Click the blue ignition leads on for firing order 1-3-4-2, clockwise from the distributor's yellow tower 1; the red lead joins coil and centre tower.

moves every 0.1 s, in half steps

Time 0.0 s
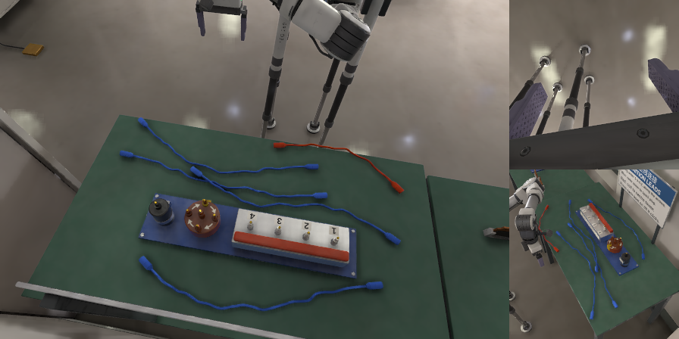C560 R484635449500600500401500511110e560601405

hold
B501498500
B505494500
B510487500
B516480500
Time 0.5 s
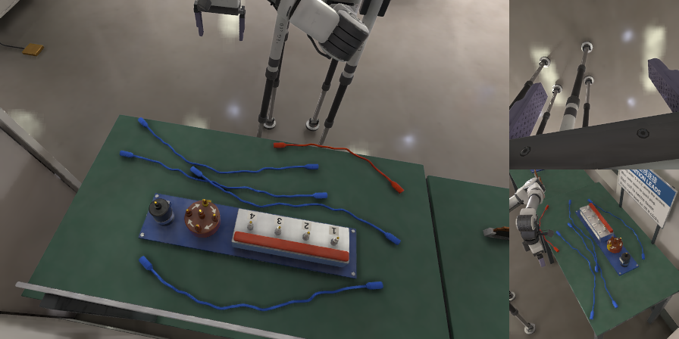C560 R482635447500600500401500511110e557601403

B520473500
B524468501
B528463501
B531460501
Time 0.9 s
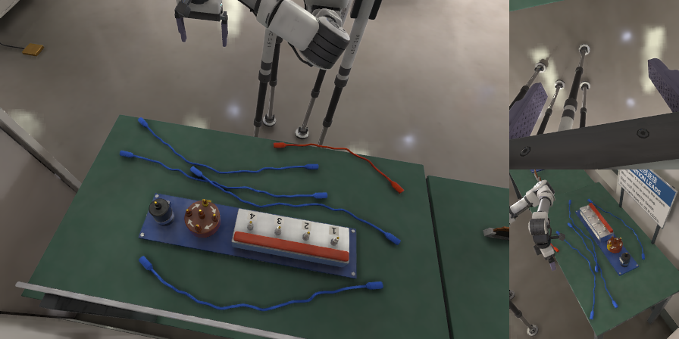C560 R469635439500600500401500511110e544601395

B533457500
B533456500
B533455500
B533457501
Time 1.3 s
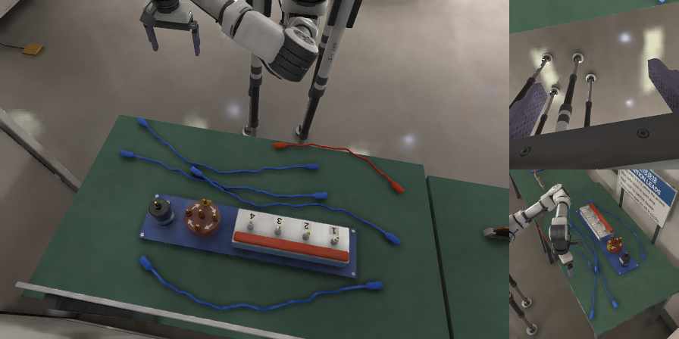C560 R450635428500600500401500511110e525601384

B532459501
B529462500
B526466500
B522471500
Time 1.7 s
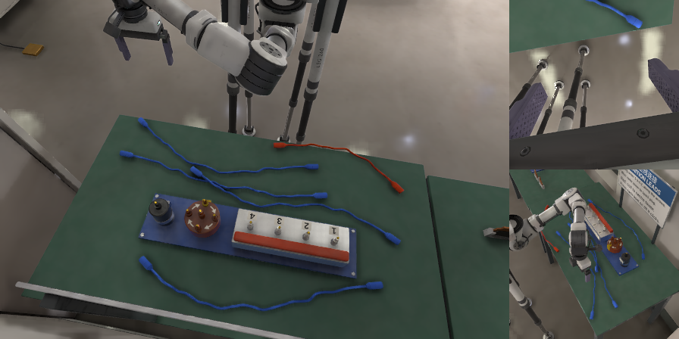C560 R433635418500600500401500511110e509601374

B517477501
B512483500
B507490500
hold
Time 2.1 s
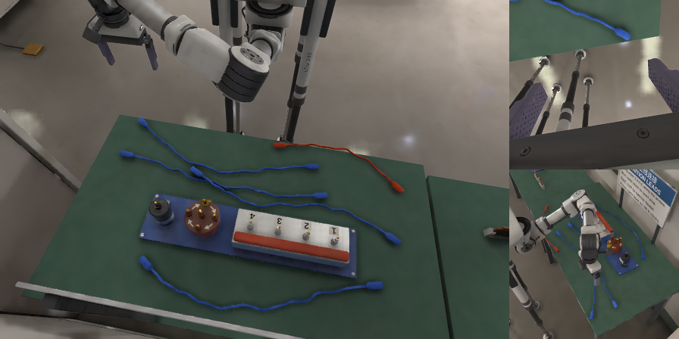C560 R425635413500600500401500511110e501601369

hold
hold
hold
hold
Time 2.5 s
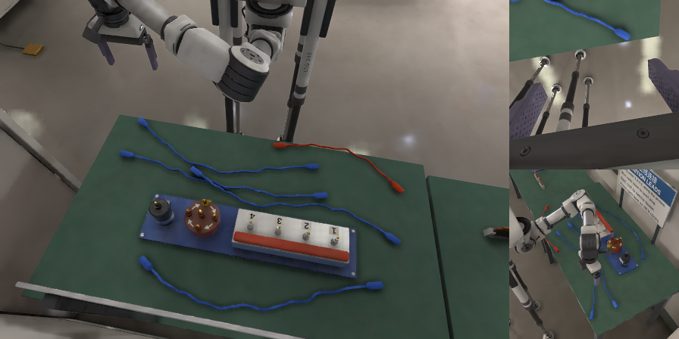C560 R425635413500600500401500511110e501601369

hold
hold
R500492497502496499460
R501486492504490499460
R504486476507480499460
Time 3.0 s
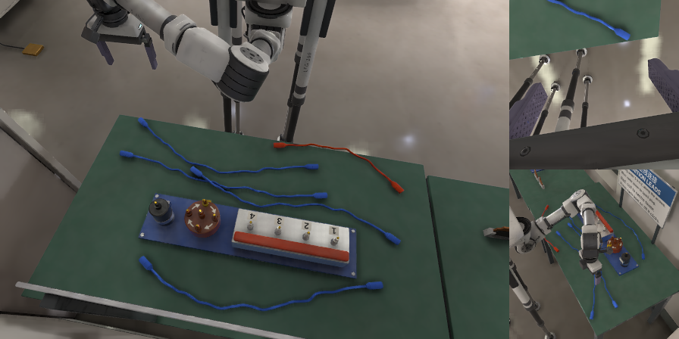C560 R425633412500600502400500508109e501600370

R508492458510474500460
R514506436513468500460
R517518418516464501464
R519530404517464502500
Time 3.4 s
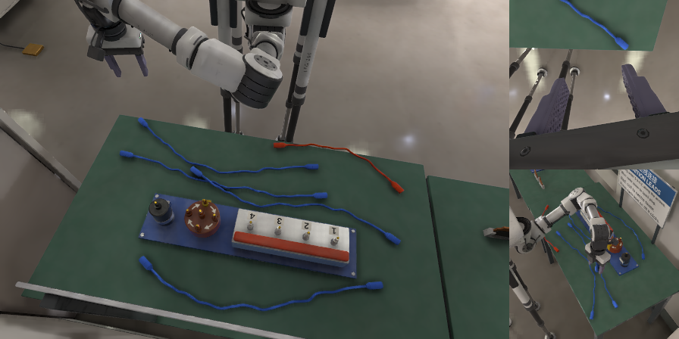C560 R428634401499599510401500487051e509604367

R520538398515466503500
R521544397512468503500
R523546399511468504500
R521546400511470504500
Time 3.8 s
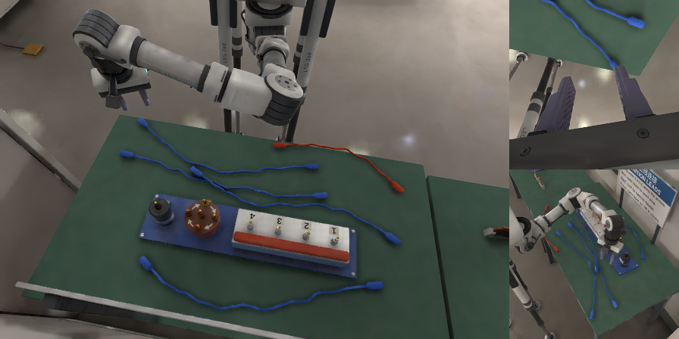C560 R432642381493598519407500464044e522613364

R521548400509470505500
R519550401509472505500
R519552401509472505500
R518554402509472505500
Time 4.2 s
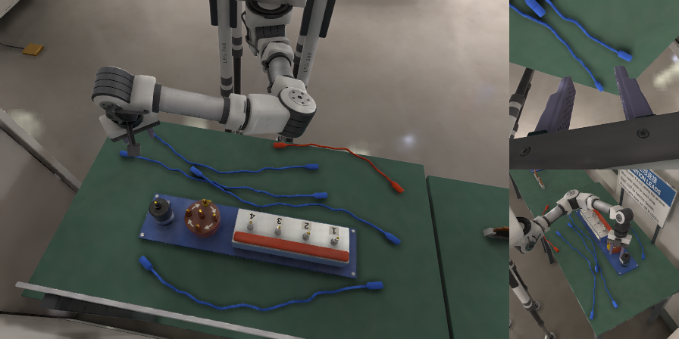C560 R436652360485596524416500446044e530622363

R519556401508472507500
R519556404507472509500
R521558403507472509500
R517560405509472508500
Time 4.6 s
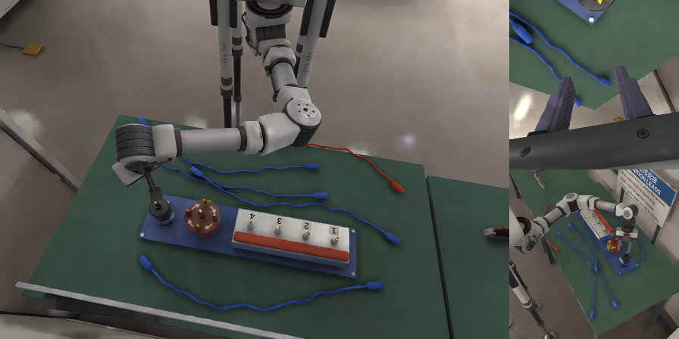C560 R441664341475593526428500431044e534631363

R517564405508472507500
R517566408506470508500
R518568410506468511500
R518572415507468512500
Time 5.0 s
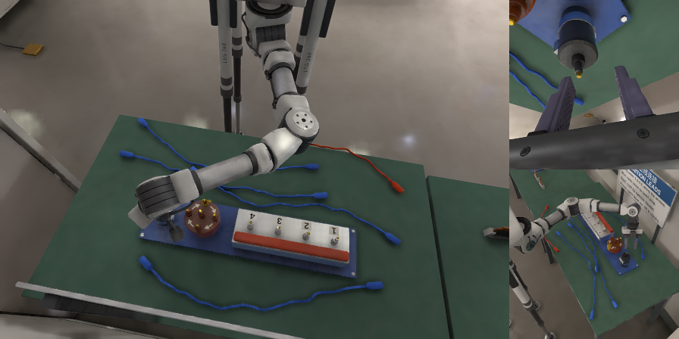C560 R444677322464590525443501418044e535639363

R514574423507468512500
R510568441503470510500
R506556459502474509500
R504540479501482507500
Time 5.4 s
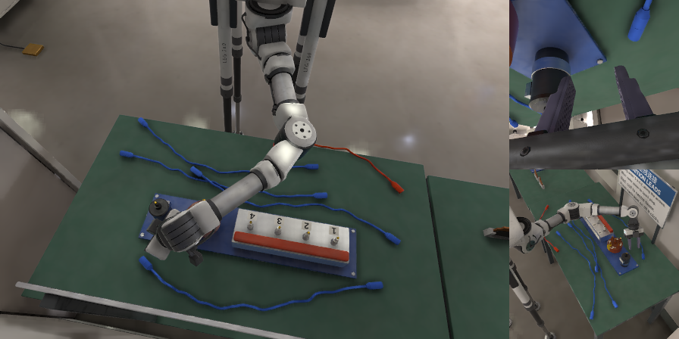C560 R447691310453586520461500408044e536648364

R501528492501488504500
R500516497
hold
hold
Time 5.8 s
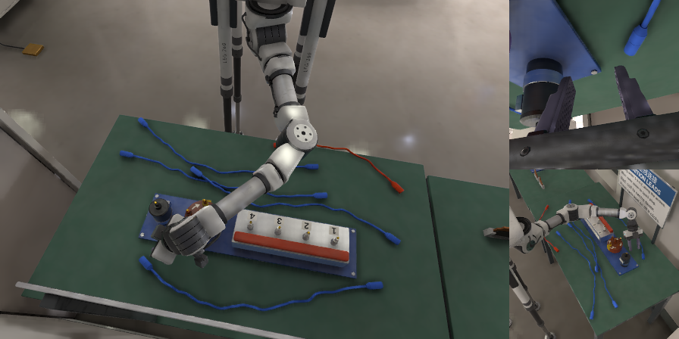C560 R447695309450585518466500406044e537650365

hold
R494504492
R486510483
R474522467501498502500
R466528456
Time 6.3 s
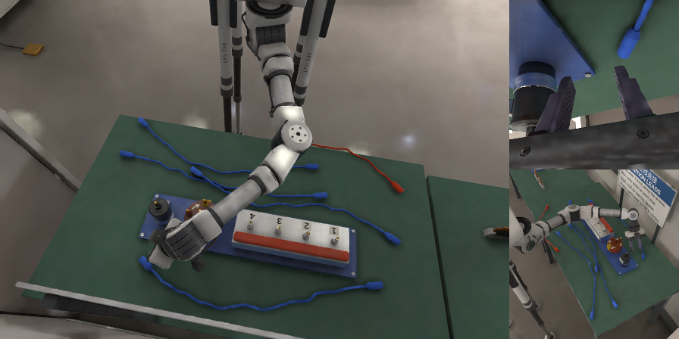C560 R446696306450585518466500406044e532650364

R463532453
R466526456
R477520467
R484512479
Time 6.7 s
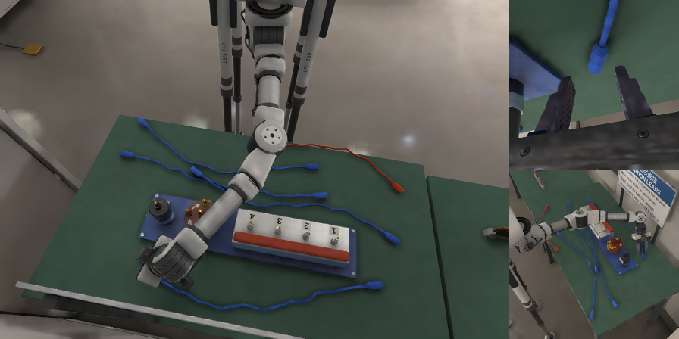C560 R439702297450585518467501406044e516650362

hold
hold
hold
hold
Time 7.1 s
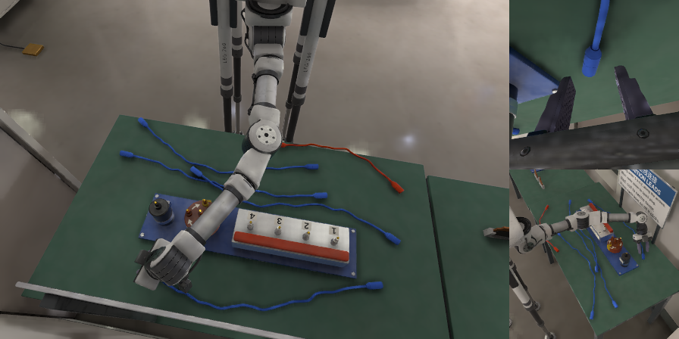C560 R438703296450585518467500406044e514650362

R496508501
R491518502500498500500
R488528501
R488534501
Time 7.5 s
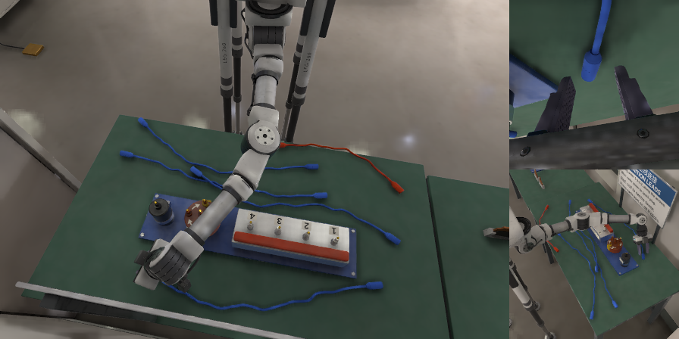C560 R436706296450585517468500405044e513651363

R490532503
R492526503499498498460
R496518501497498500460
R497512500500500500460
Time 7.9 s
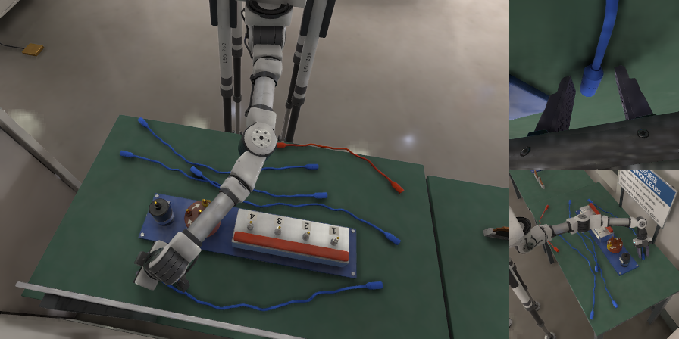C560 R435711296450585516469500405044e511653363

hold
R500504500500500500500
R500506497497498500470
hold
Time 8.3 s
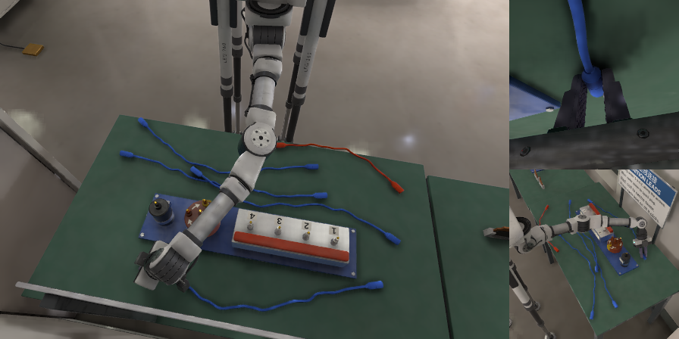C560 R434711296449585517468500405018e511654363

hold
hold
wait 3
R500492500498502494500
R503476500496504488500
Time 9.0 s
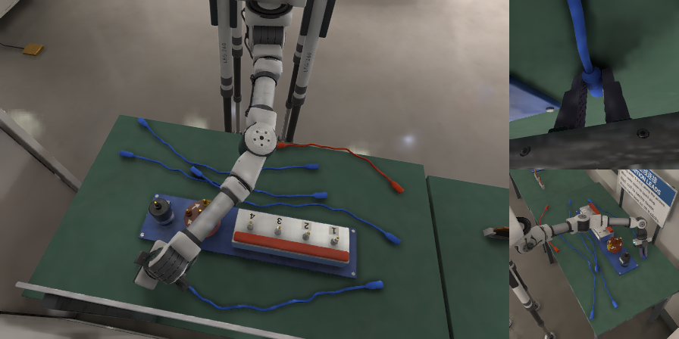C560 R435710296451586516468499405018e511653363

R508448504494506479500
R515428509491506472500
R523416513486508465500
R531420517486508463500
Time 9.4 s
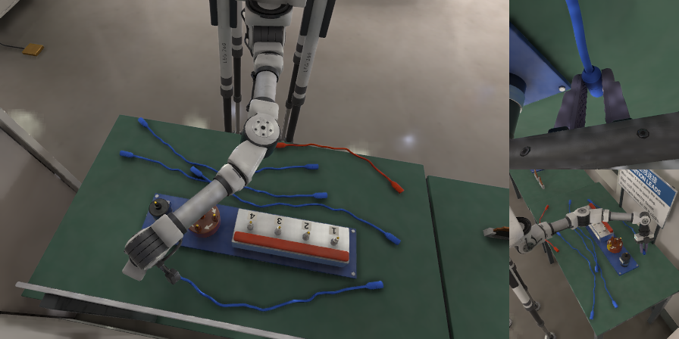C560 R438696298470595511463499407018e512643362

R538426519485508461500
R539434520485510461500
R540442522483510462500
R543448522483510462500
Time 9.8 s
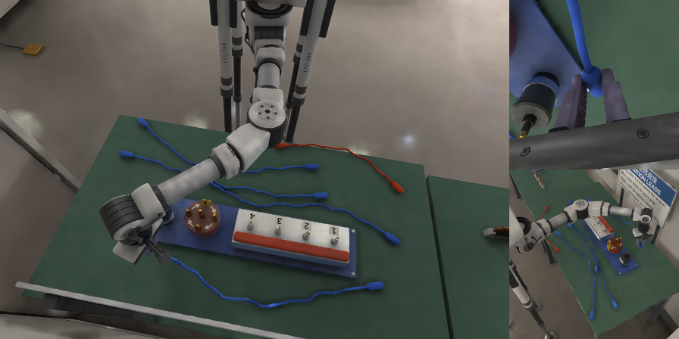C560 R445683302496600501457499410018e515630361

R546454523483508462500
R547460524482508464500
R545466526482510464500
R547472524482510464500
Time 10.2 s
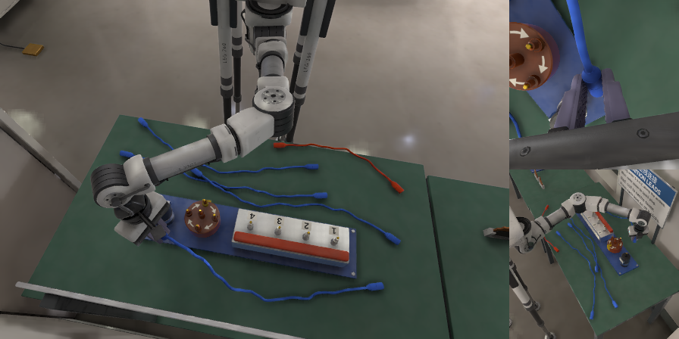C560 R455675307521597488451499413018e519620362

R546476523480508465500
R546480523479508463500
R544484524479510463500
R543488522477510464500
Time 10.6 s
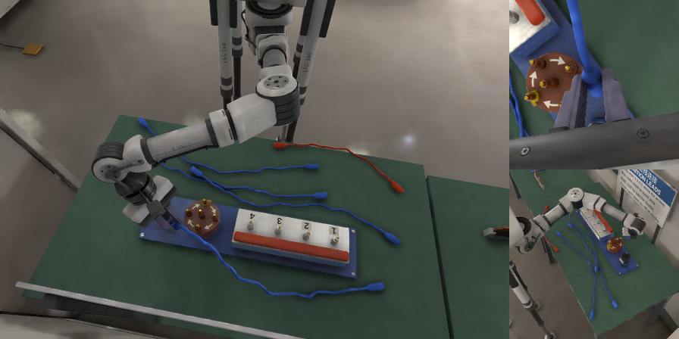C560 R464672312543586472446500416018e521612364

R542494521477508467500
R538498519477508467500
R534502517477508467500
R528508516477508467500
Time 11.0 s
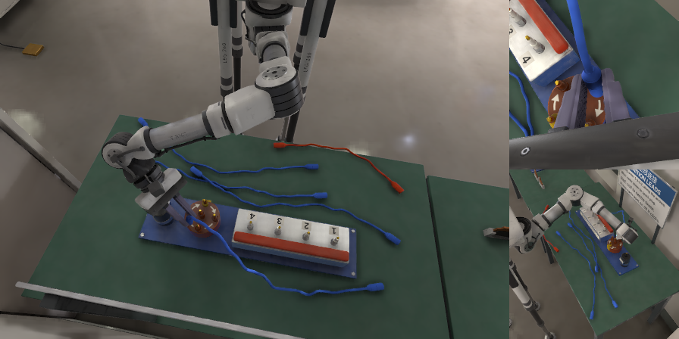C560 R470671315557571458441499419018e521608365

R521512511481508472500
R513514507484506477500
R507514502488504484500
R504512502491502489500
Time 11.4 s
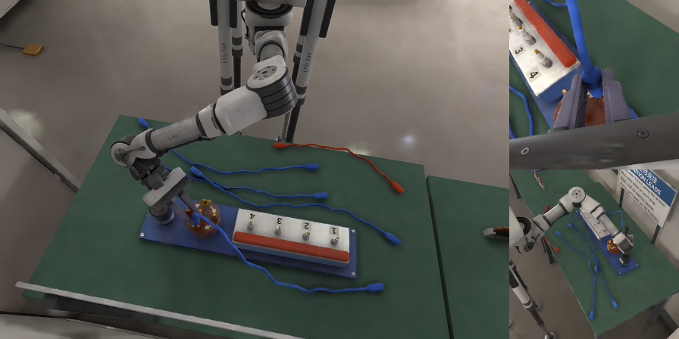C560 R474674317565555448438500422018e517607365

R501508502496502495500
hold
hold
hold
R499506498
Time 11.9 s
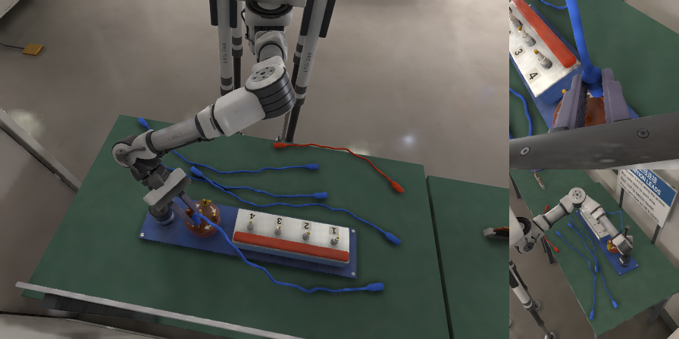C560 R474675317566553447437500422018e516608365

R498510494499500498500
R497512492
R498510494
R498510497
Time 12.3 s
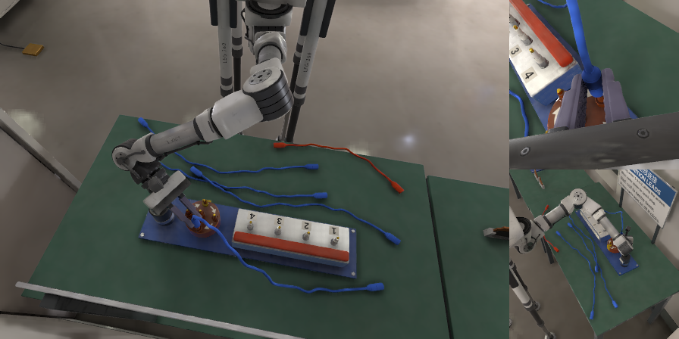C560 R473677316566552446437500422018e515609365

R499512498
R500516500
R500518500
R500522500
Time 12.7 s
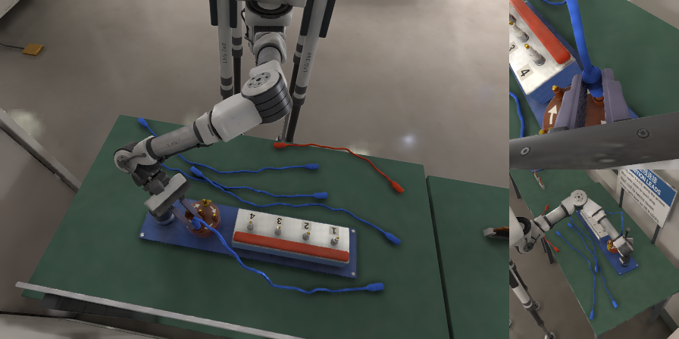C560 R473680316566552446437500422018e514611364

R500522500
R500520500501500502500
Re508514497
hold
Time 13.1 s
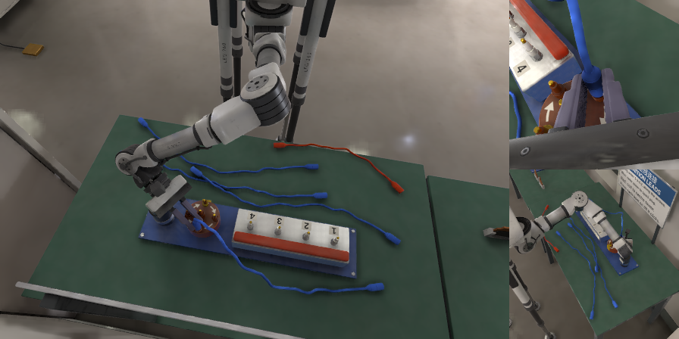C560 R473682316567552447437500422018e514613364

hold
hold
hold
R502518499501502502500
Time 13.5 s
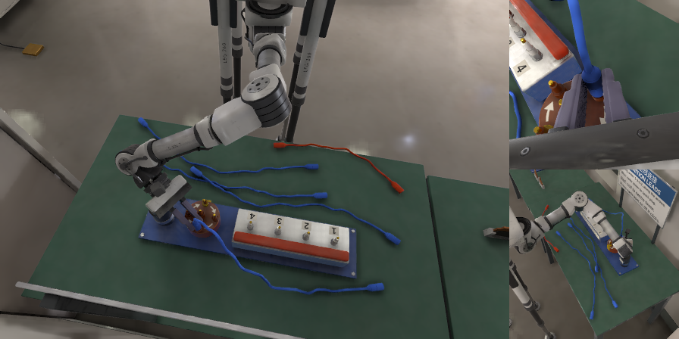C560 R473682316566552447437500422018e514614364

R503530498502502503500
R505536496
R504536495505500504500
R504538495
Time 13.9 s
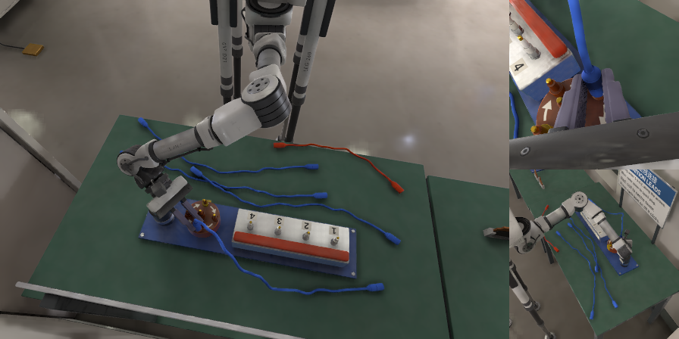C560 R473684316566552446437499422018e514615363

R505540494506500505500
hold
hold
R503526498505500504500
R502512499503500500500
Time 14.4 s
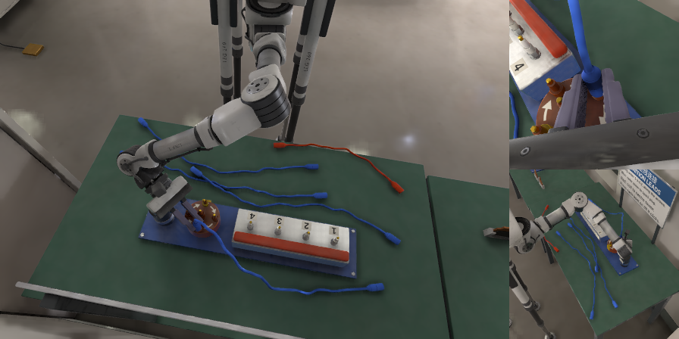C560 R473684316566552446437499422018e514615363

R502504499
R502500499
R500498500500500500500
hold
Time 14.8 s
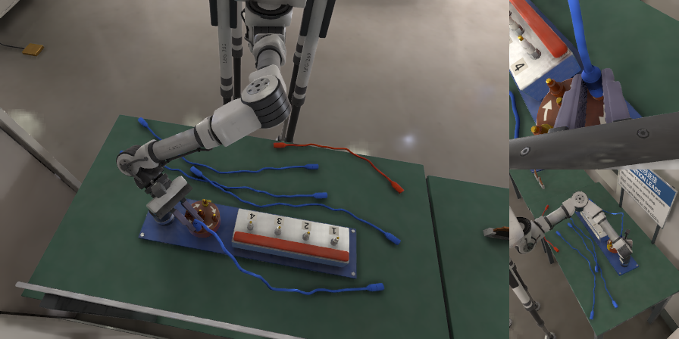C560 R473684316566552446437500422018e514614364

R500498500
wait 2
R500500500500500500510
R500500500500500500509
R500502500
R498500501
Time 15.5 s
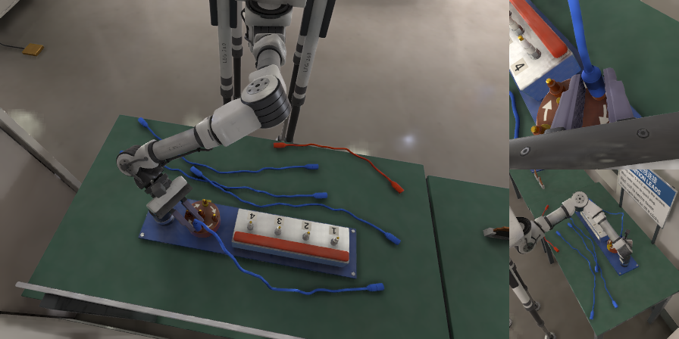C560 R473684316566552446437500422027e514614364

R491494507e488486504
R479484519e476472508
R460476539502496503500e467472510
R450468557506492508500
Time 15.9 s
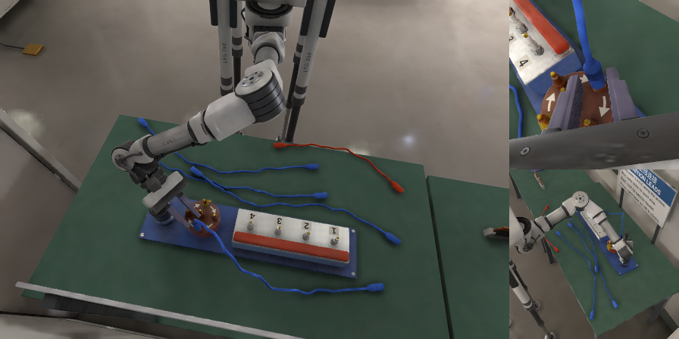C560 R469681320566553447438500422027e510610365

R474454564511484514500
R513442559515480519500
R560446532513480520500
R592458501511482517500
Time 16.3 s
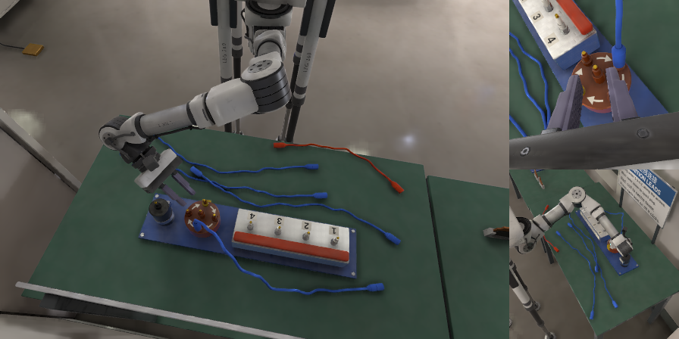C560 R468672330565563458446500416027e516604367

R611474480508484514500
R612482471507486512517
R612488468506488511500
R611492464506488511500
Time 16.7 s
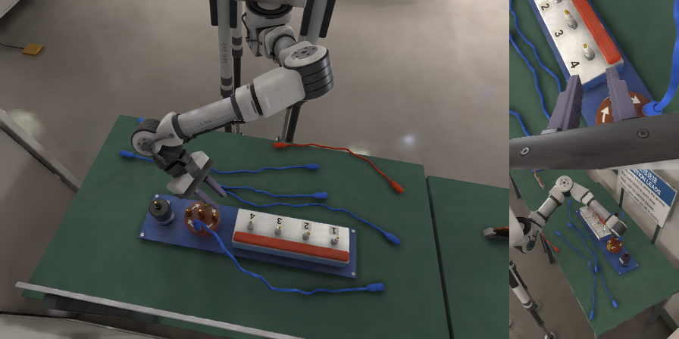C560 R492667326562572469455499411029e537598371

R612498461505490509500
R609500458505492509500
R609502458505492509500
R606506458505490509500
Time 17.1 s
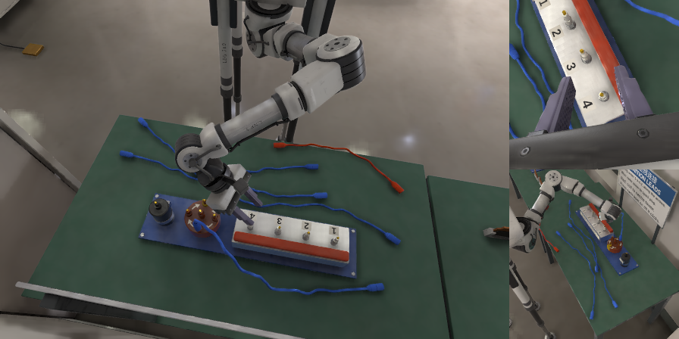C560 R514666318559577475461500408044e554598378

R606510458503490508500e560516524
R605512456503492508500e557520524
R607514455502492509500
R607516455502492509500
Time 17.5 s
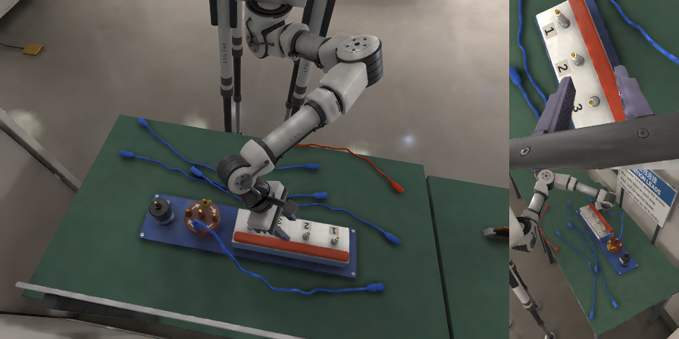C560 R535668309555581481467500406044e565601383

R605522456503492508500
R604524454503494508500
R603528453502494509500
R601530454502492509500
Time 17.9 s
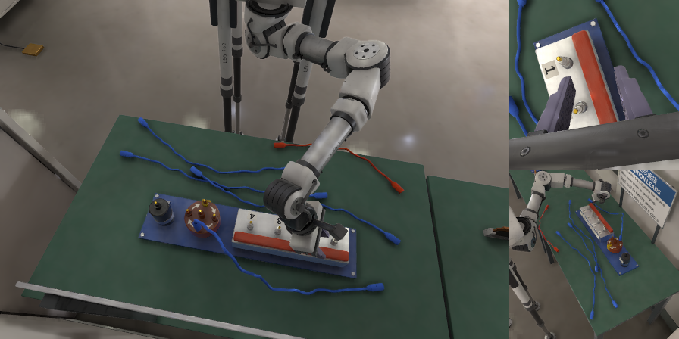C560 R554672301552584485471500404044e572606385

R600536455502492509500
R597540455502492509500
R597548455500492510500
R594554457500490510500
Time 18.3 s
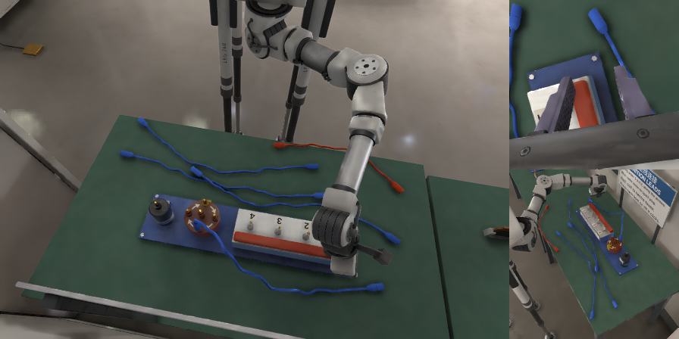C560 R577681291546588490478500402044e574615383

R586562461500490510500
R576568464502492509500
R558570473502492509500
R538566480502492509500
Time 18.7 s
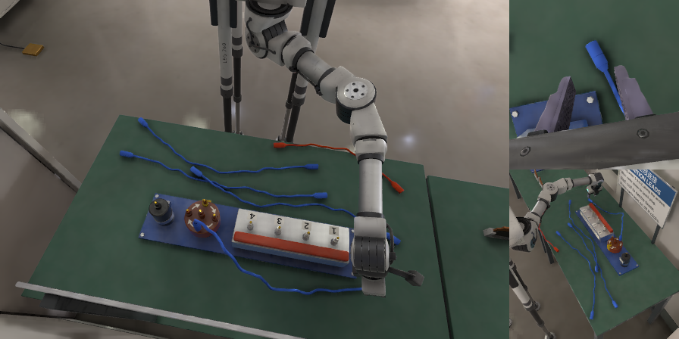C560 R593694285540591494484500401044e570628378

R519550488499494506500
R508534494498496504500
R503516498
hold
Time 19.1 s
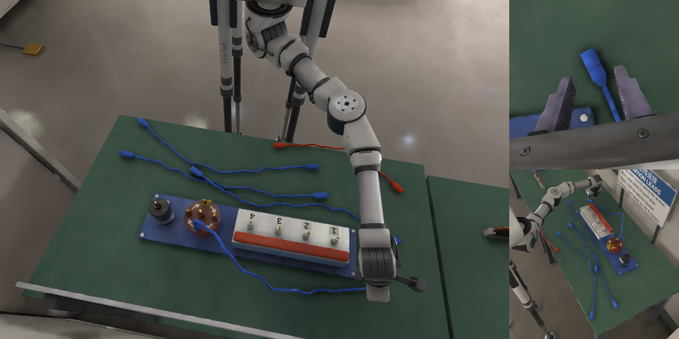C560 R596702284537593495488500401044e566634375

R499500498
hold
hold
R504508499
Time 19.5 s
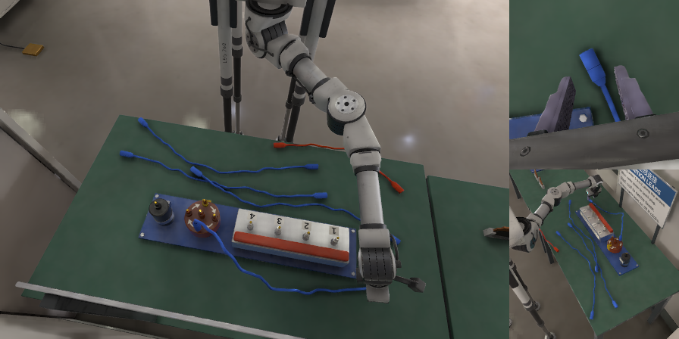C560 R596702283537593495488499401044e566634375

R509518498503500500500
R510530497
R510536497
R510534497
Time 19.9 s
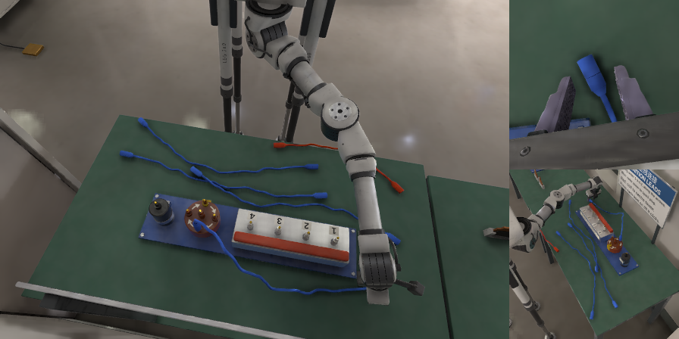C560 R598708283537593496488501401044e563638373

R507528499
R502518499
R503512500
hold
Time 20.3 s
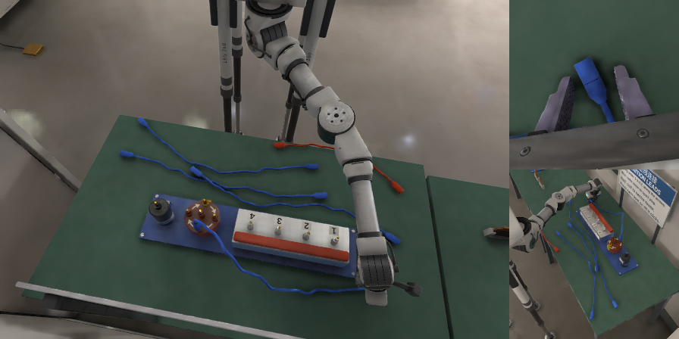C560 R599711283537593496488501401044e561641373

hold
R500502500500500500460
R500502500500500500460
R500502500500500500460
hold
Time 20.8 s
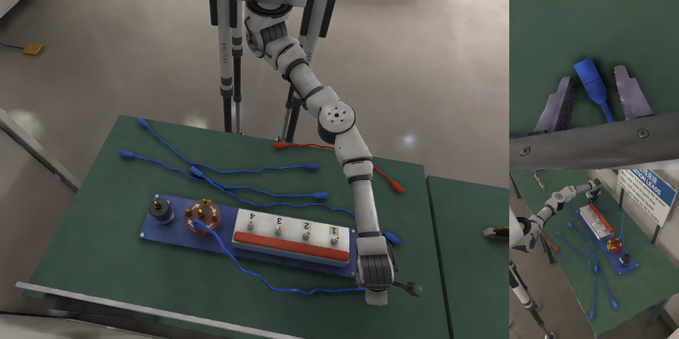C560 R599711283537593496488500401041e562641373

R500502500500500500460
R501502502
hold
hold
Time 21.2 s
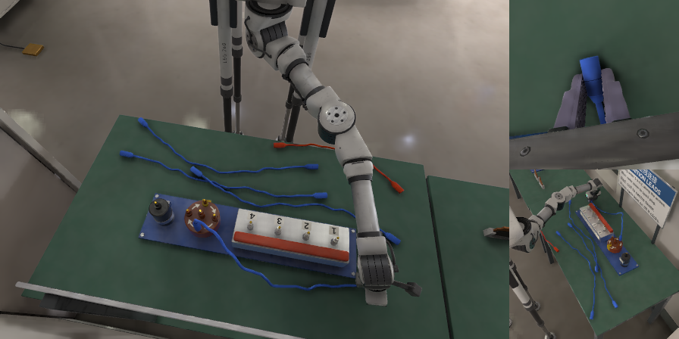C560 R598711283537593495488500401018e562641373

hold
hold
hold
R498488504501500504500
R493472511501502512500
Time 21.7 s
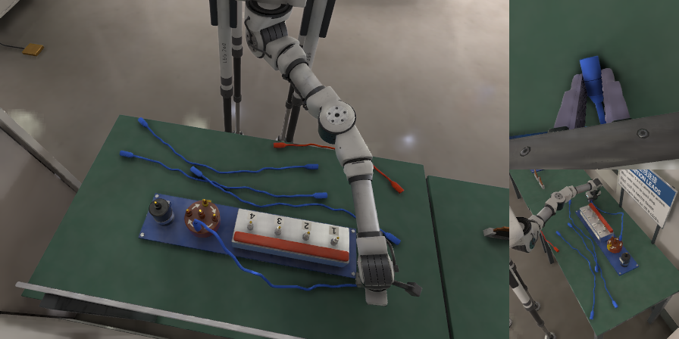C560 R598711283536593496488500401018e562640373

R482444522503504520500
R470424536505504529500
R457412549505504536500
R446410557506506541500
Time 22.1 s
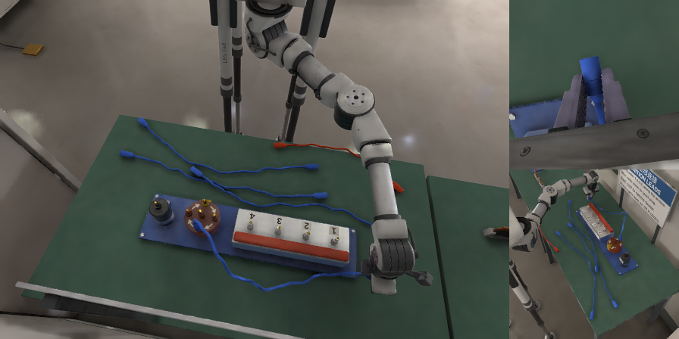C560 R593698289519598497485500401018e573631380

R436414560508506542500
R430420560508506542500
R423428557510506543500
R419434556510506543500
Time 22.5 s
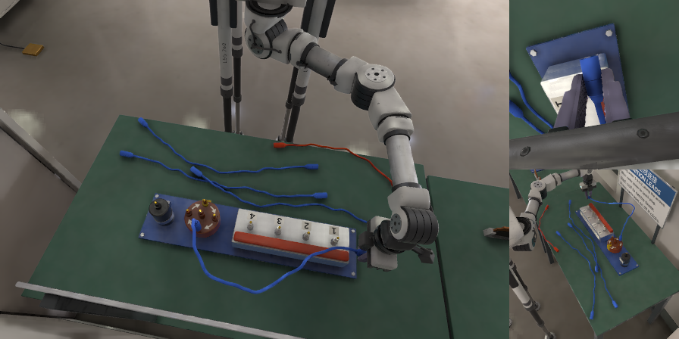C560 R580682301491600501481500402018e583625390

R414442552510506543500
R413448550510506543500
R409454546510506543500
R404462542510506543500
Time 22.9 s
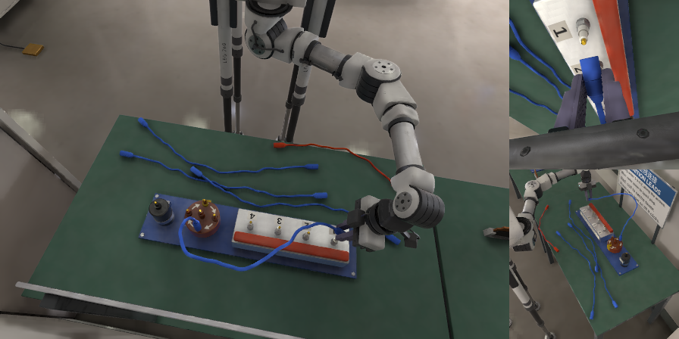C560 R565672310467594508478500403018e588626395

R400470537510506543500
R400476535512506541500
R401482529512506541500
R400490525512506541500
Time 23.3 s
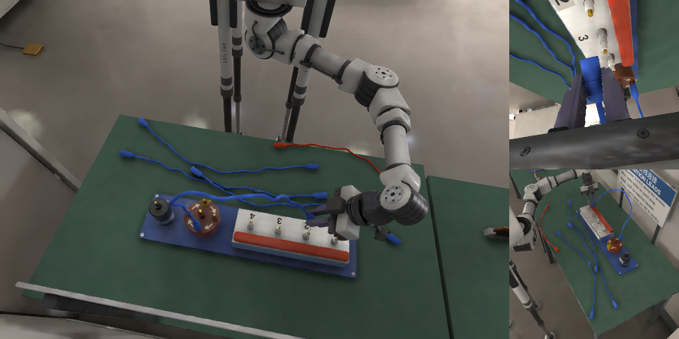C560 R543666318440578517473500404018e589633396

R398500519512504541500
R399506513514504540500
R402514508512506539500
R407522504511506537500
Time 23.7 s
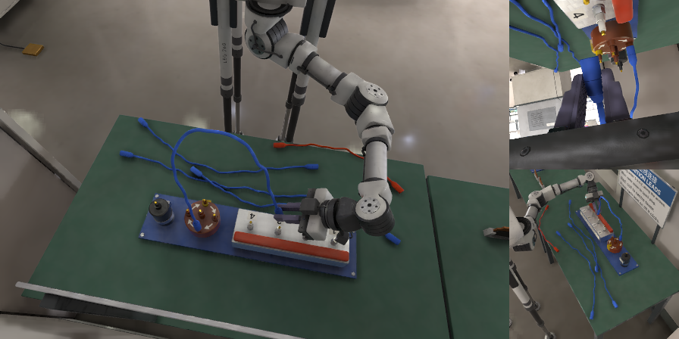C560 R525667320424560524470501404018e586645393

R420528501511504534500
R439530500509504528500
R459528499508502519500
R474520500504500512500
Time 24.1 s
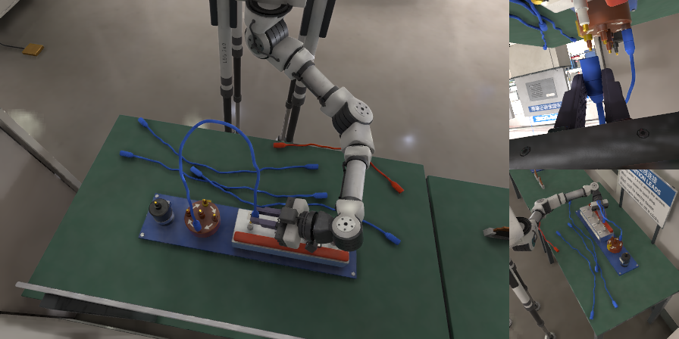C560 R509673320413539530467500406018e580657390

R488512501
hold
hold
hold
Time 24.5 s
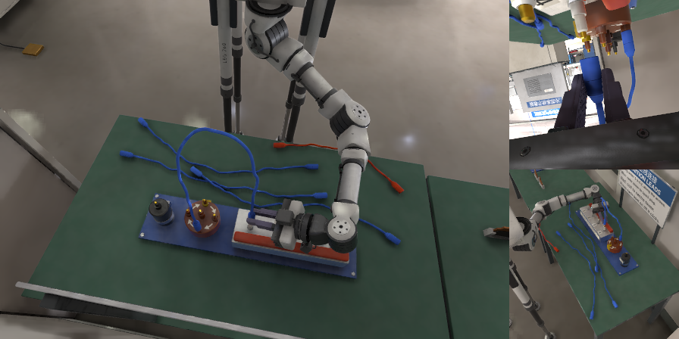C560 R508674321412537530467500405018e580659390

hold
hold
hold
R500500500500502500500
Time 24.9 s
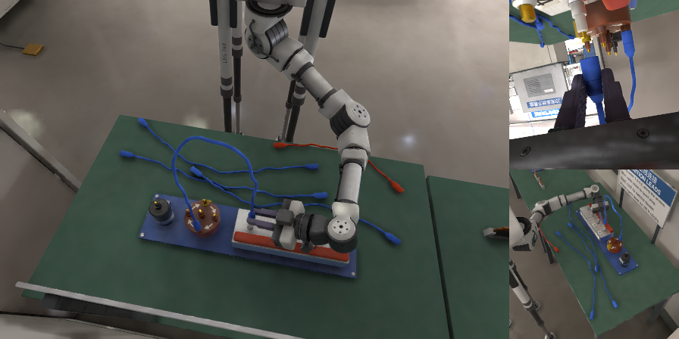C560 R508674321412537530467500405018e580659390

R500506500
R497512500
R496516501
R496516501
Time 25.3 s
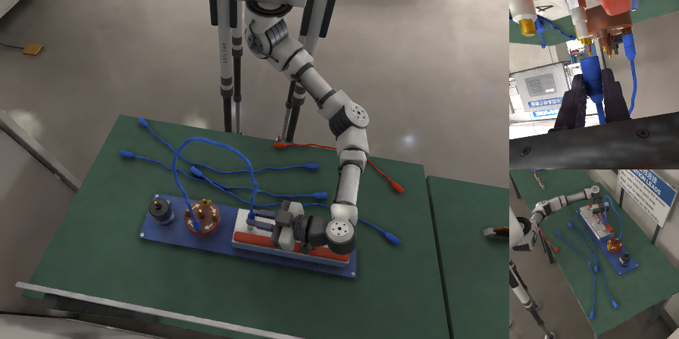C560 R508676321412537531467500406018e579660390

R498514501
R500512500
R500514500
R500518500
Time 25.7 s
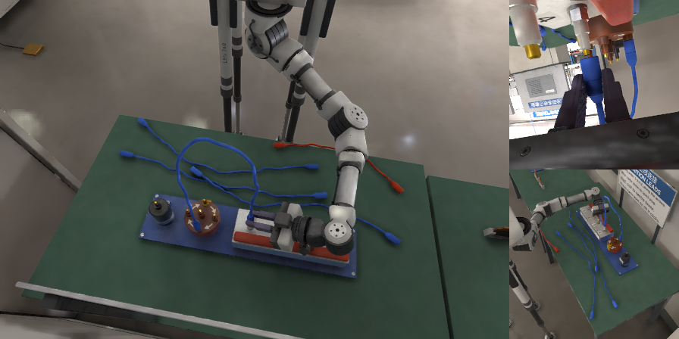C560 R507679321412537531467500406018e579661390

R500522500
R500522500
R498516501499500498500
hold
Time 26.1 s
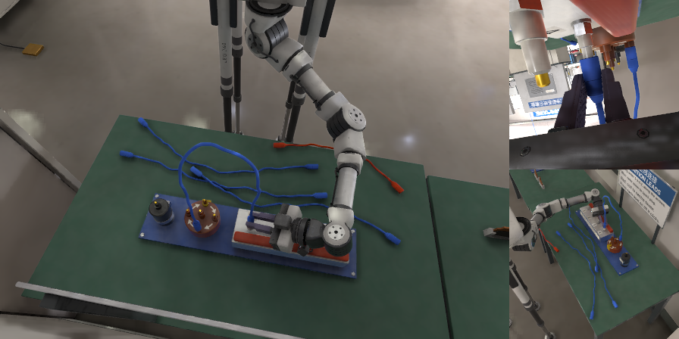C560 R508682321412536531467500406018e578663391

hold
hold
hold
hold
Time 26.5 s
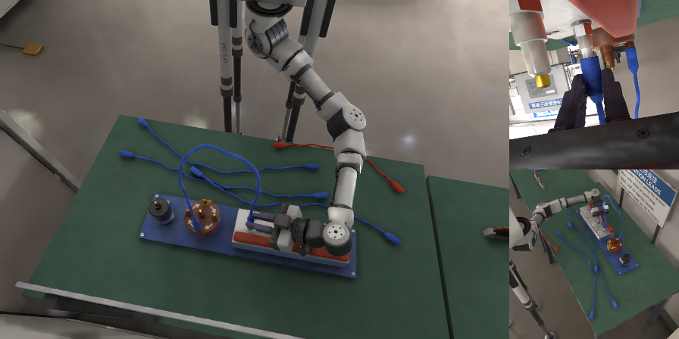C560 R508682321412537531467500406018e578663391

hold
R500504500500488500500e518500516
R502502499500480500500
R503504500500494500500
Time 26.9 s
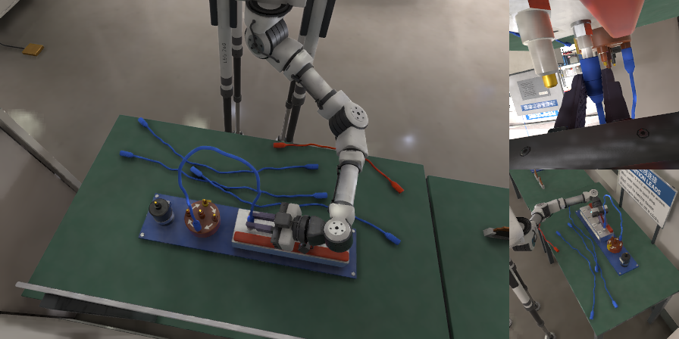C560 R508682321410536525473500404018e581663394

R501508502500514497500
R500508500500516497500
R500508500
hold
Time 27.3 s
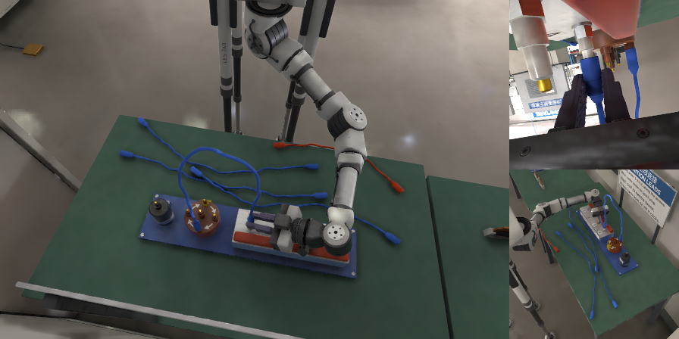C560 R508683321412537531467500406018e579662391

hold
hold
R500516500500500497500
R498528501
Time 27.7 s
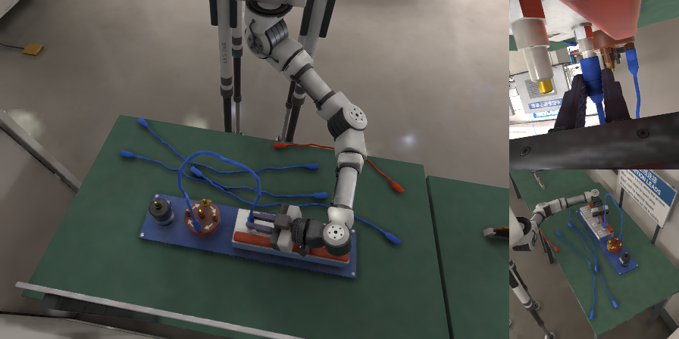C560 R508683321412537531467499406018e579662391

R497536500499500496500
R496540501499502493500
R496536501
hold
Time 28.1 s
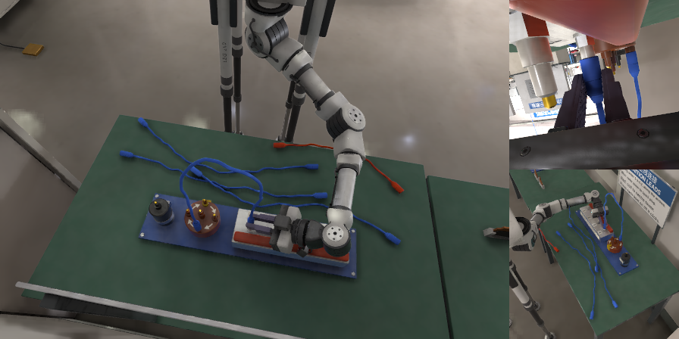C560 R508684321412536531467499406018e578663391

R496538501500500490500
hold
hold
hold
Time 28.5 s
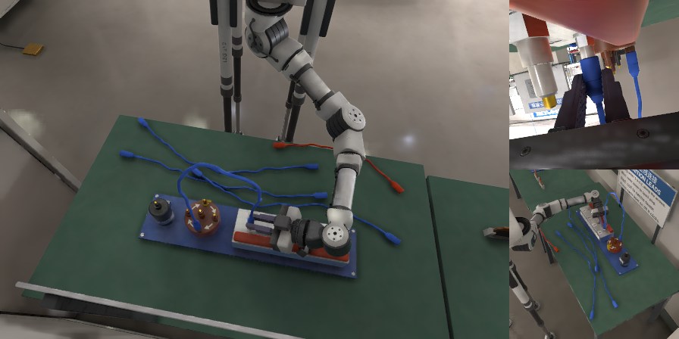C560 R508684321412536531467499406018e578663391

hold
hold
R497522500499500493500
R499510498501500494500
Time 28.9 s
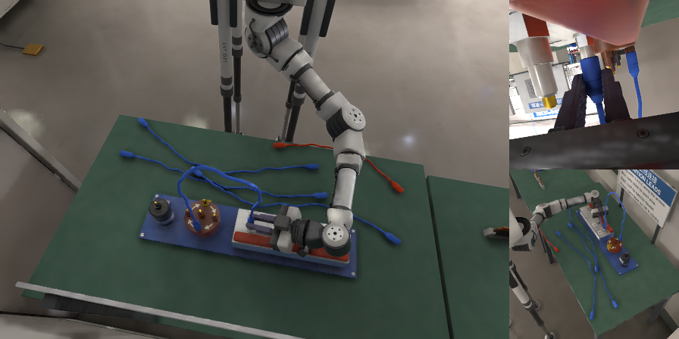C560 R508684321412536531467499406018e578663391

R500502500500502497500
R502498499
R502496499
R502496499500500500500
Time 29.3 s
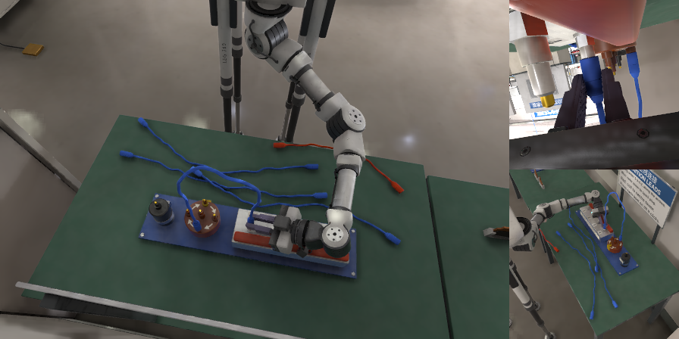C560 R508684321412537532466500406018e578663391

hold
hold
R502498499500500500510
R502500499500498500509
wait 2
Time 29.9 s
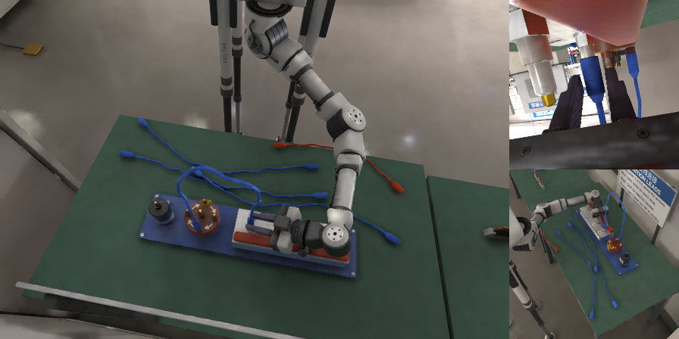C560 R508684321412537531467500406027e578663391

R512496496
R523492494499500498500
R546492504498498494500
R562496525496496488500
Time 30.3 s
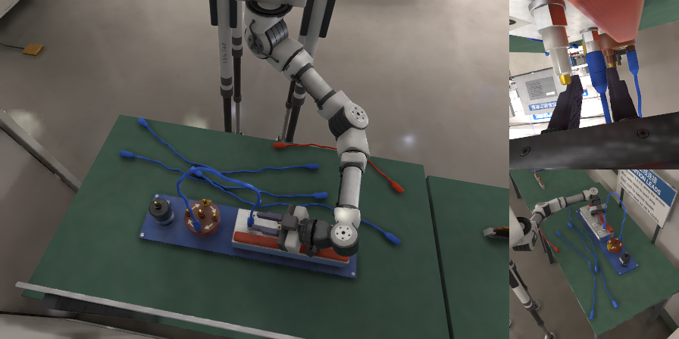C560 R514683321413539530468500405027e580662391

R564504556495496484500
R555508584495496484500
R545512600496496485500e567502602
R537514606496496488500
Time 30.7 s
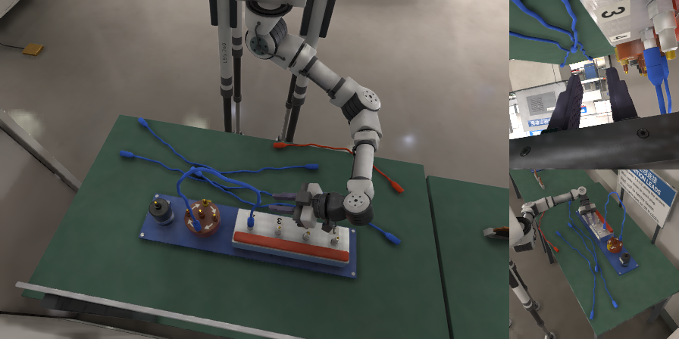C560 R525684338417549525471500404027e592661408

R532516607496496488500
R529516602496496488500e541502605
R517510568e532472567
R508504529e524442524
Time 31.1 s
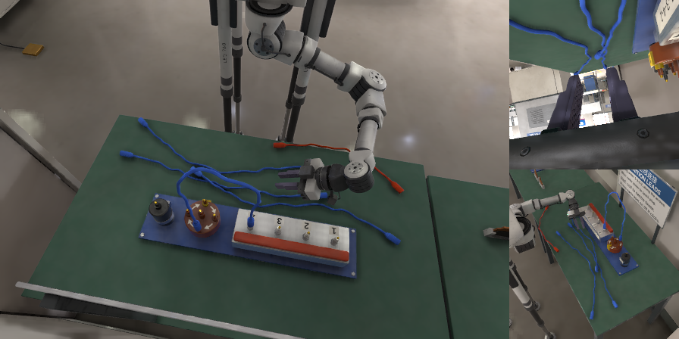C560 R529687354419555522473499404027e601660428

R501502504502502499500e516430495
Re511432489
Re509430493
Re507428492
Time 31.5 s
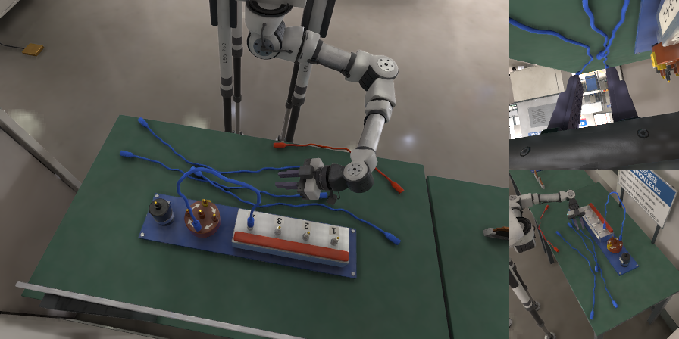C560 R529687354420556522473500404027e604647427

R505502519499498498517e509436511
R514510557498498494500e516454553
R524516593497496490500e521468592
R525518607497496487500e519474609
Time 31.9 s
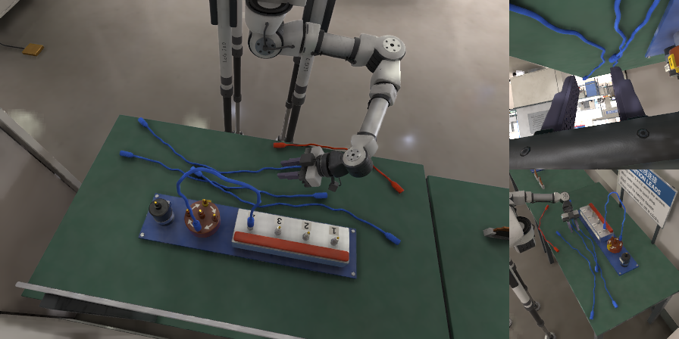C560 R532689367422560520475499403042e607636436

R524520608497496487500e512474613
R525520607497496487500e503472612
R525526607497496487500e496474612
R523528601497496487500e490474607
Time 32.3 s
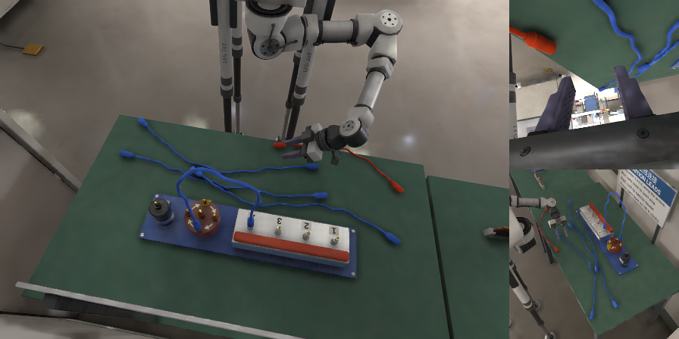C560 R537694388428567516478500402044e608631459

R520532591497496487500e485476598
R517534573497496487500
R512534551499498488500
R507528528498498491500e492480516
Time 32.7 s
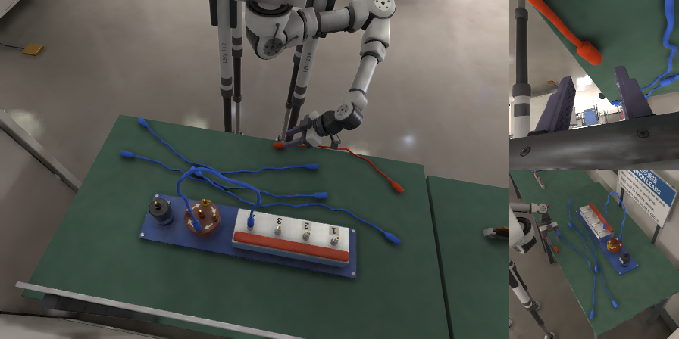C560 R540701402433573513481500402044e605627475

R504520512e497478500
R501510504500500497500e500486497
Re501498494
hold
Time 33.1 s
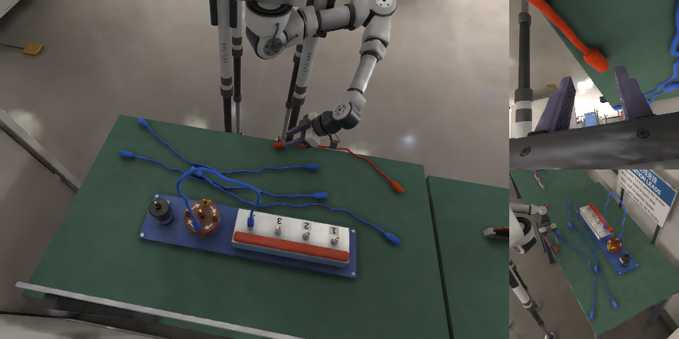C560 R540702403434574513481500402044e604625475

hold
R493508501500498500500
R484516499
R477526500500498500500
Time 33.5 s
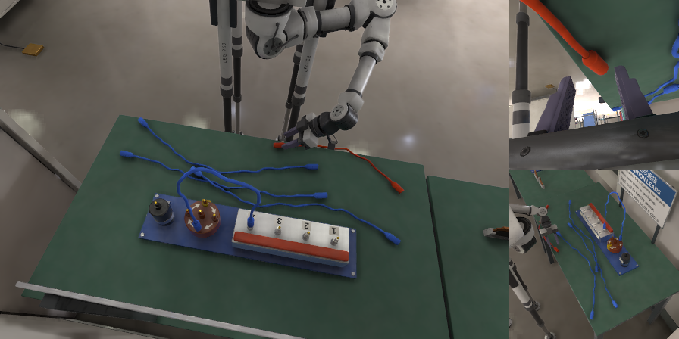C560 R538705403434574512482500402044e605625474

R474530500
R480532500500498500500
R486528501
R493520501
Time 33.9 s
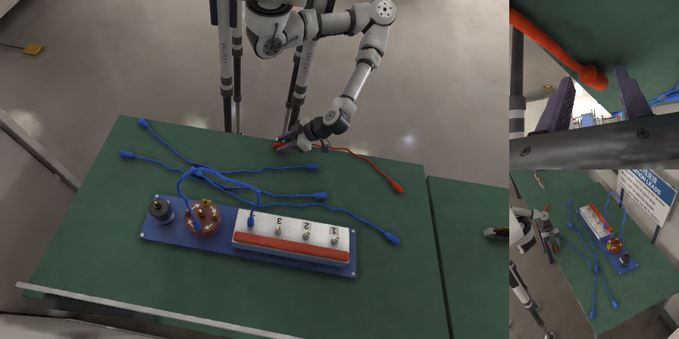C560 R535711403434574512483500402044e606629472

R496512501
hold
R500504500500500500460
R500504500500500500460
R500504500500500500460
hold
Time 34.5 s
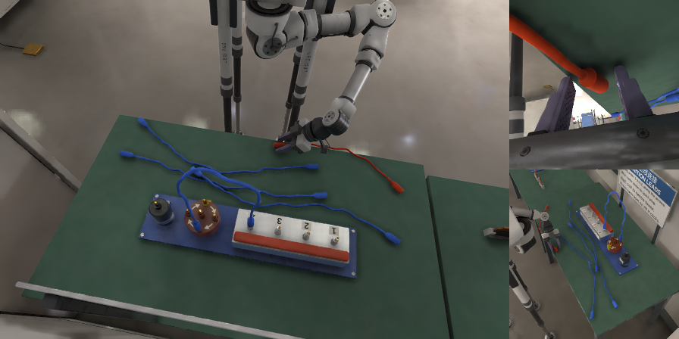C560 R534711403434574512483500402038e606630471

R498506501502500499462
hold
hold
hold
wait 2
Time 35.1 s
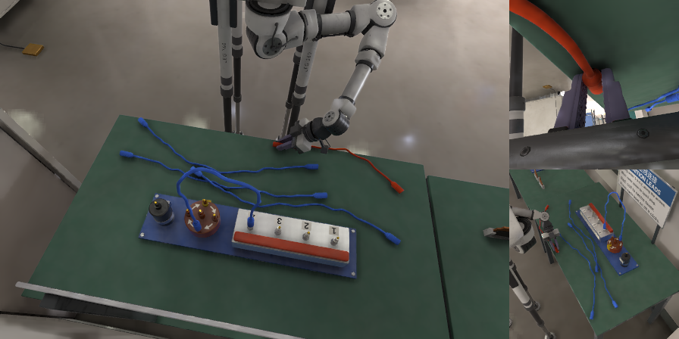C560 R534711403434574512483500401018e606630471

R499492498499502496500
R497478492499504488500
R490454477495506481500
R485438461495508474500
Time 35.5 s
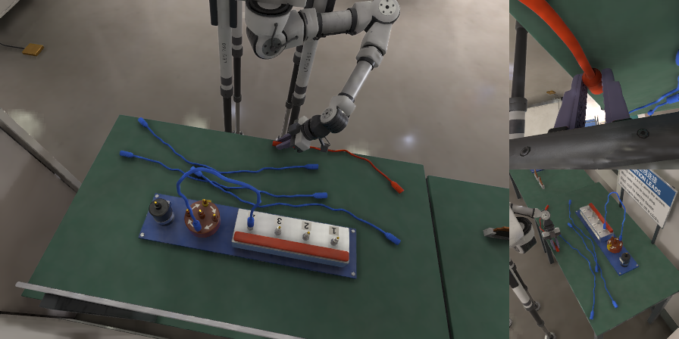C560 R534707401440579512481500402018e606624468

R472428448494510469500
R461430437493512468500
R449436431490512467500e481428381
R442444429490512467500e483472374
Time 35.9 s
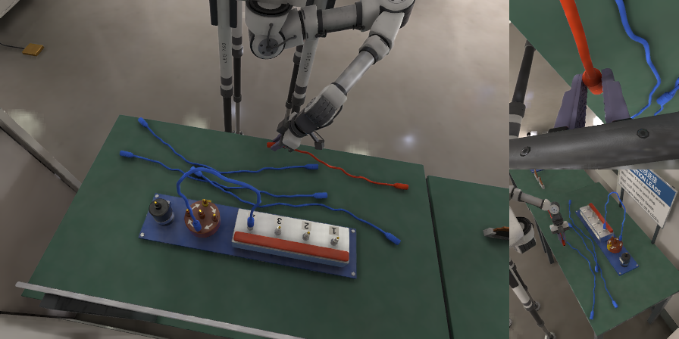C560 R528694391457589512474501403018e604607447

R435450429489510470500e476492369
R432454426489510470500e467500361
R429460429488510469500e452498354
R425464429487510470500e434498354
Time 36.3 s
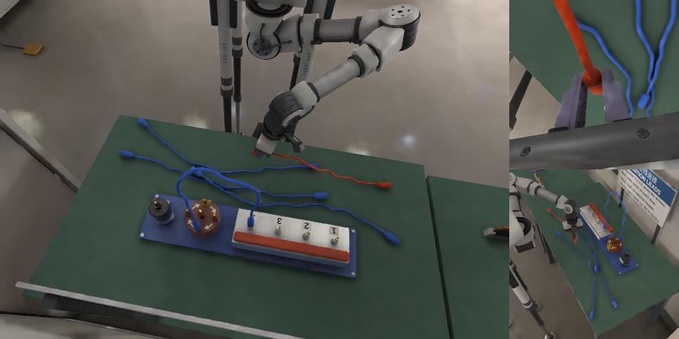C560 R513683374481598508466501406018e597607419

R420470430487510470500e421500356
R417472433488510471500e403492365
R413476434488510471500e393500373
R411476435485512471500e383496386
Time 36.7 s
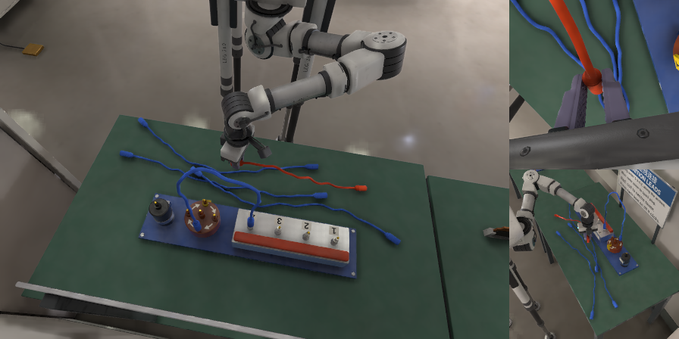C560 R496677361501600500460501408018e579606392

R411480438484512469500e376506396
R409482439484512469500e368498412
R406486441484510469500
R405486443482512471500
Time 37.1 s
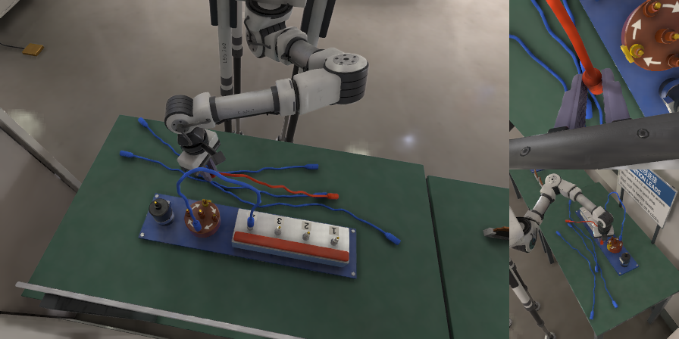C560 R478674348522597489453501412018e553605373

R404488445481512469500
R404490448479512470500
R406494451478514469500
R410496456478514469500
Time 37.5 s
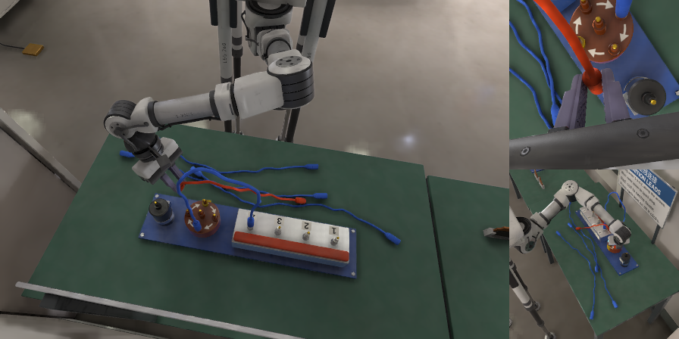C560 R459672338540588475446500416018e523603367

R420498463478514469500e368498506
R434500470478512472500e386500513
R456502479480512475500
R473502485484510479500
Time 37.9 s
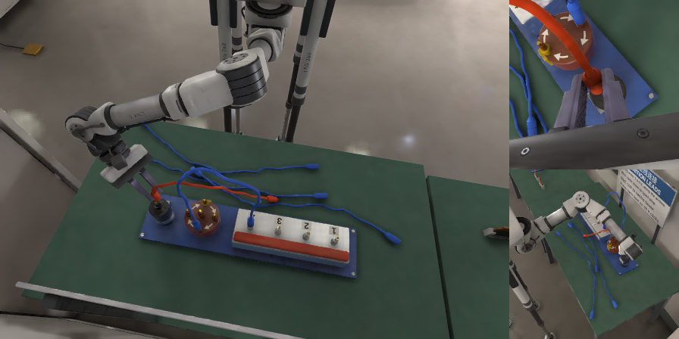C560 R445671332554574459440500420018e499603369

R491504489489506486500
R501504492493504491500
hold
hold
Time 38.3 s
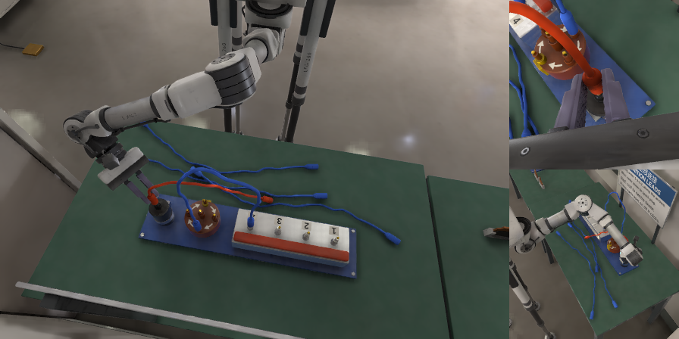C560 R444672330558567453437500422018e495604369

hold
hold
R500504500
R498506501
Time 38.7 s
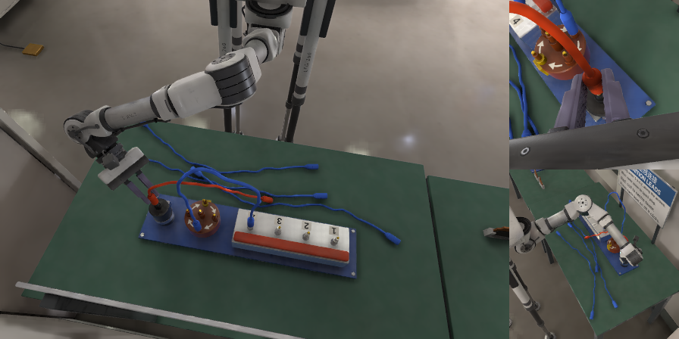C560 R444672330558567453437500422018e495604369

R498508501
R500506503
R501508502
R500512500
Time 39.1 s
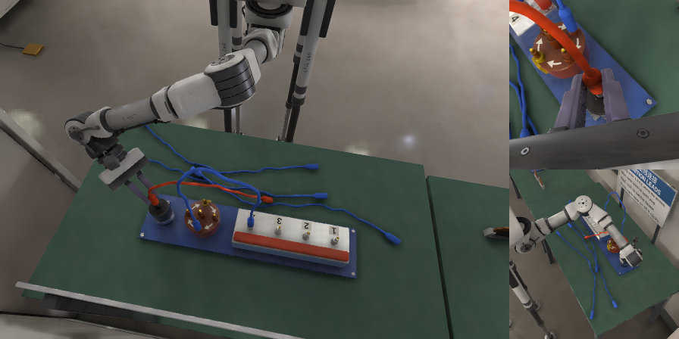C560 R444674330558567453437500422018e495605369

R500516500
R500518500
R500522500
R502524499
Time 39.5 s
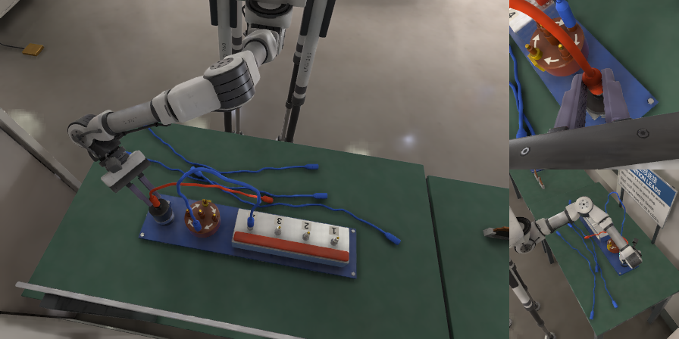C560 R444676330558567453437500422018e494607369

R502520499
hold
hold
R502512499503512500500
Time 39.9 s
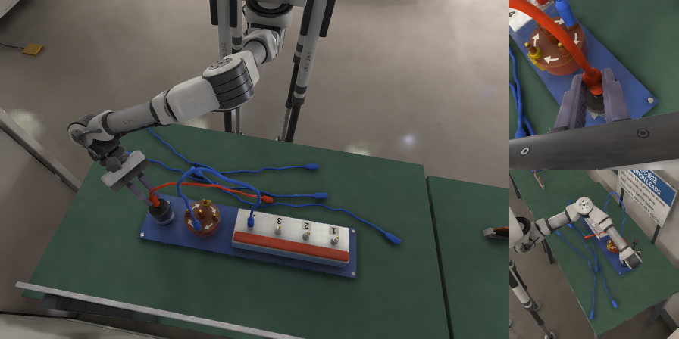C560 R444677331558566453437500422018e494607369

R500506500503520500500
R502506499500508500500
R502506499498488501500
R502508499500484500500
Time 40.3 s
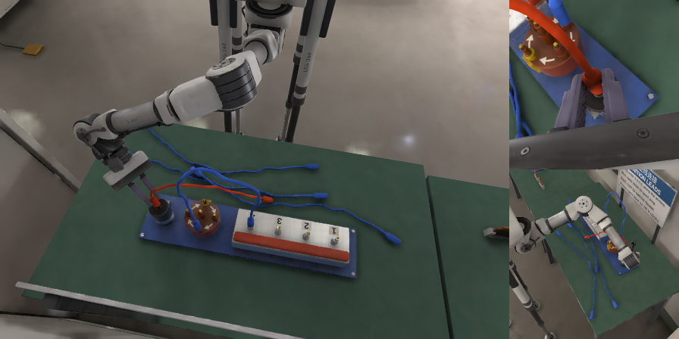C560 R444678331555567450432500426018e495607369

hold
hold
R502516499
R503528498501500502500
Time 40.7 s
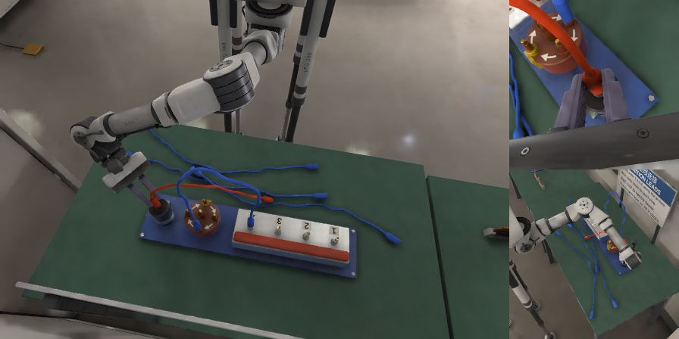C560 R444679331557567453437500423018e494608368

R505534496
R505534496504500502500
R505538494
R505540494
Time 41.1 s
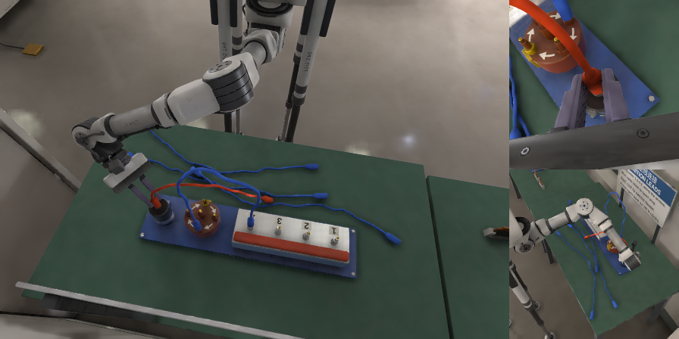C560 R444680331557566452437499423018e493609368

R505540494508500504500
hold
hold
R504524495504500502500
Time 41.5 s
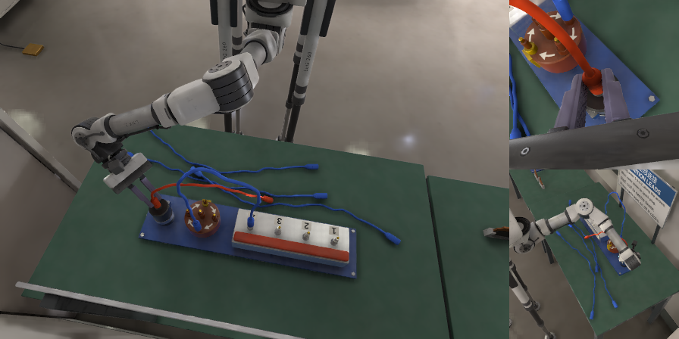C560 R444680331557567452437499423017e493609368

R500510497503500500500
R502502499502500499500
R500498500
hold
hold
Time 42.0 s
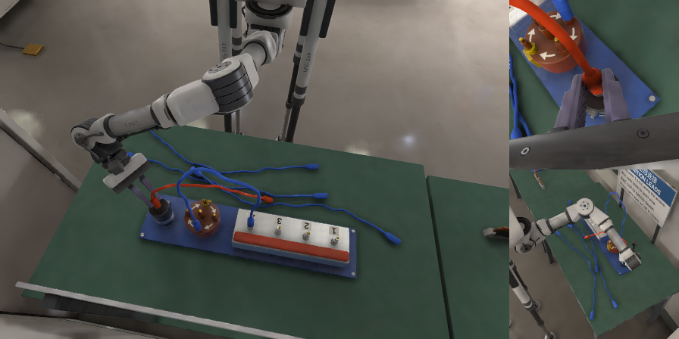C560 R444680331558567453437500422017e493608368

R500496500
R500498500499500498510
hold
R500500500500500500500
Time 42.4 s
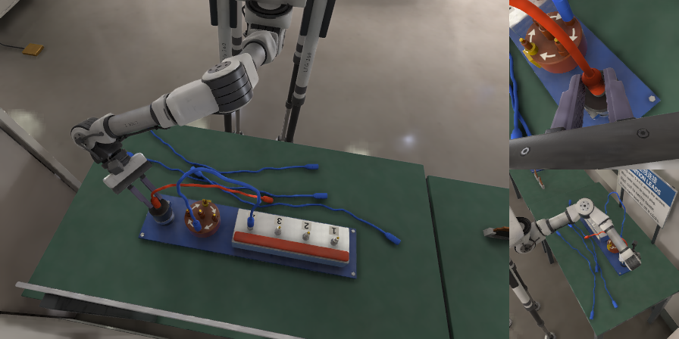C560 R444680331558566453437500422027e493608369

hold
R498502501
R492492506
R484482515500498500500
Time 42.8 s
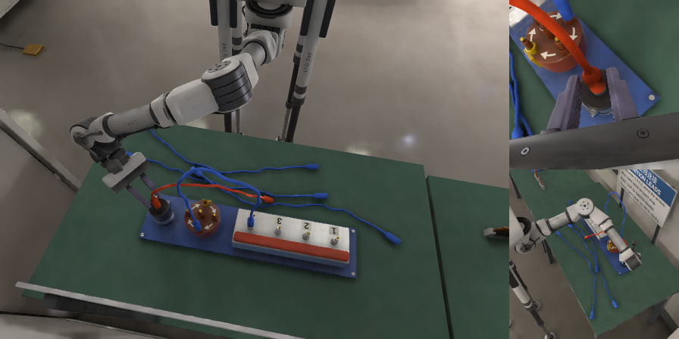C560 R443679331558567453437500422027e493608369

R472472529504492505500
R469470542507484509500
R484466548511476514500
R506466546511470517500
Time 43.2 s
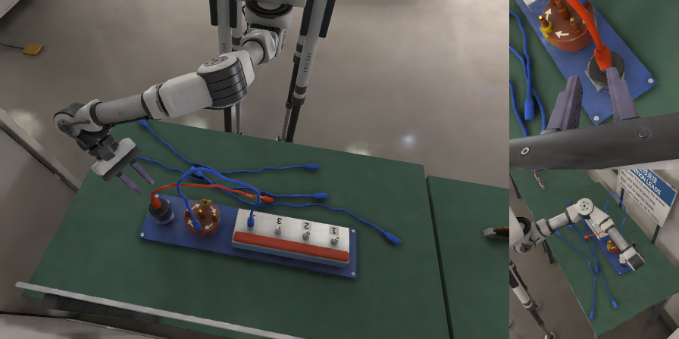C560 R439673340558573464447500415027e491606370

R532468541512468521500
R551472533512468521500
R572476527510466523500
R584478523509466521516
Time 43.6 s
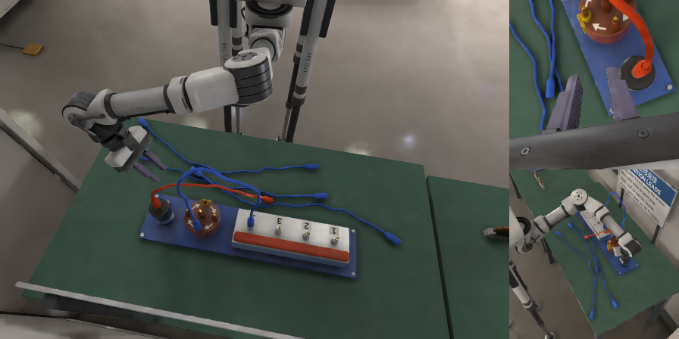C560 R450667346552584482467499405027e504602368

R595482517507466522500
R602488514507468522500
R609494509506468523500
R611498505504470522500
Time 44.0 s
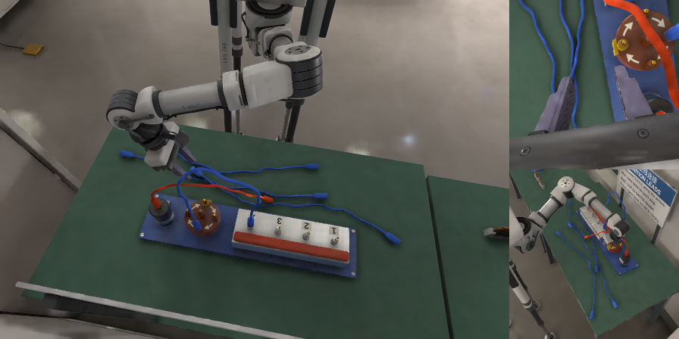C560 R467665349542591494486500401043e530598370

R611506502502470522500
R610514501502470522500
R608522499500470520500
R607526498500470520500
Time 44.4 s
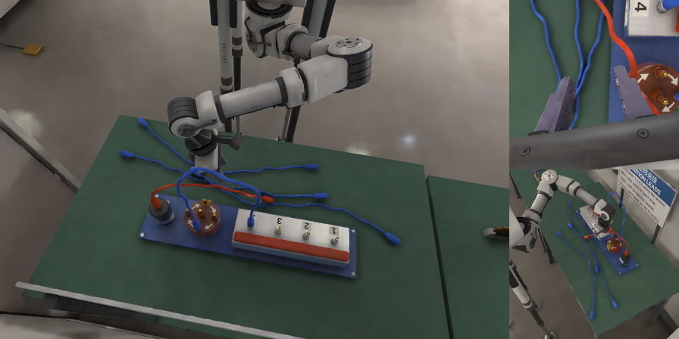C560 R492668349526596502510500400043e557599378

R603536496498472520500
R600544495496472521500
R595556495496472521500
R588564495496470521500
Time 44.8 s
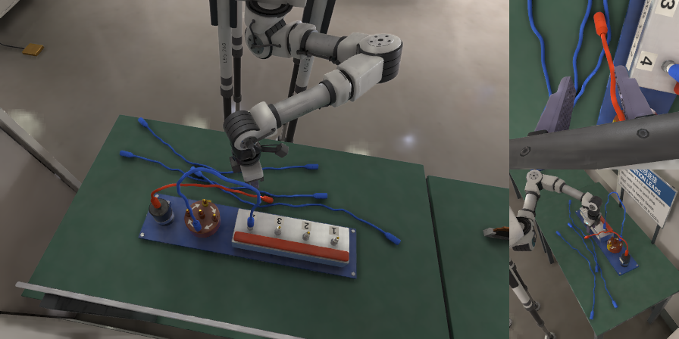C560 R512677348511599504529500404043e579605392

R575576495495472519500
R562582495492472519500
R543580497491476515500
R527568499494482512500
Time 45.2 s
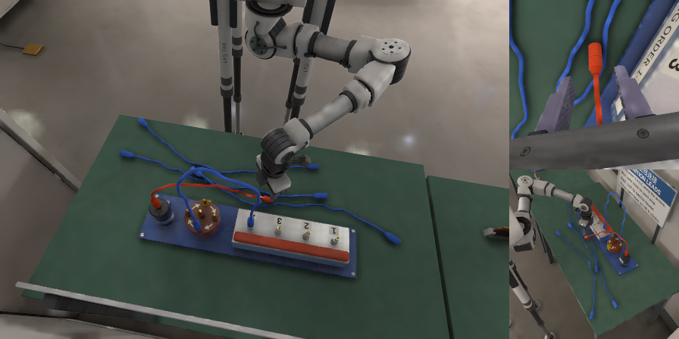C560 R523693348499600499546500411043e592616403

R513550500496488508500
R507534499496492505500
R500518500497496502500
hold
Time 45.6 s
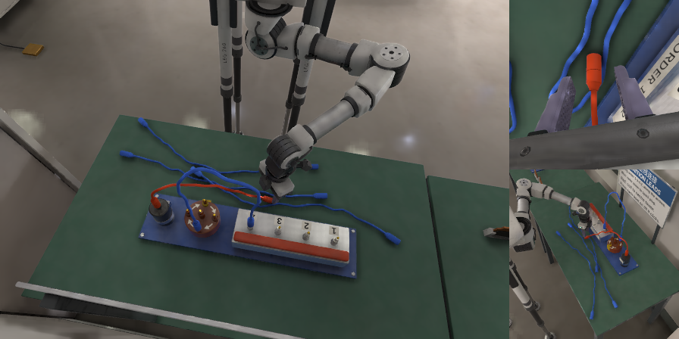C560 R524699348495600497550500414043e594621406

hold
hold
R502502499498504501500
R503504500498508504500
R506508501496514505500e512522516
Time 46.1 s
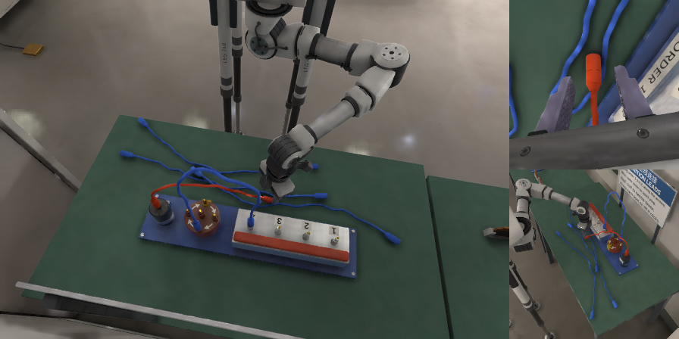C560 R525699347494600497548500412043e595622407

R506512501498518507500e512524516
R506514501498520507500
R504514502496520508500
R501516502496518508500
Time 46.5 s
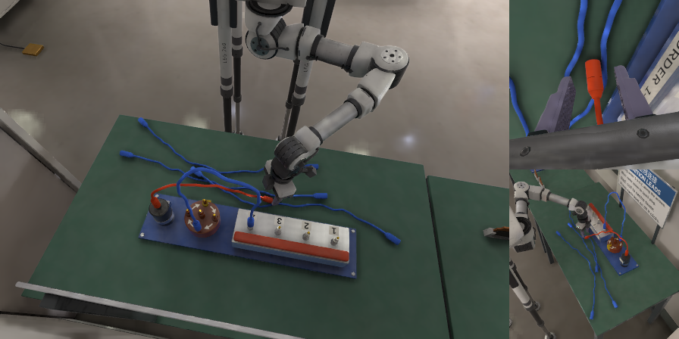C560 R526702348488599495535500406043e597626410

R498520501498516507500
R493524498500512503500
R489524496500506503500
R488518494
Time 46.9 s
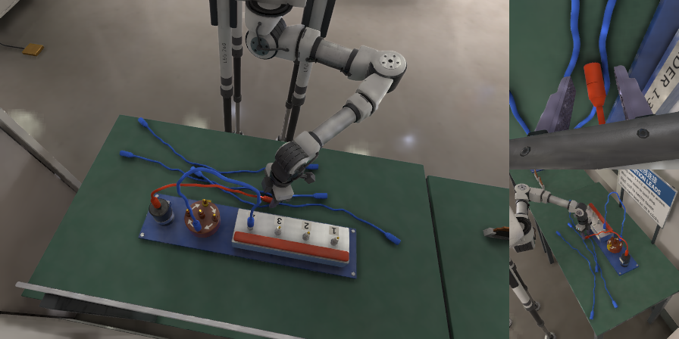C560 R525706347486599496528500404043e598630410

R490514497
hold
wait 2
R500500500500500500460
R500500500500500500460
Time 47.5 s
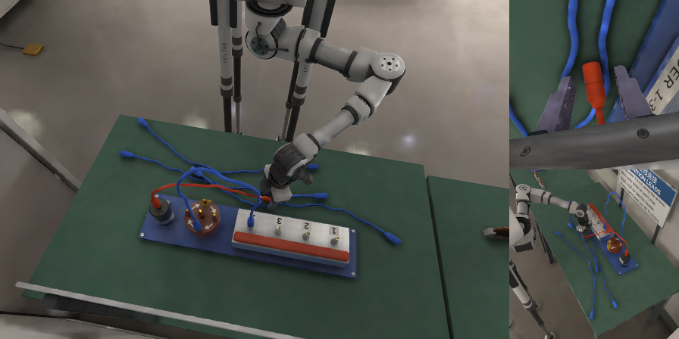C560 R523708347485599496528500404043e597631409

R500500500500500500460
hold
R500500500500500500462
hold
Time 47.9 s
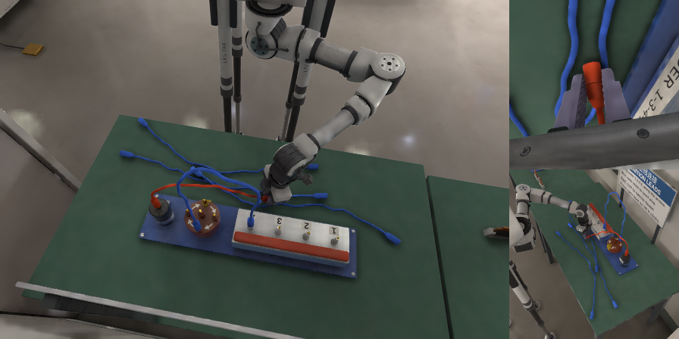C560 R523708347485599496528500404018e597631409

hold
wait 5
R497486502500500503500
R489470509498502507500
R465450517495502514500
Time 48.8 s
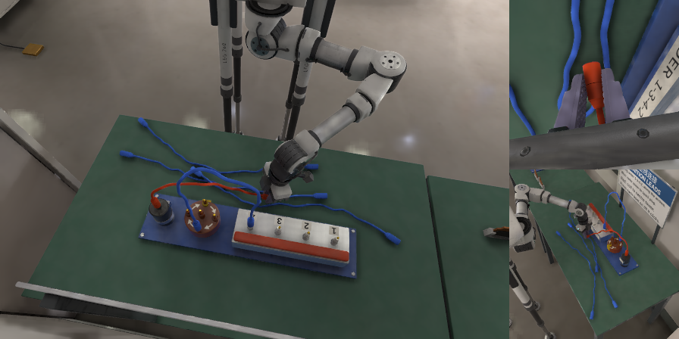C560 R522704348482598495527500404018e598631410

R440436521494502522500
R418426516494504528500
R404422507492504529500
R395424493492504529500
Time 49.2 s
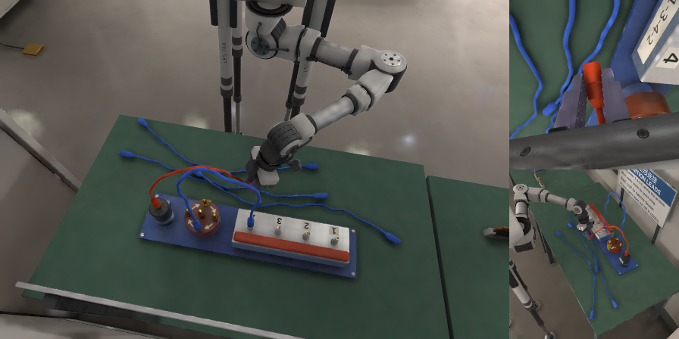C560 R505689351465593490525500403018e598631411

R396428477493504531500
R399432462493506531500
R404436448492504532500
R410442433492504532500
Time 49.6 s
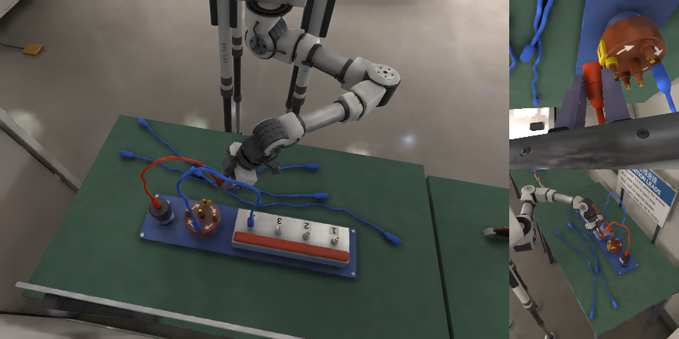C560 R485676342446583487522500403018e593634401

R420452423493504533500
R440472423493504531500
R462492431494504528500
R483506452496502521500
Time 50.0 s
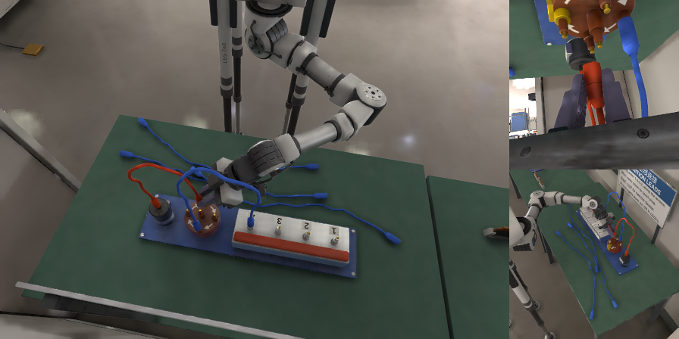C560 R474671328430570486519500402018e585643392

R495514474497500512500
R500512490
R500506497498500501500
hold
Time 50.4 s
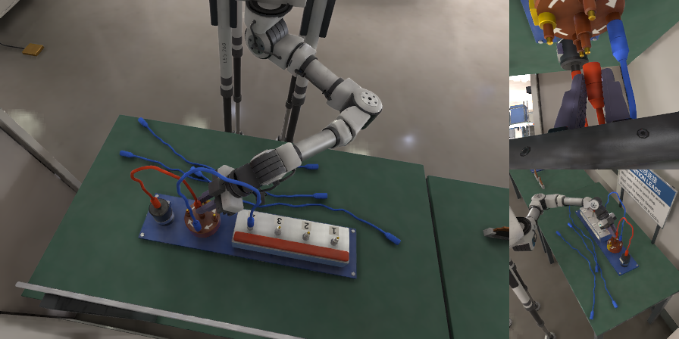C560 R474673325427567486519500402018e584648392

hold
hold
R500502500
R500506500
R500508503500502500500
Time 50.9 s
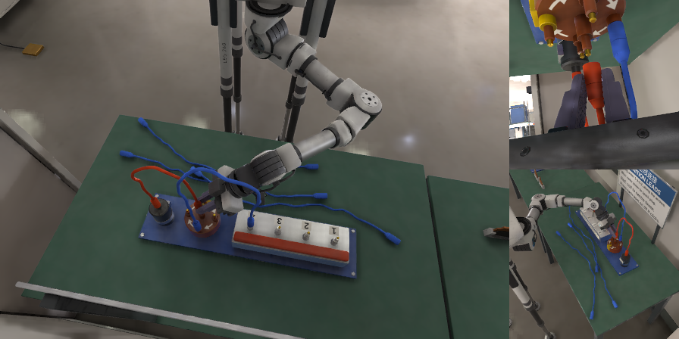C560 R474674326427567486519500402018e584648392

R500508503
R501510502
R500512500
R500514500
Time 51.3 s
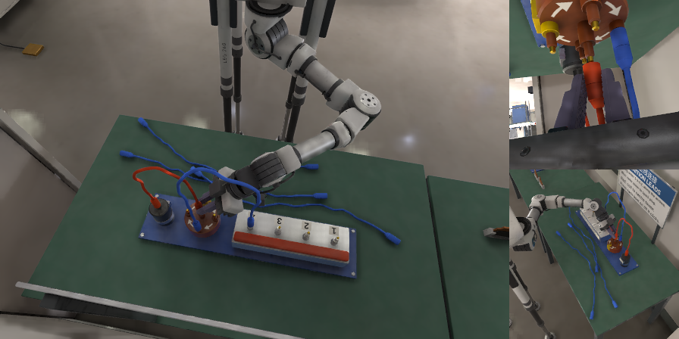C560 R474676326427567486518500402018e584650392

R500518500
R500522500
R499522498
R500514500
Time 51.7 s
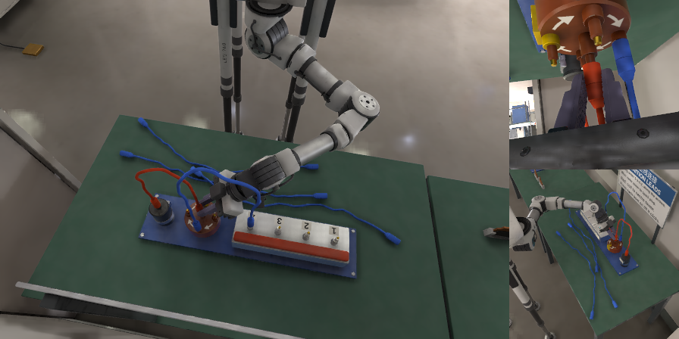C560 R474679326427567486518500402018e584652393

hold
hold
hold
R497516500502500499500
R497528500500500497500
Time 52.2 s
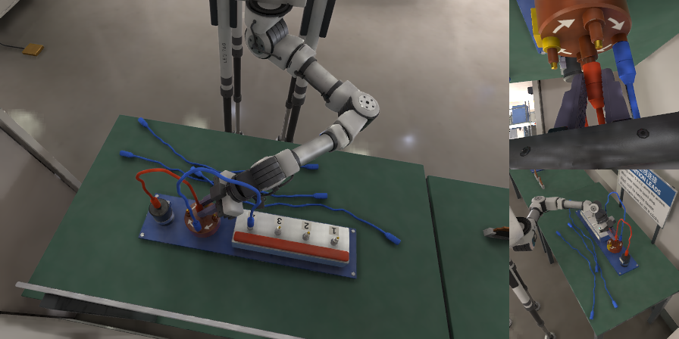C560 R474680326427567486518500402018e584652393

R494534499502500496500
R494534499
R493534498502500493500
R493536498
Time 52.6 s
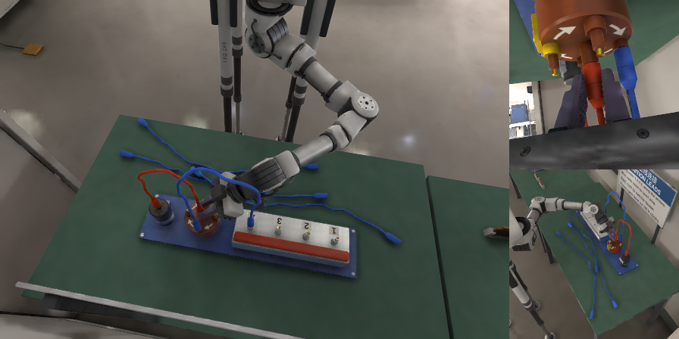C560 R474682326426566486519499402018e584653393

hold
hold
R496522498504500495500
R497510500503500498500
R500502500502500499500
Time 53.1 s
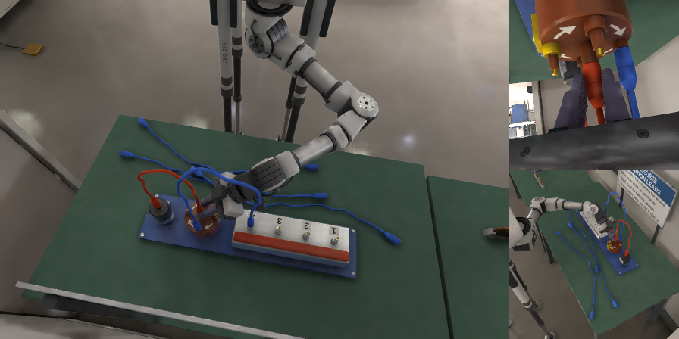C560 R474682326426566486519500402018e584654393

R500498500
R500496500
R500496500500500500500
hold
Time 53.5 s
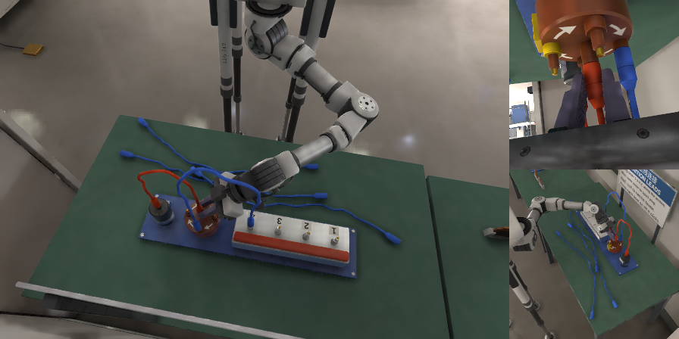C560 R474682326427567486519500402018e584653393

hold
R500498500500500500510
R500500500500500500509
hold
R503498500
R511490501
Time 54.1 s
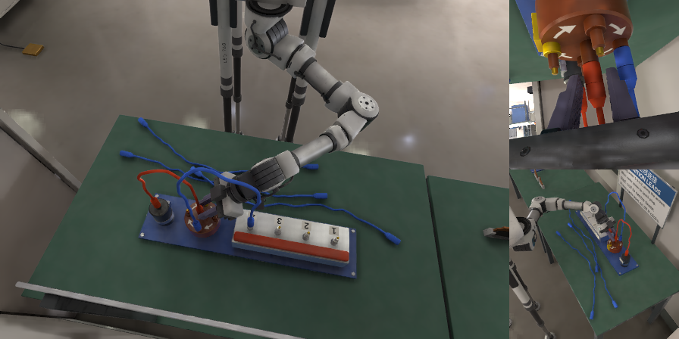C560 R474681326427567486519500402027e584653393

R522484508500502500500
R536484533501510494500
R540496560502518486500
R525512587501526479500
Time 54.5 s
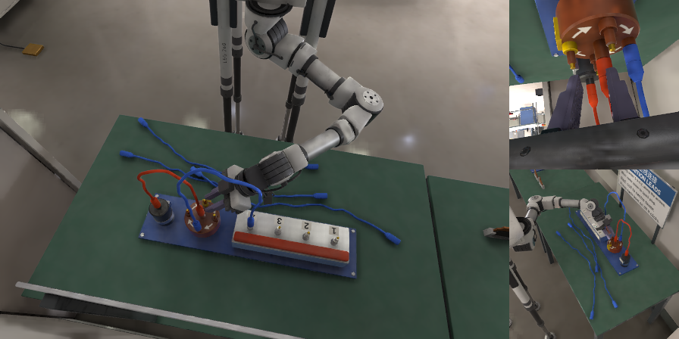C560 R480679332429569491513500401027e588651397

R498528605502530476500
R475536614502530476500
R458536612501528479500
R446534606501528482500e476486466
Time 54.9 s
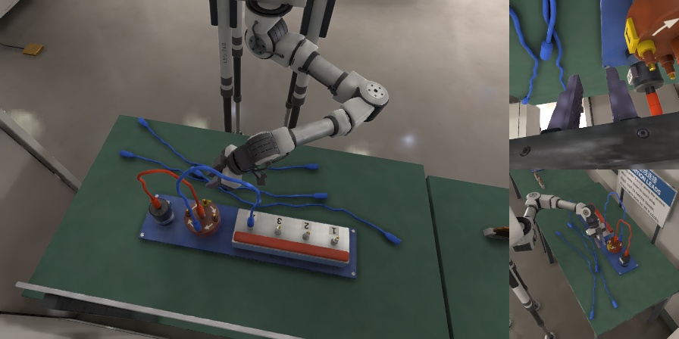C560 R477685353440580504493500400027e589645397

R439534601498528484517
R434532597497526487500
R429530594497524490500
R423528590498524491500
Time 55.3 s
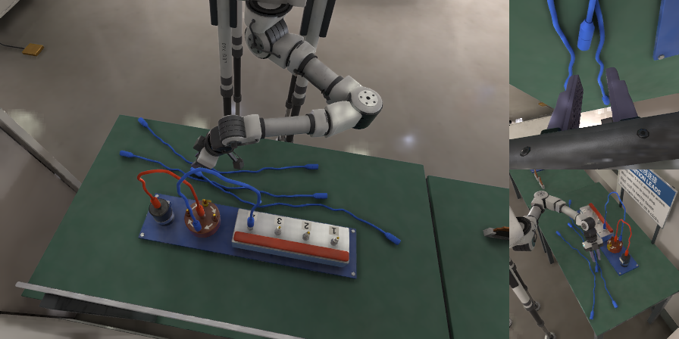C560 R463691373450586512475500403032e580643387

R422528589499524493500
R420526586499524496500
R417524585499522496500
R414520582499522498500
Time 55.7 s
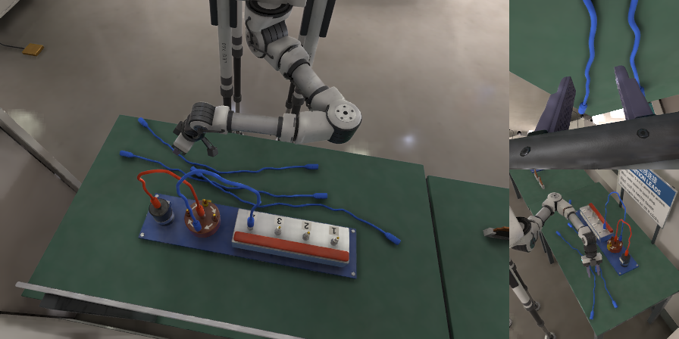C560 R447697390456588519460500409044e563643374

R410518580500524500500
R409518579501526502500
R408516577501526502500
R408512574502526503500
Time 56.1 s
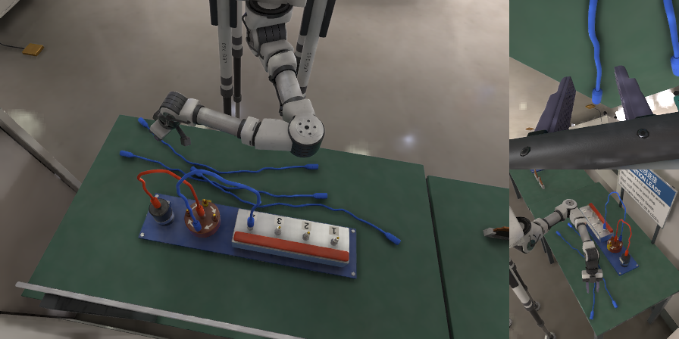C560 R429700406460588527444500417044e538645364

R410508573505526506500
R422504566505526506500e402530495
R437502556505522506500e420526501
R458502540502516506500
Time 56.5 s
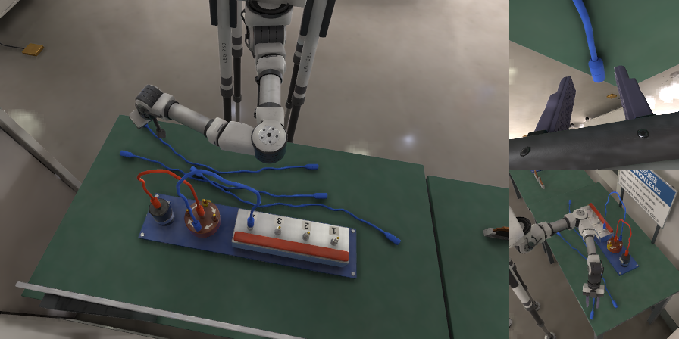C560 R414702418463586535432501427044e517650362

R477504528501510504500
R491504515501506502500
R496502505
hold
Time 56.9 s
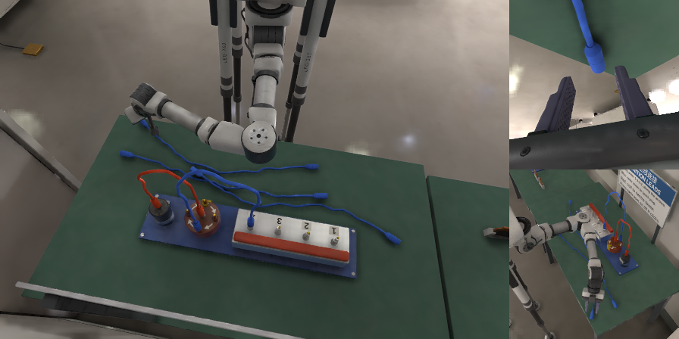C560 R409702423464585539427500432044e513651363

hold
hold
R497508500500498500500
R496518501
R493530501499498498500
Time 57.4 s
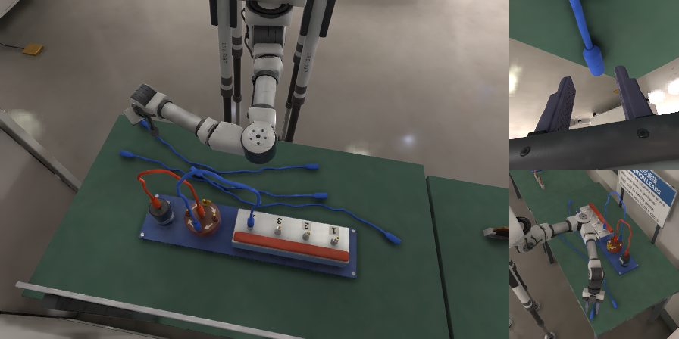C560 R409703423463585539427500431044e512652363

R493534501
R494532502500498500500
R495526504
R498518504
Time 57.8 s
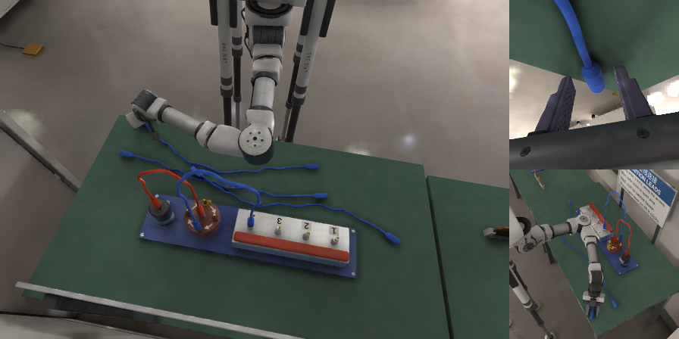C560 R408710424463585538428500430044e511655364

R498512504
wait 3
R498502501500500500460
R498502501500500500460
R498502501500500500460
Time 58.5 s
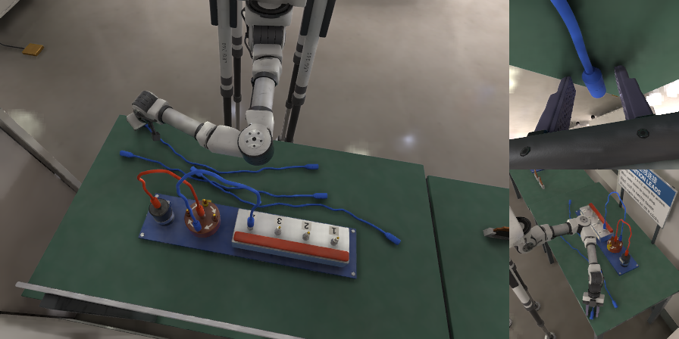C560 R407711424463585538428500430044e511655364

hold
hold
R500502500500500500470
R500502500
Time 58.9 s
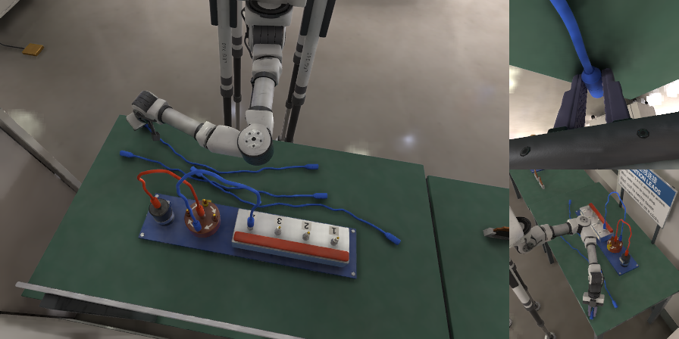C560 R407711424463585538428500430018e511655364

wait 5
R503492498498502497500
R511480494492506493500
R527460486487512490500
R545446480483516485500
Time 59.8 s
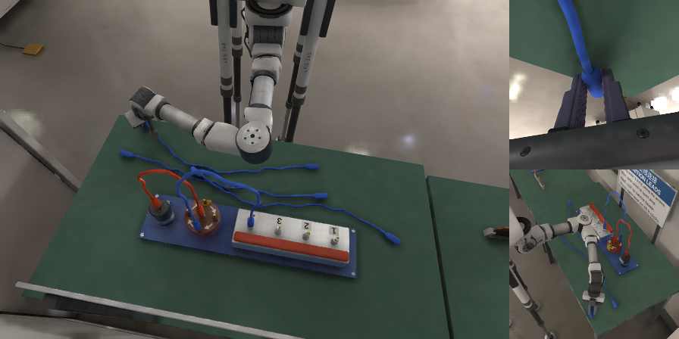C560 R410708423468588535426500433018e510651363

R559438469478520482500
R570438460474522480500
R577442453472522481500
R581446447472522481500
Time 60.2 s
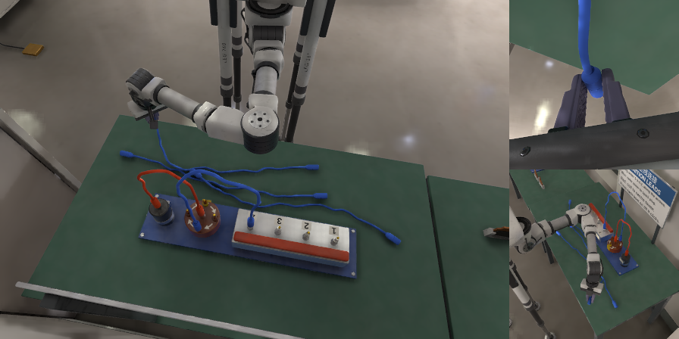C560 R421697417482595525418499443018e513634361

R581452442474522482500
R582458436472522484500
R581462432471522485500
R580466427469522486500
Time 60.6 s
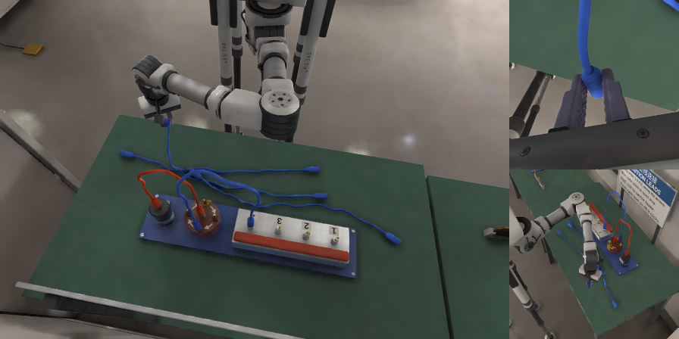C560 R439686403496600506409499458018e523621362

R579470426469524486500e561454516
R577474423469522489500
R574476419469522489500
R572478416467522490500
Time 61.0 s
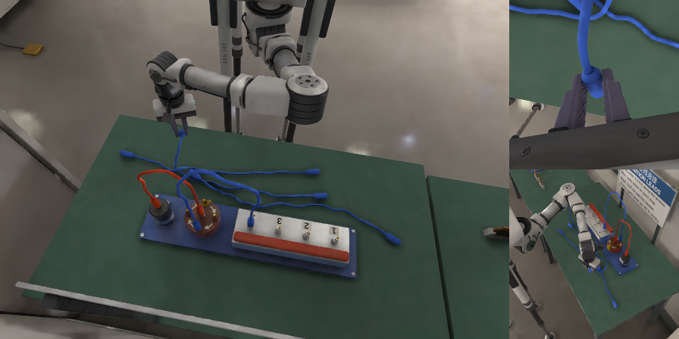C560 R455680388504599484404499473018e537612366

R568482414468522492500
R565484414468522495500
R562486414468522495500
R558488412466522496500
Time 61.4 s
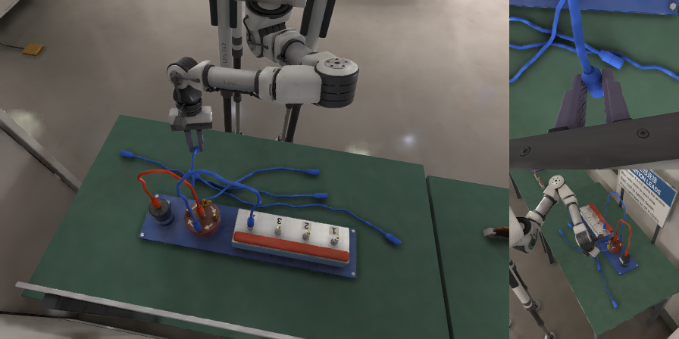C560 R469677371504593463401500489018e553606373

R552490411466522499500
R548492409467524500500
R544494410467524500500
R537494411467522503500
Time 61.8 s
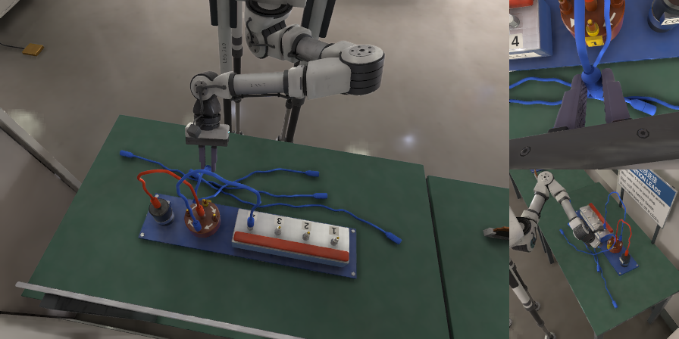C560 R479675352497582443400500505018e568605382

R529496414467522506500
R525496415467522506500
R517498418468522507500
R508498423471522508500
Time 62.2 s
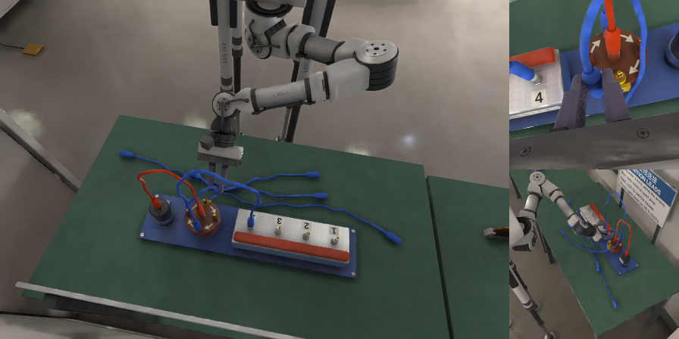C560 R484675335485567427402500520018e579609390

R501500436475518507500
R495500451478514507500
R493502468484510505500
R494502479490508503500
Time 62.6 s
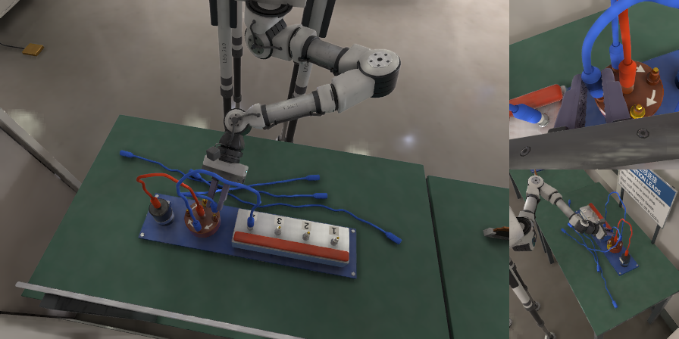C560 R484675325474554420405500531018e583617392

hold
hold
R500500500500500503500
R500500500
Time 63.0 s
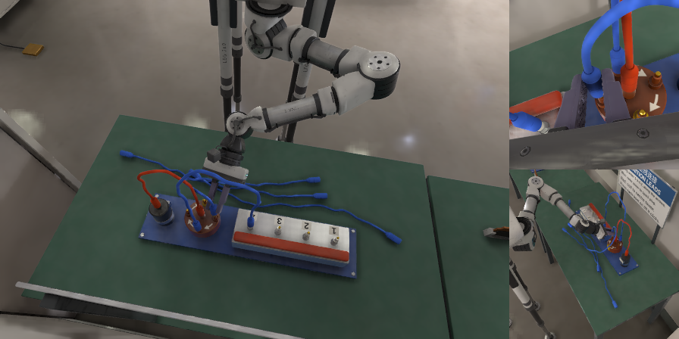C560 R484675324472552419406500533018e584618392

hold
hold
hold
hold
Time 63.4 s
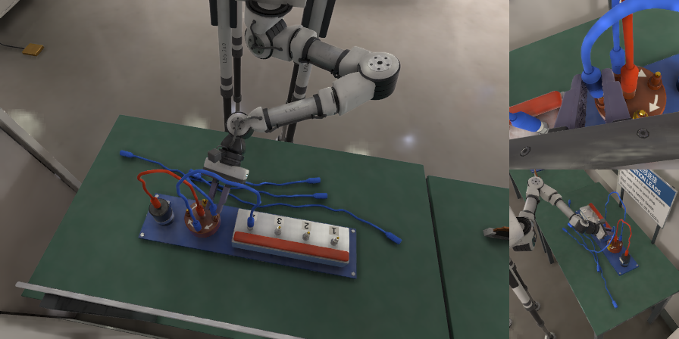C560 R484675324472552419406500533018e584618392

hold
hold
hold
R500502500
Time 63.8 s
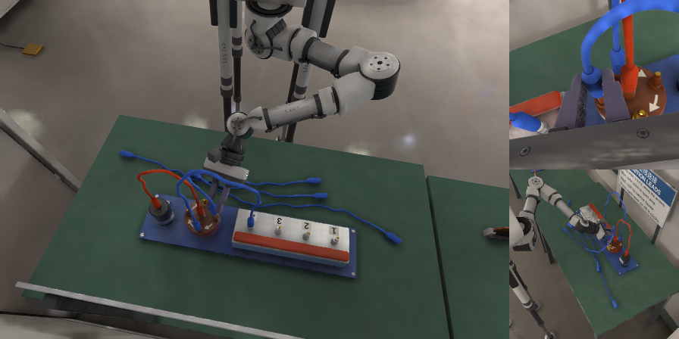C560 R484675324472552419406500533018e584618392

R500506500
R499510498
R499510498
R500510500
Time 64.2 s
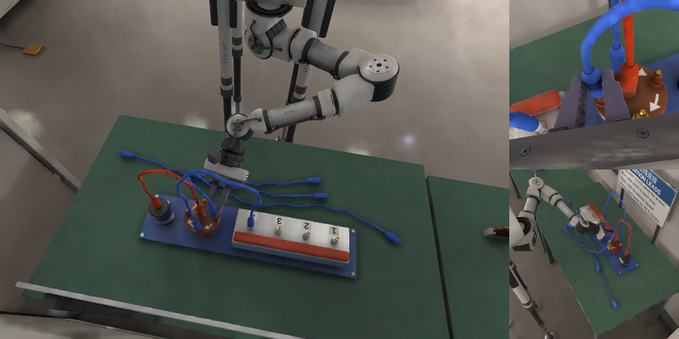C560 R484676323472552419406500533018e584620392

R500512500
R500516500
R500518500
R500520500
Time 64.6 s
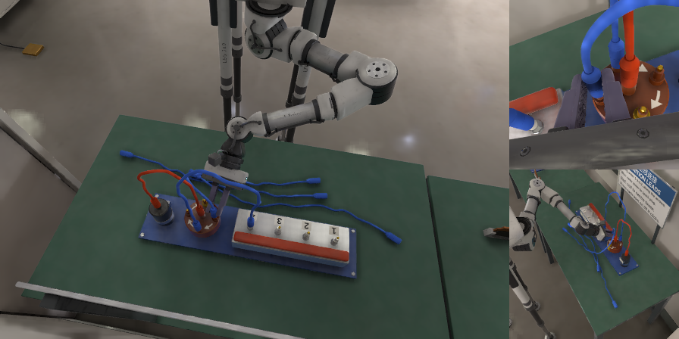C560 R484680323472552419406500533018e584622391

R500520500502500499500
R500516500
hold
hold
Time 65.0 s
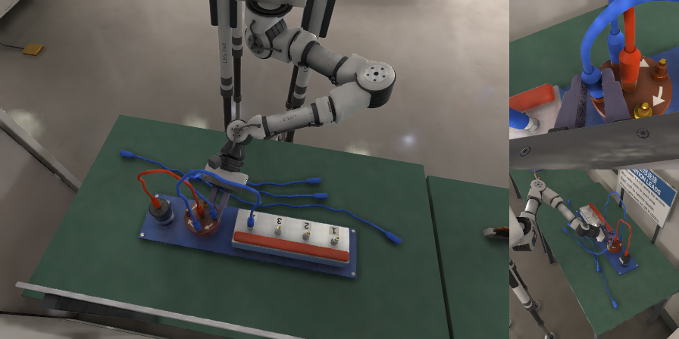C560 R484682323472552419406500533018e583624390

R500502500
hold
R500508500
R499520498
R498530497504500499500
R498536497
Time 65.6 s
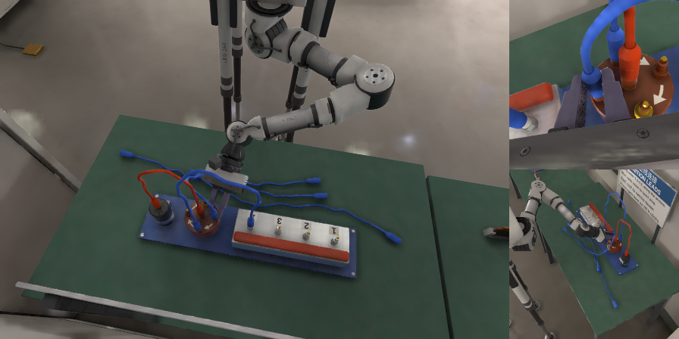C560 R484684323472552419406500533018e583626390

R498532494507500499500
R498536494
hold
hold
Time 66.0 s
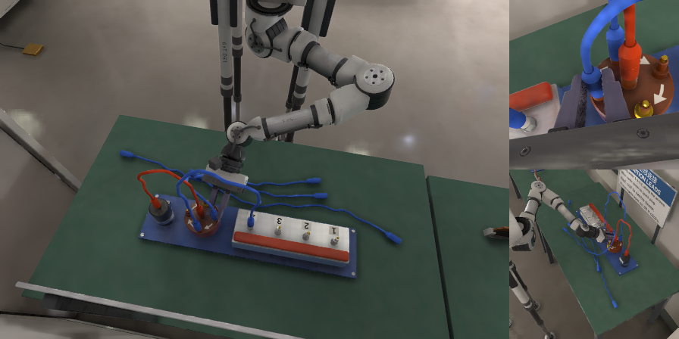C560 R484684323472552419406500533018e583626390

R498522497506500498500
R499510498503500500500
R500502500
R498498501500500500500
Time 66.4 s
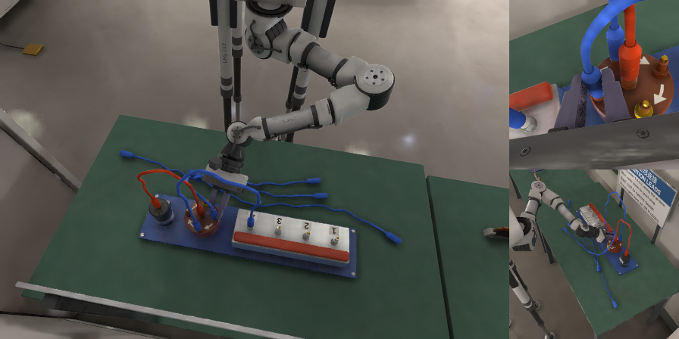C560 R484684323472551419406500533018e584626390

R498496501
hold
hold
R498498501500500500510
R500498500500500500509
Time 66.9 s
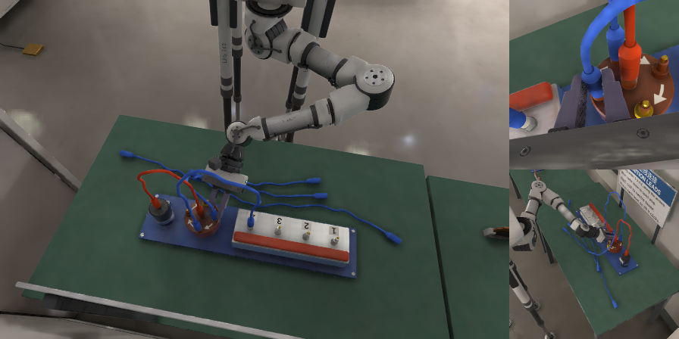C560 R484684323472552419405501533018e583626390

hold
R500498503
R504494512
R510488523500498500500
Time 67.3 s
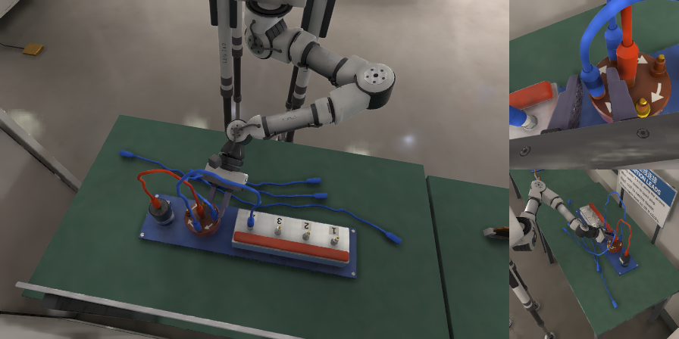C560 R484683325472552419405500533027e584625391

R521486530502488499500
R529490531503476500500
R539494520504466499500
R550500512504462499500
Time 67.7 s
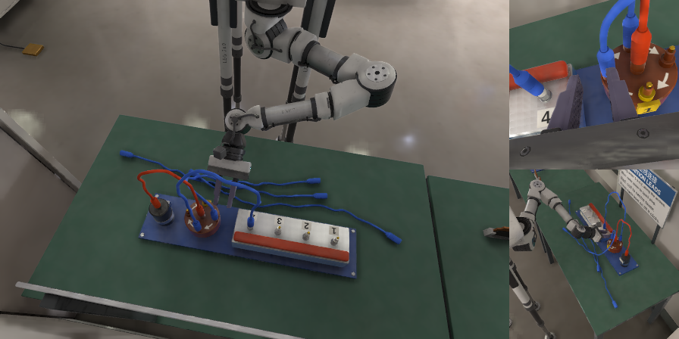C560 R490681330487554417401500516027e584624391

R557504509506460498500
R560506509507460499500
R560506509507460499500
R563508509506458501517e503518498
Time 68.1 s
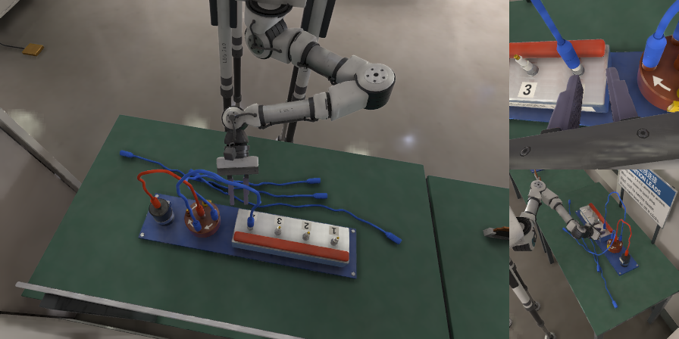C560 R502682332510557419401500488027e583625390

R565510512506458501500
R567512514506458501500
R568510516506460501500e498482501
R566512517506460501500e494454499
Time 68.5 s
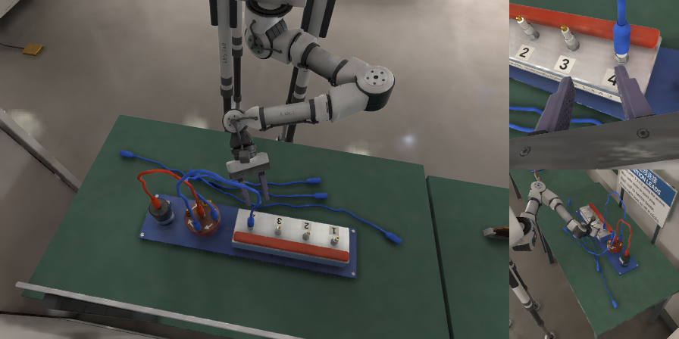C560 R514684334529560425407500464044e584627390

R566512520506460501500e489438499
R564514524504460502500e487444500
R565512525505458504500e496468505
R564512526505458504500e501478507
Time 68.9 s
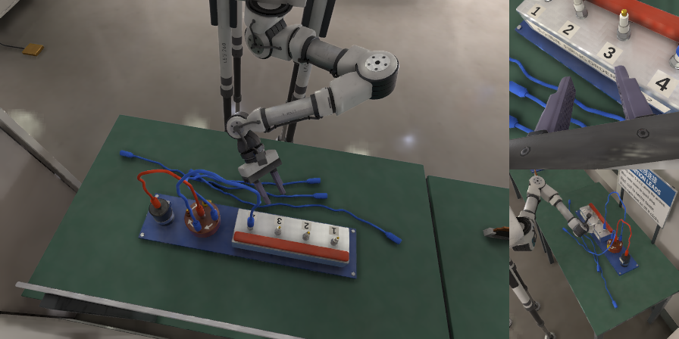C560 R529687340549563440423500437044e582617391

R561516529505460504500e502480509
R560516532505460504500e503484510
R559516533504460505500e504482512
R557516534504458505500e507484512
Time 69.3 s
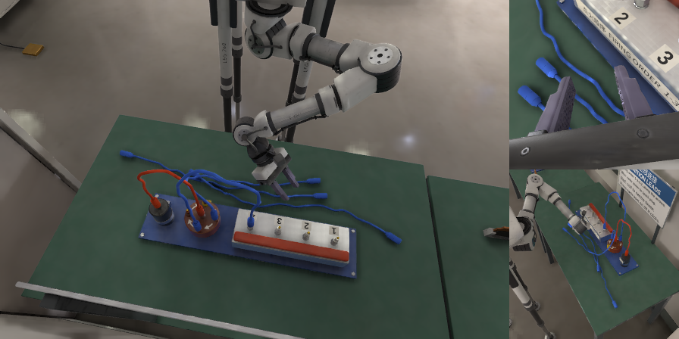C560 R541690346561566457443500418044e583613393

R554516537504460505500e512496516
R550518537504460505500e511494514
R548518539504460505500e504486512
R545518541501460504500e508492514
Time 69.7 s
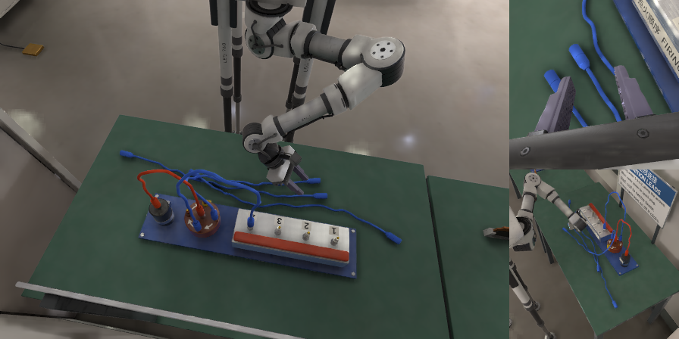C560 R551693354568569477468500405044e585611396

R542518541501460504500
R538520542502460506500
R532522541502460506500e514508515
R526522540501462504500e505494509
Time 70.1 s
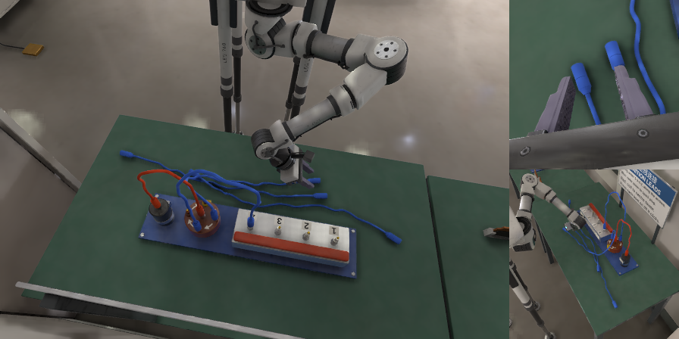C560 R558697362569572497496500400044e588613400

R520522532501466504500e502494506
R514520525501472504500e509508508
R511516514500480503500
R507512509498488501500
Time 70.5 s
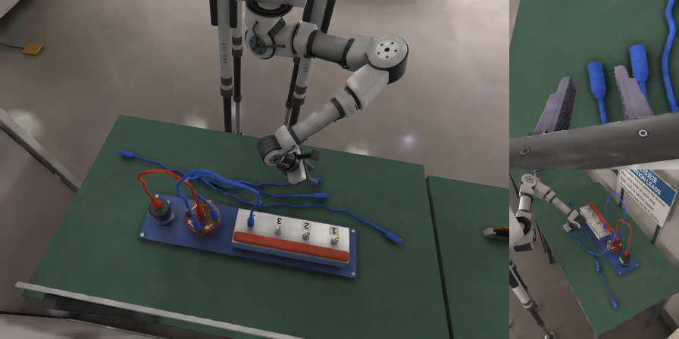C560 R561701366567574508512500401044e589613401

R504506505498494501500
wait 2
R499500498
hold
R502504499
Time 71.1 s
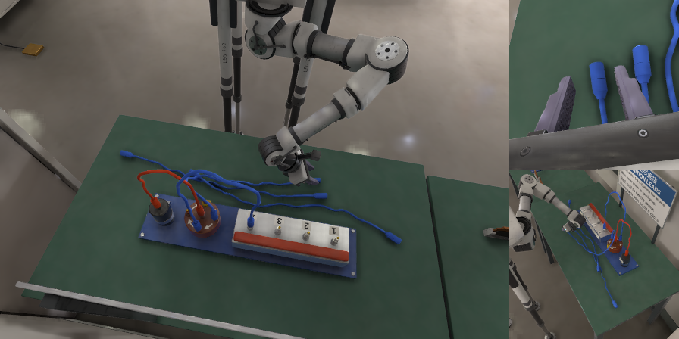C560 R561702367566574510515500401044e590614401

R504512499500504500500
R509522498
R512532499501504502500
R512534499501504502500
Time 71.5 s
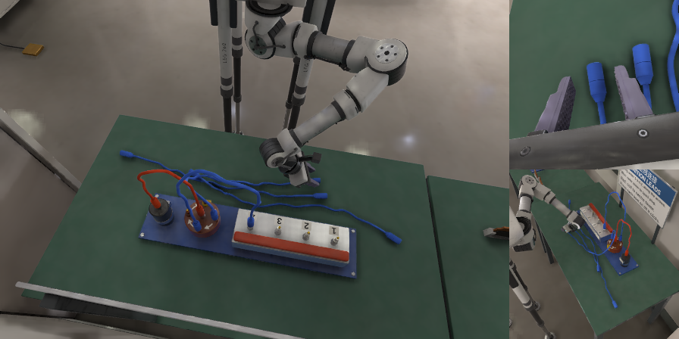C560 R563706367566574509513500401044e590616401

R508530501
R506522501
R503514500
R503508500
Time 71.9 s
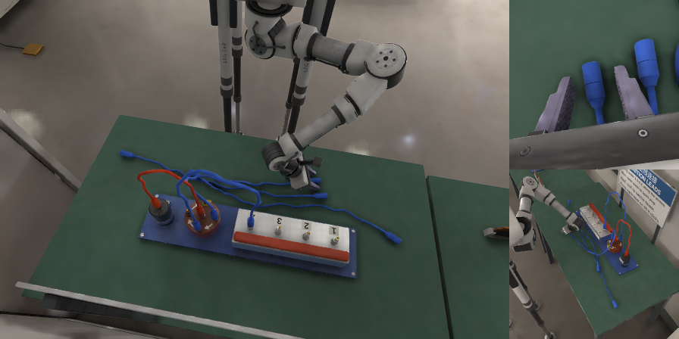C560 R564710367566575508511500401044e591618401

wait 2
R500500500500500500460
R500500500500500500460
R500500500500500500460
hold
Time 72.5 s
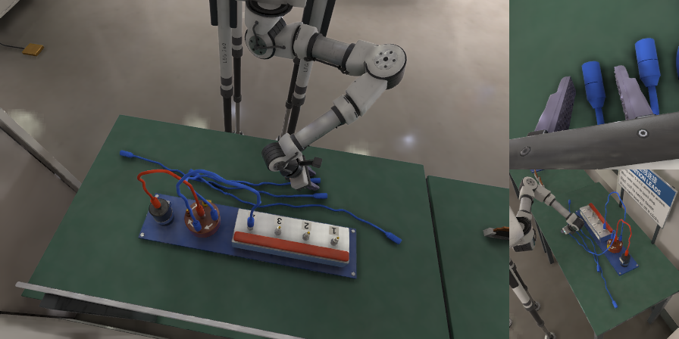C560 R564711367566575508511500401038e591619401

hold
R500500500500500500469
hold
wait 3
R496492498500500503500
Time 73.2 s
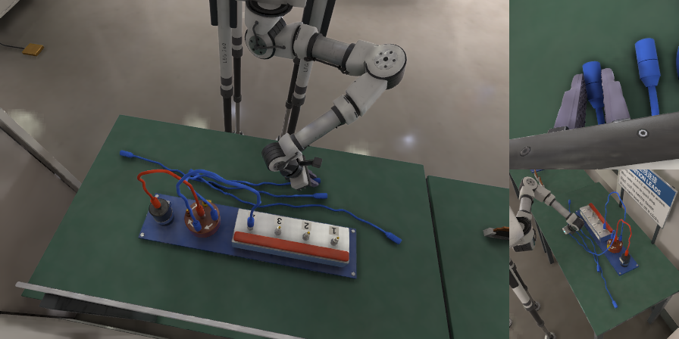C560 R564711367566575508511500401018e591619401

R492482496499500511500
R486470488499500521500
R481464482498502530500
R475460471497502535500
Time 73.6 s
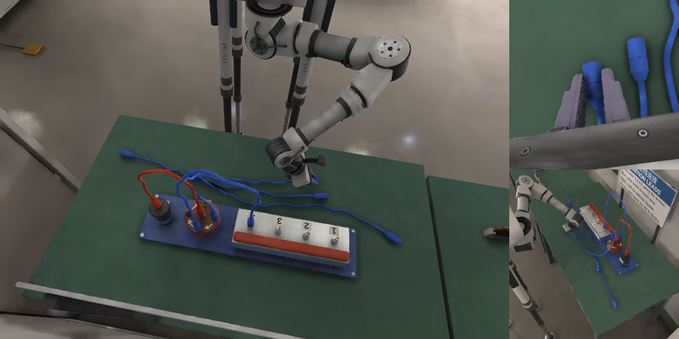C560 R562707365559581507511501401018e593615407

R473460462495502539500
R473460455496502541500
R472462451496502541500e524518537
R469462448496502541500e519524528
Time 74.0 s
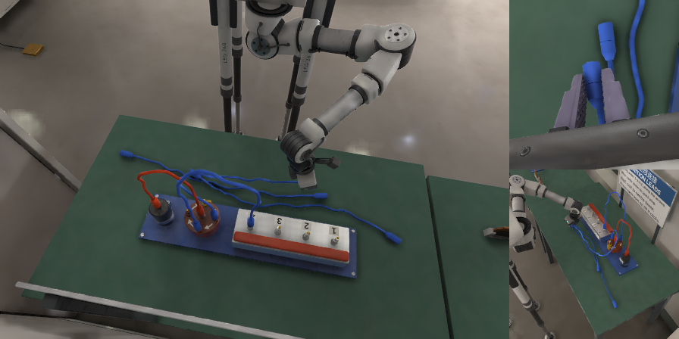C560 R556697356532595503509501400018e598615415

R471464447496502541500
R470464445496504541500
R470466442498502542500
R467468442498502542500
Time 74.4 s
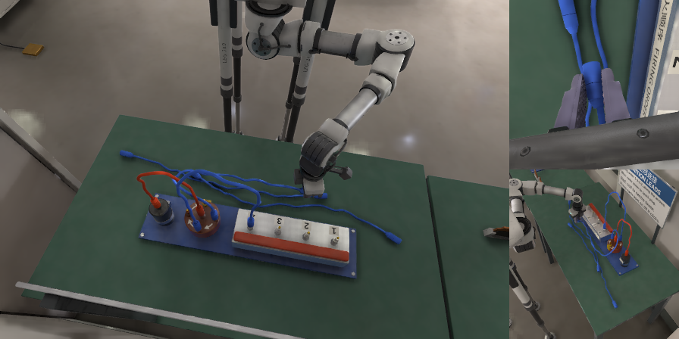C560 R551691347508600501507501400018e600620417

R467468442498502542500
R467468442496502541500
R467470442496502541500
R466472443496502541500
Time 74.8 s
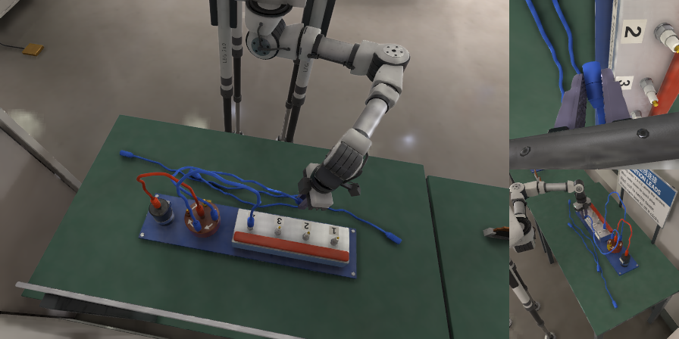C560 R544684333475597499505500400018e600629414

R465474446498502542500
R466476450499502541500
R464480454499504541500
R464484460499502541500
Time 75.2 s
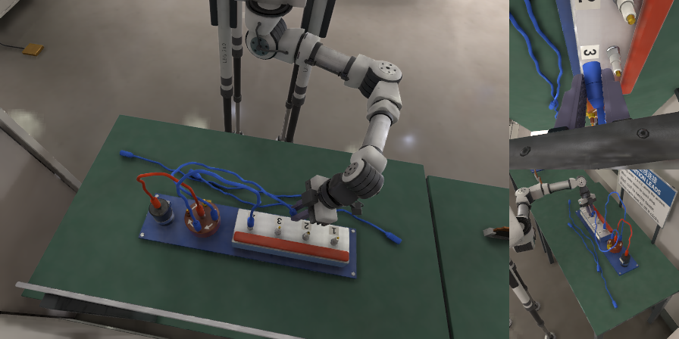C560 R537679323449586499503501400018e597639408

R465488464498502540500
R466492473499502534500
R471498482499502528500
R475500491500500520500
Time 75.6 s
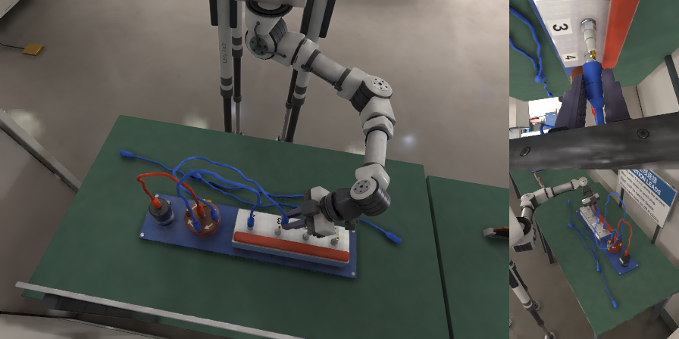C560 R531677318431572499501500400018e594648404

R484502495500500513500
R492502499
R497502500500500503500
hold
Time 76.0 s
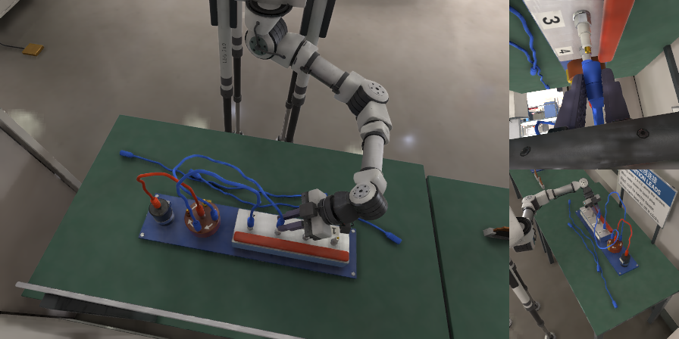C560 R528678317426567499501500400018e593651404

hold
hold
R500502500
R501506502
R501508502
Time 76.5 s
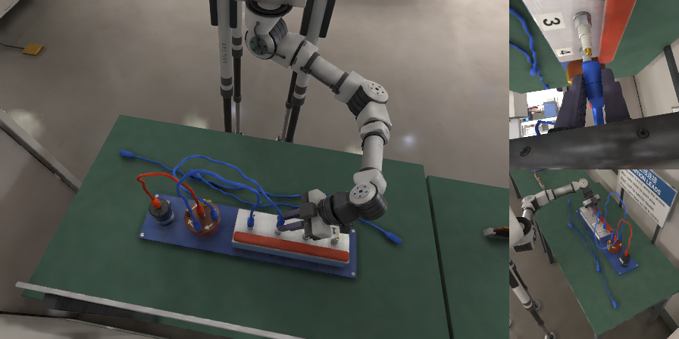C560 R528678317425567499501500400018e593651404

R503508500
R502510499
R500512500
R500514500
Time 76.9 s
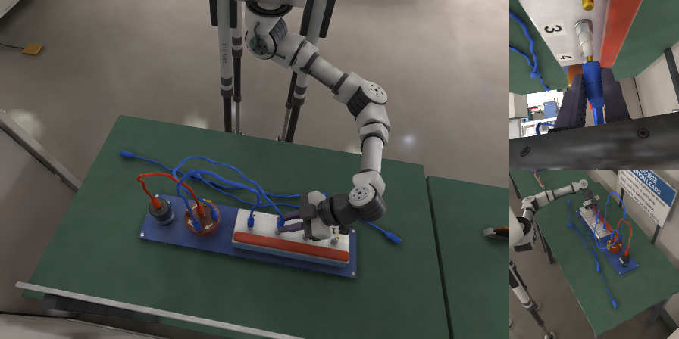C560 R528681317425567499501500400018e593652404

R500518500
R500522500
R498522501
hold
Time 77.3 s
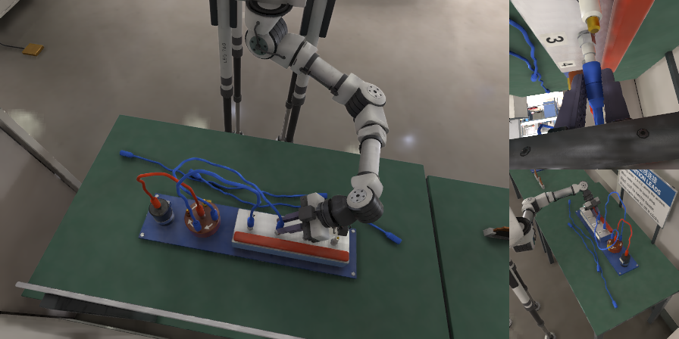C560 R528684317425566499501500400018e592654405

hold
R500510500
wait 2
R498506501502488499500
R498504501502480499500
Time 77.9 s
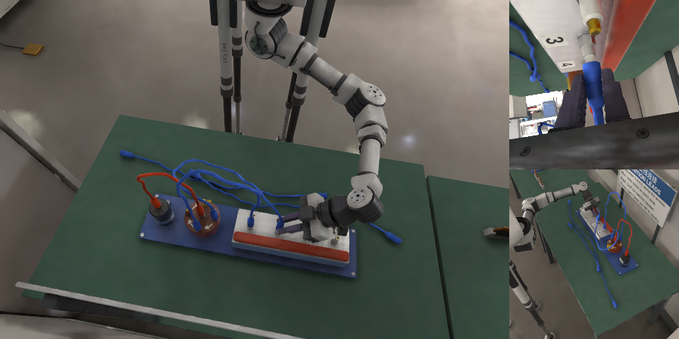C560 R528684317425566497504500400018e593655406

R497506502502492499500
R497508502502512499500
R497508502502518499500
hold
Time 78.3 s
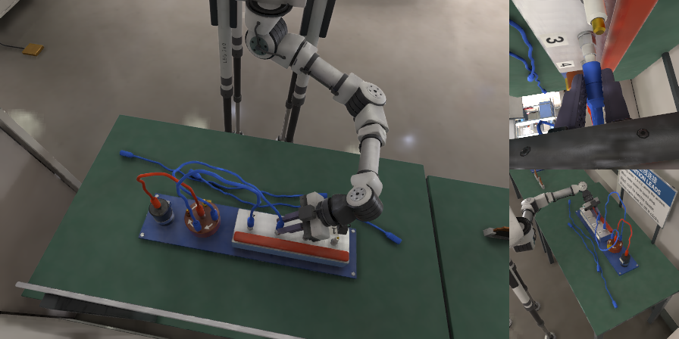C560 R528684317425566498503500400018e593655406

hold
hold
R497510500
R497520500
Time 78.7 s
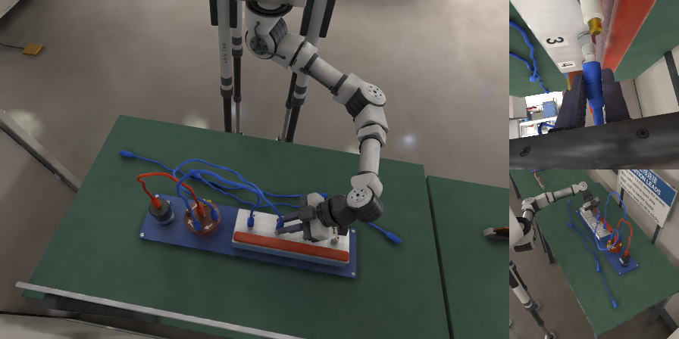C560 R528684317425566498502500400018e593655405

R496534501502500496500
R496538501
R494542502502500493500
R493544501
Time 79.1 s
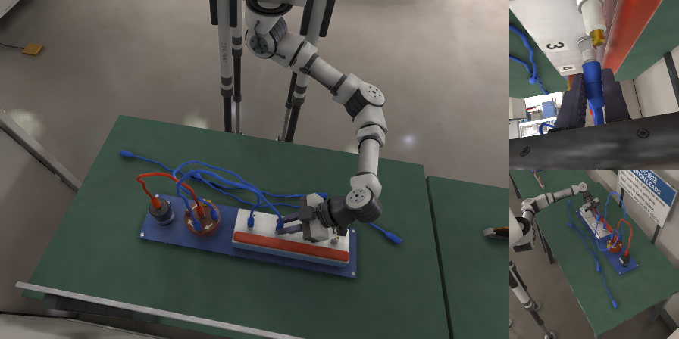C560 R528685317425566498502499400018e592656405

hold
R493536501
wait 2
R496522501504502495500
R497510500503502498500
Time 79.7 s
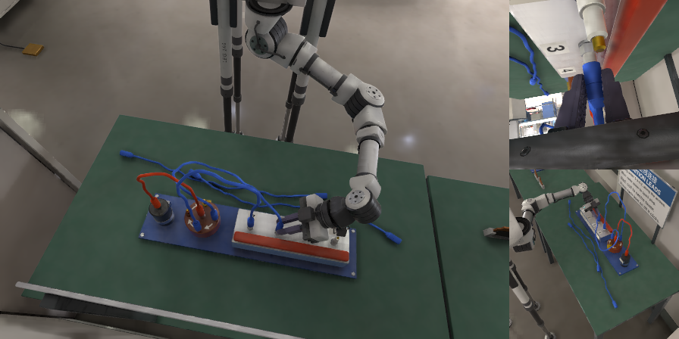C560 R528686317425566498502499400018e592656405

R498502501
R500498500502500499500
R500496500
hold
hold
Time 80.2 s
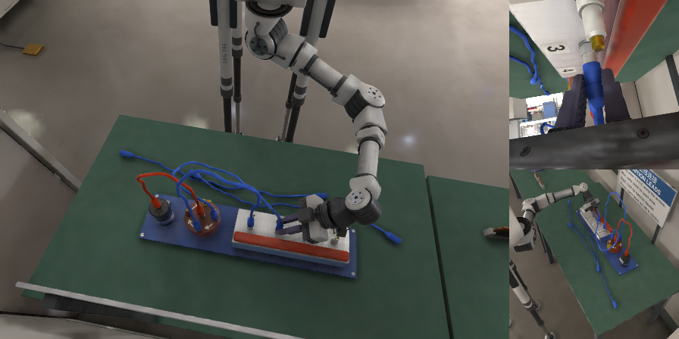C560 R528686317425567499502500400018e592656405

R498500501500504500500
R498502501500508500500
R498502501500518500500
R498502501500526500500
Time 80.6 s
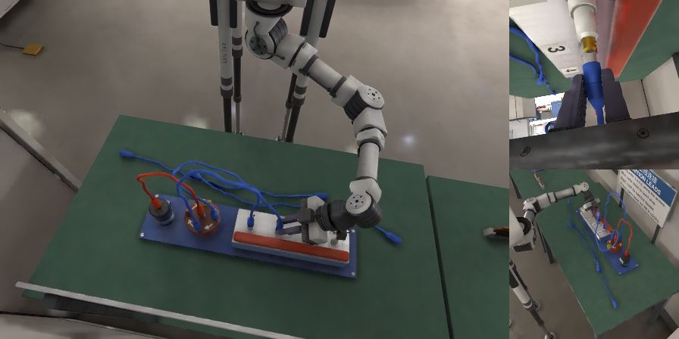C560 R528686317426567505494500400018e591655403

R498502501500534500500
R498502501500536500500
R500502500500538500500
R500502500500538500500
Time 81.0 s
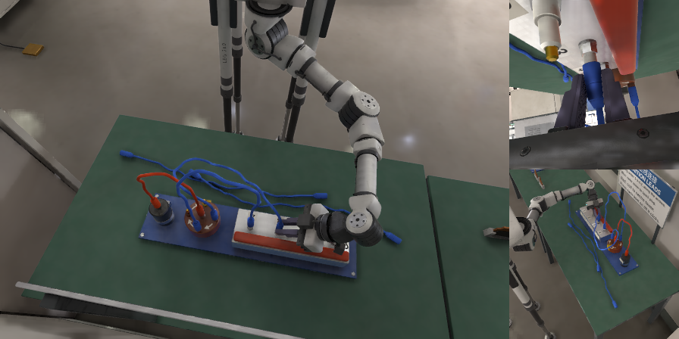C560 R528686317429566523469500405018e585653394

R500502500500540500500
R500502500500540500500
R500504500499538498500
R500504500499538498500e454472457
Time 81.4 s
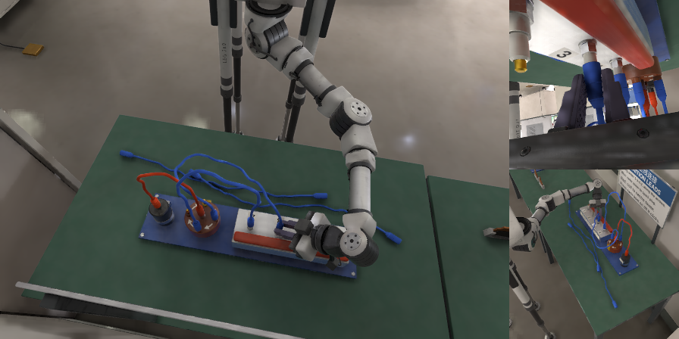C560 R528686318438566541445500416018e576649384

R500502500500536500500e454464457
R500502500500536500500e451462457
R500502500500530500500
R500502500499524498500e466480476
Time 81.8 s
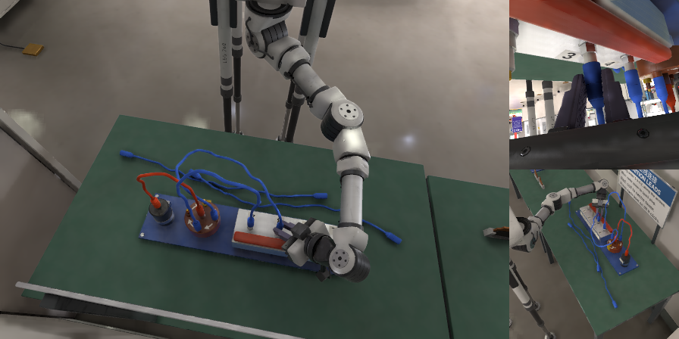C560 R528686318449566555428501431018e567643376

R500502500500518500500e472478481
R500504500500512500500
hold
hold
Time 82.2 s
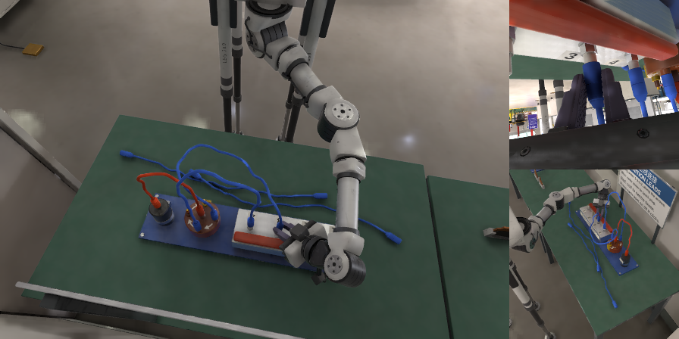C560 R528686318452566558423500436018e563640373

hold
hold
hold
hold
hold
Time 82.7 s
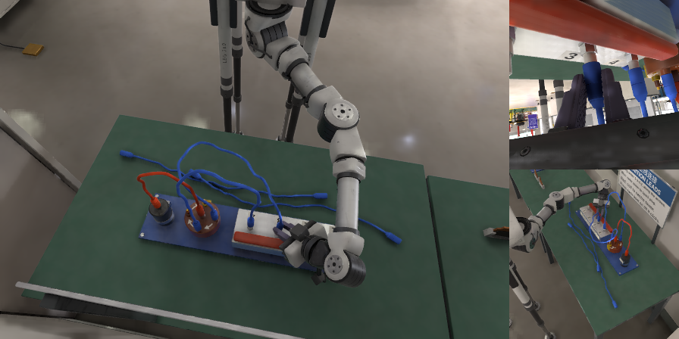C560 R528686318452566558423500436018e563640373

hold
R500502500499500498512
R500500500
hold
hold
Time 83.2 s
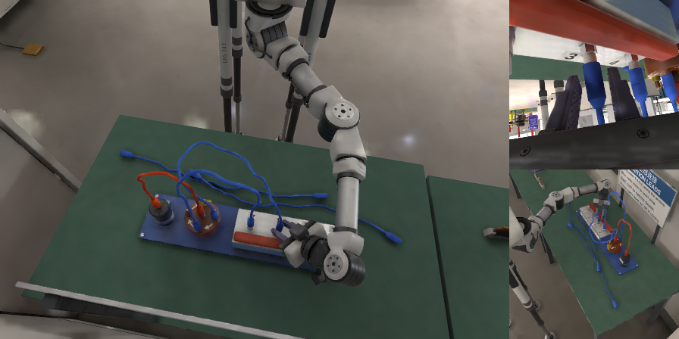C560 R528686318453566558423500436029e563640373

R500498500500496500500
R500498500500490500500
R500500500500480500500
R500500500500472500500
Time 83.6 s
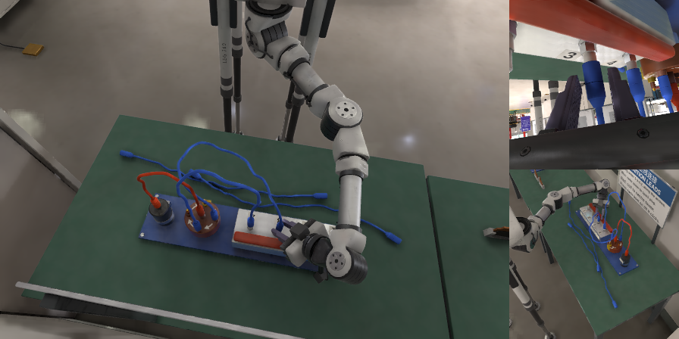C560 R528686318450567556426501433030e566640375

R500500500500464500500e554498537
R500500500500462500500
R500500500501460502500
R497500500500460503500
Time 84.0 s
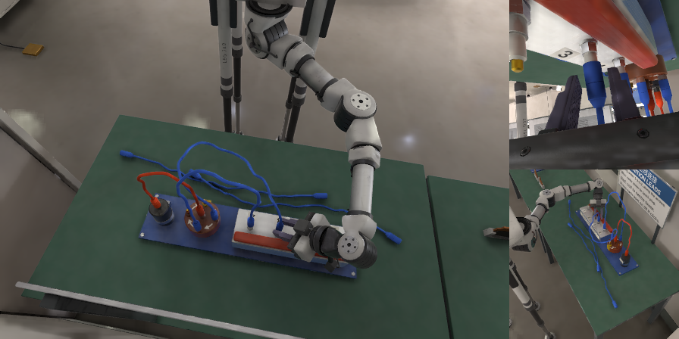C560 R528686318437567540447501415030e577640383

R500500500498460501500
R500500500500460500500
R500500500500460500500
R499500498500460500500
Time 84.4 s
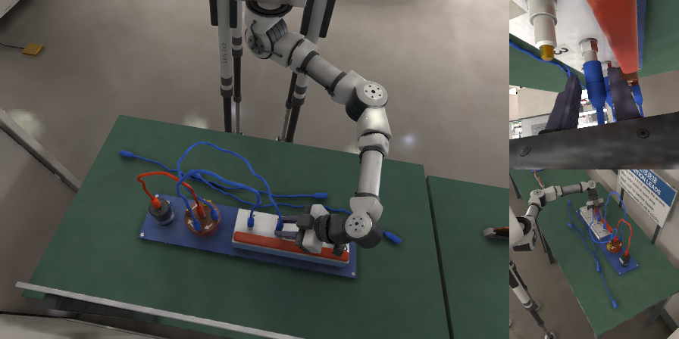C560 R528686318428566521472500404030e587642394

R500500497500460500500
R502500499500460500500
R500500500500460500500e535490551
R500500500500460500500
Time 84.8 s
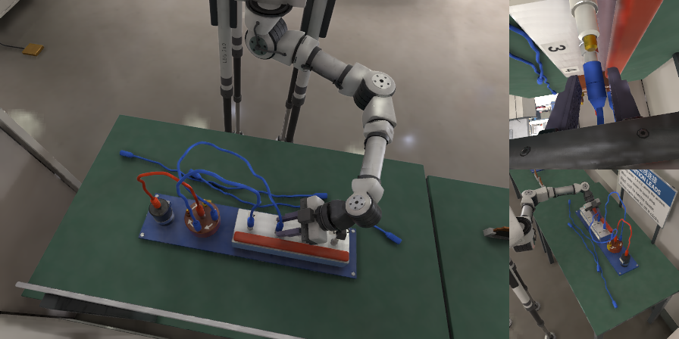C560 R528686317425567503497500400030e594641404

R500500500500460500500
R500500500498460501500
R502500499498460501500
R502500499500460500500
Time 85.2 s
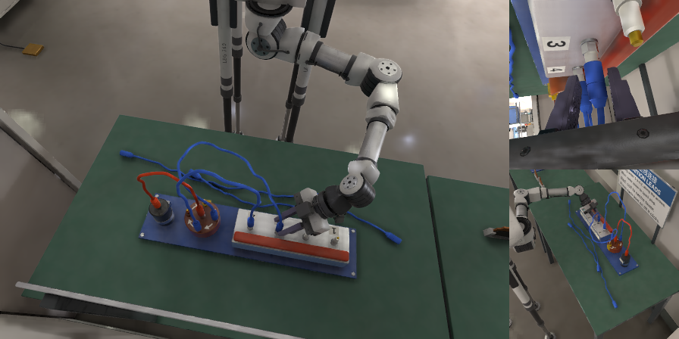C560 R528686317428566479528500404030e600638414

R499500498502460499500
R499502498500460500500
R500500500500460500500
R503500500500460500500
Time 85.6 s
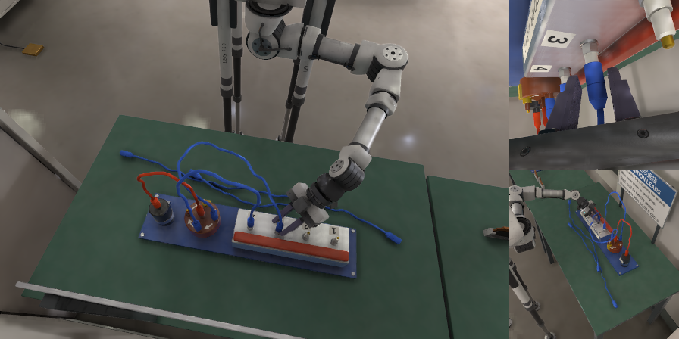C560 R528686317437567460553500415030e602630420

R500500500500460500500
R500502500500460500500
R500502500500462500500
R500500500500470500500
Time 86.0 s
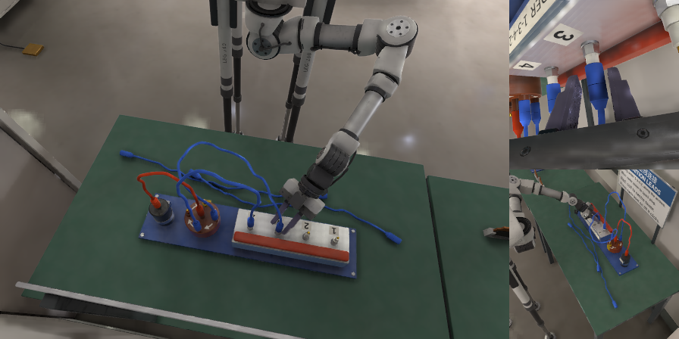C560 R528686317450567445574500433030e598609420

R500498500500484500500
R502498499500494500500e496490498
Re519532511
Re525548513
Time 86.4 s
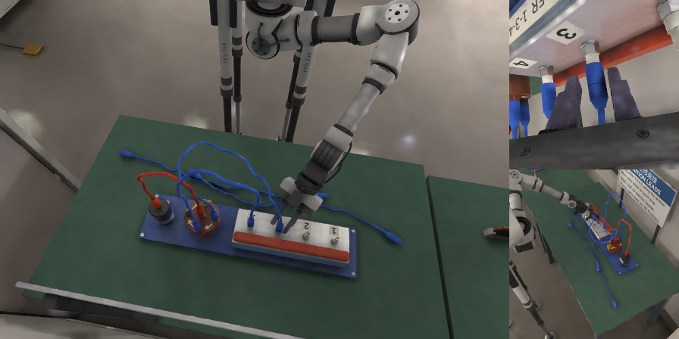C560 R528686317454567441579500439030e595602419

R500500500e525552516
Re526560518
Re526570518
Re526574520
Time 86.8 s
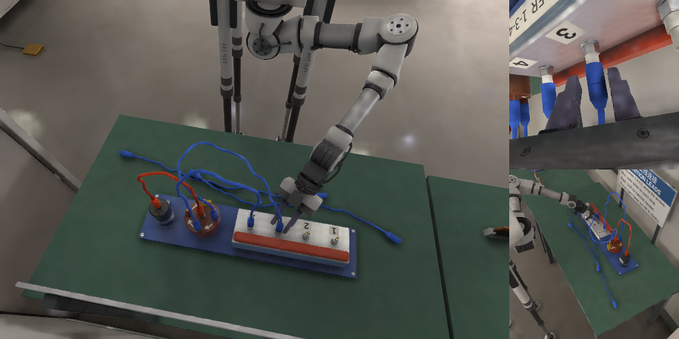C560 R528686317454567441579500439030e600614422

R500500500500490500500e515556513
R500502500500476500500e508530507
R497500500500470500500
R499498498500472500470
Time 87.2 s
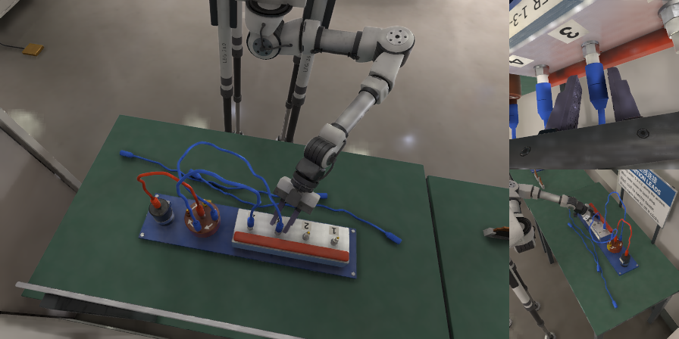C560 R528686317460567437585500447030e603622424

R502500499500478500500
R502500499498484501500
R502500499498490501500
R496500501500496500500
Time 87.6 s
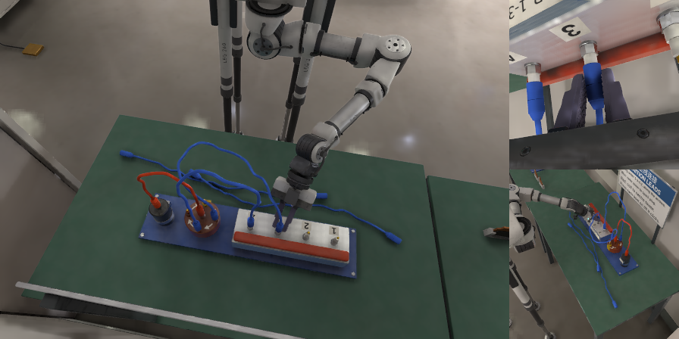C560 R529686316470566432591500459018e604628424

hold
hold
hold
R497502500503504500500
R499504498504510499500e494464492
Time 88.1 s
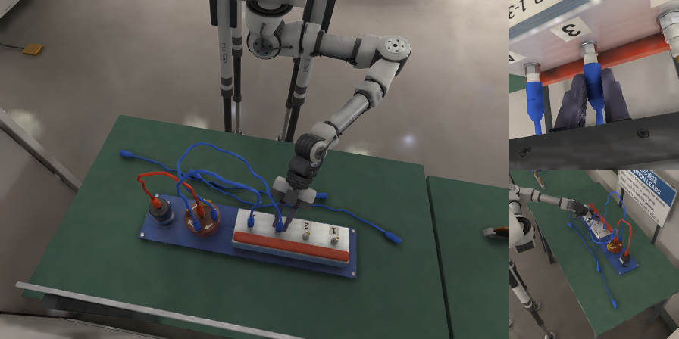C560 R529686316471567432592500460018e603628423

R498504501504520499500
R498504501502530499500
R498504501502538499500e491454495
R498504501502540499500
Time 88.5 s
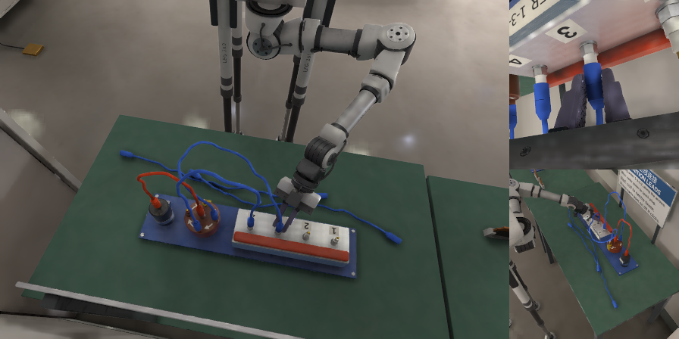C560 R529686316459568439583500444018e602618422

R497504500502542499500
R497504500500544500500
R497502500500544500500
R498502501500544500500
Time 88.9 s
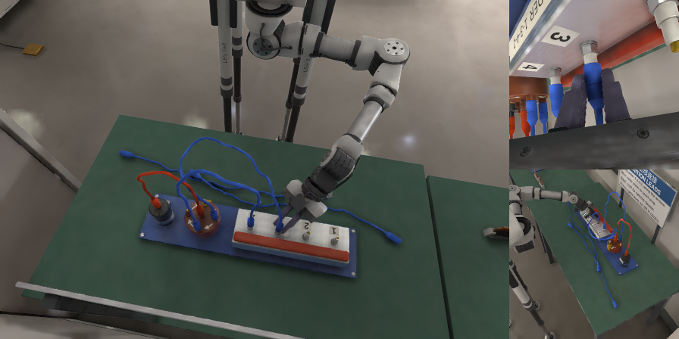C560 R529686317443568454564501423018e603632423

R498502501499542498500
R498502501498542501500
R498502501500542500500
R498502501500544500500
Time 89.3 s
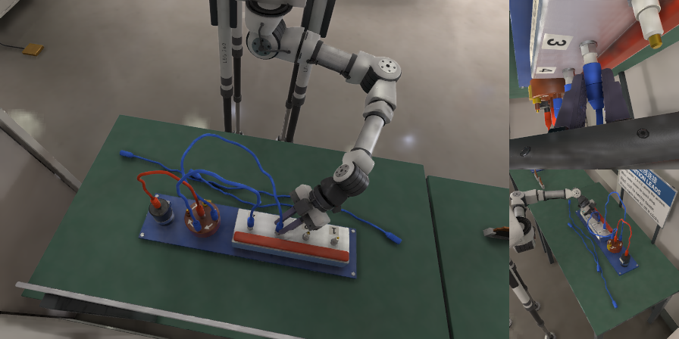C560 R528686317432568472539501408018e601642417

R498502501499544498500
R498502501499542498500
R498502501500542500500
R498502501500542500500
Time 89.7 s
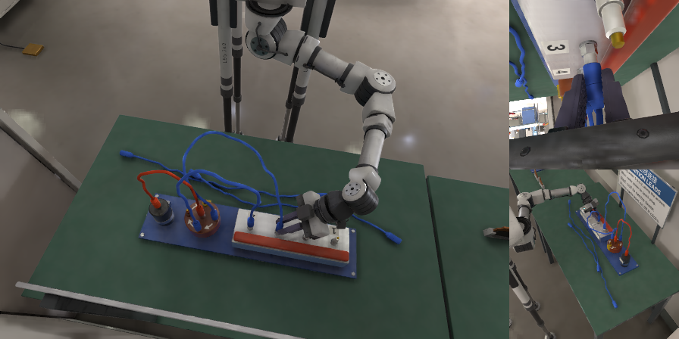C560 R528686317427568492511500401018e596646408

R498502501500542500500
R498502501499542498500
R498502501500542500500
R498502501500544500500
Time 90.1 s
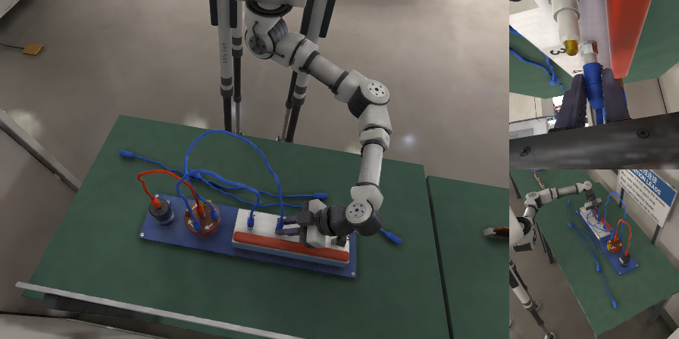C560 R528686317428568514482500402018e589646397

R498502501500544500500
R498502501499542498500
R498502501499542498500
R500502503500542500500
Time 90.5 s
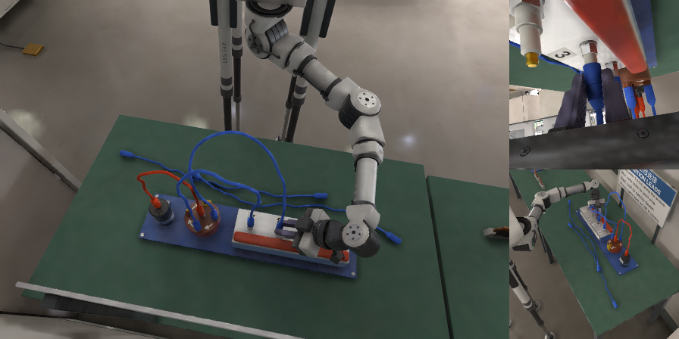C560 R528686317435568534454500411018e580644387

R500502503500542500500
R500502503500540500500
R500502503500536500500
R498502501500530500500e457480468
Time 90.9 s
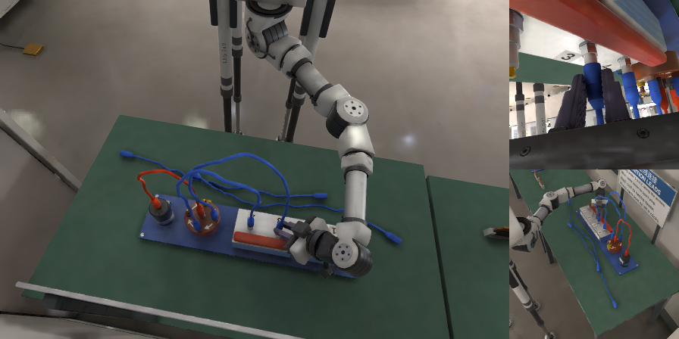C560 R528686318446568550432500427018e569643378

R498502501500522500500
R498502501499514498500
hold
R498502501500504500500
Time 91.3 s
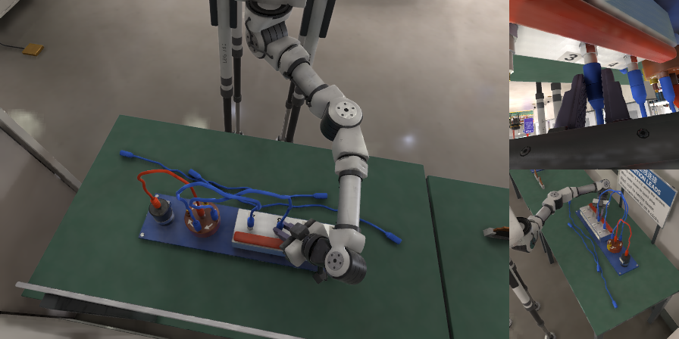C560 R528686318452568556424500434018e565640375

hold
hold
hold
hold
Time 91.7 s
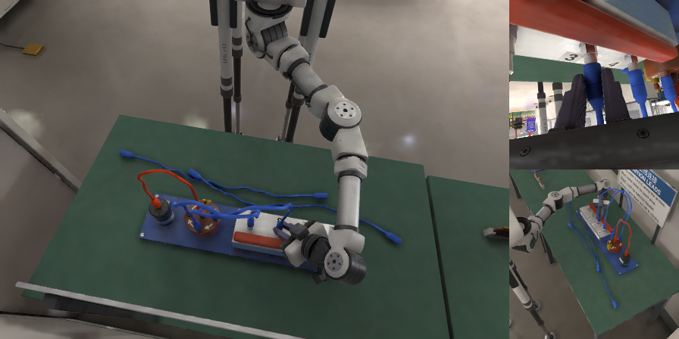C560 R528686318453568556424500435018e564640374

hold
hold
R498506501499500498500
R498512501e504496505
R497516502
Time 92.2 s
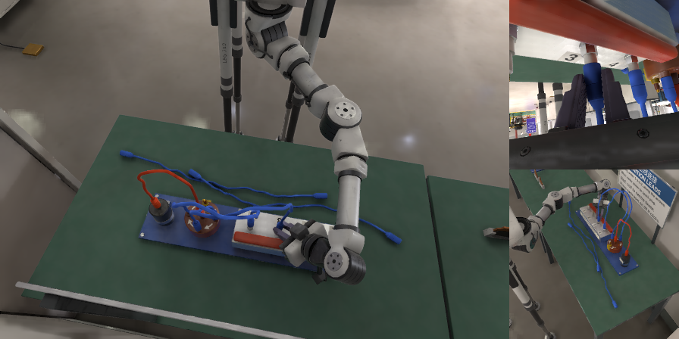C560 R528686318453568556424500435018e564640374

R497520502498500497500
R497522502
hold
hold
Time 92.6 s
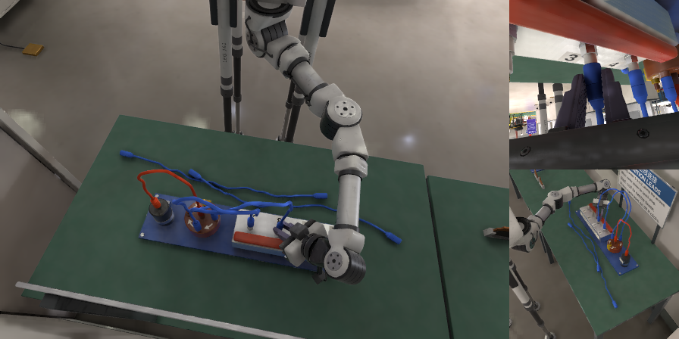C560 R528686318453568556424500436018e564639374

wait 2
R498516501499498498500
R498508501
R500502500500500500500
R500498500
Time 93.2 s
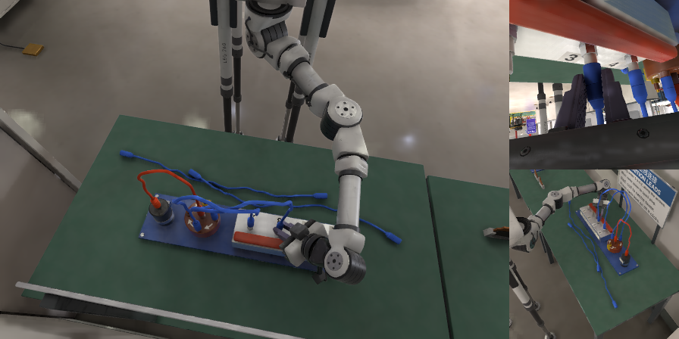C560 R528686318453568556424500436017e565639374

hold
hold
R500498500500498500510
R500500500
hold
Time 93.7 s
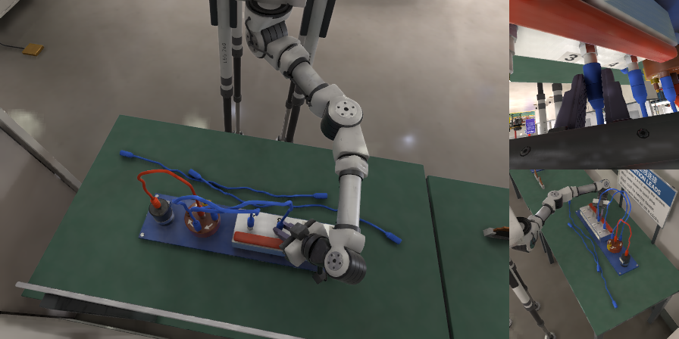C560 R528686318452568556424500435017e565639375

R502498499
R507490492
R515484483e480484490
R534482479500492500500e483480488
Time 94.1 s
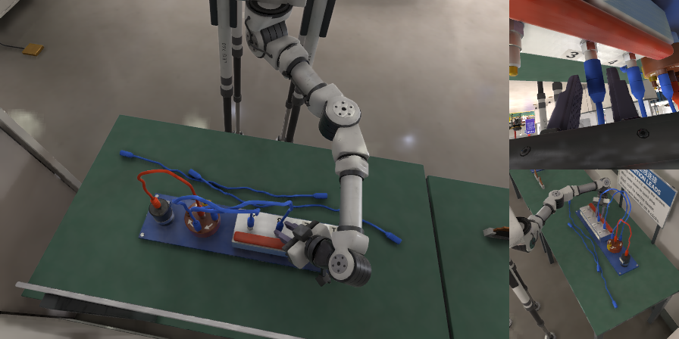C560 R530684316452568555424500435027e563638373

R549486485502482499500e504476502
R551494513503470500500e568482541
R540500548501464502500e618486583
R517508580501466502500e640490614
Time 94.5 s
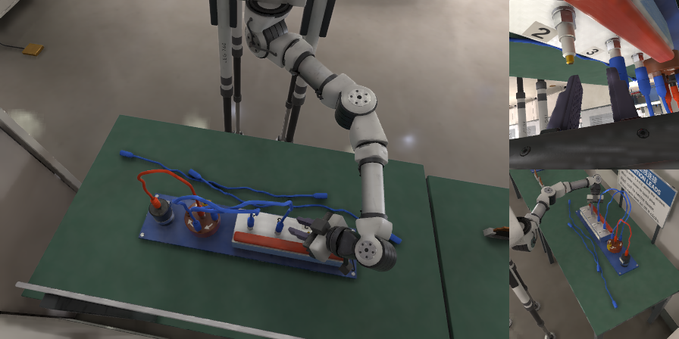C560 R539683318443567547437500423027e573634380

R491506596500470500500
R464510604499474498500
R450510602498480497516
R437514598498486497500
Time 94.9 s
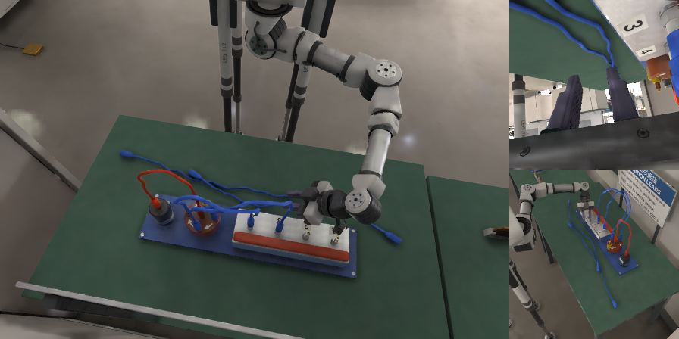C560 R532685340436569534453500412027e594632403

R428516589498492497500e534486560
R420518583498496494500
R415518576497498492500
R407520570497502492500
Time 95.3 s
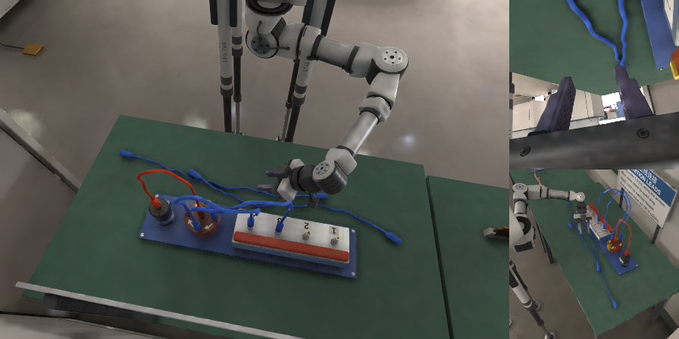C560 R516689356438572531456501410043e599629412

R404520562494504492500
R402522553495506491500e483482468
R400524547495508491500e472478451
R398526539494512489500
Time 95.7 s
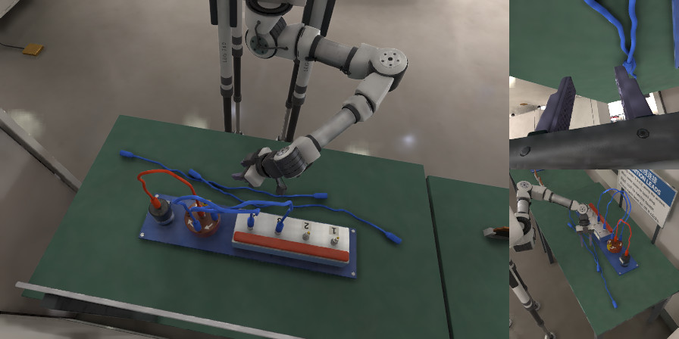C560 R496694366445577531451501413043e596626407

R396526533493514491500
R396528523493514491500
R400528515493512491500
R412524508493512491500
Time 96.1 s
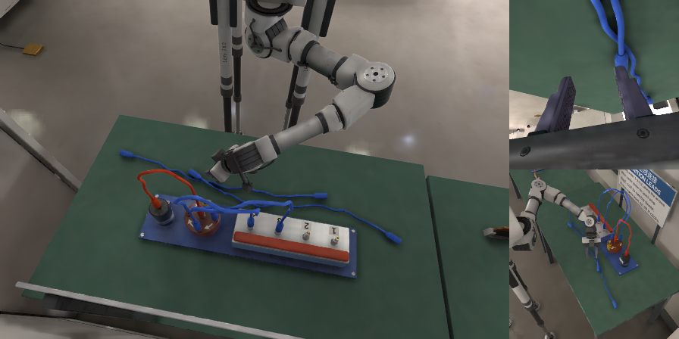C560 R476699370454583532443500418043e583624390

R427520504495510494500
R448514502496506495500
R467512503
R484506502
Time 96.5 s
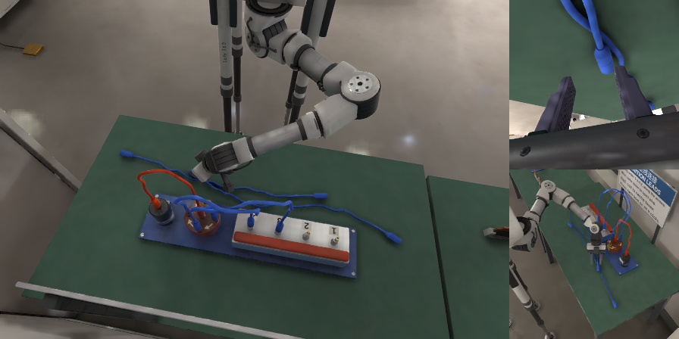C560 R466702371458585532440500420043e572623380

hold
hold
hold
R496506498500498500489
R490514497499494498500
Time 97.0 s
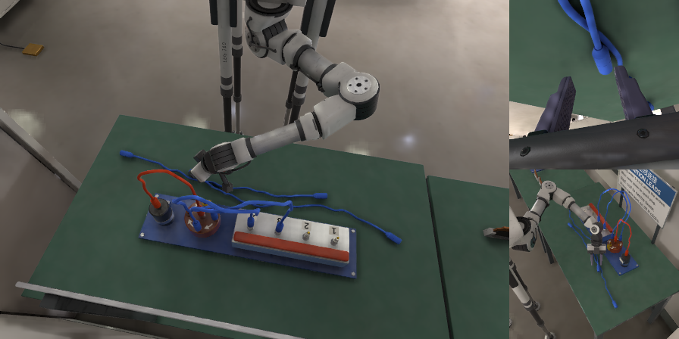C560 R465703371457585532441500419043e571623379

R485522497499494498500e484496489
R484524499498494501500
R487524500500496500500
R493520501
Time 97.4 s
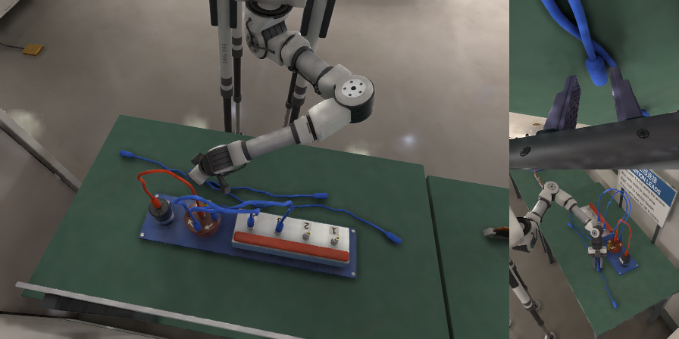C560 R462708370456585530444500417032e568624378

R496514501
R498508504
R505504509
R509502515
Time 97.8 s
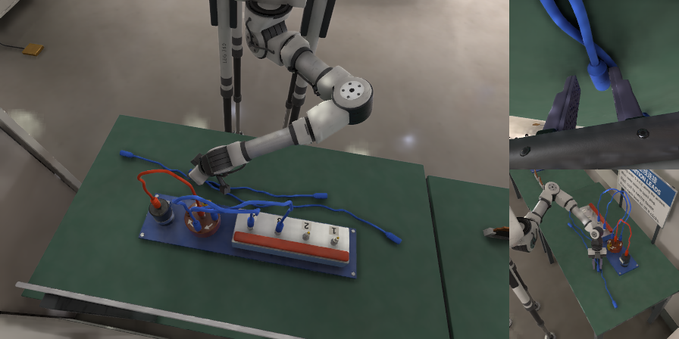C560 R463709372457585530444500417033e568625377

R515500519
R514498522
R510500513
R502502503
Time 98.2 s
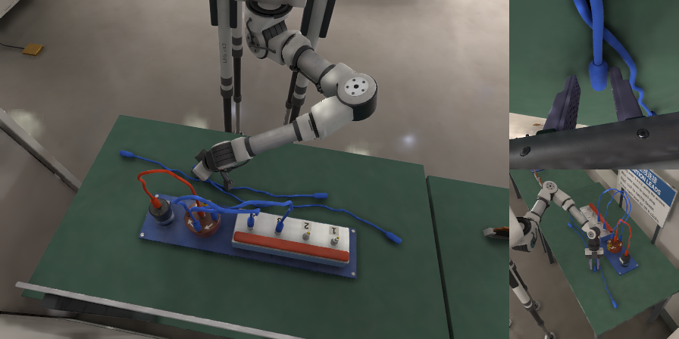C560 R465709375456585530444500417033e570624379

R498508497
R499512498
hold
R500504500
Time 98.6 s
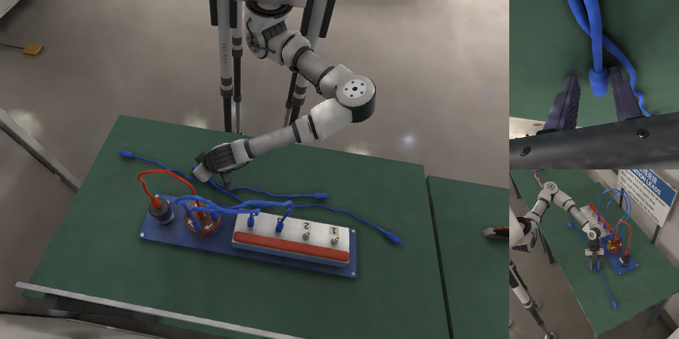C560 R465711375456585530444500417033e570625378

hold
R500500500500500500467
R500500500
hold
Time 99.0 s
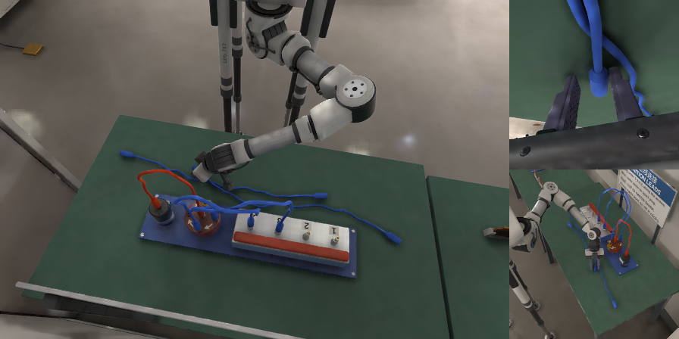C560 R465711375456585530444500417033e570625378

hold
hold
hold
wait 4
R503492498498502497500
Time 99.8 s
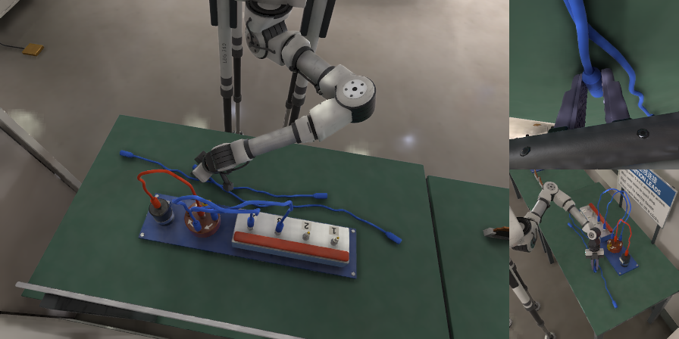C560 R464711375456585530444500417018e570625378

R504484495494504492500
R504472489488506484500
R505464484483510478500
R504460476479512473500
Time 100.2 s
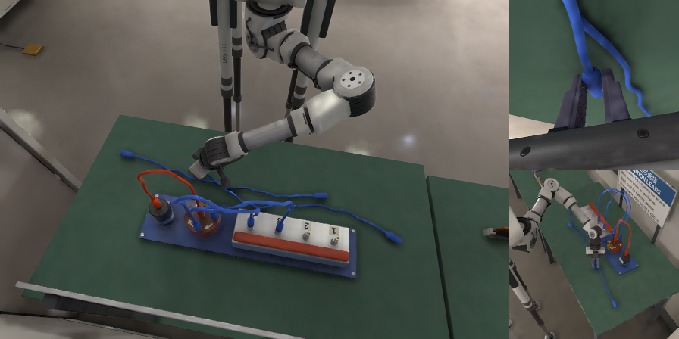C560 R465706373466591525440500420018e565615377

R503460472478514472500e450440488
R501460466475516471500e456466486
R500462464475516471500e462490484
R499464460473514472500e464500483
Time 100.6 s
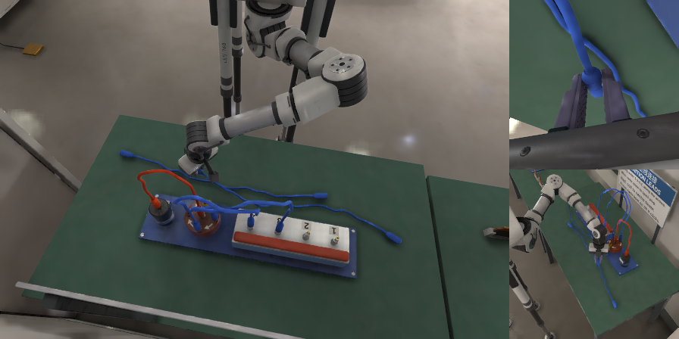C560 R466698366487598512432500426018e556607374

R498464458473514472500e459494484
R498464458472514474500e456494483
R495466458472516474500e460506481
R495468458470516475500e458508482
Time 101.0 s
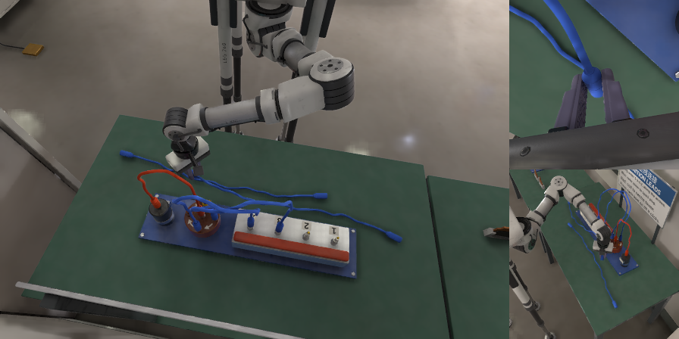C560 R465691358505600494425500434018e548607371

R496468455470514475500e456488489
R496466455469514476500e459492489
R496468455470516478500e461488492
R496470455470516478500e464492493
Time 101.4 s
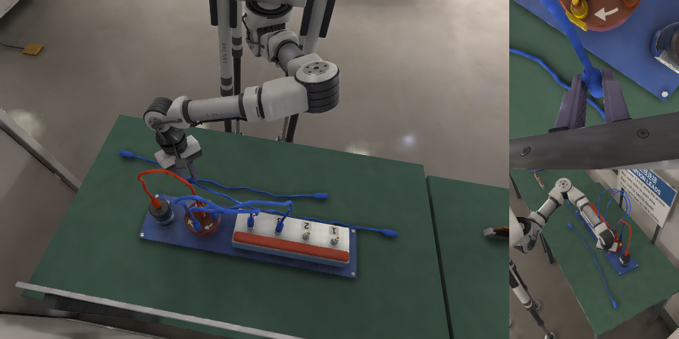C560 R464684349519594473419500442018e540607369

R497472454468514479500e467496493
R498472456467514480500e469500493
R498476456467514480500
R498478456467516480500
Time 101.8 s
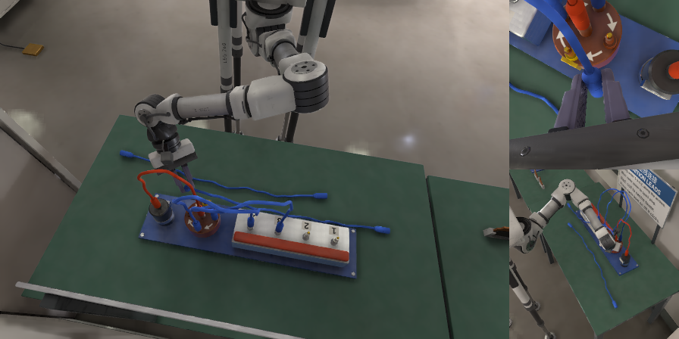C560 R464679340528582451413500450018e534605368

R498480456465516481500
R500482457466516483500
R504484459468514485500e486500498
R505490464472512487500e498520491
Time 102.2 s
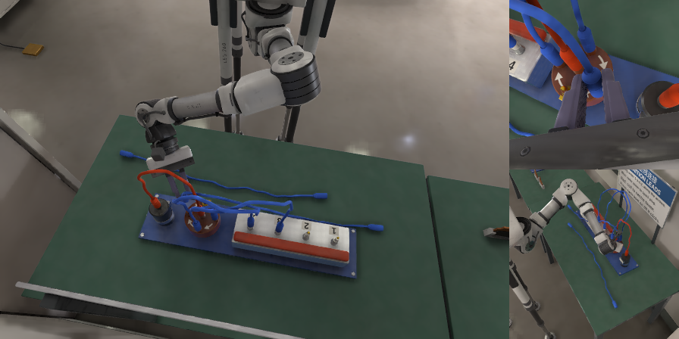C560 R464675331531565430409500459018e529601368

R507498469475510491500e499520493
R506500478482508494500
R505502486489504496500
R502502493
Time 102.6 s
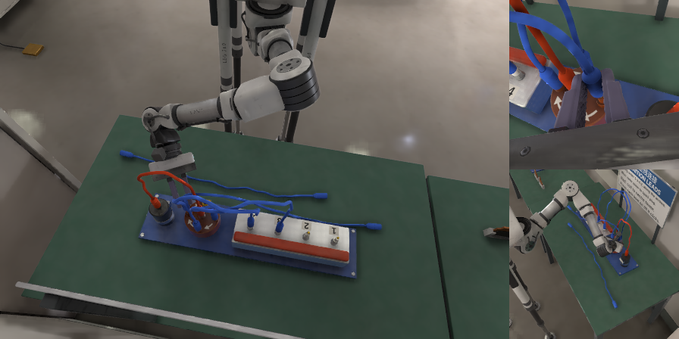C560 R465675327530553421407500464018e528604367

R500500497497500500500
hold
R500500500
hold
hold
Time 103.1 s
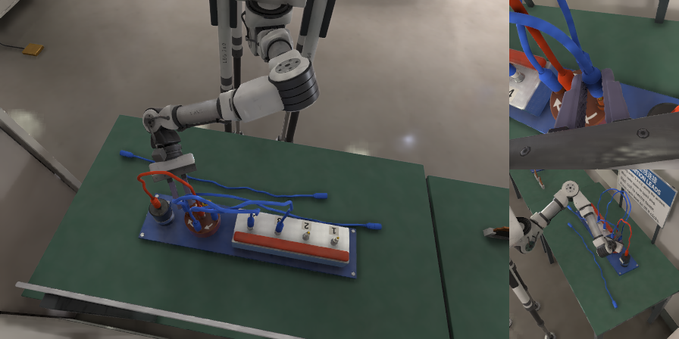C560 R465675326530552420407500464018e528604367

hold
R500502500502500499500
R500504500
R500508500
R498508501
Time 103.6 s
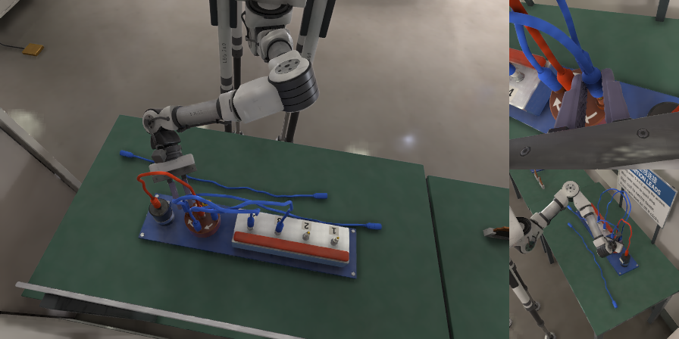C560 R465676326530553421407500464018e528604367

R498510501
R500510503
R501514502
R500518500
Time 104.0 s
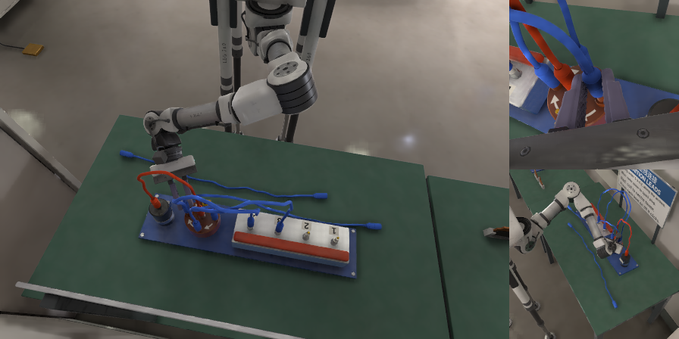C560 R465678327530553421407500464018e527606366

R499522498
R499522498501500502500
R502516499
hold
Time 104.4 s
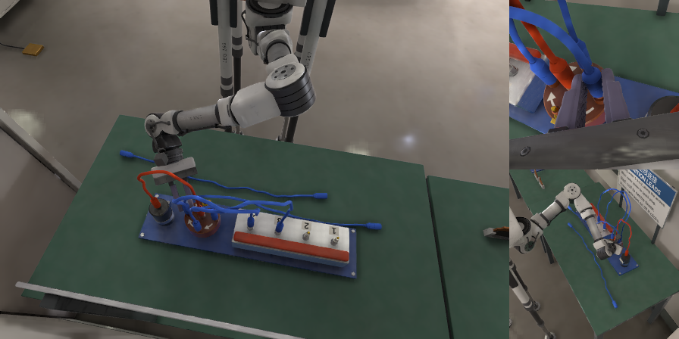C560 R465680327530552420407500464018e526607366

hold
R502508499503512500500
R500504500502520499500
R502504499502508499500
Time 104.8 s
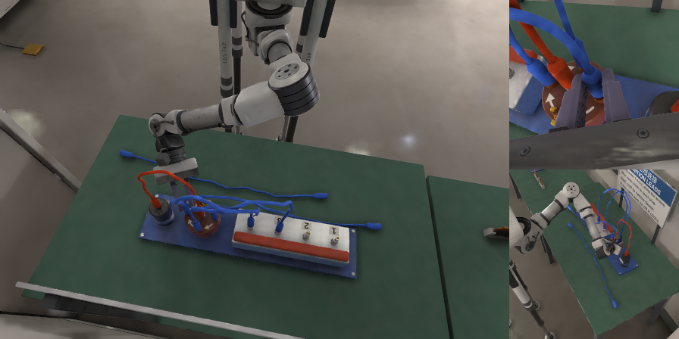C560 R465681327525553419404500471018e529606367

R502508499502488499500
R502508499502484499500
hold
R502502499500498500500
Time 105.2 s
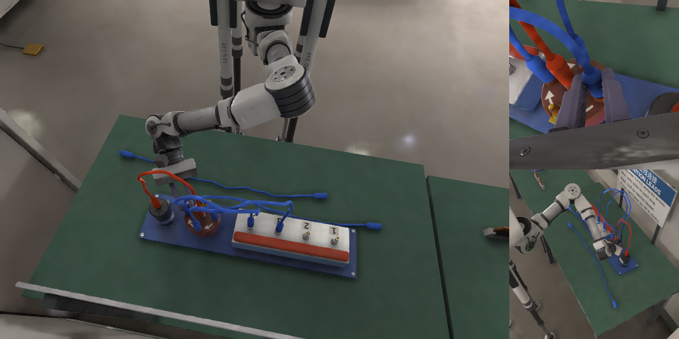C560 R465682327530553421406501465018e527607366

hold
hold
R502514499
R500526497503500500500
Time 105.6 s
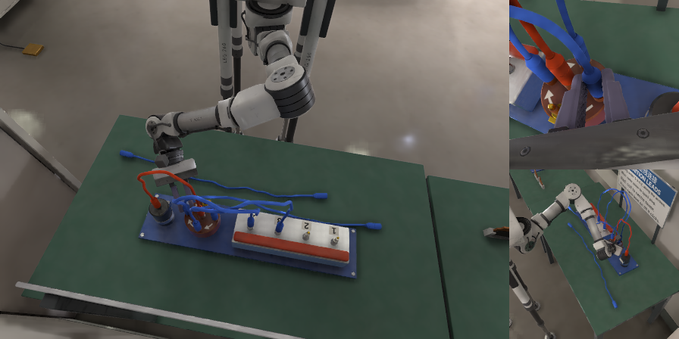C560 R465683327530553421406500465018e526608366

R502534496
R504534495506500501500
R504534495507500502500
R504536495
hold
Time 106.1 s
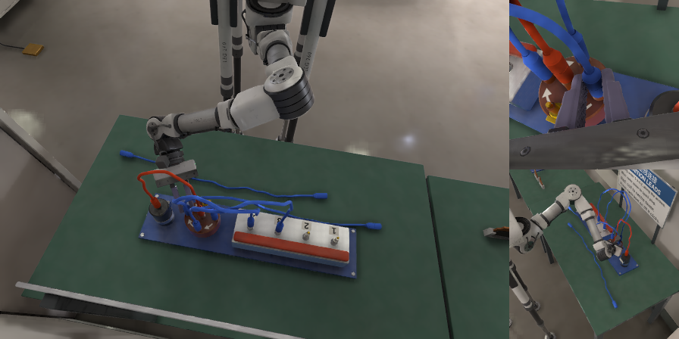C560 R465683327530553420406500465018e526609365

hold
R502522496506500501500
R502510499504500499500
R502502499
R500498500502500499500
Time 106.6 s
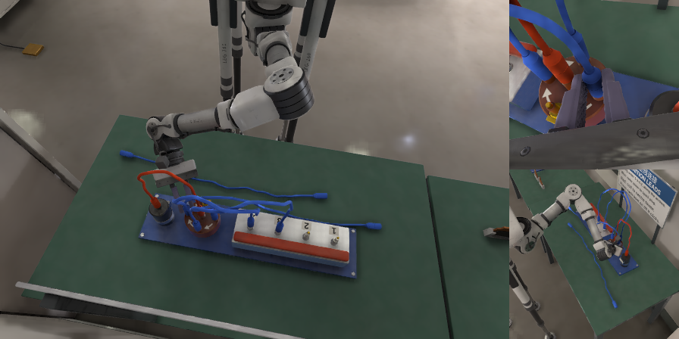C560 R465683327530553421406500465018e526608365

R500496500
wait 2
R500498500500500500510
R500500500
hold
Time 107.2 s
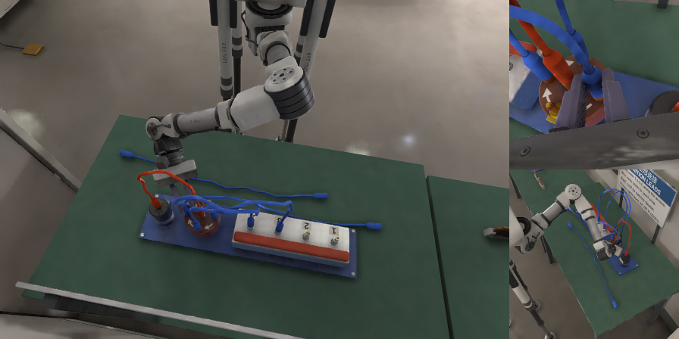C560 R465683327530554421406500465018e526608365

R500498503
R497494512
R494486528500498500500e494500499
R501478550503488500500
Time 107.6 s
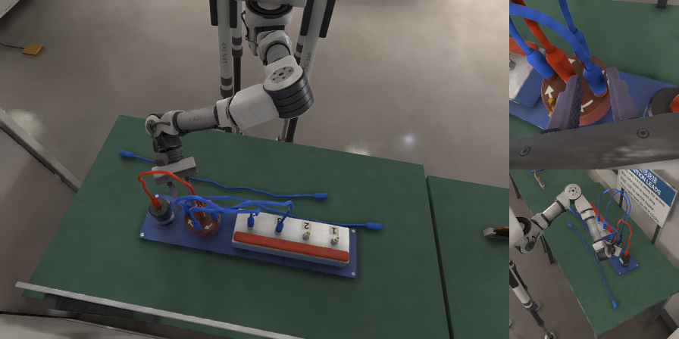C560 R465682329530554421407500464028e526608366

R517472568504478502500
R554468567505470504500
R590468554507466502500
R614470533507466502500e586482519
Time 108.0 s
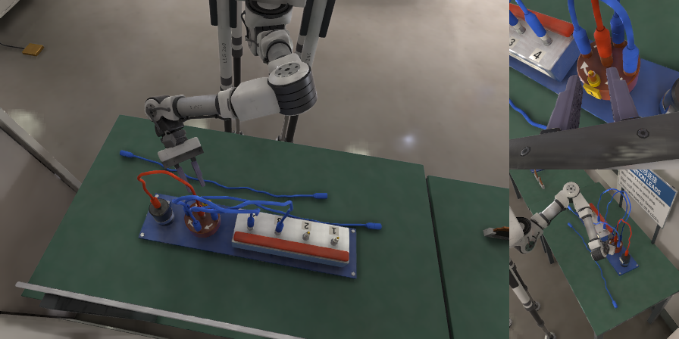C560 R474676342543557430414500448028e529606367

R622474519505470504500e598482528
R623478508505472504500e605480537
R621482502505474504516e604480546
R620486495505476504500e602482553
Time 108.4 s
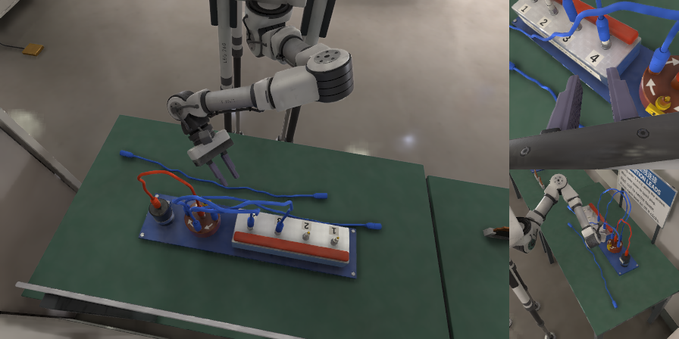C560 R495672344553560440425500434028e550602374

R621488492502476503500e598482558
R619492491502478503500e592486563
R620496488502478503500
R619498483502478503500
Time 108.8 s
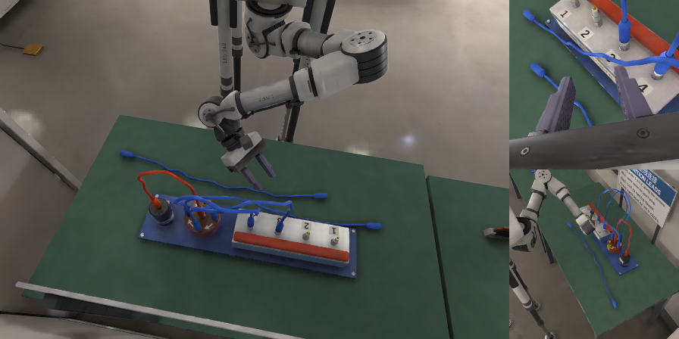C560 R522670342560564452437500422044e569599386

R618500482502480503500
R616504483504480505500
R616508480504480505500e555506561
R615510479502480503500e550512555
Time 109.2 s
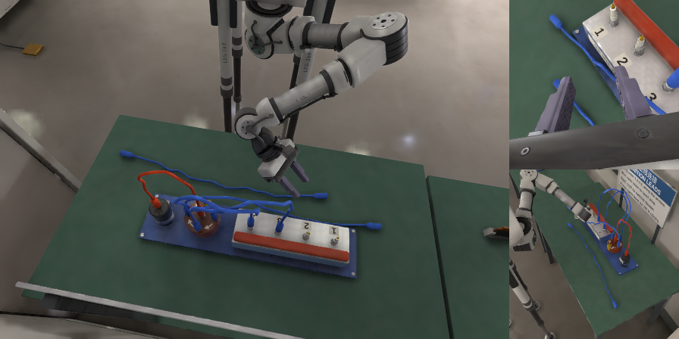C560 R546670339564566462449500414044e582598400

R615516479502480503500
R614520477502480503500e538520542
R611524477501478504500e543548535
R610532478501478504500e541558529
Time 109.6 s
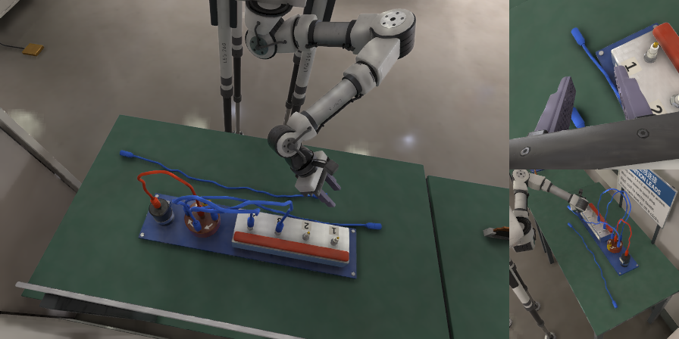C560 R566673335567568471460501408044e591603409

R610538478501478504500e533552523
R606546476501478504500
R600552478501478504500
R591564480501478504500
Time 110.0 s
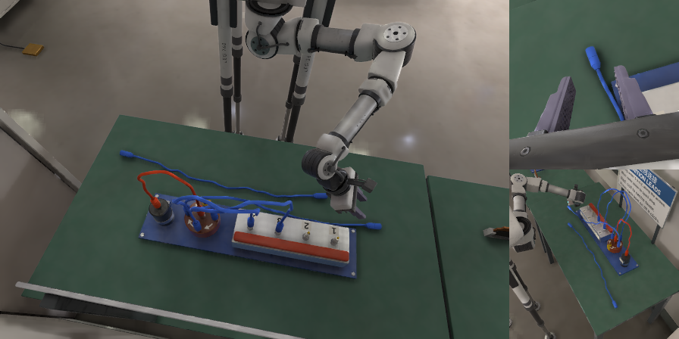C560 R590683330568571484477501403044e596612412

R580572483501478504500
R559574487499480506500
R539566492498484504500
R520550497500488503500
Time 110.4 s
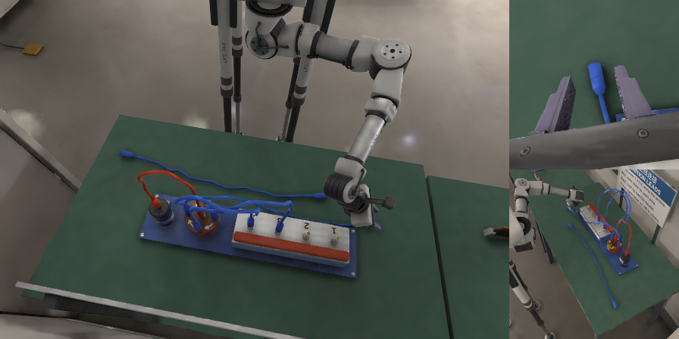C560 R604697328567574494491500400044e596622409

R509534498501492502500
R502518499
hold
hold
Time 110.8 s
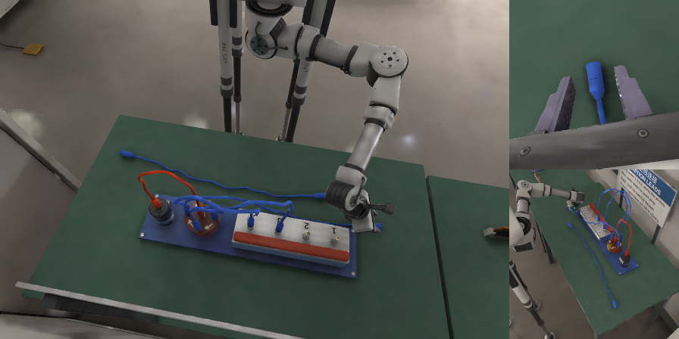C560 R605702328567574497495501400044e596625407

hold
R503508500498500501500
R507516499497500500500
R511528501e506522508
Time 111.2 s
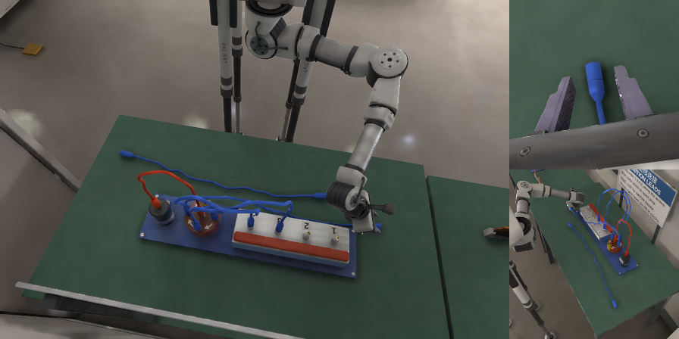C560 R606703328567574496495500400044e596626408

R511532501
R511532501
R508524501500502500500
R504516499
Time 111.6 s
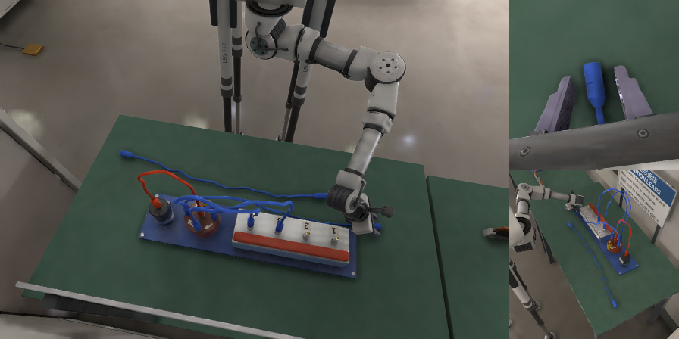C560 R608709328567574496494500400044e597630408

R503510500
R502506499
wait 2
R500500500500500500460
R500500500500500500460
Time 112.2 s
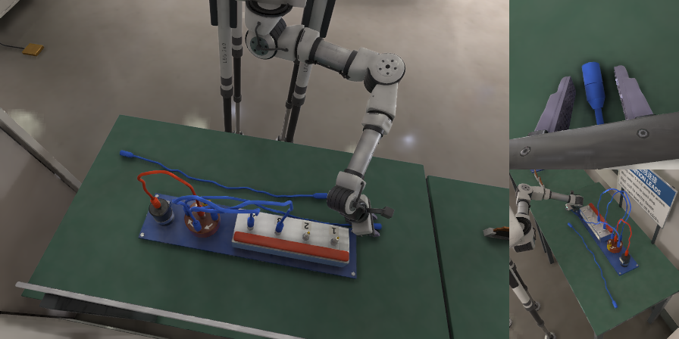C560 R608710328567574496494500400044e597630408

R500500500500500500460
hold
R500500500500500500468
hold
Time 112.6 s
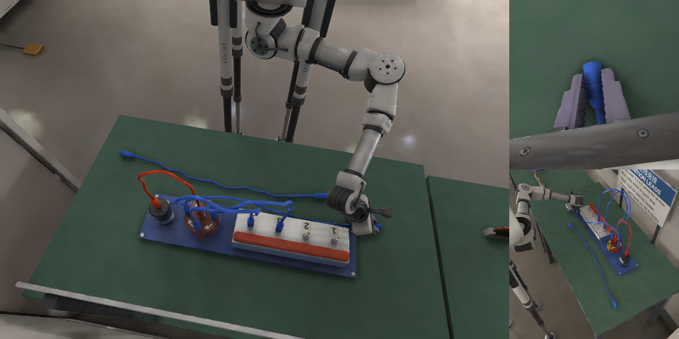C560 R608710328567574496494500400018e597630408

hold
hold
R496492501499500506500
R490482500500500513500
R480468498502498522500
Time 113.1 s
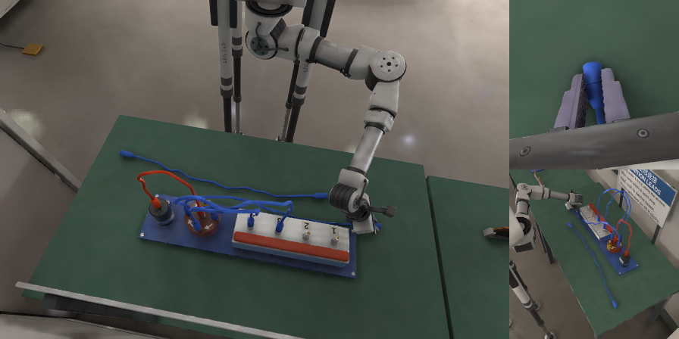C560 R607708328563578496494499400018e597630409

R471460495502498529500
R461454492503498536500
R455454492502498539500
R450452488502498542500
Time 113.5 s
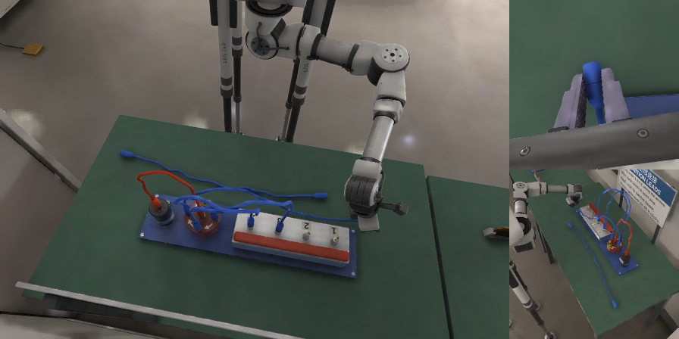C560 R599699326542591498496499400018e598626412

R446454486502498542500
R443454486502498542500
R441456486502498542500
R439456484502498542500
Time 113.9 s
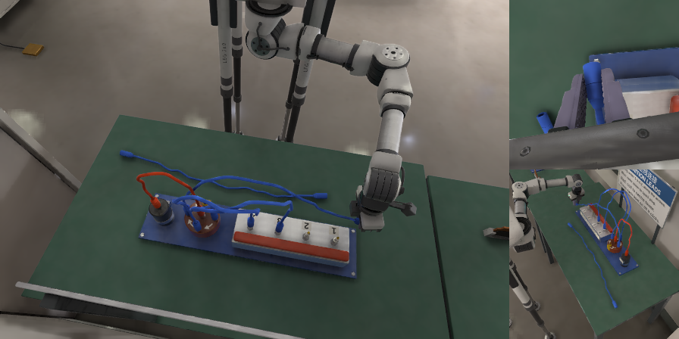C560 R587690323514599499497499400018e598626412

R439456484502498542500
R439458484502498542500
R439460484501498540500
R436462484501498540500
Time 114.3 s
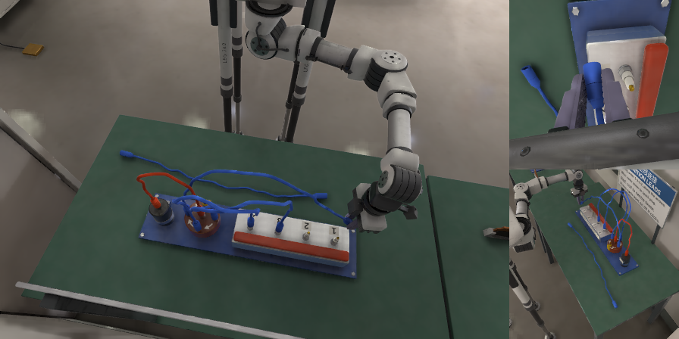C560 R575682320486599500499499400018e597629409

R436466484501498540500
R439468484502498542500
R439472484500498543500
R441478486500498543500
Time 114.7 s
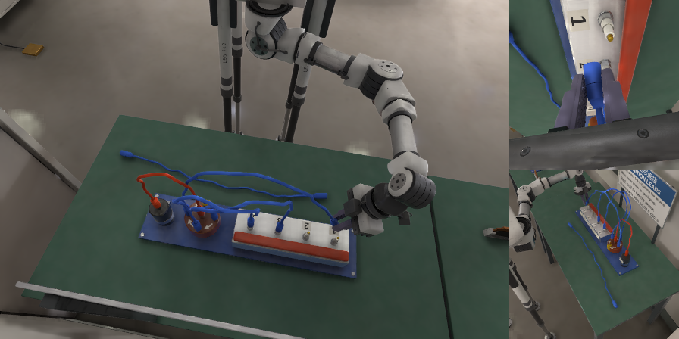C560 R563675317458591500500500400018e596634406

R443484486499498541500
R447490488501498540500
R451498490500498538500
R458508492499498534500
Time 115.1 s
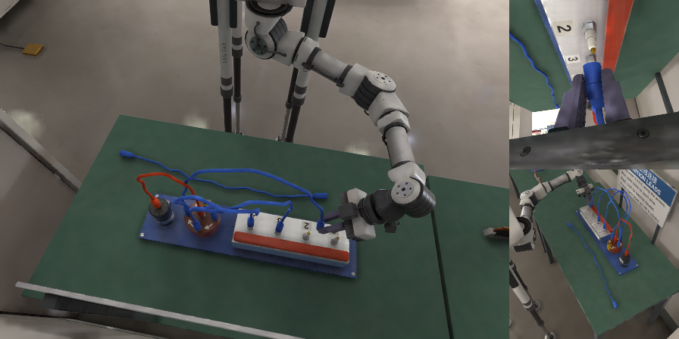C560 R553674314438578499501500400018e594642404

R468516495499498528500
R478518497500500520500
R487518500500500513500
R493510501
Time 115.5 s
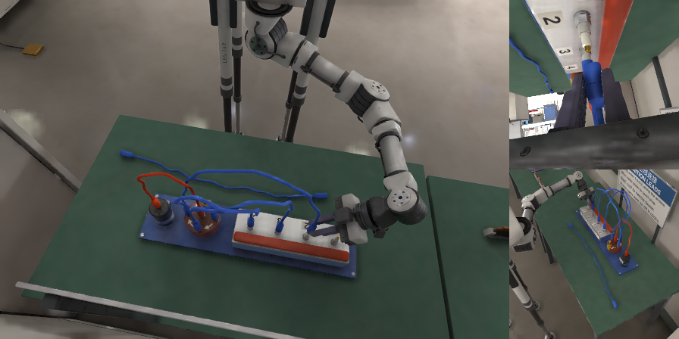C560 R548677314426567498502500400018e593650404

hold
R500500500500500500500
hold
hold
R500504500
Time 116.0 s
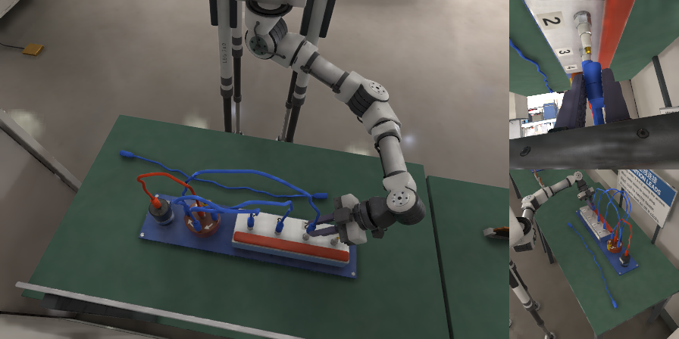C560 R548678314426567498502500400018e593651404

R500508500
R500512500
R501512502
R501510502
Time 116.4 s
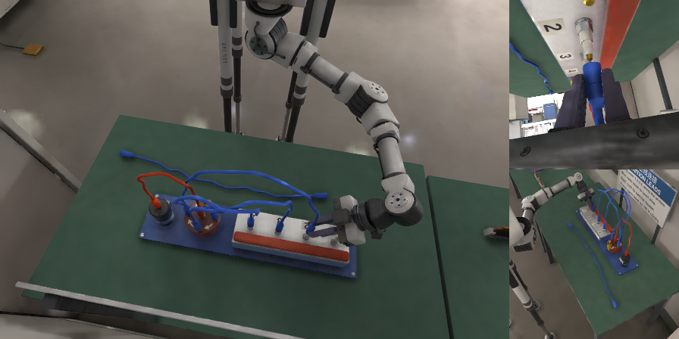C560 R548680314426567498502500400018e593652404

R500512500
R500514500
R500518500
R500520500
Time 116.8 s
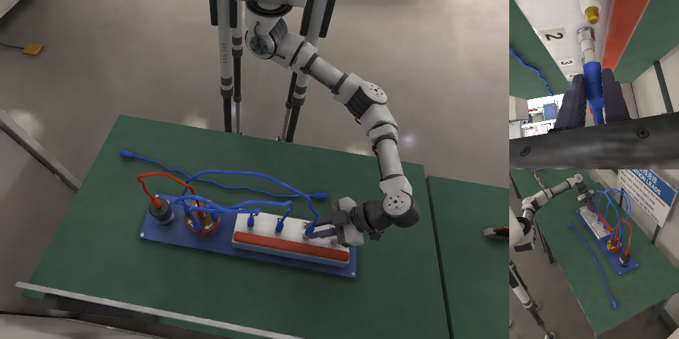C560 R548683314426567498502500400018e593653404

R500522500
R499518498502500499500
hold
hold
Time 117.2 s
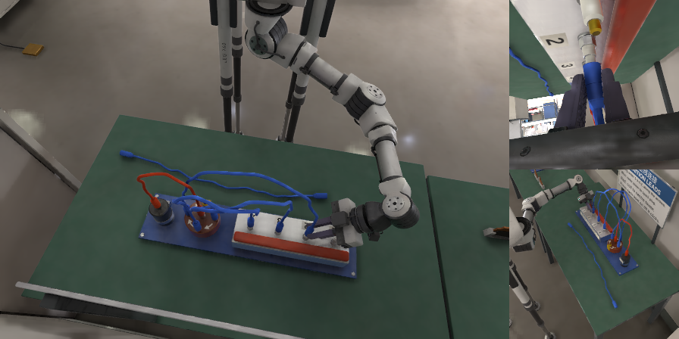C560 R548684314426567499502500400018e592654404

R499508498500488497500
R499504498500482500500
R499502498500494500500
R499506498500512500500
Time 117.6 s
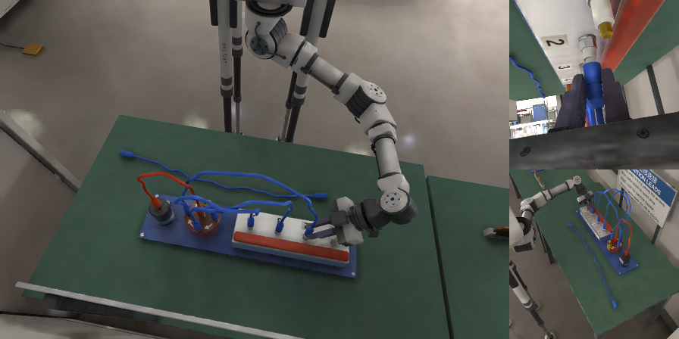C560 R548685314426567494508500400018e594655407

R499506498500516500500
hold
hold
hold
R497518500500500497500
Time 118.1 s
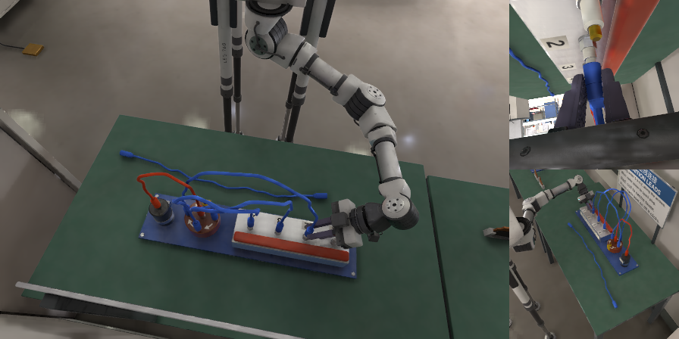C560 R548685314425567499501500400018e592654404

R497530500499500496500
R494538499
R494544499501500494500
R494546499
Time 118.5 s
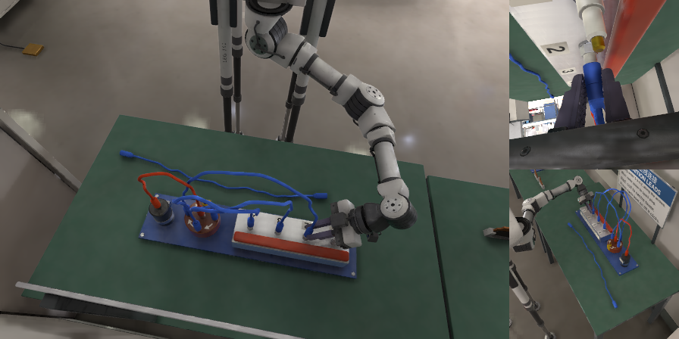C560 R548686314425566498501499400018e592655404

R494540499504500492500
hold
hold
R493540501502500493500
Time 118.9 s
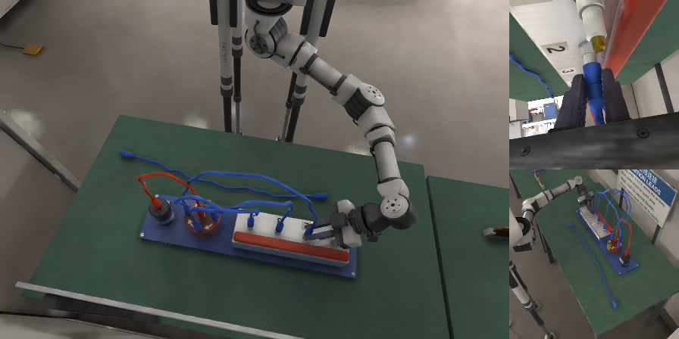C560 R548686314425567498502499400017e592655404

hold
hold
R494528499
R497512500504500495500
R500504500503500498500
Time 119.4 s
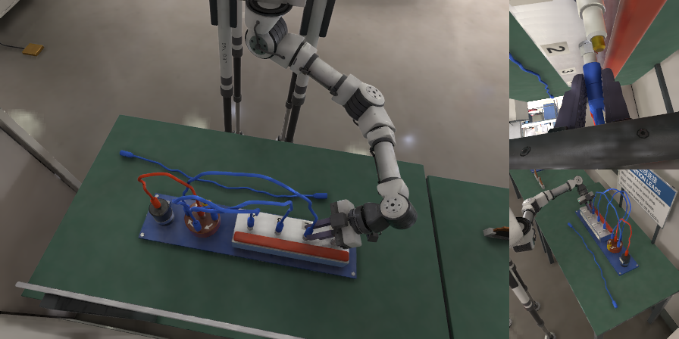C560 R548686314426567498502500400017e592655404

R500498500
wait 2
R500498500500500500510
R500500500
hold
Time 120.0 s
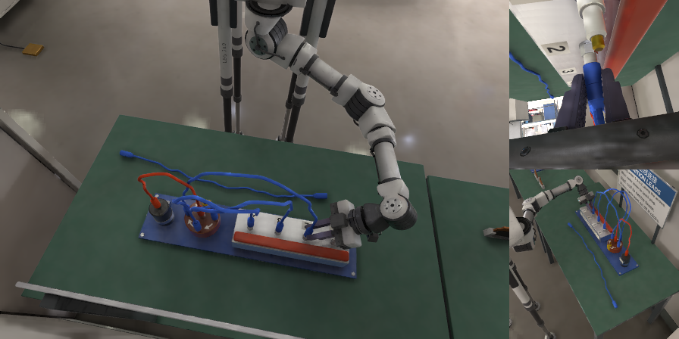C560 R548686314426567499502500400017e592655404

R503498500
R510490500
R524482502499500498500
R544474501499500488500
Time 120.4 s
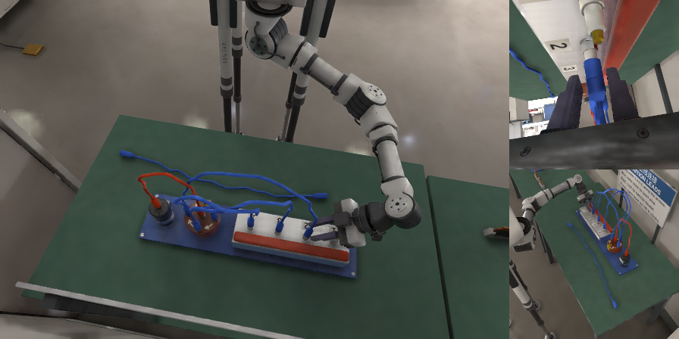C560 R551684314427568499502500400027e592654404

R562470505500500477500
R567476514501500466500
R564488521500498462500
R555500528501498459500
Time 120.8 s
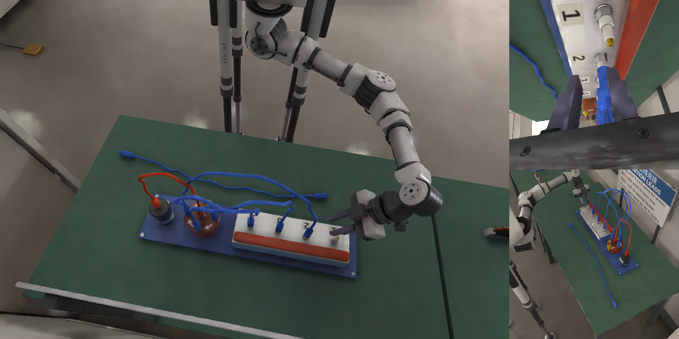C560 R564680317444583498503500400027e596644407

R549504533501498459500
R539508540502500458500
R532512544502500458516
R521518547502500458500
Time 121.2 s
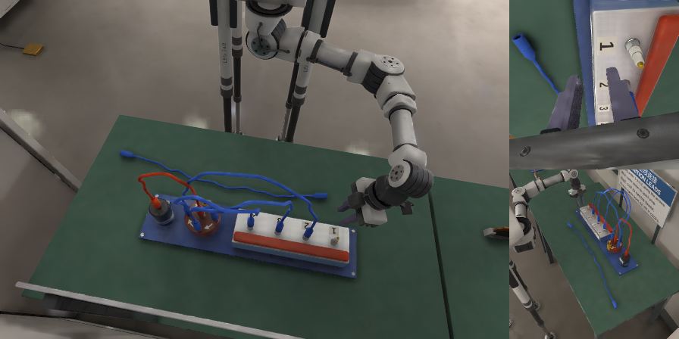C560 R571682325471596499503500400029e600636414

R514518550501498459500
R508520552501498459500
R502522554501498459500
R493526553502500458500
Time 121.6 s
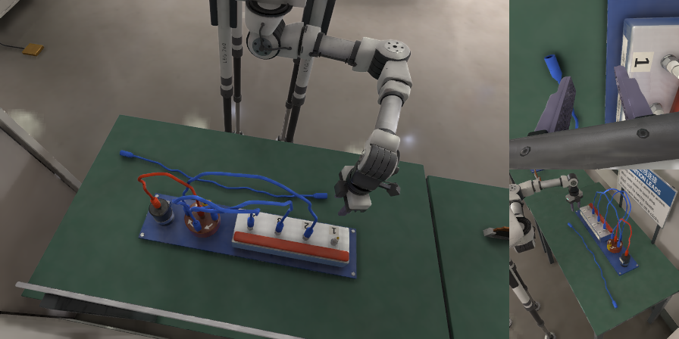C560 R573686336499600500504500400043e602629420

R488528553502500458500
R485530552502498458500
R481532550502498460500
R476536547502498460500
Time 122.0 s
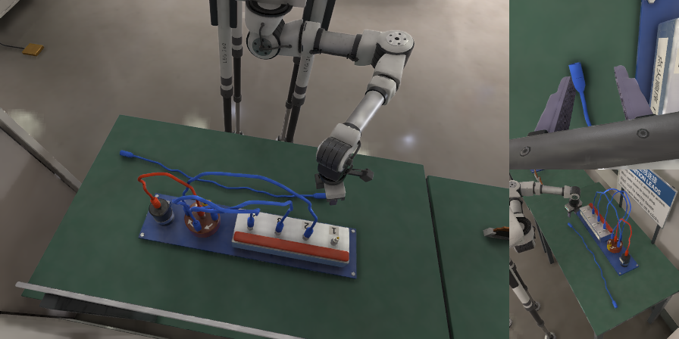C560 R569692346528596501505500400043e602622420

R475538542502500460500
R479538534503500465500
R486536524501500472500e482510458
R493532513501498482500e488516469
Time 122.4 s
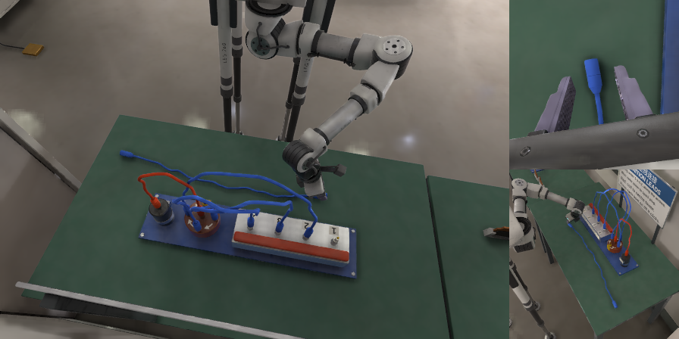C560 R566699352548588502505500400043e598621412

R498526507501500489500
R502514503502500493500
hold
hold
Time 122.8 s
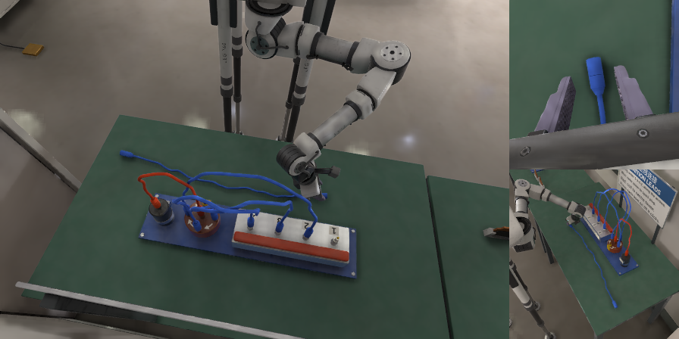C560 R565702353553585503506500400043e596622409

hold
R504508499
R507516499500502500500
R508528501500504500500
R508532501
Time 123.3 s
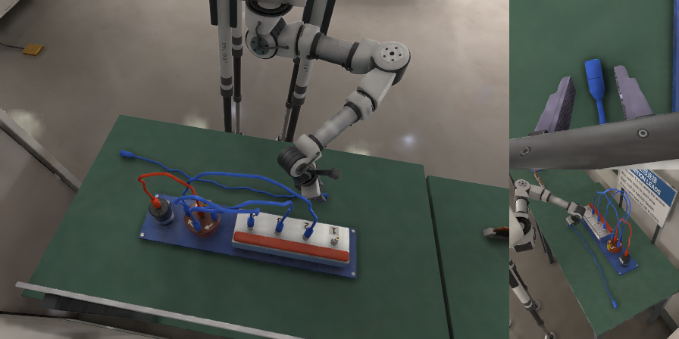C560 R567705353553585502504500400043e597623409

R507532499
R504524499
R503516500
R503510500
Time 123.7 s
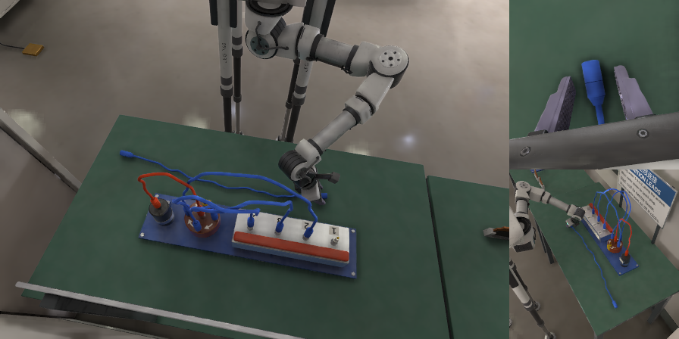C560 R568710353553585502504500400043e597626409

hold
R500502500
R500502500500500500460
R500500500500500500460
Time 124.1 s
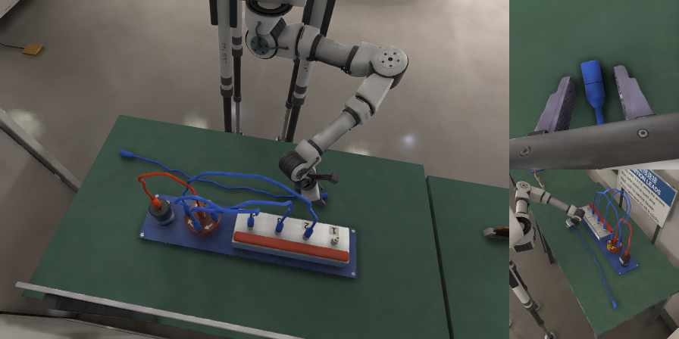C560 R568711353553585502504500400043e597626409

R500500500500500500460
hold
hold
R500500500500500500466
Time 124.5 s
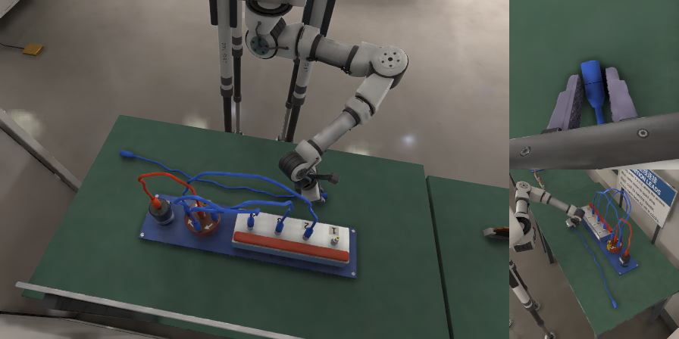C560 R568711353553585502504500400019e597626409

hold
hold
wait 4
R497492500499500506500
R495482496499500511500
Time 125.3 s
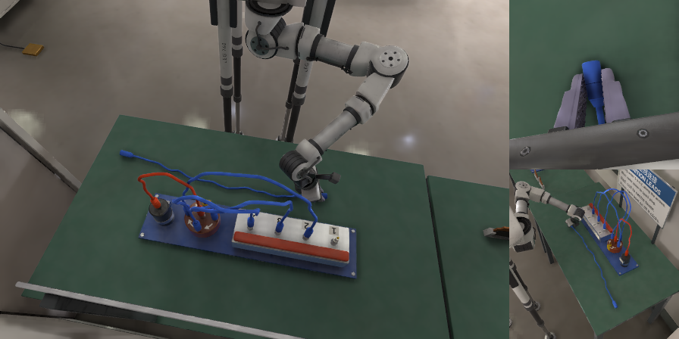C560 R568710353551586502504500400018e597626409

R494470492499498521500
R493462485499498528500
R497456477498496537500
R499454470498496540500
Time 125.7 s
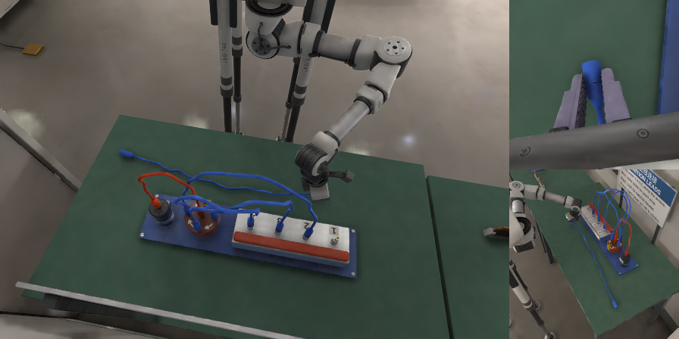C560 R567702349532595502506500400018e600624416

R500456464496496541500e515518536
R501456459496496541500e511528524
R504458456496496541500e508528517
R506458455496496541500
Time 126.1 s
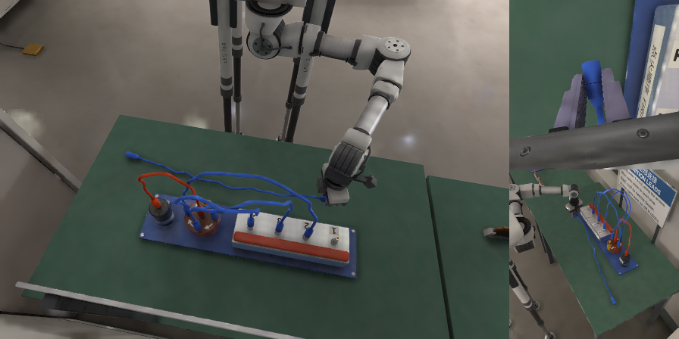C560 R567694342508600500508500400018e603628422

R507460454496496541500
R505460451496496541500
R506462449496496541500
R505464451496496541500
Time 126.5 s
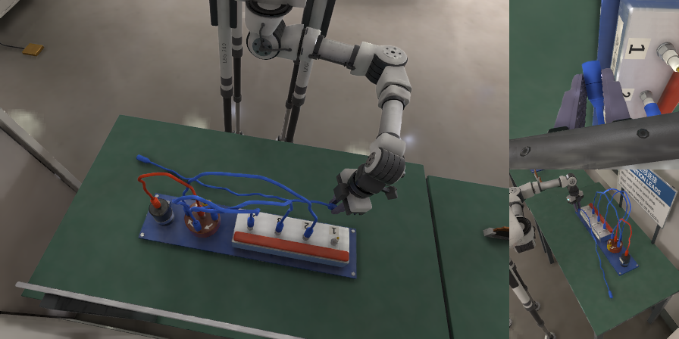C560 R569685331476597497511500401018e603634421

R507466451495496539500
R505468451495496539500
R503470452494496541500
R503472455494496541500
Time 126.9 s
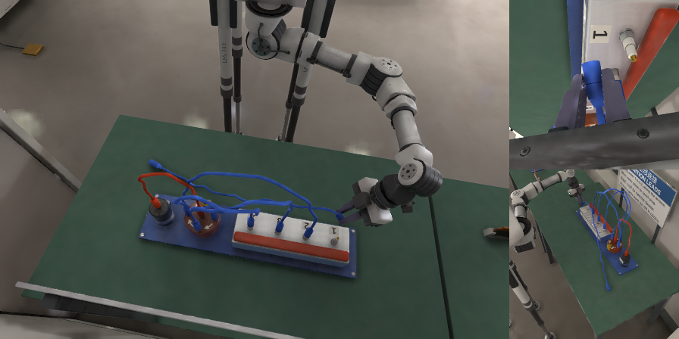C560 R569680323453588494514500401018e601640416

R502476458494494541500
R501480459494494541500
R498488461494496541500
R494494467494496538500
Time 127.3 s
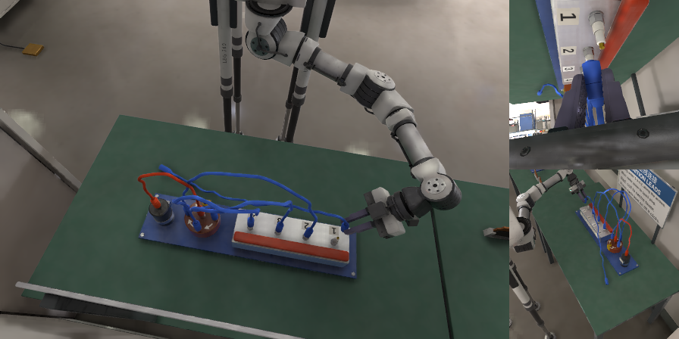C560 R570675314429569488517500401018e597646410

R492500476495496532500
R492506483495496526500
R491508492496498521500
R494508495498498514500
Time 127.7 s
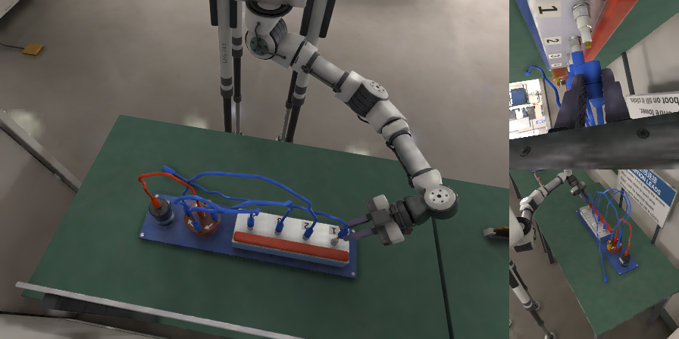C560 R568677311418555484519500402018e594653407

R496506498498500507500
hold
hold
hold
R500504500503500500500
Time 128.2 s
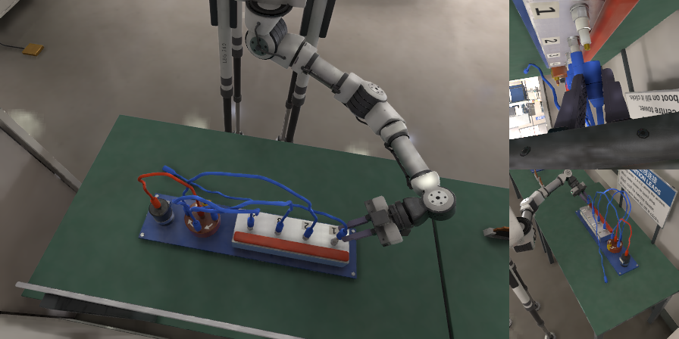C560 R568677310417554484519499402018e594654407

R500508500
R498510501
R498512501
R500512500
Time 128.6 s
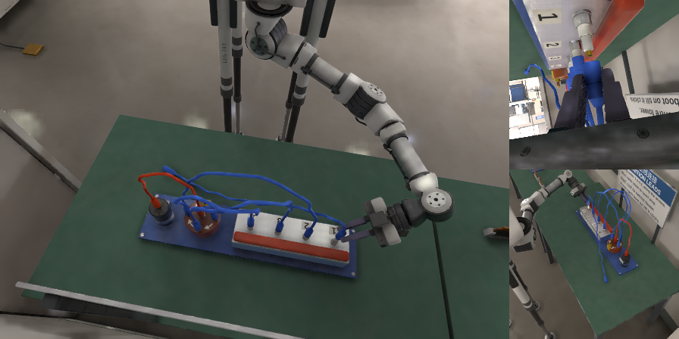C560 R567679311417554484519500402018e594655407

R500512500
R500514500
R500518500
R500522500
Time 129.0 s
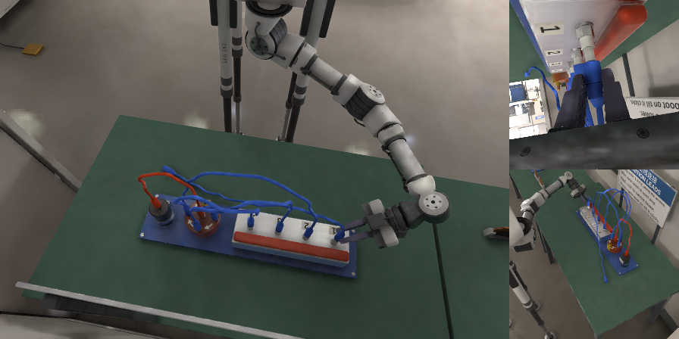C560 R567683311417554484519501402018e593656407

R498522501
R498516501
hold
hold
R497520500
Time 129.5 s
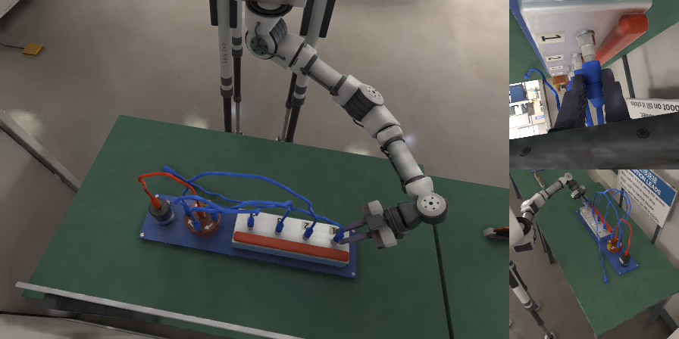C560 R568684311417553484519500402018e593658407

R497532500503500498500
R494538499502500496500
R494542499502500493500
R494540499
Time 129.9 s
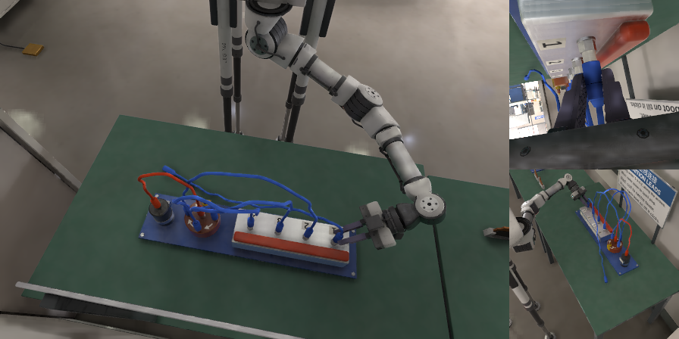C560 R568686311417553483520499402018e593659407

hold
R493542498
R493542498507502492500
hold
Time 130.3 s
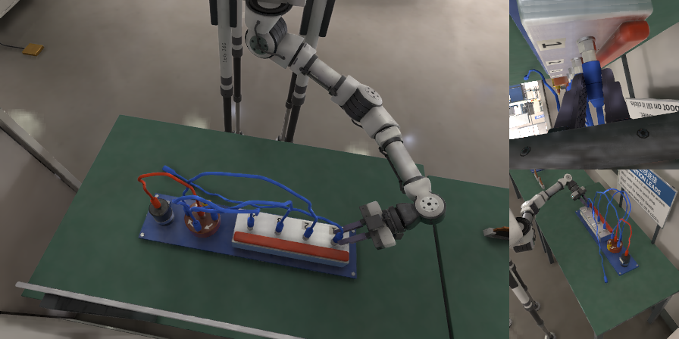C560 R568686311417552483519499402018e592659407

hold
R496526501504500495500
R498512501503500498500
R498504501
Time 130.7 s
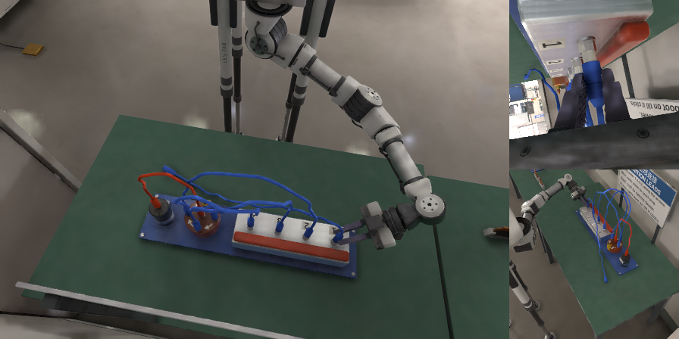C560 R568686311416552483519500402018e593659407

R500500500502502499500
R500498500
hold
hold
hold
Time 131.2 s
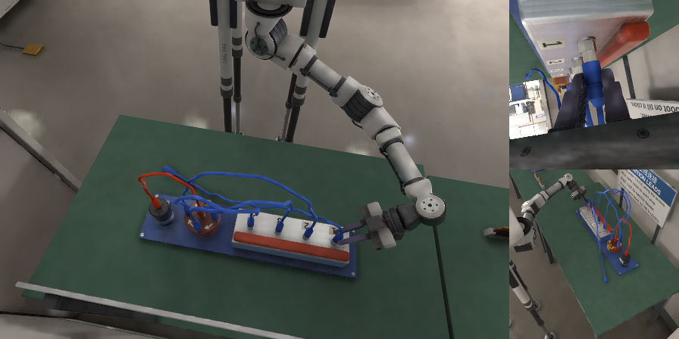C560 R568686310417553484519500402018e592659407

R500500500500500500510
R500500500500500500509
hold
R501500502
R512494503
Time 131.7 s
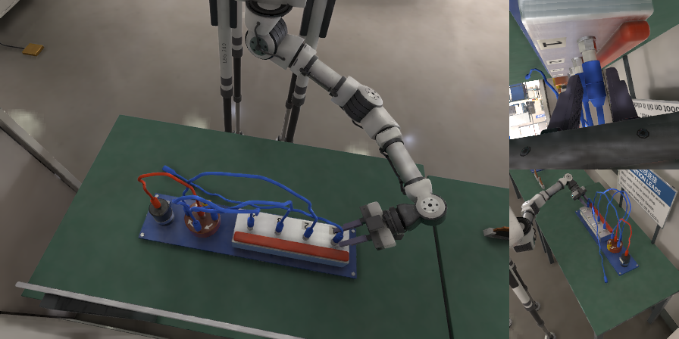C560 R568686311417553484519500402027e593659407

R525488509502500499500
R536492533502506496500
R535504561501514494500
R506518586501518492500
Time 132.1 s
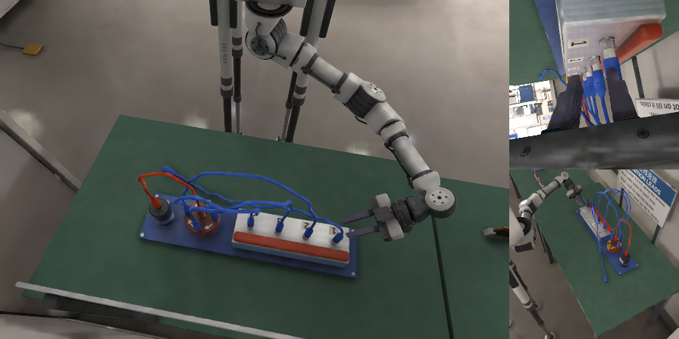C560 R574685319417555489513500401027e595657410

R468526596500520490500
R436526593501518492500
R418518584501518492500e516526569
R405514574501516492500e510520555
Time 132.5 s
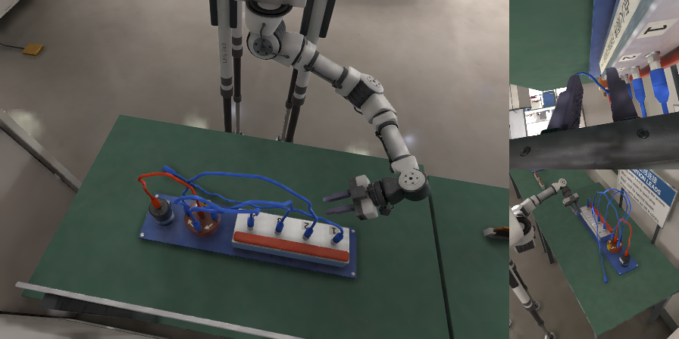C560 R561689336421561499501500400027e599663425

R399510566501516494517
R396508558501514494500
R394508552501514494500
R391504549501512494500
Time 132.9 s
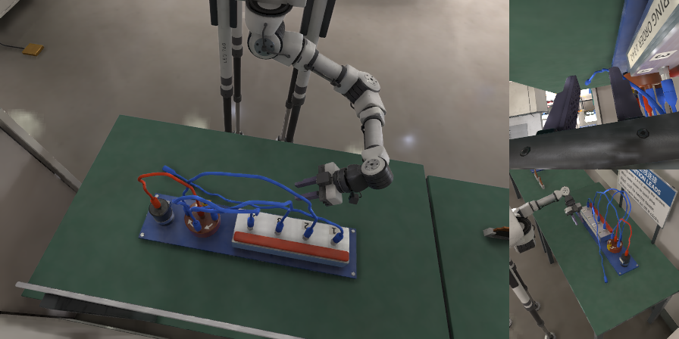C560 R540691348424564507492500400040e600667432

R390504548500512497500
R390502545500512497500
R390502540499512496500
R389502536499512496500
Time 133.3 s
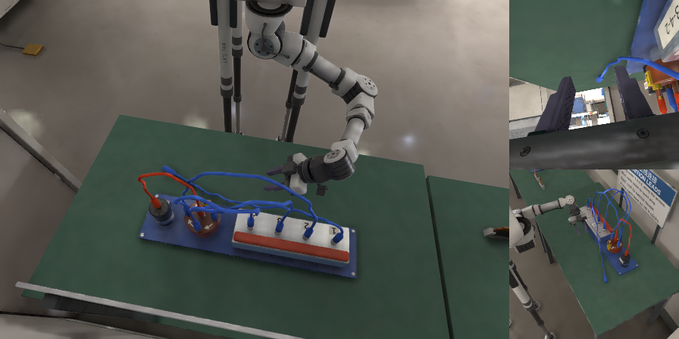C560 R518691356427567512484500401044e598669430

R389502536499512496500
R389502533500510497500
R389502533499510496500
R389502530498510497500
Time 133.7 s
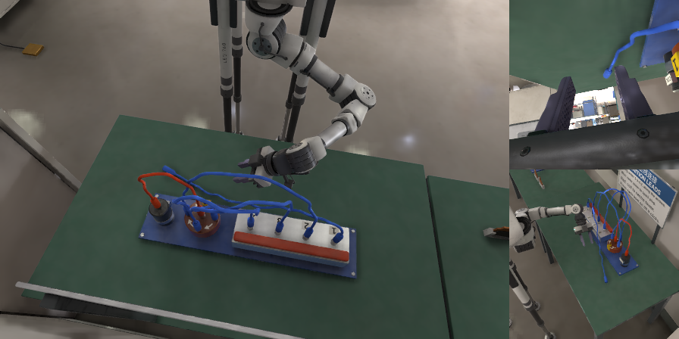C560 R496692363430569518476501403044e595670421

R388504529498512497500
R387506525500512497500
R387508525500512497500
R386508523498510497500
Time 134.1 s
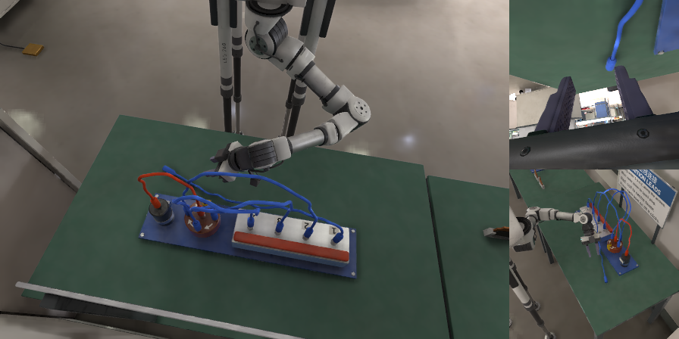C560 R473693368433571523468501405044e587669405

R388512522498512497500
R390516518498512497500
R397522514498512497500
R410528512498512497500
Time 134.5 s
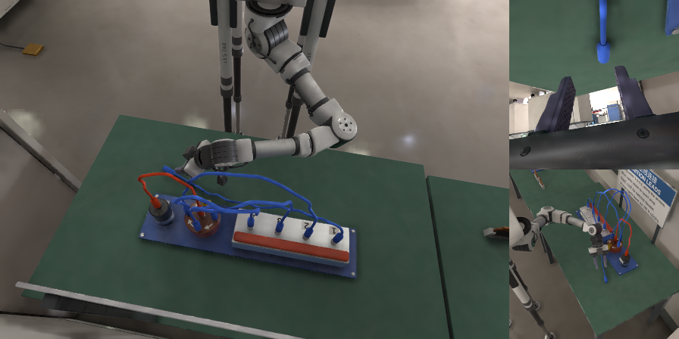C560 R451697371438573528460500408044e573668388

R429530507499510498500
R454528503499508498500
R474522500
R490514500499502498500
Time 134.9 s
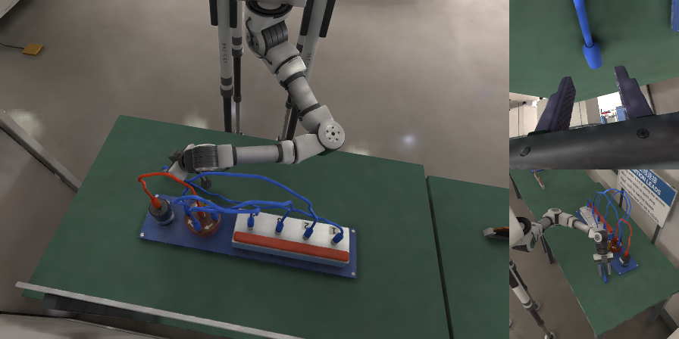C560 R442702372440574530456501410044e563669381

hold
hold
hold
hold
R496506501500502500500
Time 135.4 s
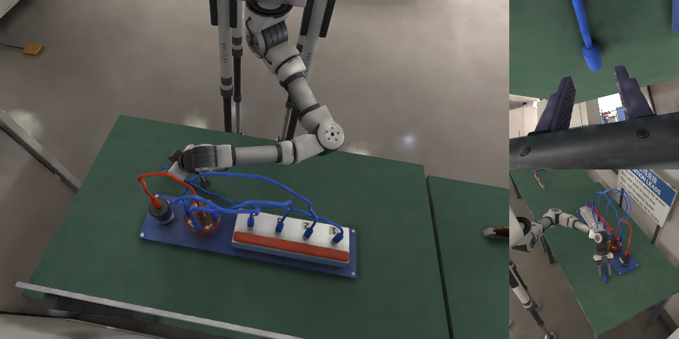C560 R442702372440574530455500411044e563669381

R491516502498504501500
R488526504498506501500
R488532504
R488530504500502500500
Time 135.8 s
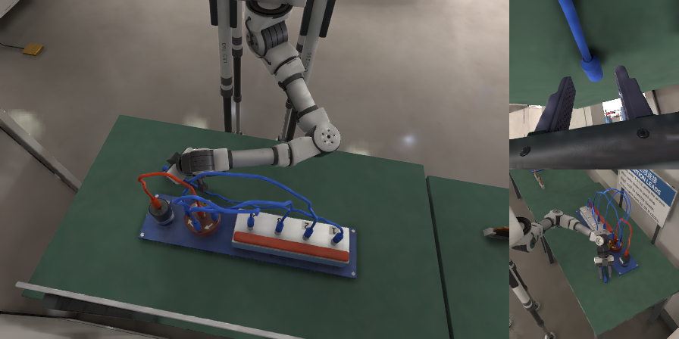C560 R440708373441574532453500412044e561671381

R492524503
R495516504
R498510501
hold
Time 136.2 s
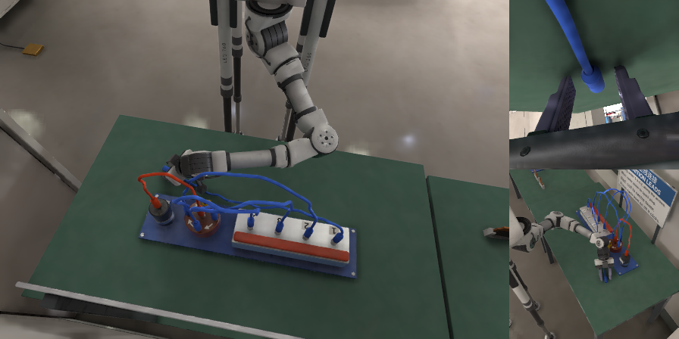C560 R439711373441574532452500412044e560672381

R500502500
R500500500500500500460
R500500500500500500460
R500500500500500500460
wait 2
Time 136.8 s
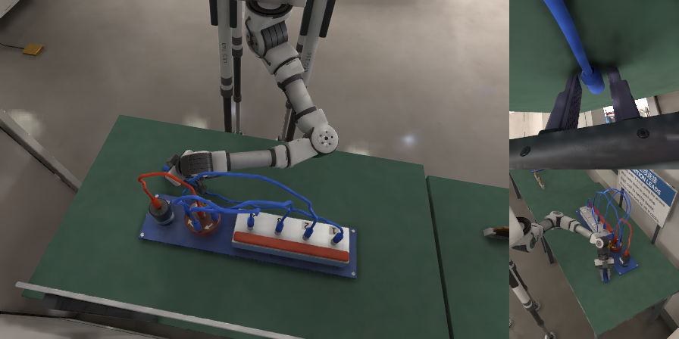C560 R439711373441574532453500412022e560673381

R500500500500500500470
hold
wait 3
R504492499499502496500
R513482500495502491500
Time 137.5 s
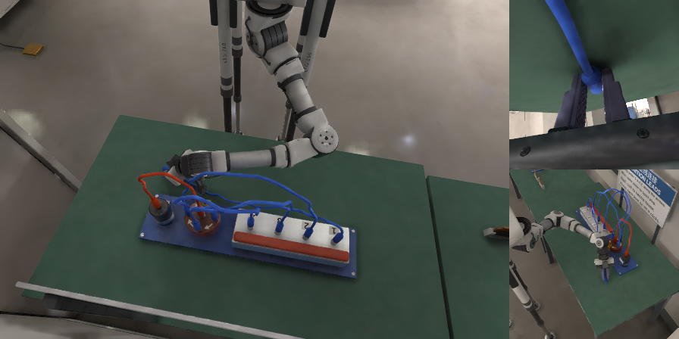C560 R439710373443575532452500412018e560672381

R527470499488502481500e505456481
R540464499485504474500
R549458497483504468500
R553458494480504465500
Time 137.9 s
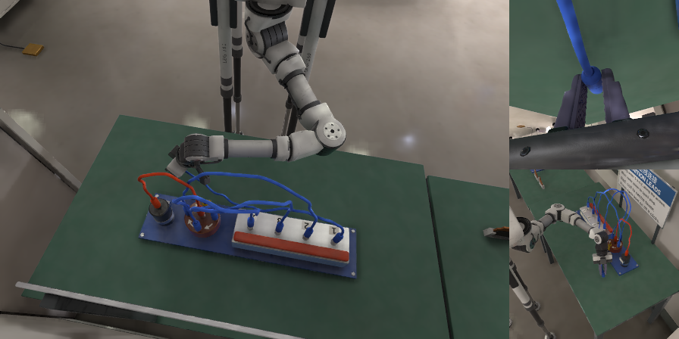C560 R448702373458587524450500413018e561660376

R555460490479506463500
R552460485479506463500
R550460479479506466500
R547462476477504464500
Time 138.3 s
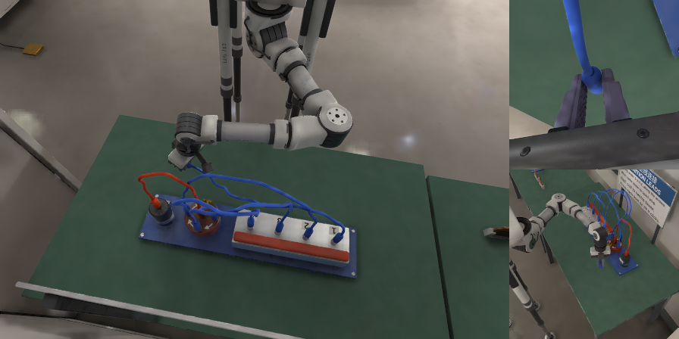C560 R458694370481598511447499415018e559642371

R546462472477504464500
R541462468477504464500
R537464463479506466500
R535466460477506464500
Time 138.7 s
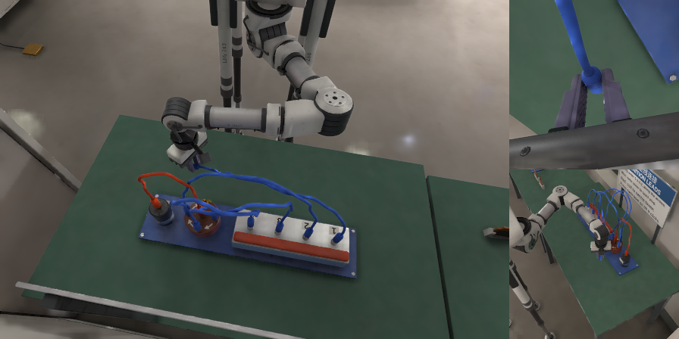C560 R466687363506600496444500417018e554627369

R532468457476504466500
R529468452476504466500
R525470450476504466500
R521472448476506466500
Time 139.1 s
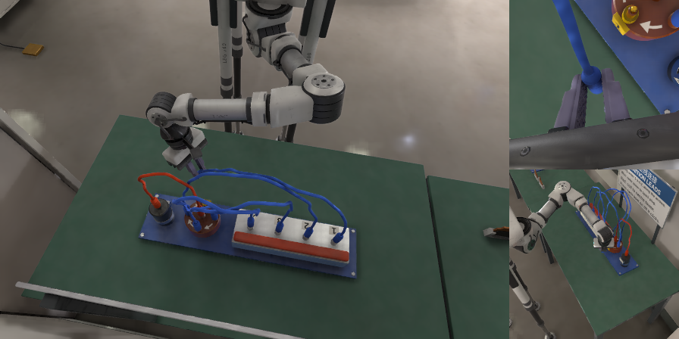C560 R472681354529594479441500419018e545614368

R518474445474506467500
R514476443475506468500
R511482443475504468500
R509486443475504468500
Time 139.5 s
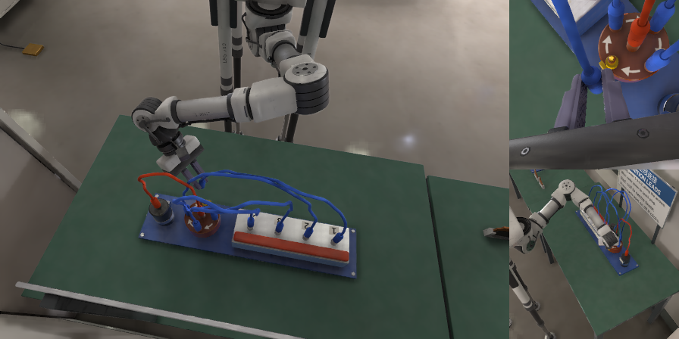C560 R475676342548580464439500421018e535607367

R509492450476504473500
R506496459481504479500
R508500474488504484500
R506502482493502491500
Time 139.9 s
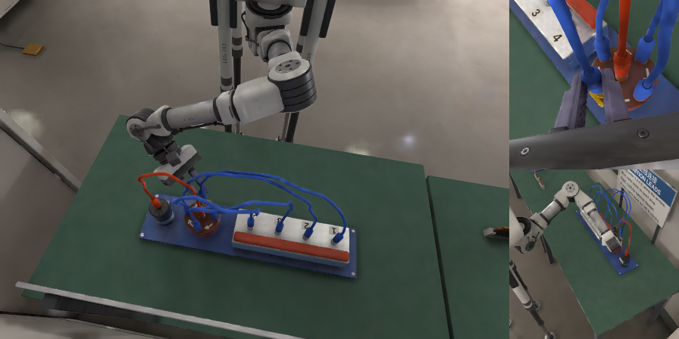C560 R476676335557568454437500423018e527604367

hold
R503502498499500498500
hold
R500500500
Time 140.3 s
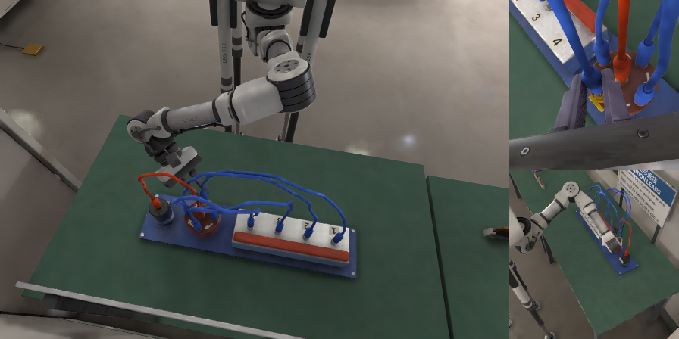C560 R477676334558567453437500423018e527604367

hold
R498502501
R498504501
R500508503
R501508502
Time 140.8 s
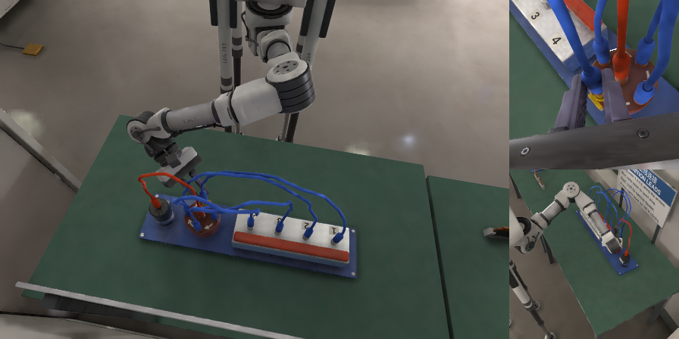C560 R477677335558567453437500423018e526605367

R500508500e499512496
R500510500
R500512500
R500516500
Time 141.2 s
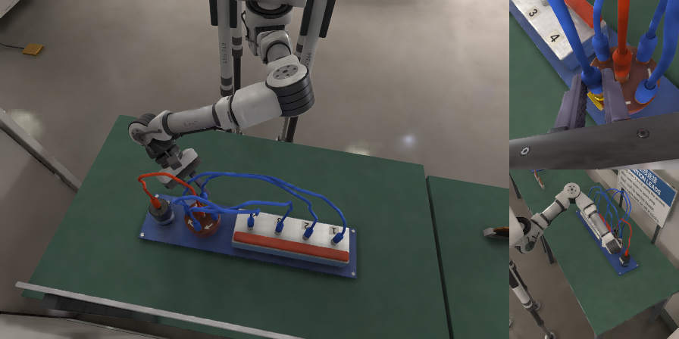C560 R477679335558567453437500423018e527607366

R498520501
R500524500
R502518499
R502516499
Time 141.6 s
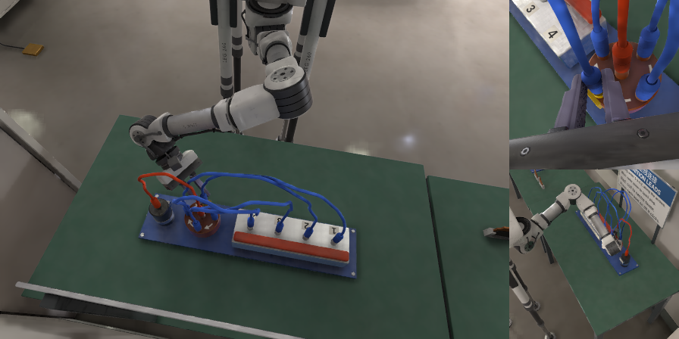C560 R476681335558566452437500422018e525609365

R503516498501500502500
hold
hold
R499506498500512500500
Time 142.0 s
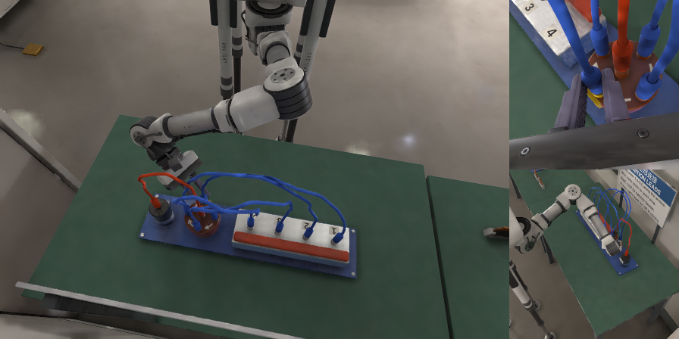C560 R476682335558566452437500422018e526609365

R497504500500520500500
R498506501500508500500
R500508500501488502500
R500510500503484500500
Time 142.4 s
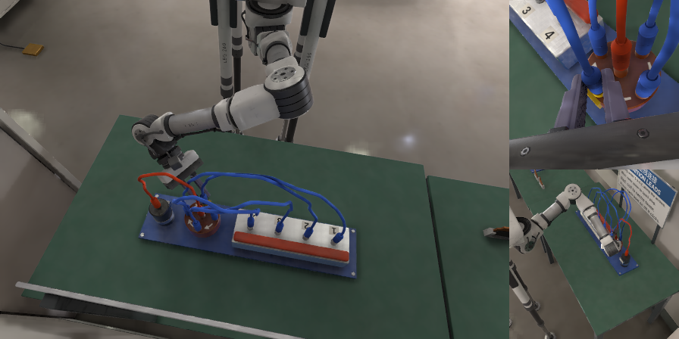C560 R476682335557565450434499425018e526608365

hold
R500508500501498502500
hold
hold
R499522498
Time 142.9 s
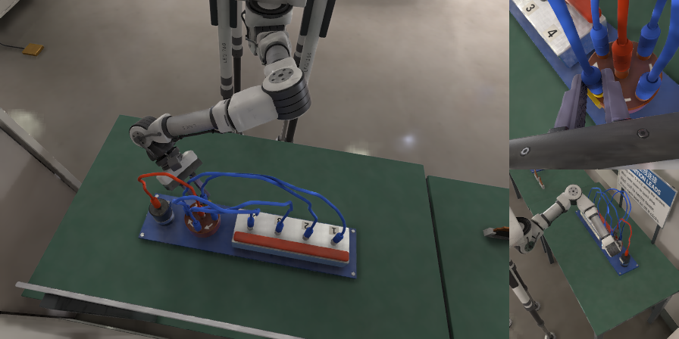C560 R476682335559565452437499422018e525609365

R500534497502500503500e496506498
R502538496504500505500e493498501
R504542495e498496501
R504544495508502507500
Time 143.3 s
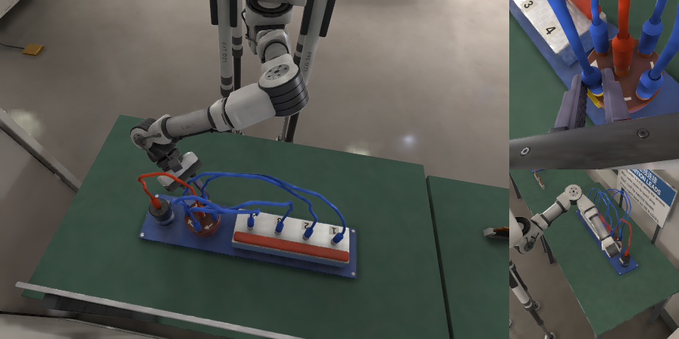C560 R476684335559565452437499422018e523607365

R504538495
hold
hold
R502522496505502504500
R500510497504502502500
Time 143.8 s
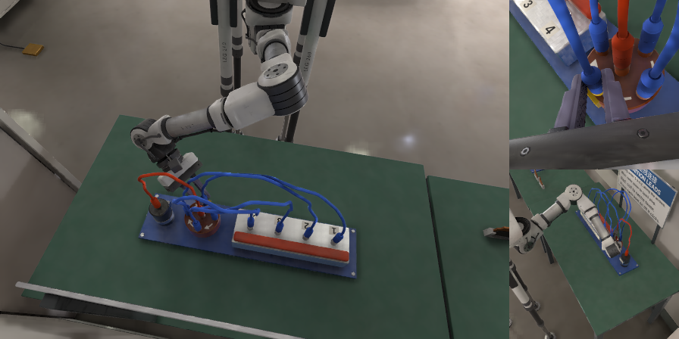C560 R476684335559565452437499422018e522607366

R500502500
R500498500501500502500
R500496500
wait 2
R499498498500500500510
R499500498500500500509
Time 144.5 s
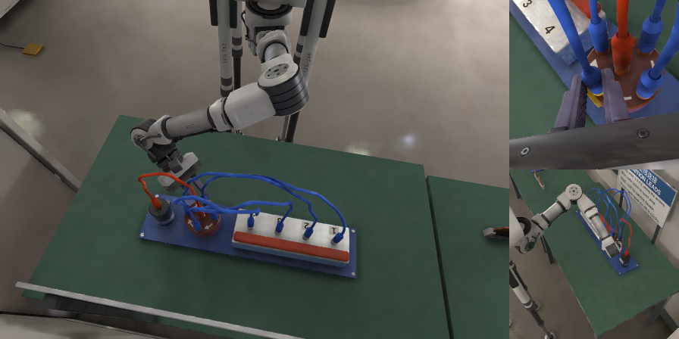C560 R476684335559566452437500422018e523606366

hold
R498498501
R493494508
R485484514
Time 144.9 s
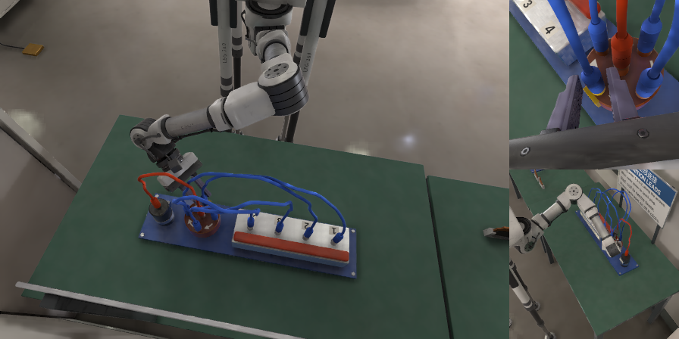C560 R476684335559566452437500422028e522606366

R472468522
R459456532
R451444541
R448442543500500500540
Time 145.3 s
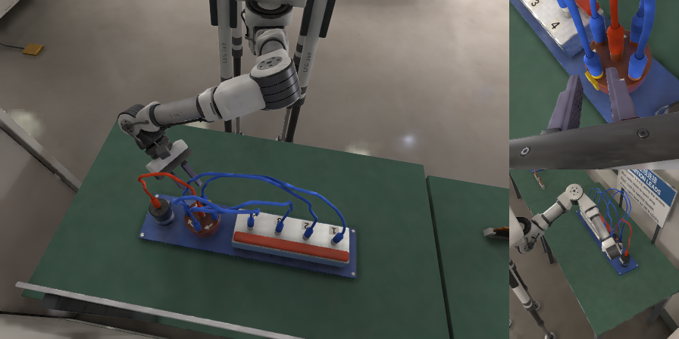C560 R468676341558566452437500422027e517602367

R454446538500500500540
R462458532500500500540
R473470521500500500540
R483482514500500500540
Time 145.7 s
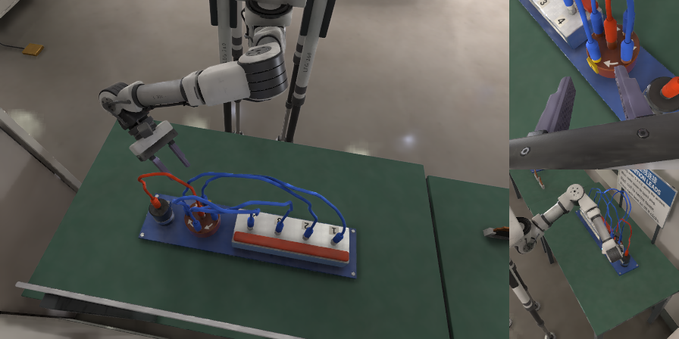C560 R460666348558566452437499423051e511598369

R492492506500500500529
hold
hold
hold
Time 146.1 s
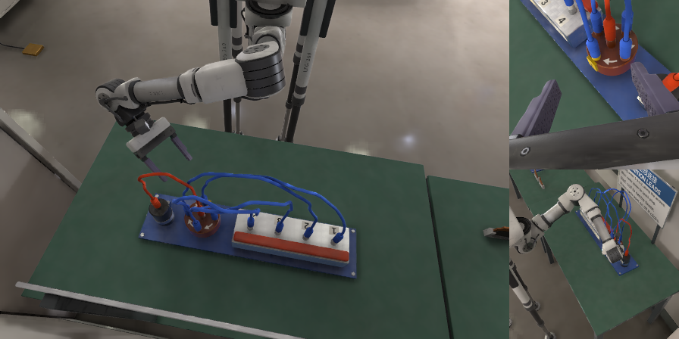C560 R459665349558566452437499423080e510598369

hold
hold
hold
hold
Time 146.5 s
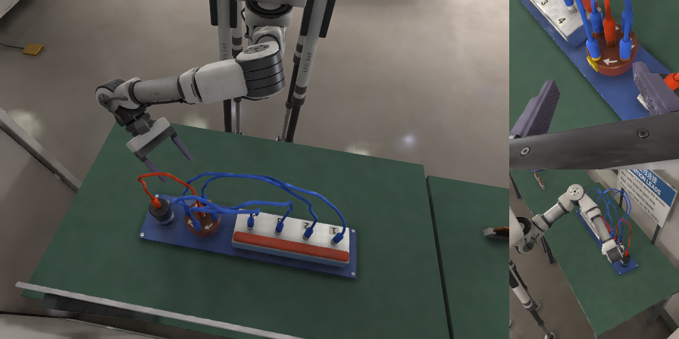C560 R459665349558566452437499423080e510598369

hold
hold
hold
hold
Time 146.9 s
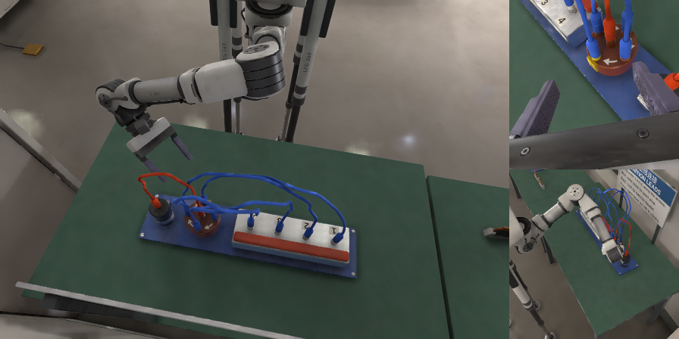C560 R459665349558566452437499423080e510598369

done
